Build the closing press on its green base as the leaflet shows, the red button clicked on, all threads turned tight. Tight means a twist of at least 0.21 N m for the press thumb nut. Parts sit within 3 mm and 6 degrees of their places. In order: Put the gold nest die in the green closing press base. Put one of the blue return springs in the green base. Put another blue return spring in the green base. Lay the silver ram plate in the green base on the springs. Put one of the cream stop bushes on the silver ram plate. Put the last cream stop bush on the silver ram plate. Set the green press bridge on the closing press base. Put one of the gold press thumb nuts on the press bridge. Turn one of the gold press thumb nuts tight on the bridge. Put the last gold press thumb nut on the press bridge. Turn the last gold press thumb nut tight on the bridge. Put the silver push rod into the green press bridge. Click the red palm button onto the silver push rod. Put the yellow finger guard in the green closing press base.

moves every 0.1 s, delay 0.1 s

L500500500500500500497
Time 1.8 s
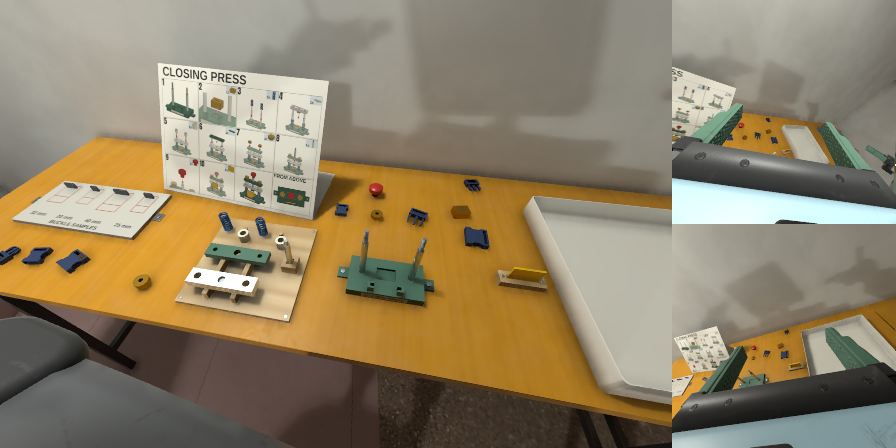C546 R602506264508532594598514487110e637550189 L457493307571514569568461438110e357532263

R499504504 L498505503500501501500
R497511512499499500495 L496513507500502503493
R495519521498499499500 L492523513500502506500
R493525528498499499496 L489532518500503509492
R491530533498498499500 L486538521500505510500
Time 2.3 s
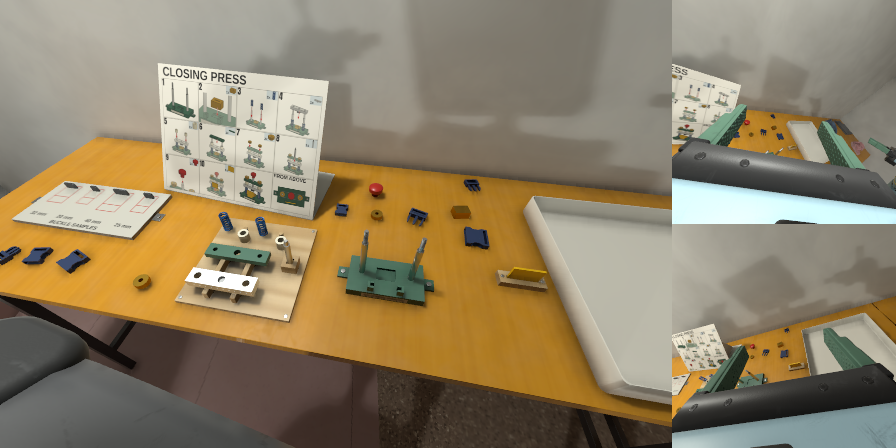C546 R600512271507534594598513488101e637551190 L455500311572519567569466436094e357539266

R491533537497498499496 L485542524500505511492
R490535539497498499500e498512522 L485544525500505512500
R490535539497498499496 L484545525500505513493
R490535539497498499500 L484545524500505512500
R491534538498498498497 L484544524500505512492
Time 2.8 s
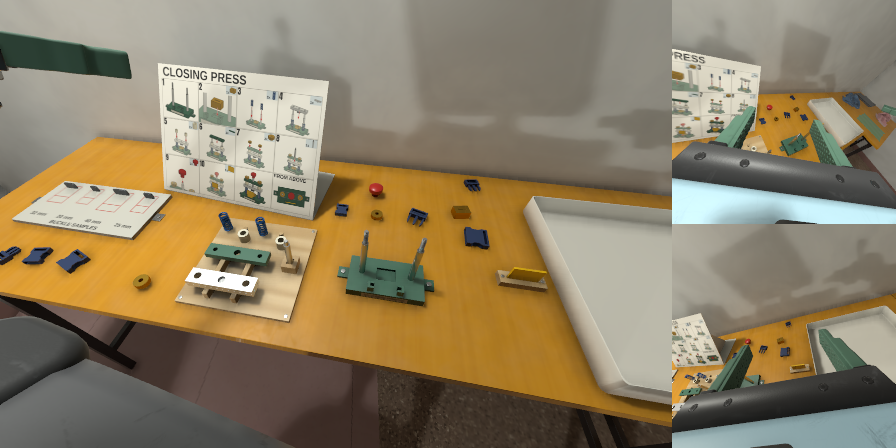C546 R595530291505539592599510491093e636557199 L447523324573534559567481428077e363563271

R491534538498498498500 L484544524500505512500
R491535539497499499496 L483544524500505512494
R491535539497499499500 L484542523500505512500
R491535539497498499496 L486537520500504511497
R491535539497498499500 L489529515500503508500
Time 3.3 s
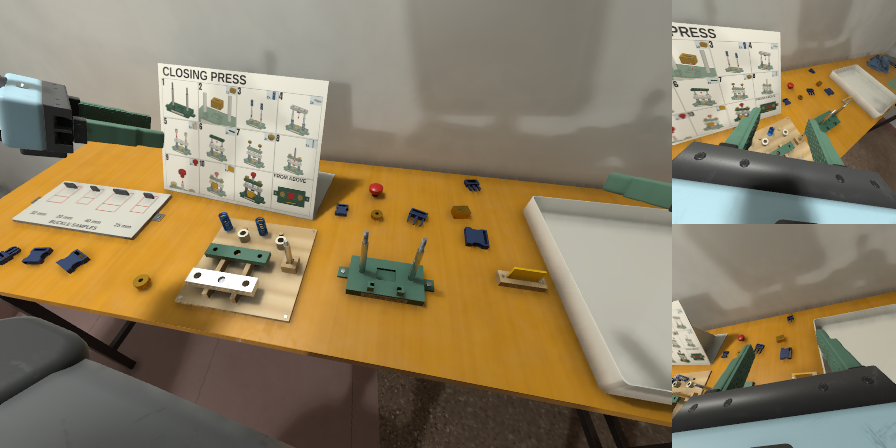C546 R590550312503544590600507493082e631570215 L438546337570549552562495422060e366575268

R491535539497499499496 L492521511500502506500
R491534539497499499500 L495512507500501504500
R491534539497498499496
R492534539498498499500
R492535539498499499496
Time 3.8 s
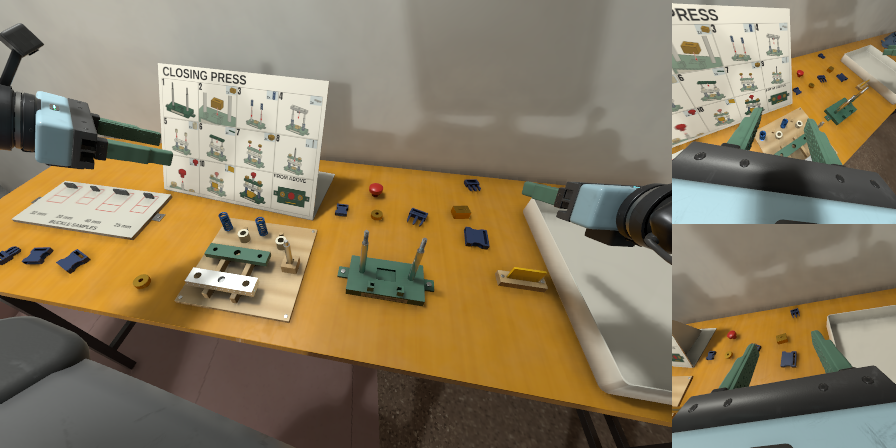C546 R585569334501549587600504497074e621580228 L435553341567555550560500420060e366576267

R492535539497499499500e482507522
R492534539497498499496
R492534539498498499500 L500500500
R492534539498499499497
R493532537497499499500
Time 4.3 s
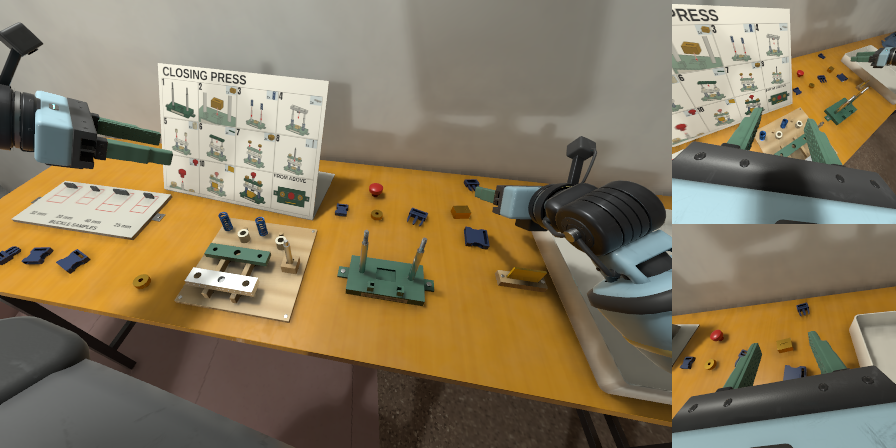C546 R580589355499554584600502500063e610584241 L435553341567555550560500420060e366576267

R494529534497499499500
R495523527498499499500
R496516519
R499508511
R500503505
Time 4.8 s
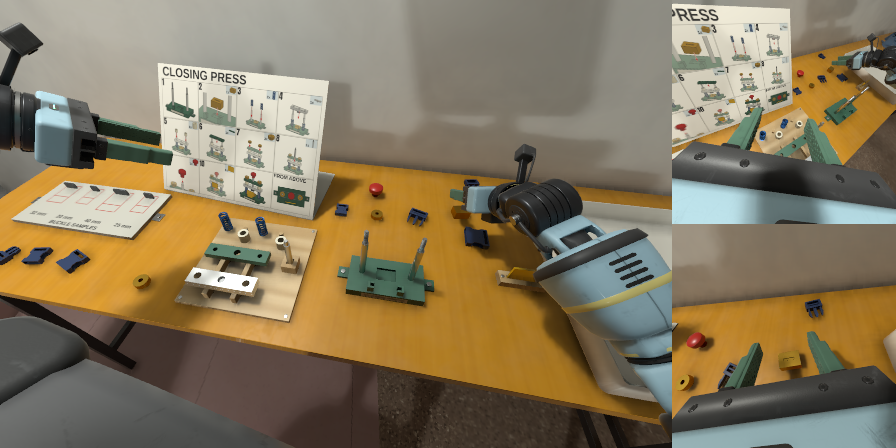C546 R577601369499557582600500502063e599584251 L435553341567555550560500420060e366576267

R501500501
hold
hold
R501506499
R501514499
R501519498
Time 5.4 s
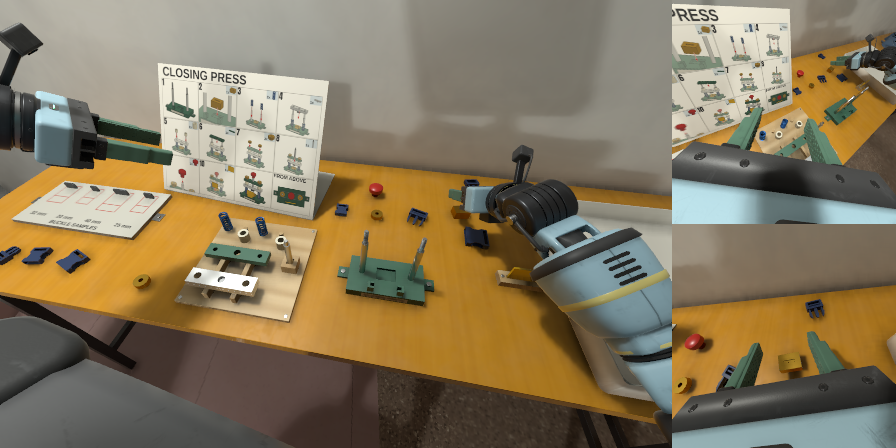C546 R577603370499557582600500501063e598585252 L435553341567555550560500420060e366576267

R500520498
R500518499
R500516500
R500510500
hold
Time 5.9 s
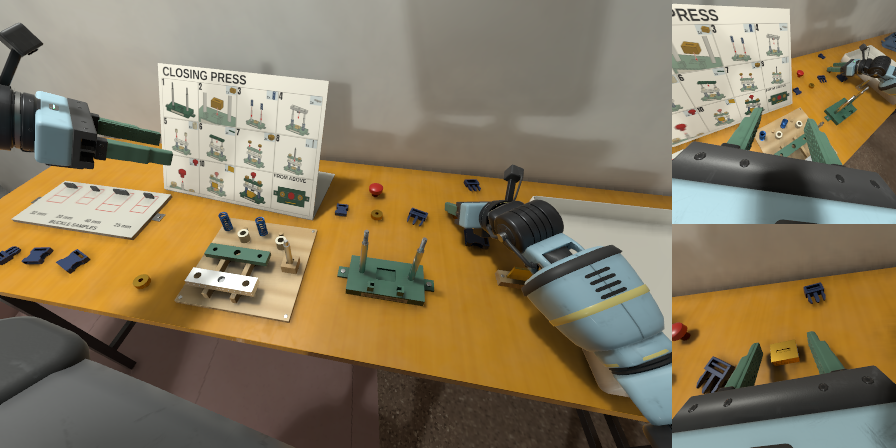C546 R577612369499557582600500501063e597588250 L435553341567555550560500420060e366576267

hold
R500500500499500500460
R500500500499500500460
R500500500500499500460
R500500500500499500460
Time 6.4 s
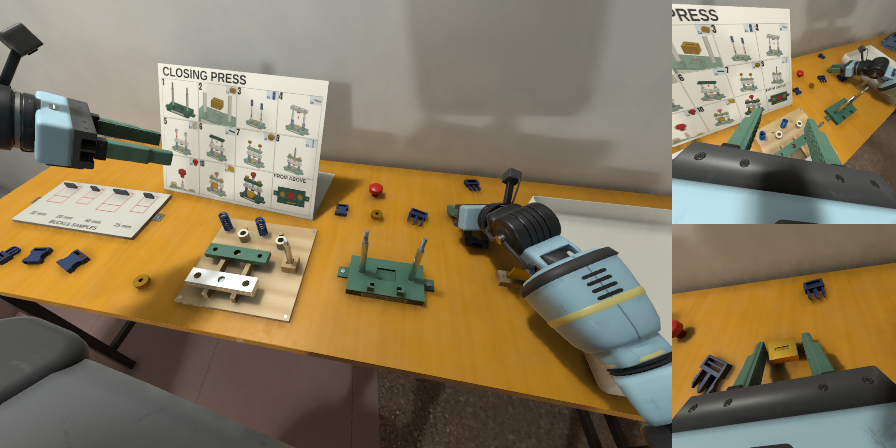C546 R577614369499558582600500501042e597588250 L435553341567555550560500420060e366576267

R500500500500500500490
R500500500500501500490
R500500500500500500490
hold
hold
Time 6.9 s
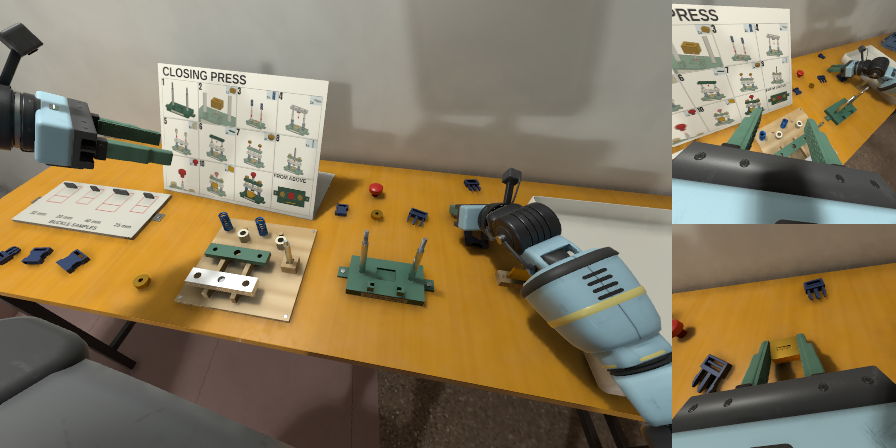C546 R577614369498558582600500502035e597588250 L435553341567555550560500420060e366576267

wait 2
R500491500
R499481499
R494471494501501500500
R487468486500502500500
R479469478500503500500
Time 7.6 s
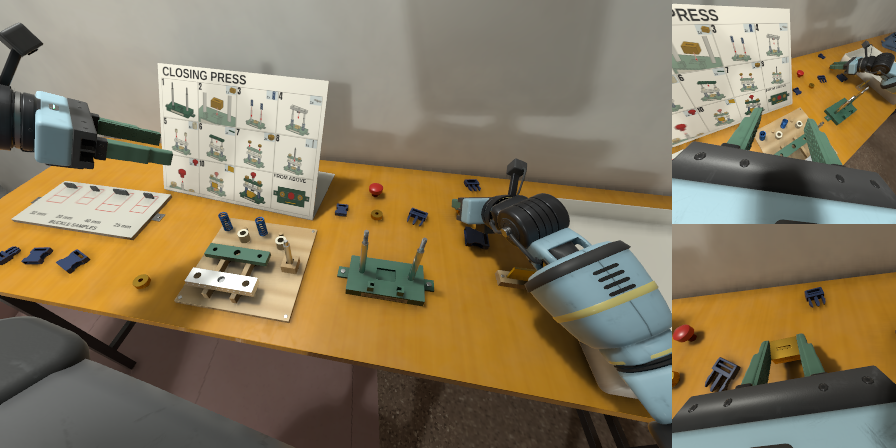C546 R576607368499558582600500502035e598587250 L435553341567555550560500420060e366576266

R472473472500503500500e503502495
R468477468500503500500
R468478467500503500500
R467480466500503500500
R466480466500503500500e494501505
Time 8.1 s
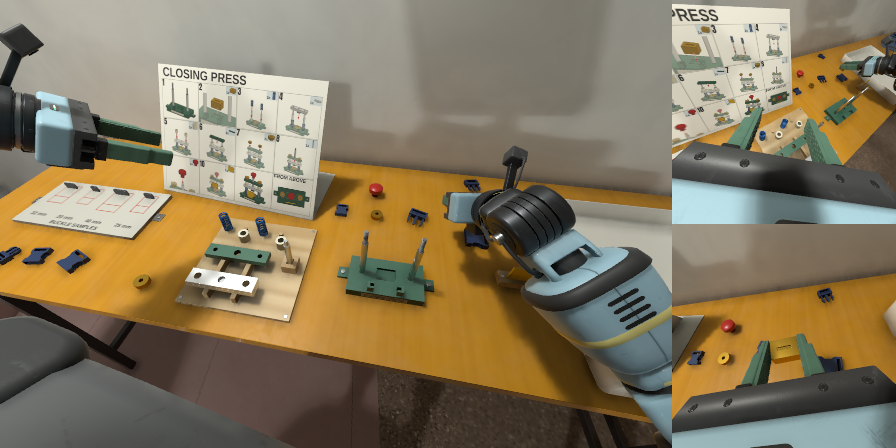C546 R562592353504557582600500496035e599589248 L435553341567555550560500420060e366576267

R466480467499503500500e499491510
R467480467499503500500e501483514
R467480466500503500500e498481516
R467481466500503500500e493482518
R466484466499503500500e488482521
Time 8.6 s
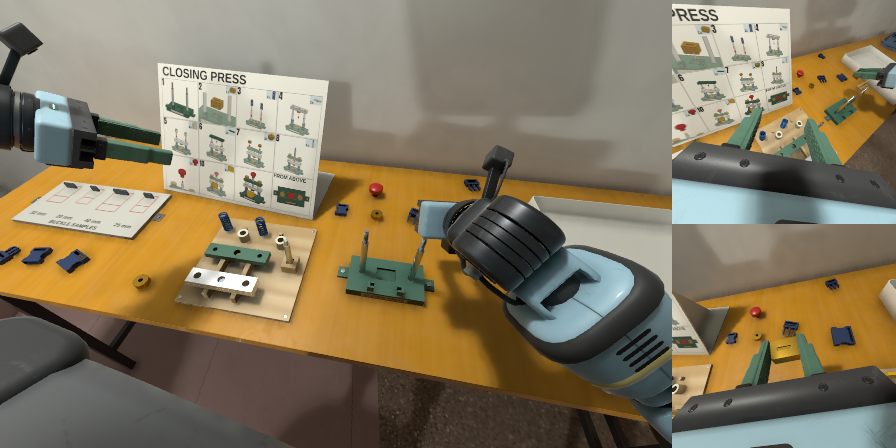C546 R544581335508557582600500490035e597584253 L435553341567555550560500420060e366576267

R465491468499503500500e484482521
R469509474499504500500e489480518
R475529482499504500500e494479514
R486543493e503481508
R495547502500501501500e507479505
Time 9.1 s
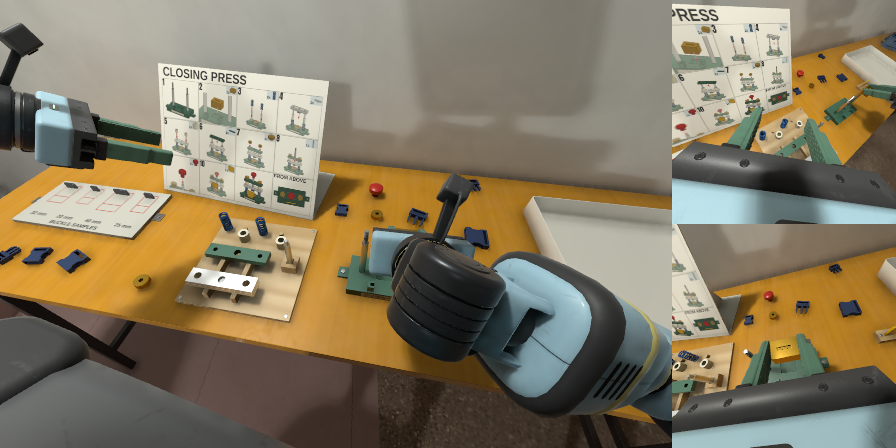C546 R527582321514557581599499483035e592574263 L435553341567555550560500420060e366576267

R500546507499501501500e507480504
R502539507e502482505
R502530505e500486505
R501520503e498489505
R500509501
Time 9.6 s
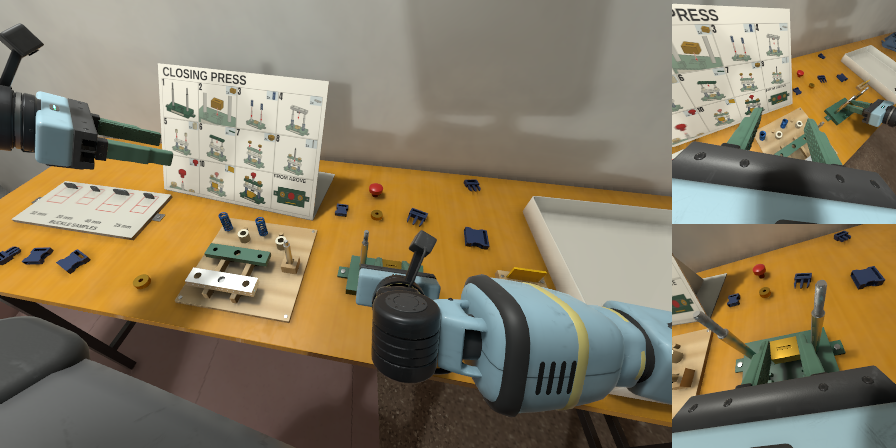C546 R526604323515557581598500482035e594564265 L435553341567555550560500420060e366576267

R500502500
hold
hold
R499500501502501498500e495492505
R499500501503501496500e490483510
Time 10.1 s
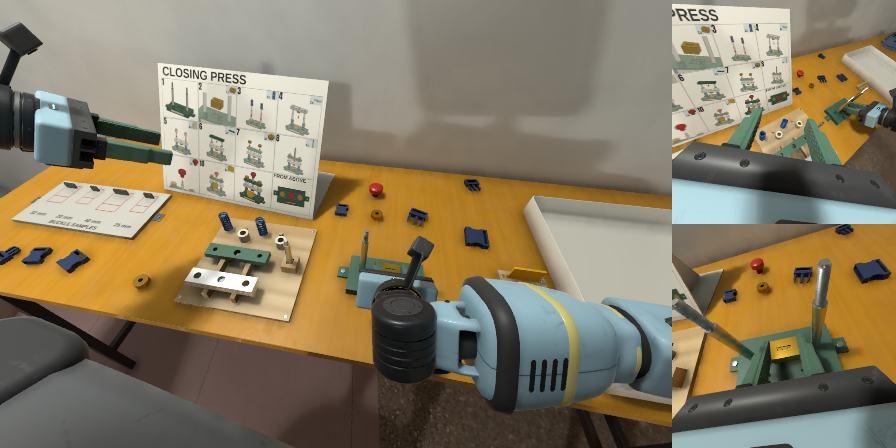C546 R526606324515557581598500482035e593563266 L435553341567555550560500420060e366576267

R498498502505501495500e486478512
R498499502505501494500e484478512
R499498502505501495500e484482510
R499499501503501496500
R500501501e494495503
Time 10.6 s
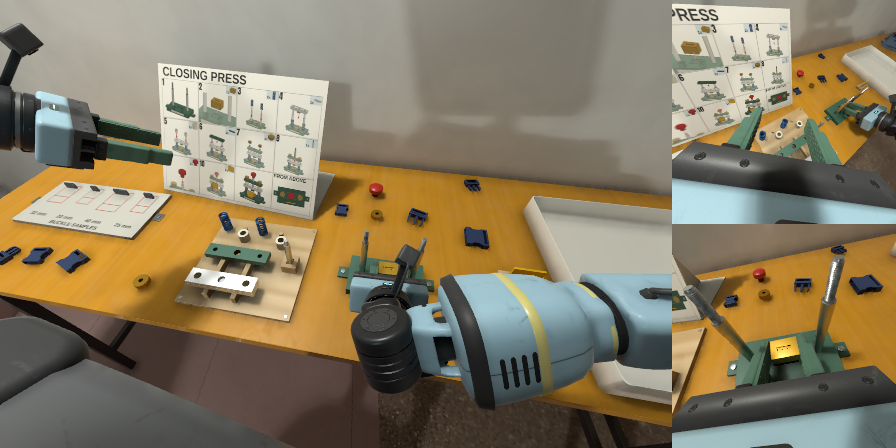C546 R525606325521548585598492480035e586553272 L435553341567555550560500420060e366576267

R500504500e496497502
R500504500e498499501
R500503499e497499501
R499502499e496495502
R498502499e497495502
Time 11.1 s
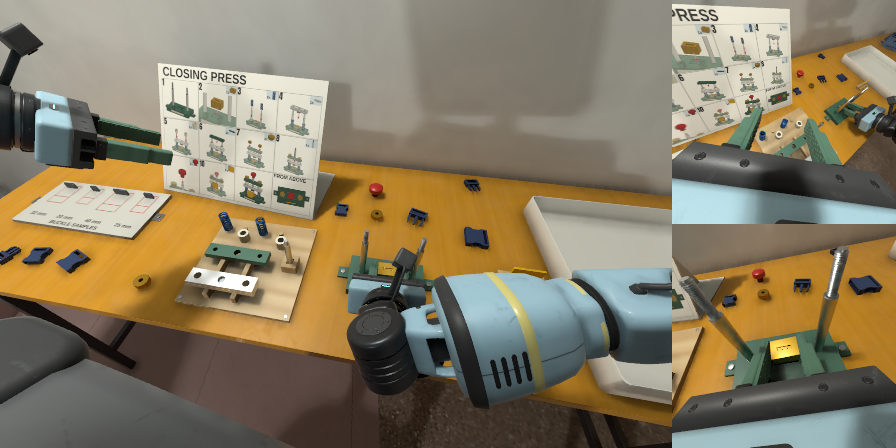C546 R525607325522547585597492479035e584552273 L435553341567555550560500420060e366576267

R498502498e496494502
R498503498498500501500e497493502
R499504499496500504500e502494500
R500505500494499507500
R501507500494499507500
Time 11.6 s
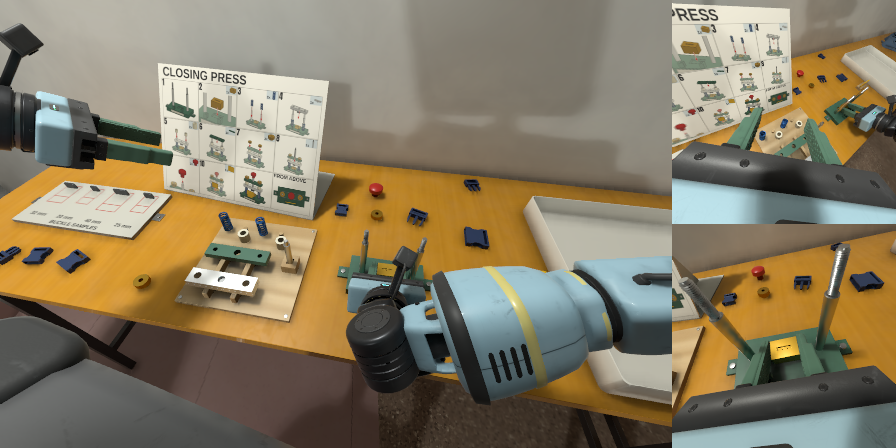C546 R525607325521550584598494479035e583548274 L435553341567555550560500420060e366576267

R501509500495500505500
R501506500497501503500
hold
hold
hold
R501504500499500500512
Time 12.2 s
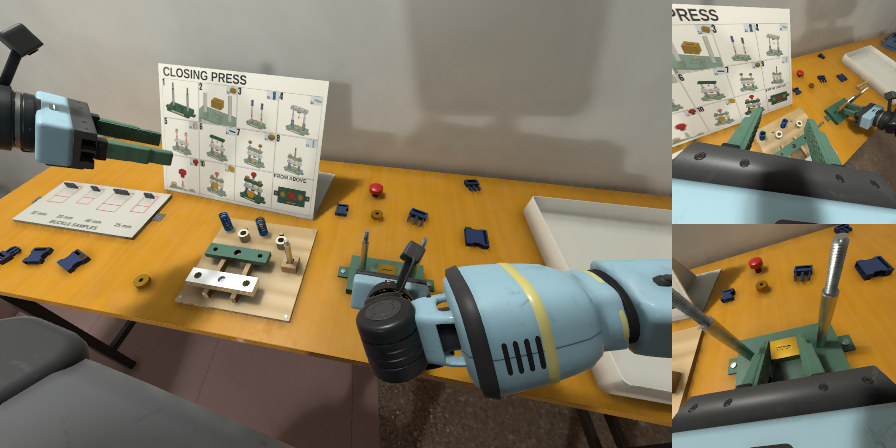C546 R525609325517556581598499480035e586548272 L435553341567555550560500420060e366576267

hold
hold
hold
R503500498 L502505502500501500497
R502492493 L503513505500501500497
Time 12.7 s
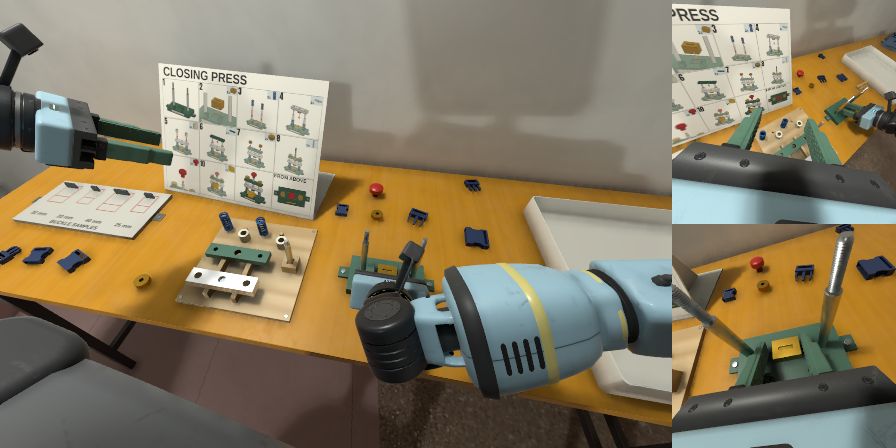C546 R525609325517556581598499480046e586548272 L435553341567555550560500420060e366576267

R499482489 L504524509500501500494
R497473485 L505534512
R496469483e503481500 L507542515500501501495
R497467484e501479500 L508547516
R501466489500498500500e508478496 L508549517499501501495
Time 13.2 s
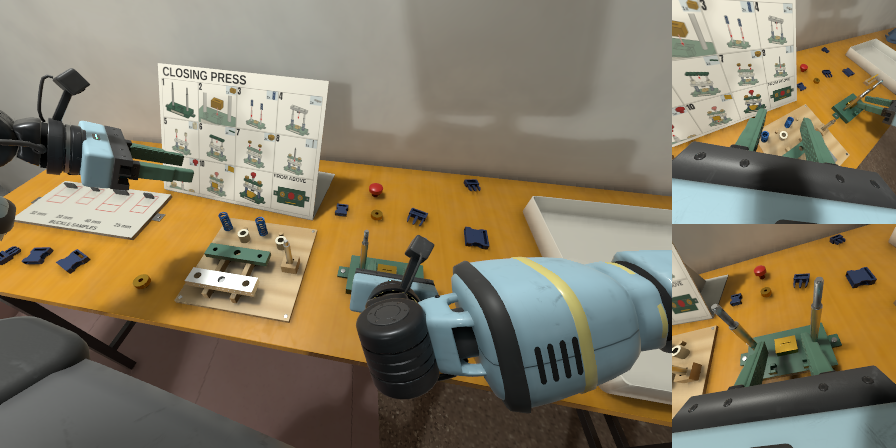C546 R524598318517556581598500480047e588543272 L438568346568555549559500419048e369582265

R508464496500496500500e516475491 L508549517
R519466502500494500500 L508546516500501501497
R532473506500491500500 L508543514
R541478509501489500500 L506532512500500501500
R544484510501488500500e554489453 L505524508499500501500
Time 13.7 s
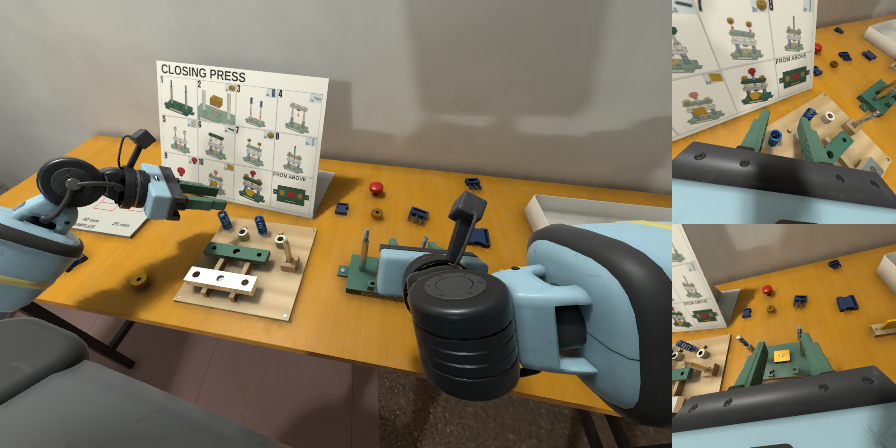C546 R531579317509556582599500489047e601529264 L442592355568556547557500418040e375591264

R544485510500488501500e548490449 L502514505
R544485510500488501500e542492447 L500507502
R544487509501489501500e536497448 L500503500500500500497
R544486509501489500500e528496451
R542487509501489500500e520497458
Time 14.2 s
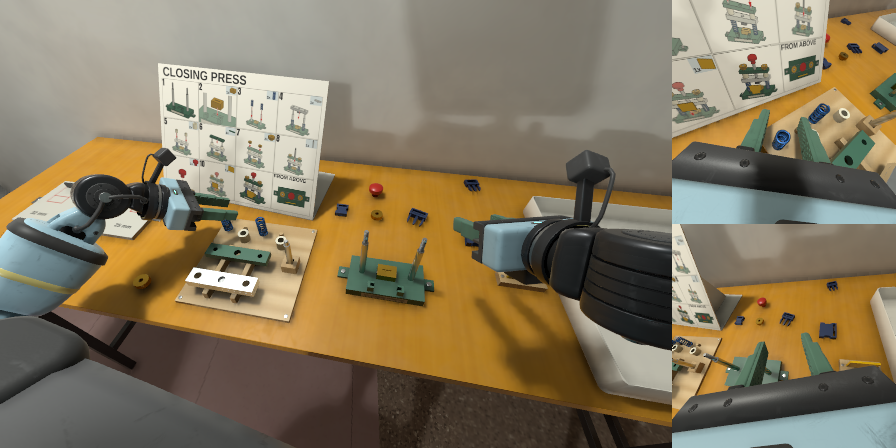C546 R556572322491555583599500511047e625526237 L444600358568557546557500418039e377594265

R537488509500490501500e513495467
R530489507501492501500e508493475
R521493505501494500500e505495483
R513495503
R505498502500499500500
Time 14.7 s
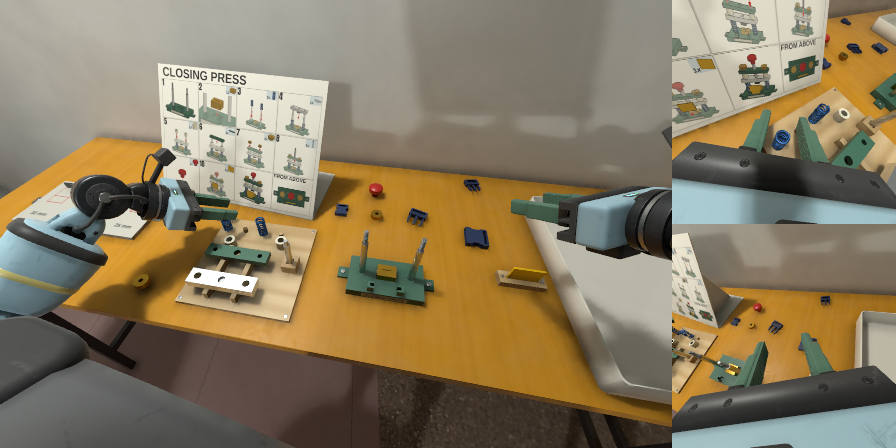C546 R574566326477554581596500527047e632523220 L444600358568557547557500418037e377594265

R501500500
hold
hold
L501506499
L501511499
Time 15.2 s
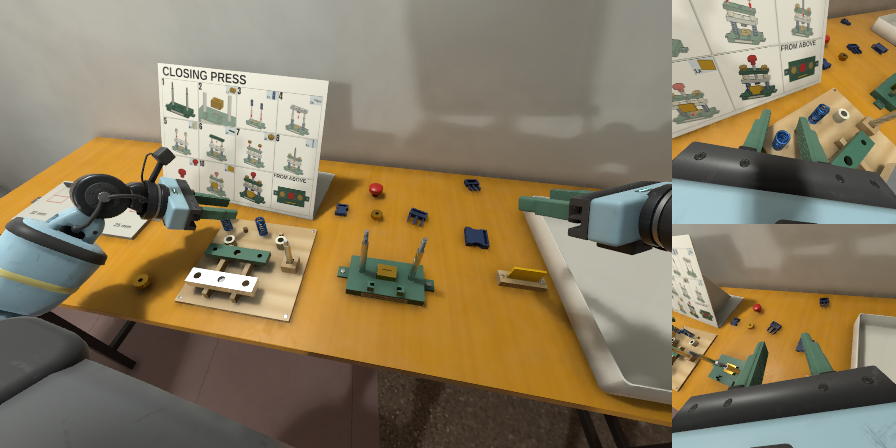C546 R576565326476554581596500528047e633523219 L444600358568557547557500418037e377593265

L501513499
L500512499500500501500
L500512499
L500510500
L500506500
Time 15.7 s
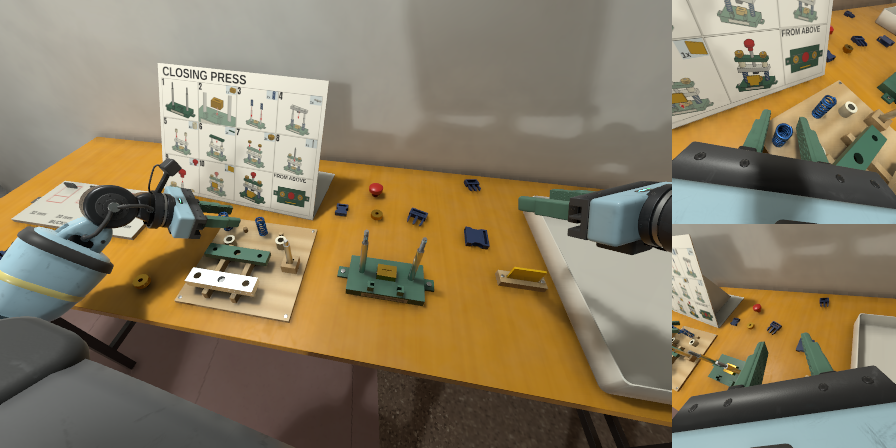C546 R576566326476554581596500528047e633523219 L444606357567557547557501418037e378595263

hold
hold
L500499500500500500463
hold
hold
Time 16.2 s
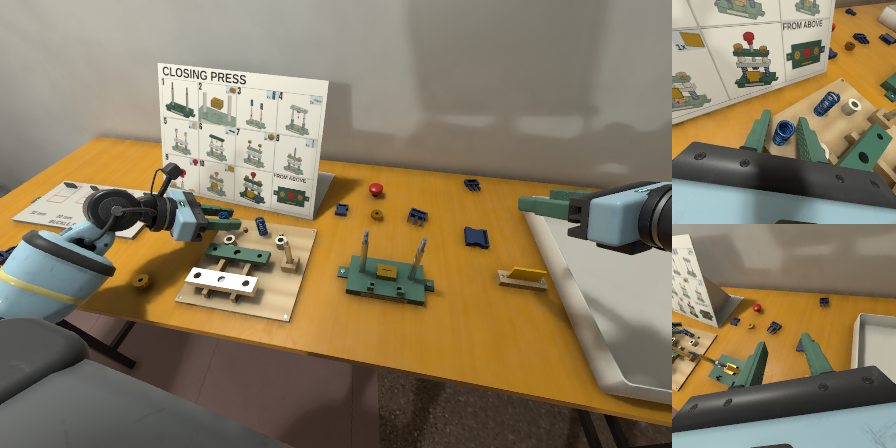C546 R576566326476554580596500528047e633523219 L444607357567557547557500418029e378596262

L500500500
hold
hold
L500492500
L501483500
L505476498
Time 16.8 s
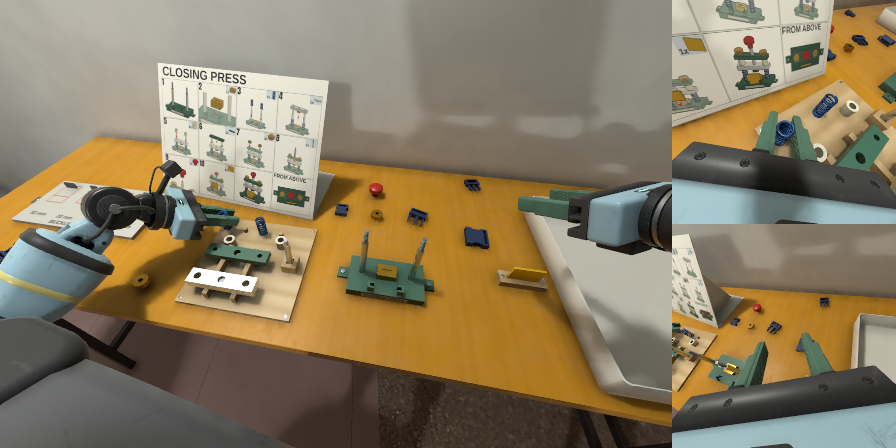C546 R576566326476554580596500528047e633523219 L444605357567557547557501418019e378595263

L511474495500502500500e500495509
L523476490500503500500
L536480484500504499500
L542482480500505499500
L544483479500505500500
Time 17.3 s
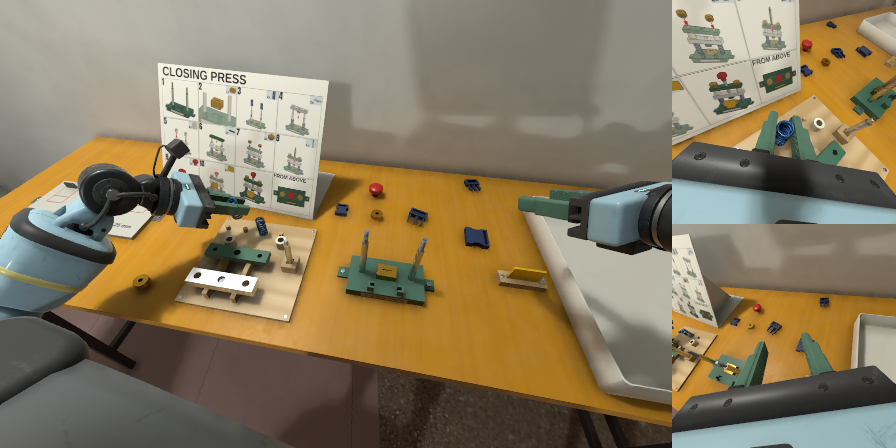C546 R576566326476554580596500528047e633523219 L456593352570557543553500415019e379593268

L544484479500505500500
L544485480500505500500e521506519
L544485479499505500500
L544484479499505499500
L544485479500505499500
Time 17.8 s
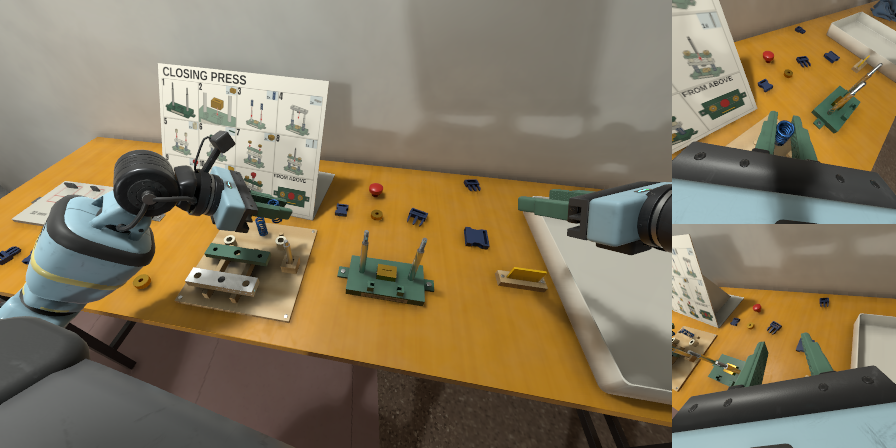C546 R576566326476554580596500528047e633523220 L480585340573558537545500411019e388595277

L544485479500505500500
L544484479500505500500
L543484480500505500500
L539486481500505500500
L533488484500504500500e533501514
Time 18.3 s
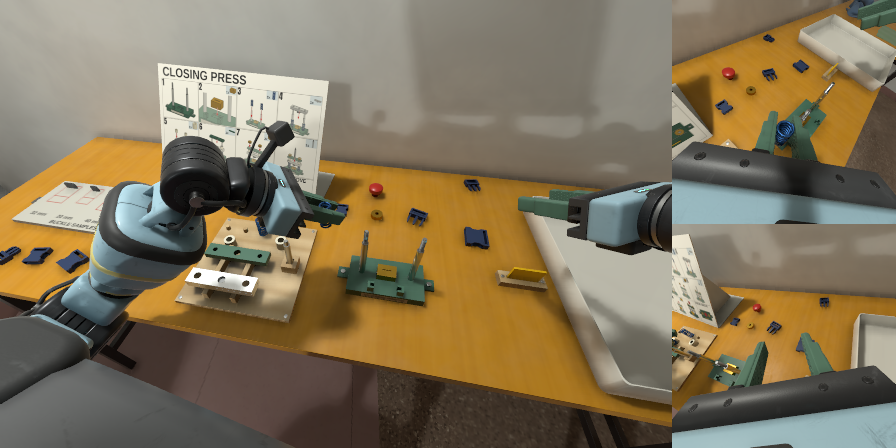C546 R576566326476554580596500528047e633523220 L503576329576558530537500407019e405596290

L524491488
L517494492500502500500
L509497496
hold
hold
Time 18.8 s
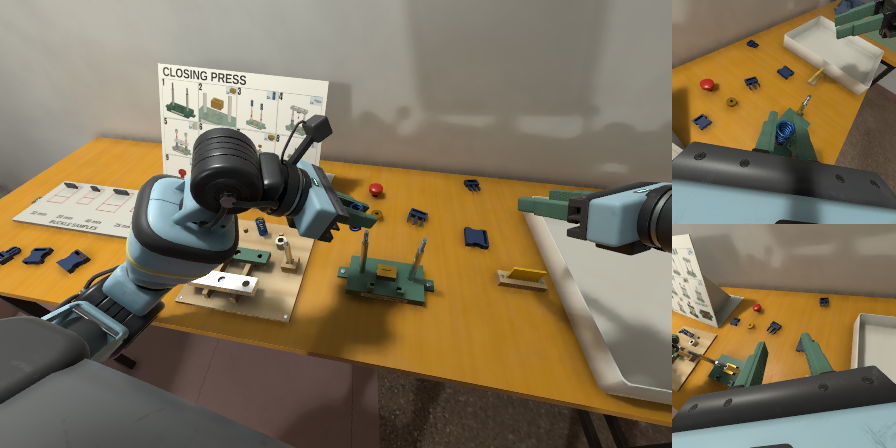C546 R576566326476554580596500528047e633523220 L513573324577558527533500406019e417596295

L507502502
L514503503501500500500
L513504503
L508506502
L504507501
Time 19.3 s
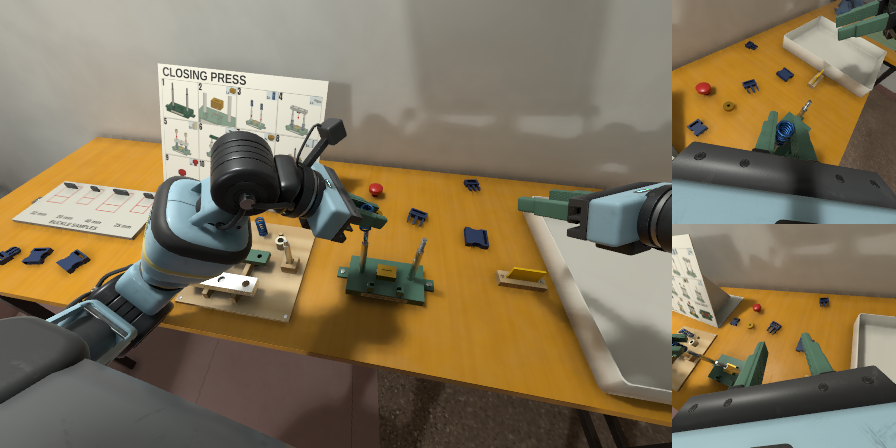C546 R576566326476554580596500528047e632523220 L517575325577558528533501406019e420596296

L501507501
L500510500
L500513500
L500515500
L499517500
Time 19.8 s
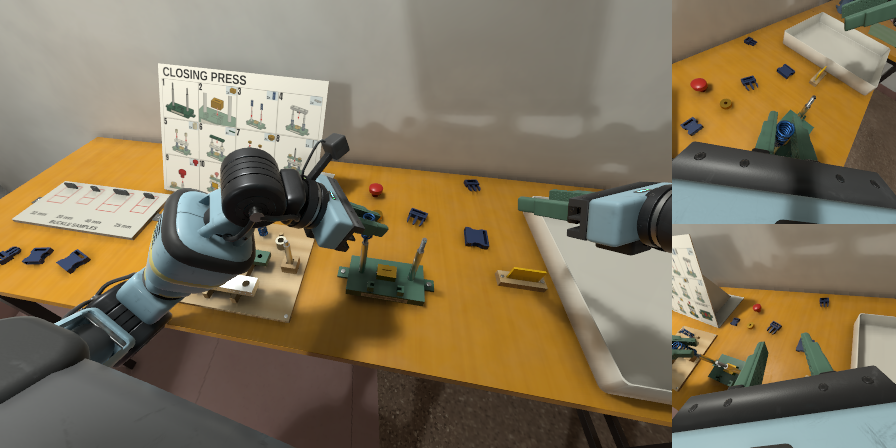C546 R576566326476554580596500528047e633523220 L518580326577557528533501406019e419599293

L499518500
L499518500
L500523500
L500529500
L500531500
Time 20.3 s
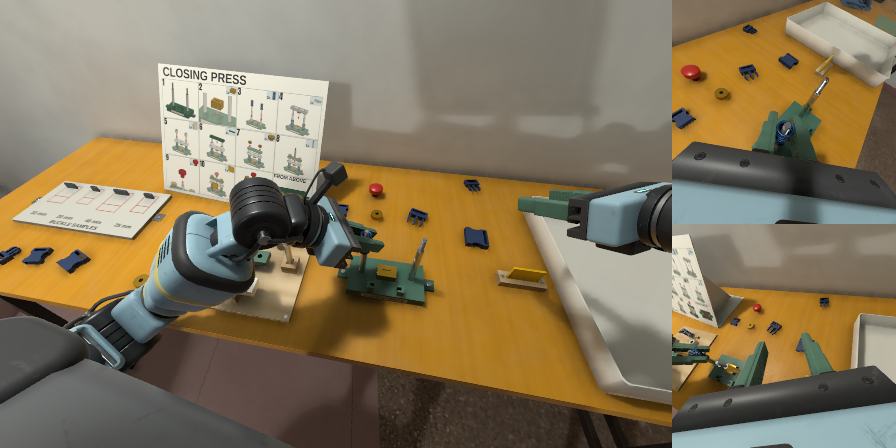C546 R576566326476554580596500528047e633523220 L518591326577557528533501406019e416603288

L499530500
L499525500
L499519500
L500513500500499501500
L500509501
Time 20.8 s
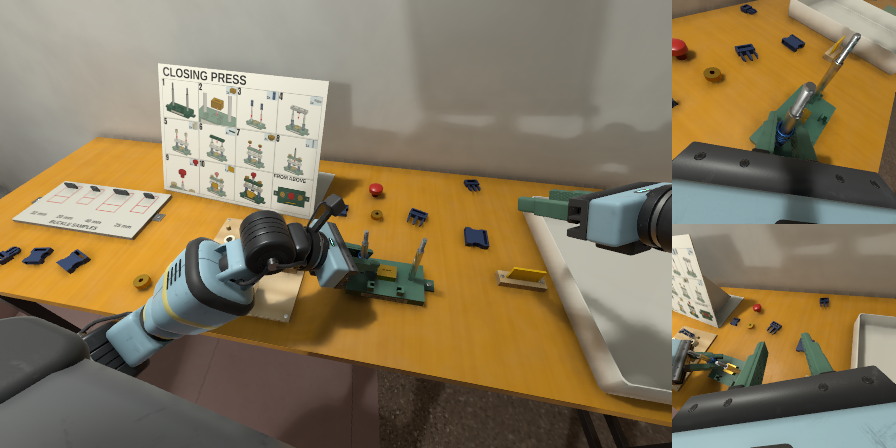C546 R576566326476554580596500528047e633523220 L518605326577557528533501406019e413607281

L500505500500500500500
hold
hold
L499505500500500501513
hold
hold
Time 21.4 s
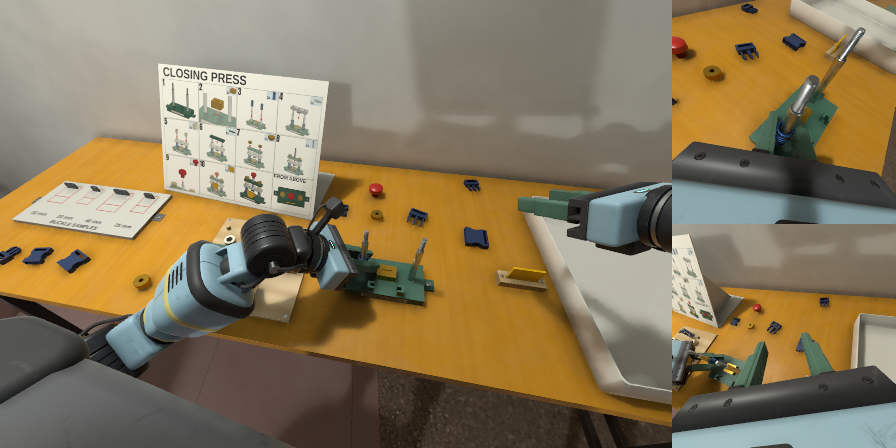C546 R576566326476554581596500528047e633523220 L518605326577557528534502406020e412608280

hold
L500500499
L497494498
L494487498
L490479497
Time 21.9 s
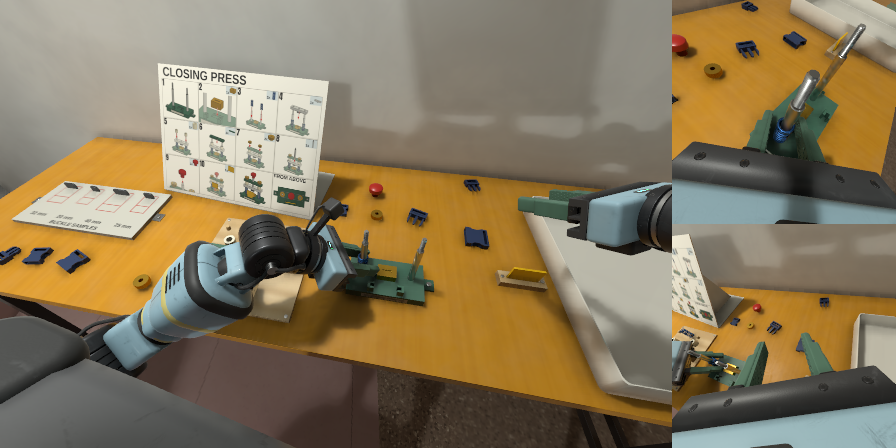C546 R576566326476554580596500528047e633523220 L517605325577558528534502406032e412608280

L487474496
L486472495
L486474496
L490480496
L493486497
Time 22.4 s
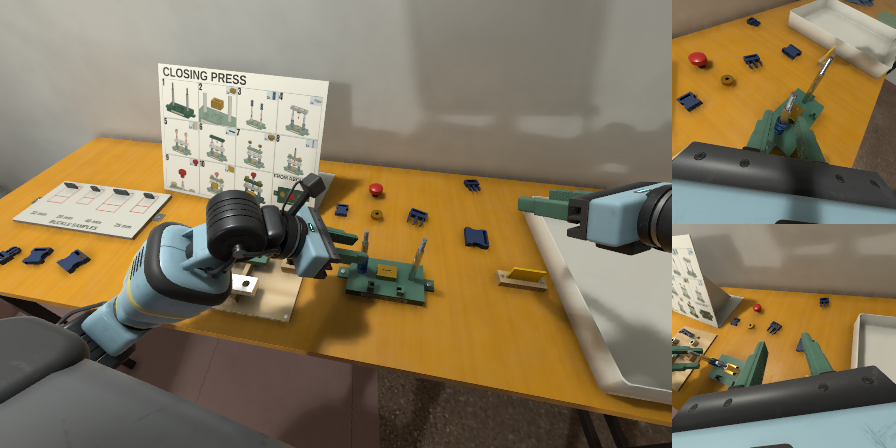C546 R576566326476554581596500528047e633523220 L510591323577558529534502406032e408603283

L496493499
L499498500
hold
hold
hold
Le490489508
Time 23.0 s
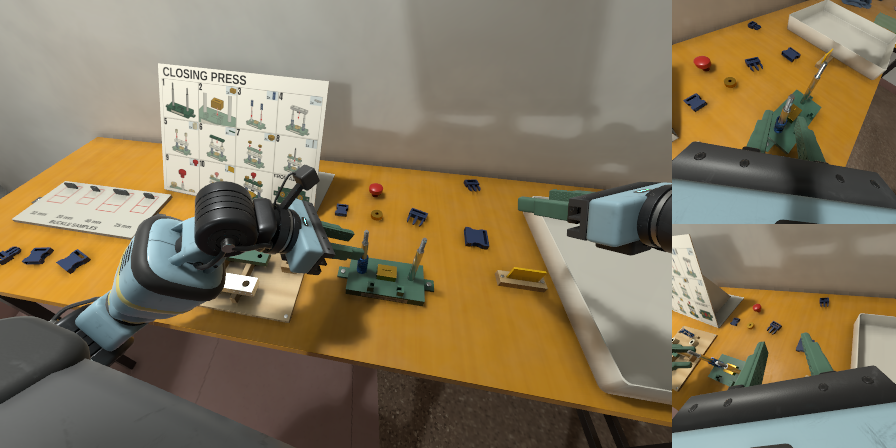C546 R576566326476554580596500528047e633523220 L508589323577558528534502406032e407602285

L500499500e480477514
Le478471516
L500499500e480471515
Le482471514
Le485471513
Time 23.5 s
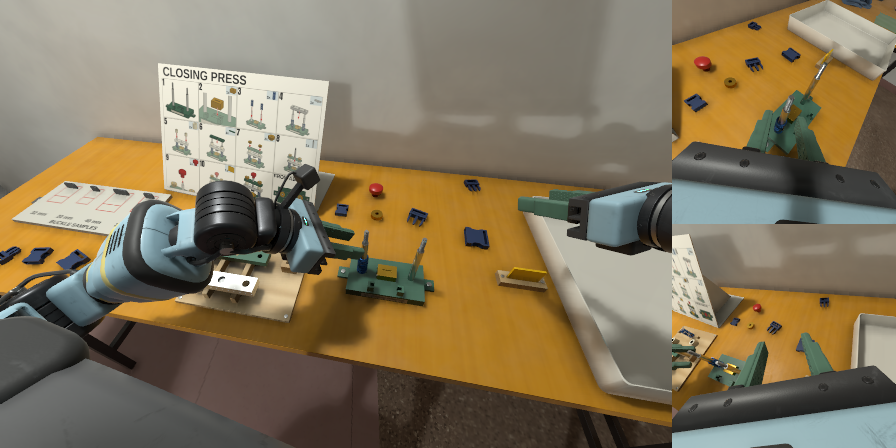C546 R576566326476554580596500528047e633523220 L508589323576558529534502406032e398591291

Le487471512
L501500500e490472512
Le491472511
Le492474509
hold
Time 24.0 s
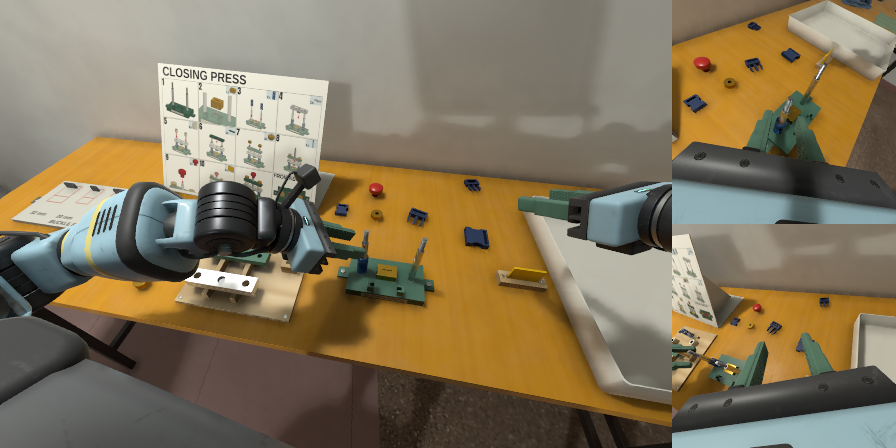C546 R576566326476554580596500528047e633523219 L508589323576558529534501406032e392575298

hold
L500500499500501500500
hold
hold
L493500505500501500500
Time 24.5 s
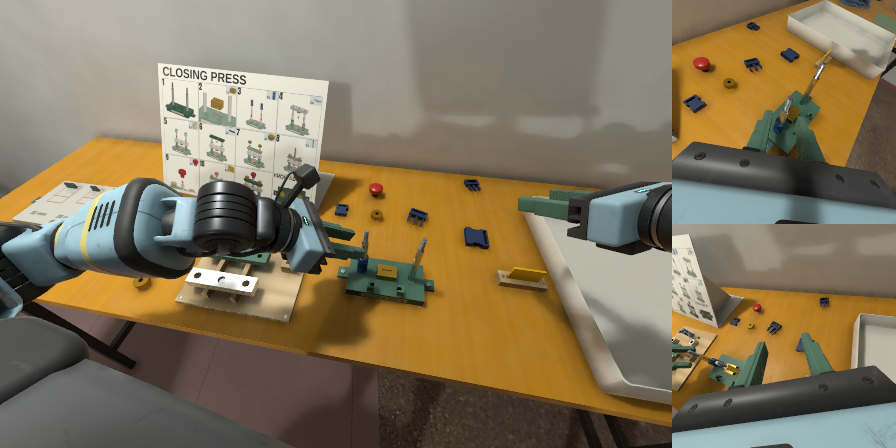C546 R576566326476554580596500528047e633523220 L508589322577558528533501406032e391572299

L484500511500502501500
L474500516500504502500
L467501520499506503500
L462500524499506503500
L460500527499506503500
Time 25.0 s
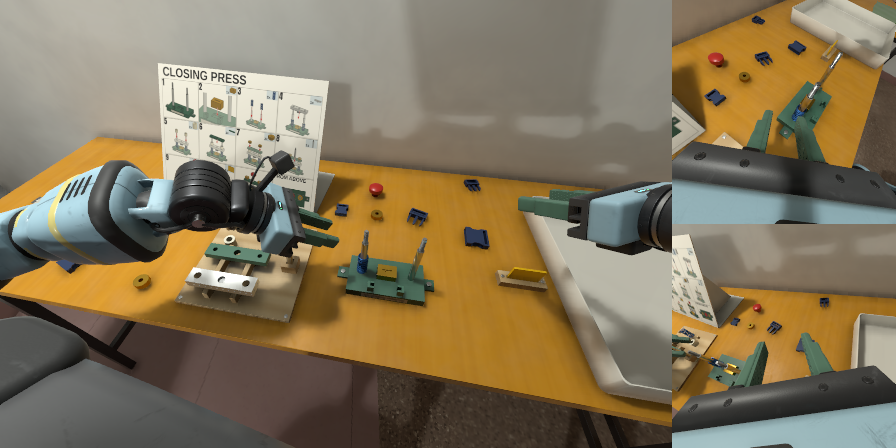C546 R576566326476554581596500528047e633523220 L496589330576561522527502404032e383565295

L458500527499507503500
L458501526499507503500
L458505526499507503500e491491493
L460508525499507504509
L465514521499506503500
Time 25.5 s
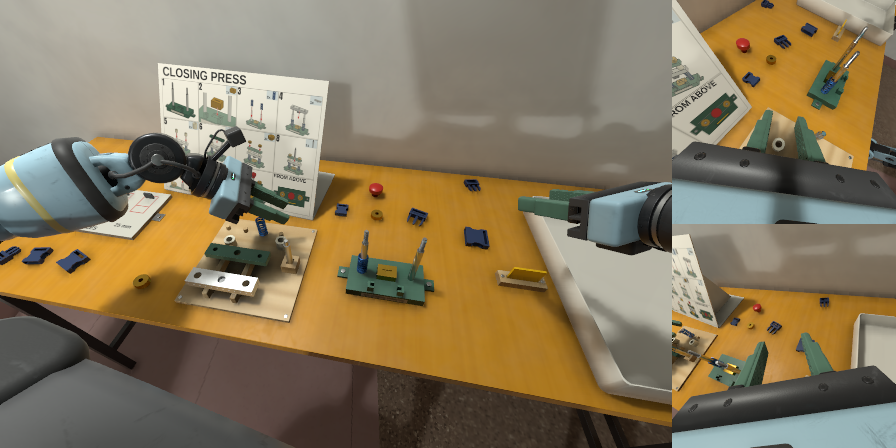C546 R576566326476554580596500528047e633523220 L473590345575565512515501401032e374558289

L473519516499505502513
L485520510500504502500
L494517504
L499510500
L500503500
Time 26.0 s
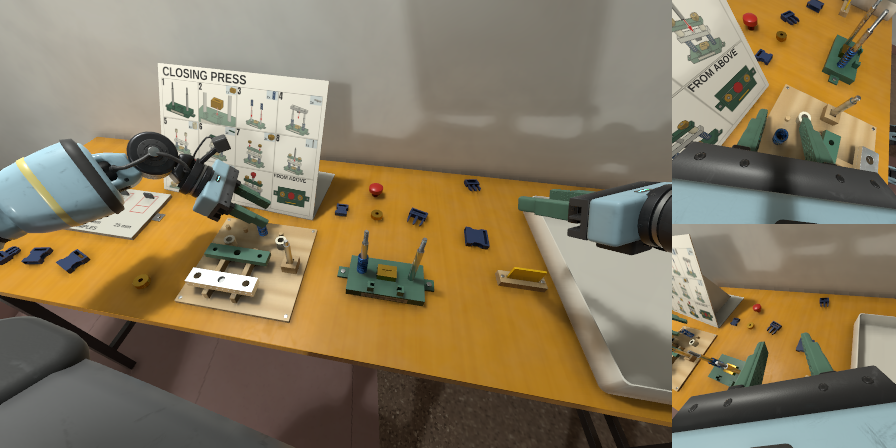C546 R576566326476554580596500528047e633523219 L464599351573568506508500400046e374560288

hold
L500500500
L500501500
L500507499
L500513499499500501500
L500515499
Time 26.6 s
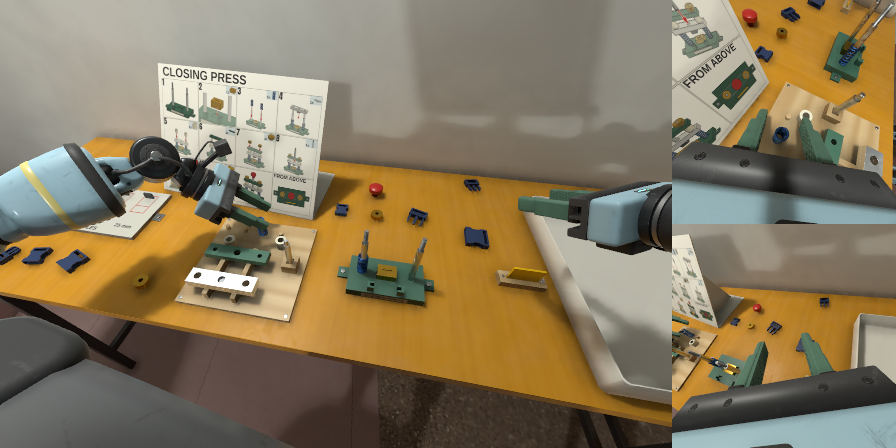C546 R576566326476554581596500528047e633523220 L464601351573568506508500400046e374561288

L500514499
L500513499
L500511500
L500507500
hold
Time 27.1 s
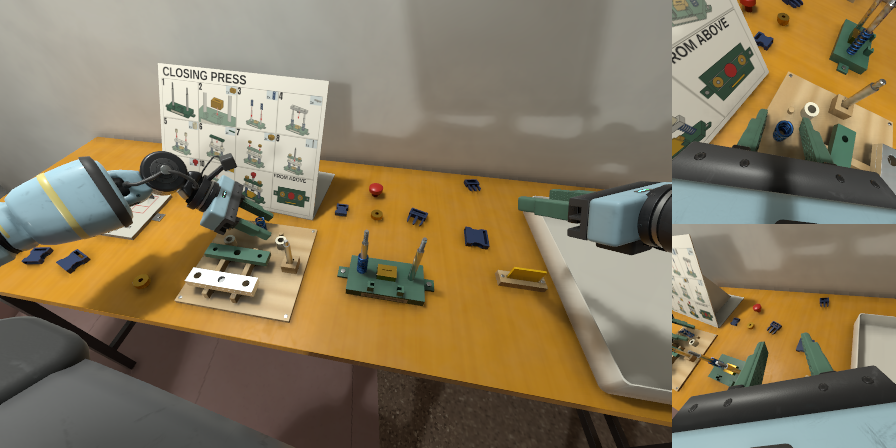C546 R576566326476554580596500528047e633523219 L464608350573568505508500400046e375563288

hold
L500499500500500500460
L500500500500500500460
L500500500500500500460
L500500500500500500472
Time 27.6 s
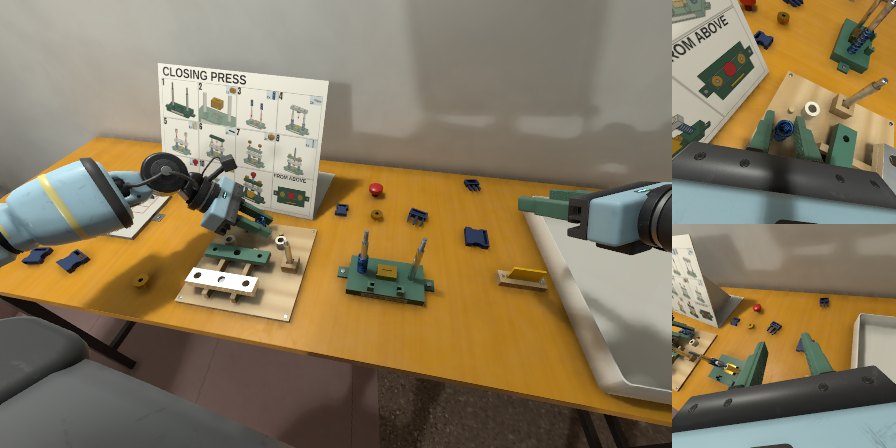C546 R576566326476554580596500528047e633523219 L464608350573568505508500400021e375563288

hold
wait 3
L500491500
L501481500500499500500
L505474498500497500500
L512473494500494500500
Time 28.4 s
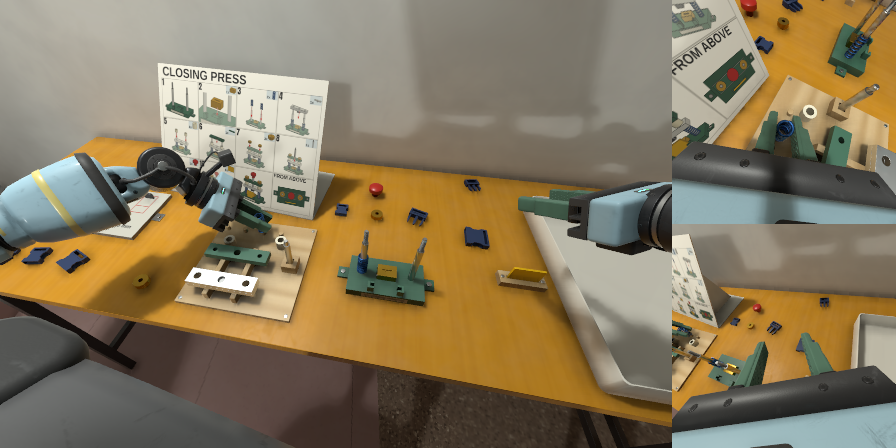C546 R576566326476554580596500528047e633523219 L464604350573568506508500400019e374562288

L523474488500490500500
L534476482500486500500
L540478478500484500500
L541479477500484500500e512497514
L540480477499484500500
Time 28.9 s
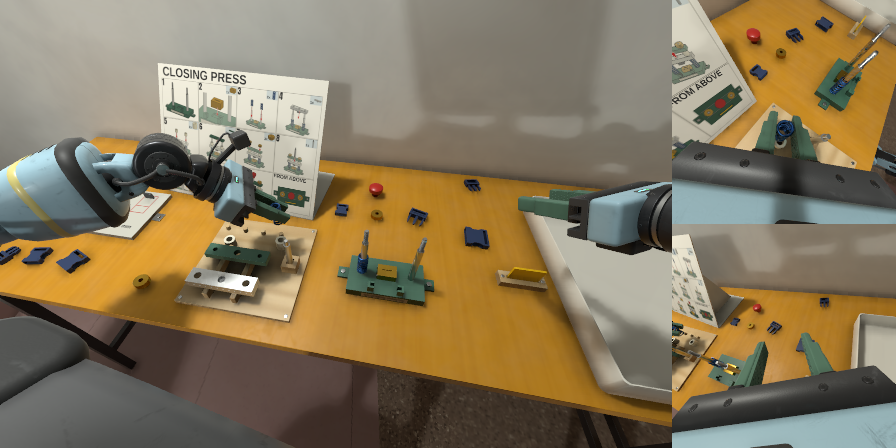C546 R576566326476554581596500528047e633523220 L478591343570569521529500404019e375558290

L541480478499483499500
L540481478500483500500
L540480478500483500500
L540479478500483500500
L540480477500483500500e564501531
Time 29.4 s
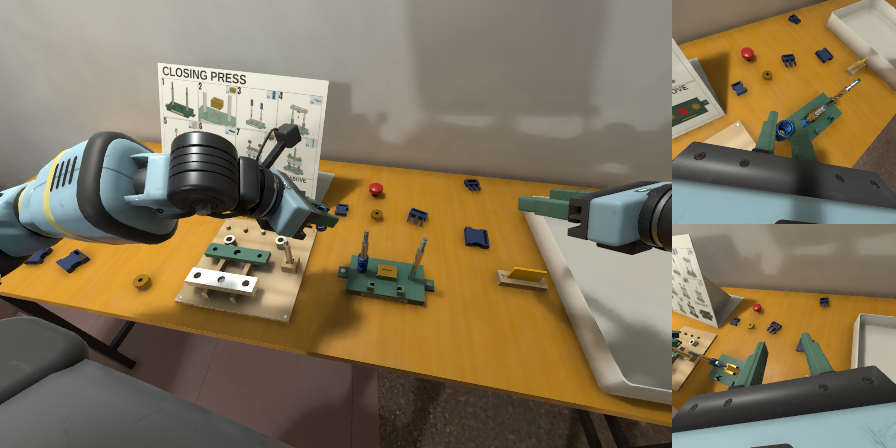C546 R576565326476554580596500528047e633523219 L499580330560568541556500417019e392561303

L540480477499483500500e570495528
L540481477499483500500
L541484478500483500500e579483515
L541487480500483500500e572467510
L537497488500484501500e560463504
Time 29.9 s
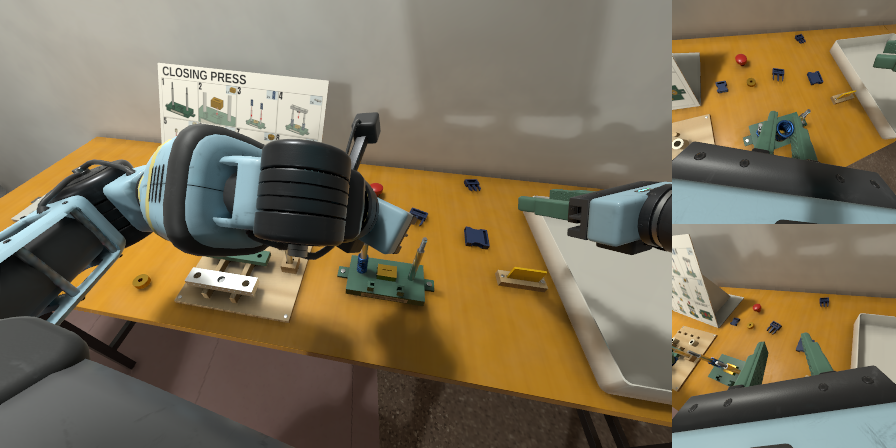C546 R576566326476554580596500528047e633523219 L521570318545568558579500439019e430558316

L531507497500487501500e544470499
L521512504499492500500e524480498
L510513507499496499500e508487499
L503509505e500494500
L500502502500500500500
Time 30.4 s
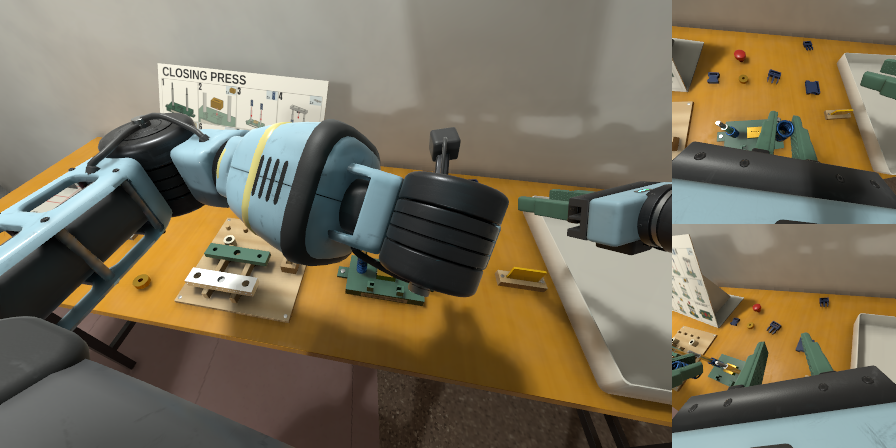C546 R576566326476554580596500528047e632523220 L535573317532568566590500457019e450544317

hold
L500500500
L500500501
L502502508
L504503515501500500500
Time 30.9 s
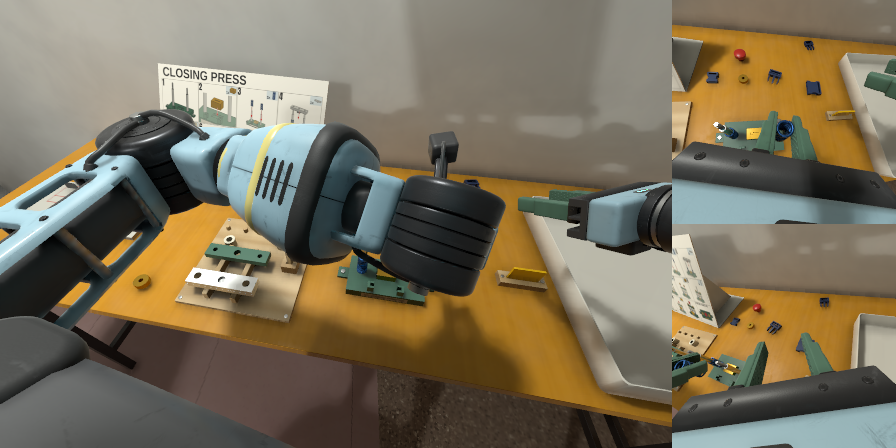C546 R576566326476554580596500528047e633523220 L535573318532568566590500457019e450544317

L504504515
L503505511501500500500
L501506506
L500508502
L500510500
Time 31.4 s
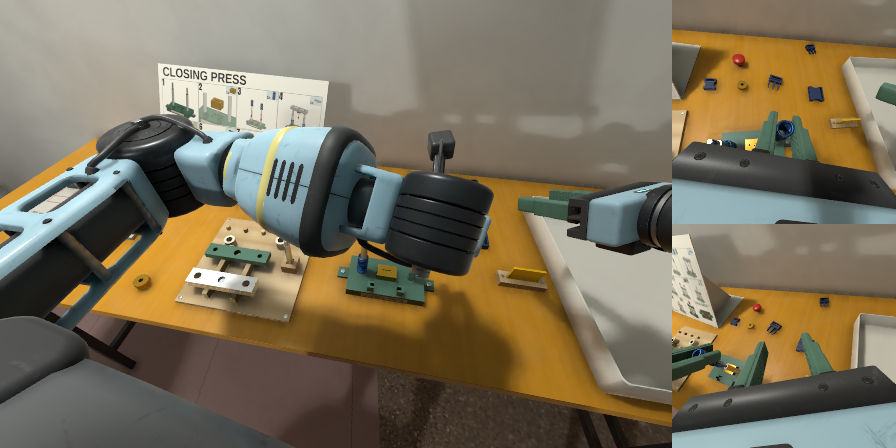C546 R576566326476554580596500528047e633523220 L537576324531568567590501457019e449545317

L500512500
L500514500
L500517500
L500518500
L499518500
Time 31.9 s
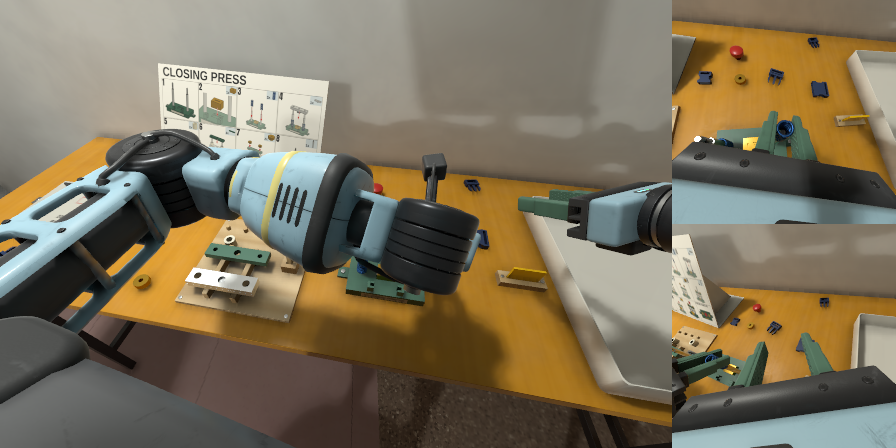C546 R576566326476554580596500528047e633523220 L537584324531568567590501457019e449549317

L499522500e500509499
L500529500e501512498
L500532500
L500531500
L499525500
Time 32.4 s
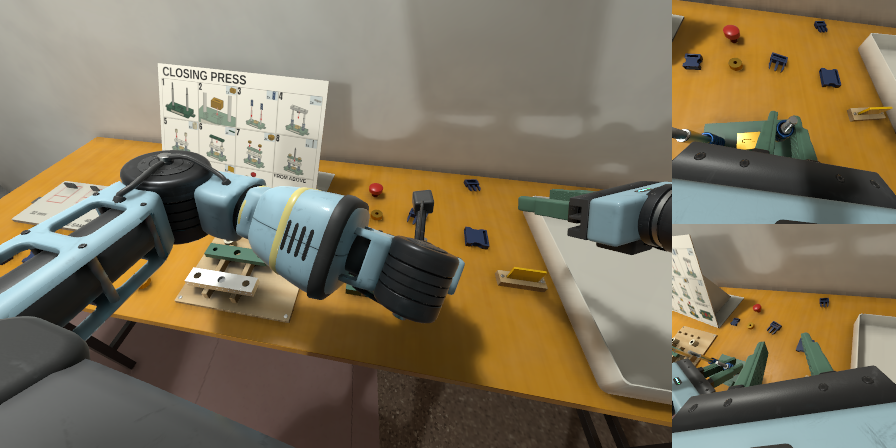C546 R576566326476554581596500528047e633523219 L537598324531568567590501457019e448556316

L499519500
L499513501
L499510500
L499505500
hold
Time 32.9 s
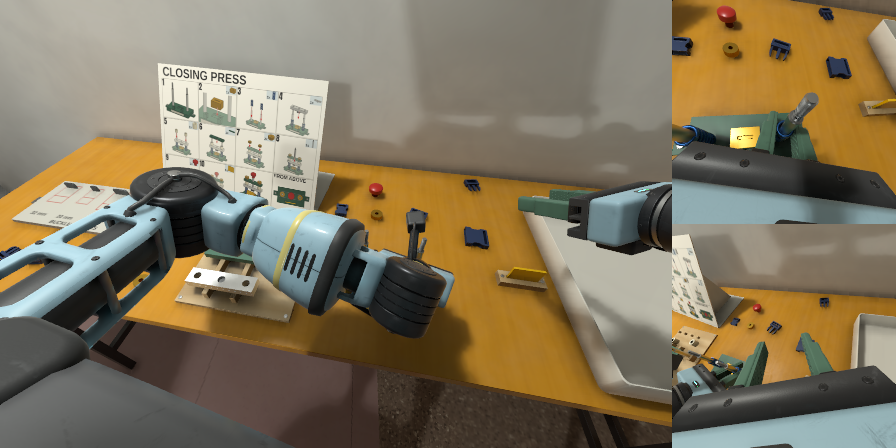C546 R576566326476554581596500528047e633523220 L537605324532567567590500457019e448562315

hold
L499504500500500501513
hold
hold
L501499500
L499496496
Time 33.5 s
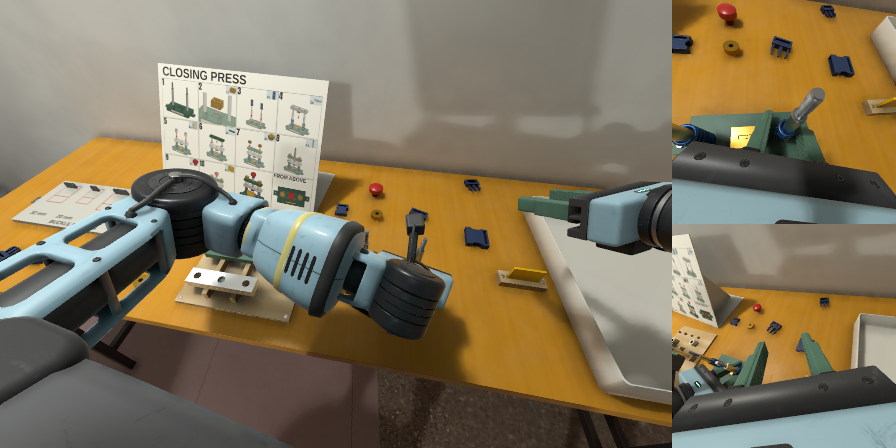C546 R576566326476554580596500528047e633523219 L537607324531567567590501457032e448562314

L495490490
L492481485e499489503
L492473482
L494464485500502500500
L498455492500504500500
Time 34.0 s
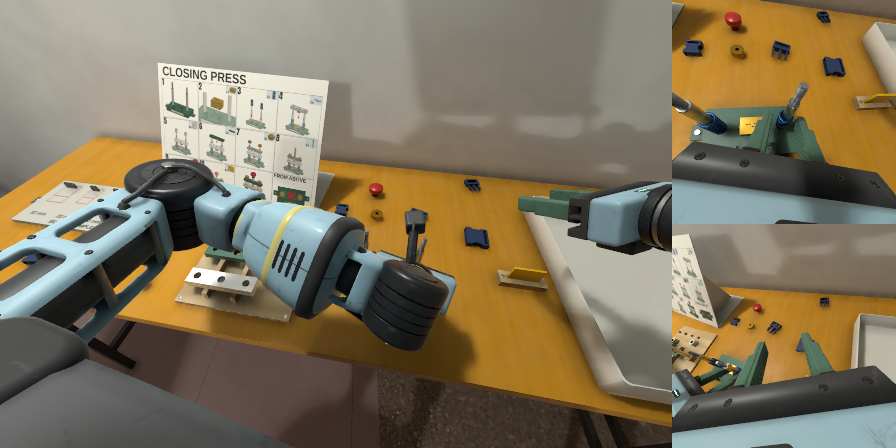C546 R576566326476554580596500528047e633523219 L534599318532567567590501457032e448558315

L496451498500506500500
L489452501499510500500e477471505
L477463501499514500504e459476504
L466481502500517500500e442488500
L459498502500518500506e430500494
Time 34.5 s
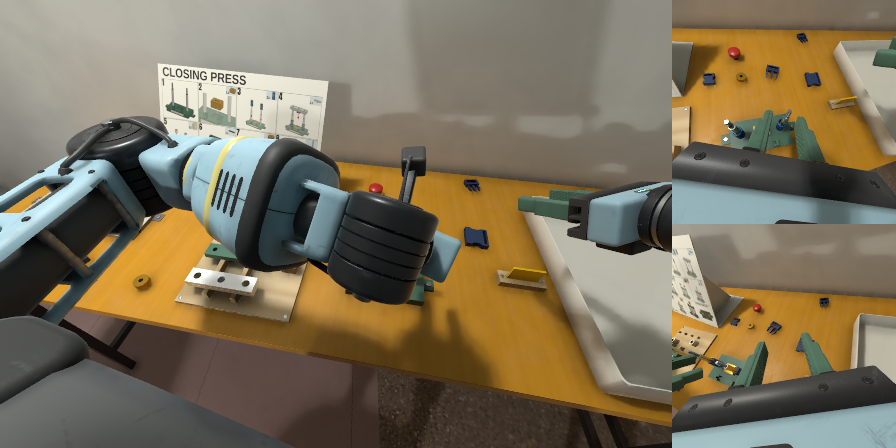C546 R576566326476554581596500528047e632523220 L528575316542568561582501443033e437545318

L456507502500519500500e423505486
L455513501500519500503e421506477
L454515501500519500500e422505468
L454516501500519500500e426503460
L453517501500519500500e432499454
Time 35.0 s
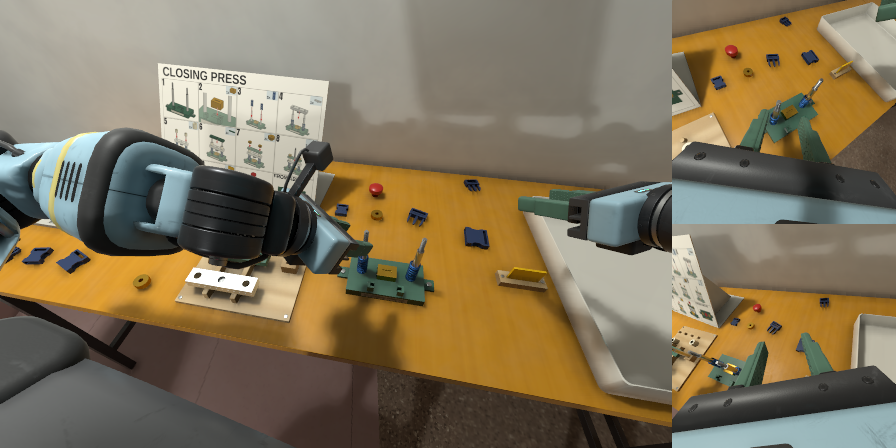C546 R576566326476554581596500528047e633523219 L505579317560568543558501418042e397547309

L454516501500518500505e443493453
L457515501500517500500e457490457
L460513501500516500503
L462512501500515500500
L463513500500515501500
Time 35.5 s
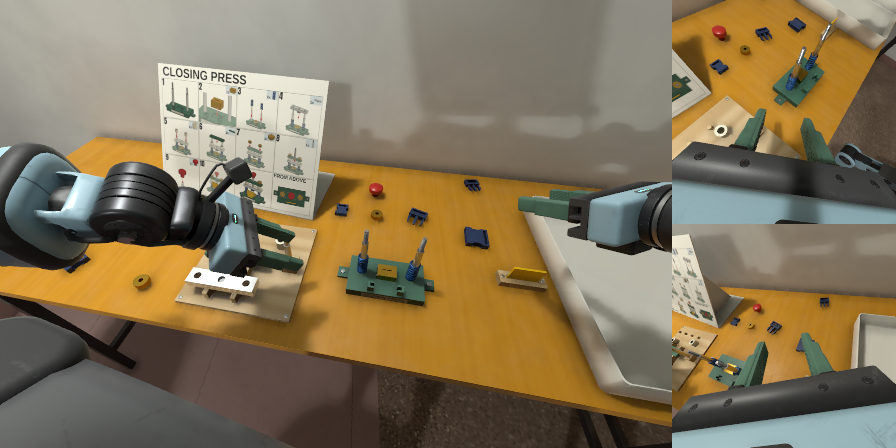C546 R576566326476554580596500528047e633523219 L481587317570568521528500404050e368544285

L462513500500516501503
L460513500500516500500
L459514500500517500500
L460514499500517500500
L464512499500515500503
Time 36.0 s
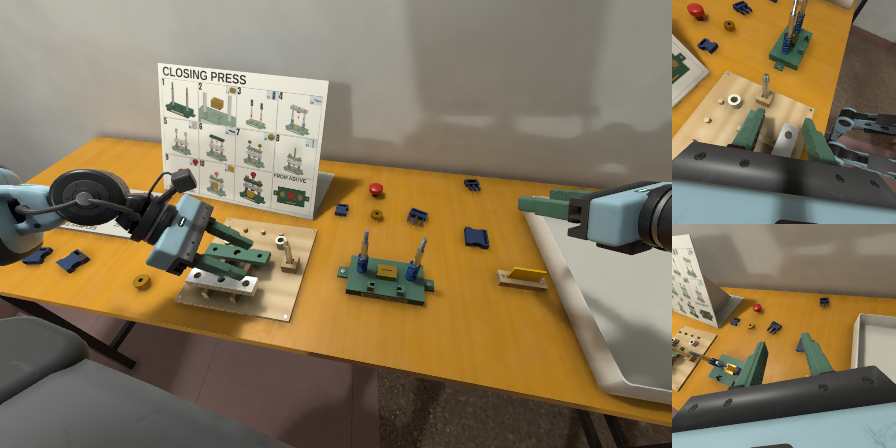C546 R576566326476554581596500528047e633523219 L460594317573568500500500400053e360543271

L473509499500511500500
L482505500500507500500
L492503500500504500500
L498501500
hold
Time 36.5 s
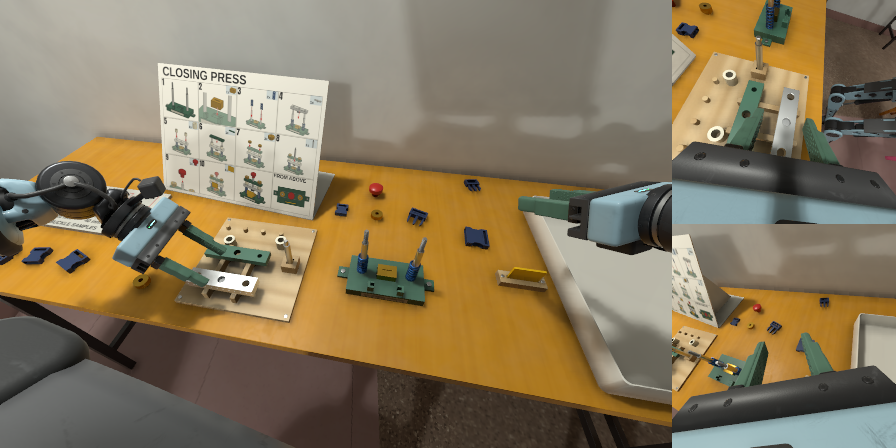C546 R576566326476554581596500528047e633523219 L447598317572568487482500402056e358543268

hold
L502506496
L504513493500501501500
L503516494
L502515497
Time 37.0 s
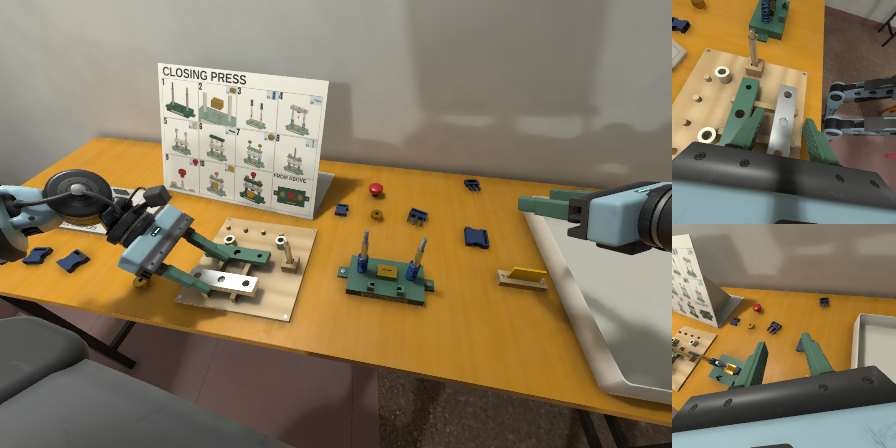C546 R576566326476554581596500528047e633523220 L448602315572568486481500402056e358543268

L500515499
L500514500
L500509500
hold
hold
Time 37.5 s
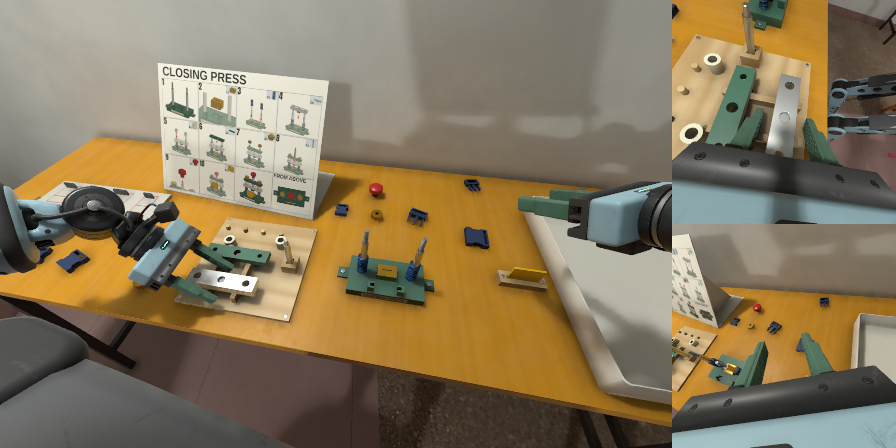C546 R576566326476554580596500528047e633523219 L448608315572568486481500402056e359545270

L500499500500500500460
L500499500500500500460
L500500500500500500460
L500500500500500500462
hold
hold
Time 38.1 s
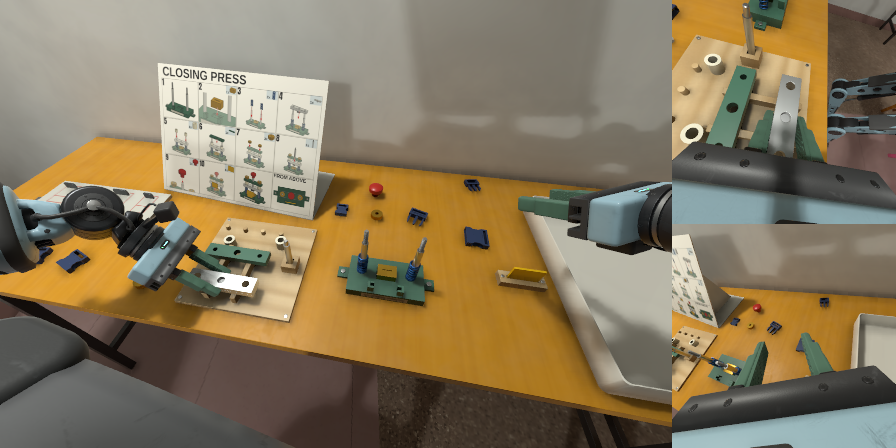C546 R576566326476554580596500528047e633523219 L448608315572569486481500402030e359545270

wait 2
L500491500
L502481501
L512474501
R500500500 L524473501
L536474502
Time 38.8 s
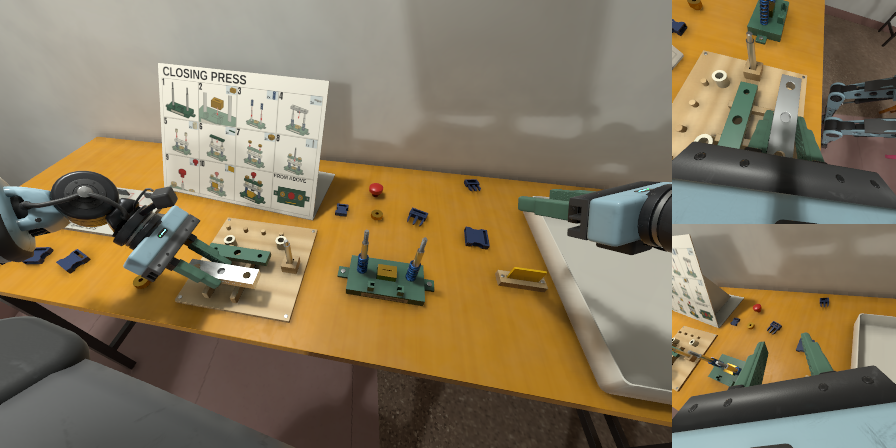C546 R576566326476554581596500528047e633523220 L451600315571569486481500402030e359544269

L545476503e516501530
L549477503e520498534
L549478503500499499500
L548479503
L548479503
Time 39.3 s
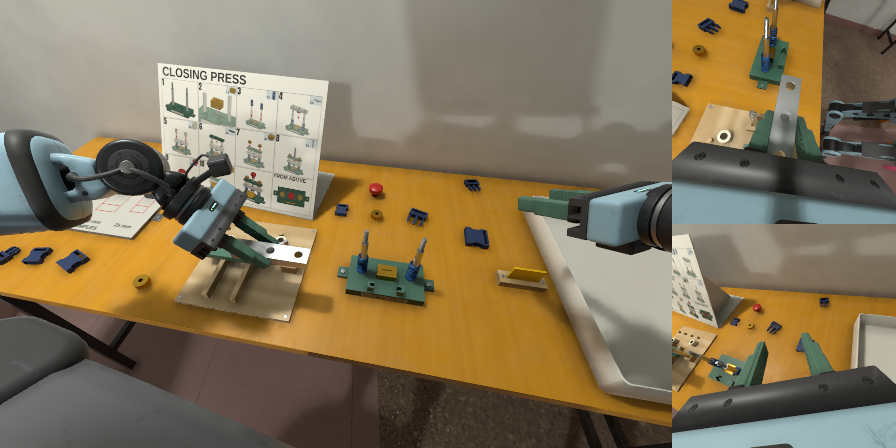C546 R576566326476554580596500528047e632523220 L476588316571569487482500402030e368544285

L549478503500500499500
L549480503
L549482502e540489531
L549484501e540489528
L546489500e540492524
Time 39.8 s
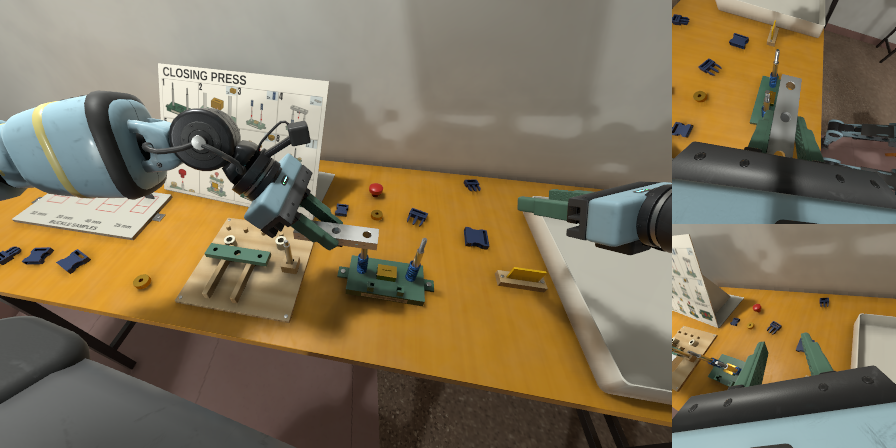C546 R576566326476554581596500528047e633523220 L502577318572568486481500402030e387541303

L540497499e536496519
L530501499e528498513
L519505498e516499507
L509504498
hold
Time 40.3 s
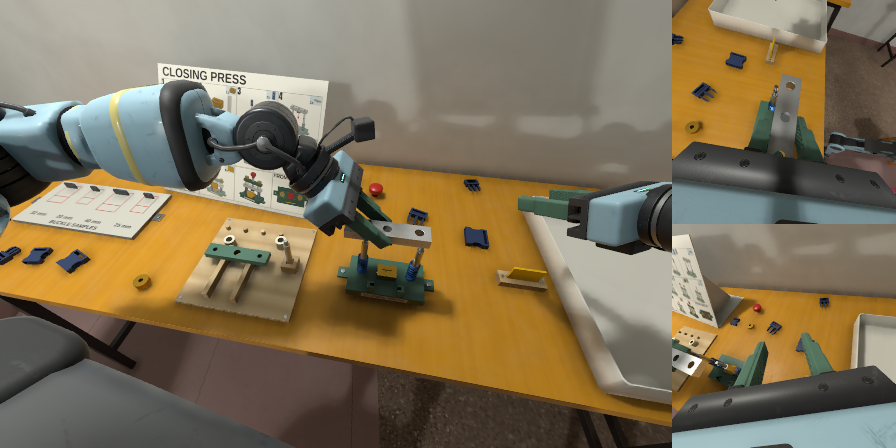C546 R576566326476554581596500528047e632523220 L519577317572568487482500402030e403539312

hold
hold
L505501506
L510504511
L511506510500500501500
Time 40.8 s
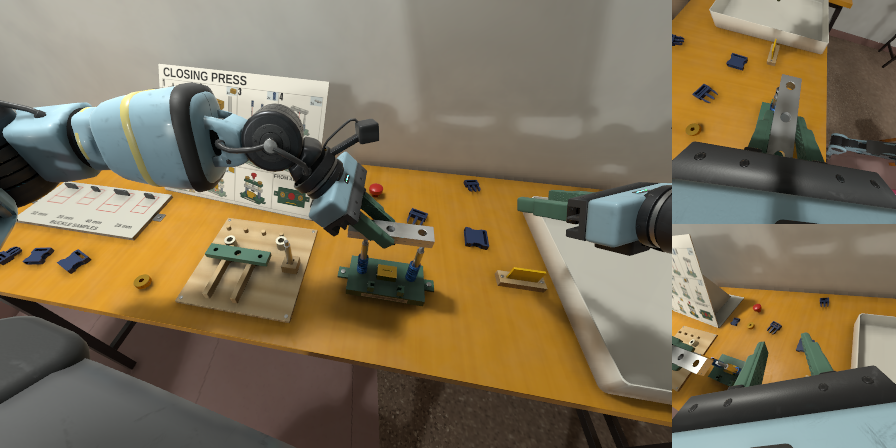C546 R576566326476554581596500528047e633523220 L521578319572568487482500402030e405539313

L508506507
L503506504
L500507501
L500509500
L500512500
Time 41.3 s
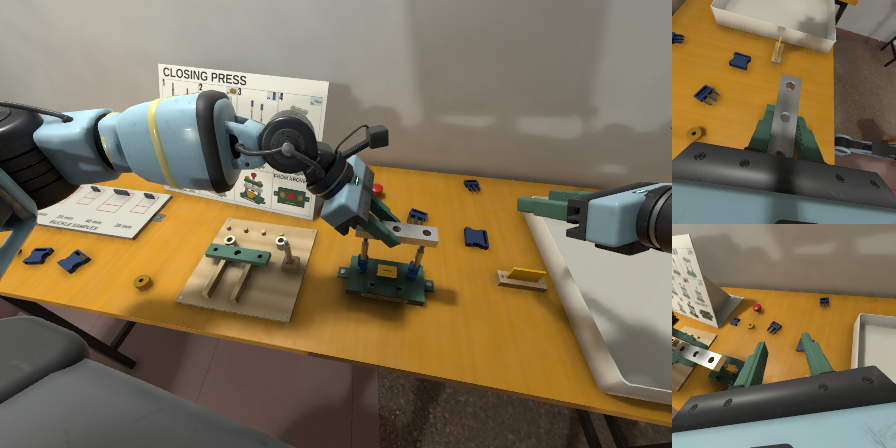C546 R576566326476554580596500528047e633523220 L524582322571569487482500402030e409541314

L500515500
L499517500
L499517500
L499518500
L500519500
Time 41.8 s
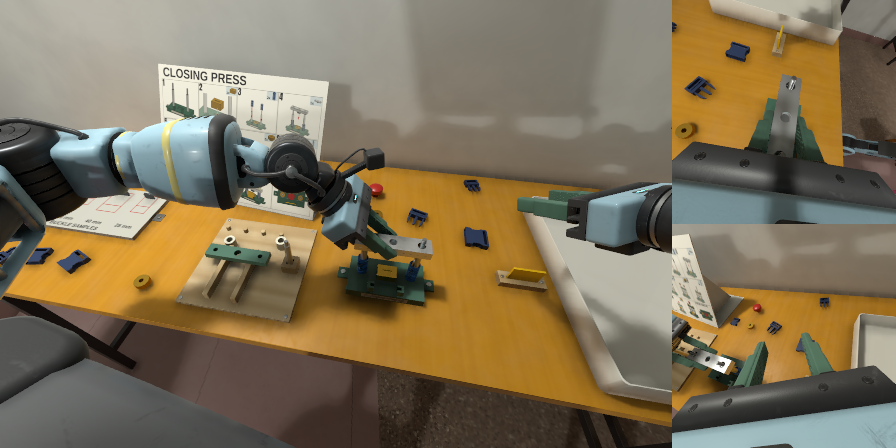C546 R576566326476554580596500528047e633523220 L523591322571569487482500402030e409545314

L500519500
L500515500
L499510499
L499504500
L500501500
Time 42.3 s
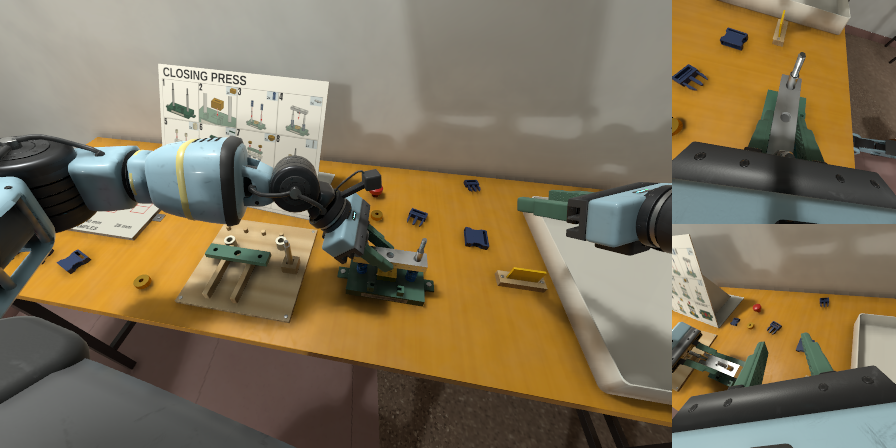C546 R576566326476554580596500528047e633523220 L523598322571569487482500402030e410550314

hold
hold
L500501500500500500512
hold
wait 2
L498495500e498495500
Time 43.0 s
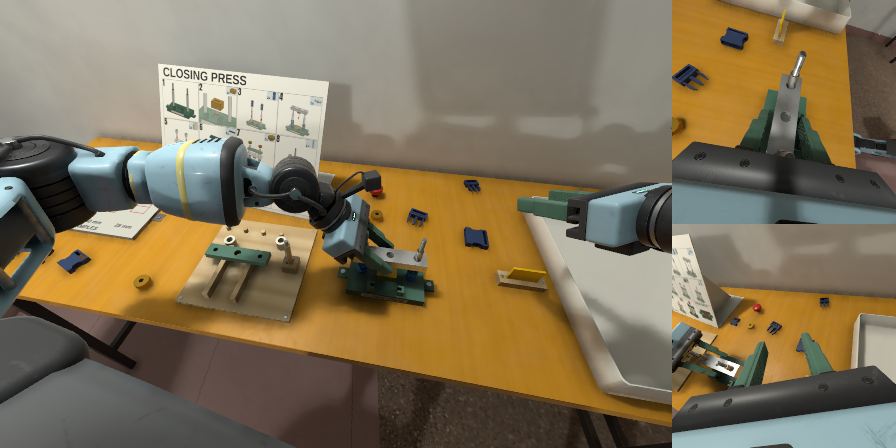C546 R576566326476554580596500528047e633523220 L523599322571569487482500402042e410550314

L495487501e496489500
L491478503e491489498
L486472504499501500500e487490496
L475476508499503499500e479495492
L463487513499505497500e470504487
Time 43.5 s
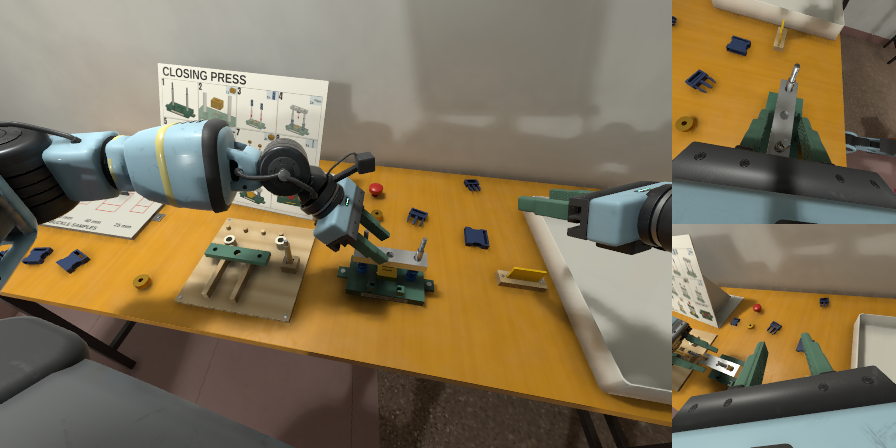C546 R576566326476554581596500528047e632523220 L519590323571569487481500402042e406545313

L455495517499506496500e468509484
L452497519499507496500
L452497519499508496500
L452499518498508496500
L453503517498507496500
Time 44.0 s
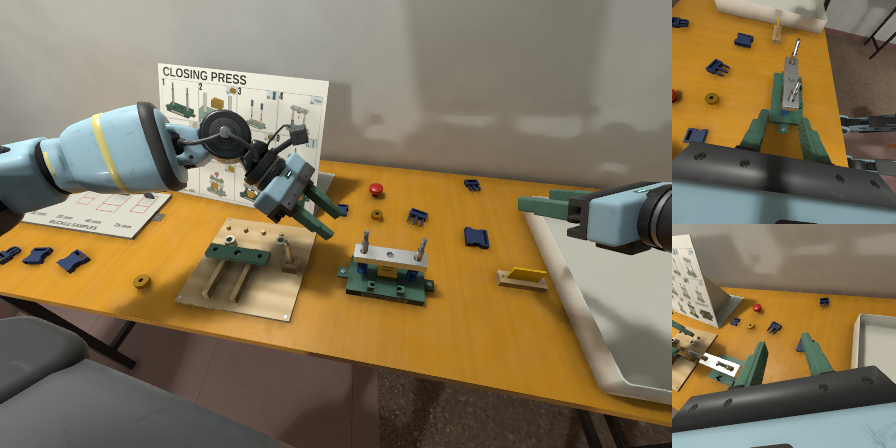C546 R576566326476554581596500528047e633523220 L496586331573564477470500405042e390549305

L454510517499507496500
L461520515499507497500e493508493
L472529510499505498500e499509498
L484530505499503498500e502510500
L494525502500502499500
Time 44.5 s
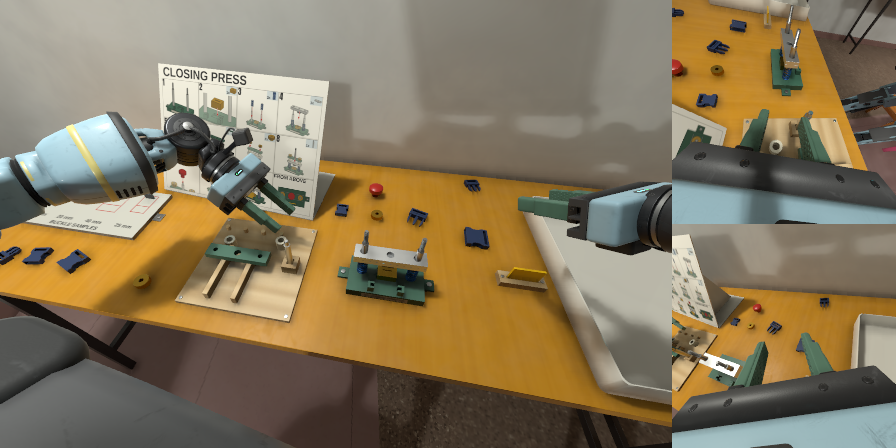C546 R576566326476554581596500528047e633523220 L475593340574558466459500409042e384553300

L499515501
L500507500
hold
hold
L501506499
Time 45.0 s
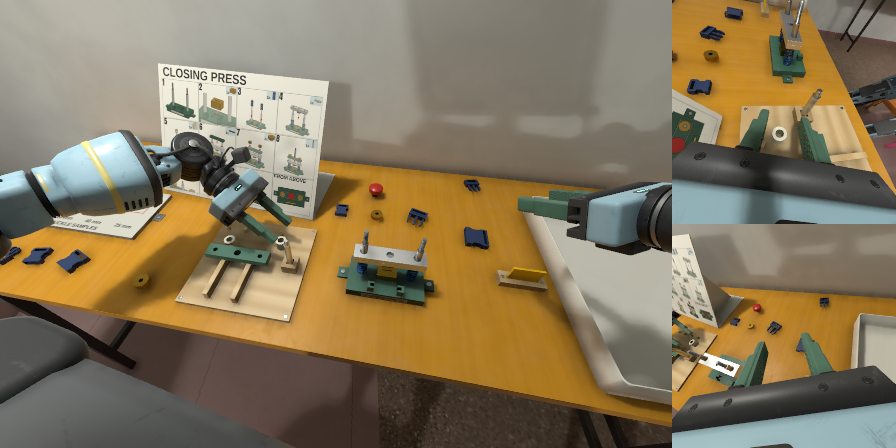C546 R576566326476554581596500528047e633523220 L473600340574557465457500410042e385556300

L502512499
L502515499
L501514499
L500513499
L500511500
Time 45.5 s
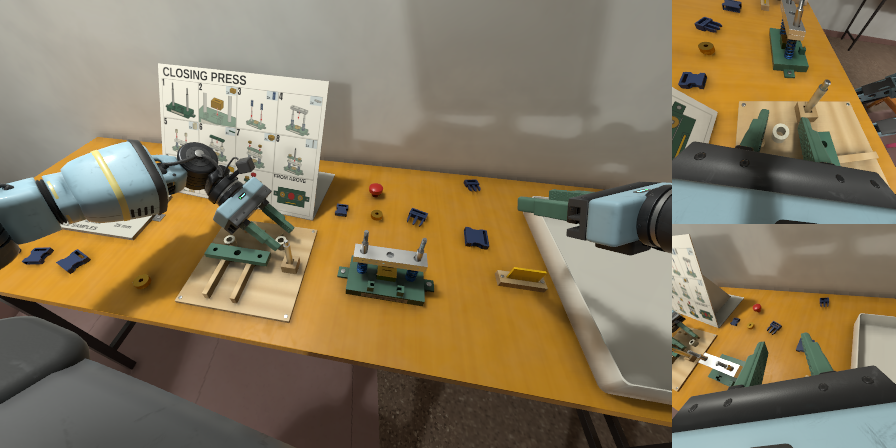C546 R576566326476554580596500528047e633523220 L473606340574557465457500410042e386558300

L500506500
hold
hold
L500500500500500500460
L500500500500500500460
L501500500500500500460
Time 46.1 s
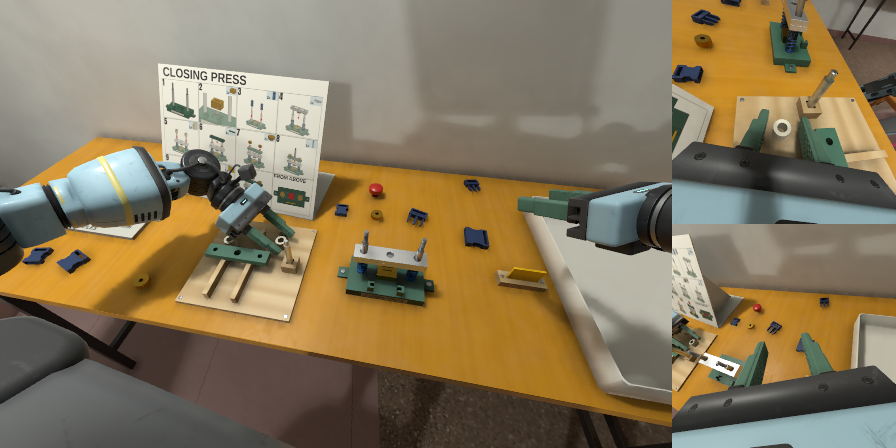C546 R576566326476554581596500528047e633523220 L473609340574557465457500410041e386560300

hold
L500500500
hold
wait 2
L500492500
L501482500
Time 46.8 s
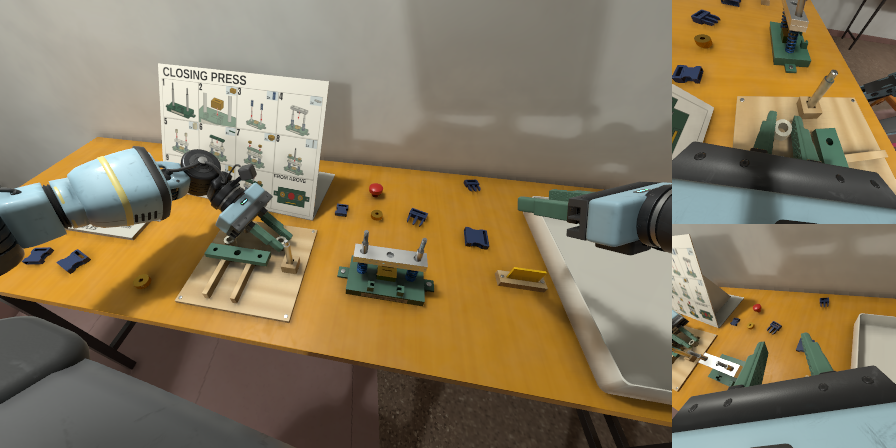C546 R576566326476554580596500528047e633523220 L473609340574557465457500410022e386560300

L502473500500499500500
L505468498499496500500
L517467493499491500500
L530470487500487500500e491485496
L537473484500485500500e494485498
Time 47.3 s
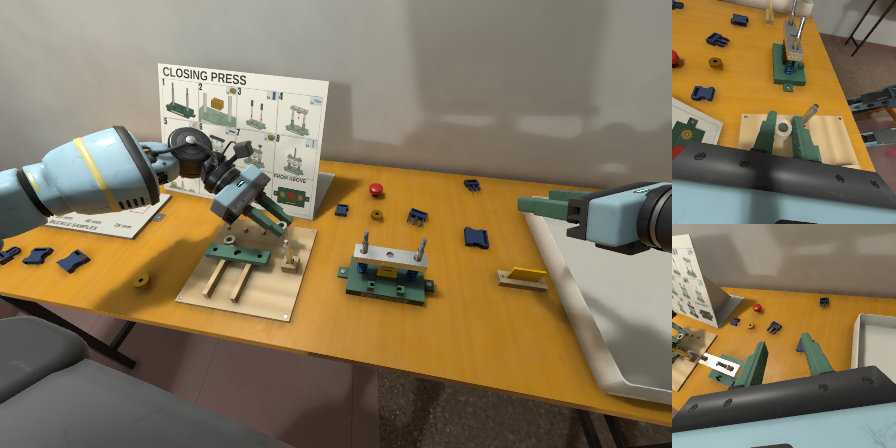C546 R576566326476554580596500528047e633523220 L477595338576557470464499407022e383555299

L539476482500484500500e499488501
L540478482500484500500e501486503
L539479483500484500500
L535481484500486500500
L531483485500488499500
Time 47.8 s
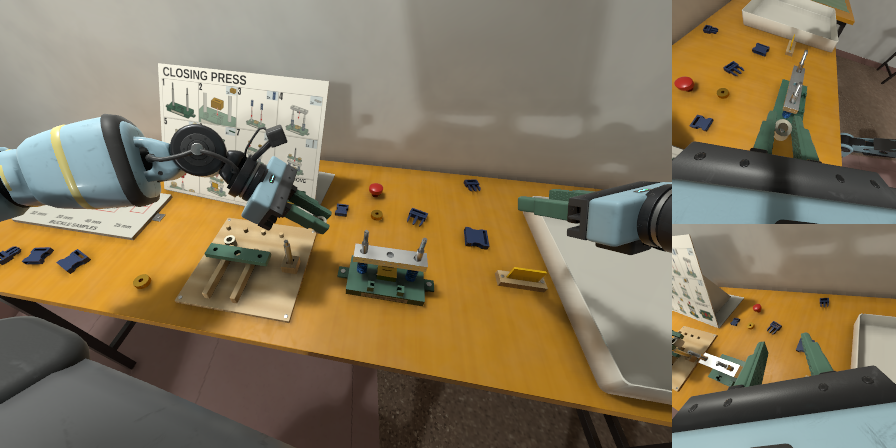C546 R576566326476554581596500528047e633523220 L498582329581558493492500400022e384546300

L523487489500490499500
L515492493499493500500
L507496496
L503498499500499500500
hold
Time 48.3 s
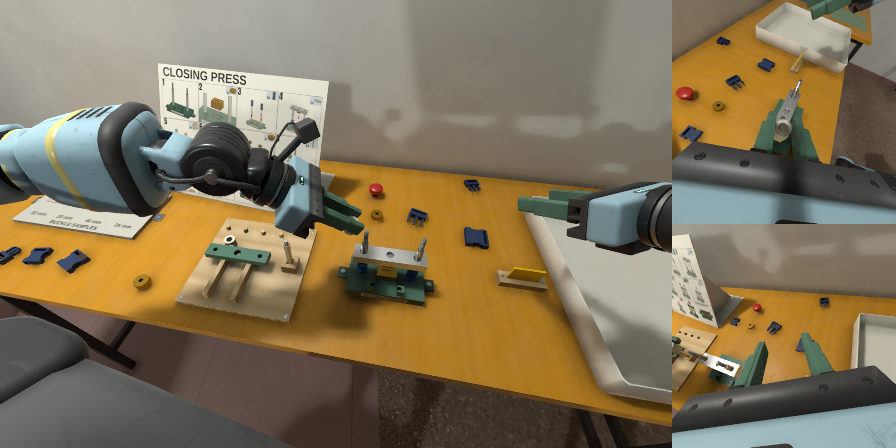C546 R576566326476554581596500528047e632523220 L509576323582557506507499400022e389540304

hold
L507500500
L514499501
L516499501501500500500
L513500501
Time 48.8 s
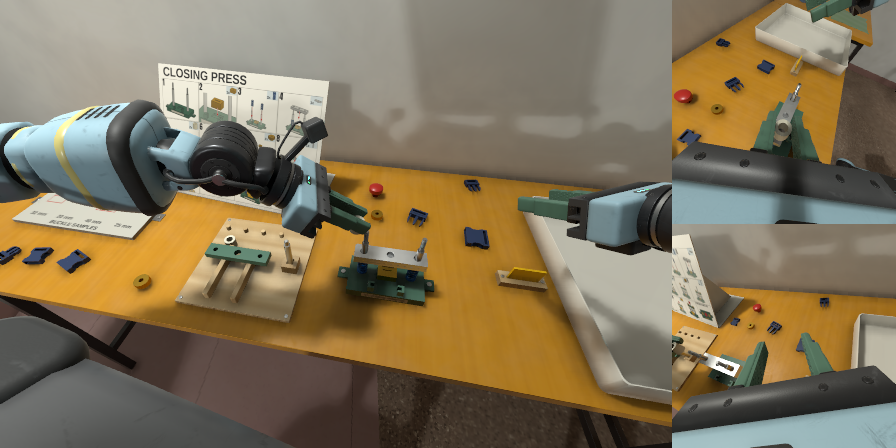C546 R576566326476554581596500528047e633523220 L512576324582557506508500400022e392540306

L507503500e507497504
L502506500
L500508500
L500509500
L500513500
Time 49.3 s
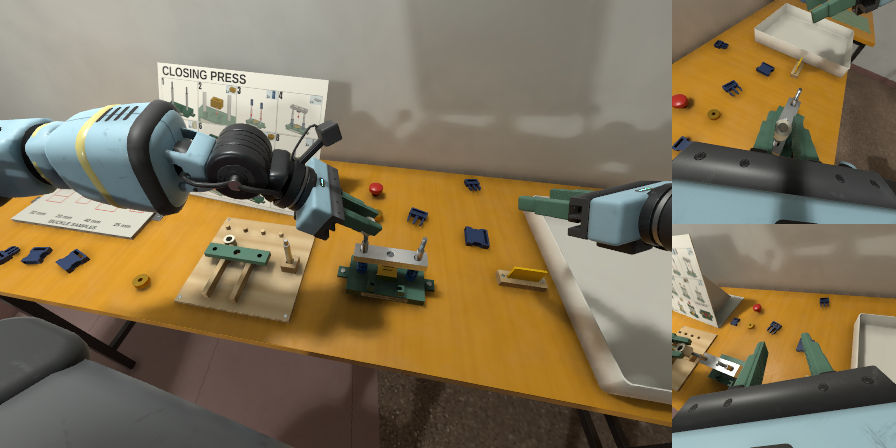C546 R576565326476554580596500528047e633523219 L515578324582557507508501400022e395540308

L499517500
L499517500
L499514500
L500513500
L500513500
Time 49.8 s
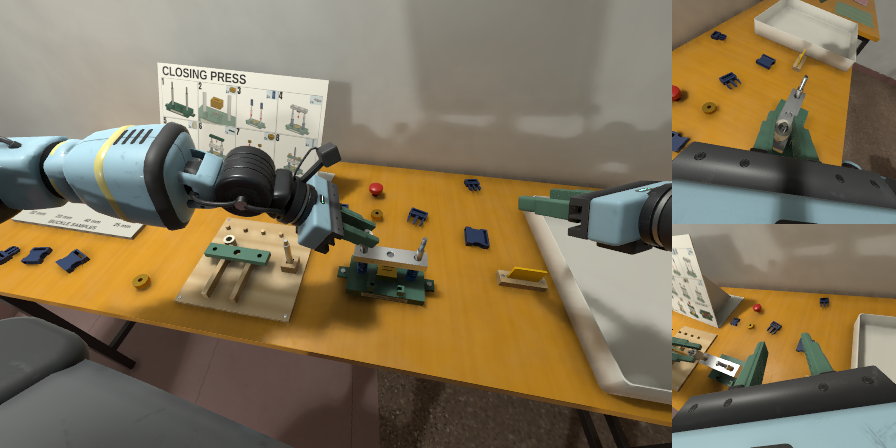C546 R576565326476554580596500528047e633523219 L515585324582557507508501400022e395544308

L500512500
L500509500
L500505500
hold
hold
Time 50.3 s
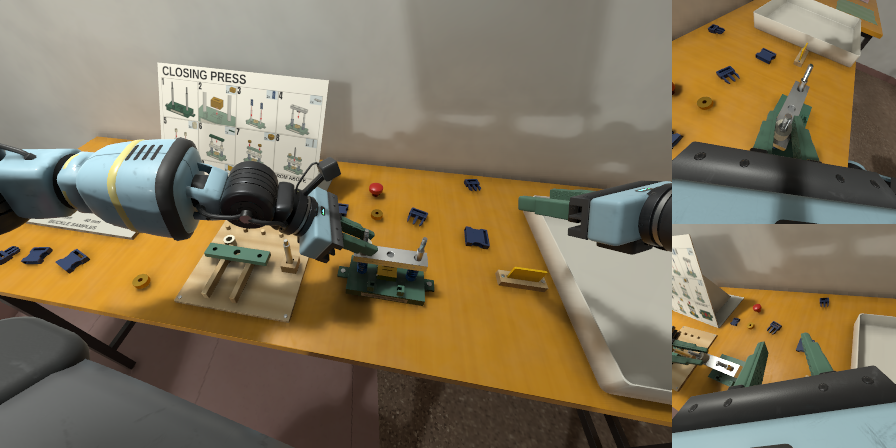C546 R576565326476554581596500528047e633523220 L515590324582557507508501400022e396546308

L499502500500500501513
hold
L500501500
hold
L495498500
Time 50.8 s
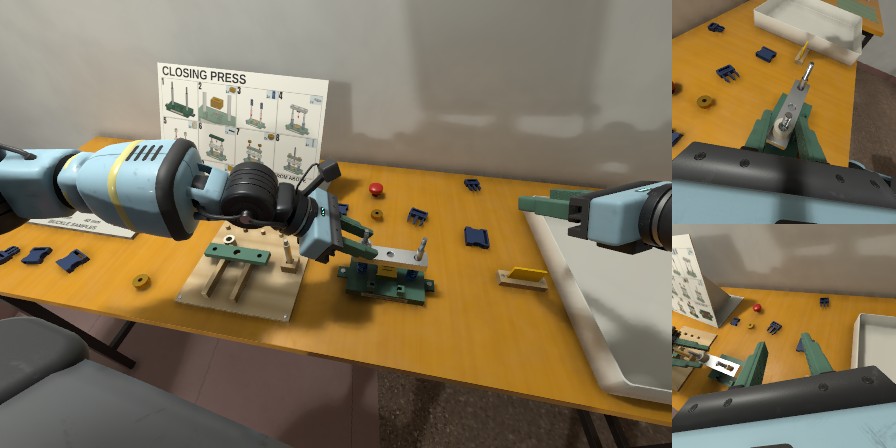C546 R576565326476554580596500528047e633523219 L515591324581558507508501400035e396546308

L486496499e487494493
L478491499500499500500e479492488
L474485500500497500500e476491485
L472485503499492501500
L472492508499486501500
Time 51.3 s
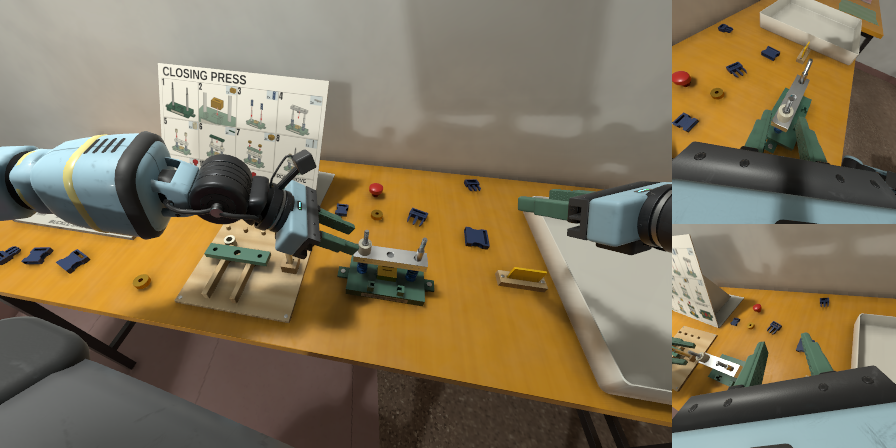C546 R576566326476554580596500528047e633523219 L505586324581558510511501401035e388543304

L471497511499483501500
L470501512498482502500
L469502513498481502500
L469504512498481502500
L469504512499482502500
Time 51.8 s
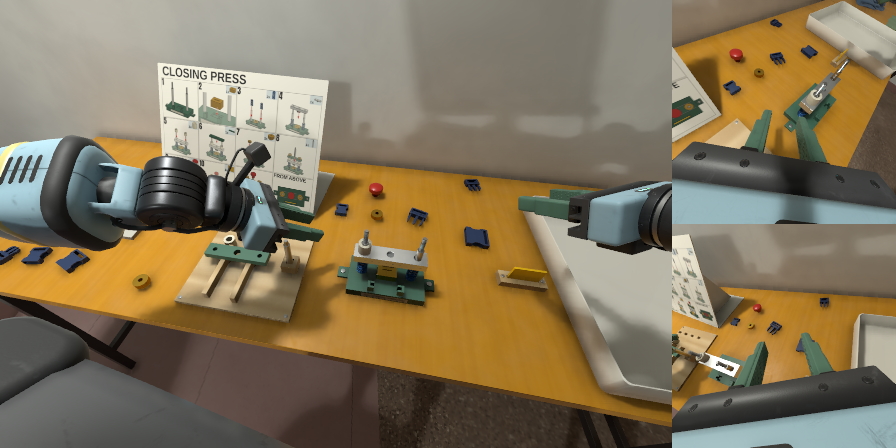C546 R576565326476554581596500528047e633523219 L489585330572560533543499410035e376544294

L468504512499482502500e486500484
L468504512498481501500e487498485
L468505511498481501500e489500486
L468505511498481502500e490499488
L468504511498481502500
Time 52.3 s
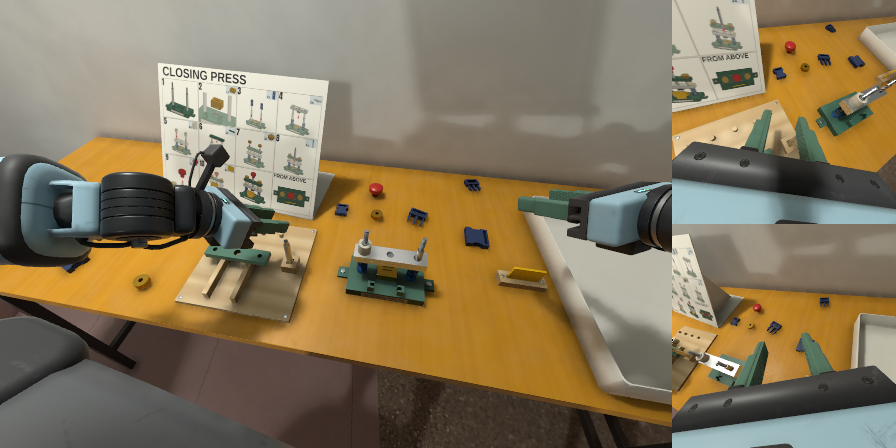C546 R576566326476554580596500528047e633523220 L472588336555563554571498430035e369544285

L468505511499482502500
L468506510499482502500
L468508510498481502500
L469510510498481502500
L470513509499482502508
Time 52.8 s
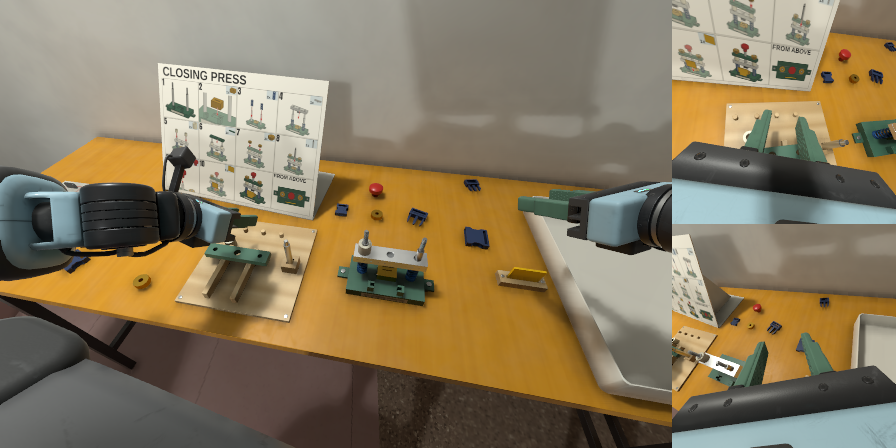C546 R576566326476554581596500528047e633523220 L455591342532567567591498459035e365545280

L474517507499484502500
L481519505499487502512
L490519502499492501500
L496515501499496500500
L499507500500498500500
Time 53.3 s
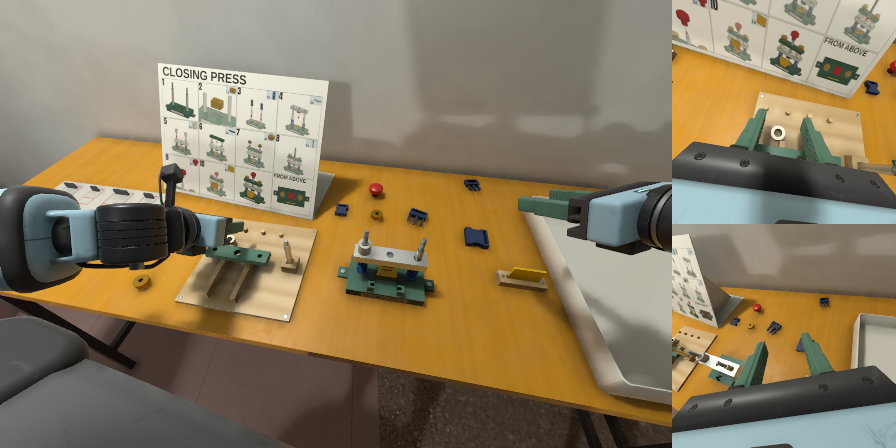C546 R576566326476554580596500528047e632523219 L444600345514568572598500481049e365547280

hold
hold
hold
L500506501
L500513502
L500515502
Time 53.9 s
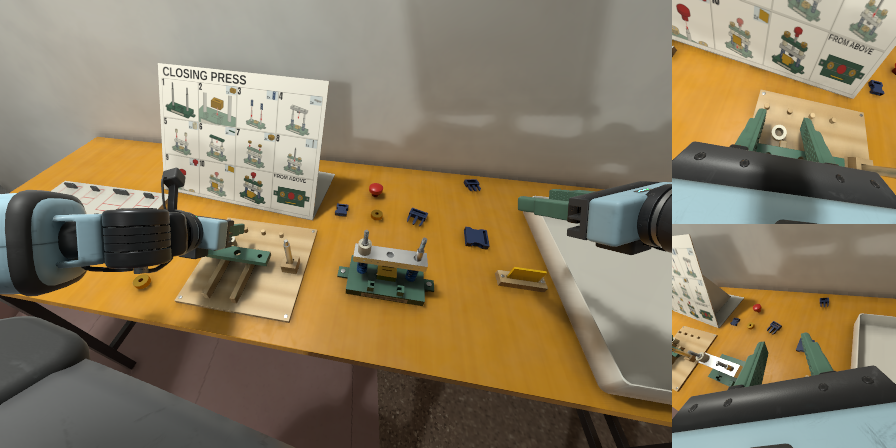C546 R576566326476554581596500528047e632523220 L444602345513568572598500482049e366548281

L500513502
L500512501
L500511500
L499507500
Le500497501
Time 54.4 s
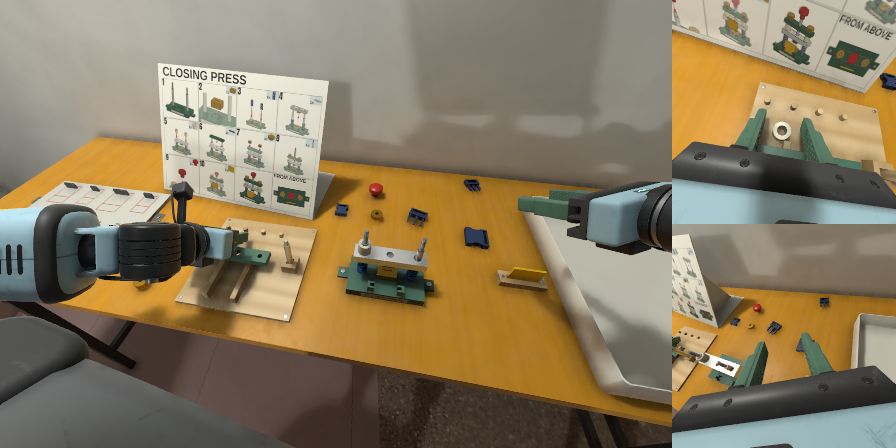C546 R576566326476554580596500528047e633523220 L444609346513568572598500482049e367550282

hold
L501499500500501500460
L500500499499501500460
L500500500500500500460
L500500500500500500472
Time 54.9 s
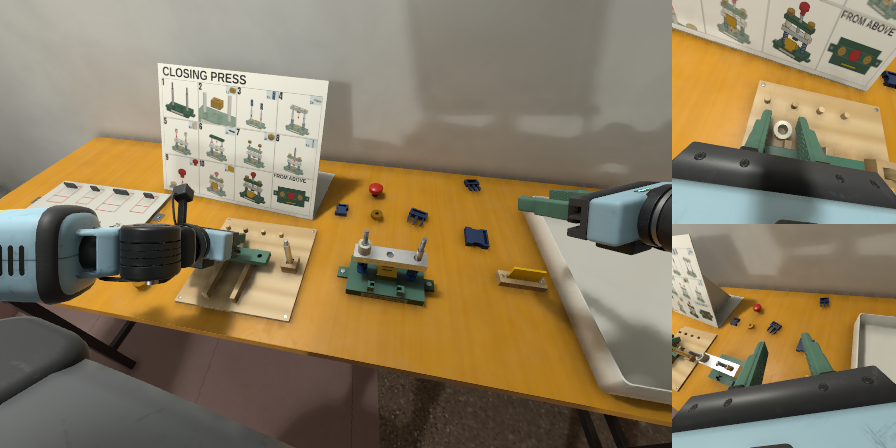C546 R576566326476554580596500528047e633523220 L444609346514569571598500481028e367549282

hold
hold
hold
hold
L500491500
L500479500
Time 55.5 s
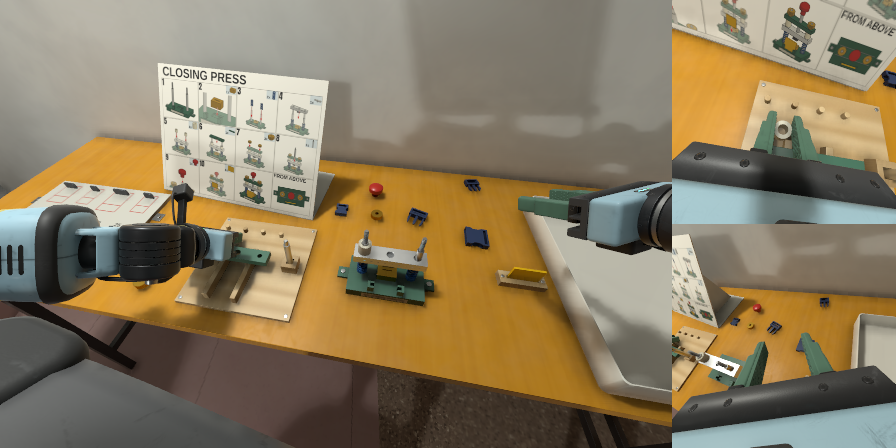C546 R576566326476554580596500528047e633523220 L444609346514569571598500481022e367549282

L501467500
L504461499500502500500
L518461494500504500500
L534466487500506500500
L545474483500508500500e521495528
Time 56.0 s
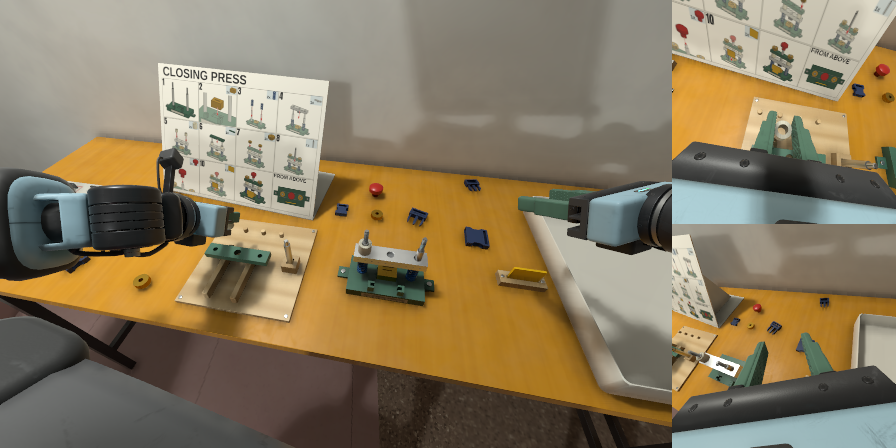C546 R576566326476554581596500528047e633523220 L449591344517568571597500477022e366545282

L550482481500509500500e527495533
L551487479500509500500e533497535
L552489479500508500500e537500536
L552490479500508500500e542498535
L552490478500509500500e545496532
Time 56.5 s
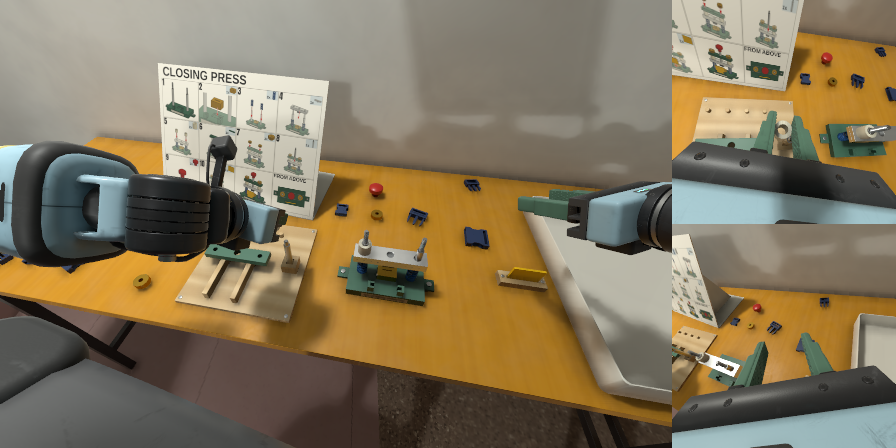C546 R576566326476554581596500528047e633523220 L476582333527568568593500462022e382544299

L552489478499509499500e548495528
L552489478499509499500e551495524
L552489478500509500500e553494521
L551490479500509500500e552494517
L552491480500509499500e551496513
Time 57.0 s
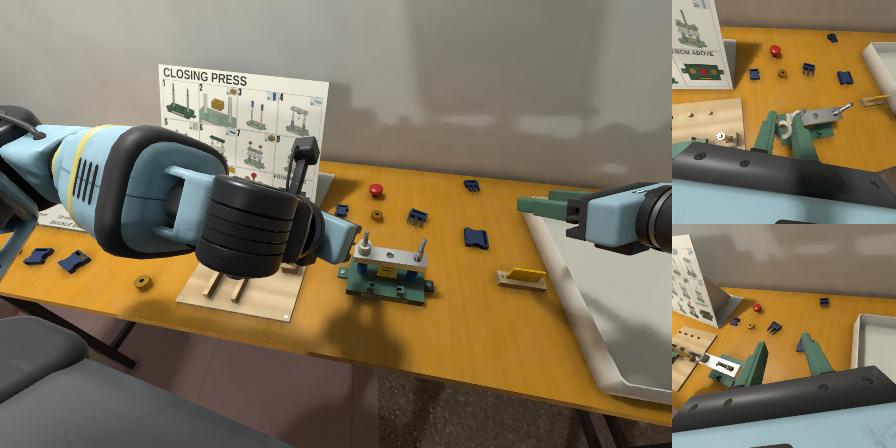C546 R576566326476554580596500528047e633523220 L504577321538569562585500447022e409541314

L552492482500508499500e551496509
L549496488500508499500e547497504
L544501494500507500500
L531506502500505500500
L519508507500503499500
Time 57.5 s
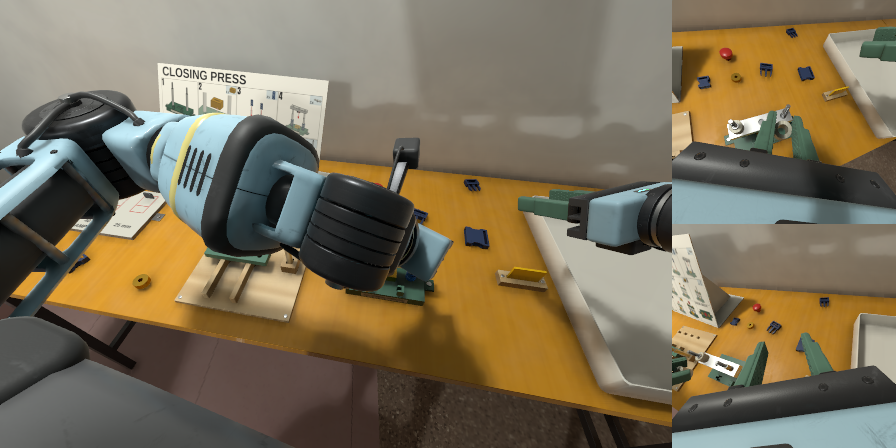C546 R576566326476554580596500528047e632523220 L530575314546569556577500436022e434539318

L508506506
hold
hold
L504500506
L508499513500500501500
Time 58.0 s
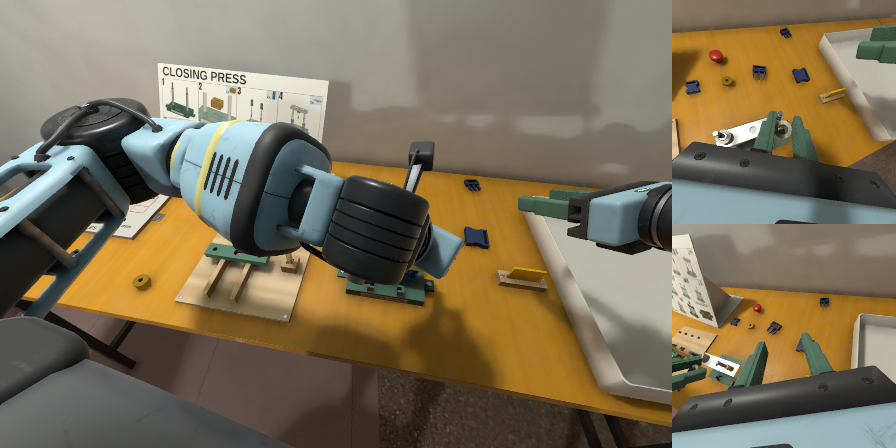C546 R576566326476554581596500528047e632523220 L533576316548568555576500435022e437541318

L509499515
L508500513501500500500
L505503508
L502506503
L501507501
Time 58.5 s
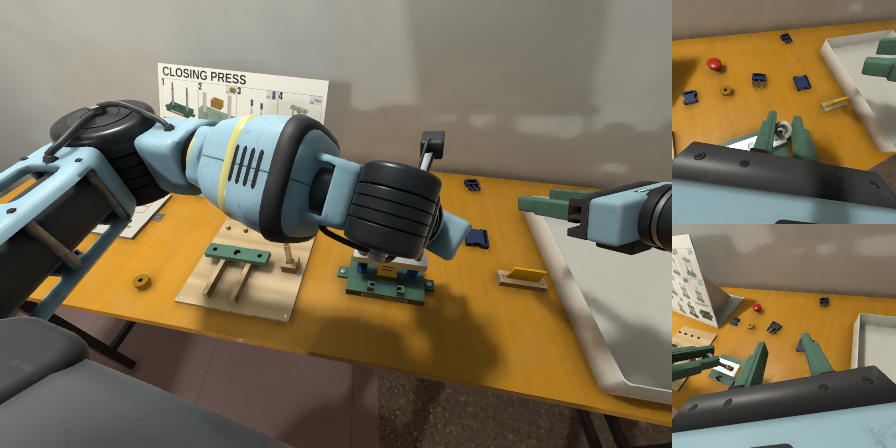C546 R576566326476554580596500528047e632523220 L537577323547568556576501435022e439542318

L500508500e500501500
L500512500
L499515500
L499517500
L500515500
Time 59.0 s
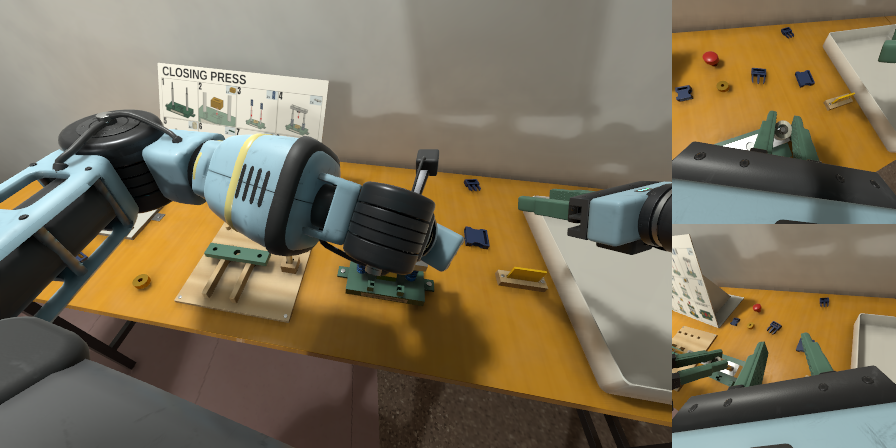C546 R576565326476554580596500528047e632523220 L537583323547568556576501435022e439544318

L500514500
L500515500
L500513500
L500509500
hold
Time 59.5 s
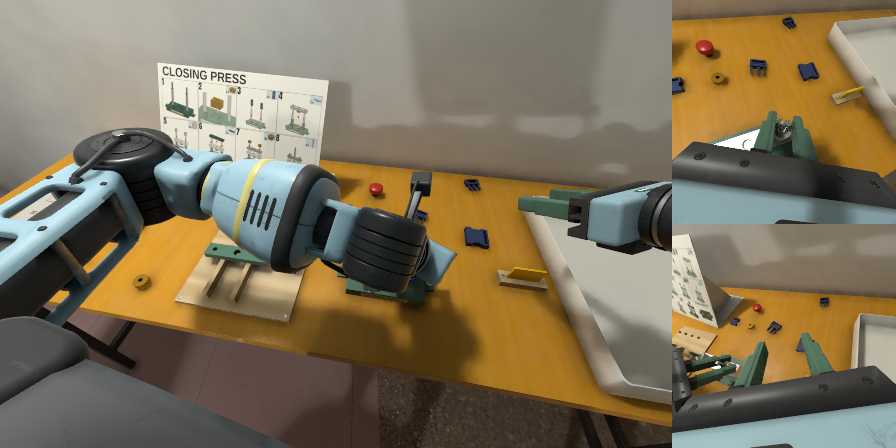C546 R576565326476554580596500528047e633523219 L537591323547568556576501435022e439549318

L500502500
hold
hold
L500502500500500501513
hold
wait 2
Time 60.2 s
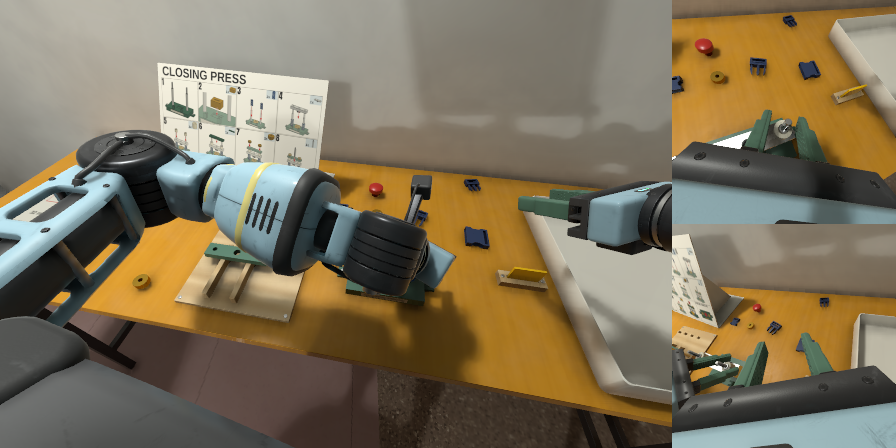C546 R576566326476554580596500528047e632523219 L537591323547568556576501435035e439550318

L496498496
L490496489e493495501
L486489484e492491501
L486479483500501500500e492488501
L484470488500504499500e482483501
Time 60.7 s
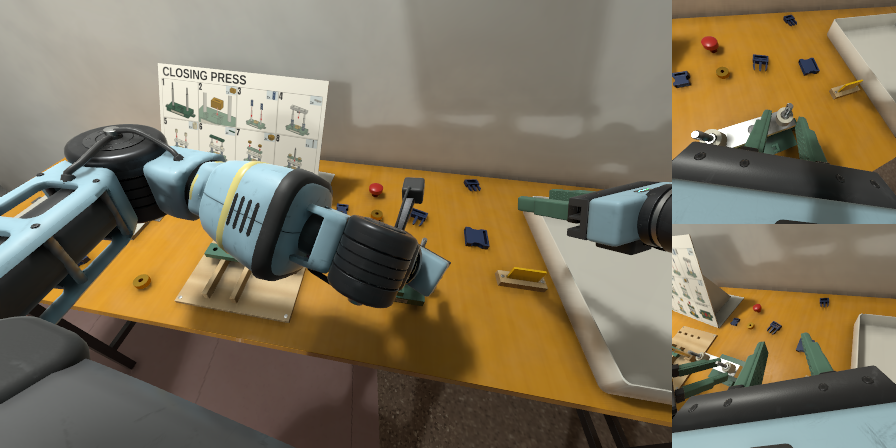C546 R576566326476554581596500528047e633523220 L533588318547568556576501434035e437549318

L480465498500509498500e464479500
L471472506500513498500
L459488510500517498500
L452500512501518498500e417502477
L449508512501518498500e421502468
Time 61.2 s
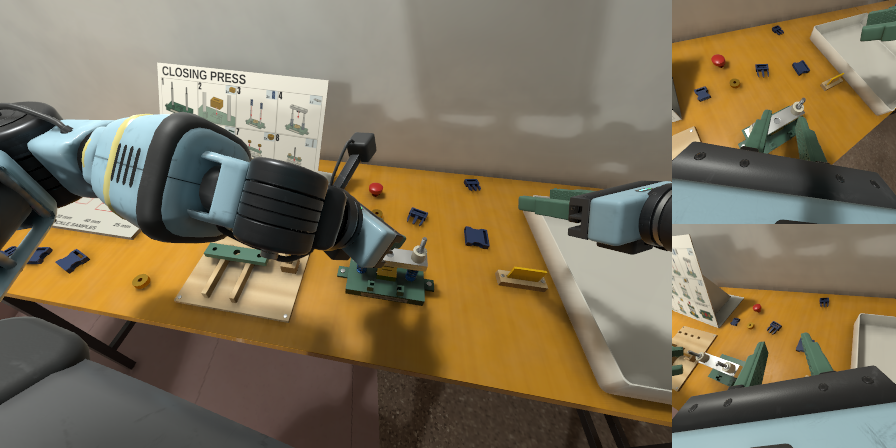C546 R576565326476554581596500528047e632523219 L517576318560567544559499419035e414541316

L451510511501518498500e430500462
L453510511500517497500e440500459
L456509511500516497500e452496461
L460509509501514498500e465495467
L464507509501513498500
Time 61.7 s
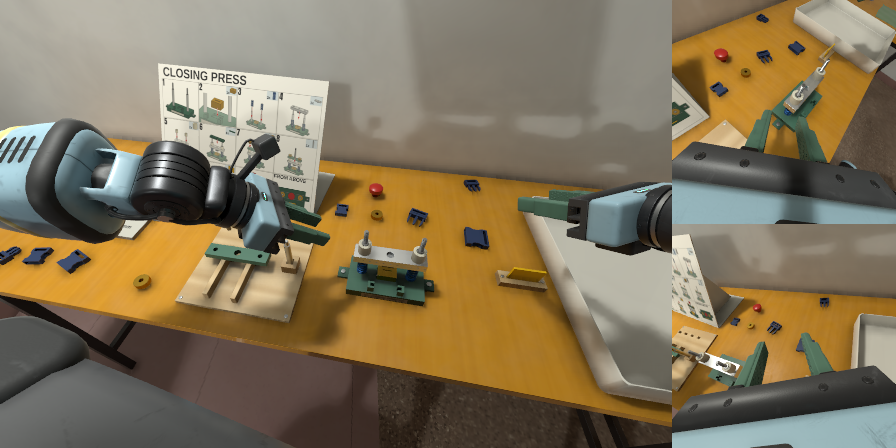C546 R576566326476554581596500528047e633523220 L492581324574563523532498405035e378542296

L466507508501513499500
L466507507501512499500
L465508507501512498500
L462510508500514498500e488510482
L456513509500517498500e491512485
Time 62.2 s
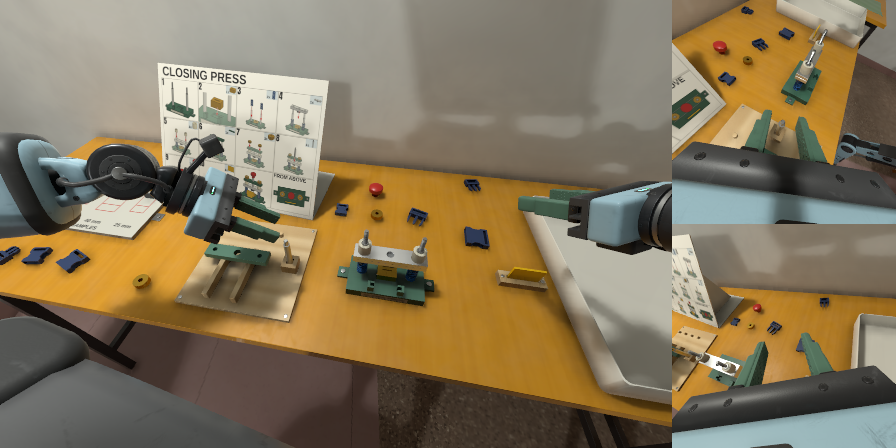C546 R576565326476554581596500528047e633523220 L472585328579560507510499400035e366543282

L456518508501517498511e495509491
L462523506501515498500e499505498
L474525504501512498516
L487522502501507499500
L496516500500503500500
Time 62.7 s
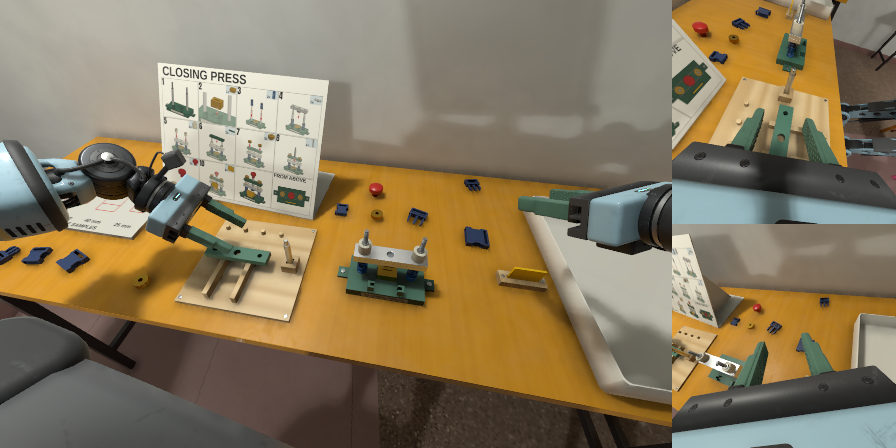C546 R576565326476554580596500528047e633523219 L453596332581557486484500401055e364547279

hold
L500502500
hold
hold
L502506497500501500500
L504511495
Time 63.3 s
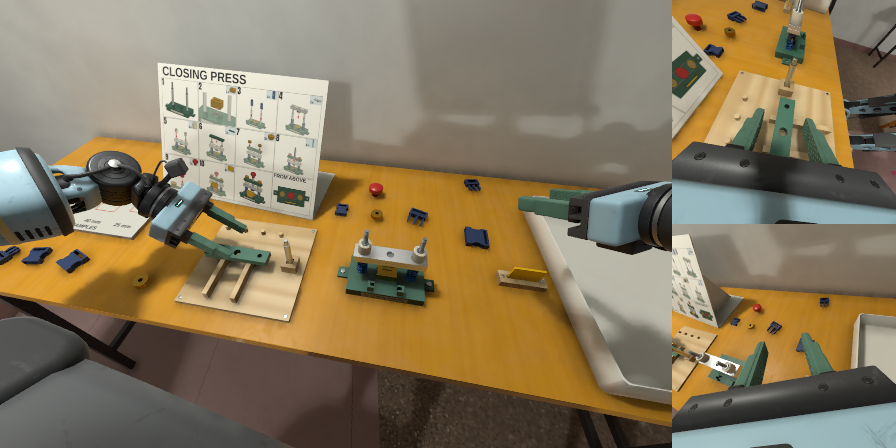C546 R576565326476554581596500528047e632523219 L453599332580558485482500402055e365548280

L504515496
L502515498
L500515499
L500512500
L500508500
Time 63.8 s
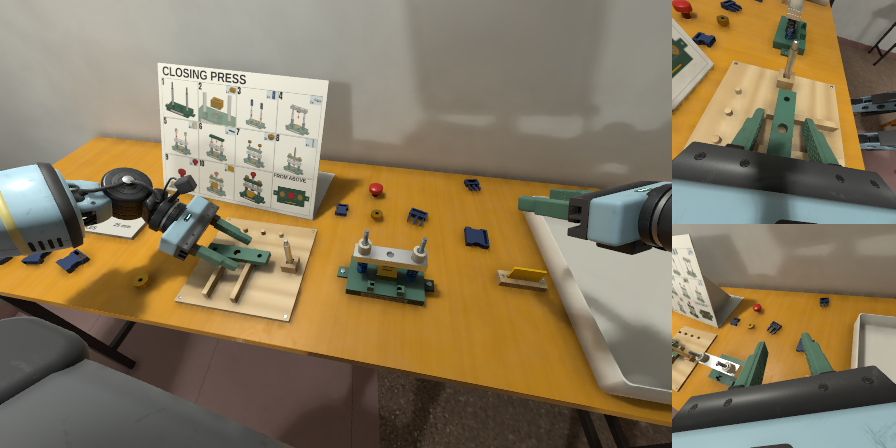C546 R576565326476554580596500528047e632523219 L454607330580557484481499402055e366550281

hold
hold
L500499500500500500460
L500499500500500500460
L500500500500500500460
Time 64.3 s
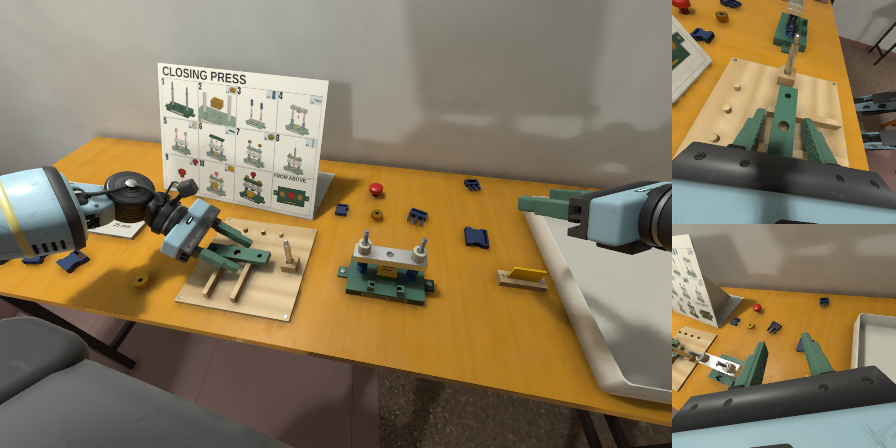C546 R576565326476554580596500528047e632523219 L454608330580557484481500402045e366551281

L500500500501500500462
hold
hold
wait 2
L500491500
L500481500
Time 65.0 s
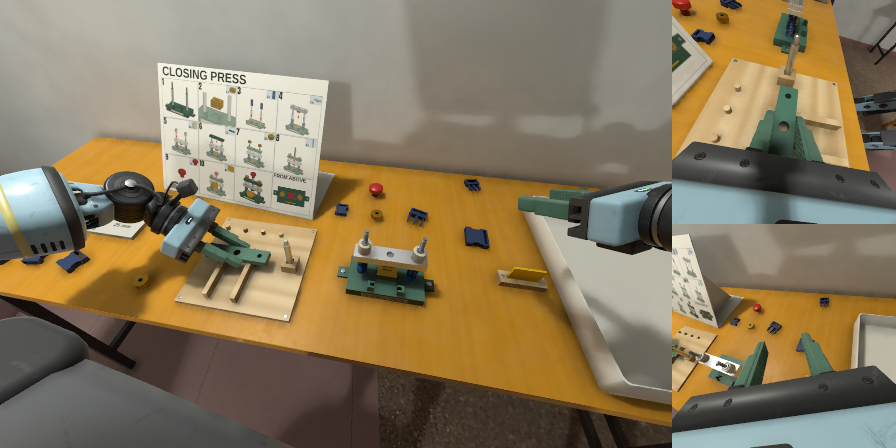C546 R576565326476554580596500528047e632523219 L454608330580557485481500402028e366551281

L500468500
L502460500
L510456499
L520458496
L532466493
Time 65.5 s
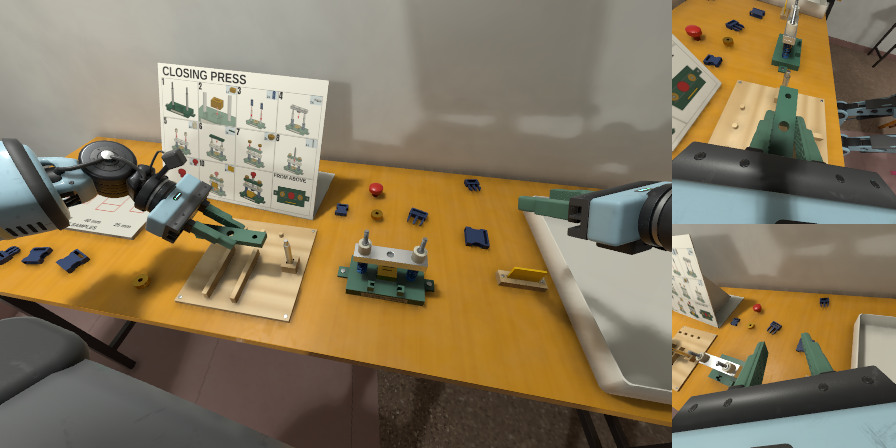C546 R576565326476554581596500528047e633523219 L456591330580558485481500402028e364547279

L541474491499500499500e512495518
L546481491e516497522
L547486491
L548490489
L549490489
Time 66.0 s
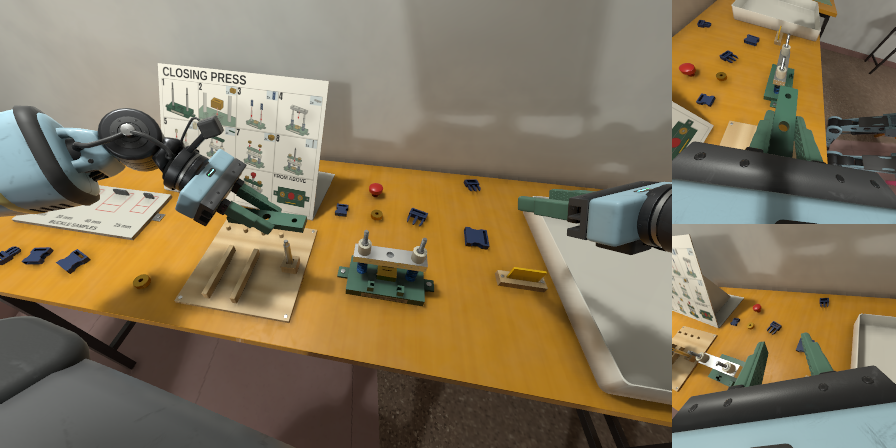C546 R576566326476554581596500528047e632523220 L477579326580558485481500402028e371546288

L549491490
L549493490e531497527
L549497490e532493526
L548500490e536494525
L543503491
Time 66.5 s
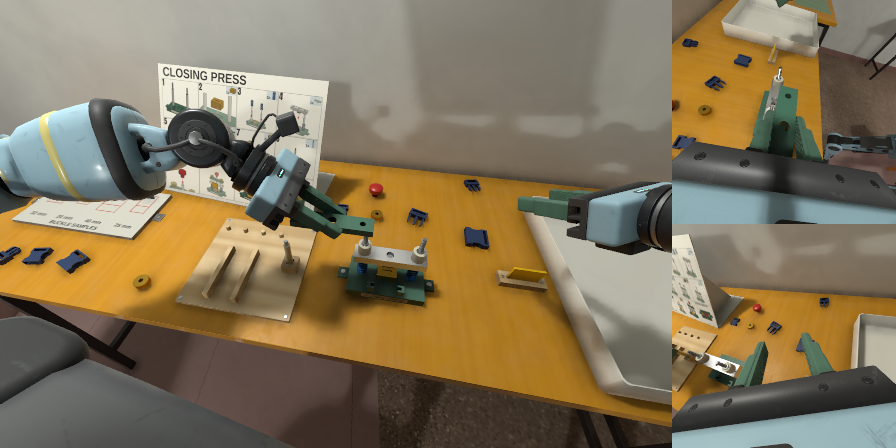C546 R576566326476554580596500528047e632523220 L504575320580558485481500402028e387545303

L537504493
L527505495
L518504497
L509502499
hold
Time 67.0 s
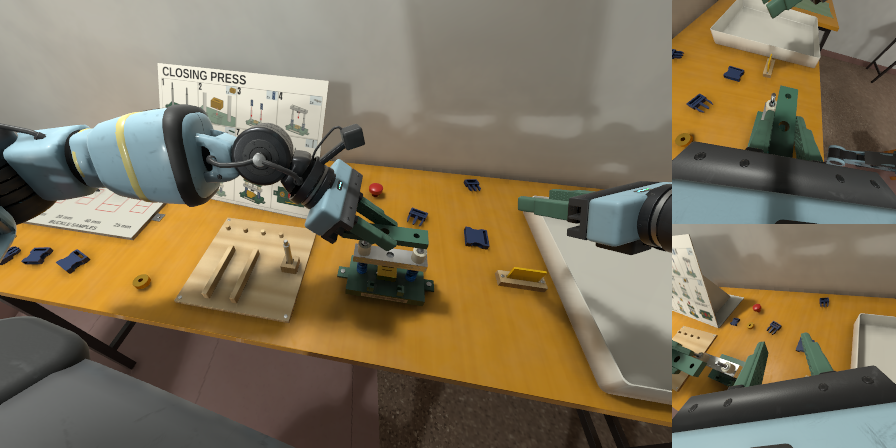C546 R576566326476554580596500528047e632523220 L522577316580558485482500402028e402544311

hold
hold
L505501505
L510503510
L510505511
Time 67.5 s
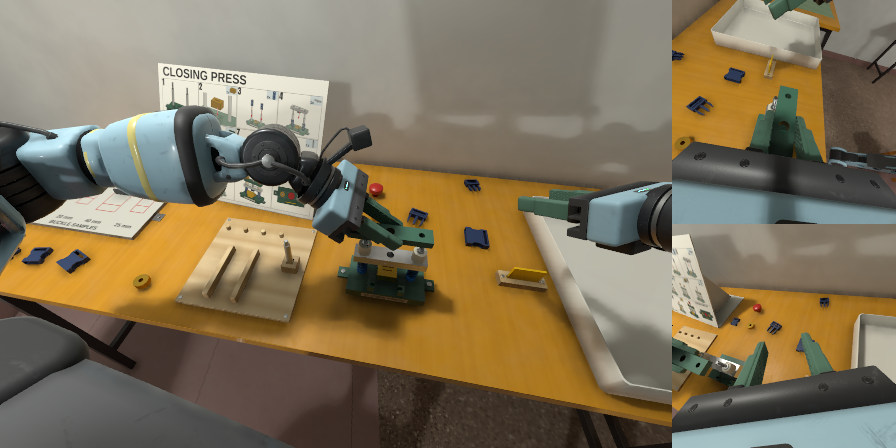C546 R576566326476554581596500528047e633523220 L524578318580558485482500402028e404545312

L507505508
L503505504
L501506501
L500508501
L500509500
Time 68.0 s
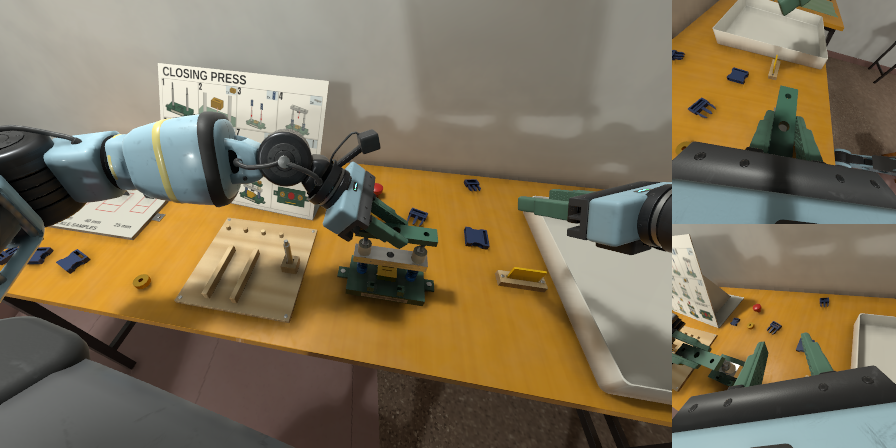C546 R576566326476554580596500528047e633523220 L527581321580558485481500402028e407547313

L499512500
L499514500
L499513500
L500509500
L500504500
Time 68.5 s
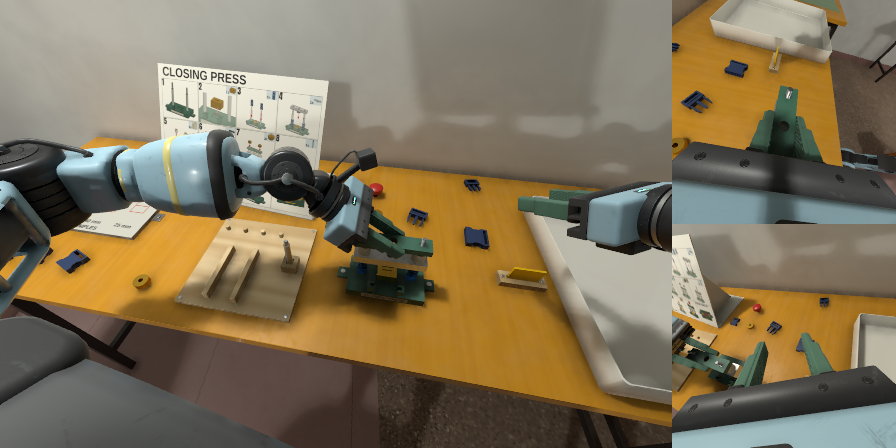C546 R576566326476554580596500528047e632523219 L527588321580557485481500402028e407551313

hold
hold
L499502500500500500512
hold
L500501500
hold
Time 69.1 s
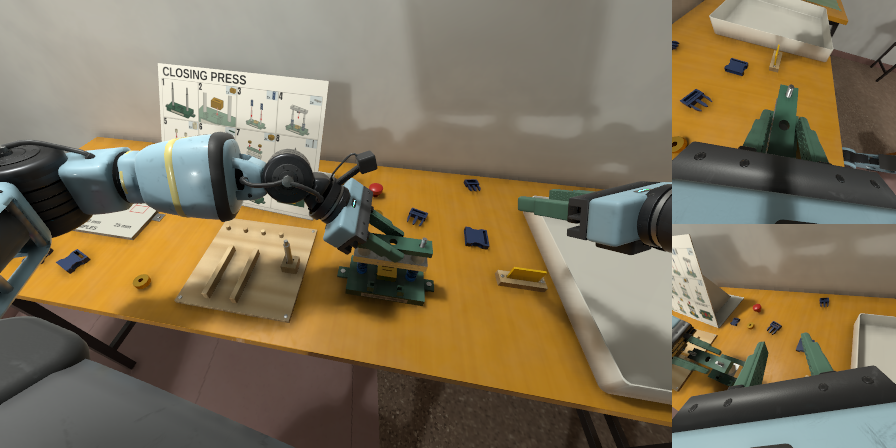C546 R576566326476554580596500528047e632523220 L526589321580558485482500402040e407551313

L496496500
L489490502
L482482504500500501500e486487496
L479474504500500502500
L484475506500498506500
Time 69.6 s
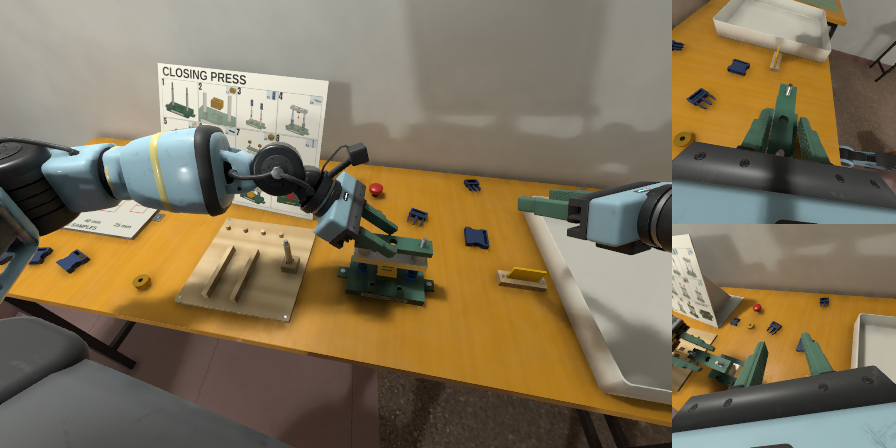C546 R576566326476554580596500528047e633523219 L522585322580558485482500402040e404549312

L493484511500497512500
L500492515501496517500
L502498516501496519500
L501499516501496518500
L500500516501495518500
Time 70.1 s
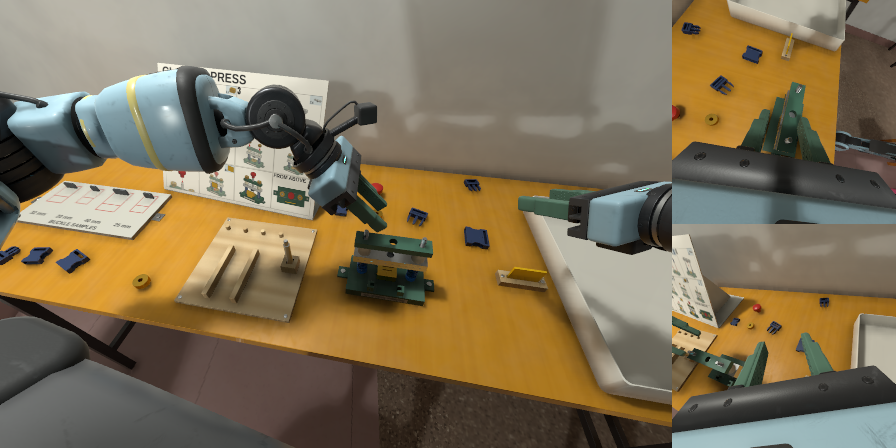C546 R576566326476554581596500528047e632523220 L518577328565575490488498401040e408536314

L501501517501495519500
L501502517501495519500
L502505518501496518500
L502508521501496518500
L503515525501495519504
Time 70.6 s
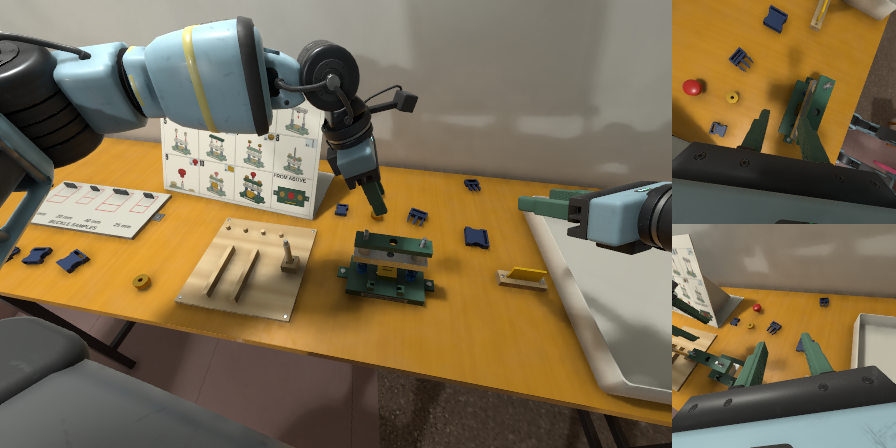C546 R576566326476554581596500528047e632523220 L518578338537593496498497400040e425527316

L505523530501495518500
L506533532501496516506
L507539533501497512500
L508541531501498509503
L507539527501499506500
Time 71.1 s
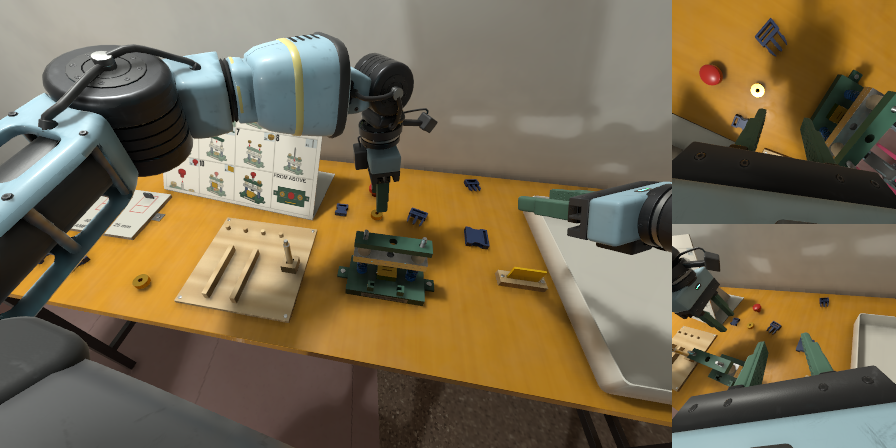C546 R576566326476554580596500528047e632523220 L521591354508600499506498400049e451531316

L506533522501499504500
L504525517
L503516511501500501500
hold
L501502501501500500503
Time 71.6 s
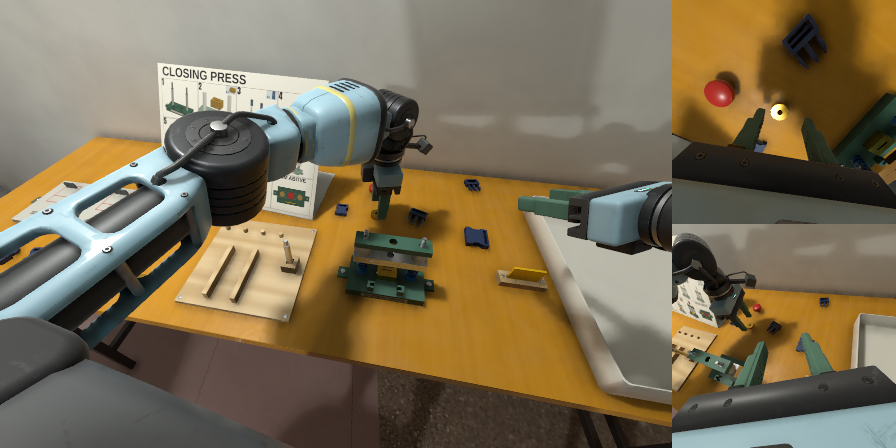C546 R576566326476554580596500528047e632523219 L524606364500600499508499400052e470543311

hold
hold
hold
hold
L499506501
L498512502
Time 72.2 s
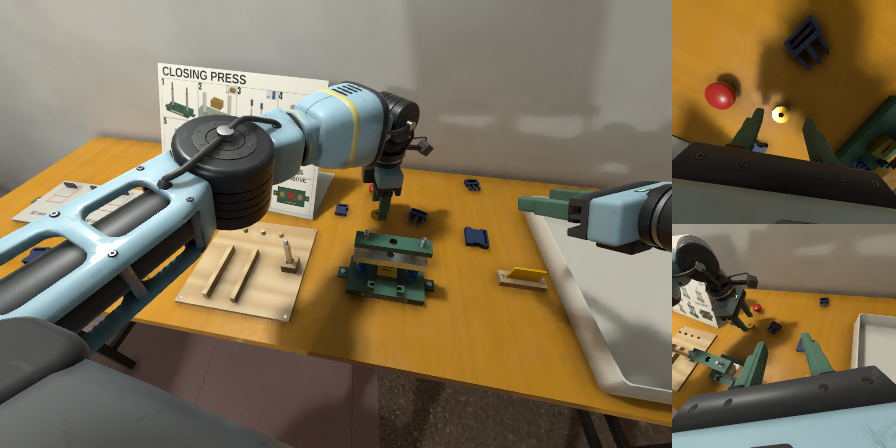C546 R576566326476554581596500528047e632523220 L524606365500600500508500400055e470543310

L498515502
L499513501
L500512500
L500511500
hold
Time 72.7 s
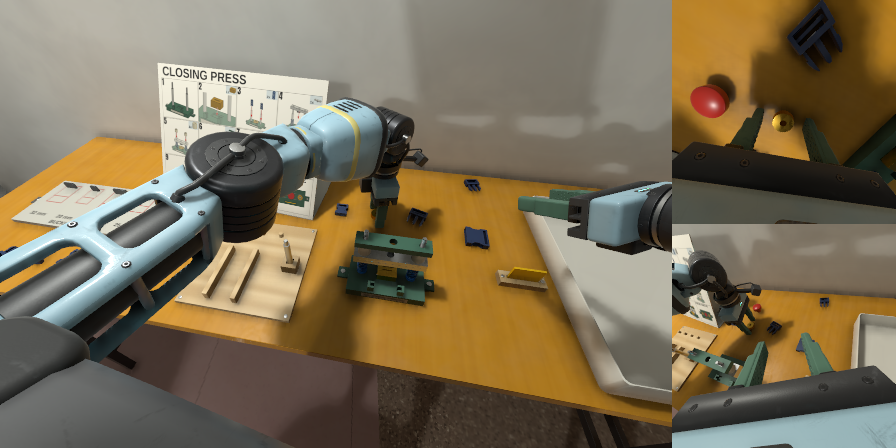C546 R576566326476554580596500528047e632523220 L524614365500600500508500400055e472548309

L500502500
hold
L500502500499500500460
L500502500499500500460
L500502499499500500460
L501502497499501500467
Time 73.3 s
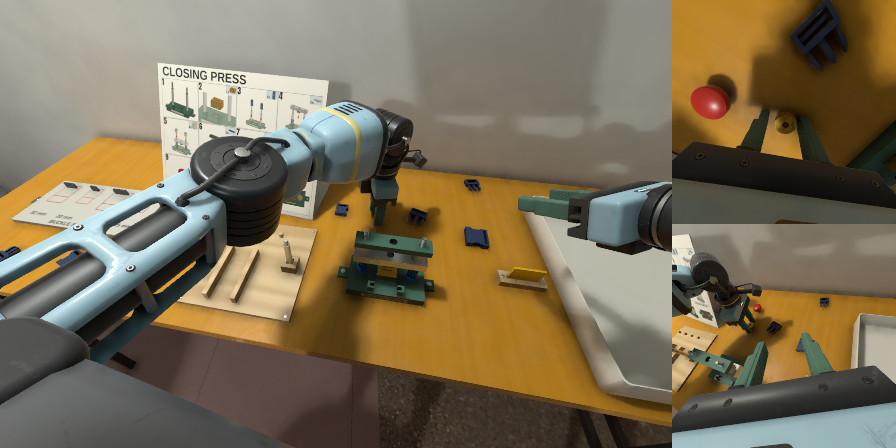C546 R576566326476554580596500528047e632523219 L523614366500600500508500400034e473548309

hold
L501502498500500500500
hold
L500502499
hold
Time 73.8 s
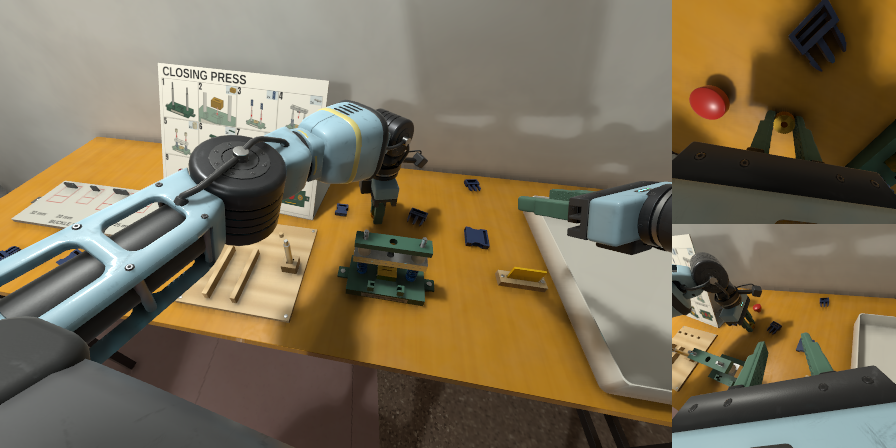C546 R576566326476554581596500528047e633523220 L524614366500600501508501400027e472548309

hold
L499494496
L498484491499499500500
L495473486
L493468479500498500500e467469513
L492463475500497500500e467464509
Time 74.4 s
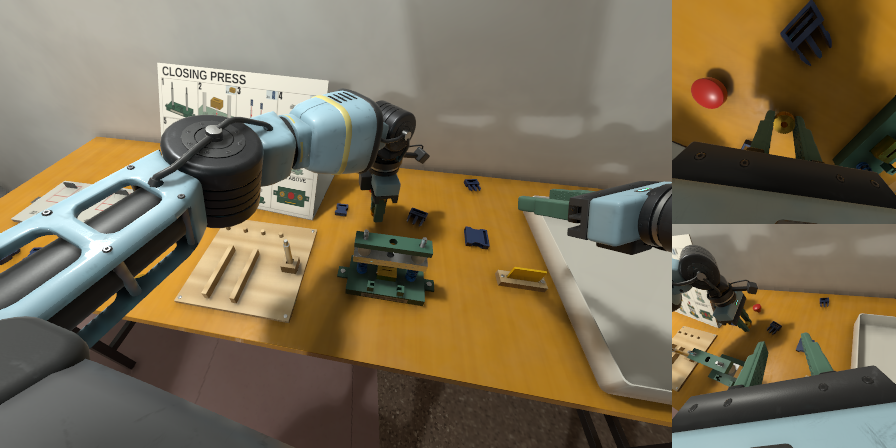C546 R576565326476554580596500528047e632523219 L522608362500600500509500400027e464542313

L491460472499497500500
L490459469499495500500
L490460467499492500500
L491463465499489500500
L492468464499485501500
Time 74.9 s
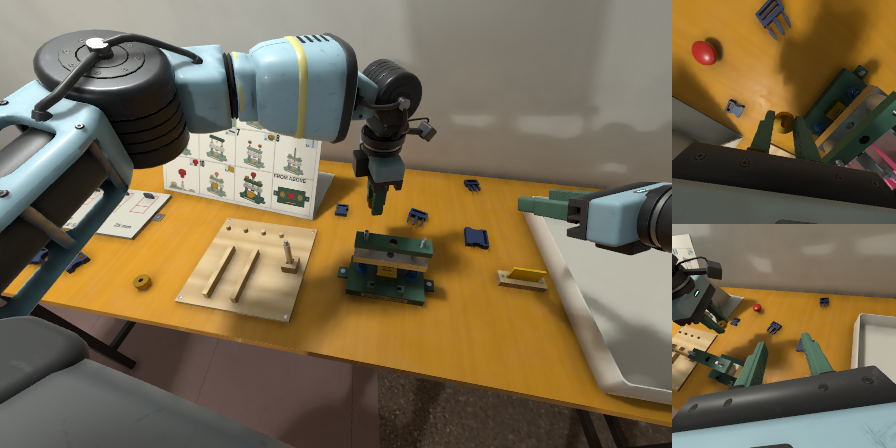C546 R576566326476554580596500528047e633523220 L517588346500600501518500402027e447525316

L493475466499483501500
L494481468499482500500
L494488473499483500500
L495494477499485501500
L497501483500489501500
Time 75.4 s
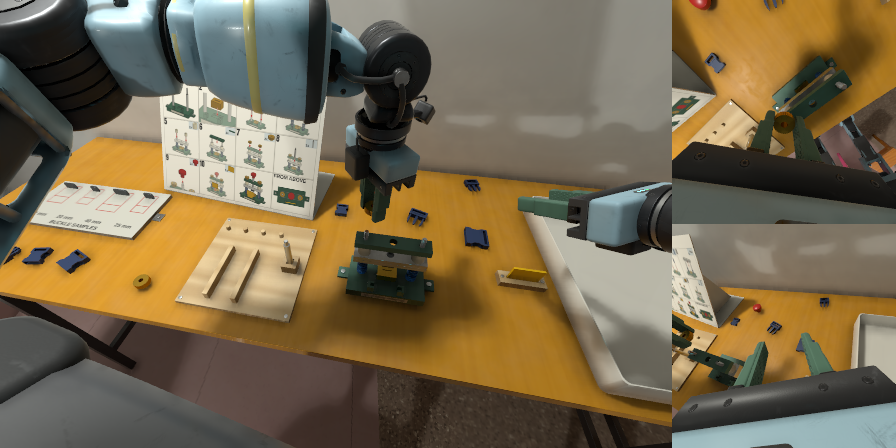C546 R576566326476554581596500528047e633523220 L513576329500600500546500411027e438515314

L499507490500493500500e499497499
L500507496
hold
L500500500500499500500
hold
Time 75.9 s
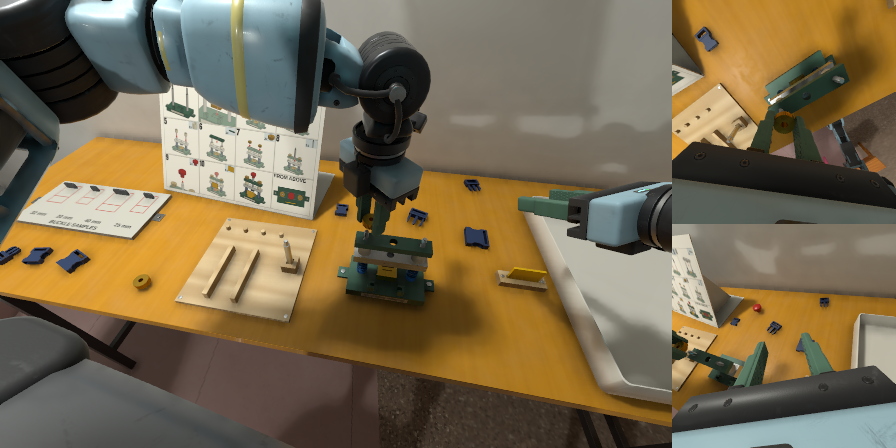C546 R576566326476554580596500528047e633523220 L513578324500600500556500417027e437513313

L500500500500500500500
hold
L498503500
L497506501501500500500
L497507501
L497505500
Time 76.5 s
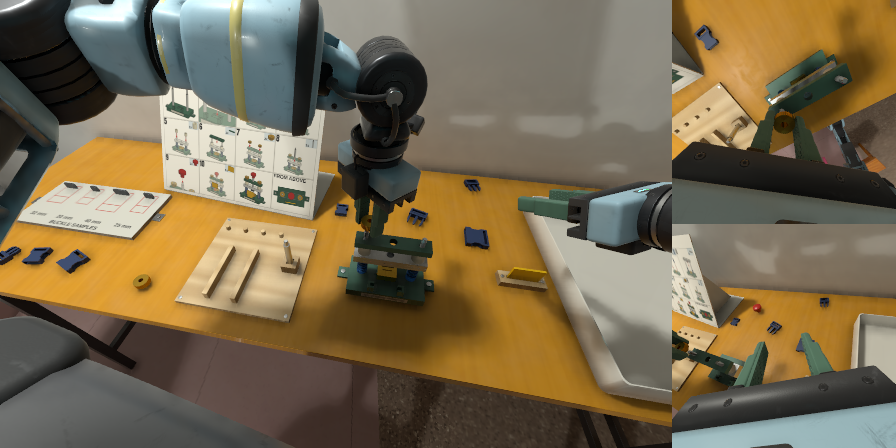C546 R576566326476554580596500528047e632523220 L512579324500600500557500418027e437514314

L498505500
L500505500
L500505500500500501500
L500505500
hold
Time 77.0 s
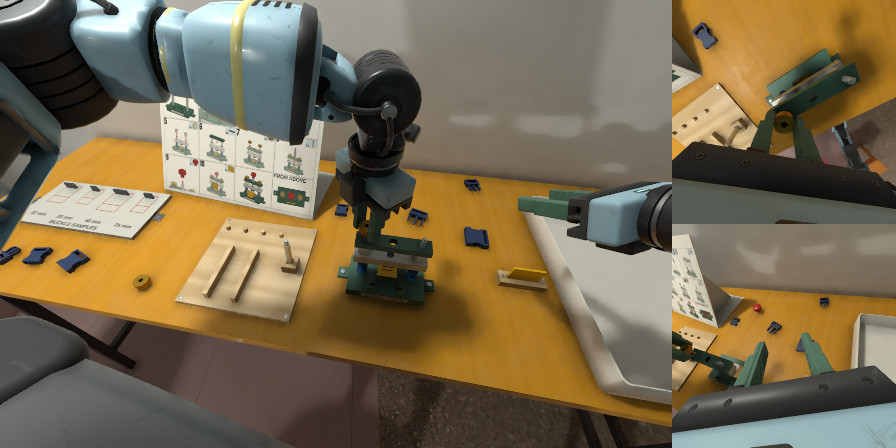C546 R576566326476554580596500528047e632523220 L511582324499600501557501418027e437515314

L500501500
hold
hold
L500502500
L500504500
L500505500
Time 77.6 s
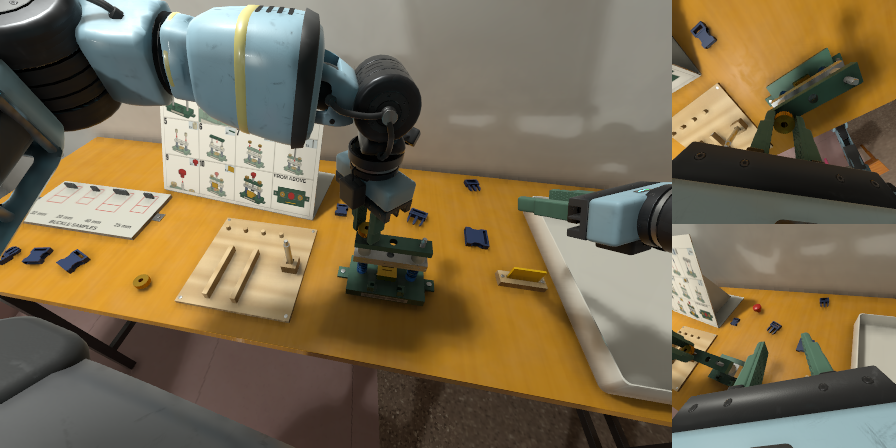C546 R576566326476554581596500528047e632523220 L511583324499600501557501418027e437515314

L500505500
hold
hold
hold
L500503500500521500500
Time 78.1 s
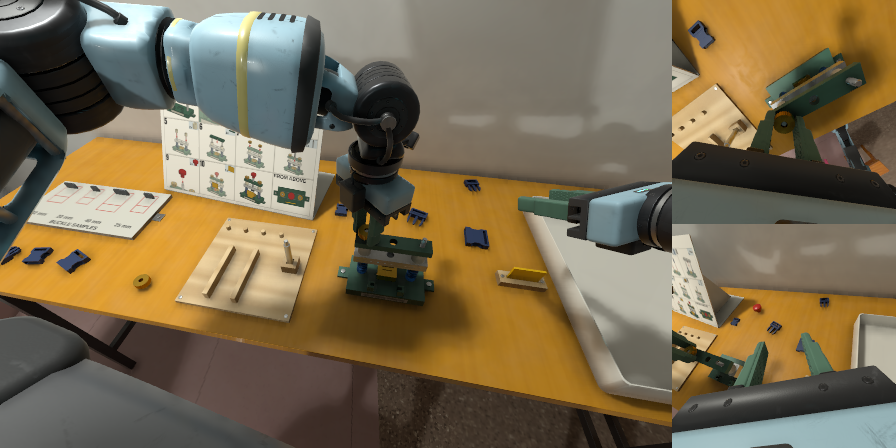C546 R576566326476554581596500528047e633523220 L511584324499600501557501418027e437516314

L500503500500543500500
L500503500500552500500e498507502
L500503500500552500500
L500503500500553500500
L500503500500553500500
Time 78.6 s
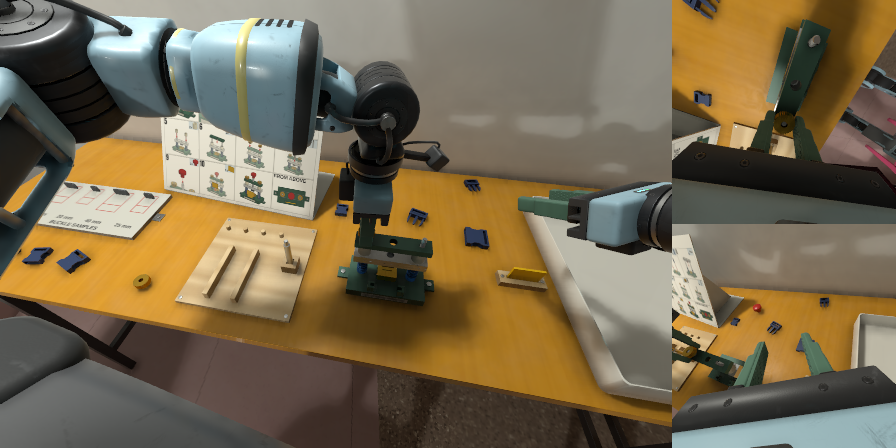C546 R576566326476554581596500528047e632523220 L511585324499600501482501402027e436519315

L500503499500553500500e498505501
L500503499500552500500
L499503499500552500500
L499503499500553500500
L499503499500553500500
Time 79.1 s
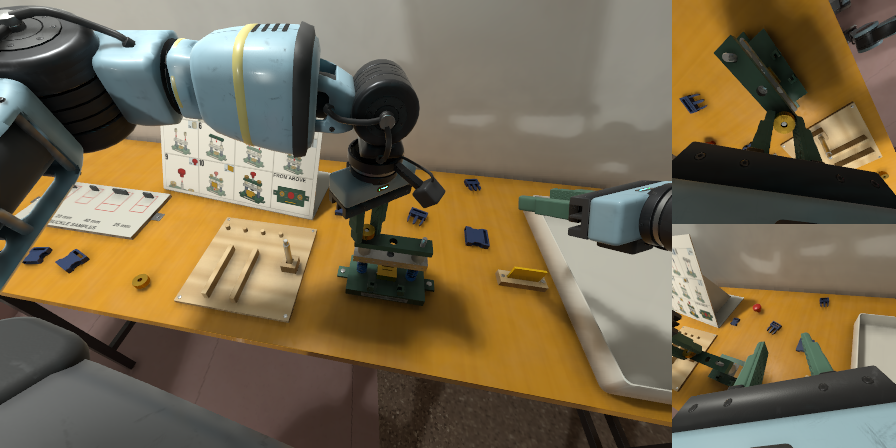C546 R576565326476554580596500528047e632523219 L511584324499600501409500460027e436522316

L499503499499553500500e500504501
L499503499499553500500
L498503499500552500500
L498503499500552500500
L498503499500553501500
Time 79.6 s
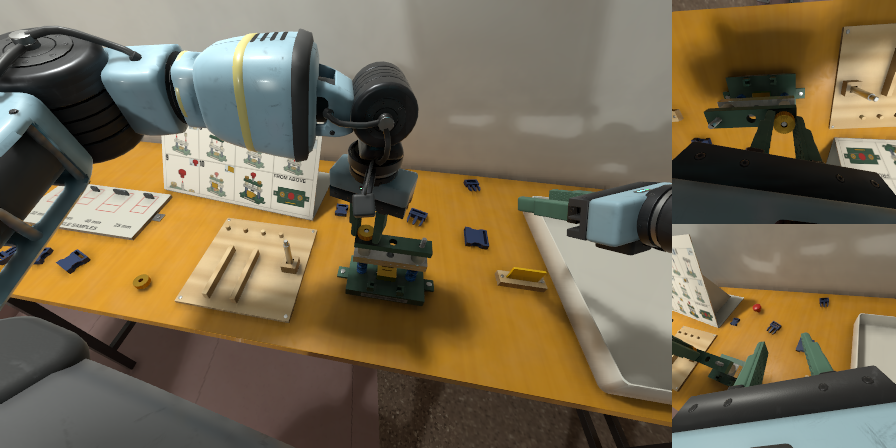C546 R576566326476554581596500528047e632523220 L512585325500600501415499553027e435526317

L498503499500553501500e501506501
L498503499500549501500
L497503499500531501500
hold
hold
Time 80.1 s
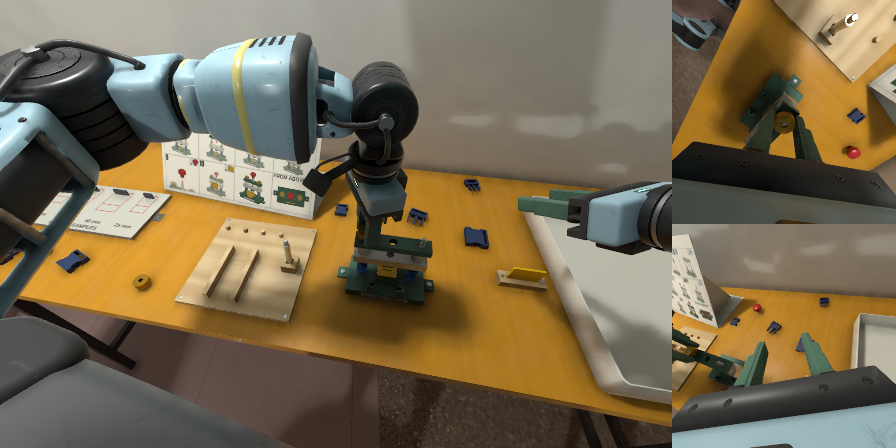C546 R576566326476554580596500528047e632523220 L512585324500600501474499597027e435528317

L497503499500501501500
hold
hold
L497503499500500501511
hold
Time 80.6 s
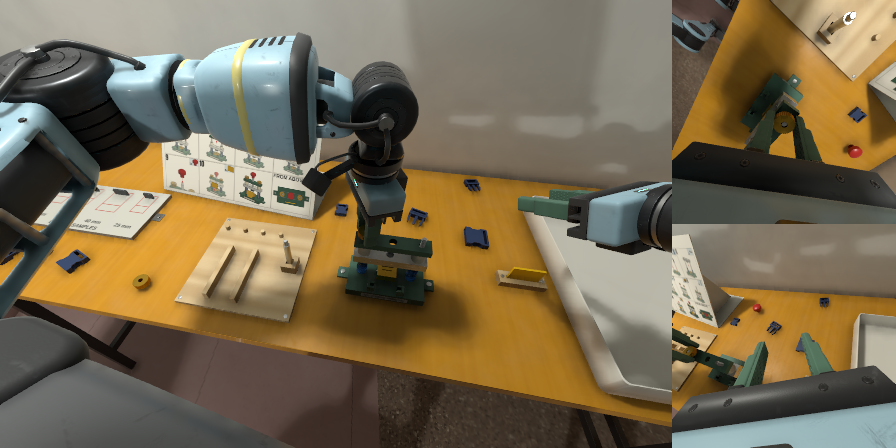C546 R576566326476554581596500528047e632523220 L512585324500600501475499597027e435528317

hold
hold
L501500501500497500500
L501500501500478500500
L500500500500459500500e500495499
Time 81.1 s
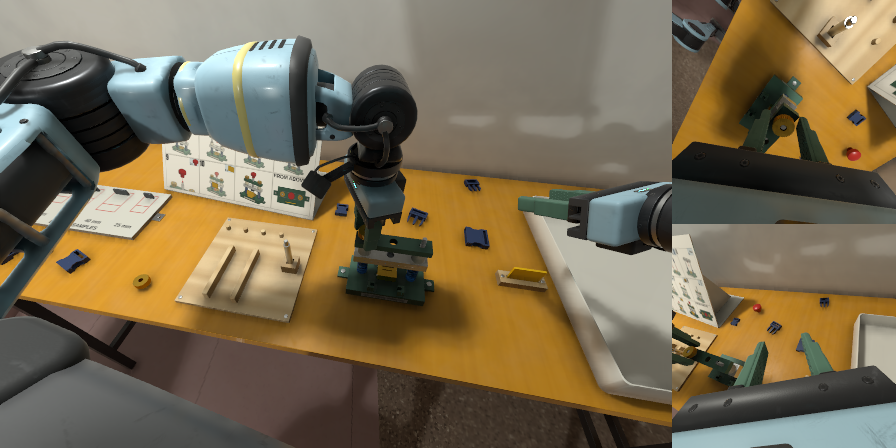C546 R576566326476554581596500528047e632523220 L511585324499600501470499595038e435529317

L500499500500450500500
L500499500500448500500e501494499
L500500499500447500500
L500500500500447500500e501494499
L500500500500448500500
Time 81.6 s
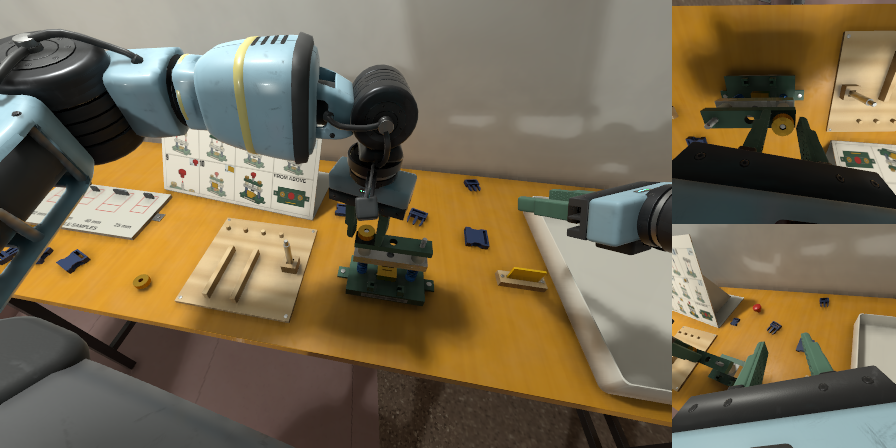C546 R576566326476554580596500528047e632523220 L511585324499600501405499531038e435526317

L500500500500448500500
L500501500500448500500e499492498
L500500500500448500500
L500499500500448500500
L500499500500448500500
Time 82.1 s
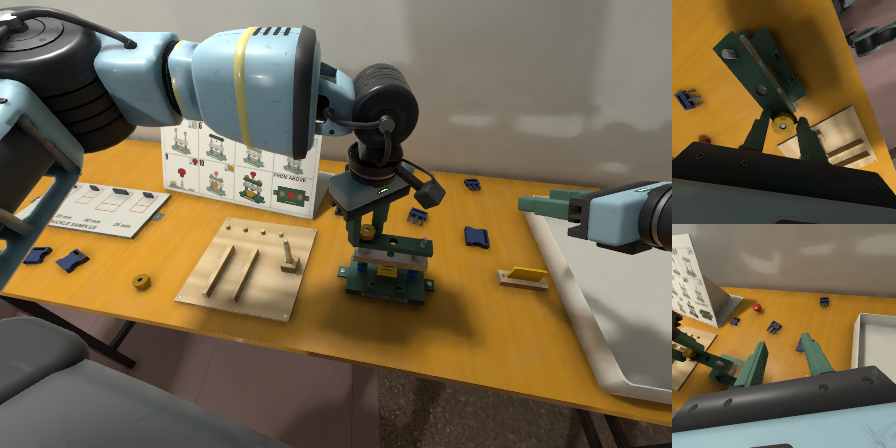C546 R576565326476554580596500528047e632523220 L511585324499600501421500439038e436522316

L500500500500448500500e501492498
L500500500500448500500
L501499500500448500500
L500500500500448500500
L500500500500448500500e502489497
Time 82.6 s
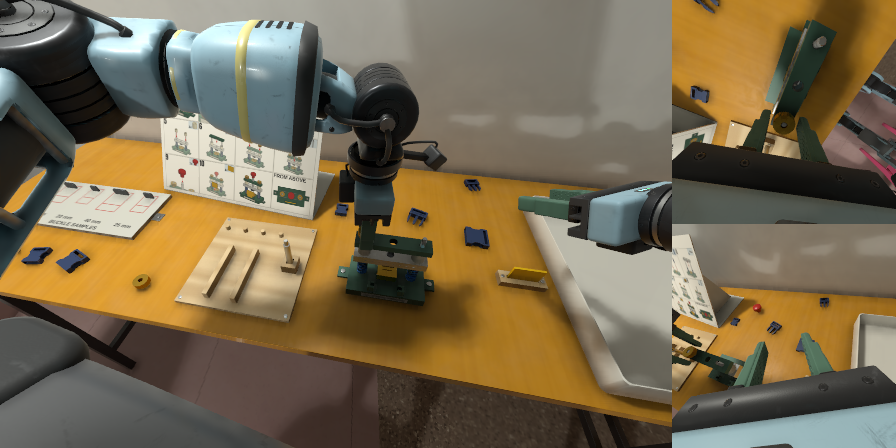C546 R576565326476554581596500528047e632523220 L511585324499600501507501400038e436519315

L500500500500447500500
L501499500501448500500
L500500500500448500500
L500500500500448500500
L500500500500448500500e504489496
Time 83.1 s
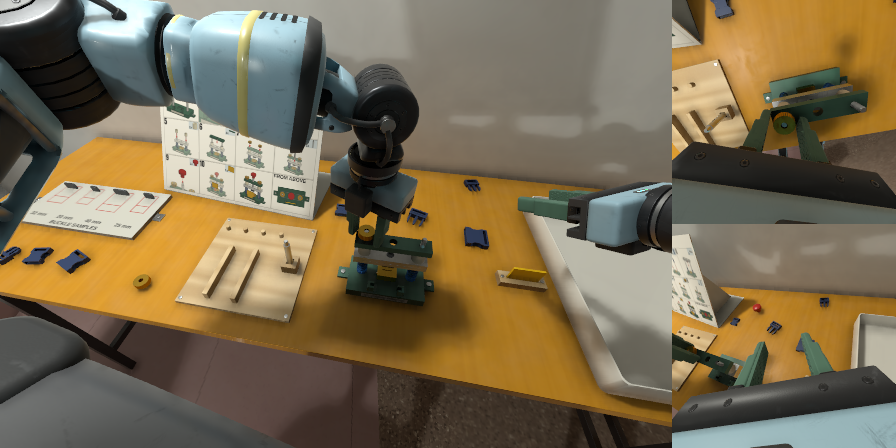C546 R576566326476554580596500528047e632523220 L511585324500600501587501450038e437515314

L500500499500448500500
L500500499500448500500
L500500500500448500500
L500499501500448500500
L500500500500447500500e505487494
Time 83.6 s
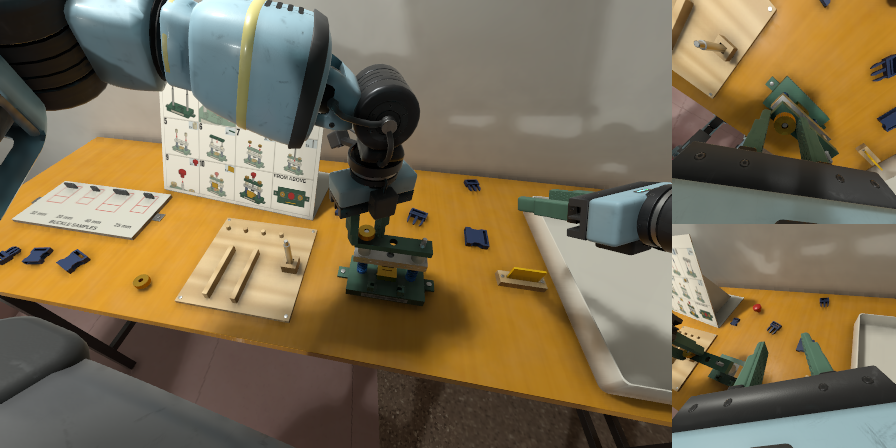C546 R576566326476554580596500528047e632523220 L511585324500600501590500544038e439509312

L500500500500448500500
L500500500500448500500
L500500500500451500500
L500500500500469500500
L500500500
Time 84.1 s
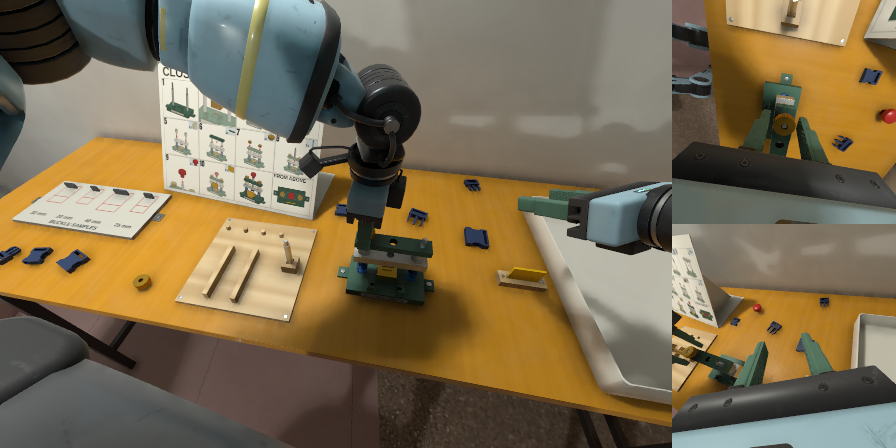C546 R576566326476554581596500528047e632523220 L511585324499600501519499598038e442503309

hold
L500500500499500500463
hold
hold
hold
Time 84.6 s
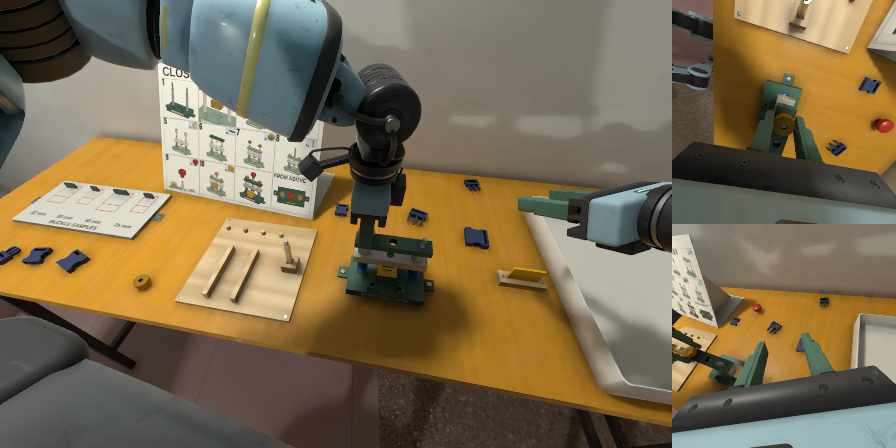C546 R576566326476554580596500528047e632523220 L511585324499600500515500599027e442503309

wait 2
L500500499500522500500
L500500499500544500500e496508504
L500500499500552500500
L500500499500553500500
L500500499500553500500
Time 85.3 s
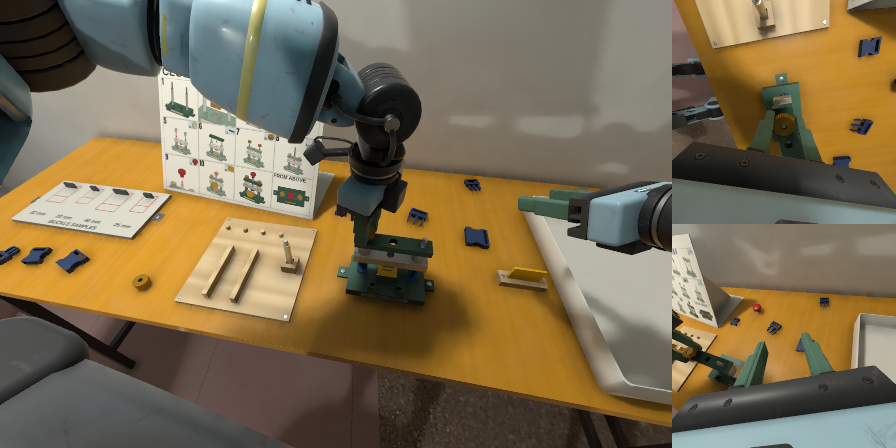C546 R576566326476554580596500528047e632523219 L511585324499600501561500579027e441505310

L500500499500552500500
L500500499500553500500e495509504
L499500499500553500500
L499500499499552500500
L499500499499552500500
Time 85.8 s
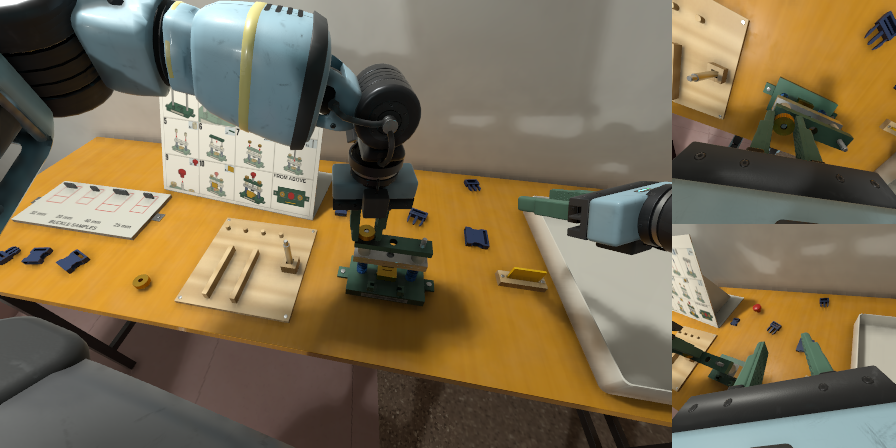C546 R576566326476554581596500528047e632523219 L511585324499600501600501493027e438512313

L499500499500553500500e496509503
L499500499500553500500
L498500499500553500500
L498500499500552500500e497506502
L498500499499552500500
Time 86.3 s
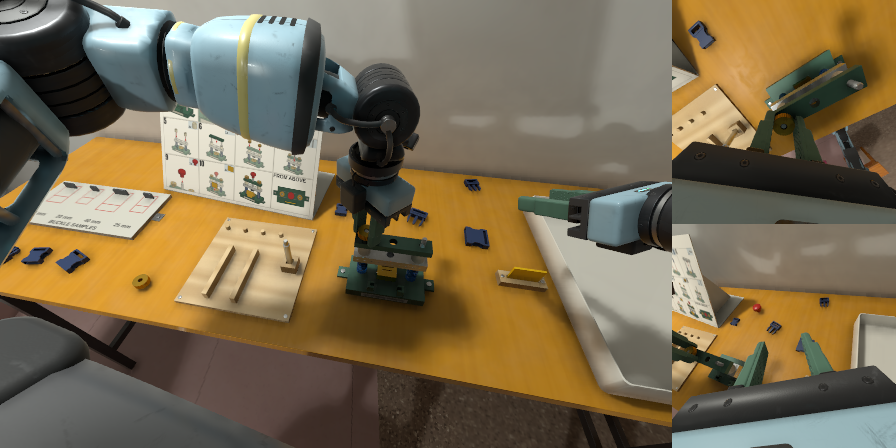C546 R576566326476554580596500528047e632523219 L511585324500600501549501413027e437517315

L499500500499553500500
L499500500500553500500
L499500500500553500500e498504501
L499500500500552500500
L499500499500552500500
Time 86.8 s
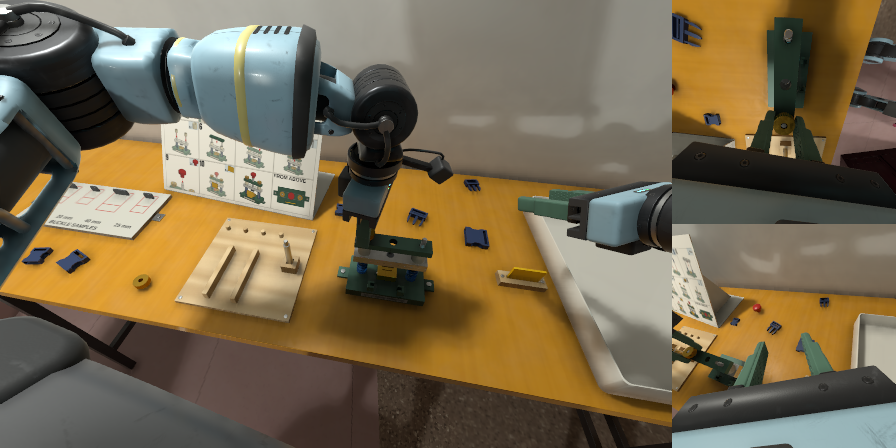C546 R576566326476554580596500528047e632523220 L511585324500600501455501411027e436521316

L499500499500552500500
L499500499500553500500
L499500499500553500500e499505501
L499500500500552500500
L498500499500552500500
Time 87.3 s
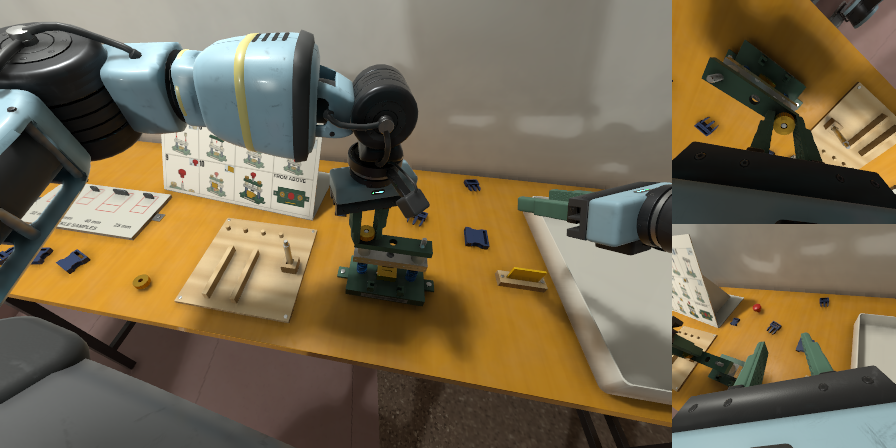C546 R576566326476554580596500528047e632523219 L511585324500600501401500488027e435525317

L498500499500552500500e500505501
L498500499500552500500
L498500499500552500500
L498500499500552500500e499504501
L498500499500549500500
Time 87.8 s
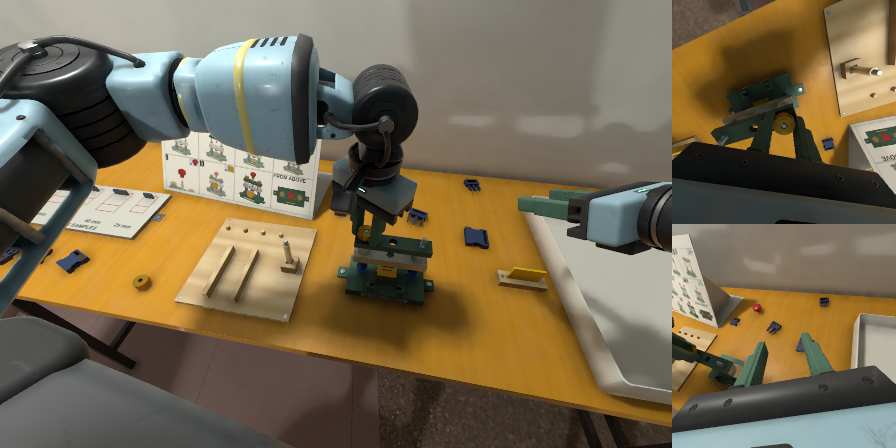C546 R576566326476554580596500528047e632523220 L511585324499600501434499575027e435528317

L498500500500531500500
L498500500500511500500
hold
hold
L498500500500500500511
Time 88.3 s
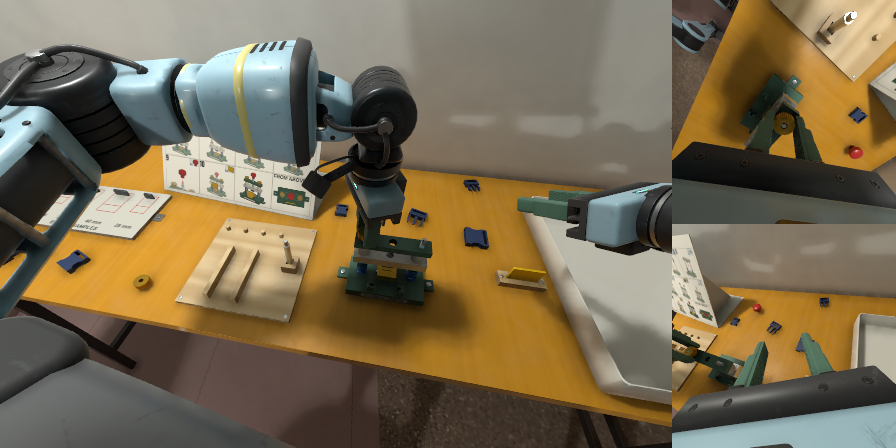C546 R576566326476554580596500528047e632523220 L512586324500600501476499597027e435529317

hold
hold
hold
L501500500500488501500
L500500500500467501500e501495500
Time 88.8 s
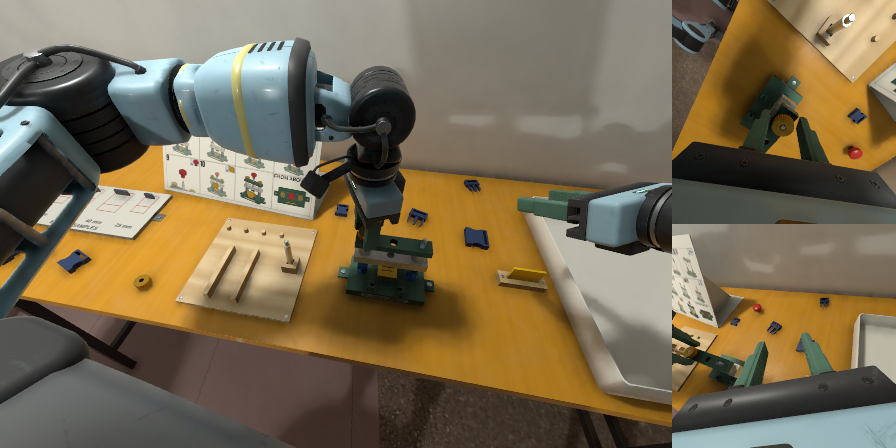C546 R576566326476554581596500528047e632523220 L511586324500600501476499597038e435529317

L500500499500453500500
L500500500500448500500
Re500500499 L500500500500448500500e500494499
L500499500500448500500
L500500500500448500500
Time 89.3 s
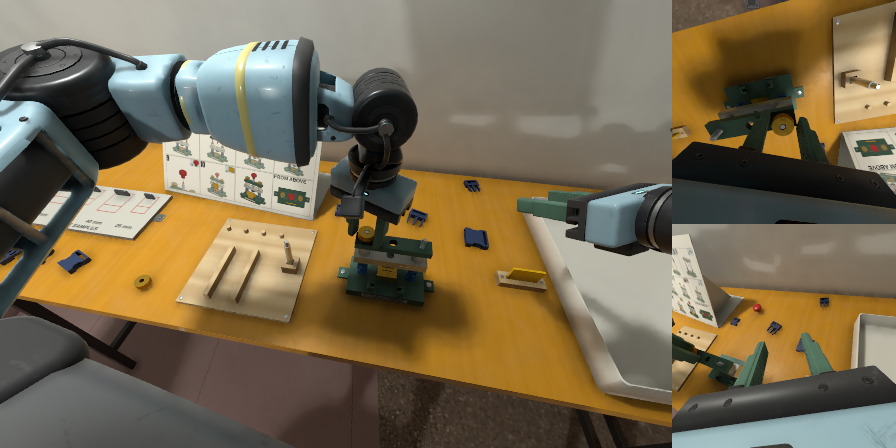C546 R576566326476554581596500528047e632523220 L511586324499600501413499550038e435527317

L501499500500448499500e501494499
L500500500500448500500
L499500500500447500500
L500501500500448500500e501492498
L500500500500448500500
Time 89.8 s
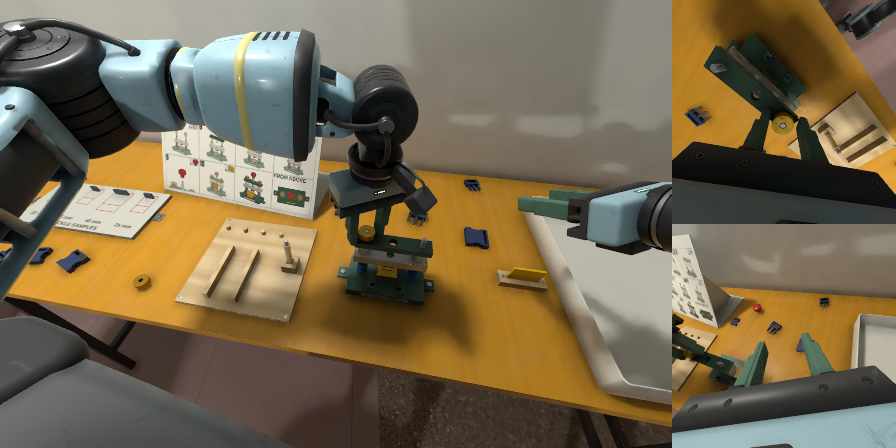C546 R576566326476554581596500528047e632522220 L511585324499600501410500455038e436524316

L500499500500448500500
L500499500500448500500
L500501500500448500500
L500501500500448500500e501492498
L500500500500448500500
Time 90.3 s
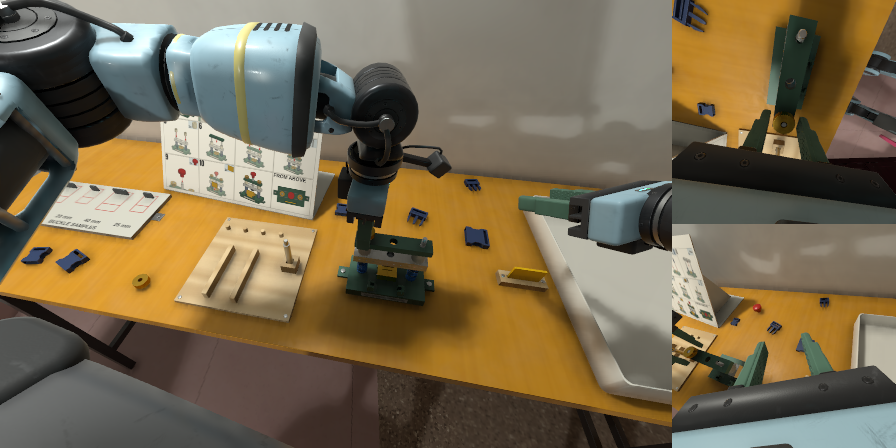C546 R576565326476554581596500528047e632522219 L511585324499600501487501401038e436520316

L501499500500448500500
L500500499500448500500e502490497
L500500500500448500500
L500500500500448500500
L500500500500447500500
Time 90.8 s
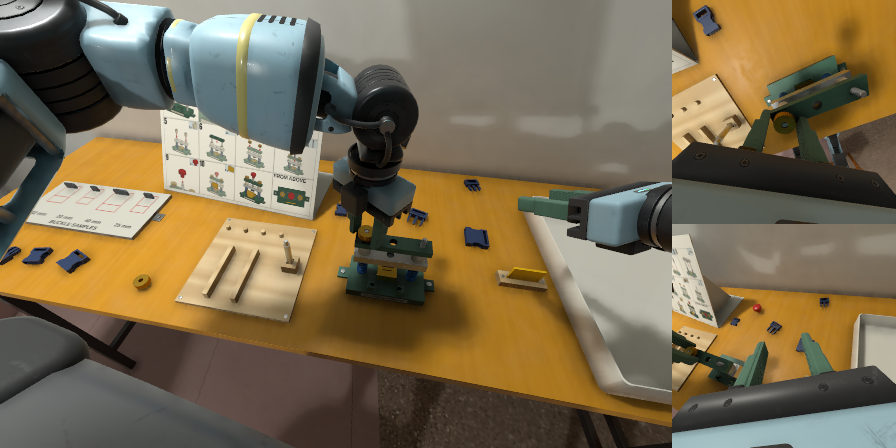C546 R576566326476554581596500528047e632522220 L511585324499600501575501433038e437516314

L500500500500448500500e503489496
L500500500500448500500
L500499500500448500500
L500500500500448500500
L501500500500448500500
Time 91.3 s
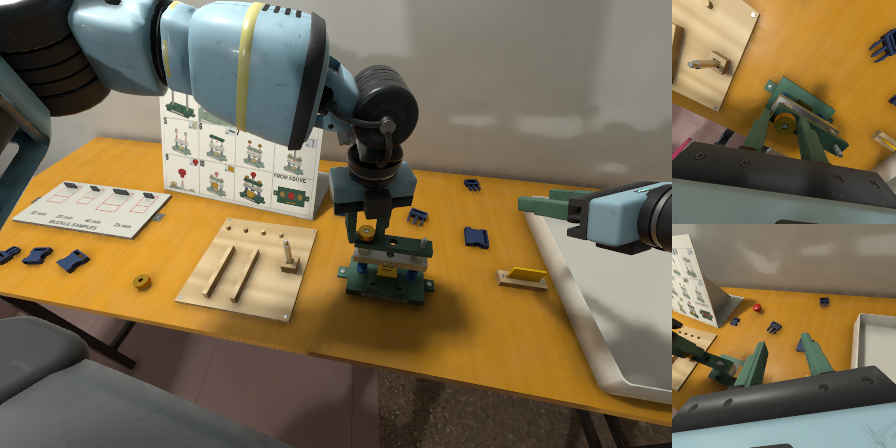C546 R576566326476554580596500528047e632522220 L511585324500600501597500525038e438511312

L500500500500448500500e506487494
L500500500500448500500
L500500500500448500500
L500500500499459500500
L500499500499480500500
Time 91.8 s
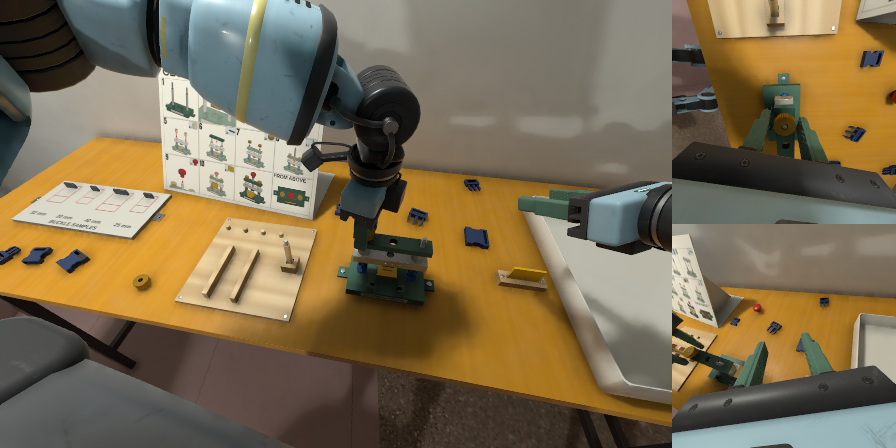C546 R576566326476554581596500528047e632522220 L511585324499600501533499594038e441504310

L500500500
hold
L500500500500501500463
L500500500
hold
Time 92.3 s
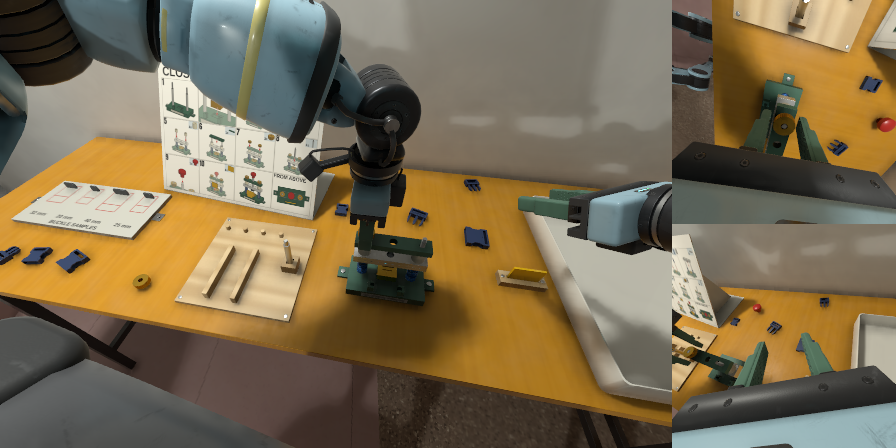C546 R576566326476554581596500528047e632522220 L511585324499600501516500599030e442503309

hold
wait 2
L500500499500522500500
L500500499500543500500
L500500499500551500500e496510505
L500500499500552500500
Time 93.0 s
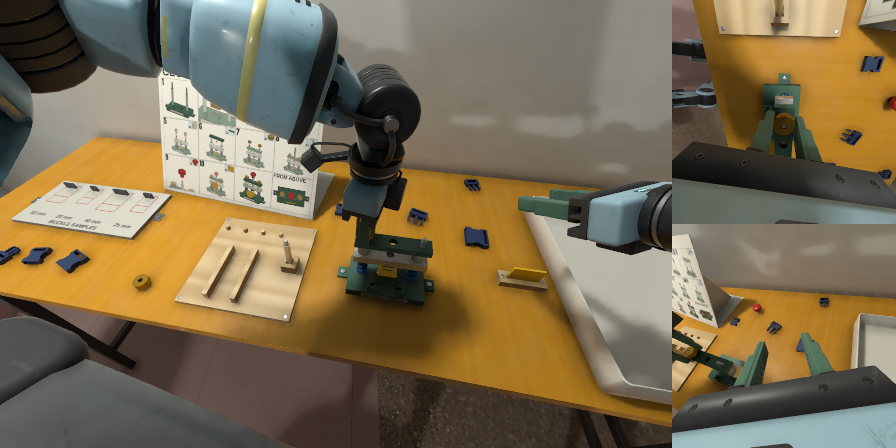C546 R576566326476554580596500528047e632522219 L511585324499600501546500589027e440506310

L499500499500553500500
L499500499500553500500
L499500499500553500500e496509504
Re501504500 L499500499500553500500
L499500499500553500500
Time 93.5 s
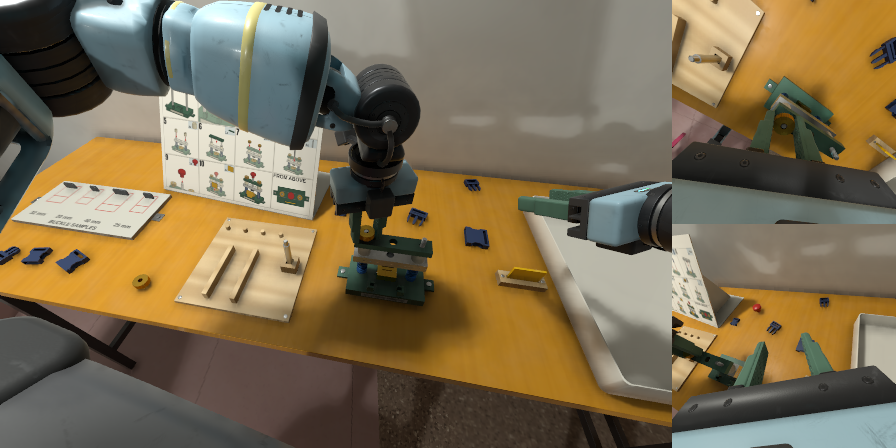C546 R576566326476554580596500528047e632522219 L511585324499600501599501512027e438511313

L499500499500553500500
L499500499500553500500
L499500499500553500500e498506502
L499500499499553500500
L498500499499553500500
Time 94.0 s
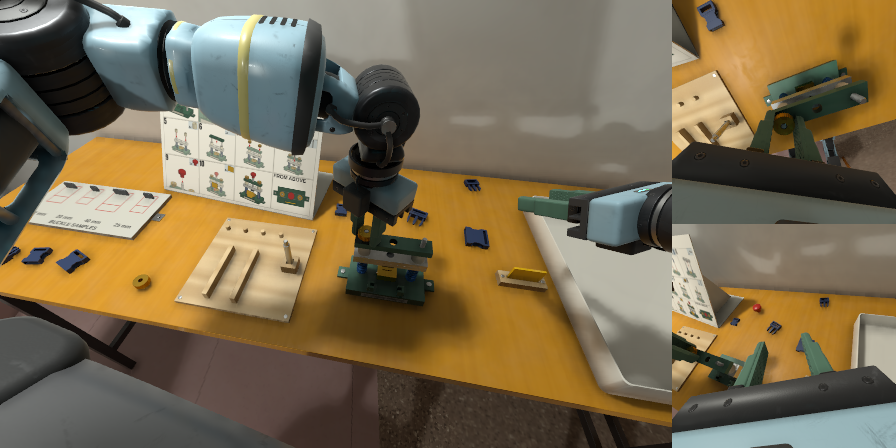C546 R576566326476554580596500528047e633523219 L512585324499600501565501424027e437516314

L498500499500552500500
L498501499500552500500e498507502
L498501500500553500500
L499501500500553500500
L498501500500553500500
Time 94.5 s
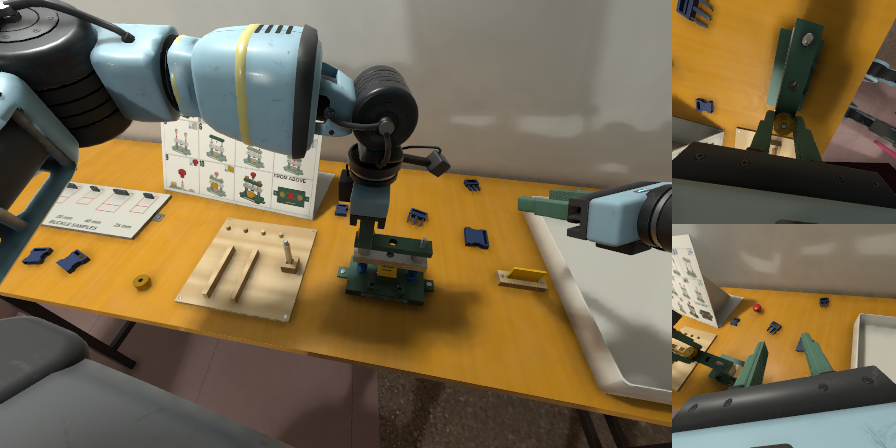C546 R576566326476554581596500528047e632523220 L511586324500600501474501404027e436521316

L498501500500553500500e500504501
L498501500500553501500
L498501500500553501500
L498501500500553500500
L498501500500552500500
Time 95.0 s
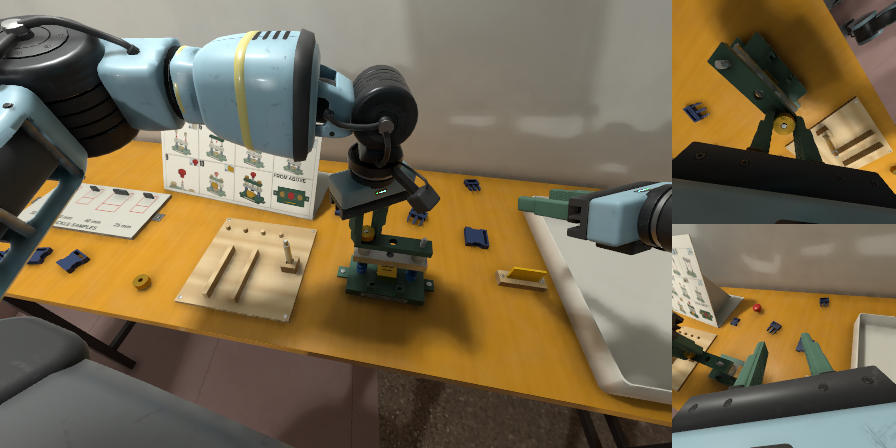C546 R576566326476554580596500528047e632523220 L511585324500600501405500468027e435524317

L498501500500552501500e501505501
L498501500500553500500
L498501500500553500500
L498501500500553500500e500504501
L498501500500553500500
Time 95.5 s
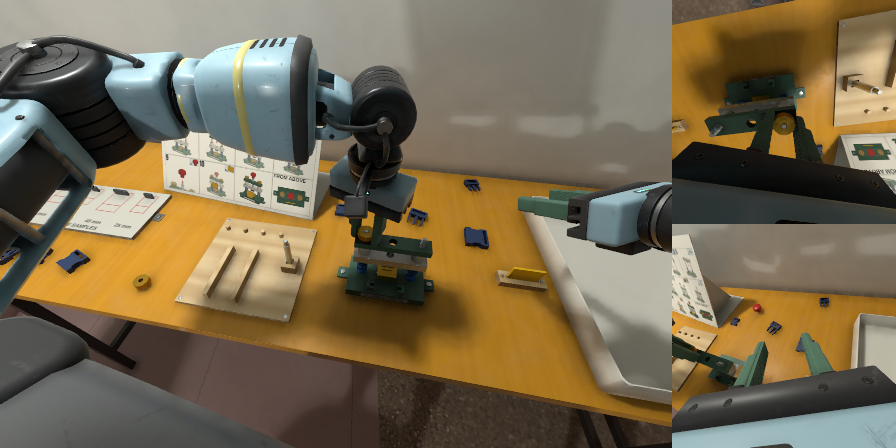C546 R576566326476554580596500528047e632523220 L511586324500600501421499561027e435528317

L498501500500549500500
L498501500500531501500
hold
L499501500500502500500
hold
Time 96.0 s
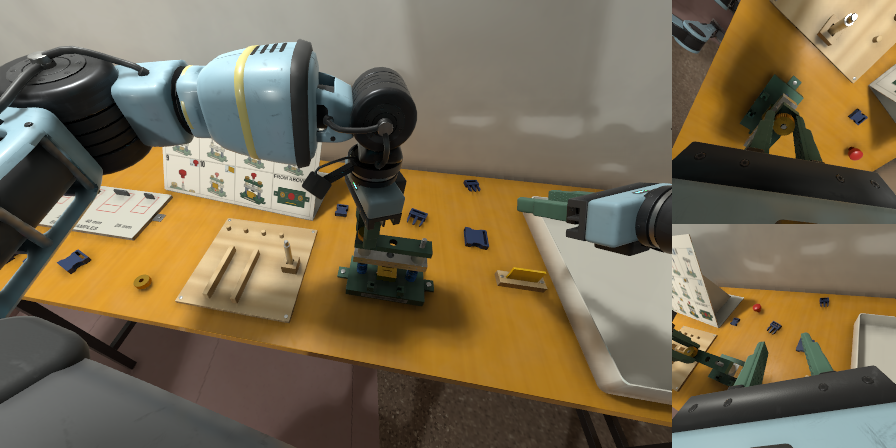C546 R576566326476554580596500528047e633523220 L511586324500600501475499597027e435530318

L499501500500500500510
hold
hold
hold
L500500500500497500500
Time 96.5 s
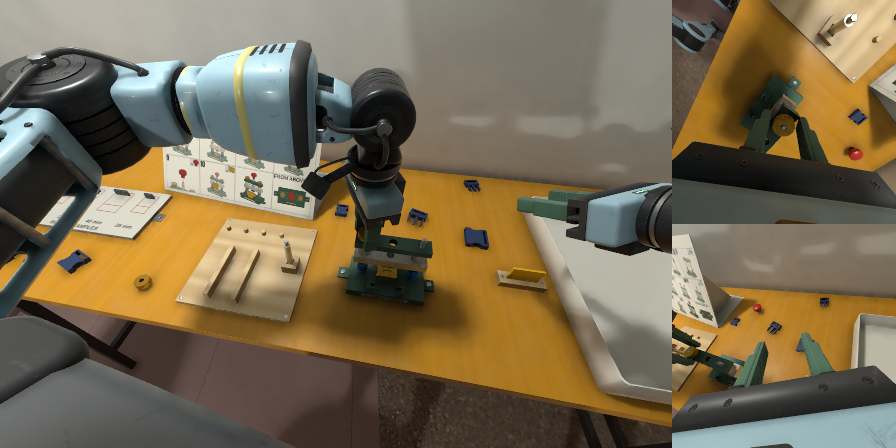C546 R576566326476554580596500528047e633523220 L511586324500600501475499597037e435530318

L500500500500479500500e500496500
L500500500500459500500
L500500500500449500500
L500500500500448500500e500495499
L500500500500448500500
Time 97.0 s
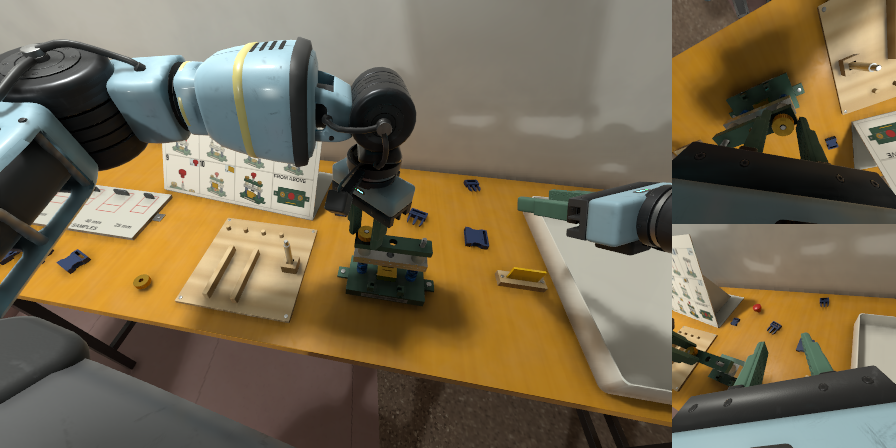C546 R576566326476554580596500528047e633523220 L511586324500600501424499565037e435528317

L500500500500448500500e502494499
L500500500499448500500
L500500500500448500500
L500500500500448500500e502494499
L500500500500448500500
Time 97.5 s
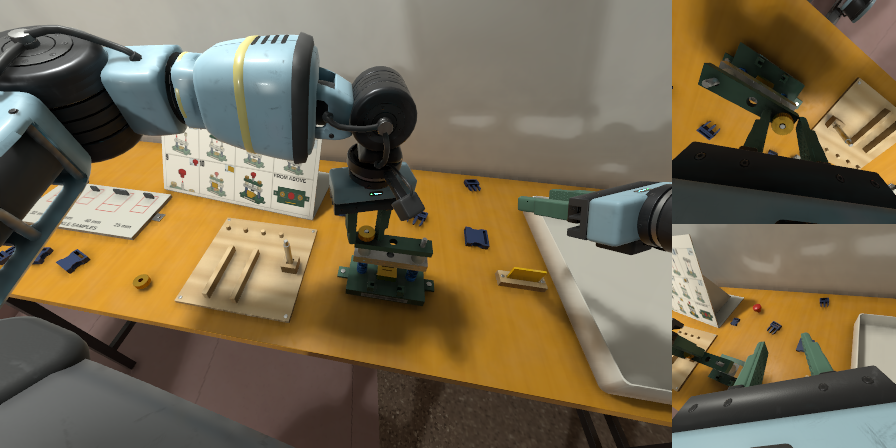C546 R576566326476554580596500528047e633523220 L511586324499600501403500474037e435525317

L500500500500448500500e501491498
L500500500500448500500
L500501500500448500500
L500500500500448500500
L500500500500448500500e501492498
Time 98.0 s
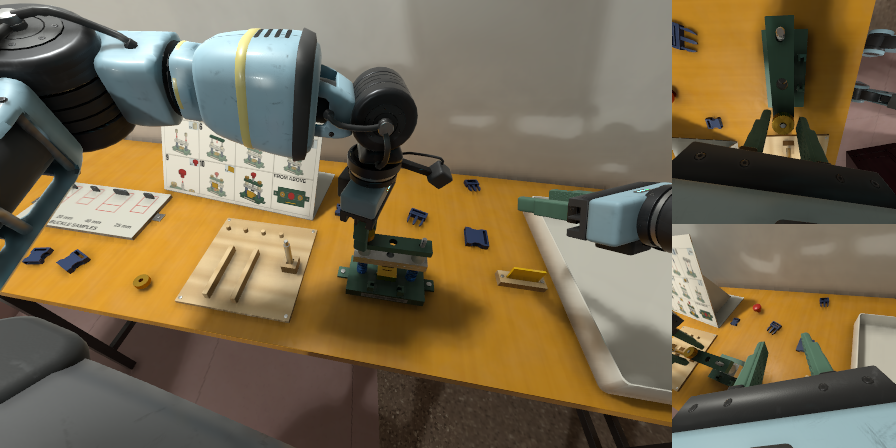C546 R576566326476554580596500528047e633523220 L511586324499600501467501406037e436522316

L501500500500448500500
L500500500500448500500
L500500500500448500500
L501499501500448500500e502490497
L504499502501447499500
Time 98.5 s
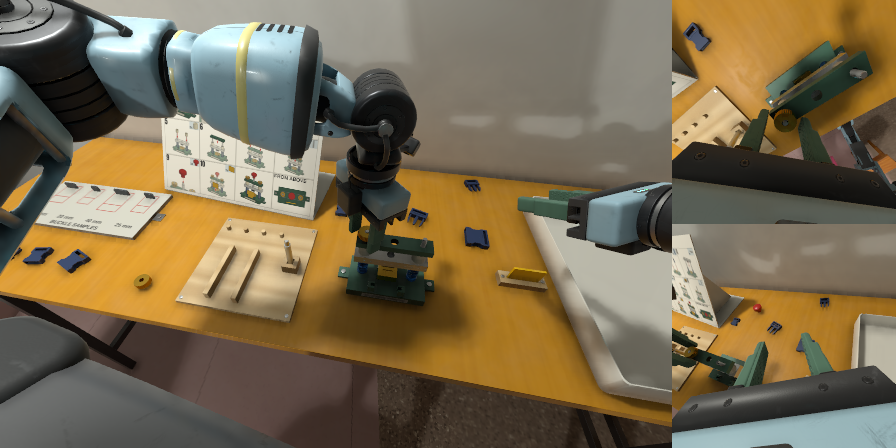C546 R576566326476554581596500528047e633523220 L510586323498600500559501419043e437519315

L505498506502446499500
L504499511503446499500
L502499516504445499500e503488496
L502499520505444500500e503484494
L501499524505443500500
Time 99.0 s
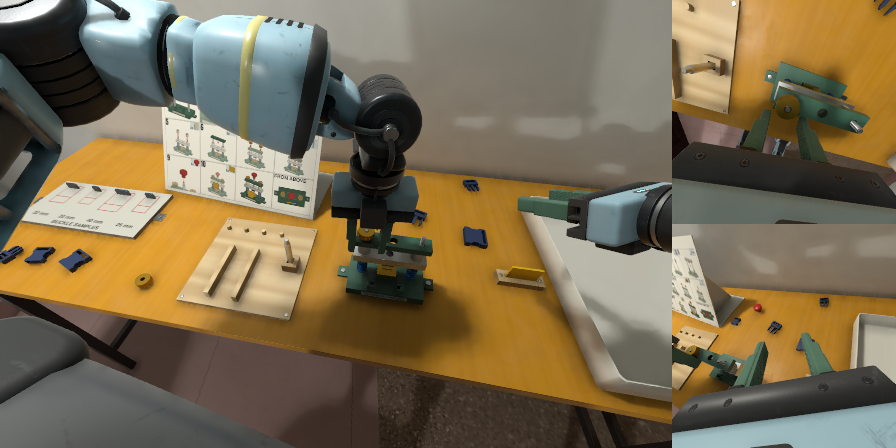C546 R576565327476554581596500528047e633524221 L512586319498600496600502500037e438514315

L498499528507442500500
L498504514503444501500
L500500502502446501500
L500500499502447501500
L500500500501451500500e506486493
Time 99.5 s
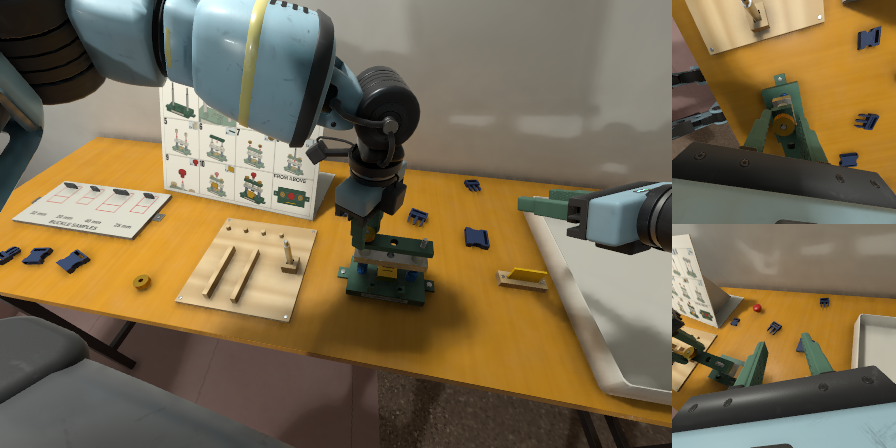C546 R576566326476554581596500528047e633523220 L511586324499600500552500585037e440508312

L500501501500469500500
L500500500500489500500
hold
L500499500500500500464
L500500500
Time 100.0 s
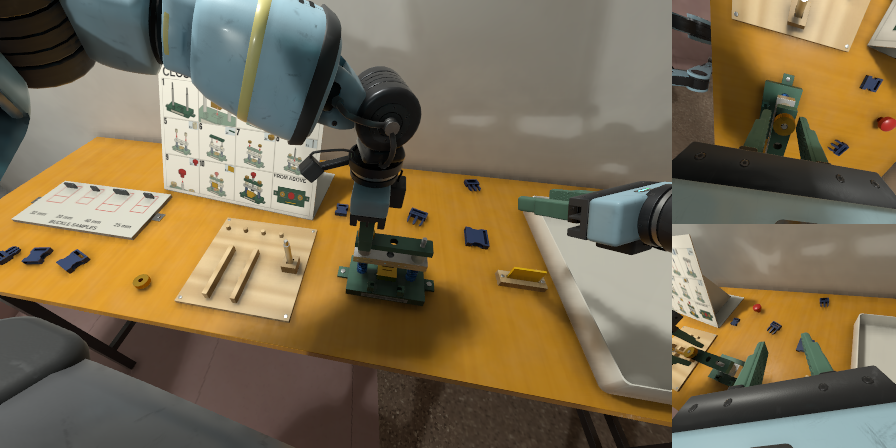C546 R576566326476554581596500528047e633523220 L511586324499600501517499599037e442504309

hold
hold
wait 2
L500500499500522500500
L500500499500544500500
L499500499500552500500
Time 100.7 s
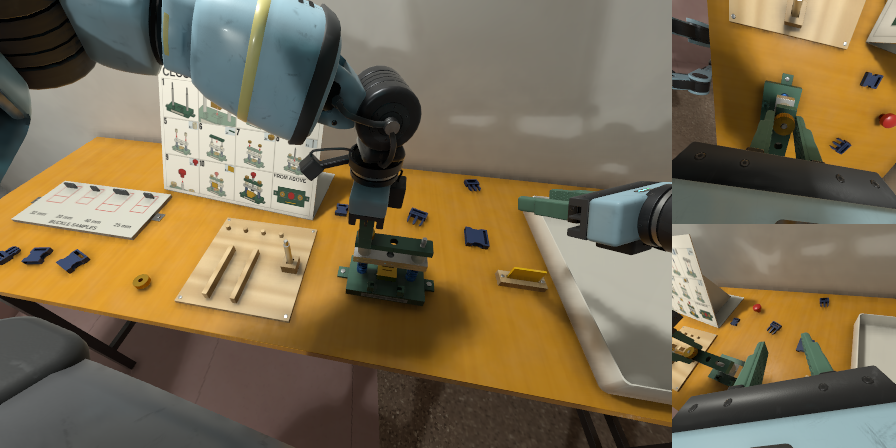C546 R576566326476554580596500528047e633523220 L511586324499600501529499596027e441505310

L499500499500552500500
L499500499500552500500
L499500499500553500500e496509504
L499500499500553500500
L499500499500553500500
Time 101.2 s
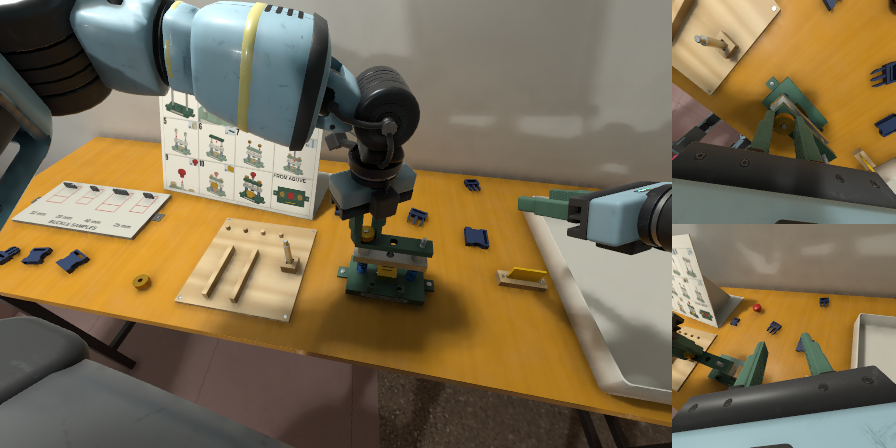C546 R576566326476554580596500528047e633523219 L511586324499600501595500530027e438511313

L499500499500553500500
L499500499500553500500e498509503
L499500499499552500500
L499501499500552500500
L499501499500553500500e498507502
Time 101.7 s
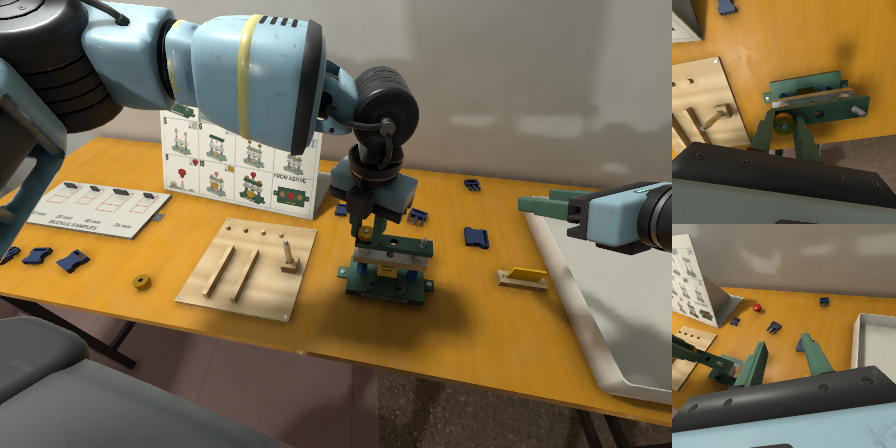C546 R576566326476554580596500528047e633523219 L511586324500600501579501438027e437516314

L499501499500553500500
L499501500500553500500
L499501500500553500500
L499501500500553500500e500507502
L499501500500553500500
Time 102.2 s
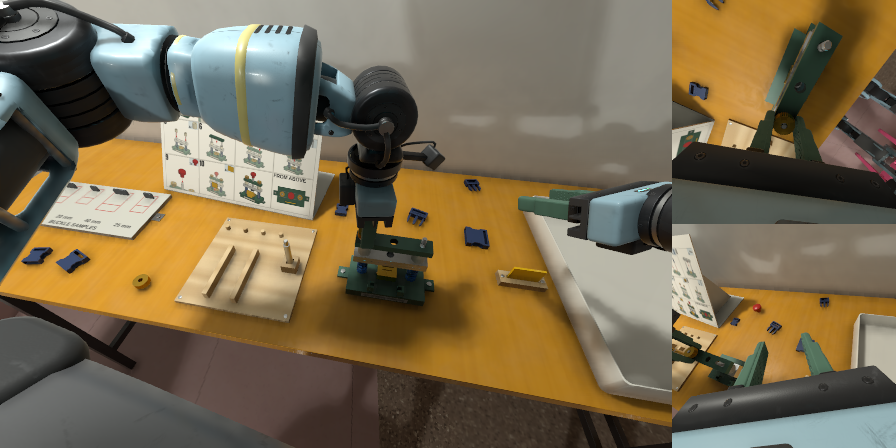C546 R576566326476554580596500528047e633523219 L511586324500600501493501400027e436521316

L499501500500553500500
L499501500500553500500
L499501500500552500500e499505501
L499501500500552500500
L499501499500553500500
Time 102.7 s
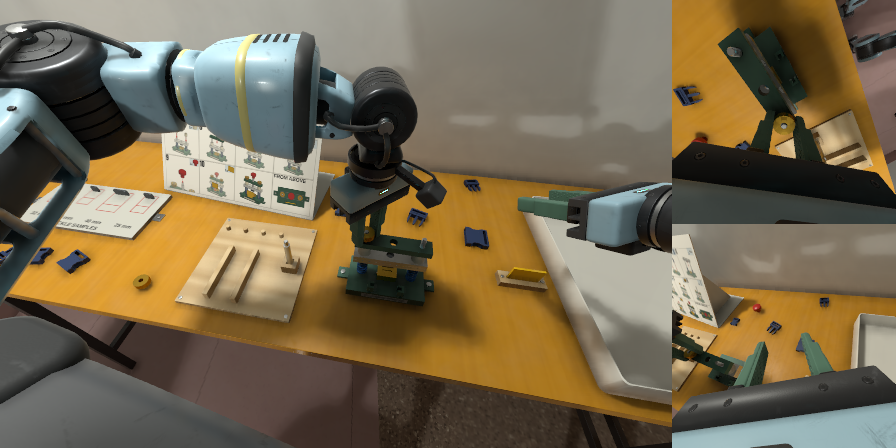C546 R576566326476554580596500528047e633523220 L511586324500600501413500450027e436524317

L499501499500553500500e500505501
L498501499500553500500
L498501499500553500500
L498501499500553500500
L498501499500552500500e499503500
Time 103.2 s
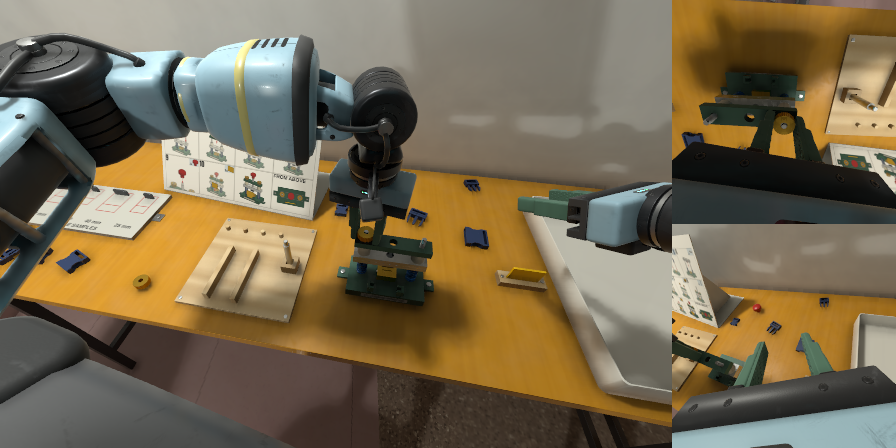C546 R576566326476554580596500528047e632523220 L511586324500600501410499544027e435527317

L498501499500552500500
L498501500500549500500
L498502500500531500500
L498502500500512500500
hold
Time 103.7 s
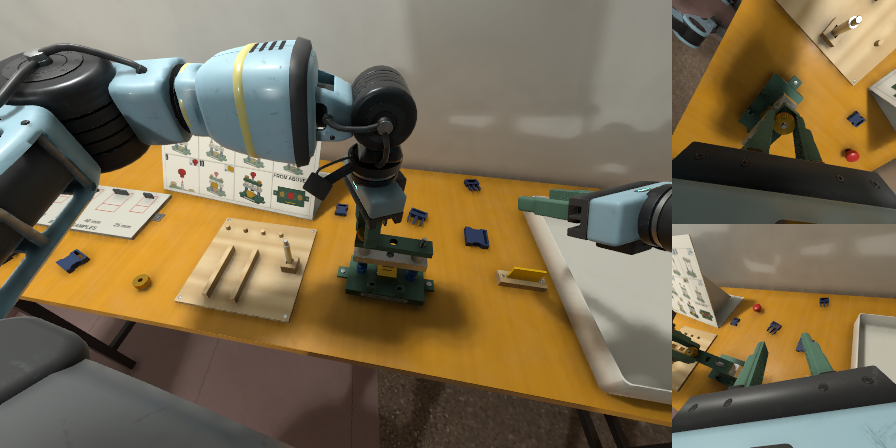C546 R576566326476554580596500528047e632523220 L512586324500600501473499596027e435529317

hold
L498502500500500501511
hold
hold
hold
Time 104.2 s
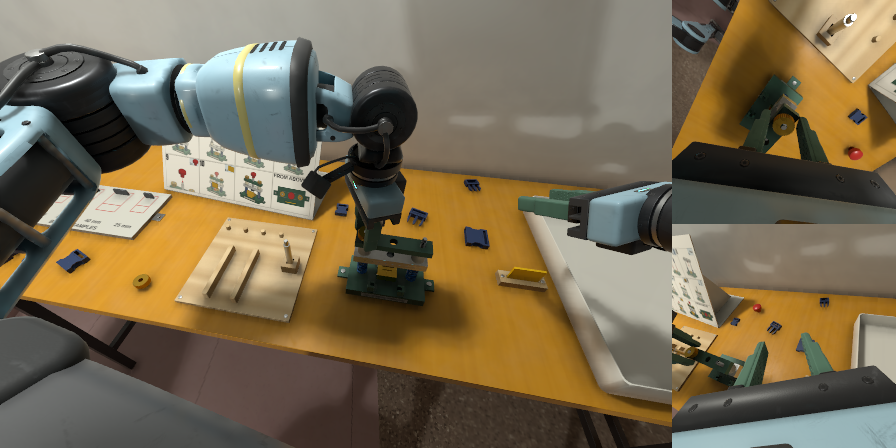C546 R576566326476554581596500528047e633523220 L511586324499600501475499597038e435529317

L500501500500496500500
L500501500500478500500
L500501500500459500500e500496500
L500502500500450500500
L500502500500448500500e501495499
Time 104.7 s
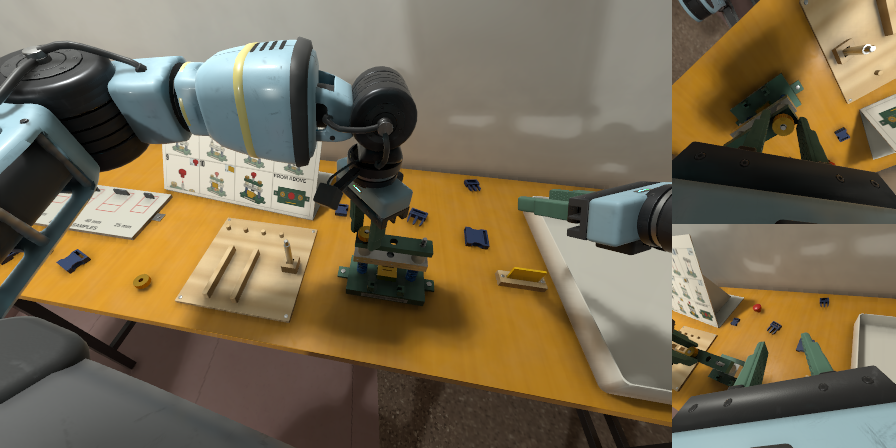C546 R576566326476554581596500528047e633523220 L511586324499600501439499579038e435529317

L500502501500447500500
L500501501500447500500
L500501501500448500500e499495499
L500501501500448500500
L500501501500447500500e502494499
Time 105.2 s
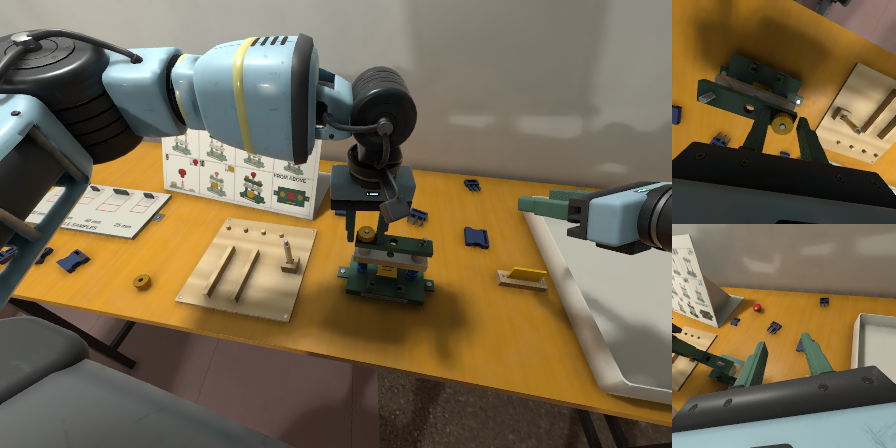C546 R576566326476554581596500528047e633523220 L511586324500600501400500493038e435526317

L500501500500447500500
L500501499500448500500e500492498
L500501500500448500500
L501501500500448500500
L501501501500448500500
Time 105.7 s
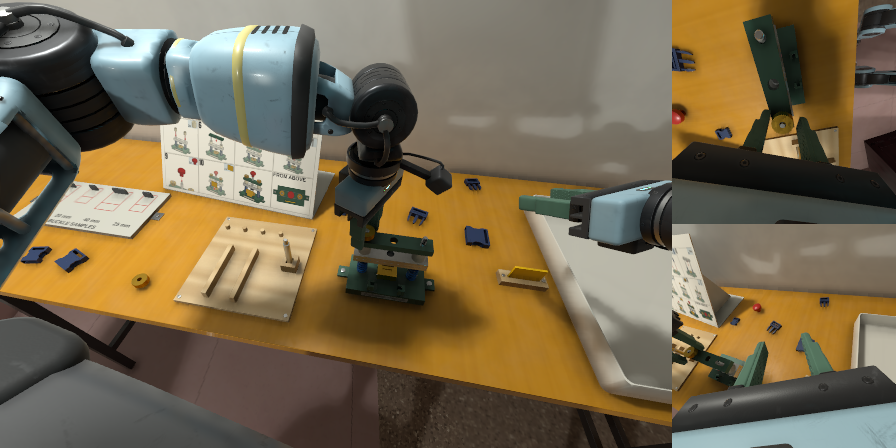C546 R576565326476554581596500528047e633523219 L511585324499600501450501413038e435522316

L500501501500448500500e501491498
L500500500500447500500
L500499499500448500500
L500500499500448500500
L501500501500447500500
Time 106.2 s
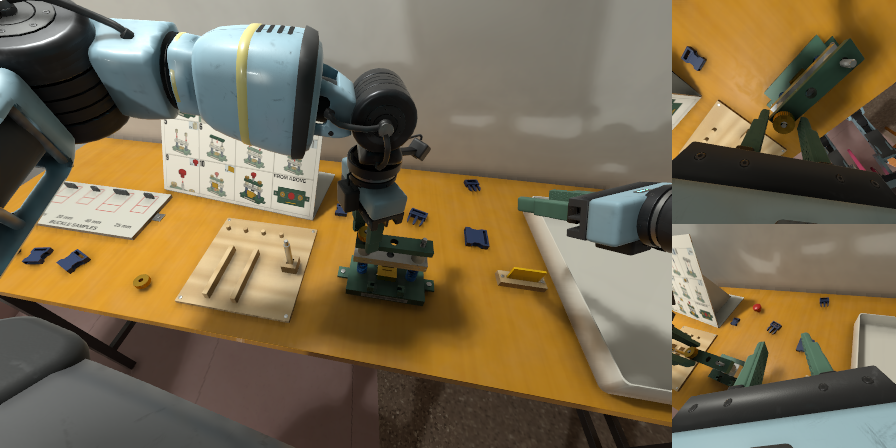C546 R576566326476554580596500528047e633523220 L511586324499600501543501410042e436519315

L503500503501447499500e503490497
L505500506502447499500
L504500511502446499500
L504500515503445499500
L504500519505444499500e504486495
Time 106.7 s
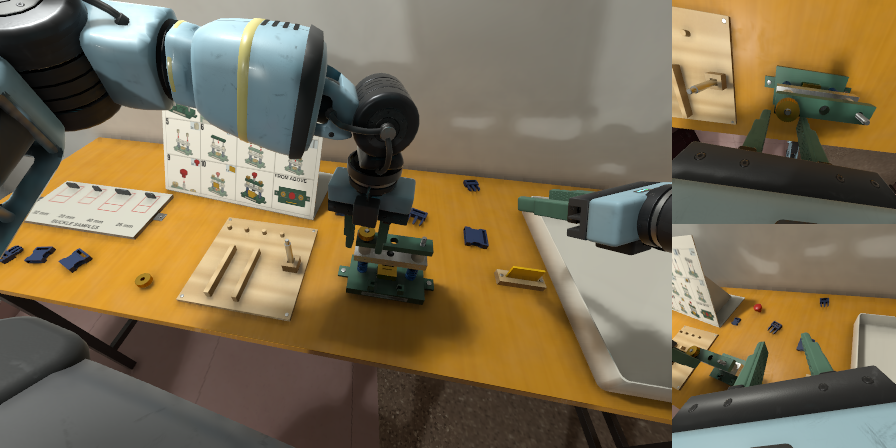C546 R576565326476554581596500528047e633523221 L511586320498600496598501483038e438515315

L503500524506443500500
L501500527506442500500
L498502531507442501500
L500503506503446501500
L499502500502446501500
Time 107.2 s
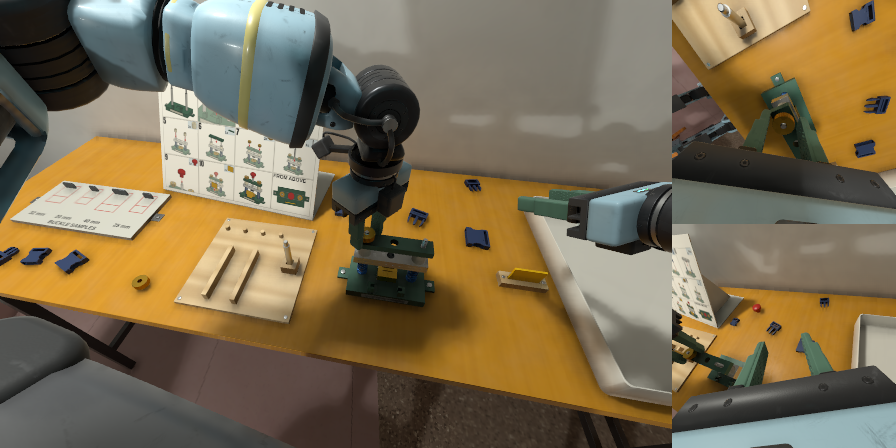C546 R576566326476555580596500528047e633523219 L511586324500600499567501574038e439509311

L500501499501450501500e506486493
L500501501501469500500
L500500501501489500500
hold
L500499500500500500463
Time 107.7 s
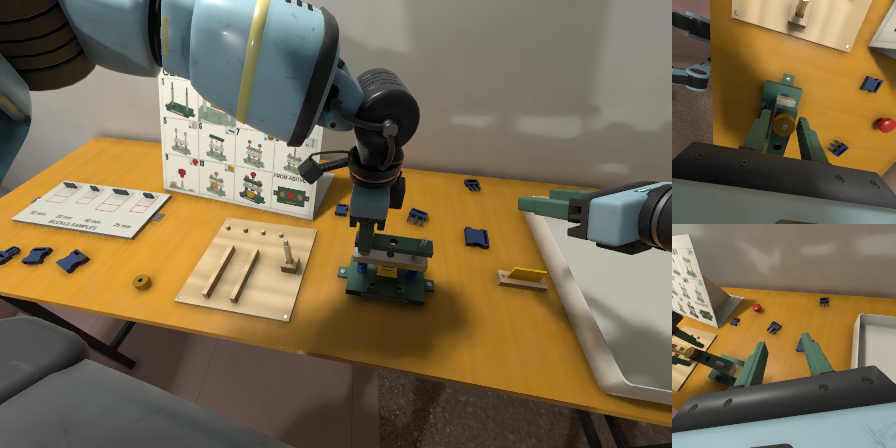C546 R576566326476554580596500528047e633523219 L511586324499600501516499599038e441505310

hold
hold
hold
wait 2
L500500499500522500500
L500500499500544500500
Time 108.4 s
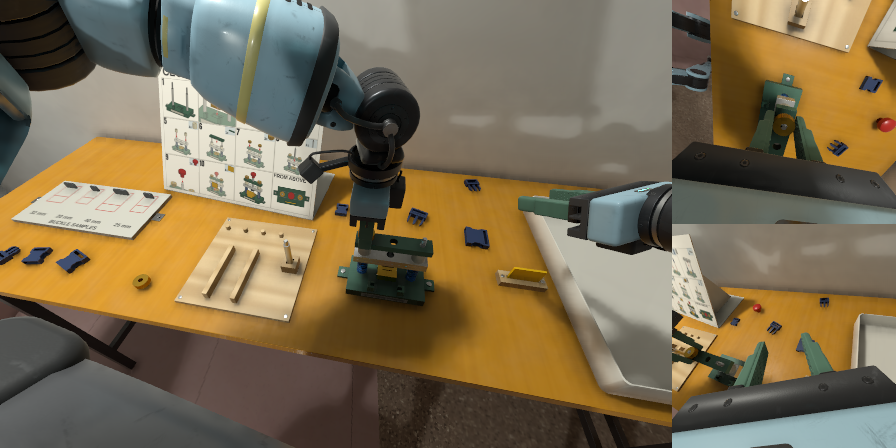C546 R576566326476554580596500528047e633523219 L511586324500600501516499599028e441505310

L499501499499554501500
L499500499499556501500
L502500497499557500500
L504500495499557499500e498510504
L504500490498557499500e497508503
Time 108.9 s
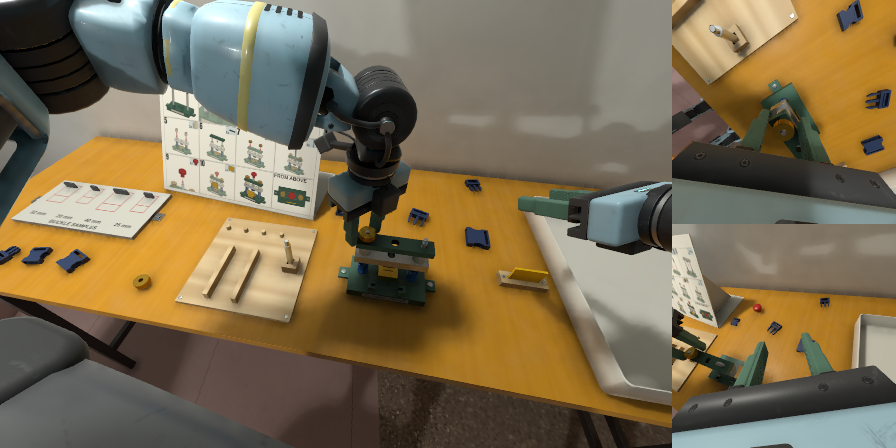C546 R576566326476555580596500528047e633523219 L510586326499600502587500549039e439511312

L504500484497557500500
L503501480496557501500
L501501478495558502500
L498497496500498500500
L496497496500495499500 B500500500
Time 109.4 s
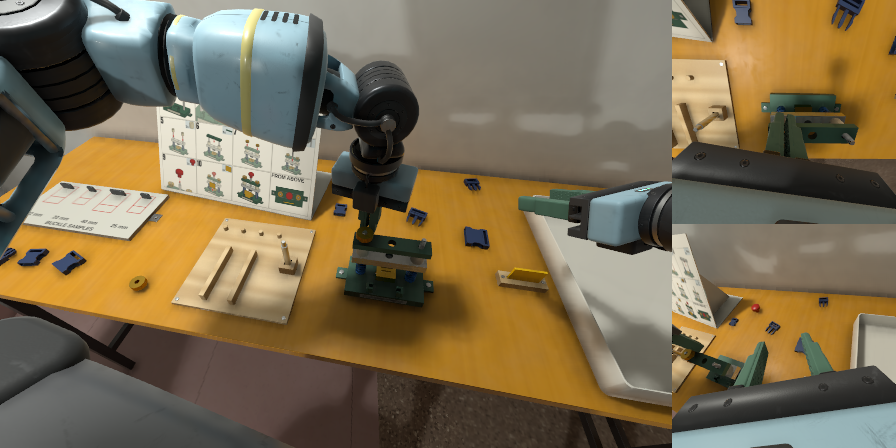C547 R575566326476555580596501528047e632523218 L513585328502600506588501453000e437515313

L497497495500507500500
hold
hold
L499501495
hold
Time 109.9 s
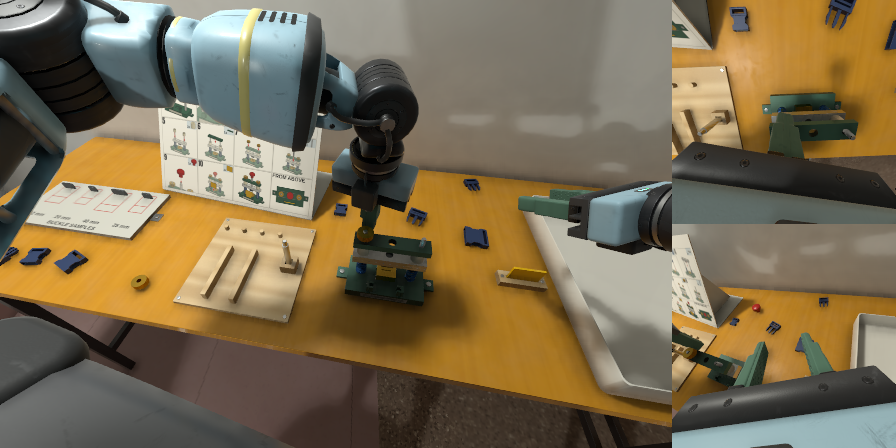C546 R576566326476554580596500528047e632523219 L513585330502600508590501457000e437516314

L500501497
L500501498
L500500498499500500540
L500500498499500500540
L500500498499500500540
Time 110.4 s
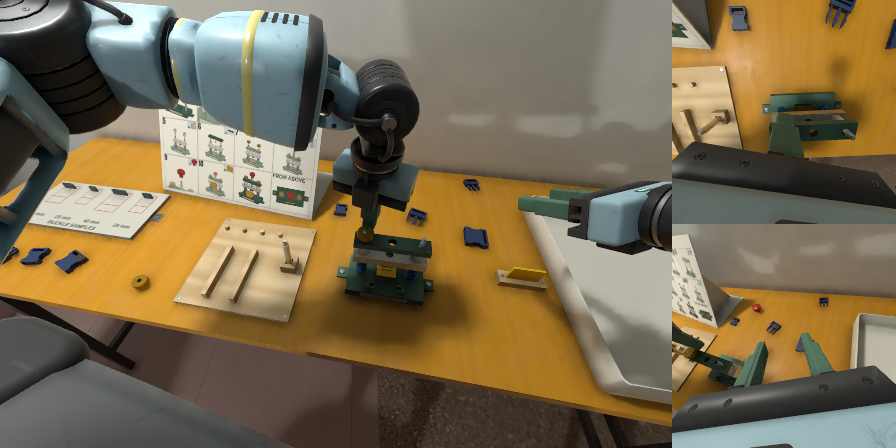C546 R576566326476554580596500528047e633523219 L513585330502600508590501457003e438516314

L500500499499500500529
hold
hold
hold
L499500498500500501500
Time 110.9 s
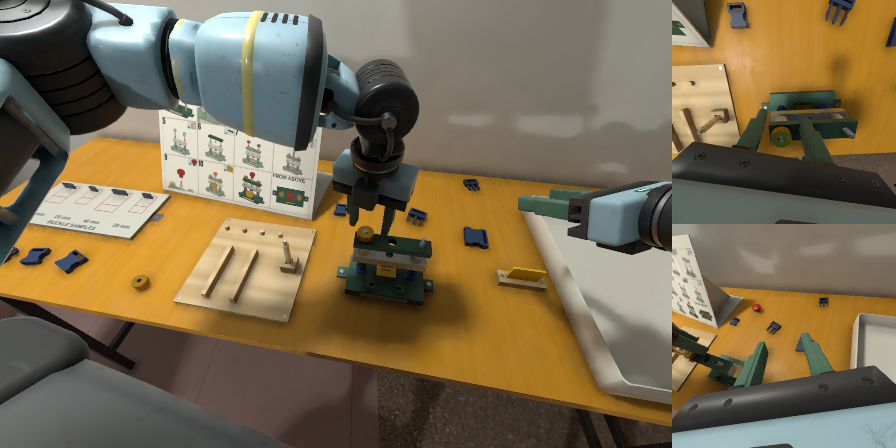C546 R576565326476554580596500528047e633523219 L513585330502600506590501457047e438516314

L498500494498500501500
L497500491497500501500
L496501490497500501500
L496501491497500502500
L497500492497499502500
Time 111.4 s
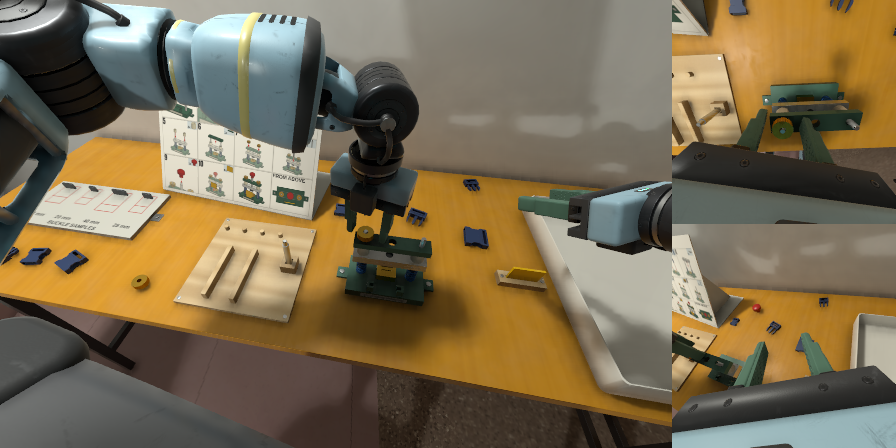C546 R576565326476554580596500528047e633523219 L512585326500600502590501457047e437516314

L498500494498484501500e501494498
L499501497499462500500e501491497
L500501499500448500500
L501501500500445501500
L500500500500445501500
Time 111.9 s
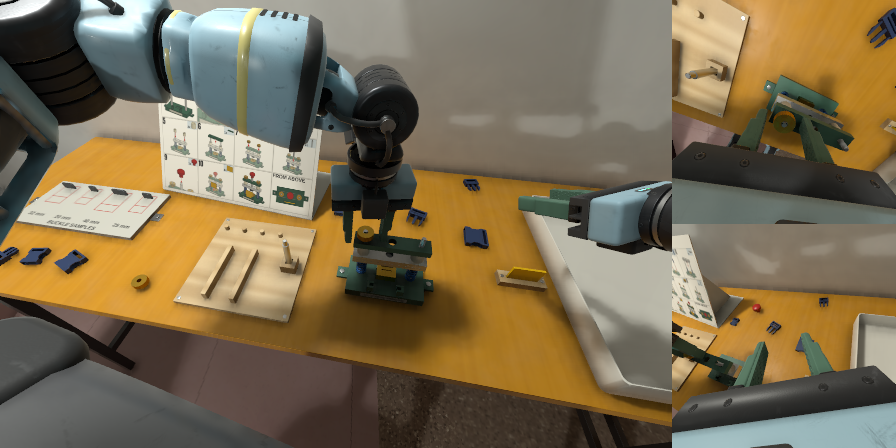C546 R576565326476554580596500528047e633523219 L511585324499600500599501514047e437513313

L500500500500445501500e504487495
L500501500500445501500
L500500500500446501500
L500500500500461500500
L500500500500483500500
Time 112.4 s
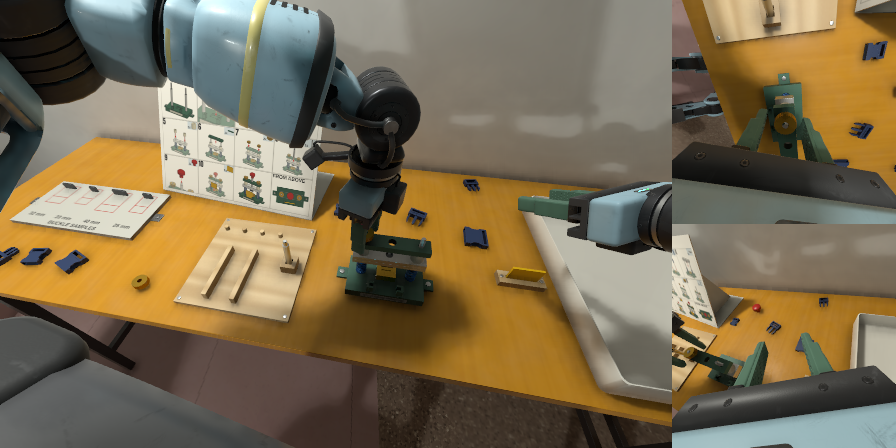C546 R576566326476554580596500528047e633523220 L511586324499600499542501591047e440508311

hold
hold
L500500501
L500500502500500500460
L500500502500500500460
L499500501500500500460
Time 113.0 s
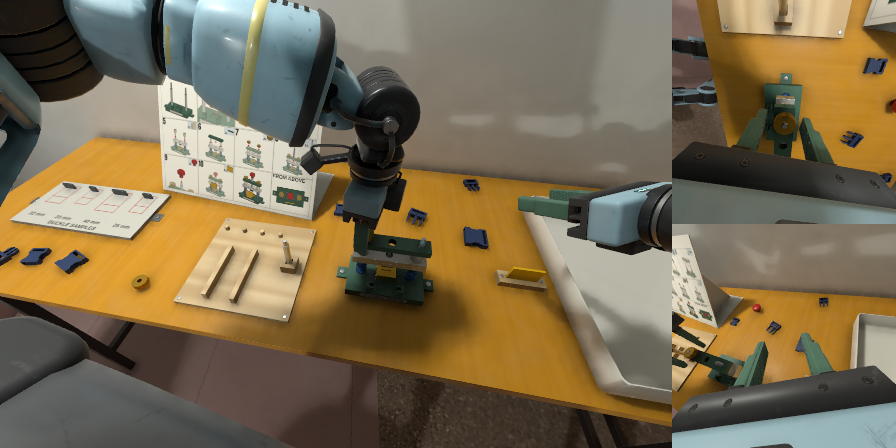C546 R576566326476554580596500528047e633523220 L511586324499600499535501594042e440507311

hold
hold
L500501501500501500500
hold
hold
L500501500500523500500
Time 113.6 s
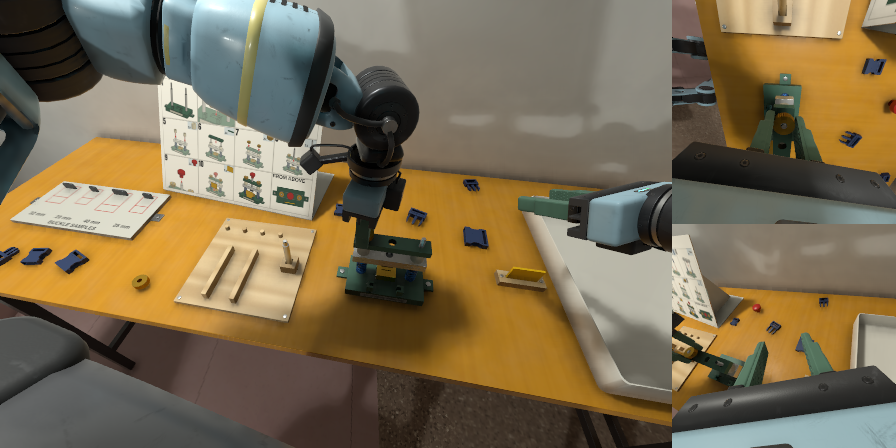C546 R576566326476554581596500528047e633523220 L511586324499600500535500594027e440507311

L500501500500546500500
L500501500499554500500e496510504
L500501500499551499500
L500501500499532500500
L500501500500512500500
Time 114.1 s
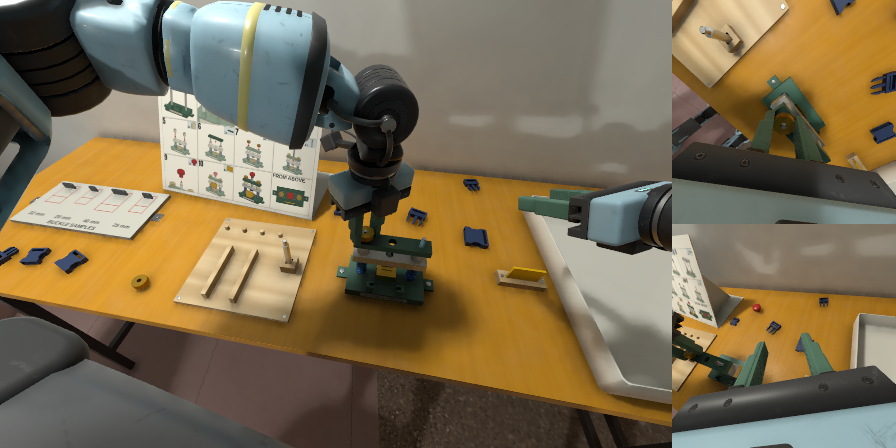C546 R576565326476554580596500528047e633523219 L511585324499600500591501542027e438511313

L500501500
hold
L500501500500504500500
L500501500500523500500
L500501500500544499500
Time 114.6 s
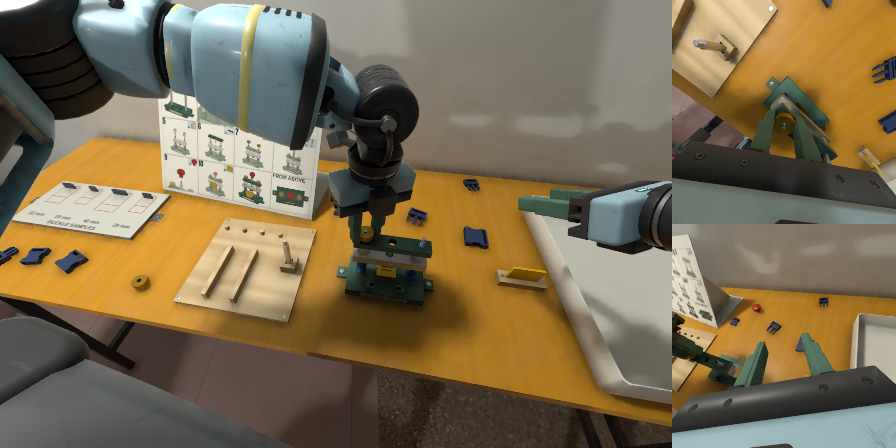C546 R576565326476554581596500528047e633523219 L511585324499600500595501532027e438512313

L500501500499554499500
L500501500499556499500e497509503
L499501500500555499500
L499501500500555499500
L499501500500556499500
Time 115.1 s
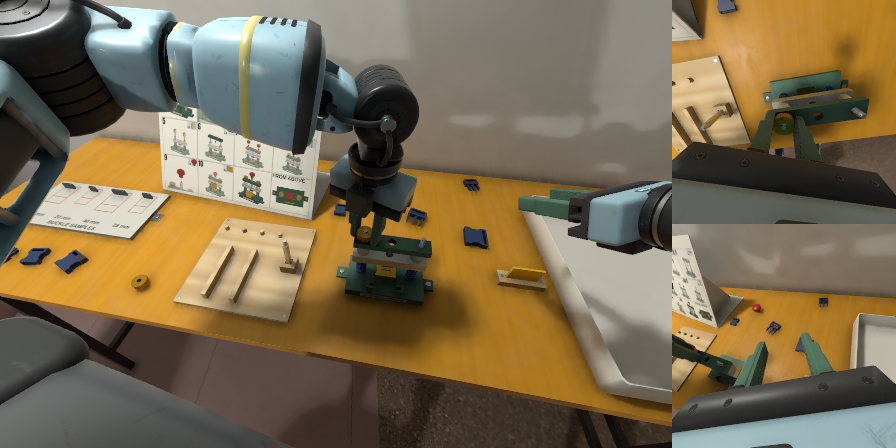C546 R576565326476554581596500528047e632523220 L511585324499600500578501438027e437517315

L499501500499556499500e497507502
L499501500499555499500
L498501500499555499500
L498501500499555499500
L498502501499552500500
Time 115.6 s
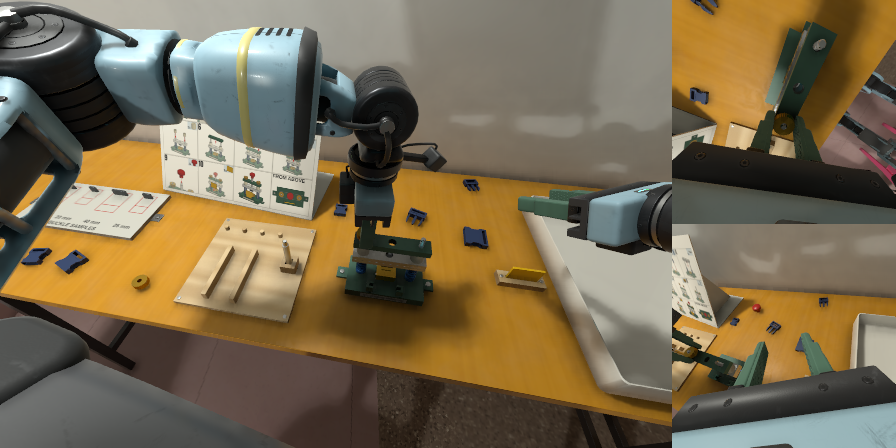C546 R576566326476554580596500528047e632523220 L511586324499600500486500401027e436521316

L498502501499533500500e500504501
hold
hold
hold
L498502501500523500500
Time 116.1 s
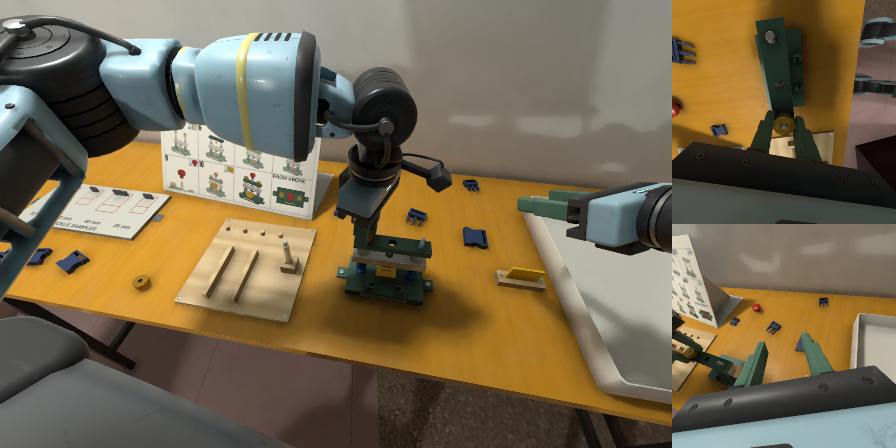C546 R576566326476554581596500528047e633523220 L511586324499600500449500414027e436524317

L498502501500546500500
L498502501500554500500
L498502501499555500500e500506501
L499502501499555500500
L499502501499556499500
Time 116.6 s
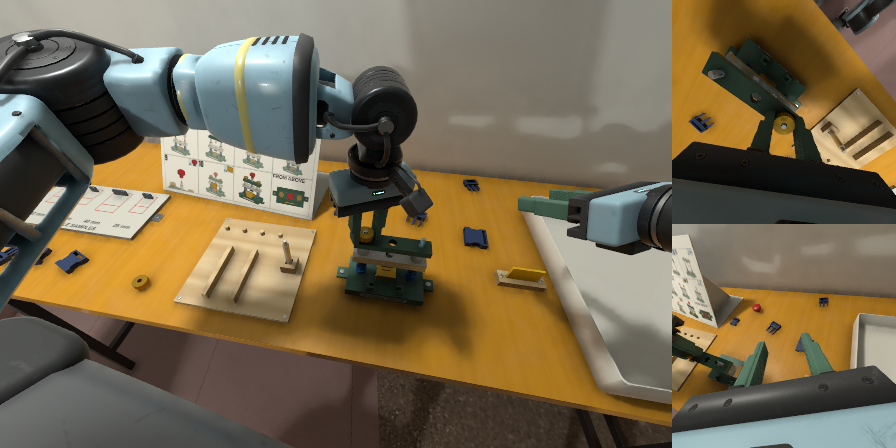C546 R576566326476554580596500528047e633523220 L511585324499600500402499481027e435526317

L499502501500556499500e500505501
L499502501500552499500
L499502501500533500500
hold
L499502501500503500500
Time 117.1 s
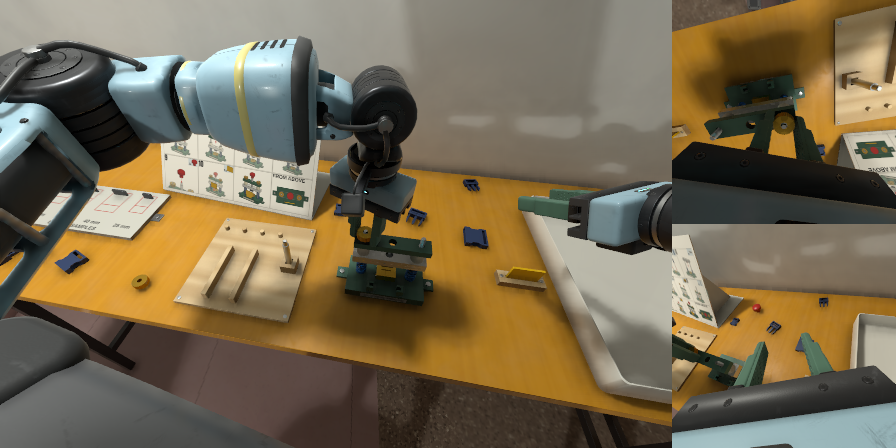C546 R576565326476554581596500528047e633523220 L511586324499600500418499557028e435529317

hold
hold
L499502501500505500500
L499502501500510500500
L499502501500508500500
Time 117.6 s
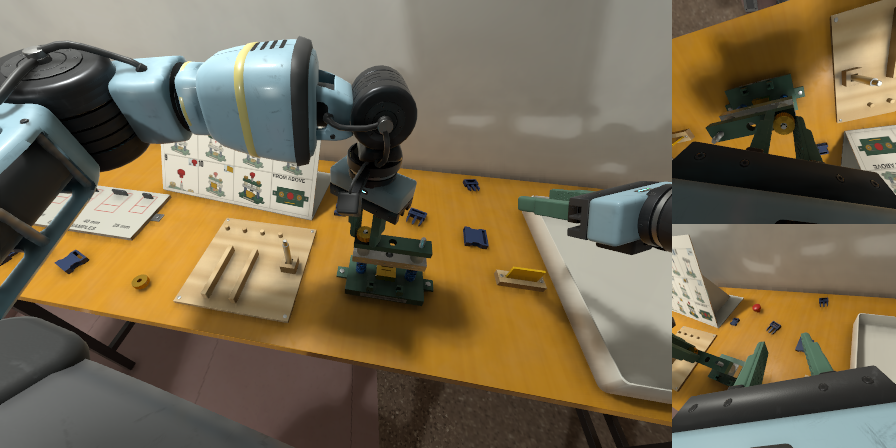C546 R576565326476554581596500528047e633523220 L511586324499600500422499562027e435529317

hold
hold
L500502501500506500500
L500502501500511500500
L500502502499508500500
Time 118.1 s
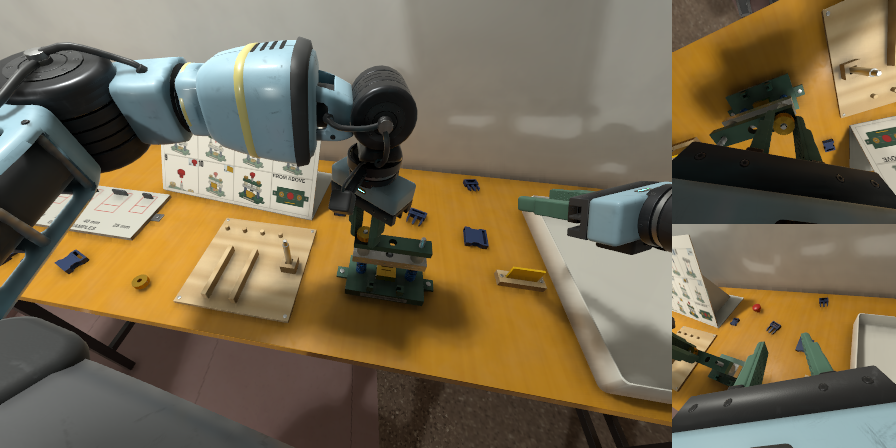C546 R576565326476554581596500528047e633523220 L511586324499600500429499571027e435529318

hold
hold
hold
L499502501500506499500
L499502501500511499500
L500502501500508500500
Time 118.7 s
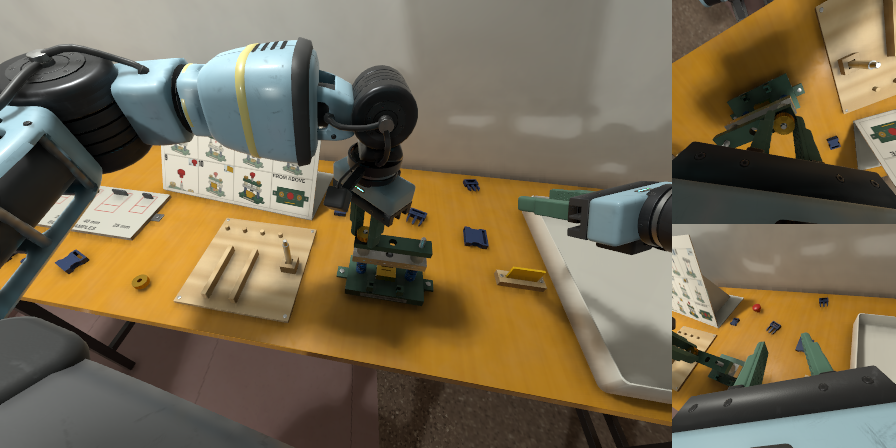C546 R576565326476554581596500528047e633523220 L511586324499600500435499576027e435529318

L500502501500504500500
hold
hold
L500502501500506500500
L500502501500511500500
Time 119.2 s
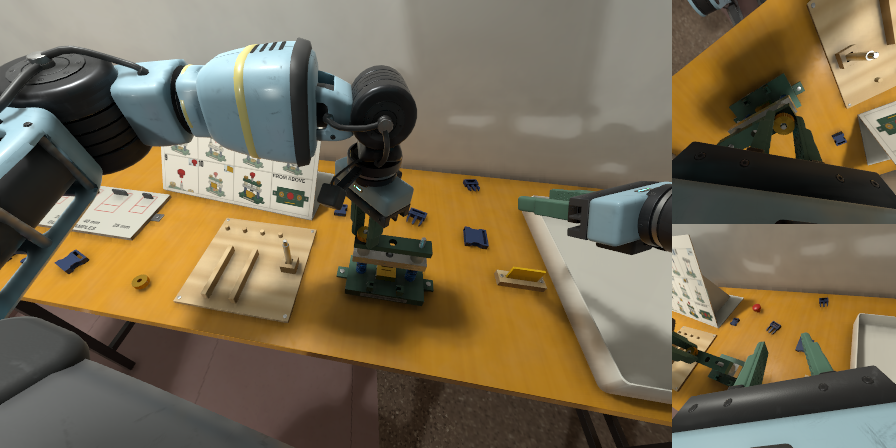C546 R576565326476554581596500528047e633523220 L511586324499600500441500580027e435530318

L500502501500509500500e500499500
hold
hold
hold
L499502501500500500510
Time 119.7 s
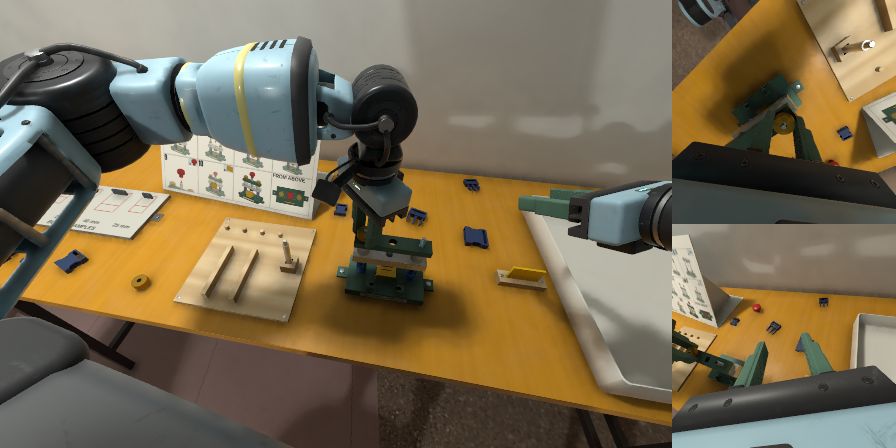C546 R576565326476554581596500528047e633523220 L511585324499600500449499586027e435529317

hold
hold
hold
L500502501500487500500
L500502501500466500500
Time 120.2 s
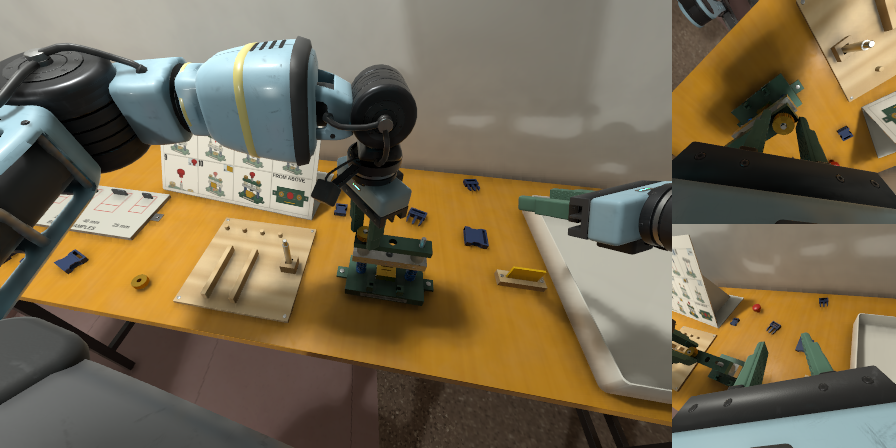C546 R576565326476554581596500528047e633523220 L511585324499600500448499585036e435529317

L499502500500450501500e499495498
L499502499500445501500
L499502498499444501500
L500502501500444500500
L500502503500445501500e501494499
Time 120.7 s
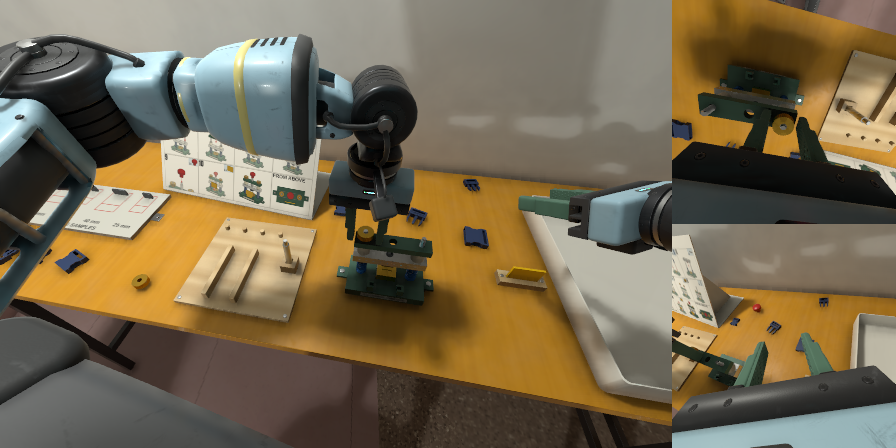C546 R576565326476554581596500528047e633523220 L511585324499600500400499509037e435527317

L499502502500445501500
L499502502500444501500
L499502501500445501500e502494499
L499502502500445501500
L499501502500445501500
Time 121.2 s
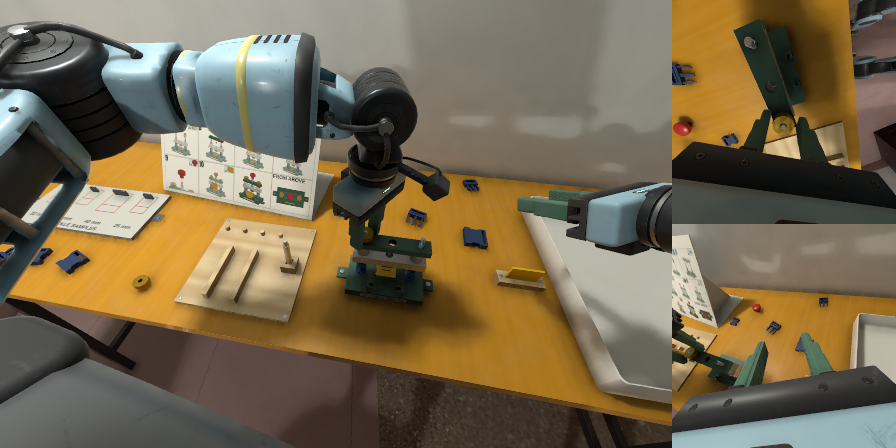C546 R576566326476554581596500528047e633524220 L511586324499600500440499420036e436525317

L499501502500445501500e501492498
L500500501500445500500
L501499499500457500500
L501499500500479500500
hold
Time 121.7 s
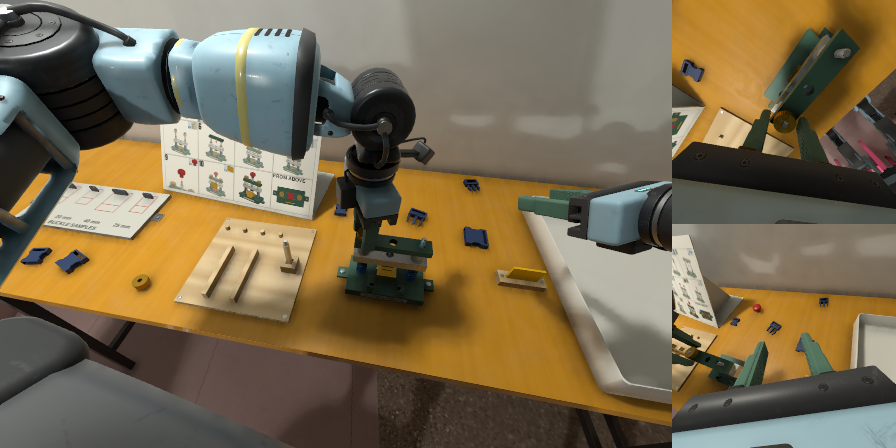C546 R576565326476554581596500528047e633523220 L511586324499600499525500403039e436521316

hold
hold
L504499502
L505499502501500499490
L505499502501500499490
L504499502501500499490
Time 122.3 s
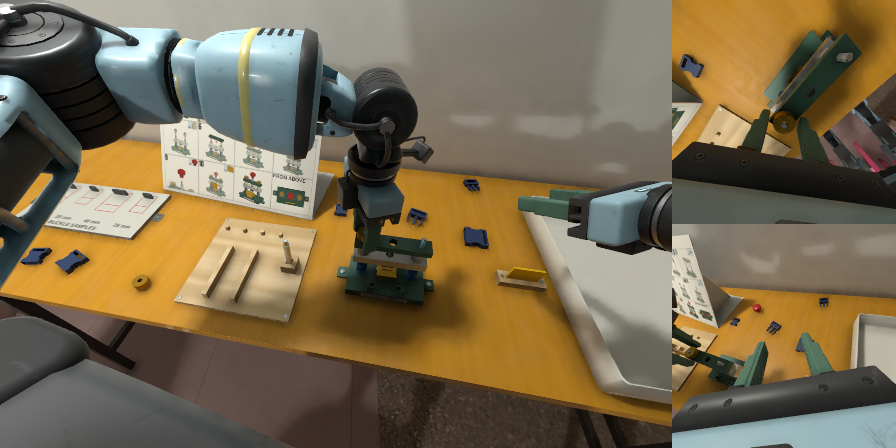C546 R576565326476554581596500528047e633523220 L511586324498600499527499404039e437521316

hold
hold
hold
L504499502501511498500
L504499502501521498500
L504499502500516499500
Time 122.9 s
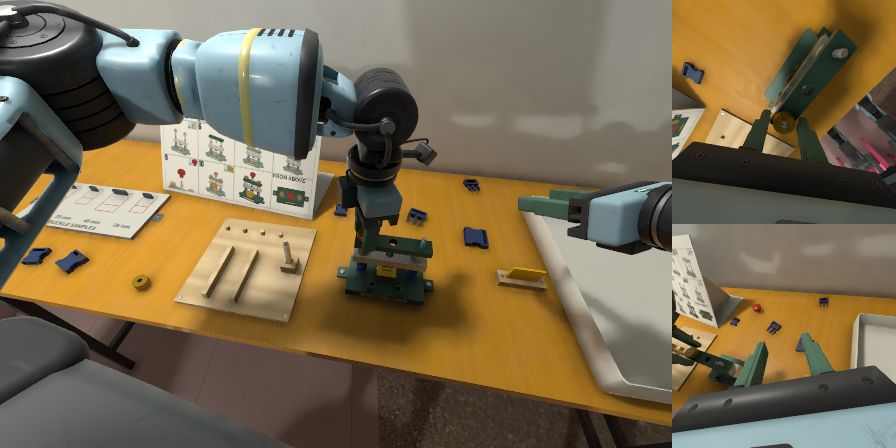C546 R576565326476554581596500528047e633523220 L511586324498600499515500401037e437521316

L503499502501506499490
L503499502501501499490
L502499502501499499490
L502499502501499499490
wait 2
L502499502501504499500
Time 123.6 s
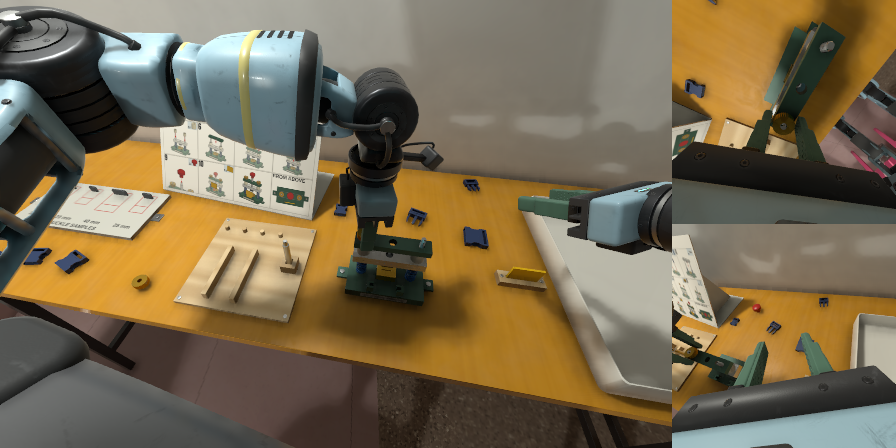C546 R576565326476554581596500528047e633523220 L511586324498600499505499400033e436522316

L502499502501509499500e500496499
L502499502500507499500
L501499502500502500490
L501499502501500500490
L501499502501499500490
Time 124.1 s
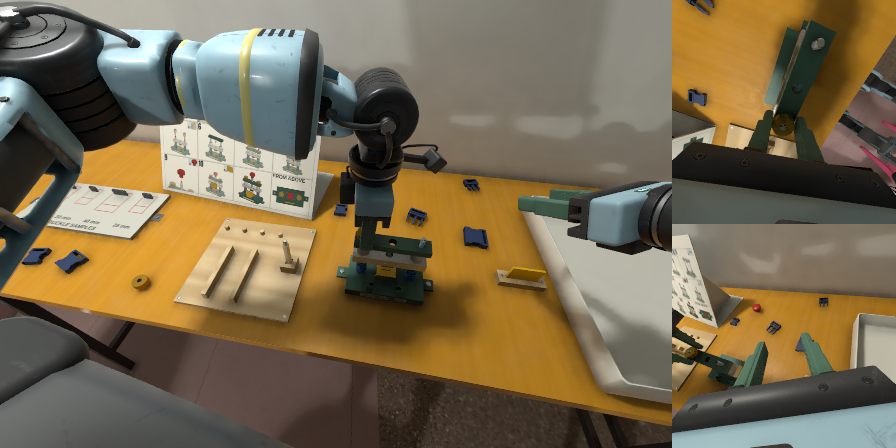C546 R576565326476554581596500528047e633523220 L511586324499600499495499400031e437521316

hold
hold
L501499502501505499500
L501499502501510499500
L500499502500507500500
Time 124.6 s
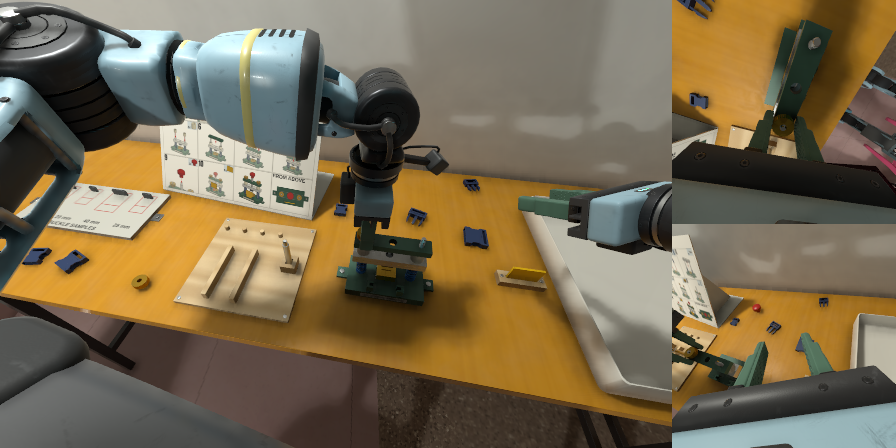C546 R576565326476554581596500528047e633523220 L512586324499600500489499401029e437522316

hold
hold
L501499502501506499490
L501499502501511499500
L501499502501509500500
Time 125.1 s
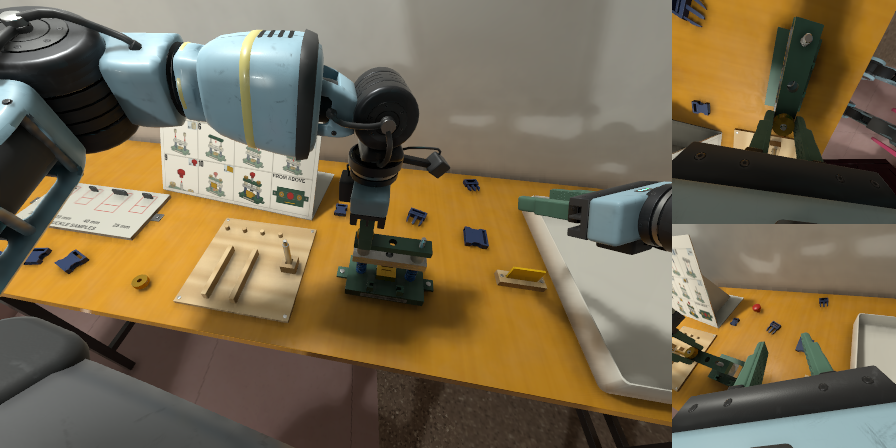C546 R576565326476554581596500528047e633523220 L511586324499600499481498402029e437522316

hold
hold
L501499502501503499500
hold
hold
L502499502501503499510
L502499502501503499508
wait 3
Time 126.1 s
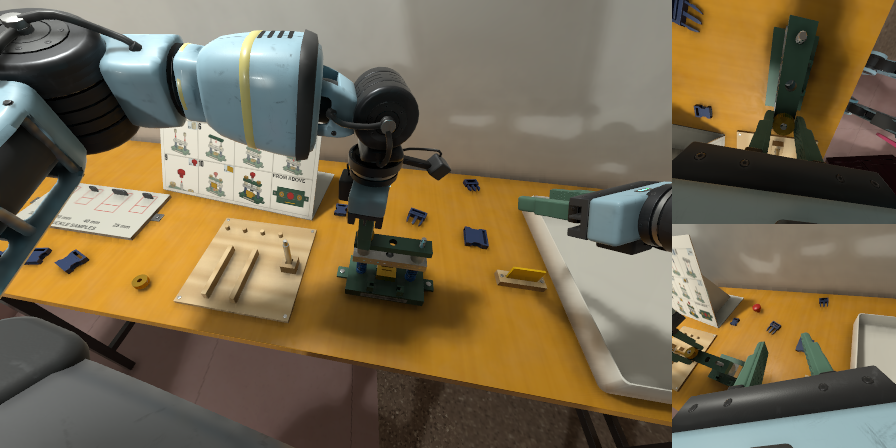C546 R576565326476554581596500528047e633523220 L511586324499600499477498403029e436523316

hold
L500499499
L500496499
L500495499
hold
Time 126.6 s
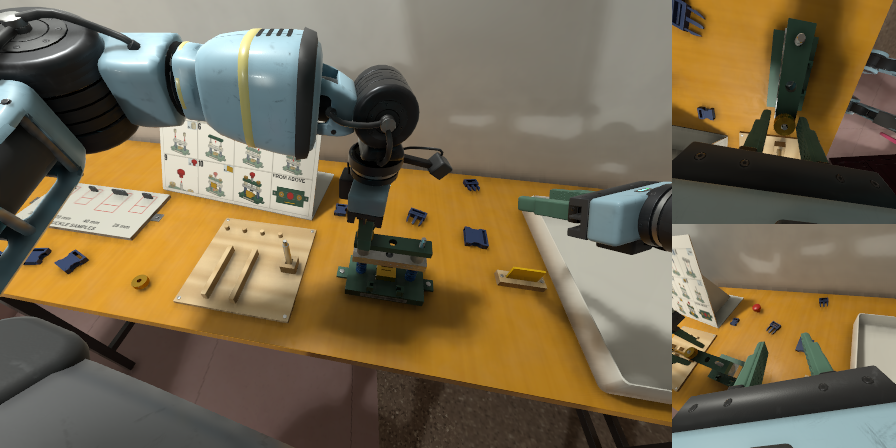C546 R576565326476554580596500528047e633523220 L512585324499600500475499403037e436522316

hold
L500500500500500500463
hold
hold
hold
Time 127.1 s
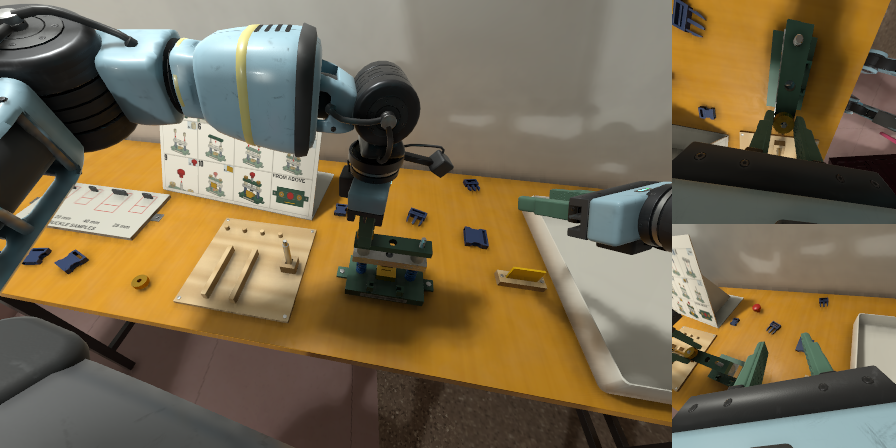C546 R576565326476554580596500528047e633523220 L512584324499600500475499403028e436522316

hold
hold
L500500501500511500500
L500500501500521500500
L500500501500517500500
hold
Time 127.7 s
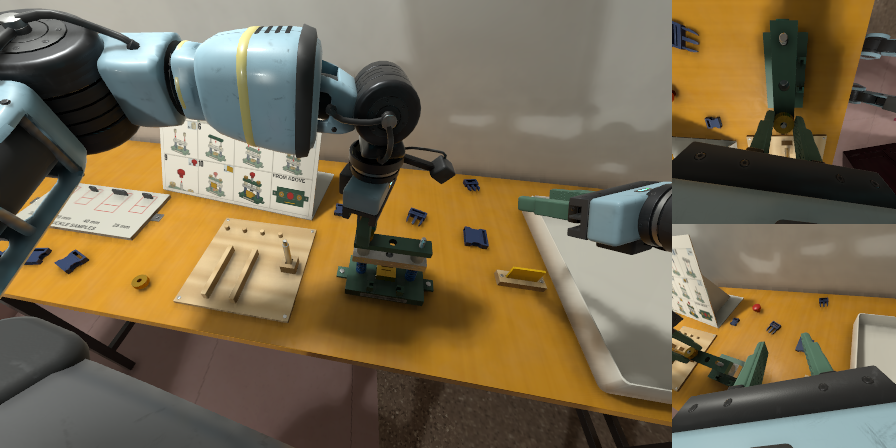C546 R576565326476554581596500528047e633523220 L512584324499600500458499409027e436523316

hold
L500500501500506500500
L500500501500511500500
L500500501500509500500
hold
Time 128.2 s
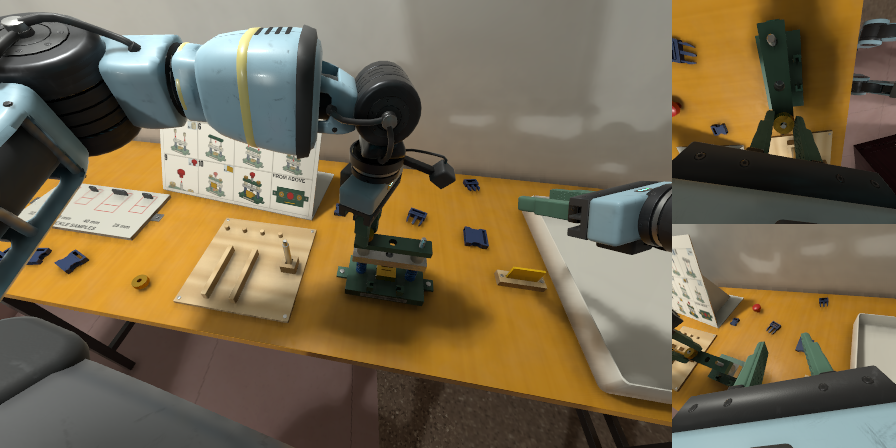C546 R576565326476554581596500528047e633523220 L512584324499600499448499414027e436523316

L500500501500502500500
hold
L501500501500501500513
hold
hold
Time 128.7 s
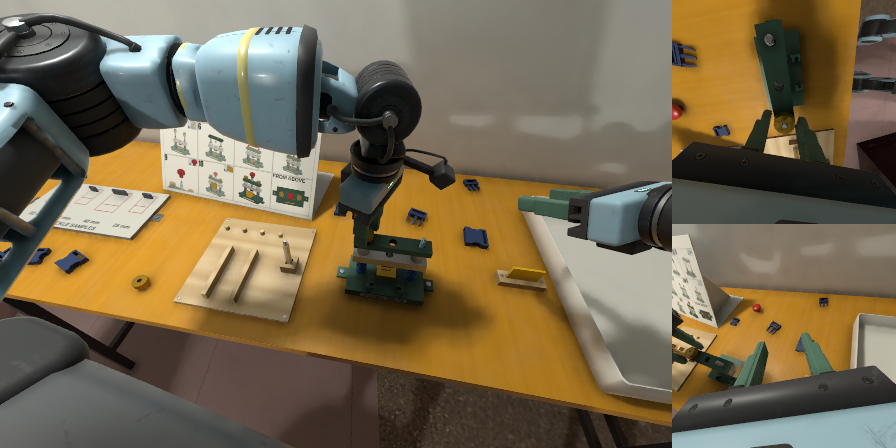C546 R576565326476554581596500528047e633523220 L512584324499600500447499415040e436523316

hold
R501500499 L498500501
R507500497500497500500 L491498505
R514500495500494500500 L484496510
R520500493501492501500 L479496510500498500500
R522499492501491501500 L476498508500497500500e478497498
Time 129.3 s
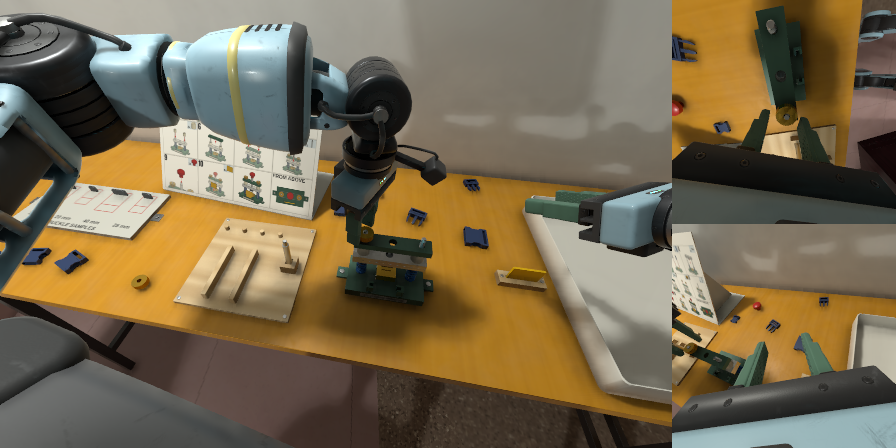C546 R579566325473554579595500532047e633523216 L508584326499600499446499416040e433523316

R522499492501491501500 L475500506500496500503e475497497
R523499492502491500500 L473502503500493500500
R524500491502490500500e507525482 L471505500500491500500
R524500490501490500500e506528485 L469507498500490500500
R526500490501489501500e505524487 L465508497500488500500
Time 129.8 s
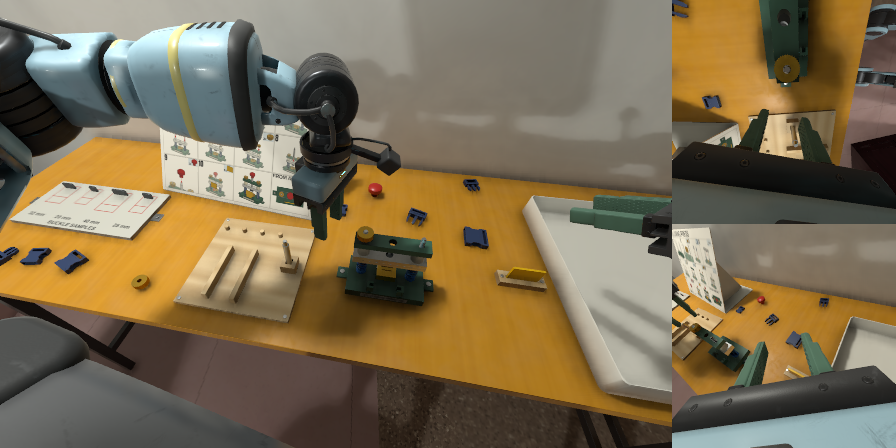C546 R591565320459552575588500548047e637529206 L494584329499600499456499410043e419523315

R529499489501488501500e503515490 L456510496500485501500
R528499489502488500500 L449511496500483501503
R521499491502490500500 L446512495500482500500
R512500494501494500500 L446512495500482500500
R505500498 L446513495500482501500e455510473
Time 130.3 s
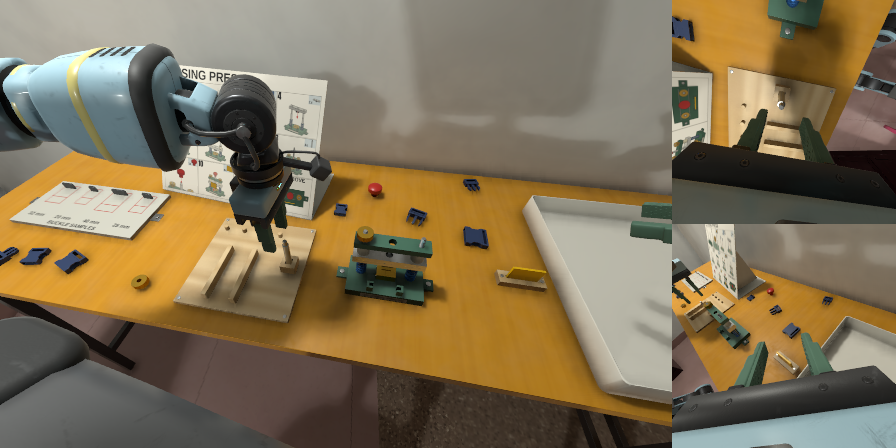C546 R605565314444550566576500565047e638537201 L470590326500600500482500402046e396527307

L446513495500482501503e456510469
L446512495500482501500e458513466
L446512495500482501500e461514463
L446512495500481500500e464514460
L446512495500482500503
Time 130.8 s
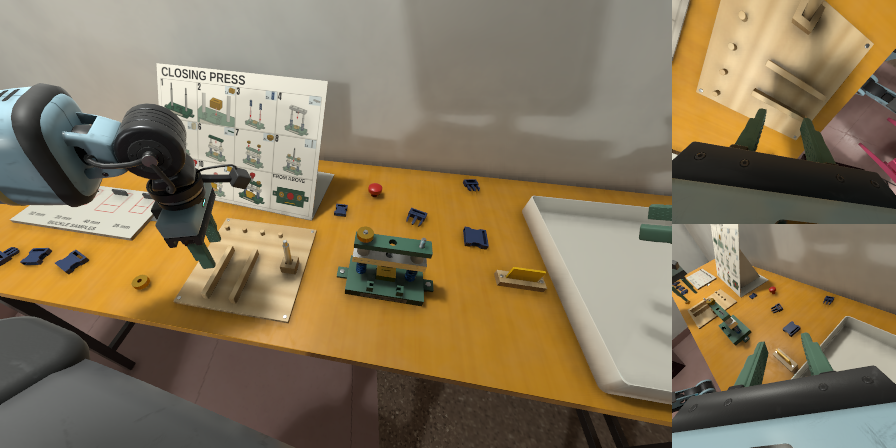C546 R606565314443550565575500566047e638538201 L441597324500600500517500401049e373534290

L446512494500482501500
L448512494500483501500
L452510496500484501500
L460509496500486501500
L471507497500490500500
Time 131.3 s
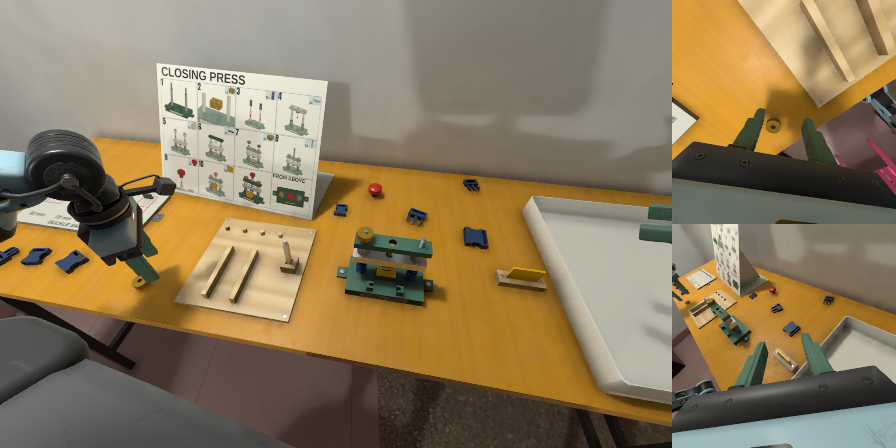C546 R606565314443550565575500566047e638538201 L413603321500600500548500412052e358542267

L482504499500494500503
hold
L499500500
hold
hold
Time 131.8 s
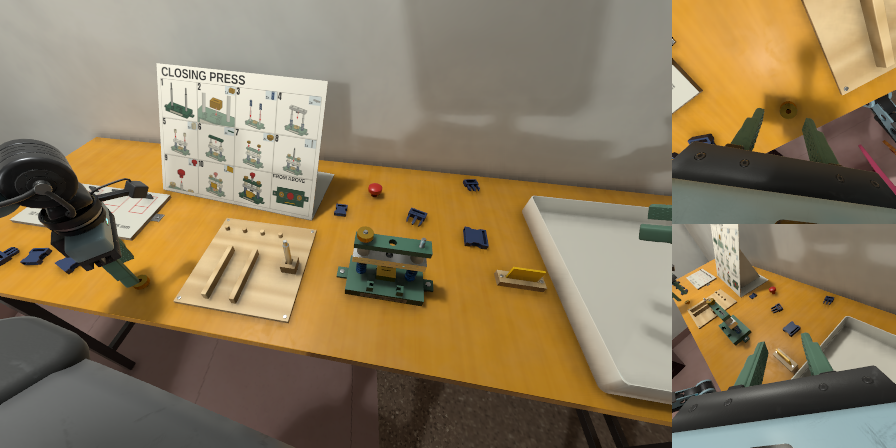C546 R606565314443550565575500566047e638538201 L404605320500600500557500418055e356544261

hold
hold
L502507499
L503513497
L503515497
L502514498
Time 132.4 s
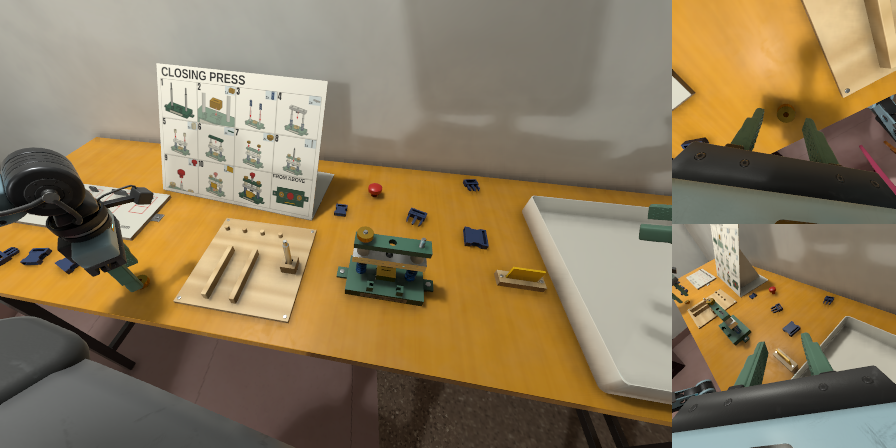C546 R606565314443550565575500566047e638538201 L405609319500600500557500418055e356544261

L501513499
L500511500
L500507500
hold
hold
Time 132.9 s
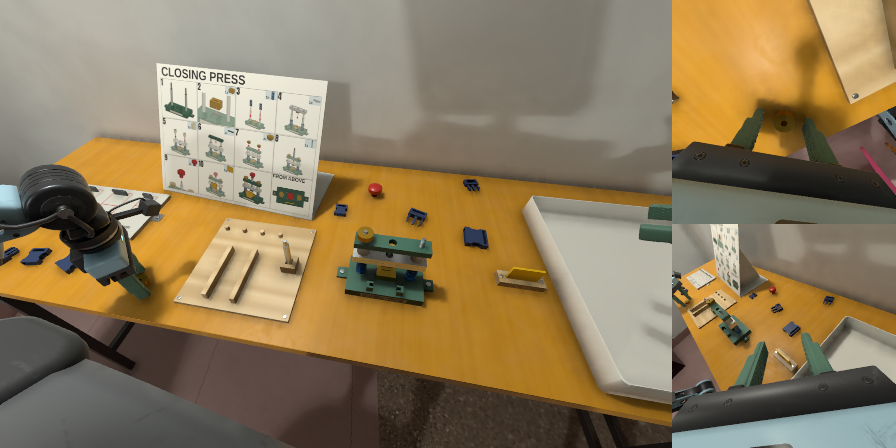C546 R606565314443550565575500566047e638538201 L406614319500600500557500418055e356544262

L500499500500500500460
L500500500500500500460
L500500500500500500460
L500500500500500500469
hold
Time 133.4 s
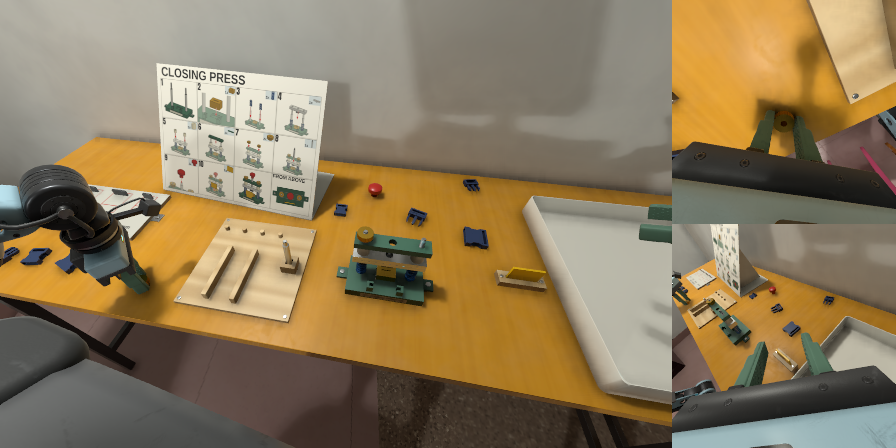C546 R606565314443550565575500566047e638538201 L406614319500600500557500418027e356544262

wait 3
L507494500500497500500
L516489500500494500500
L528486501500491500500
L538485501500488500500
L546484501500485500500
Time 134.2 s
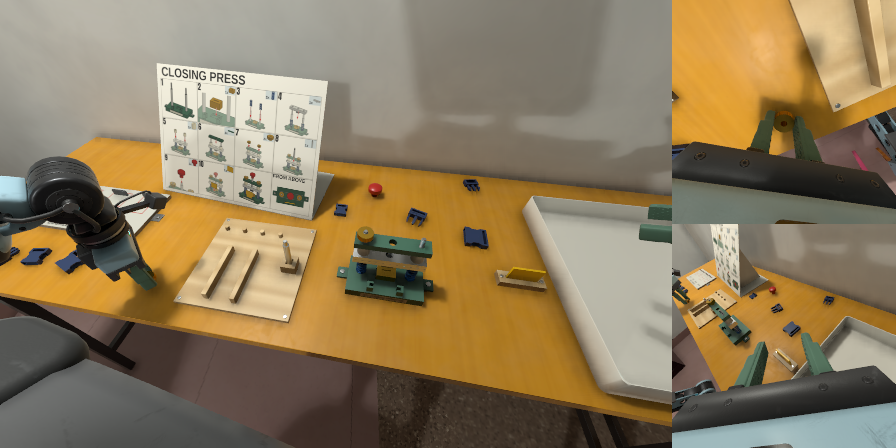C546 R606565314443550565575500566047e638538201 L412610319500600500563500423027e358543267

Re501500500 L549484500500484500500e521486538
L550483500500483500500e524483540
L550482501500483500500e529483538
L550483500499483499500e532483537
L550482501500483499500
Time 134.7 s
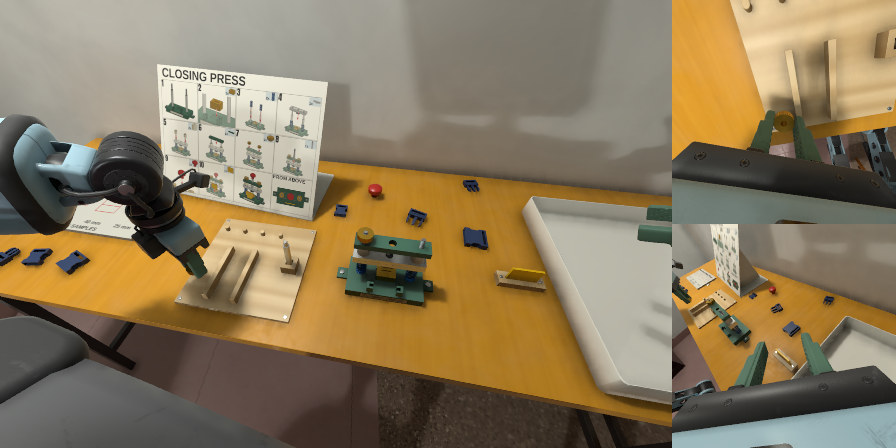C546 R606566314443550565575500566047e638538201 L438601319499600500583501445027e370536287

L550482501500483500500
L549483500500483500500
L550483500500483499500
L550483500500483499500e543482523
L550483500500483500500
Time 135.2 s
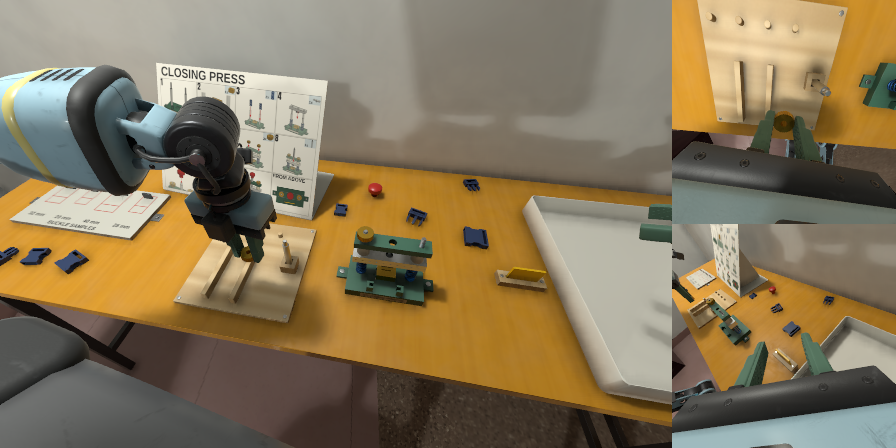C546 R606565314443550565575500566047e638538201 L465591320500600500597500474027e390527304

L549482500500483500500
L549482500500483500500
L549482501500483500500
L550482500500483499500
L550483500500483499500e546487504
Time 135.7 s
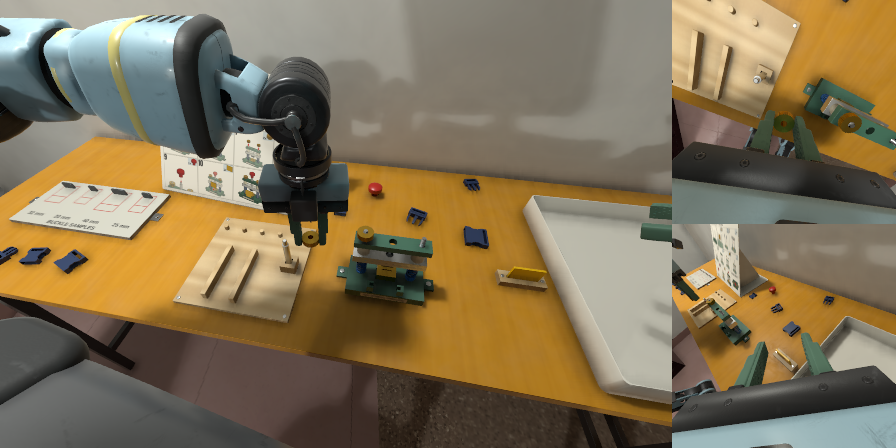C546 R606565314443550565575500566047e638538201 L492581320499600500600501506027e416518313

L549483500500483500500e549487501
L549483501500483500500e549489498
L549485500500483500500e549491495
L549489500500483500500
L544497500500484500500
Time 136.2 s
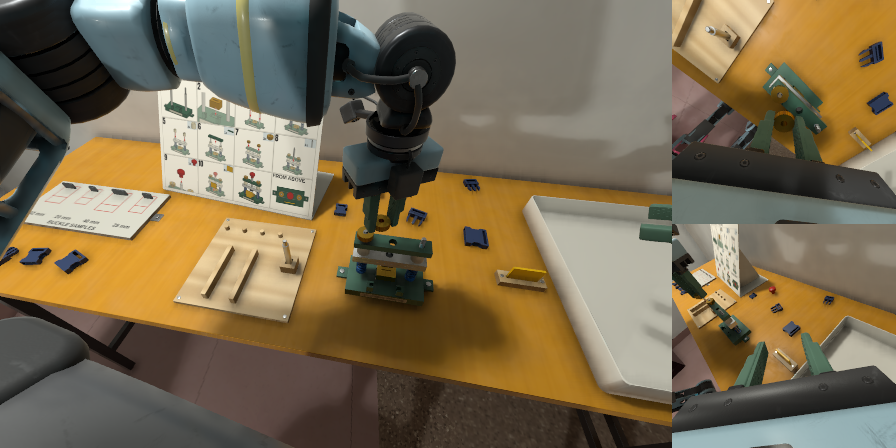C546 R606565314443550565575500566047e638538201 L518573320499600499593501538027e443512313

L535506500500486499500
L521513501500491499500
L508515501500496500500
L502510500501498500500
hold
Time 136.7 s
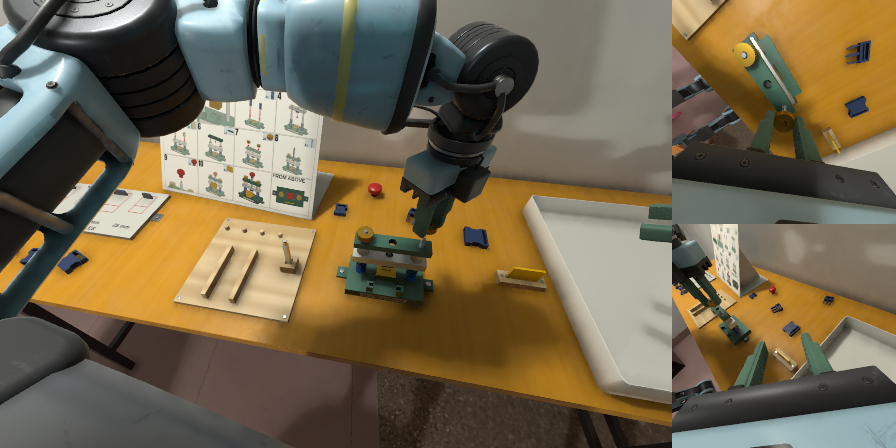C546 R606565314443550565575500566047e638538201 L534576320500600499583501556027e459515310

hold
L499500500
L499501500
L500504500
L500507500
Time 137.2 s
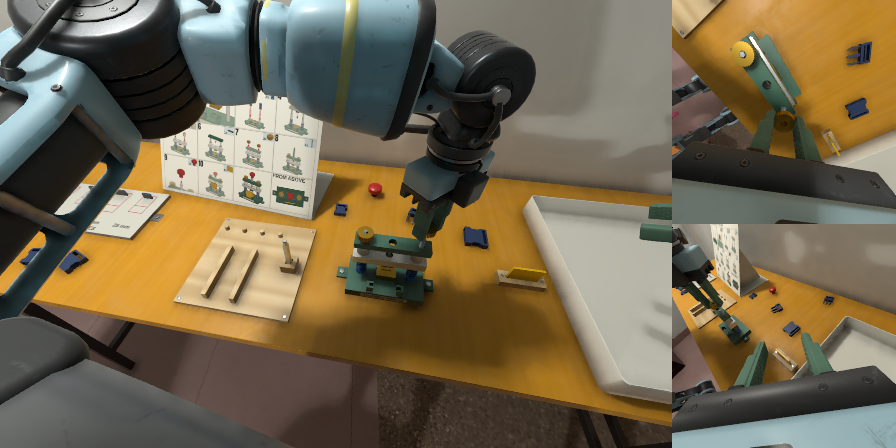C546 R606565314443550565575500566047e638538201 L534577320500600500582500557027e458515311

L500508500501500500500
L500507500
L500506500
L500506500
hold
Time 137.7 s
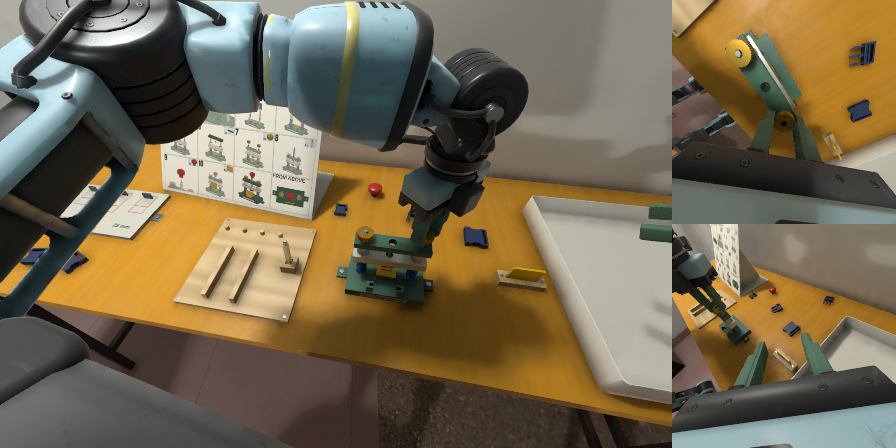C546 R606565314443550565575500566047e638538201 L534581320500600501582500557027e459517311

hold
hold
L500502500
L500504500
L499505500
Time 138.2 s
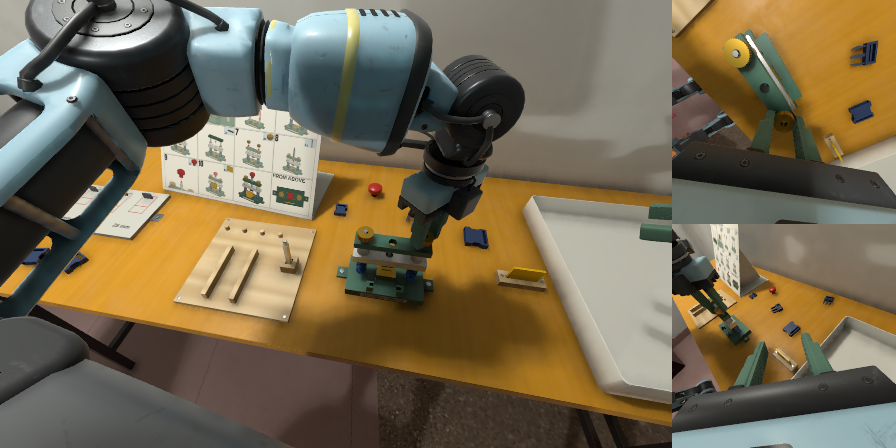C546 R606565314443550565575500566047e638538201 L534582320500600501582500557027e459517311

L500505500
hold
hold
hold
L499503500500522501500
L499503500500543501500
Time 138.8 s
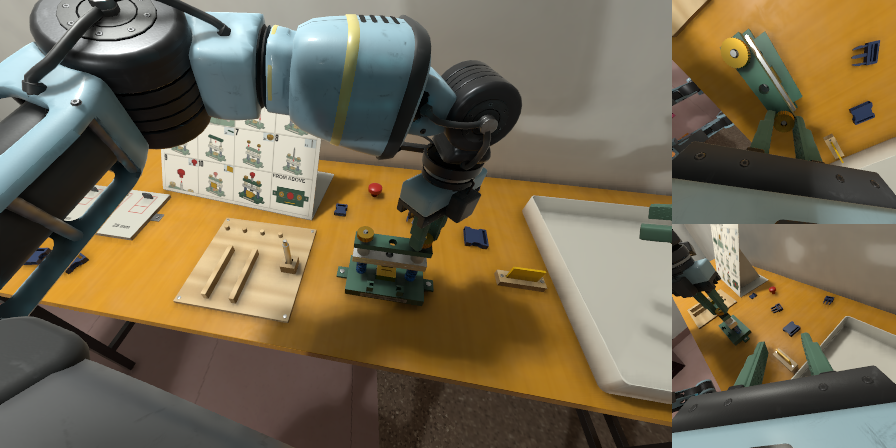C546 R606565314443550565575500566047e638538201 L534583320500600501584500554027e459518311

L499503500500552500500
L499503500500553500500
L499503500500553500500
L499503500499553500500e500507502
L499503500500552500500
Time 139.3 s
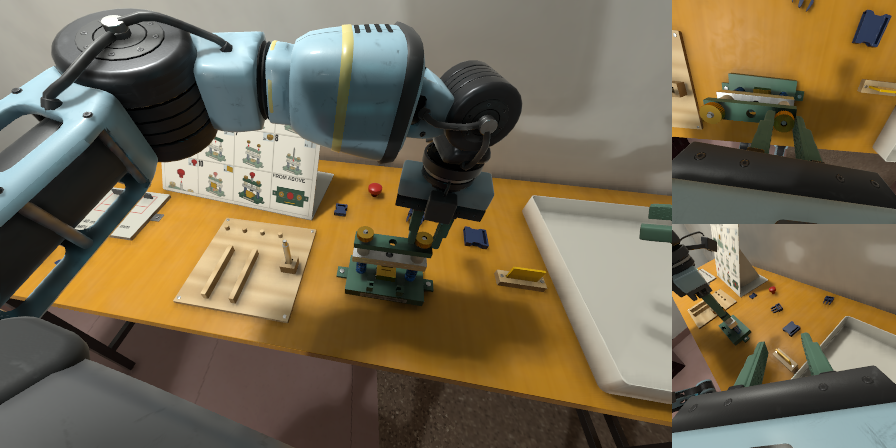C546 R606565314443550565575500566047e638538201 L534583320500600501592501462027e458522313

R500500500 L499503500500552500500
L499503500500553500500
L499503500500553500500
L499503500500553500500
L499503500500553500500
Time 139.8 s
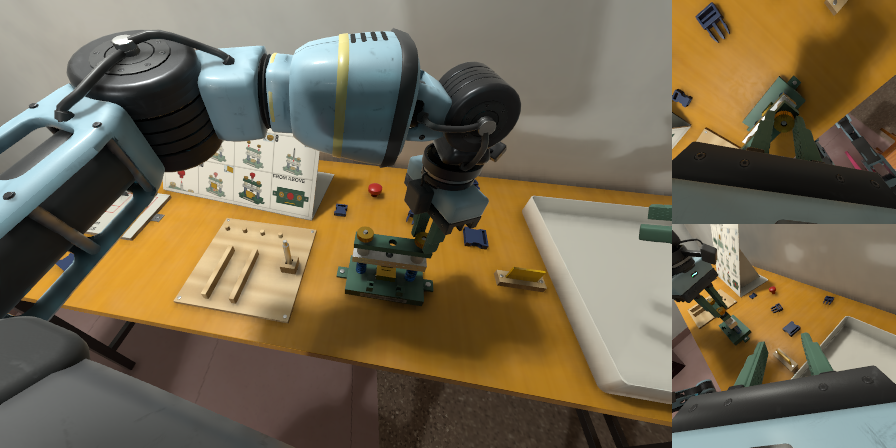C546 R606565314443550565575500566047e638538201 L534583320500600501520501402027e458526314

L499503500500553501500e500503500
L499503500500553501500
L499503500500553500500
L499503501500553500500
L499503501500553500500
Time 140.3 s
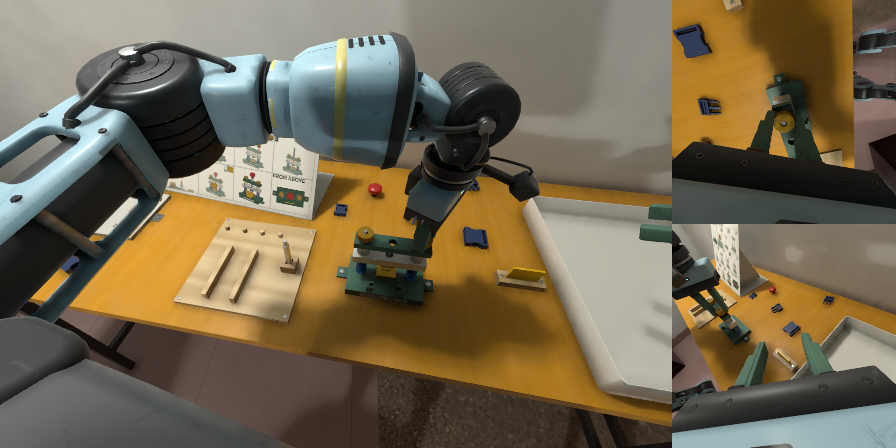C546 R606565314443550565575500566047e638538201 L534583320500600501430501429027e458528314

L499503501500553500500
L499503501500553500500
L499503501500553500500
L499503501500552500500
L499503501500552500500e500501500
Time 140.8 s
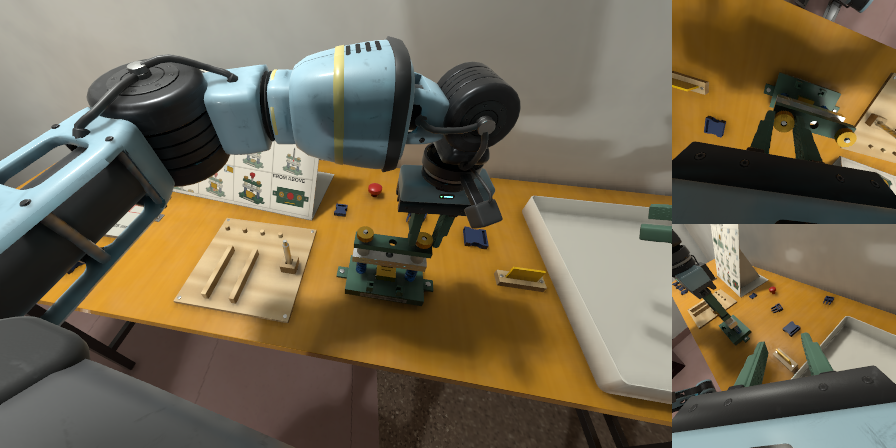C546 R606565314443550565575500566047e638538201 L534583320500600501402499518027e458531315

L499503501500553500500
L499503501500553500500
L499503501500553500500
L499503501500549500500
L499503501500531500500
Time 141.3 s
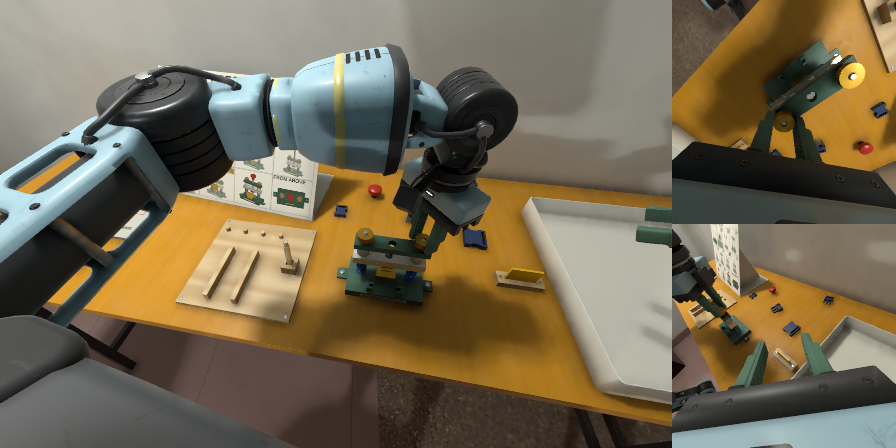C546 R606567314443550565575500566047e638538201 L534585321499600501460499592027e458533315

hold
L499503500500502500500
hold
L499503501500500500510
hold
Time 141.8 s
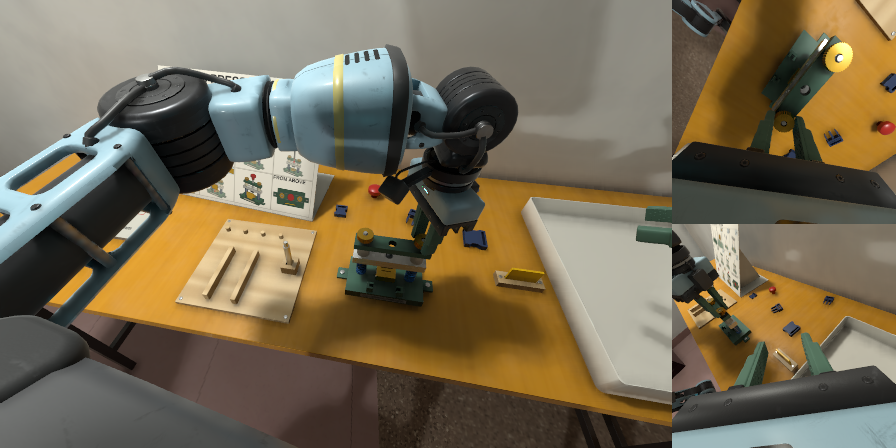C546 R606567314443550565575500566047e638538201 L534585320499600501477499597029e458534315

hold
hold
L500500499500497500500
L500500500500477500500
L500500500500456500500
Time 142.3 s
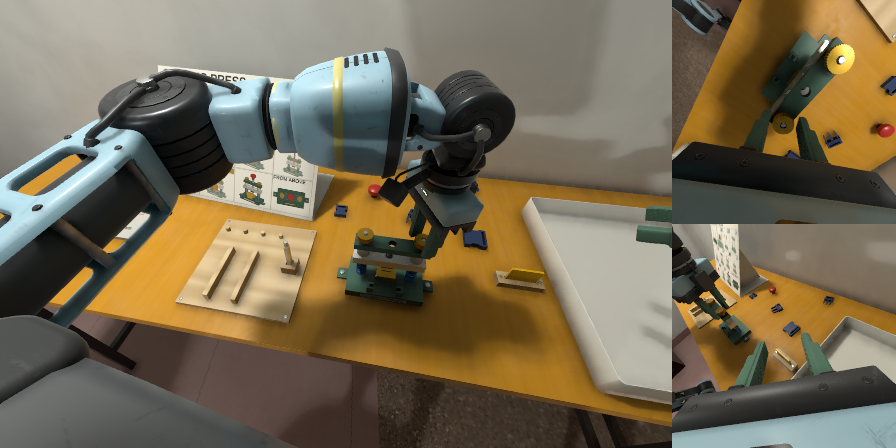C546 R606567314443550565575500566047e638538201 L534585320499600501471499596037e458534315

L500500500500447500500
L500500500500445501500
L500500500500445501500
L500500500500445500500
L500500500500445500500e499493499
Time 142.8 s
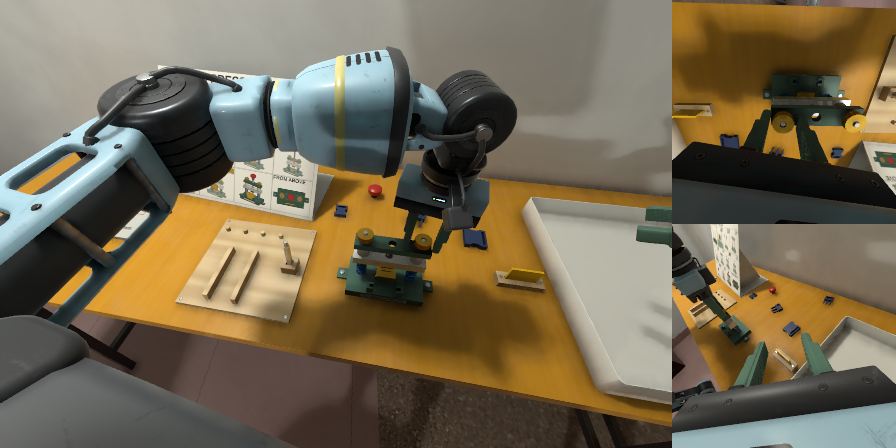C546 R606567314443550565575500566047e638538201 L534585321499600501404499528037e458533315

Re500501500 L500499500500445500500
L500499500500445500500
L499502499500444500500
L501498500501445500500e499492499
L500500500500445500500
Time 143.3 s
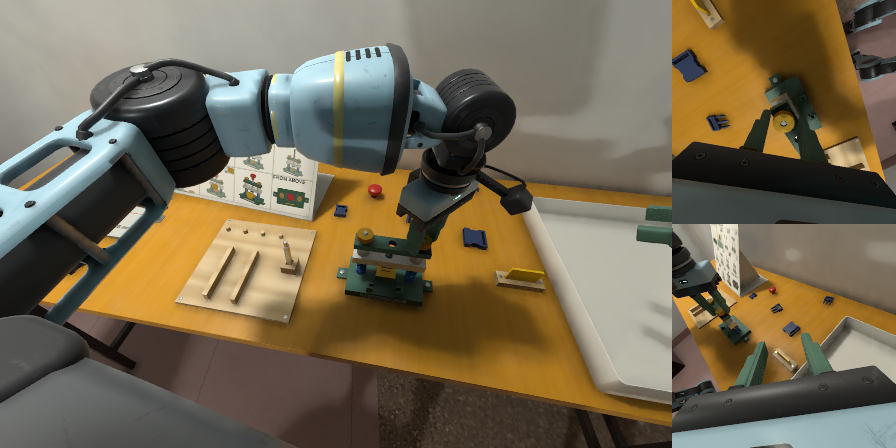C546 R606566314443550565575500566047e638539201 L534585320499600501427500432037e458532315

L500500500500445500500
L500500501500445500500
L500500500500444500500
L500499500500444500500
L500500500500445500500
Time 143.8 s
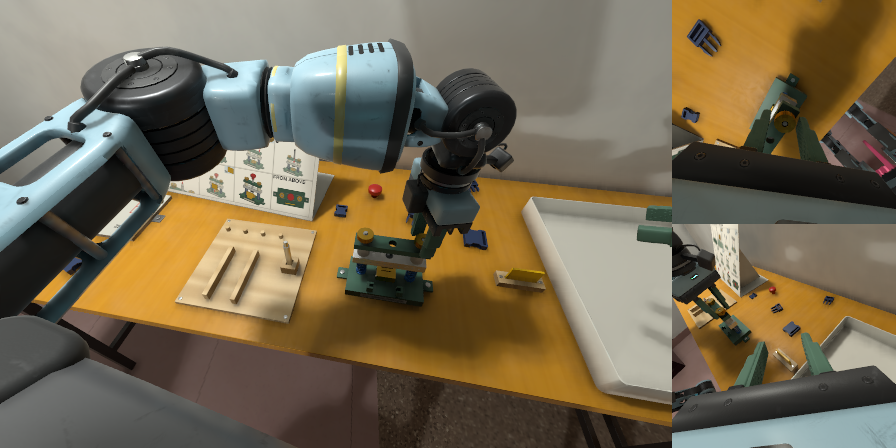C546 R606566314443550565575500566047e638539201 L534585321499600501522501402037e458529314

L500500500500445500500e501494500
L500500500500445500500
L501500500500445500500
L500501499500445501500e503494498
L500499500500445501500
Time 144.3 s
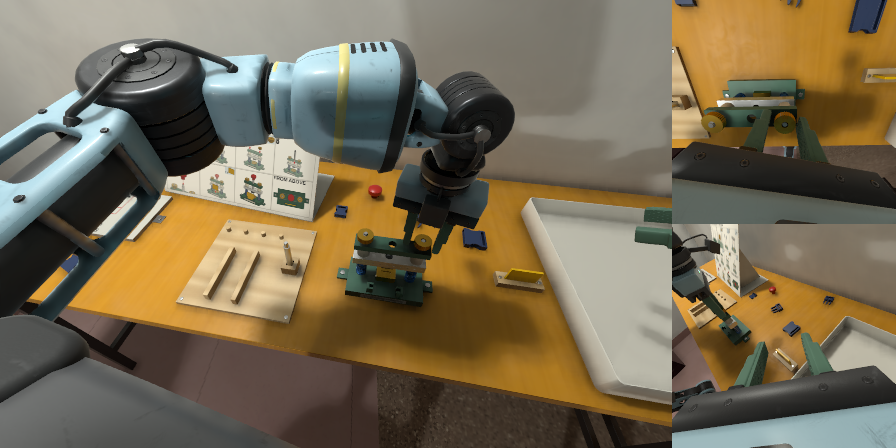C546 R607567314443550565575500566047e638539201 L534586321499600501595501469037e458527314

L500499500500444500500
L500499500500444500500
L500501500500445500500
L500500500500445500500e501489497
L500500500500445500500
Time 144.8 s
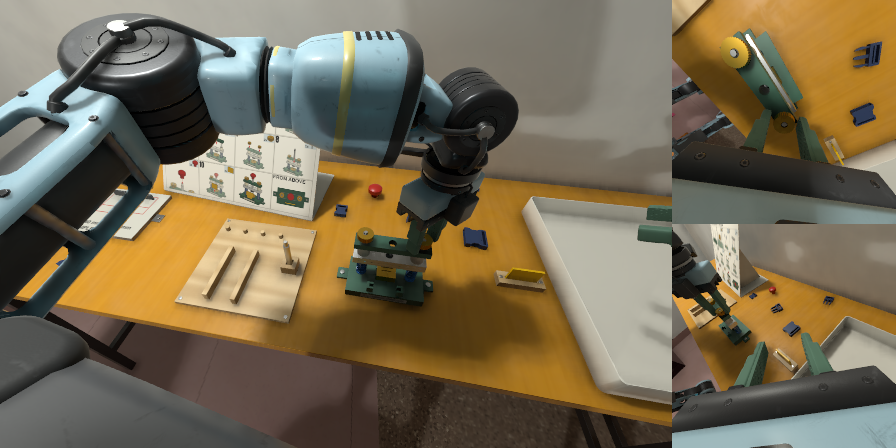C546 R606566314443550565575500566047e638538201 L534585320499600501575500566037e459523313

L500499500500449500500
L500500500500468500500
L500500500500488500500
hold
L500500500500500500464
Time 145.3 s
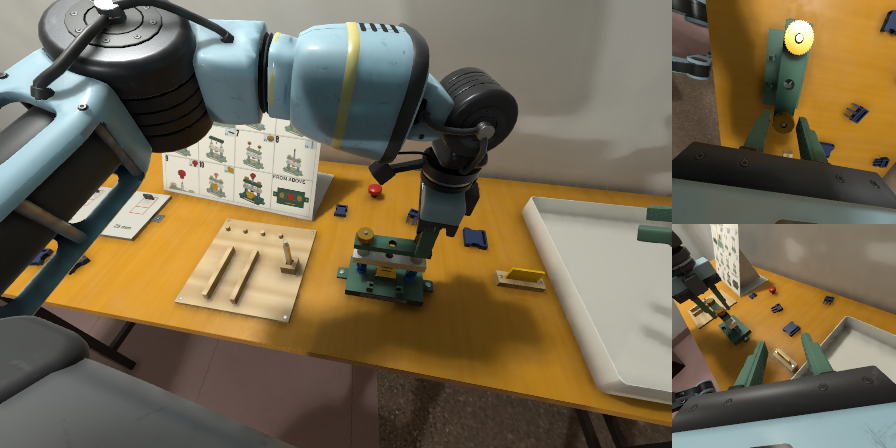C546 R606566314443550565575500566047e638538201 L534585320499600501525499597037e459519312

hold
hold
hold
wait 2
L500500500500523500500
L500500500500546500500
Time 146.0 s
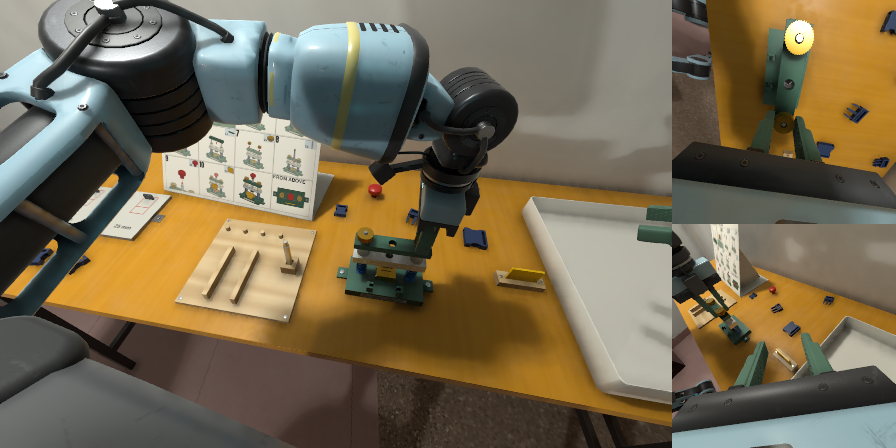C546 R606566314443550565575500566047e638538201 L534585321499600501528499596027e459519312

L500500500500555500500
L500500500500555500500
L500500500500555500500
L500500499500555500500
L499500499499556500500
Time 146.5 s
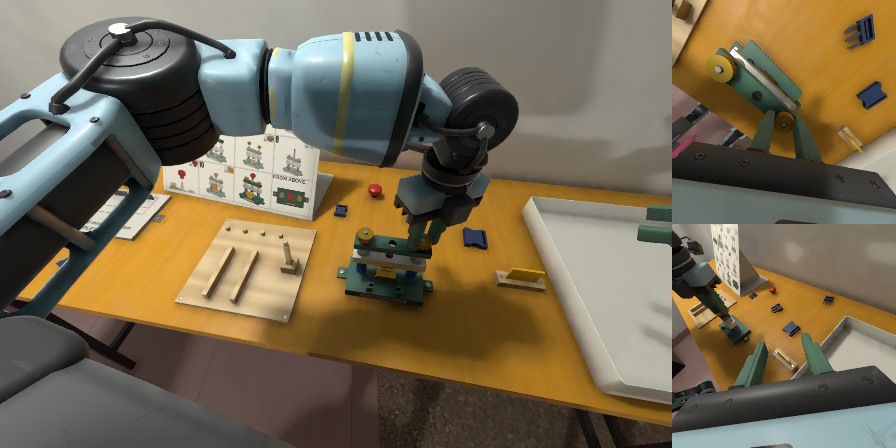C546 R606566314443550565575500566047e638538201 L534585321499600501597500526027e458524313

L499500499499556500500
L499500500500555500500e499504501
L499500500500555500500
L499500500500555500500
L499500500500555500500
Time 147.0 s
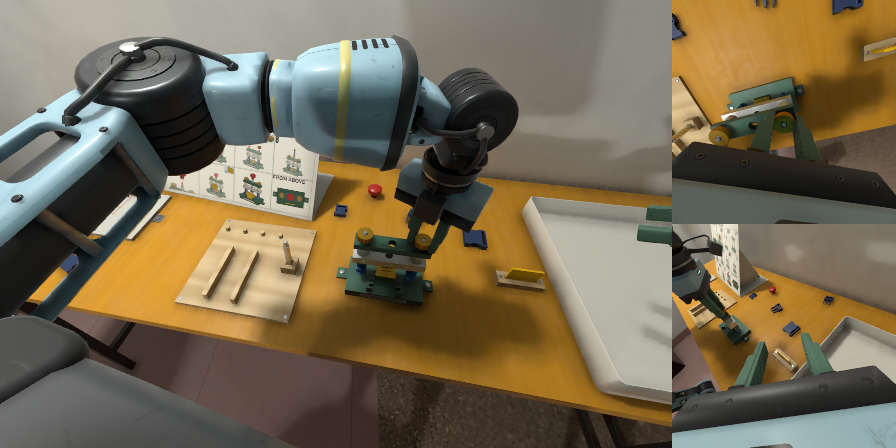C546 R606566314443550565575500566047e638538201 L534585321499600501571501430027e458527314

L498500500500556500500
L498500500500556500500
L498500500499555500500e499503501
Re500498500 L498500500499555500500
L498500500500555500500
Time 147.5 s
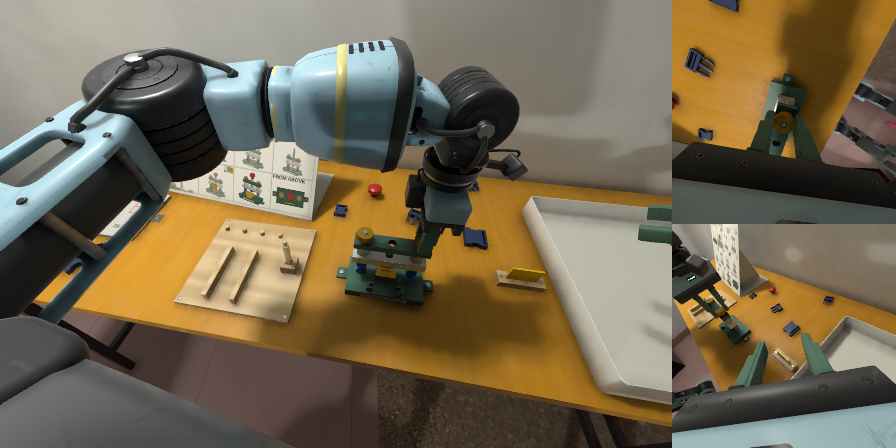C546 R606566314443550565575500566047e638538201 L534584320500600501476501403027e458529314

L498500501500555500500
L498500501500555500500
L498500501500555500500
L498500501500555500500
L498500501500555500500
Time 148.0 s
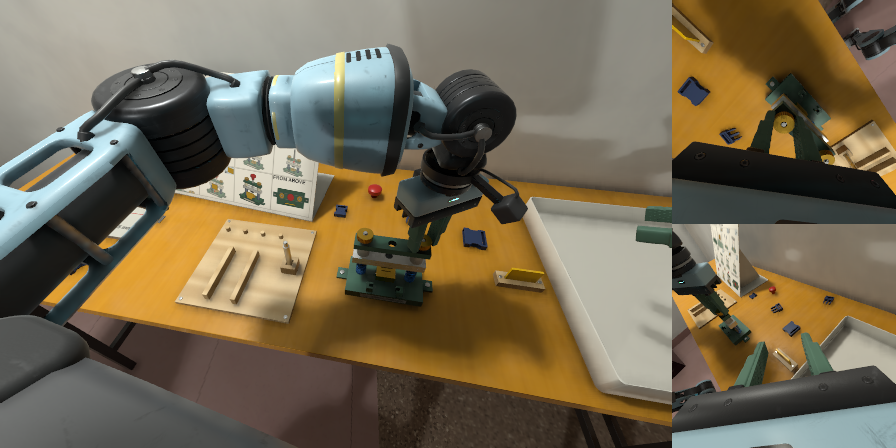C546 R606567314443550565575500566047e638538201 L534585320500600501404500471027e458532315

L499500501500556500500
L499500501500556500500
L499501501500555500500
L499501501500555499500e499501501
L499501501500555499500
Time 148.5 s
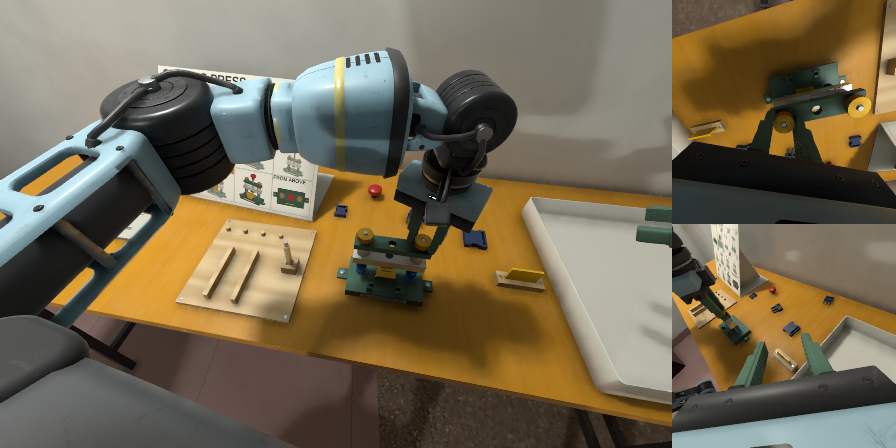C546 R606566314443550565575500566047e638538201 L534585320499600501426499568027e458534315

L499500501500551500500
L499500501500532500500
L499500501500512500500
hold
hold
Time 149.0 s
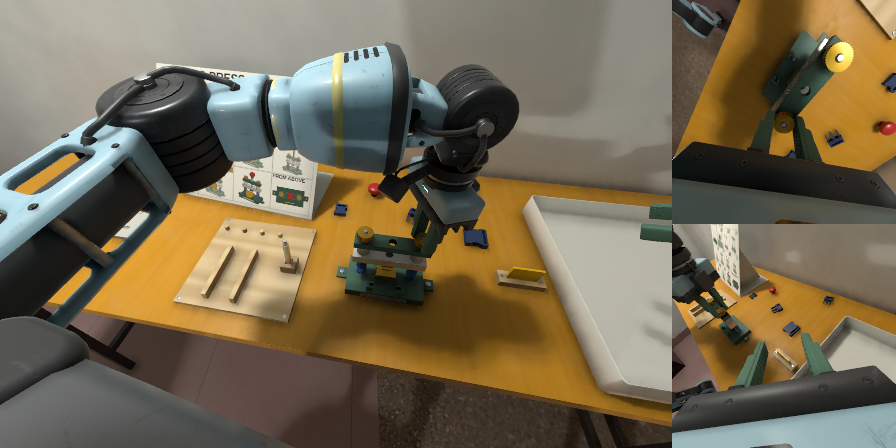C546 R606565314443550565575500566047e638538201 L534584320499600501478499598027e458533315

L499500501500499500511
hold
hold
hold
L501500499500496500500
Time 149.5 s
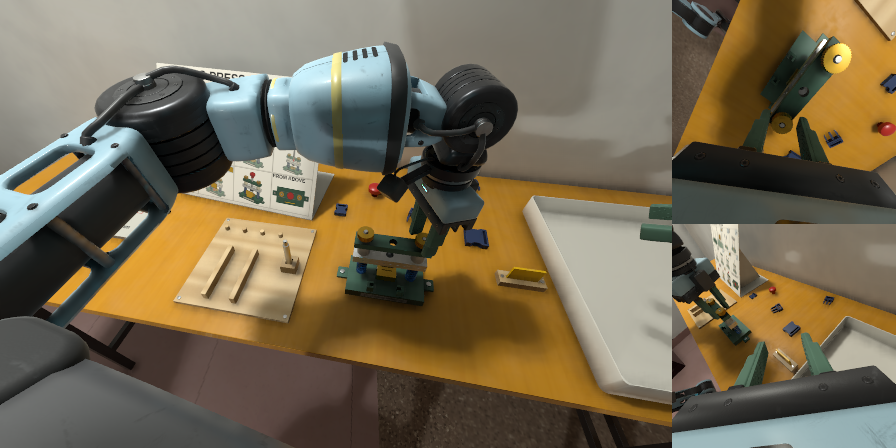C546 R606565314443550565575500566047e638538201 L534584320499600501477499597038e458533315

L501500499500477500500
L500500500500457500500
L500500500500447500500
L500500500500445501500
L500500500500444501500
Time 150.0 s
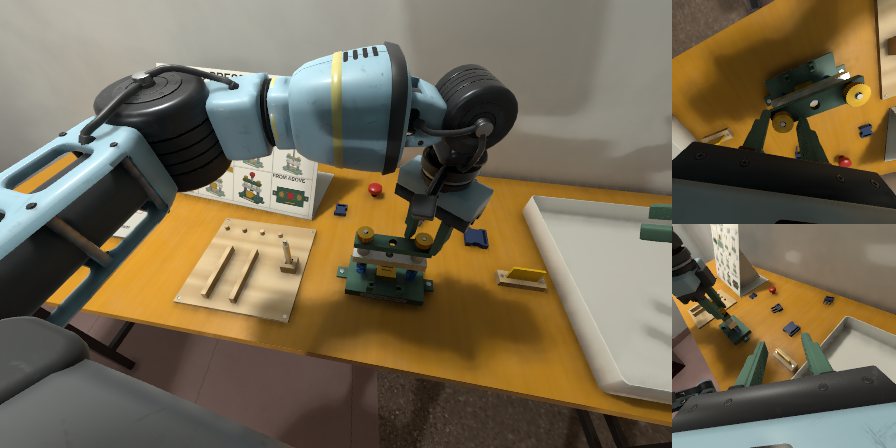C546 R606565314443550565575500566047e638538201 L534584320500600501424499565038e458533315

L500500500500444500500
L500500500500445500500e499495500
Re500500500 L499500500500445500500
L500500500500445500500
L500499500500445500500
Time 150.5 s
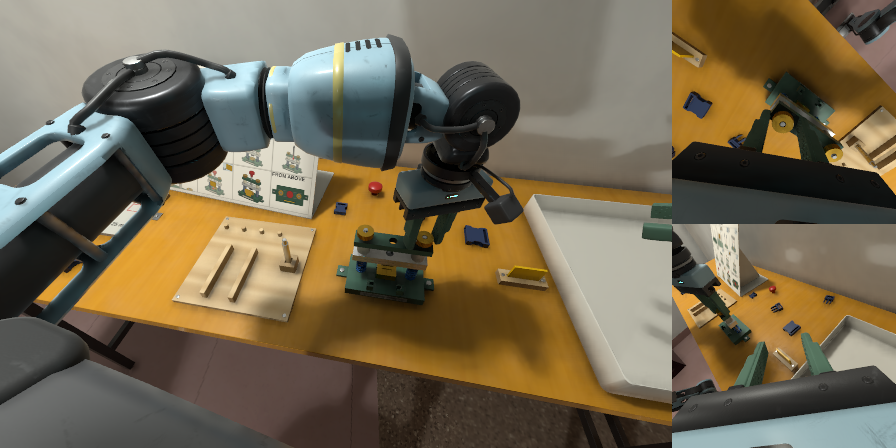C546 R606564314443550565575500566047e638538201 L534583320499600501406500467038e458531314

L500502500500445501500
L501499500500445500500
L500500500500444500500
L499500500500444500500
L500500500500445501500
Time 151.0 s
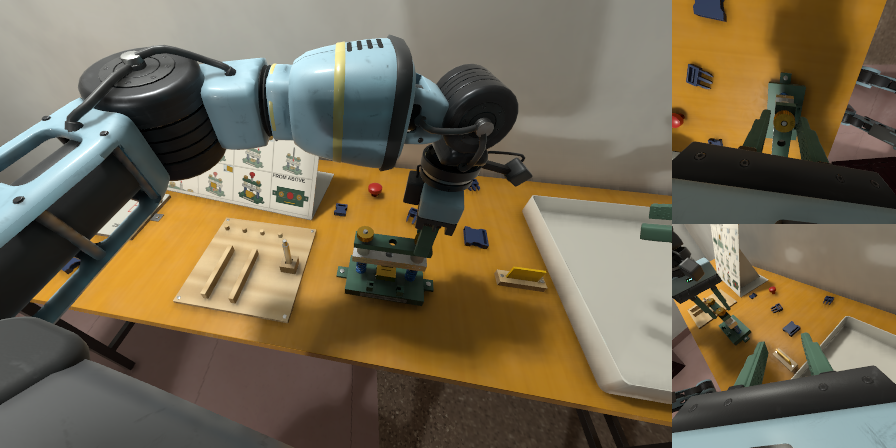C546 R606565314443550565575500566047e638538201 L534584320499600501481501402038e458529314

L501500500500445501500
L501500500500445500500
L500500500500445500500
L499500500500445500500e500493499
L500500500500444500500
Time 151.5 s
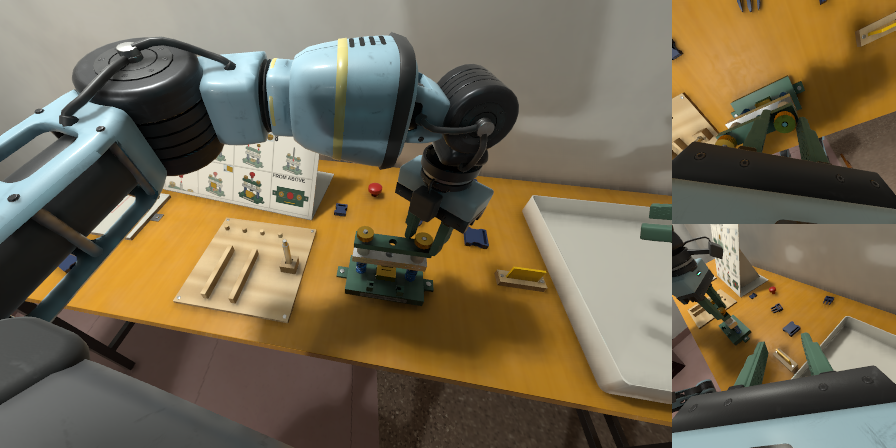C546 R606565314443550565575500566047e638538201 L534584320499600500574501433038e458527314

L500500500500445501500
L500500500500445501500
L500499500500445500500
L500500500500445500500e501491498
L500500500500445501500
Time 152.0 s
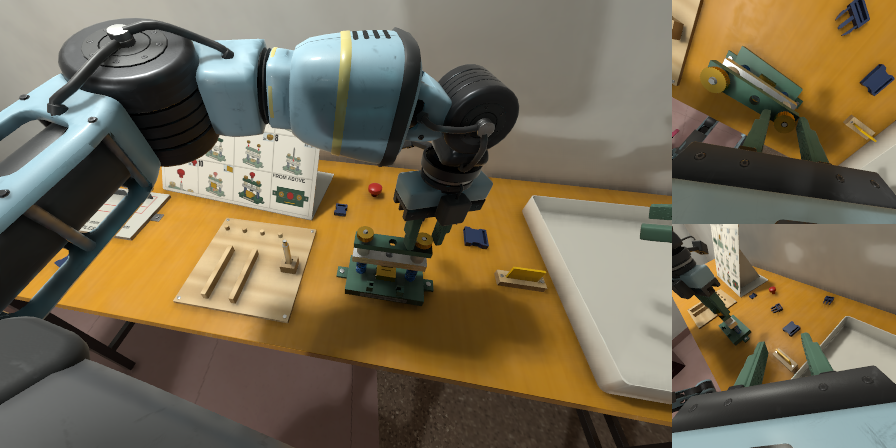C546 R606565314443550565575500566047e638538201 L534584320500600501595500530038e458524313

L501500500500444501500
L500501500500444500500
L500500500500449500500
L500499500500468500500
L500500500500488500500
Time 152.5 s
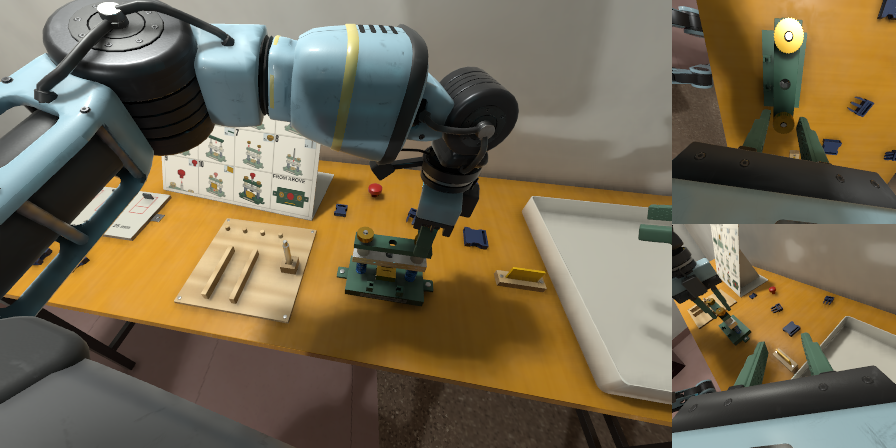C546 R606566314443550565575500566047e638538201 L534585320499600501529499596038e459520312

hold
L500500500500500500463
hold
hold
hold
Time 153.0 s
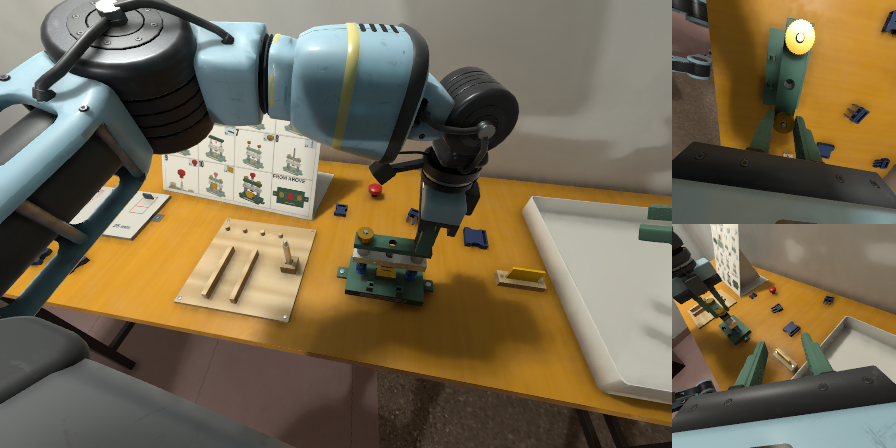C546 R606566314443550565575500566047e638538201 L534585320499600501524499597027e459520312

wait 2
L500500500500524500500
L500500500500547500500
L500500500500554500500
L500500500500555500500
L500500500500556500500e499505501
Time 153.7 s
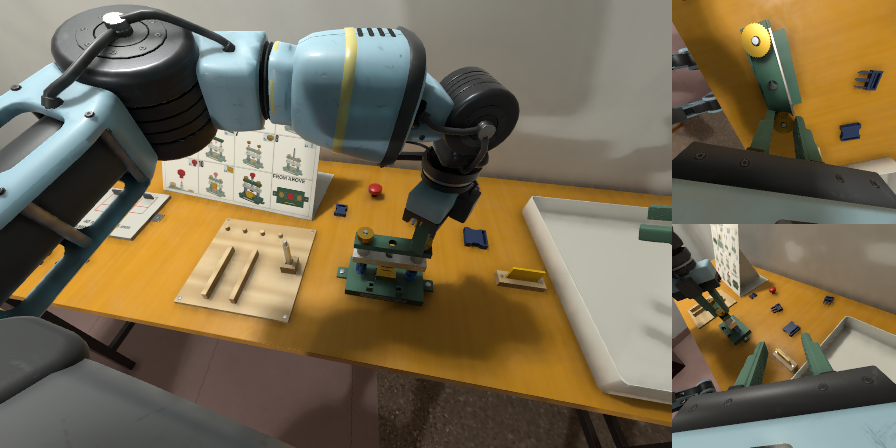C546 R606566314443550565575500566047e638538201 L534585320499600501571500570027e459522313

L499500500500555499500
L499500500500555500500
L499500500500555500500
L499500500500555500500
L499500500500556500500
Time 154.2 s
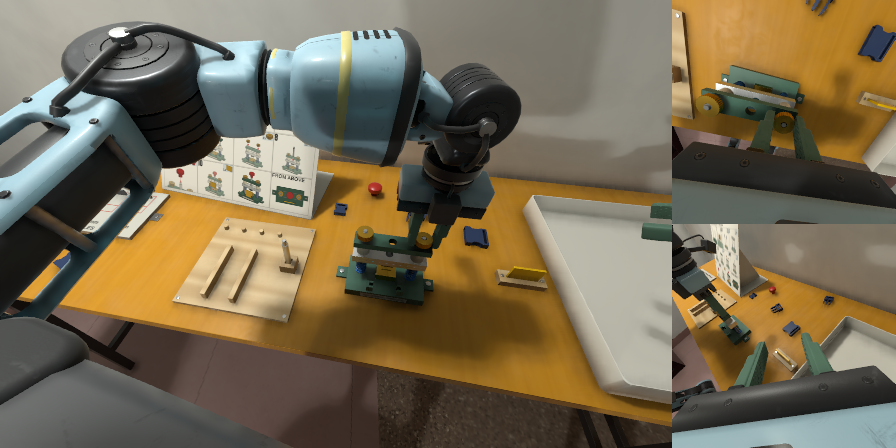C546 R606565313443550565575500566047e638538200 L534584320499600501597501475027e458525313

L499500500500556500500e499504501
L499500500500555500500
L498500500500555500500
L498500500499555500500
L499500500499555500500
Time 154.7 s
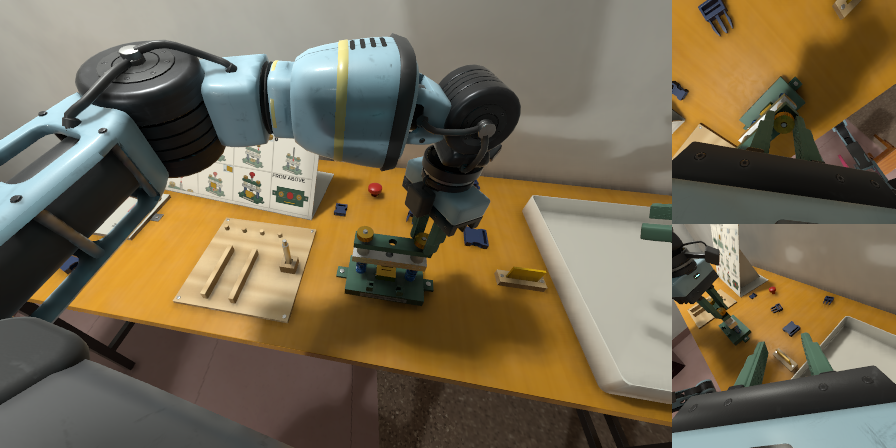C546 R606565314443550565575500566047e638538201 L534584320499600501527501404027e458528314

L499500500500556500500
L499500500500555500500e499500500
L499500500500555500500
L499500500500556500500
L499500500500556500500
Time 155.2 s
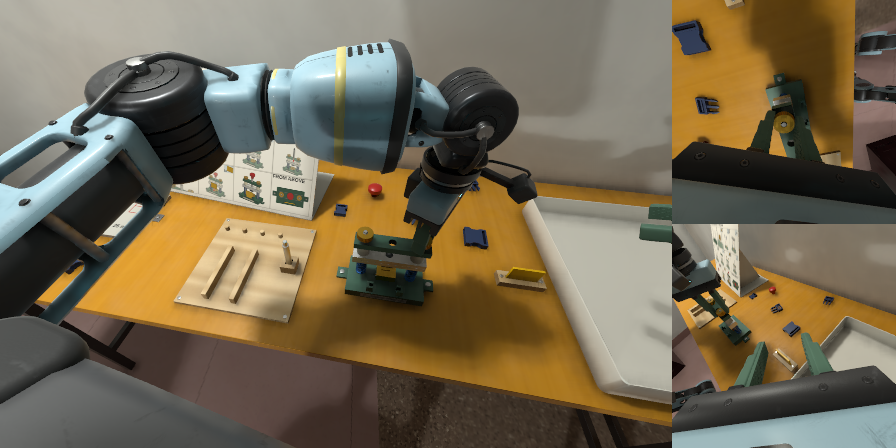C546 R606565314443550565575500566047e638538201 L534585320499600501431500427027e458530314

L499500500500555500500
L499500500500555500500
L499500501500555500500
L499500500500555500500
L499500500500555500500
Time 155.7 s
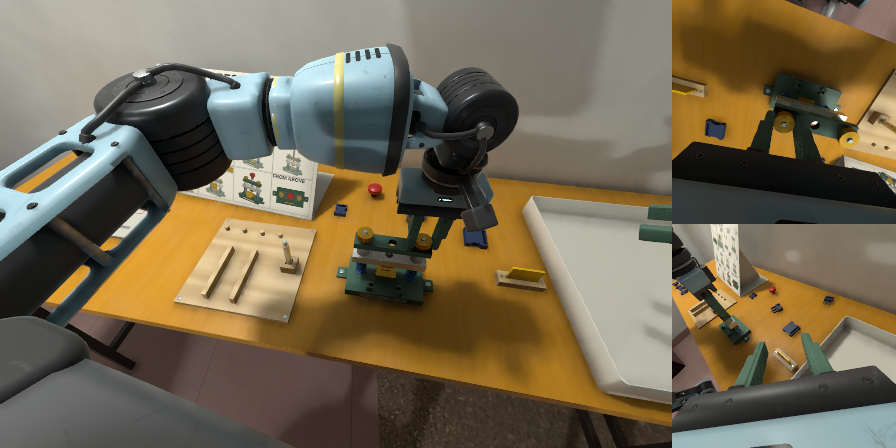C546 R606566314443550565575500566047e638538201 L534585320499600501403499522027e458533315

L499500500499555500500
L499500500499556500500
L499500501500552499500
L499500500500532499500
L499500500500512500500
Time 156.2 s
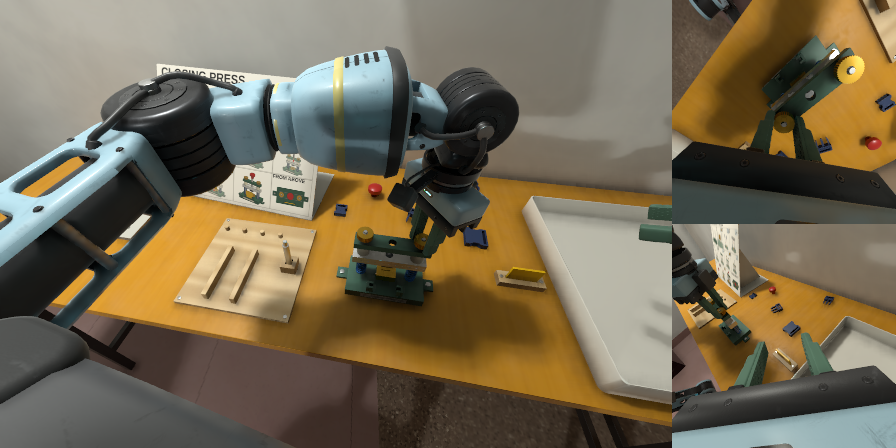C546 R606566314443550565575500566047e638538201 L534585320499600501468499595027e458535315

hold
hold
L499500500500499500511
hold
L499500500
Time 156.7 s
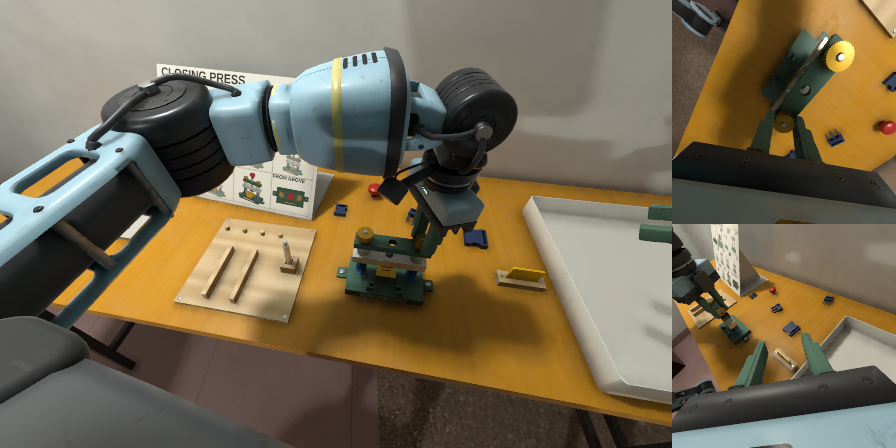C546 R606566314443550565575500566047e638538201 L534585320500600501478499598030e458535315

hold
L500500500500496500500e501497500
L500500500500477501500e501494499
L500500500500456501500
L501500500500447500500
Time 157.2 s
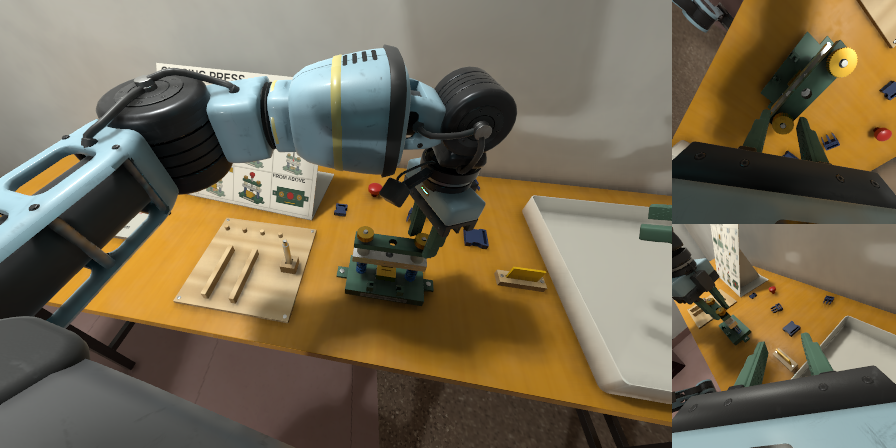C546 R606566314443550565575500566047e638538201 L534585320499600501464499593038e458534315

L500501500500445500500
L500500500500445500500
L500500500500445500500
L500500500500445500500
L500500500500445500500e499495500
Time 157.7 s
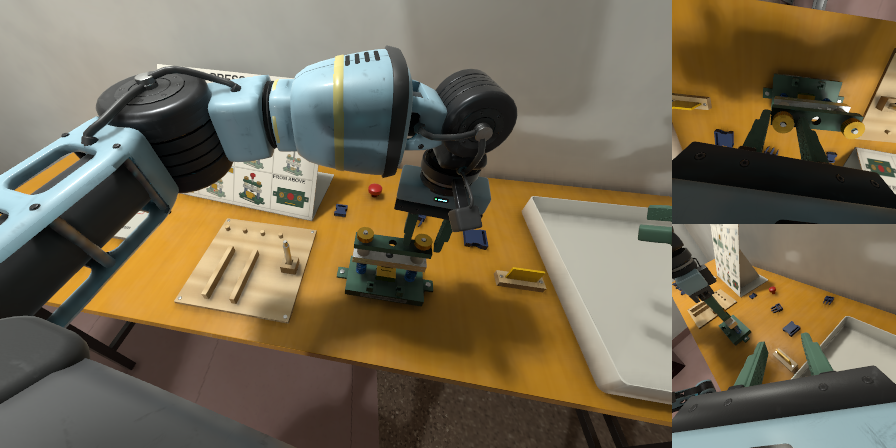C546 R606566314443550565575500566047e638538201 L534585320499600501402499519038e458533315

L500500500500445500500
L500499500500445500500
L500498500500445500500
L500501500500445500500
L500500500500445500500
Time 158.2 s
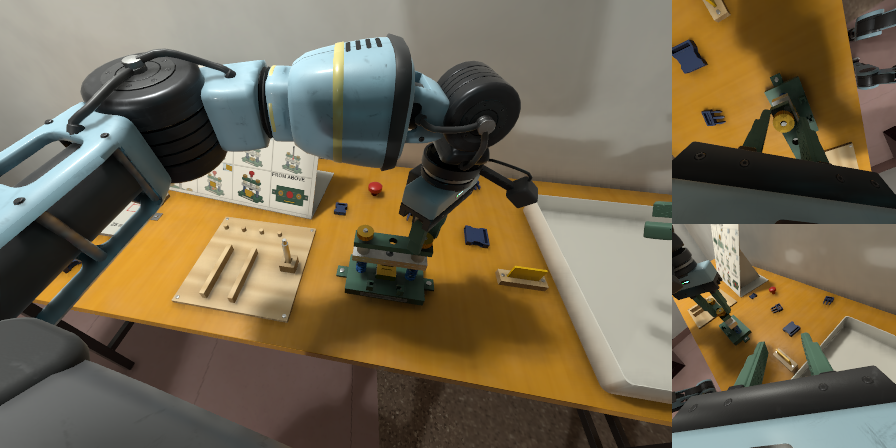C546 R606564313443550565575500566047e638537200 L534583320499600501434500425038e458530314

L500500500500445500500e500493499
L500500500500445500500
L500500500500445501500
L500501500500445501500
L500500500500445500500
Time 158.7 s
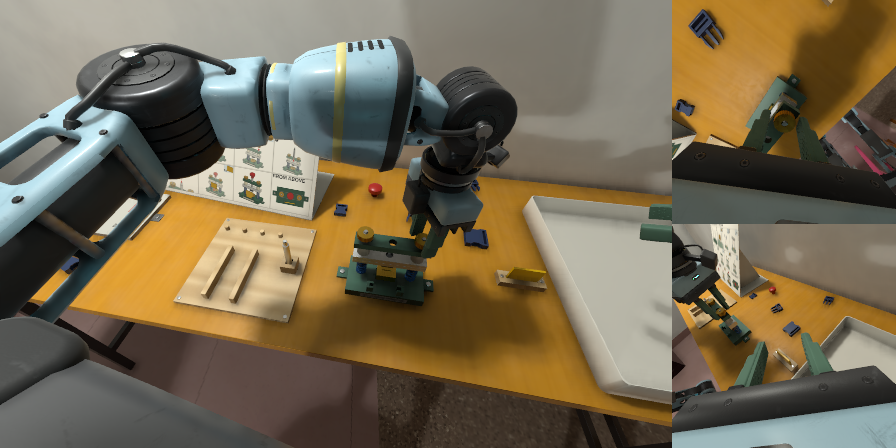C546 R606565314443550565575500566047e638538201 L534585320499600501530501405038e458528314

L500500500500445500500
L500499500500444500500
L501499500500445500500e500491498
L500500500500445500500
L500500500500445501500
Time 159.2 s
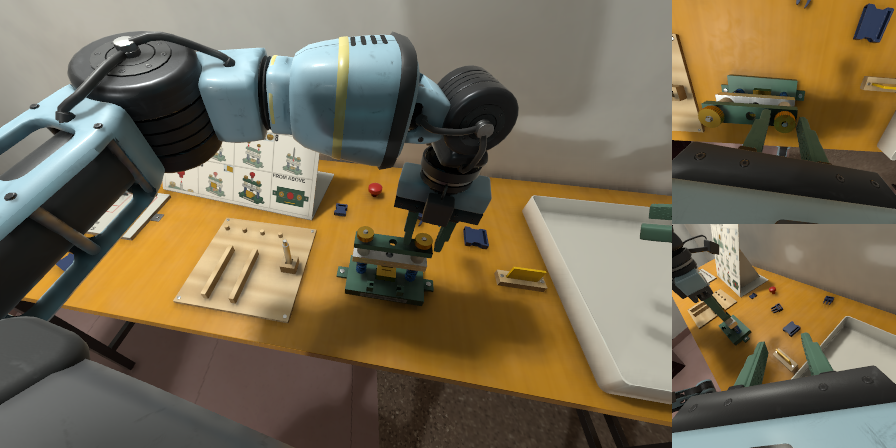C546 R606565314443550565575500566047e638538201 L534584320500600501597501477038e458525313

L500501500500445501500
L500500500500445500500
L500500500500445500500
L500500500500445500500
L500500500500449500500e502490497
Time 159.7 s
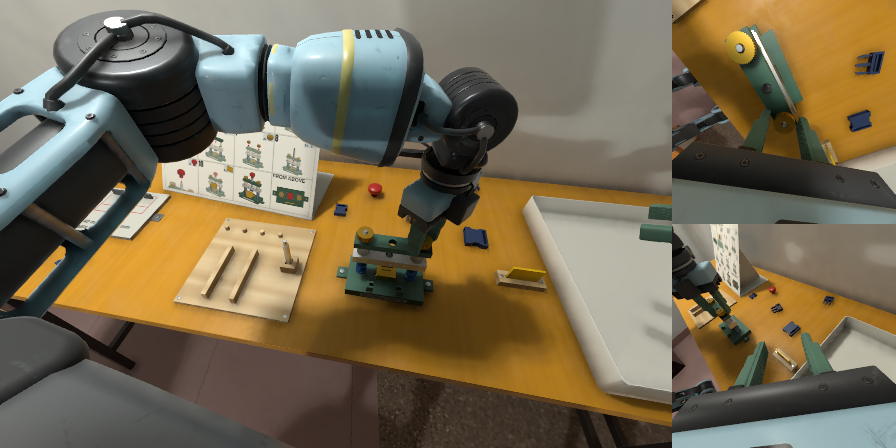C546 R606565314443550565575500566047e638538201 L534585320499600501569500572038e458522313

L500500500500468500500
L500499500500488500500
hold
L500500500500500500463
hold
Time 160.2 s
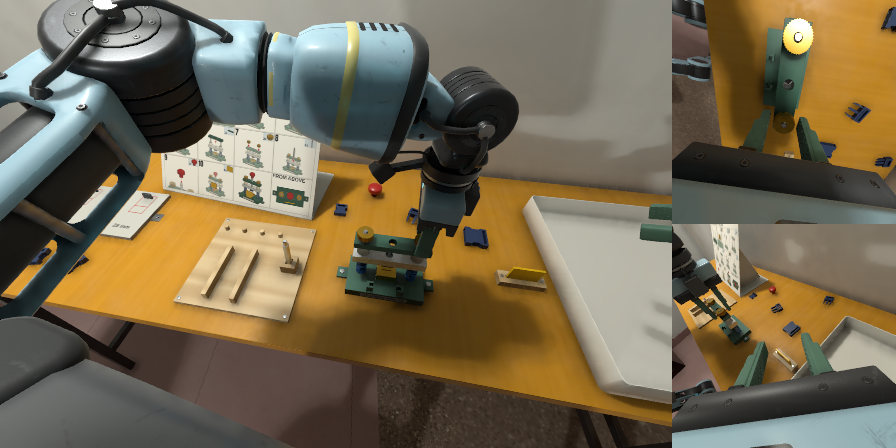C546 R606565314443550565575500566047e638538201 L534584320499600501526499596038e459519312

L500500500
hold
hold
hold
L500500500500523500500
L500500500500546500500
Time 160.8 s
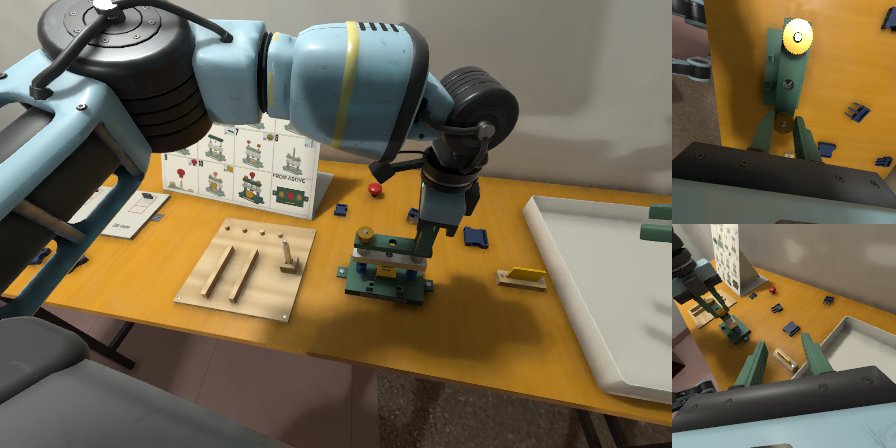C546 R606565314443550565575500566047e638538201 L534584320499600501530499595027e459519312

L500500500500555500500
L500500500500555500500
L500500500500555500500
L500500500500555500500
L499500499500555500500
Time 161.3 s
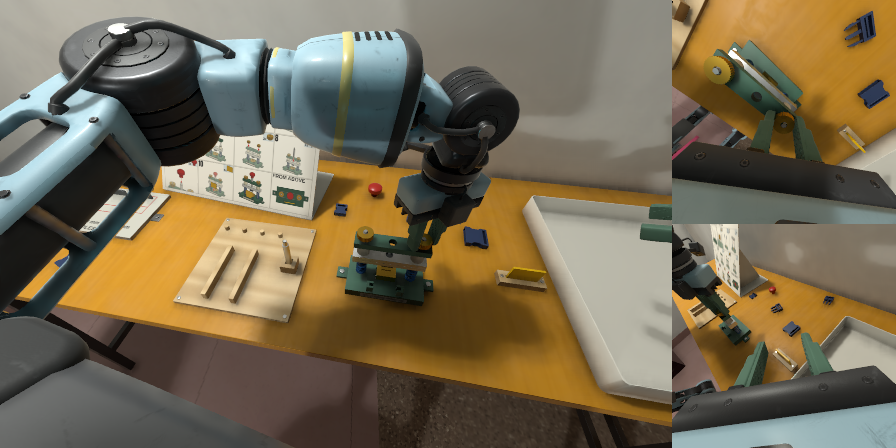C546 R606565314443550565575500566047e638538201 L534585320499600501597501524027e458524313

L499500499500555500500
L499500499499555500500
L499500499499555500500e499504501
L499500500500555500500
L498500500500556500500
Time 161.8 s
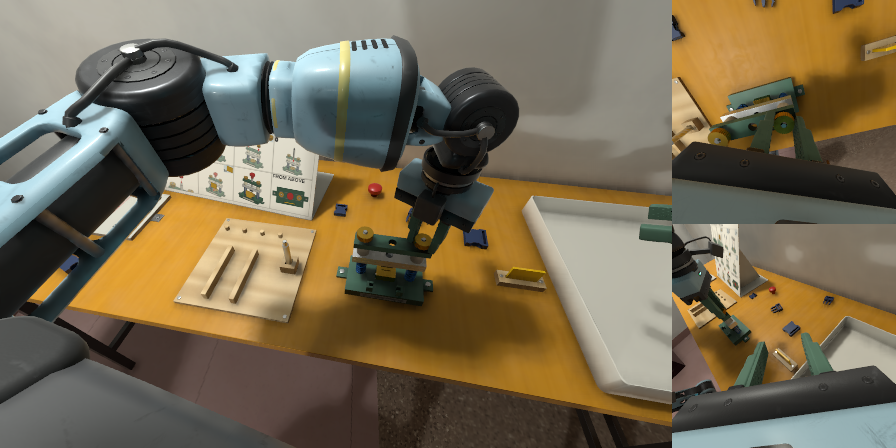C546 R606566314443550565575500566047e638538201 L534585320499600501571501429027e458528314

L498500500500555500500
L498500500499555500500
L498500500499555500500
L498500500500555500500
L498500500500555500500
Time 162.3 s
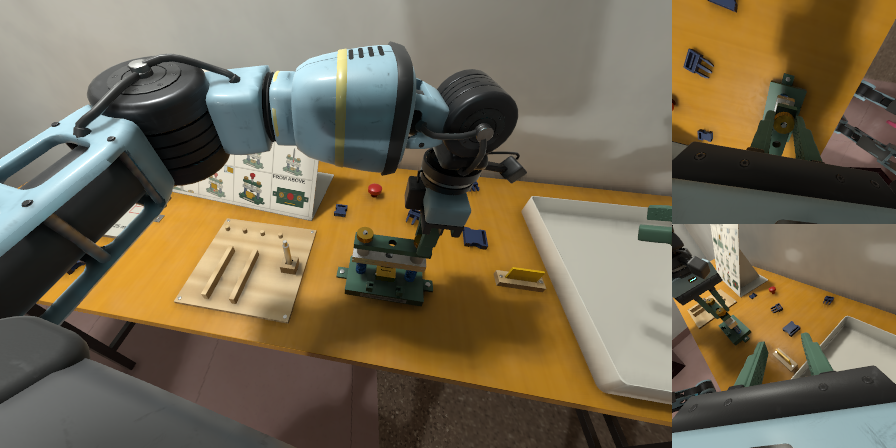C546 R606566314443550565575500566047e638538201 L534585320499600501475501403027e458531314

L498500501500555500500e499500500
Re500503500 L498500501500555500500
L498500501500555500500
L498500501500555500500
L498500501500555500500
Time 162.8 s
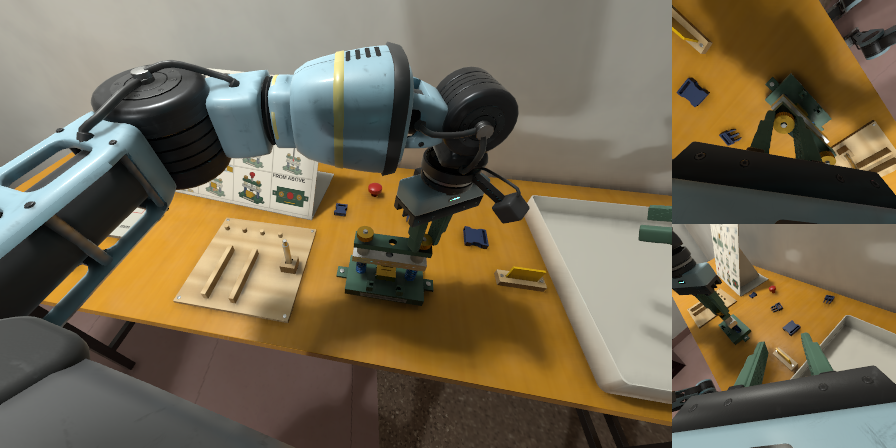C546 R606565314443550565575500566047e638538201 L534585320500600501404500472027e458532315

L499500501500555500500e500501500
L499500501500555500500
L499500501500555500500
L499501501500555499500
L499501501500555499500
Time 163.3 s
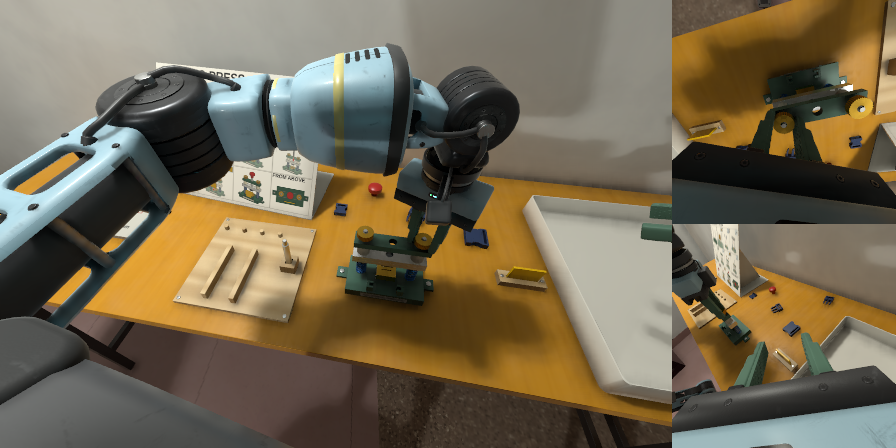C546 R606565314443550565575500566047e638538201 L534584320499600501426499568027e458533315

L499501501500552500500
L499500501500532500500
L499500501500511500500
L499500501500502500500
hold
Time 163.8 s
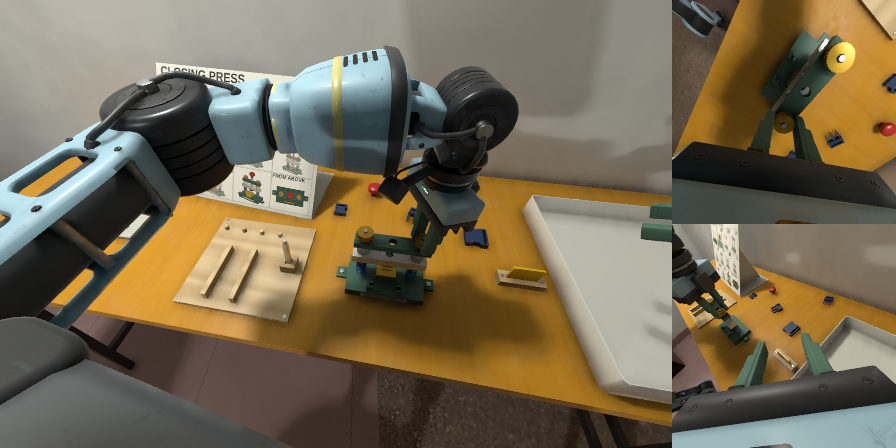C546 R606565314443550565575500566047e638538201 L534584320499600501478499597027e458535315

hold
L499500501500499500511
hold
hold
hold
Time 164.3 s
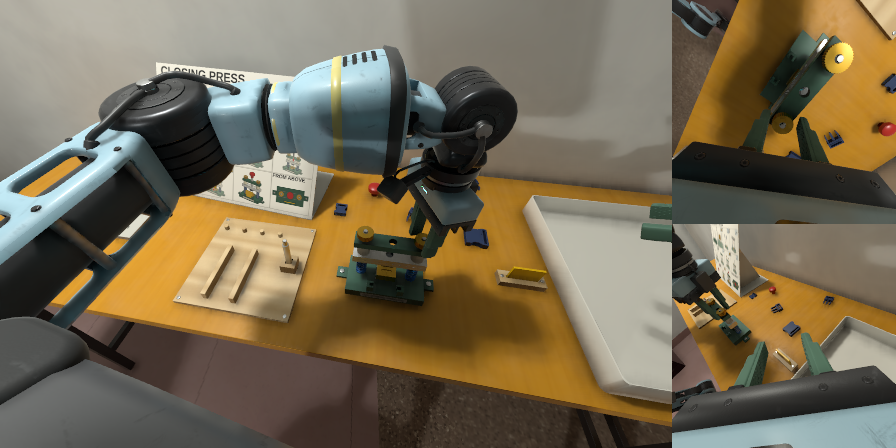C546 R606565314443550565575500566047e638538201 L534584320499600501478499597038e458535315

L501500499500496500500e500495499
L501500499500478500500
L500500500500458500500
L500502500500449500500
L500500500500447500500
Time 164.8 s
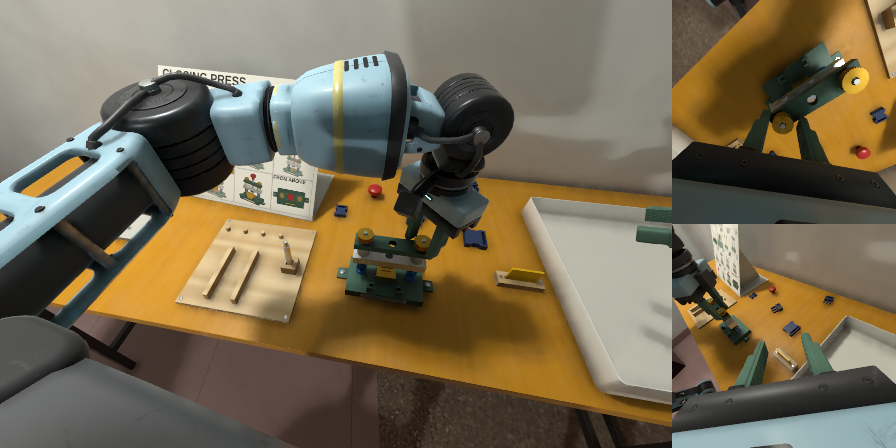C546 R606567314443550565575500566047e638539201 L534586321499600501440499580038e458535315

L500500500500447500500
L500499500500447500500
L500499500500447500500
L500500500500447501500e500493499
L500500500500447501500
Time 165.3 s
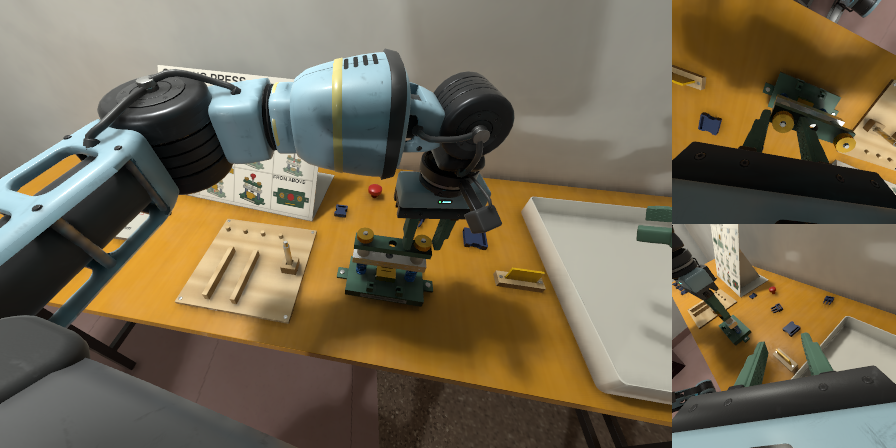C546 R606566314443550565575500566047e638538201 L534586320499600501400500493038e458534315

L500500500500447500500
L500500500500447500500
L500500500500447500500
L500500500500447500500
L500500500500447500500
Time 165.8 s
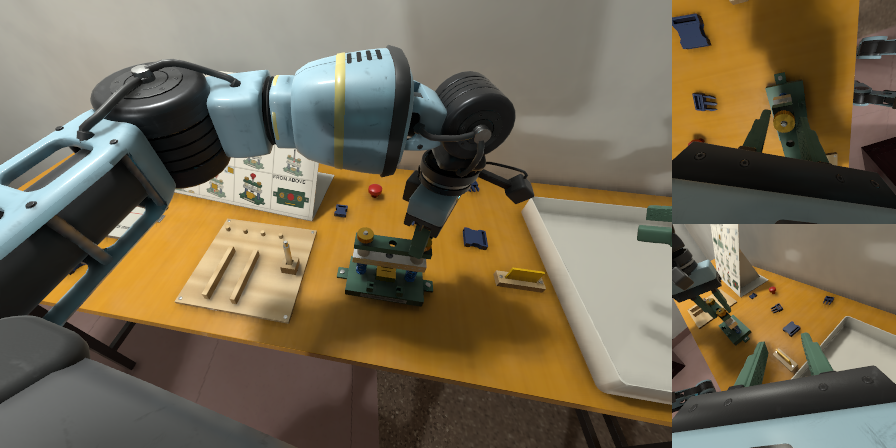C546 R606566314443550565575500566047e638538201 L534586320499600501451500413038e458532315

L500500500500447500500e500493500
L500500500500447500500
L500500500500447501500
L501498500500448500500
L500500500500447500500
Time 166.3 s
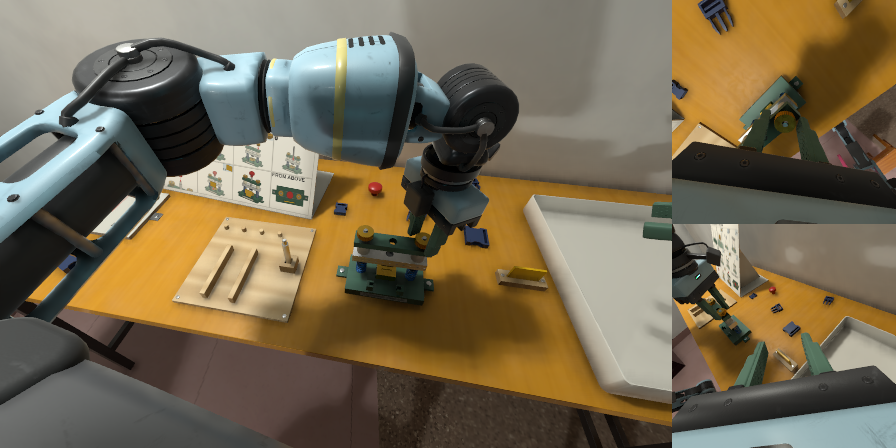C546 R606564313443550565575500566047e638538200 L534584320499600501547501412038e458527314

L500500500500447500500
L500500500500447501500
L500500500500451501500
L500500500500469500500
L500500500500489500500
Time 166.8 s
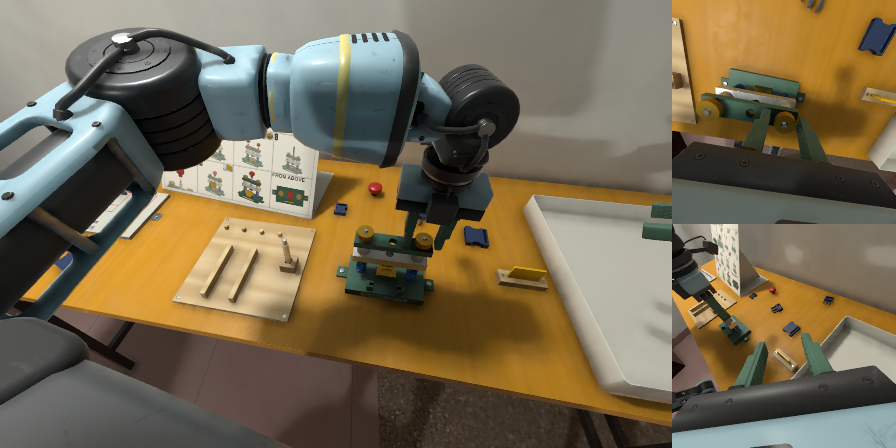C546 R606564313443550565575500566047e638538200 L534584320499600501599501485038e458525313

hold
L500500500500500500463
hold
hold
hold
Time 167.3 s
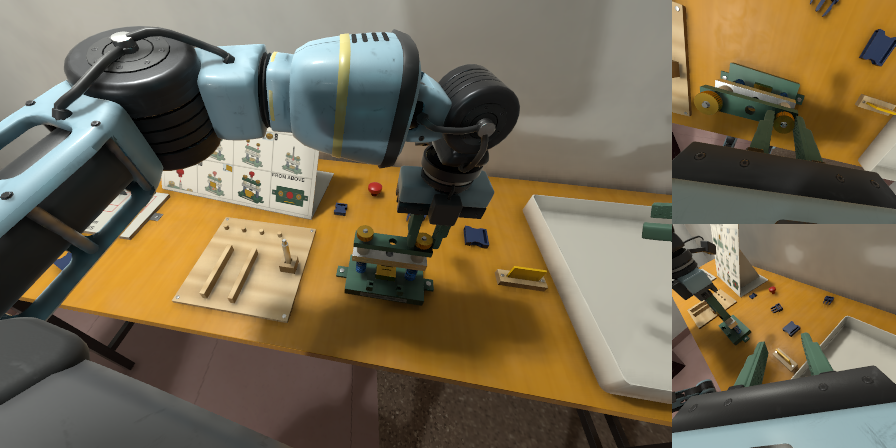C546 R606564313443550565575500566047e638538200 L534584320499600501599501489027e458525313

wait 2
L499500500500522500500
L499500500500543500500
L499500500500551500500e499503501
L499500500500552500500
L499500500500552500500
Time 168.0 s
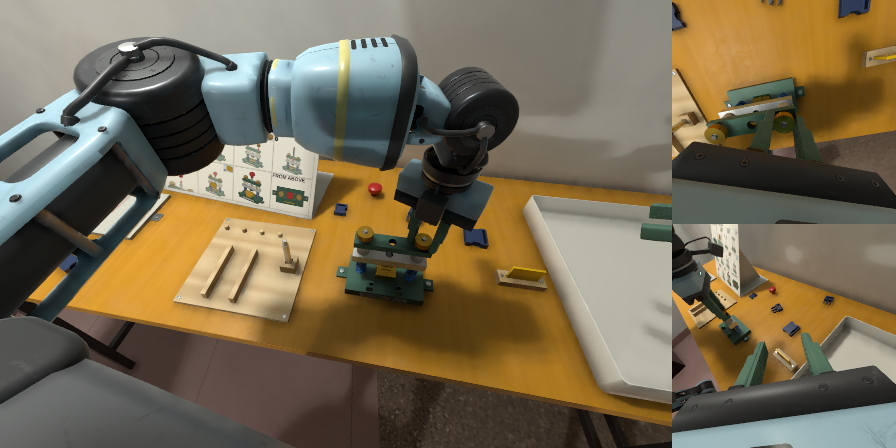C546 R606565314443550565575500566047e638539201 L534585320499600501576501435027e458528314

L499500500500552500500
L498500500500552500500
L498500500500551500500
L498500500500551500500
L498500500500552500500
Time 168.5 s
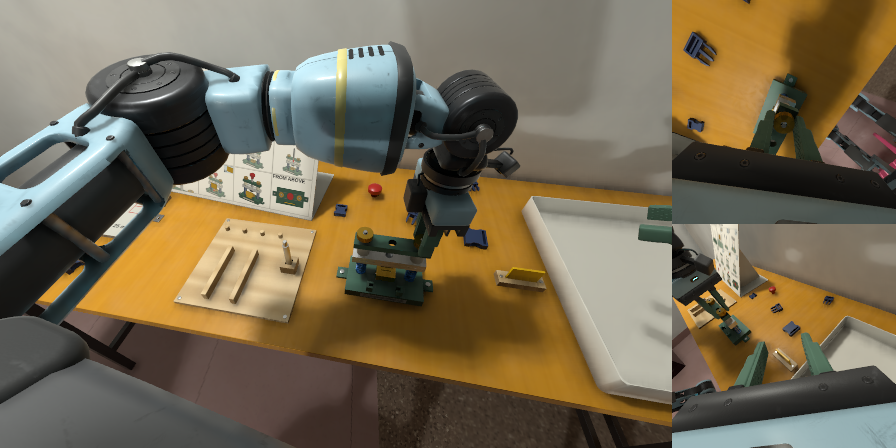C546 R606566314443550565575500566047e638538201 L534585320499600501491501400027e458530314

L498501500500552500500
L498501501500552500500e499502501
Re500501500 L498501501500552500500
L498501501500552500500
L498501501500552500500
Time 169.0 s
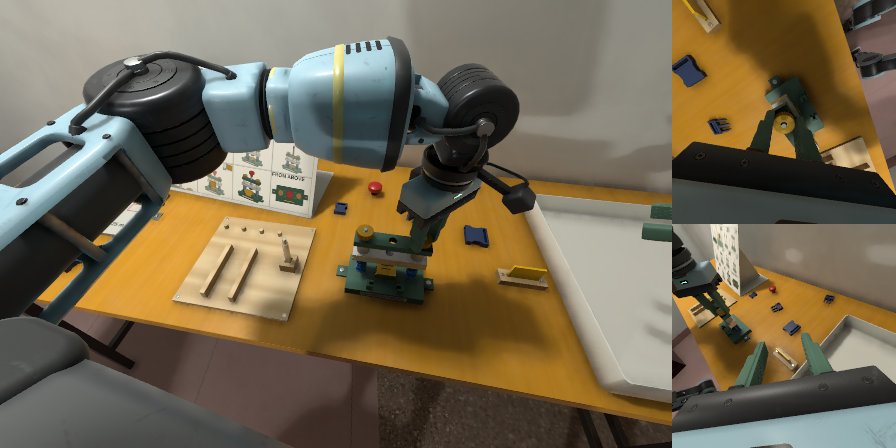C546 R606565314443550565575500566047e638539201 L534585320500600501413500451027e458531314

L498501501500551500500
L499501501500551500500
L499501500500552500500
L498501500501553500500
L498501500501549500500
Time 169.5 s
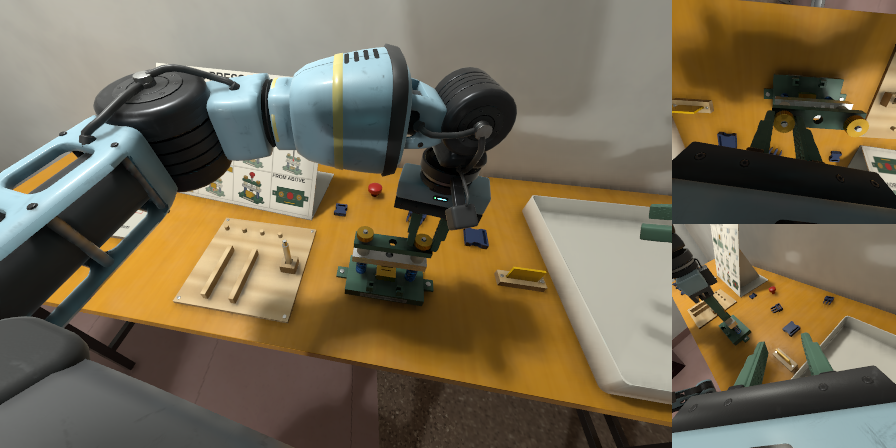C546 R606565314443550565575500566047e638538201 L534585320500600501409500542027e458533315

L498501500500532501500
hold
hold
hold
L499500501500506500500
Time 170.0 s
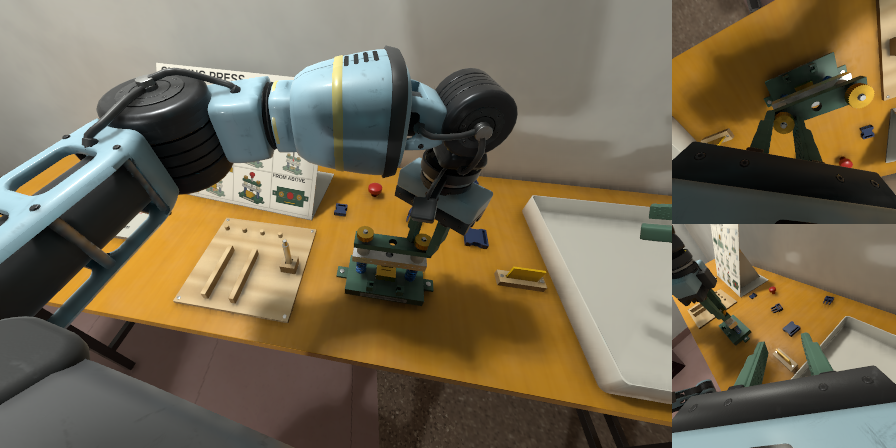C546 R606565314443550565575500566047e638538201 L534585320499600501431499572027e458534315

L499500501500511500500
L499500501500509500500
hold
hold
L499500501500506500500
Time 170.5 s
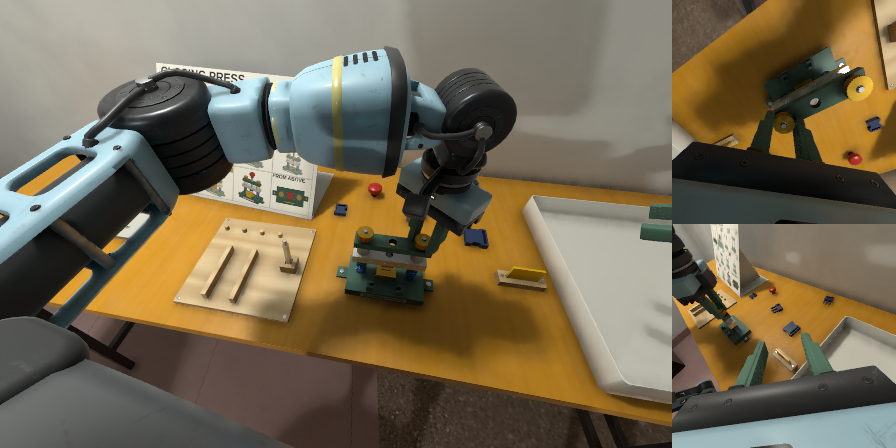C546 R606565314443550565575500566047e638538201 L534585320500600501439499579027e458534315

L499500501500511500500
L499500501501509500500
hold
hold
L499500501500501501513
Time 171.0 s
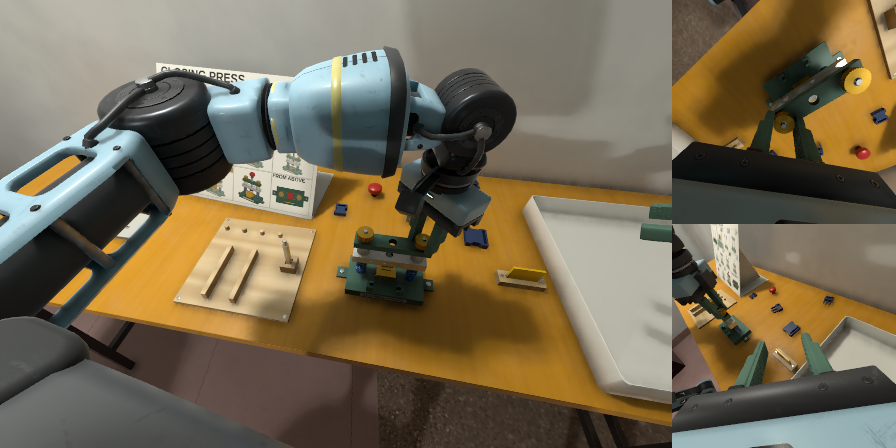C546 R606565314443550565575500566047e638538201 L534585320500600501447499585027e458534315

hold
L500500500500501500500
hold
L500500500500490500500
L500500500500470500500
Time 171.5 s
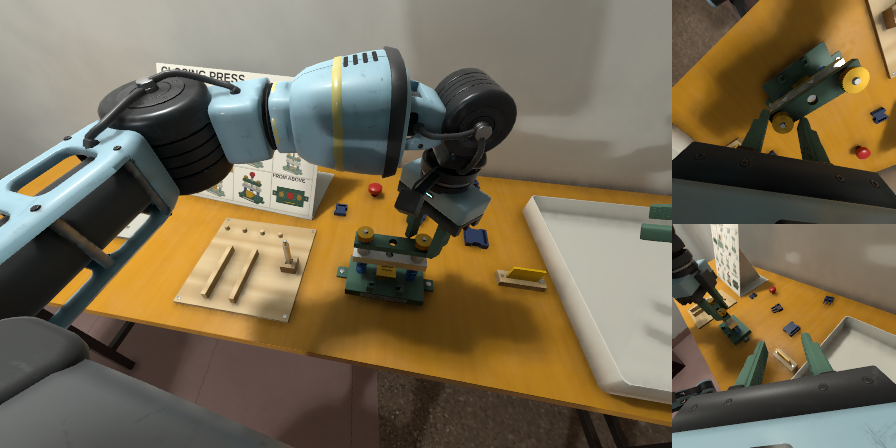C546 R606565314443550565575500566047e638538201 L534585320499600501446499584040e458534315

L500500500500456500500
L500500500500452500500e500495500
L500500500500451501500
L500500500500451501500
L500499500500451500500
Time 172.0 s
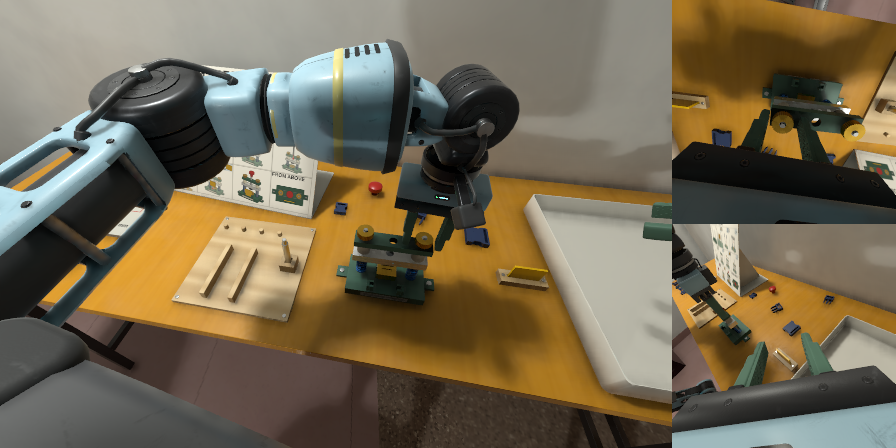C546 R606564313443550565575500566047e638538200 L534584320499600501402499518040e458532314

L500501500500451500500
L500500500500452500500
L500500499500452500500
L500500500500451500500
L500500500500451500500e500493499
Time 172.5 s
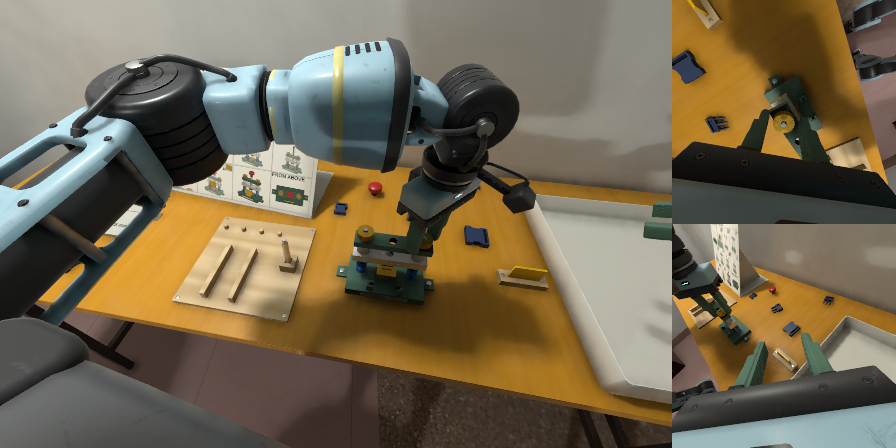C546 R606564313443550565575500566047e638538200 L534584320499600501426500433040e458531314

L495499502500462500500
L488497505500482500500
L481493508500495500500
L478482509500499499500
L478479507500497496500
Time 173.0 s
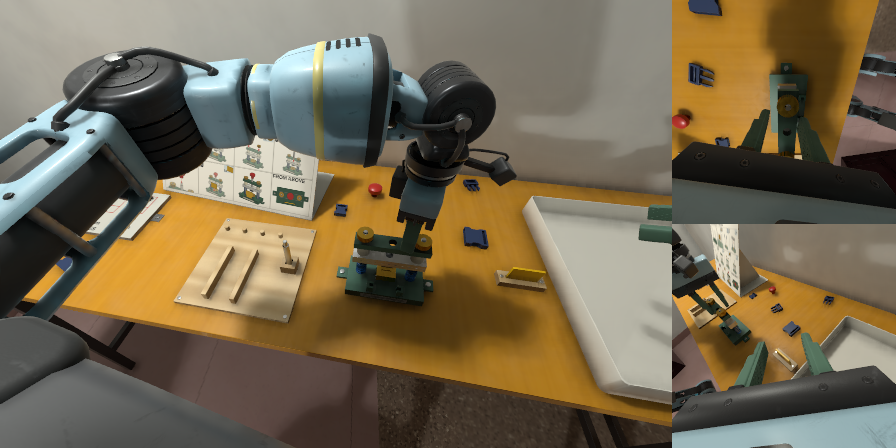C546 R606566314443550565575500566047e638538201 L528583323500600501462501407040e453529315

L479482504500493492500
L479489503499490488500
L476498503499489487500
L473505503499489487500
L473508503500489486500
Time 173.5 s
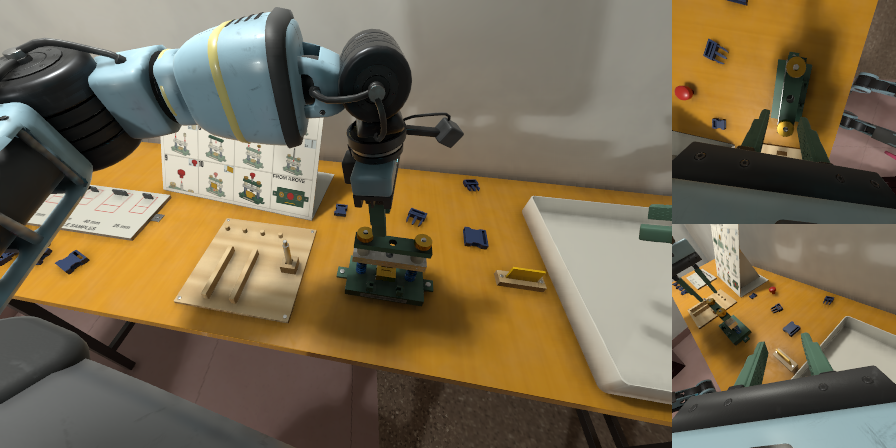C546 R606566314443550565575500566047e638538201 L516577325518598502477506403040e432529317

L473509503500489486500
L472510503499489487500
L472509504499488487500
L472510504499488487500
L471510504499489486500e452513477
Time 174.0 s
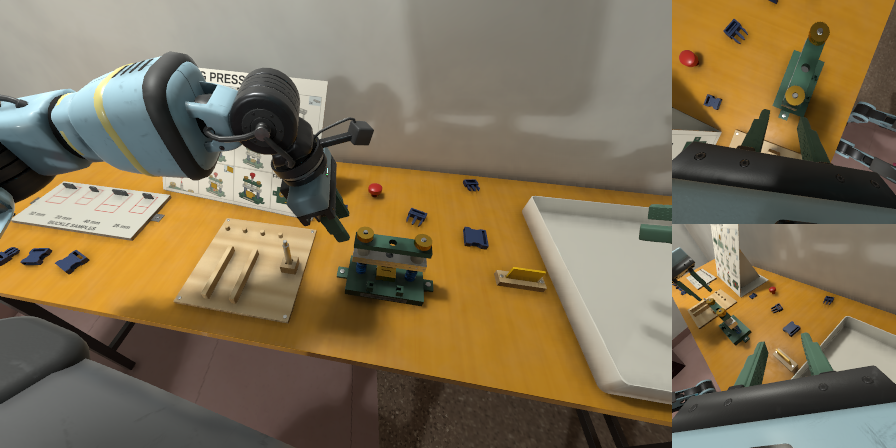C546 R606566314443550565575500566047e638538201 L501582326542590508501508400040e405537312

L471510504500489486500
L471509504500489487500
L471509504500489487500
L473509504500489487500
L475508503499490488500
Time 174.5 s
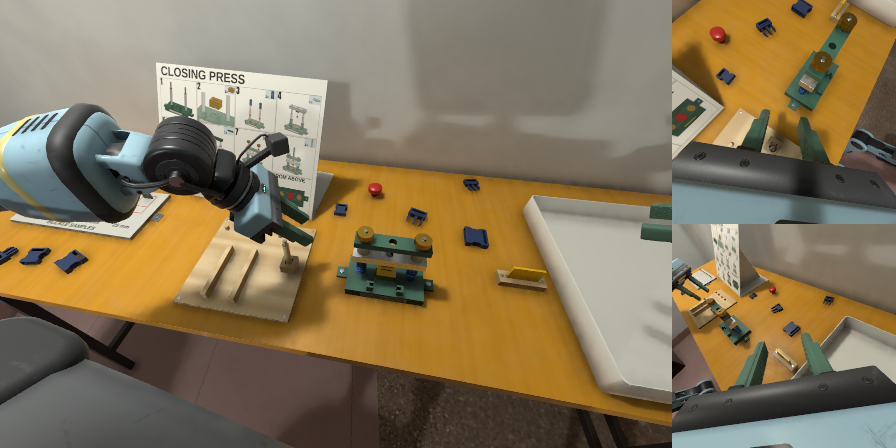C546 R606565314443550565575500566047e638538201 L485587328561577518523504403040e380544298

L480507502499493491500
L485505502500495493500
L492503502500497496500
L497501501
hold
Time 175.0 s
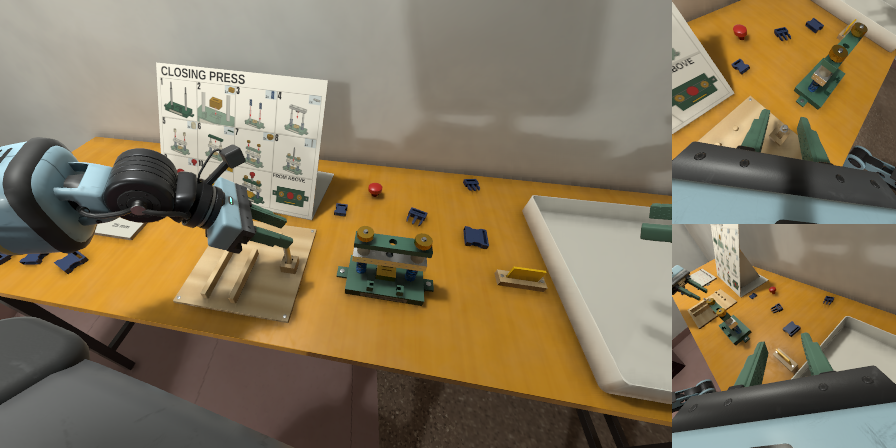C546 R606565314443550565575500566047e638538201 L478589329569568524533500406040e369546286

hold
L501507498
L502513497
L503515497
L502514498
L501513499
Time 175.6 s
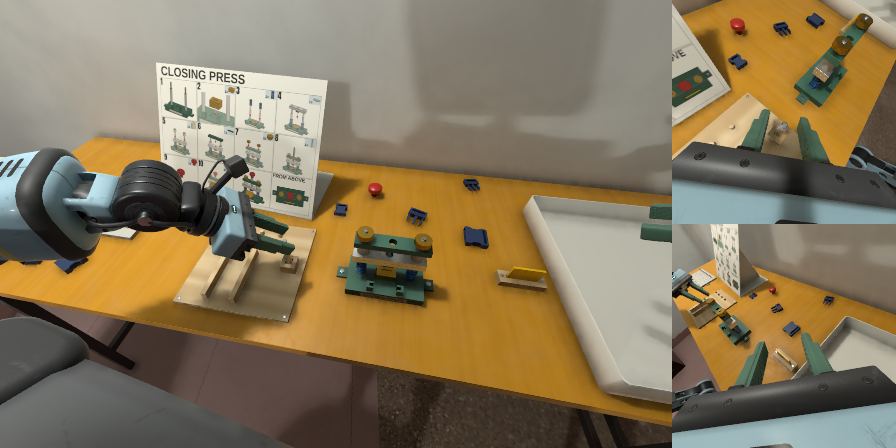C546 R606565314443550565575500566047e638538201 L478593328569568524533500406040e370547286

L500511500
L500507500
hold
hold
L500500500500500500460
hold
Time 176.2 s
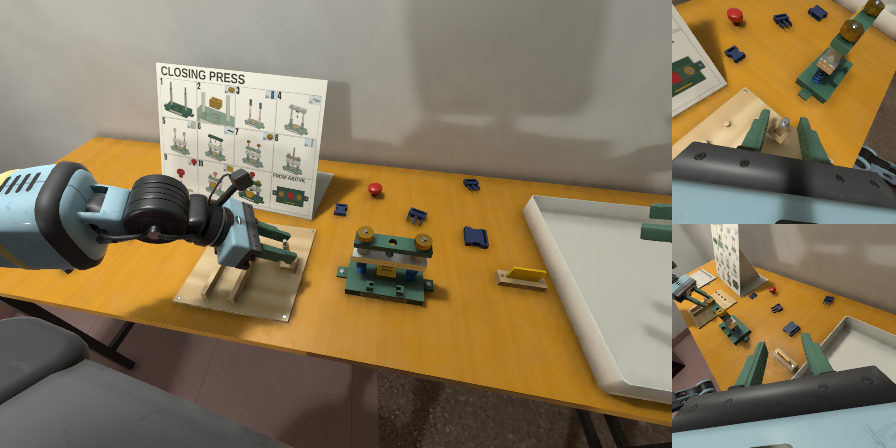C546 R606565314443550565575500566047e638538201 L478598328569568524533500406040e370549287

hold
hold
hold
hold
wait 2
L500490500
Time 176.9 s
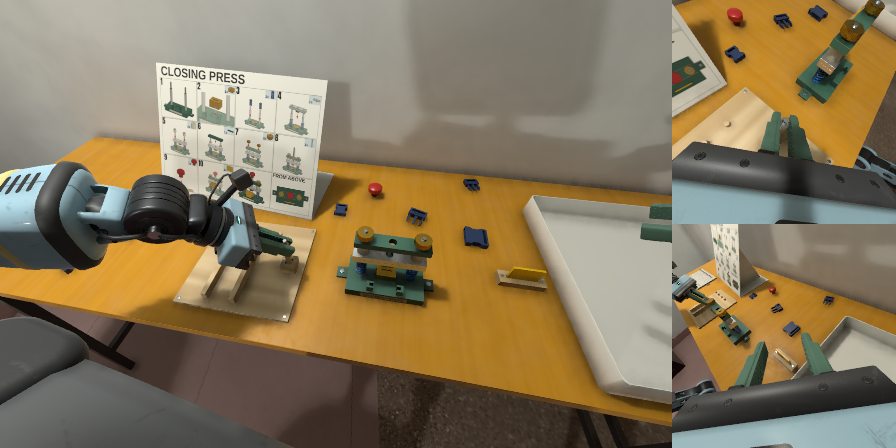C546 R606565314443550565575500566047e638538201 L478598328569568524533500406011e370549287

L501480499500499500500e499490500
L504473499500497500500
L510470497500495500500
L522470492500491500500
L534470487500487500500
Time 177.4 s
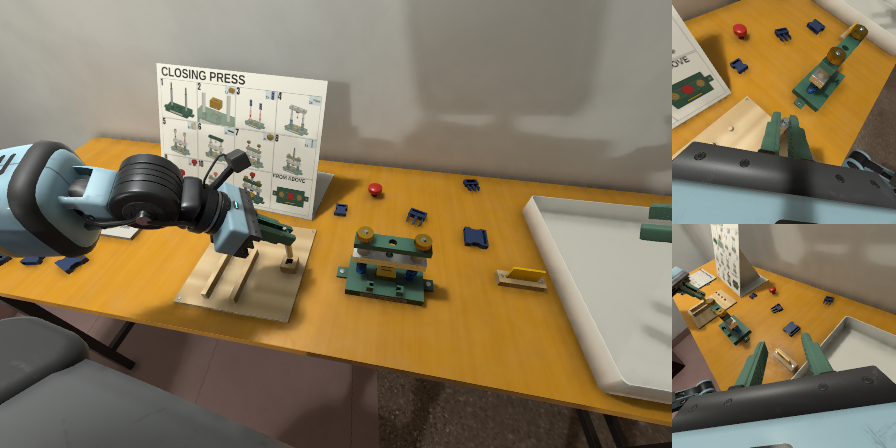C546 R606565314443550565575500566047e638538201 L480588327568568527537500407011e371546288

L541471484500485500500
L543472484500484500500
L544474485500483500500e563489543
L545476486500483500500e570485540
L544482491500485500500e570487531
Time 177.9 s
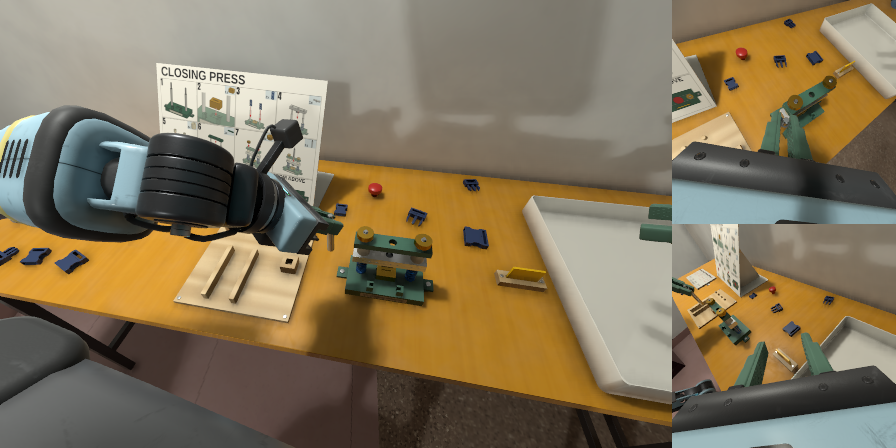C546 R606565314443550565575500566047e638538201 L501573320558568545561500421011e394543307

L540490497499487500500e564491520
L529497504500491500500
L517504508500495500500
L507505506
hold
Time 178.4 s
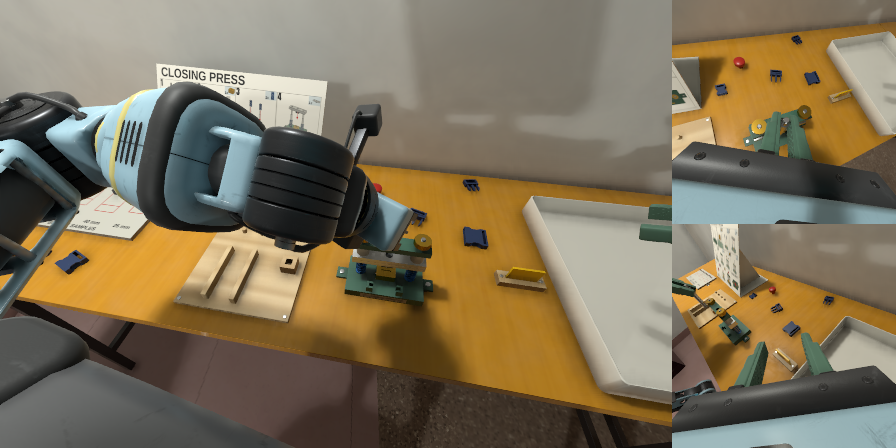C546 R606566314443550565575500566047e638538201 L519569319547569556576500435011e422540317

hold
hold
L505502504
L511504508501500500500
L512505508
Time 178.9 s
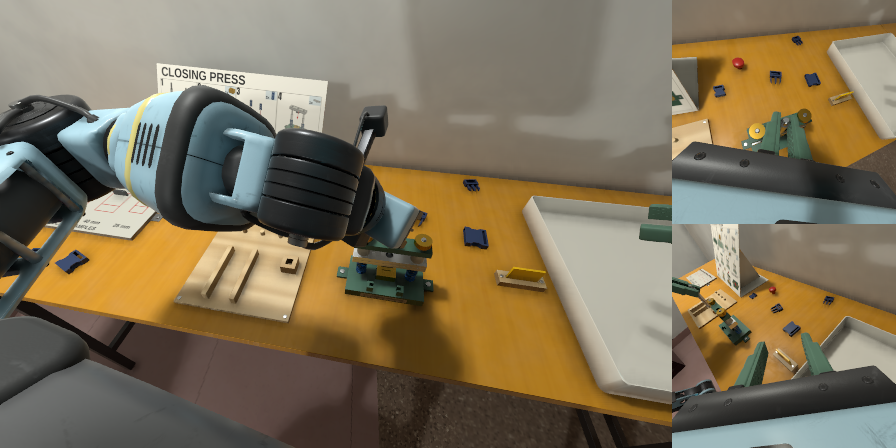C546 R606565314443550565575500566047e638538201 L521569321547568556576500435011e423540317

L509504506
L504504503
L501504501
L500505500
L500505500
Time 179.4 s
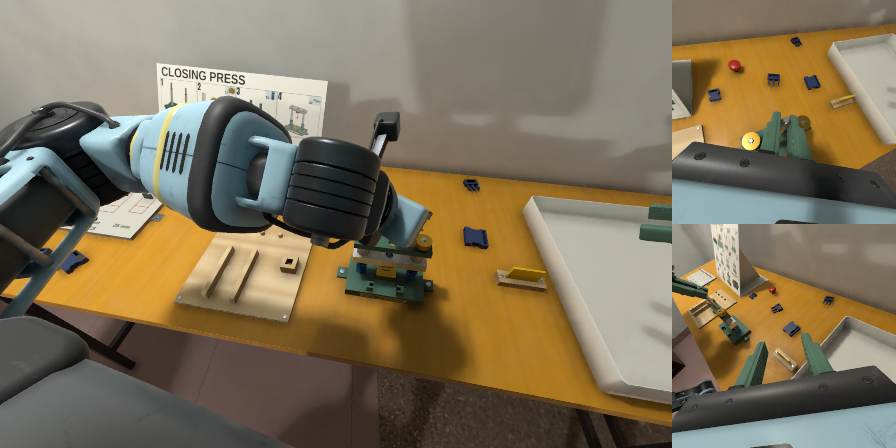C546 R606565314443550565575500566047e638538201 L524572323547568556576501435011e426542318

L500505500
L500505500
hold
L500501500
hold
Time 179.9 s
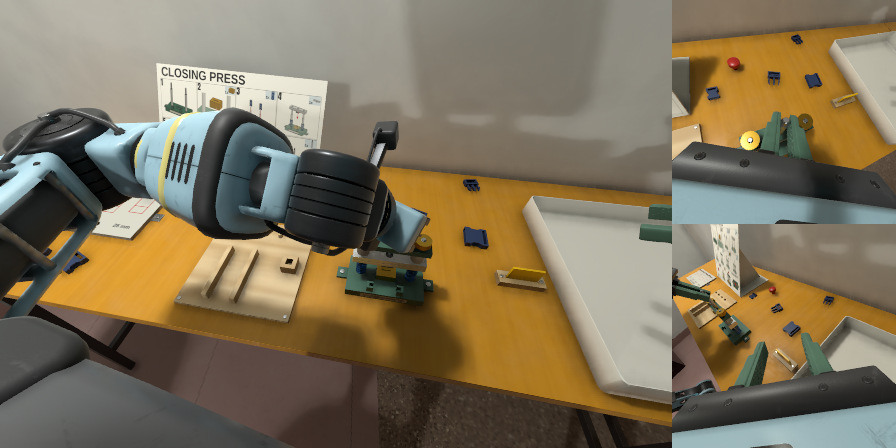C546 R606565314443550565575500566047e638538201 L524574323547568556576501435011e426544318

hold
L500506500
L500512500
L500515500e499506500
L499514500e501505499
L499511500e501505499
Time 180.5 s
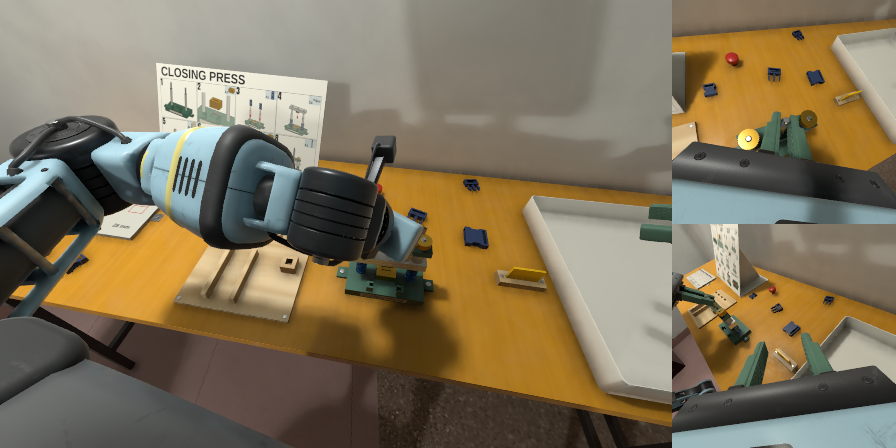C546 R606565314443550565575500566047e638538201 L524579323547568556576501435011e426546318

L500508500
L500507500
L500506500
hold
hold
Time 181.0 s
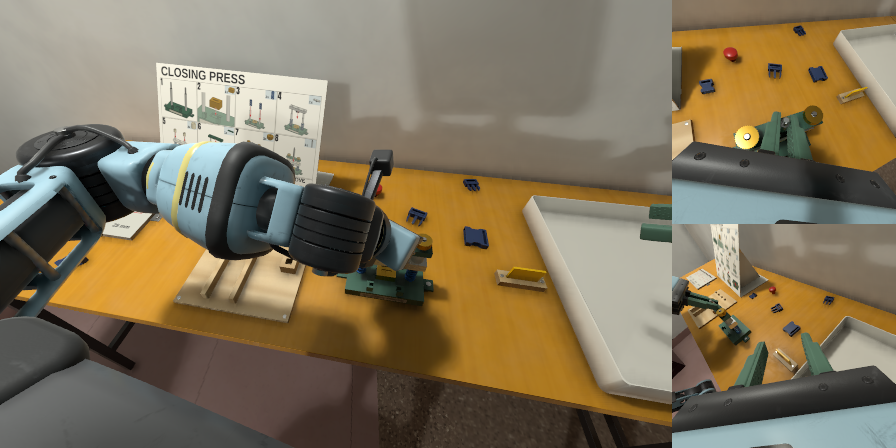C546 R606565314443550565575500566047e638538201 L524583323547568556576501435011e426548317

L500502500500500500513
hold
hold
hold
R499501500 L499499499
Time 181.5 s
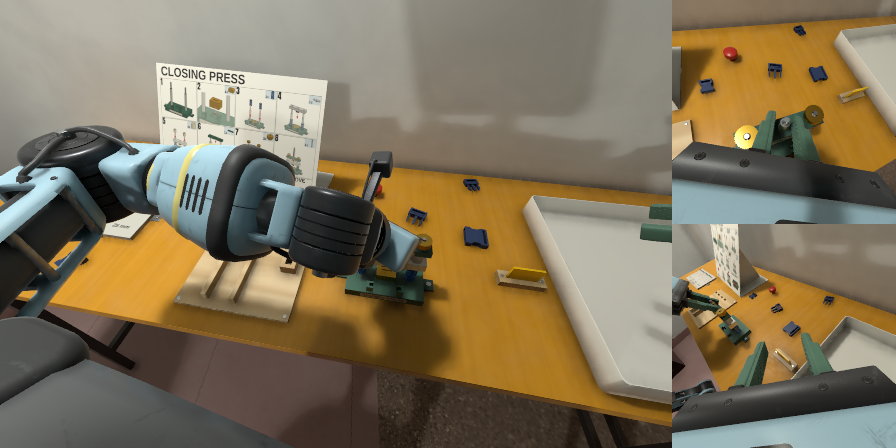C546 R606565314443550565575500566047e638538201 L524583323547568556576501435024e425549317

R492505503 L495494494
R483510506 L491487489
R472516509 L488478486
R464521511 L486473489
R459524513 L487478511502500499500e483486497
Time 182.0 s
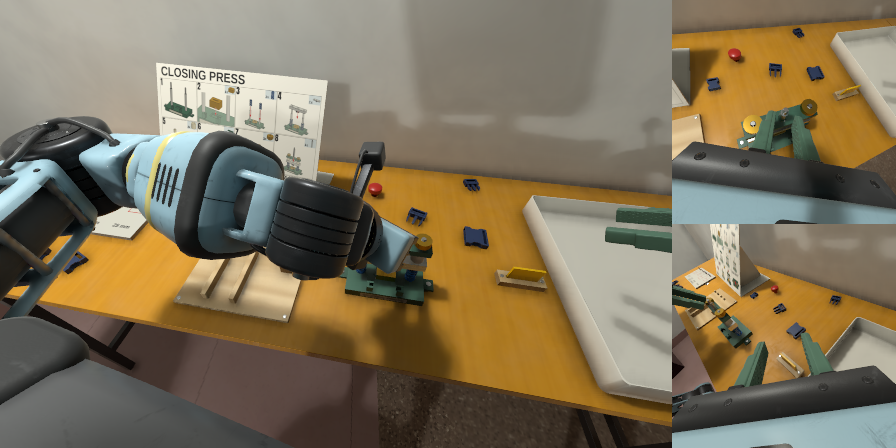C546 R597570317443550565575500566047e638539204 L520576318548567556576501435024e424546317

R458526513 L488488536503500497500e473494494
R460524513 L489497550504500496500e470503493
R464522511 L490504553504500496503e474508493
R473516508500499501500 L495510553504500497500e483510495
R482510506 L500515551503500497509e493511497
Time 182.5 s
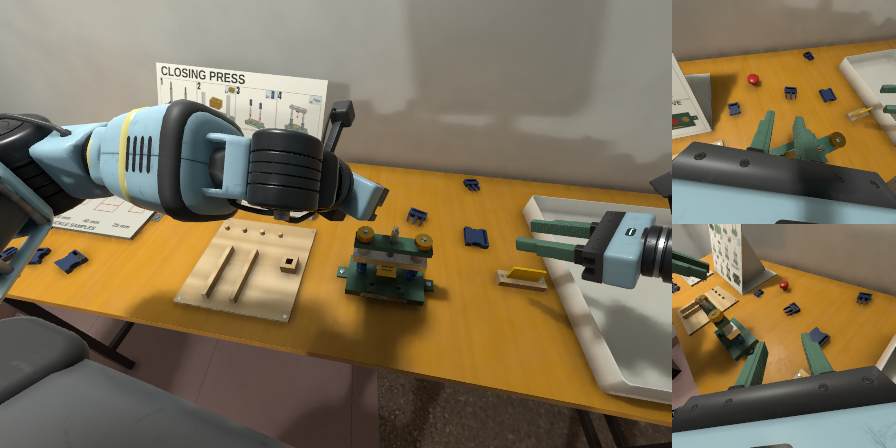C546 R576583323443550565575500566047e636540216 L514573339551561560576500435027e411544315

R492506503500500500500 L504522549502500498500e501514499
L507525547502500498509e508515501
L511528544e515514503
R500500500 L513530542500500499508e521513504
L515530542e525513504
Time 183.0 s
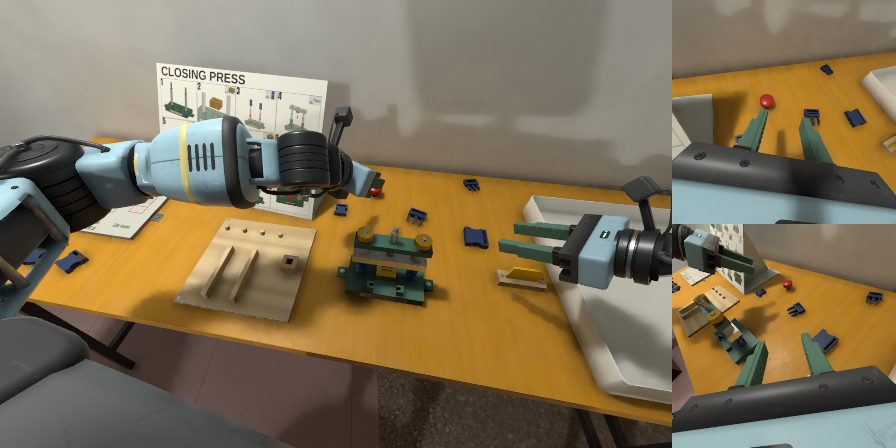C546 R573585325442550565574500567047e634540220 L518585365553558562576500435051e413551315

L515531541501500499506e528513504
L513528537
L511525533501500500503
L509518525
L507512516
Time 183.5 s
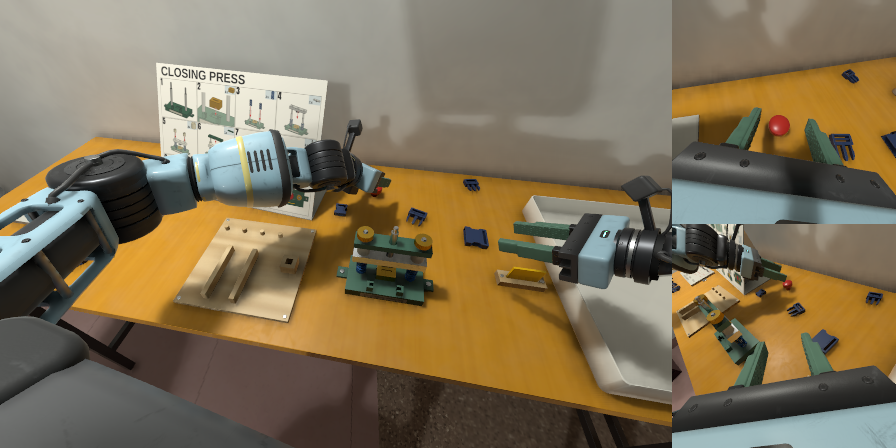C546 R573585325442550565574500567047e634540220 L525600386553558562576500435062e427557316

L504506507
L502503502
hold
hold
L501506498
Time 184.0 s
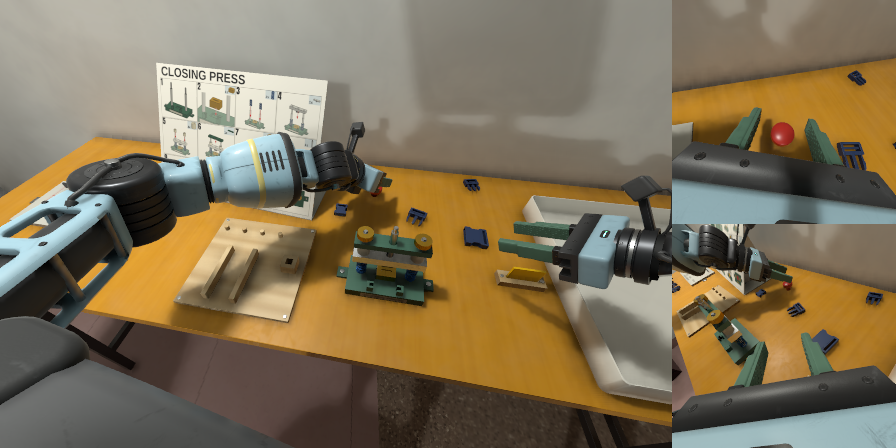C546 R573585325442550565574500567047e634540220 L526602389553557562576500435062e431558316

L502512497
L502514498
L502512499500499500500
L501512499
L500510500
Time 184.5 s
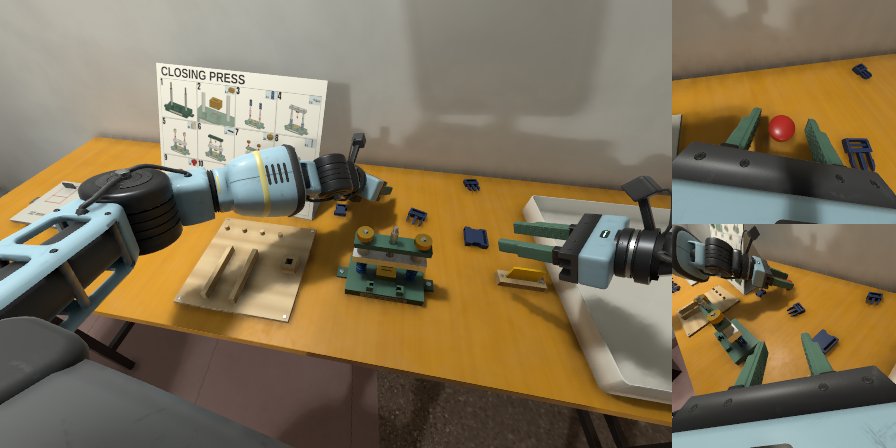C546 R573585325442550565574500567047e634540220 L527608388553557563576500436062e432562315

hold
L500502500
hold
L500500499500500500460
L500500500500500500460
L500500500500500500460
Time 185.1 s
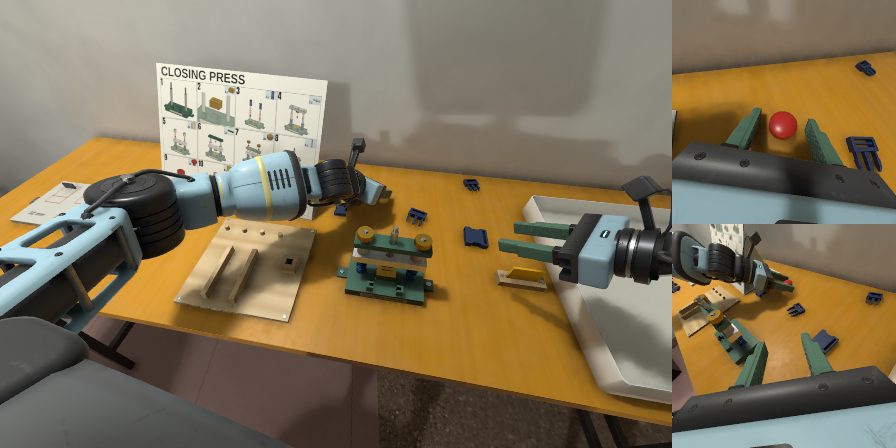C546 R573585325442550565574500567047e634540220 L527610388553557563577500436057e433564315

L500500500500500500460
L500500500500500500490
L500500500500500500490
L500500500500500500490
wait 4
L499492494
L499484487500499500500e490491502
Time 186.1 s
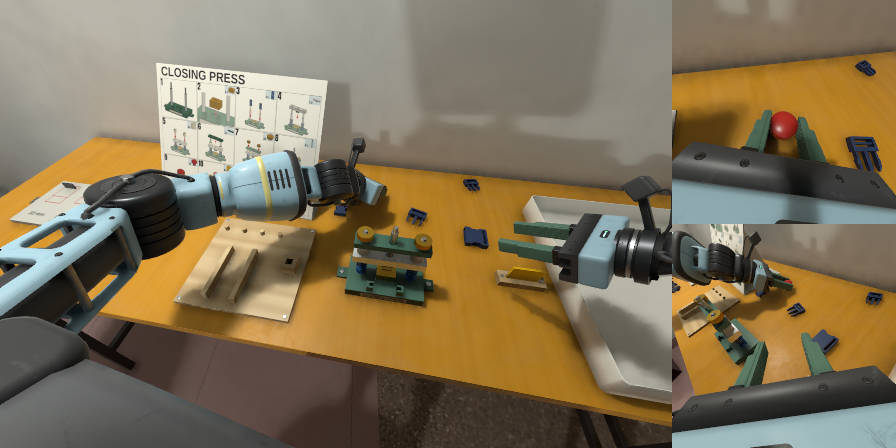C546 R573585325442550565574500567047e634540220 L527610388553557563577500436034e433564315

L498477477500498500500
L497474468500497500500
L496470462500496500500
L496469459500496500500e487489501
L497468458499496500500
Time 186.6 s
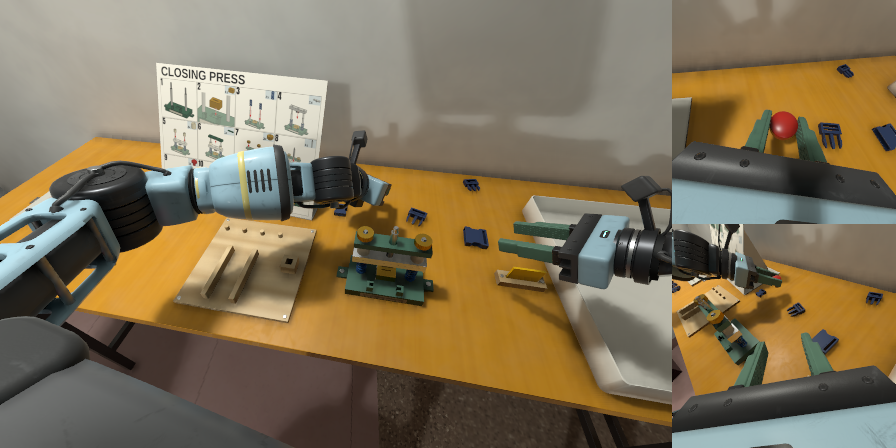C546 R573585325442550565574500567047e634540220 L525598374550557565579500439034e425560315

L497468458499496500500
L496468458500496501500
L496467457500496501500
L497467457499495500500e506483504
L497468457499495500500
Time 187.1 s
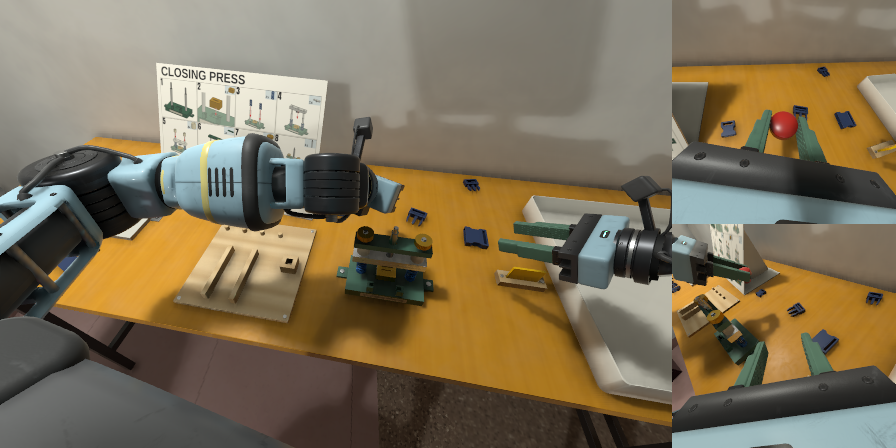C546 R573585325442550565574500567047e634540220 L523580351545557569584500445034e421554316

L496468457500496501500
L496468457500496501500
L497471455499495500500
L497477454499495500500e526475502
L498495460500496501500e523470501
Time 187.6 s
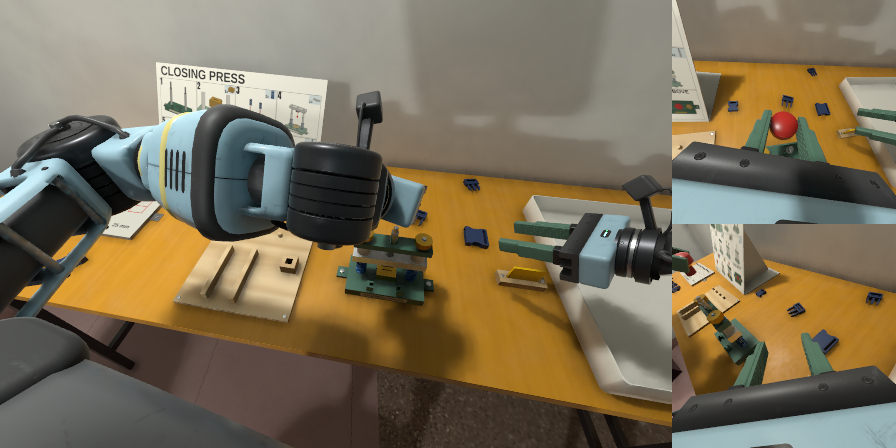C546 R573585325442550565574500567047e634540220 L521563328539557572588499452034e429545318

L498513469500496501500e520477500
L498522483e512485499
L499519494e505491499
L500511499e502496499
Le500499500
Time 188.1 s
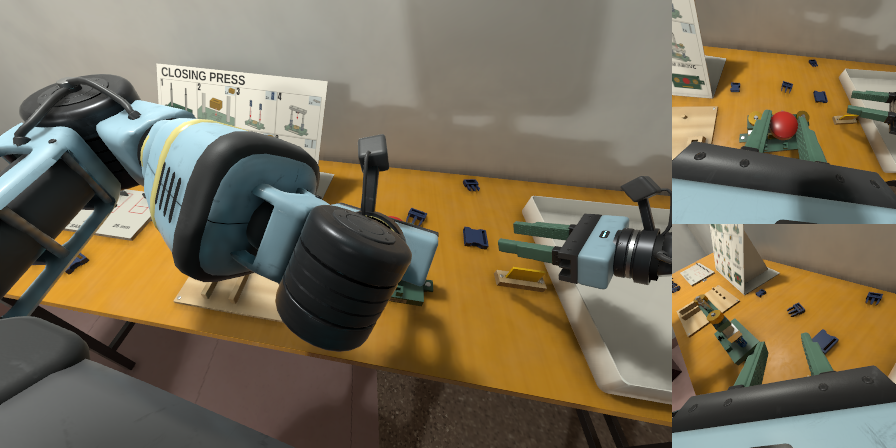C546 R573585325442550565574500567047e634540220 L519568314535557574590500457034e437535318

hold
hold
L504501507
L507502514
L508503518501500500500
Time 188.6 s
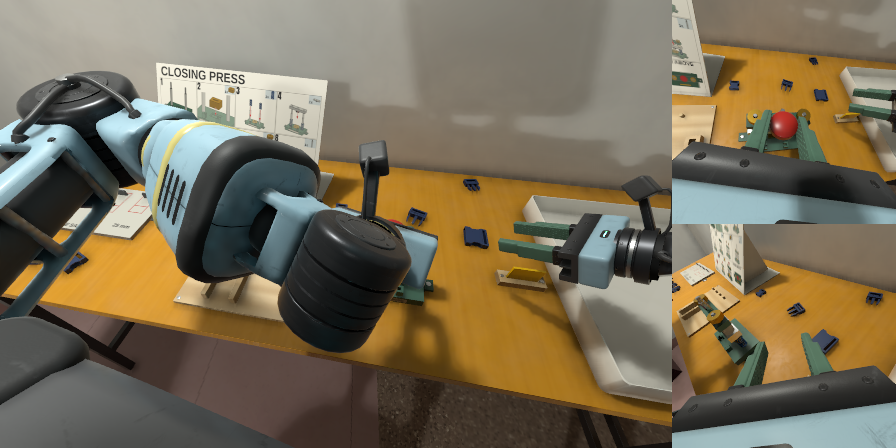C546 R573585325442550565574500567047e634540220 L520569315535557574590500457034e437535318

L508502518
L507502515
L505503510
L502505505
L500505502e501498499
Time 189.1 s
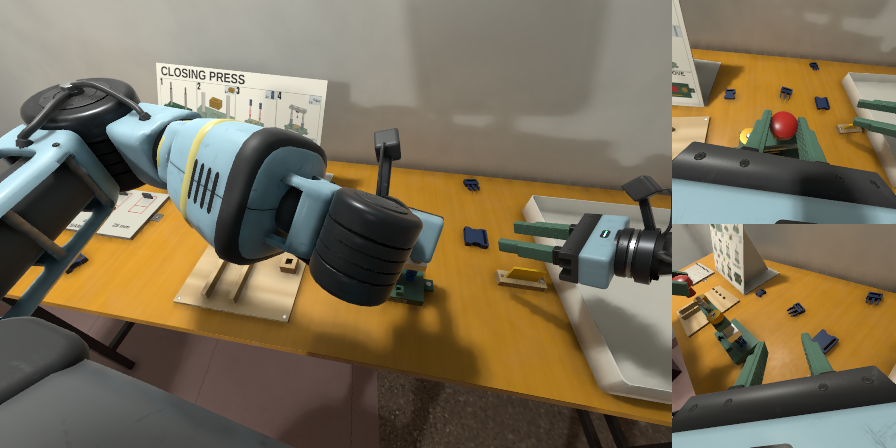C546 R573585325442550565574500567047e634540220 L524571324535557575590500457034e437536318

L500506500e500499500
L500506500
L500507500500500501500
L500505500
hold
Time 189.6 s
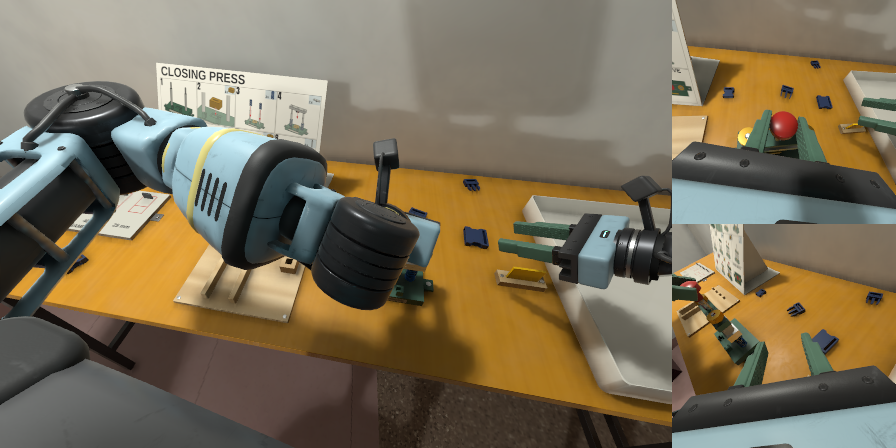C546 R573585325442550565574500567047e634540220 L524574324535557575590501457034e437537318

L500501500
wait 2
L500502500
L500504500
L500506500
L500508500
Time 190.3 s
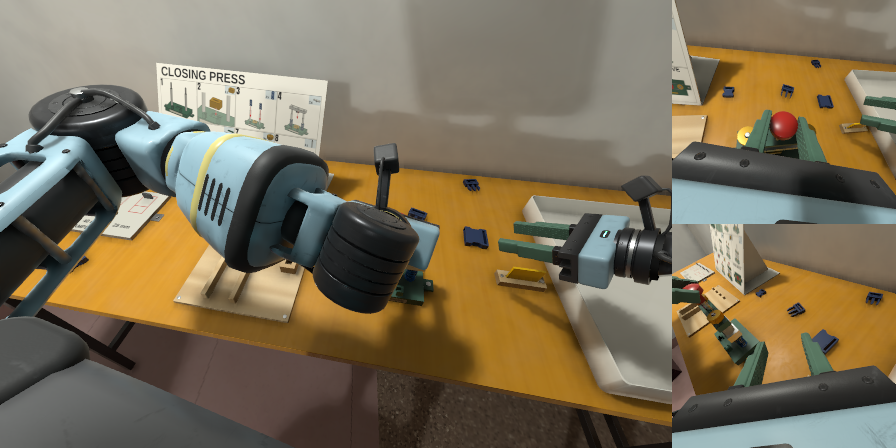C546 R573585325442550565574500567047e634540220 L524575324535556575590501457034e437538318

L499510500
L499511500
hold
hold
L500509501
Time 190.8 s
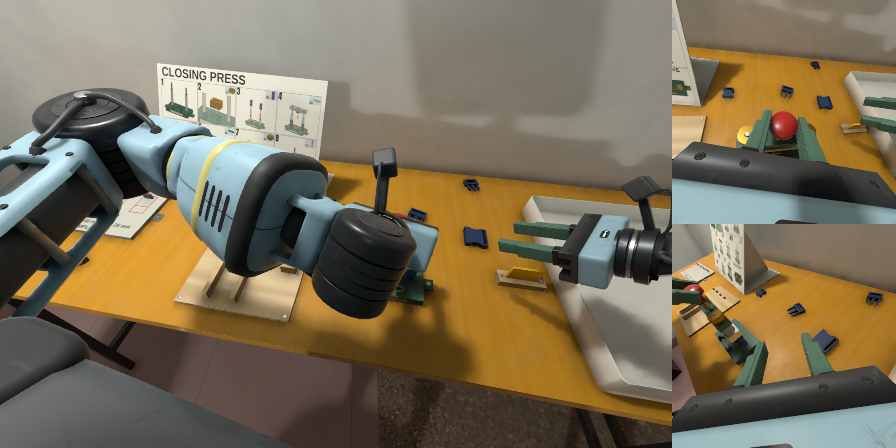C546 R573585325442550565574500567047e635540220 L524575324535555576590500457034e437539319

L500506501
L500504501
L500501500
L500498500
L500496500
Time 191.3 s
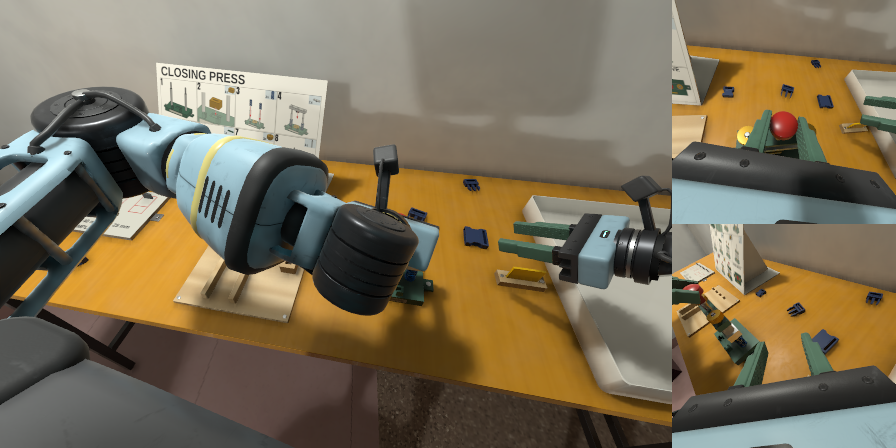C546 R573585325442550565574500567047e634540220 L524575324535557575590501457035e437538318

L500496500
hold
hold
L500502500
L500504500500500500514
hold
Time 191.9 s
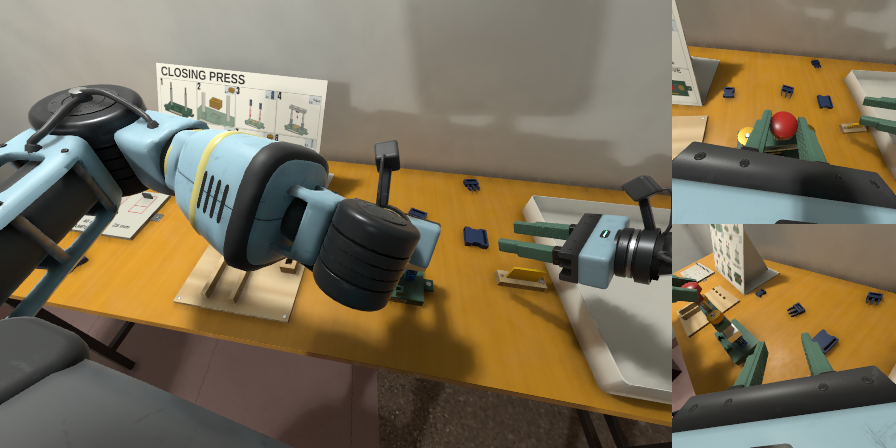C546 R573585325442550565574500567047e634540220 L524574324535557575590501457034e437538318

L500501500
hold
R500499500500501500500 L499500498
R501493500499503500500 L496498491
R503486500498506499500e499475500 L492495484
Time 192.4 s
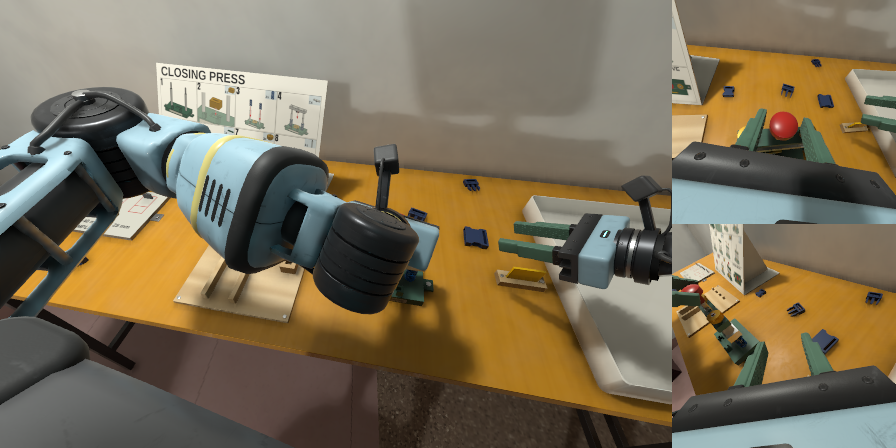C546 R573585325442550565575500566047e634540220 L524575324535557575590501457048e437539318

R505487500497510499500 L490488483
R506491501497513499500 L489484485500501500500
R507497500496512499500e489456506 L487487494500503500500
R507498500497510500500e490468504 L486491506500504500500e474493499
R506502499497508500500e497490500 L486496514500505500500e468495498
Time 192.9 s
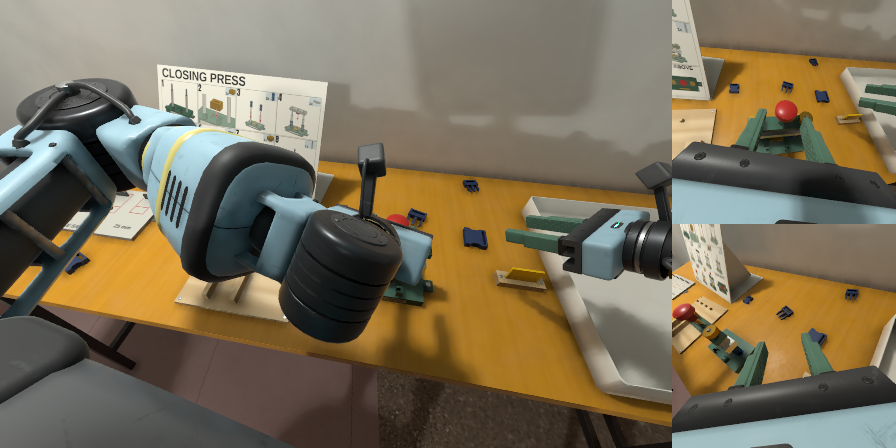C546 R576580325455554572585501552047e631521221 L518570317536556574589501455048e434536318

R505502499497507500500e503507497 L487496516501505499500e466498496
R506504500497508499500e507519495 L486498516500505499500
R509506500497512499500 L479498523500508500500
R513509499496516499500 L470498532500511500500
R515511499496518498500 L464497537501512499500e431504473
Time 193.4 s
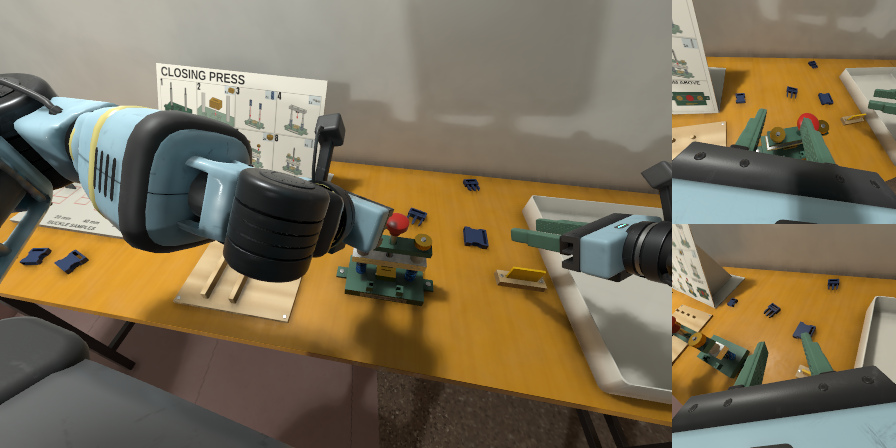C546 R579581325468558575593503537047e633525220 L510567326544556570584500446048e413535315

R514514499496519498500 L463497538501512499500e439502469
R515517499496519499500 L465498537500512499500e449503469
R514519498495518499521 L466499537500512499500e457501470
R512522498495517498500 L467498534501511499500
R510523499496516498535 L470498531501510499500
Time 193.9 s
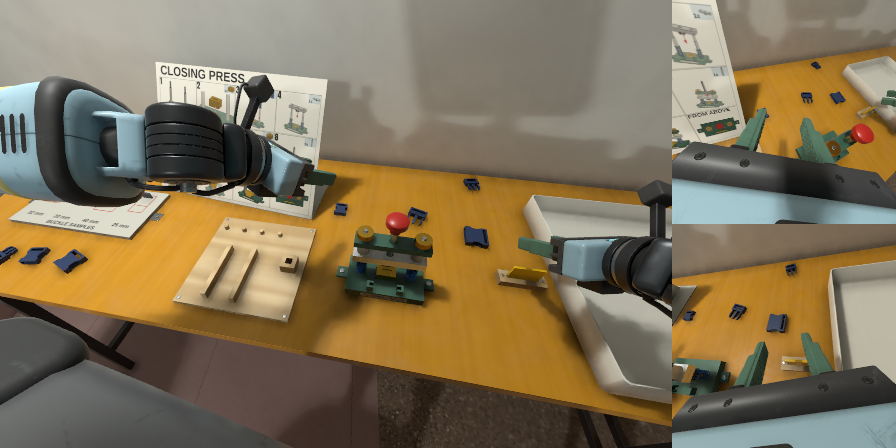C546 R587589324496565576600502503047e633532222 L491566346559556558570500429048e383536300

R508525498497513499500 L477499524501508500500
R504520499498508500500 L484498517501506500500
R502512499499504500500 L492499509
R500504500 L497500503
L500500500
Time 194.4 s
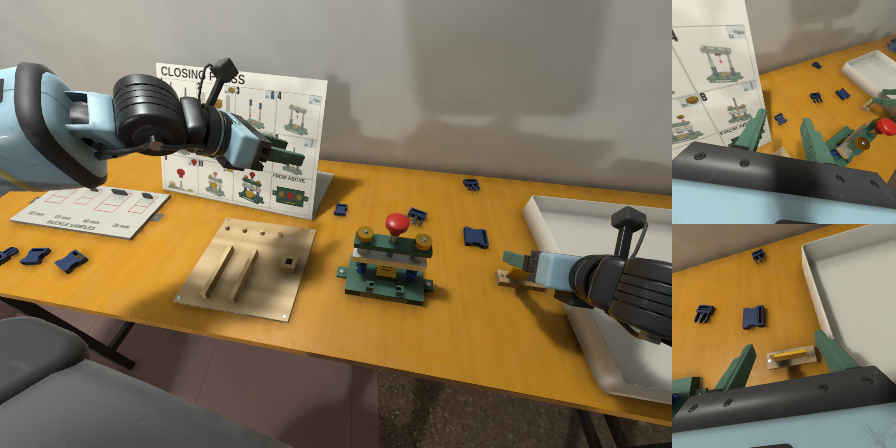C546 R591600323512568572599500483082e632537228 L480566357567554550560500420048e375537293

hold
R500501500
R500506500e499500502
R501512499499501500500e499502503
R501515499e499505503
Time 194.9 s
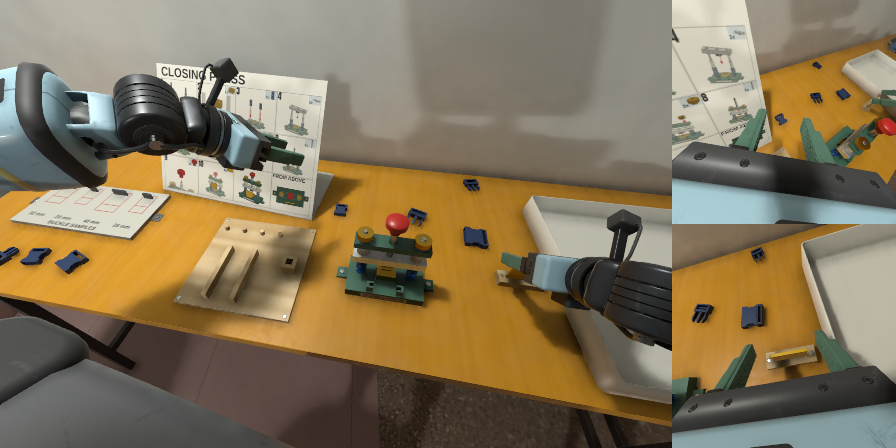C546 R591602323512568572599500483082e631538228 L480566357567555551560500420048e376537293

R501515499e498507504
R500513500
R500513500
R500507500
hold
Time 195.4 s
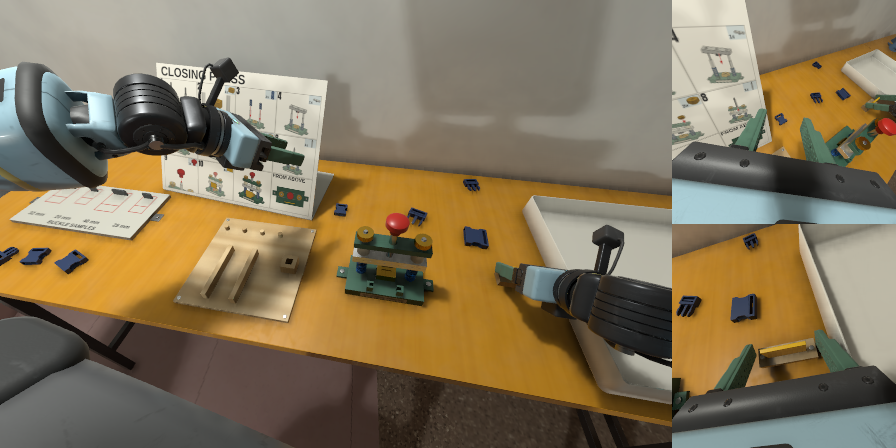C546 R591609323513569572598500482082e631541230 L480566357567555551560500420048e376537293

hold
R500500500500500500460
R500500500500500500460
R500500500500500500460
R500500500500500500460
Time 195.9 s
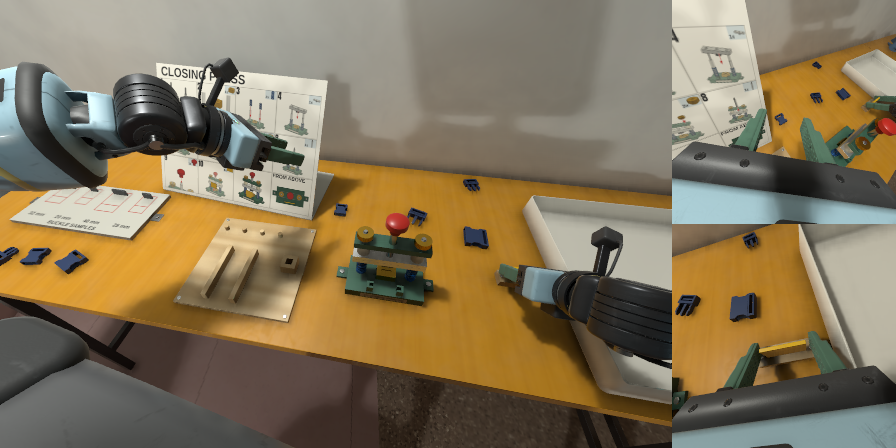C546 R591609323513569572598500482059e631541230 L480566357567555551560500420048e376537293

R500500500500500500490
R500500500500500500490
R500500500500500500490
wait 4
R500491500
R499482500
R493478498
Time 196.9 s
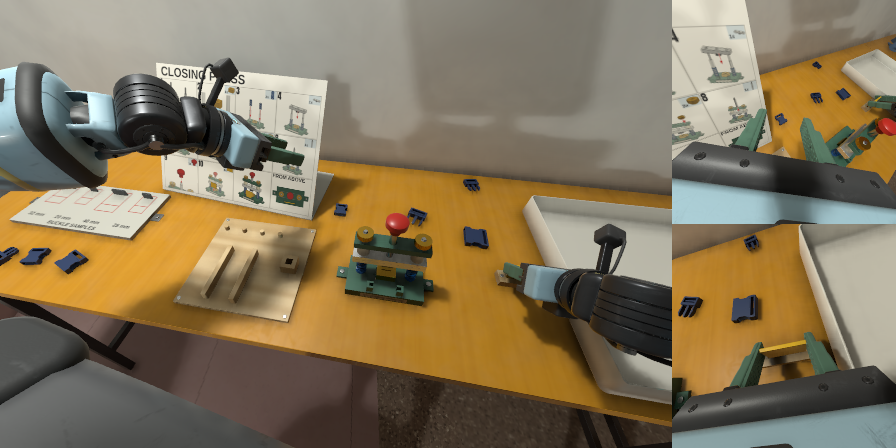C546 R591607323513568572598500482055e631541229 L480566357567555551560500420048e376537293

R485479495e498489503
R471484490e494492511
R459490486e489496520
R454496484e486499526
R453496484e483501529
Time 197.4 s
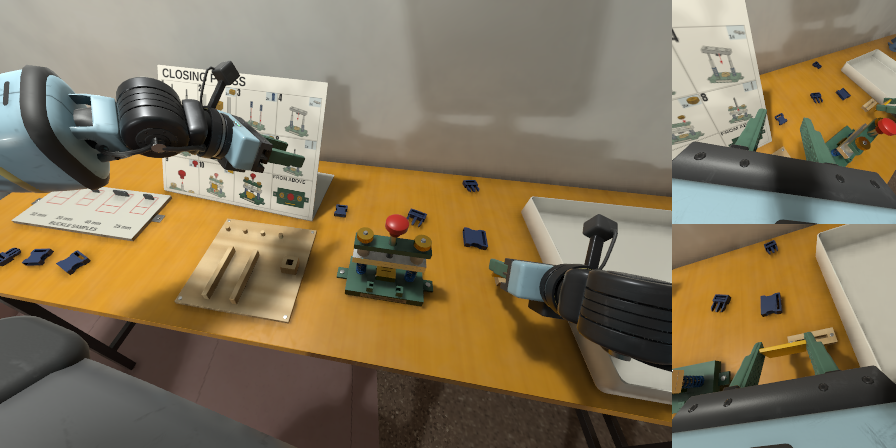C546 R577599318513568572598500482055e629537234 L480567357567555551560500420048e376537293

R453496483e480500531
R453496484e475499534
R454498484500500499500
R453497484
R453496485
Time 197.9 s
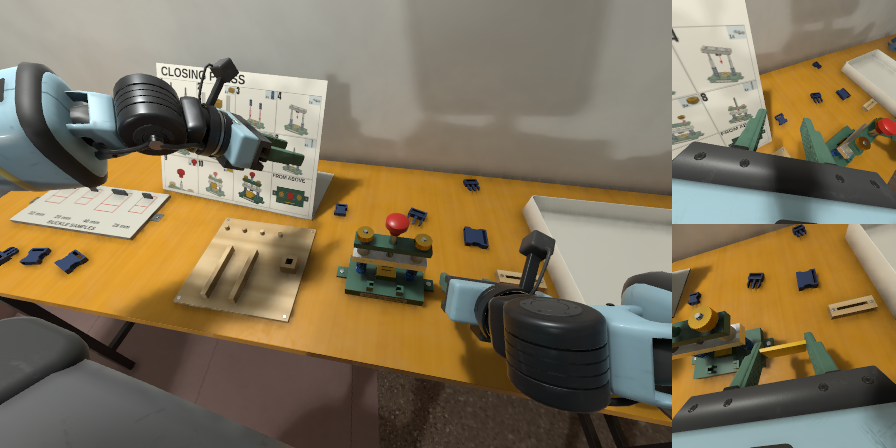C546 R551596309513568572598500482055e617537251 L480566357567555551560500420048e376537293

R453498487e458503535
R453500493e454502533
R455502503
R468506517
R483509526
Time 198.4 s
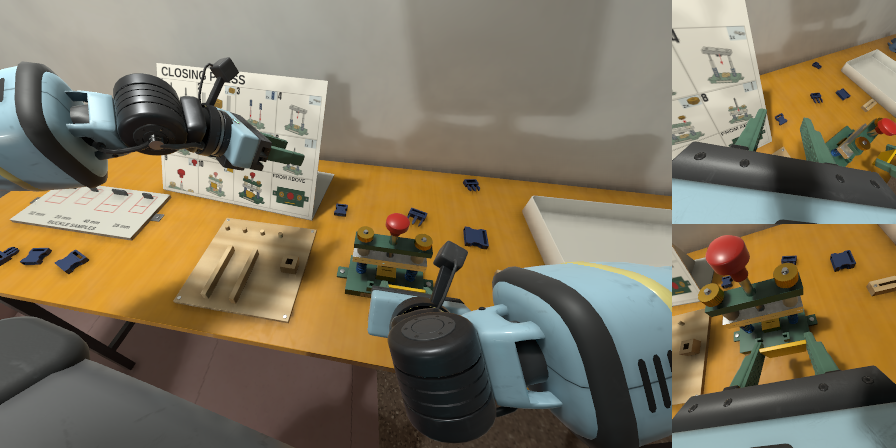C546 R526596307514568572598500482055e595540268 L480566357567555551560500420048e376537293

R495507526
R500505519
R502503510
hold
hold
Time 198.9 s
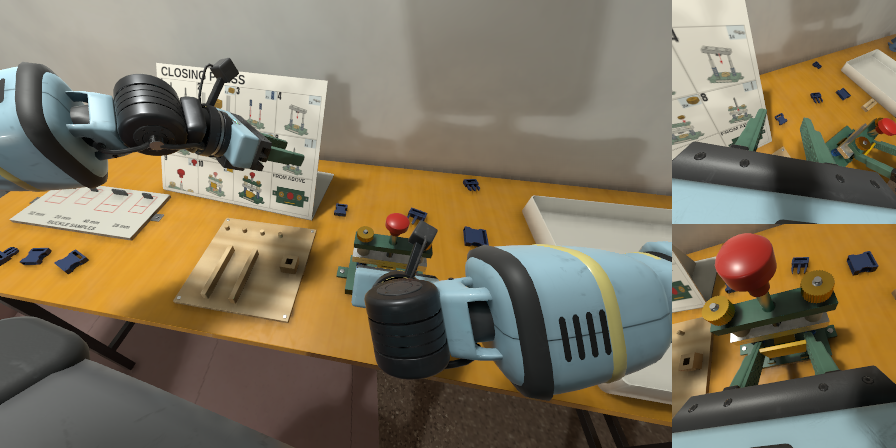C546 R524599317513568572598500482055e591542271 L480566357567555551560500420048e376537293

hold
R499500500502500498500
R498500499504500497500e491496504
R498500499506499495500
R498500499508499494500
R498501499507500495500
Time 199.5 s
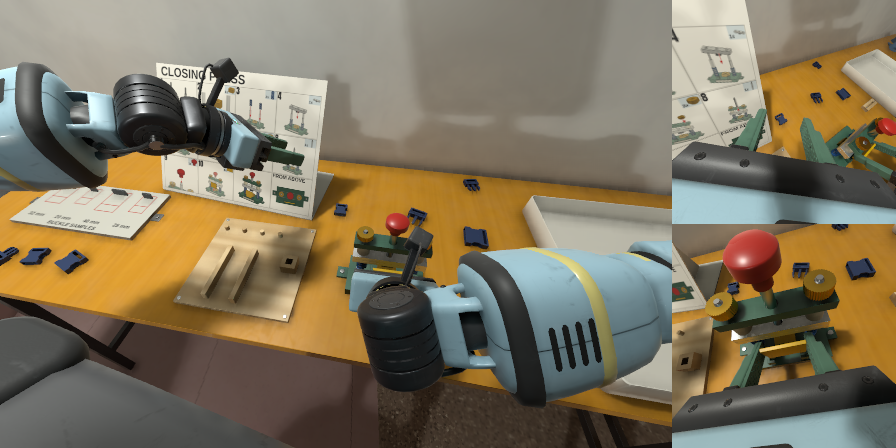C546 R523599316516563576598496482055e588541272 L480566357567555551560500420048e376537293

R499501500505500496500
R500502500
R500504500
R500505500
R500504499
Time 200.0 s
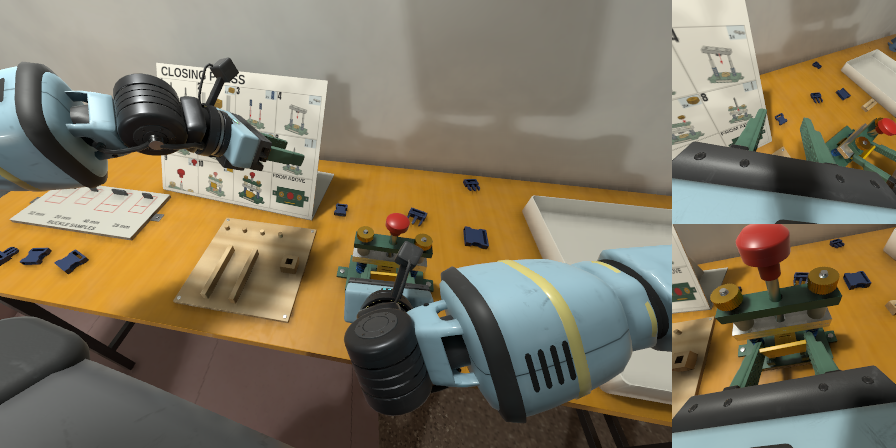C546 R522600316519557580598492482055e585543273 L480566357567555551560500420048e376537293

hold
R500501498
R499501498
hold
R497500499
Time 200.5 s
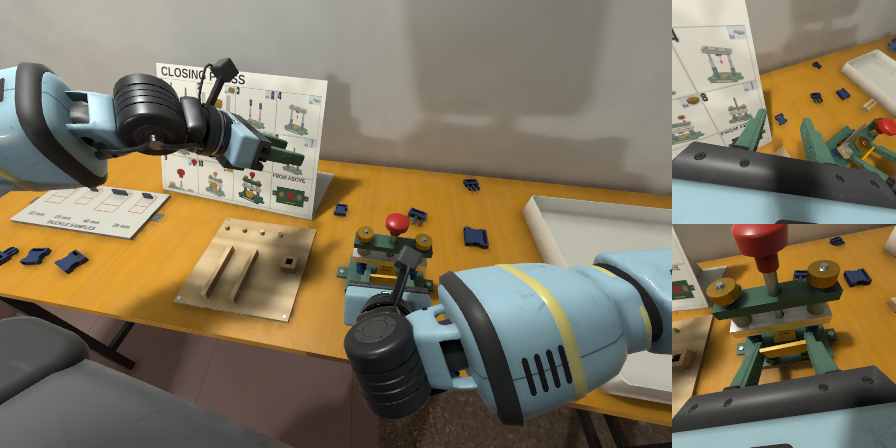C546 R522601315519556580598492482055e584544273 L480566357567555551560500420048e376537293

R496501499499500501500
R497501500498500504500
R499502500497499507500
R499502501496499507500
R499502502495499505500
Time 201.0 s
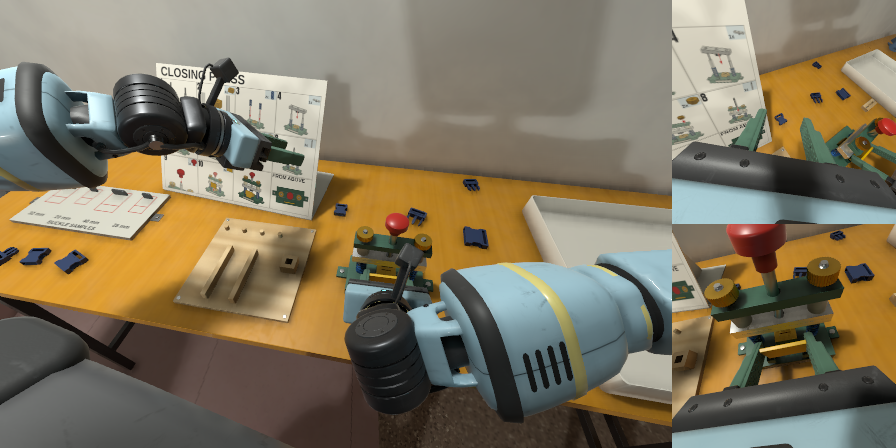C546 R522602316517559579598496482055e586544273 L480566357567555551560500420048e375537293

R499503502493500504500
R500503502491501503500
R499502502
R499501501498500501500
hold
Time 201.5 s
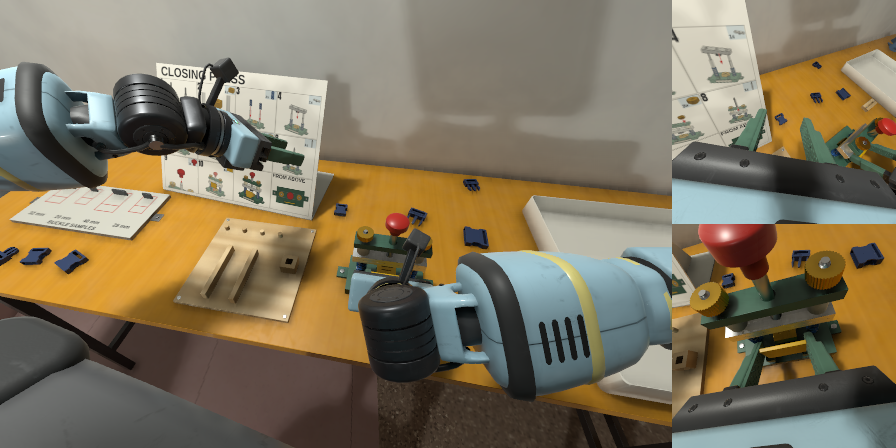C546 R523603317514569571598499481055e589544271 L480566357567555551560500420048e375537293

hold
R499502500
R499505500
R500506500
R500505500
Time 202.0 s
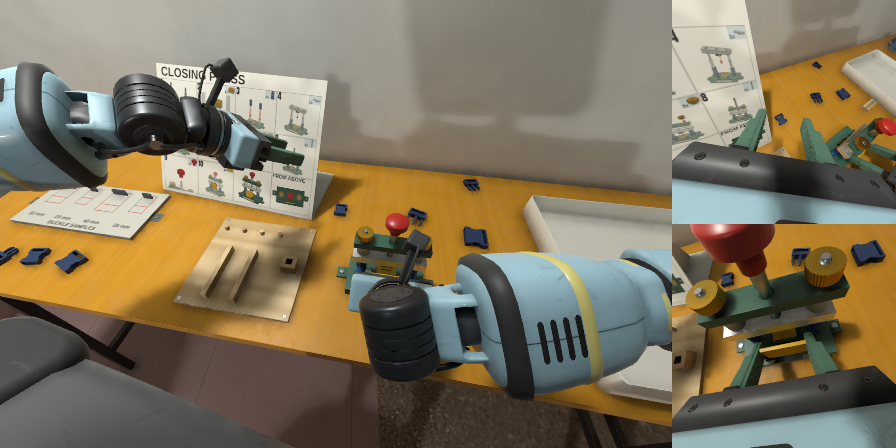C546 R523604317514569571598500481055e589545271 L480566357567555551560500420048e375537293

Re498497501
hold
hold
hold
R500501500500500500513
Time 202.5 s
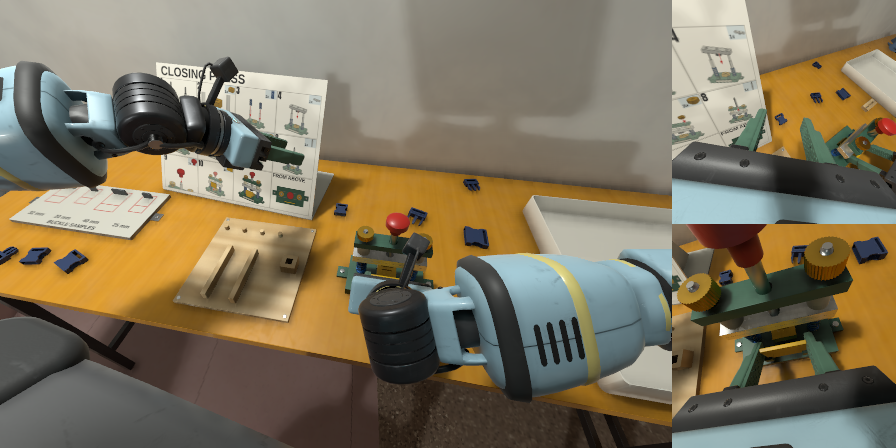C546 R523605316514569571598500481055e589544271 L480565357567555551560500420048e376536293

hold
hold
hold
R500500496
R499497487
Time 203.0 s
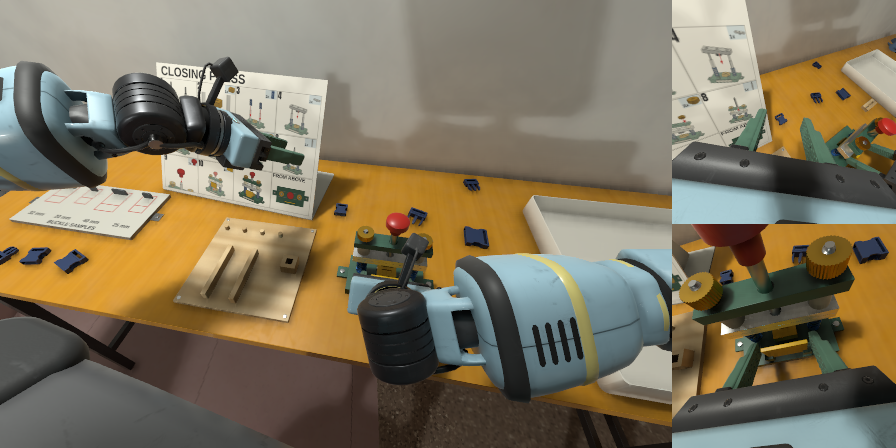C546 R522605316514569571598500481068e589544272 L480565357567555551560500420048e376536293

R497491479
R496482477500499500500
R503473485501497500500
R517467499502495500500
R530466509503492500503e540471476
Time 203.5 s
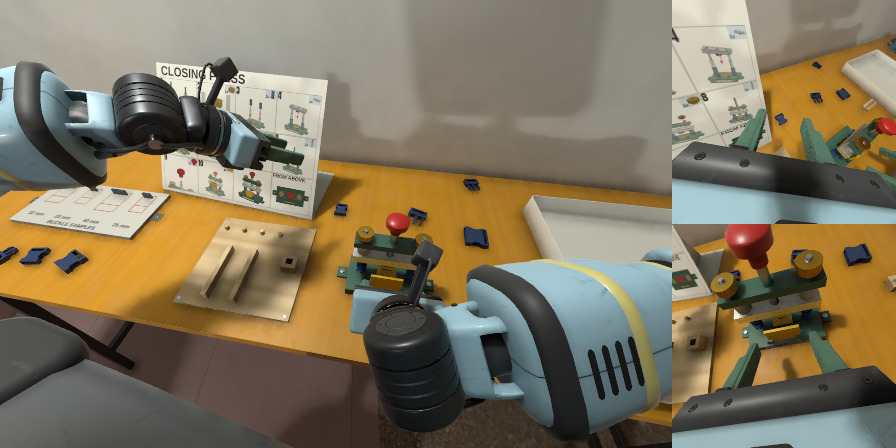C546 R523596308511568572599500485068e590542271 L480565357567554551560500420048e376537293

R537470514504490500500
R541475515504490501500
R542478515504490501500
R542478516504489501505e544490451
R543478516504489500500e538489449
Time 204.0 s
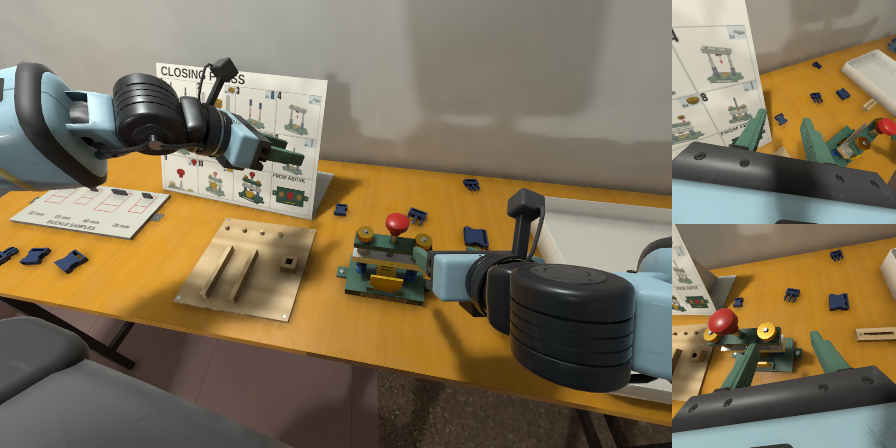C546 R544581315497563578600501503076e615531252 L480566357567555551560500420048e375537293

R543478516504490500500e532492451
R542478515504490501500e524495455
R540478515504490501503e518493460
R537482513504491500500
R530485511504492500500
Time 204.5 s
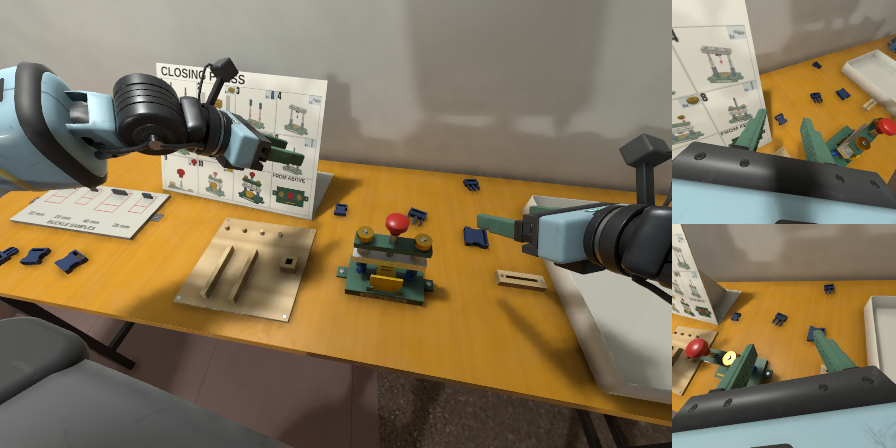C546 R567569323482557580598501522079e630526227 L480566357567555551560500420048e375536293

R522488509503494501500
R513493505
R505497502
hold
hold
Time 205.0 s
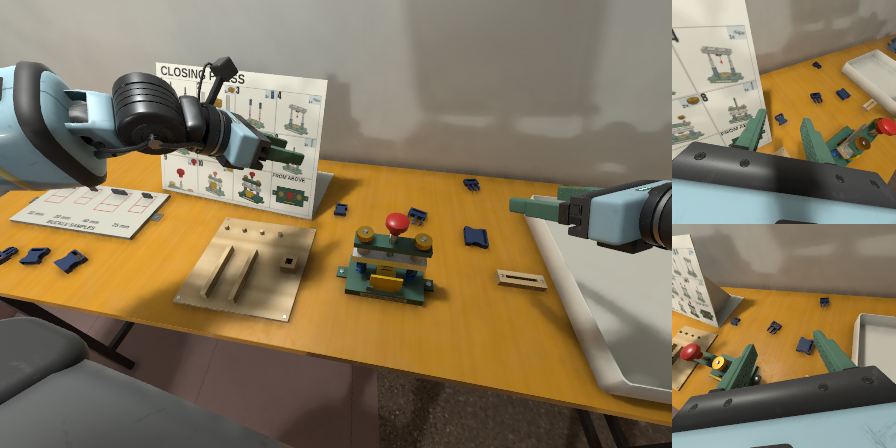C546 R575565326476554580596500529079e633526219 L480565357567555551560500420048e376536293

hold
hold
hold
hold
hold
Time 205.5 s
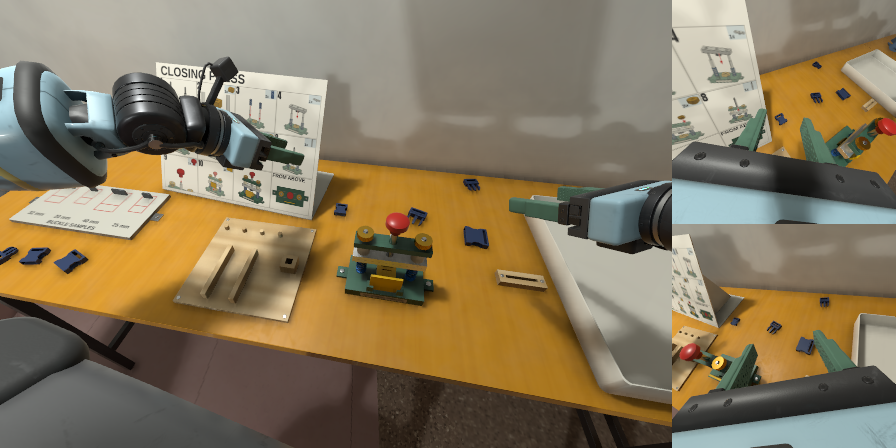C546 R575565326476555580596500529079e633526219 L480565357567555551560500420048e376536293

hold
hold
hold
hold
hold
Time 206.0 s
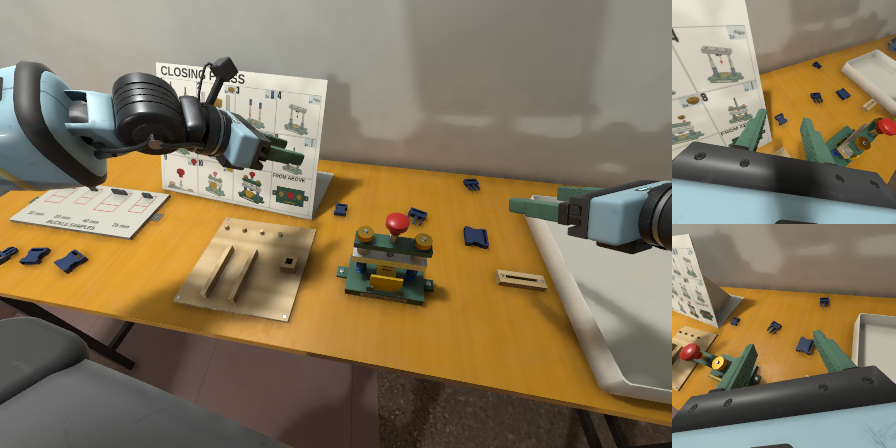C546 R575565326476555580596500529079e633526219 L480565357567555551560500420048e376536293

done
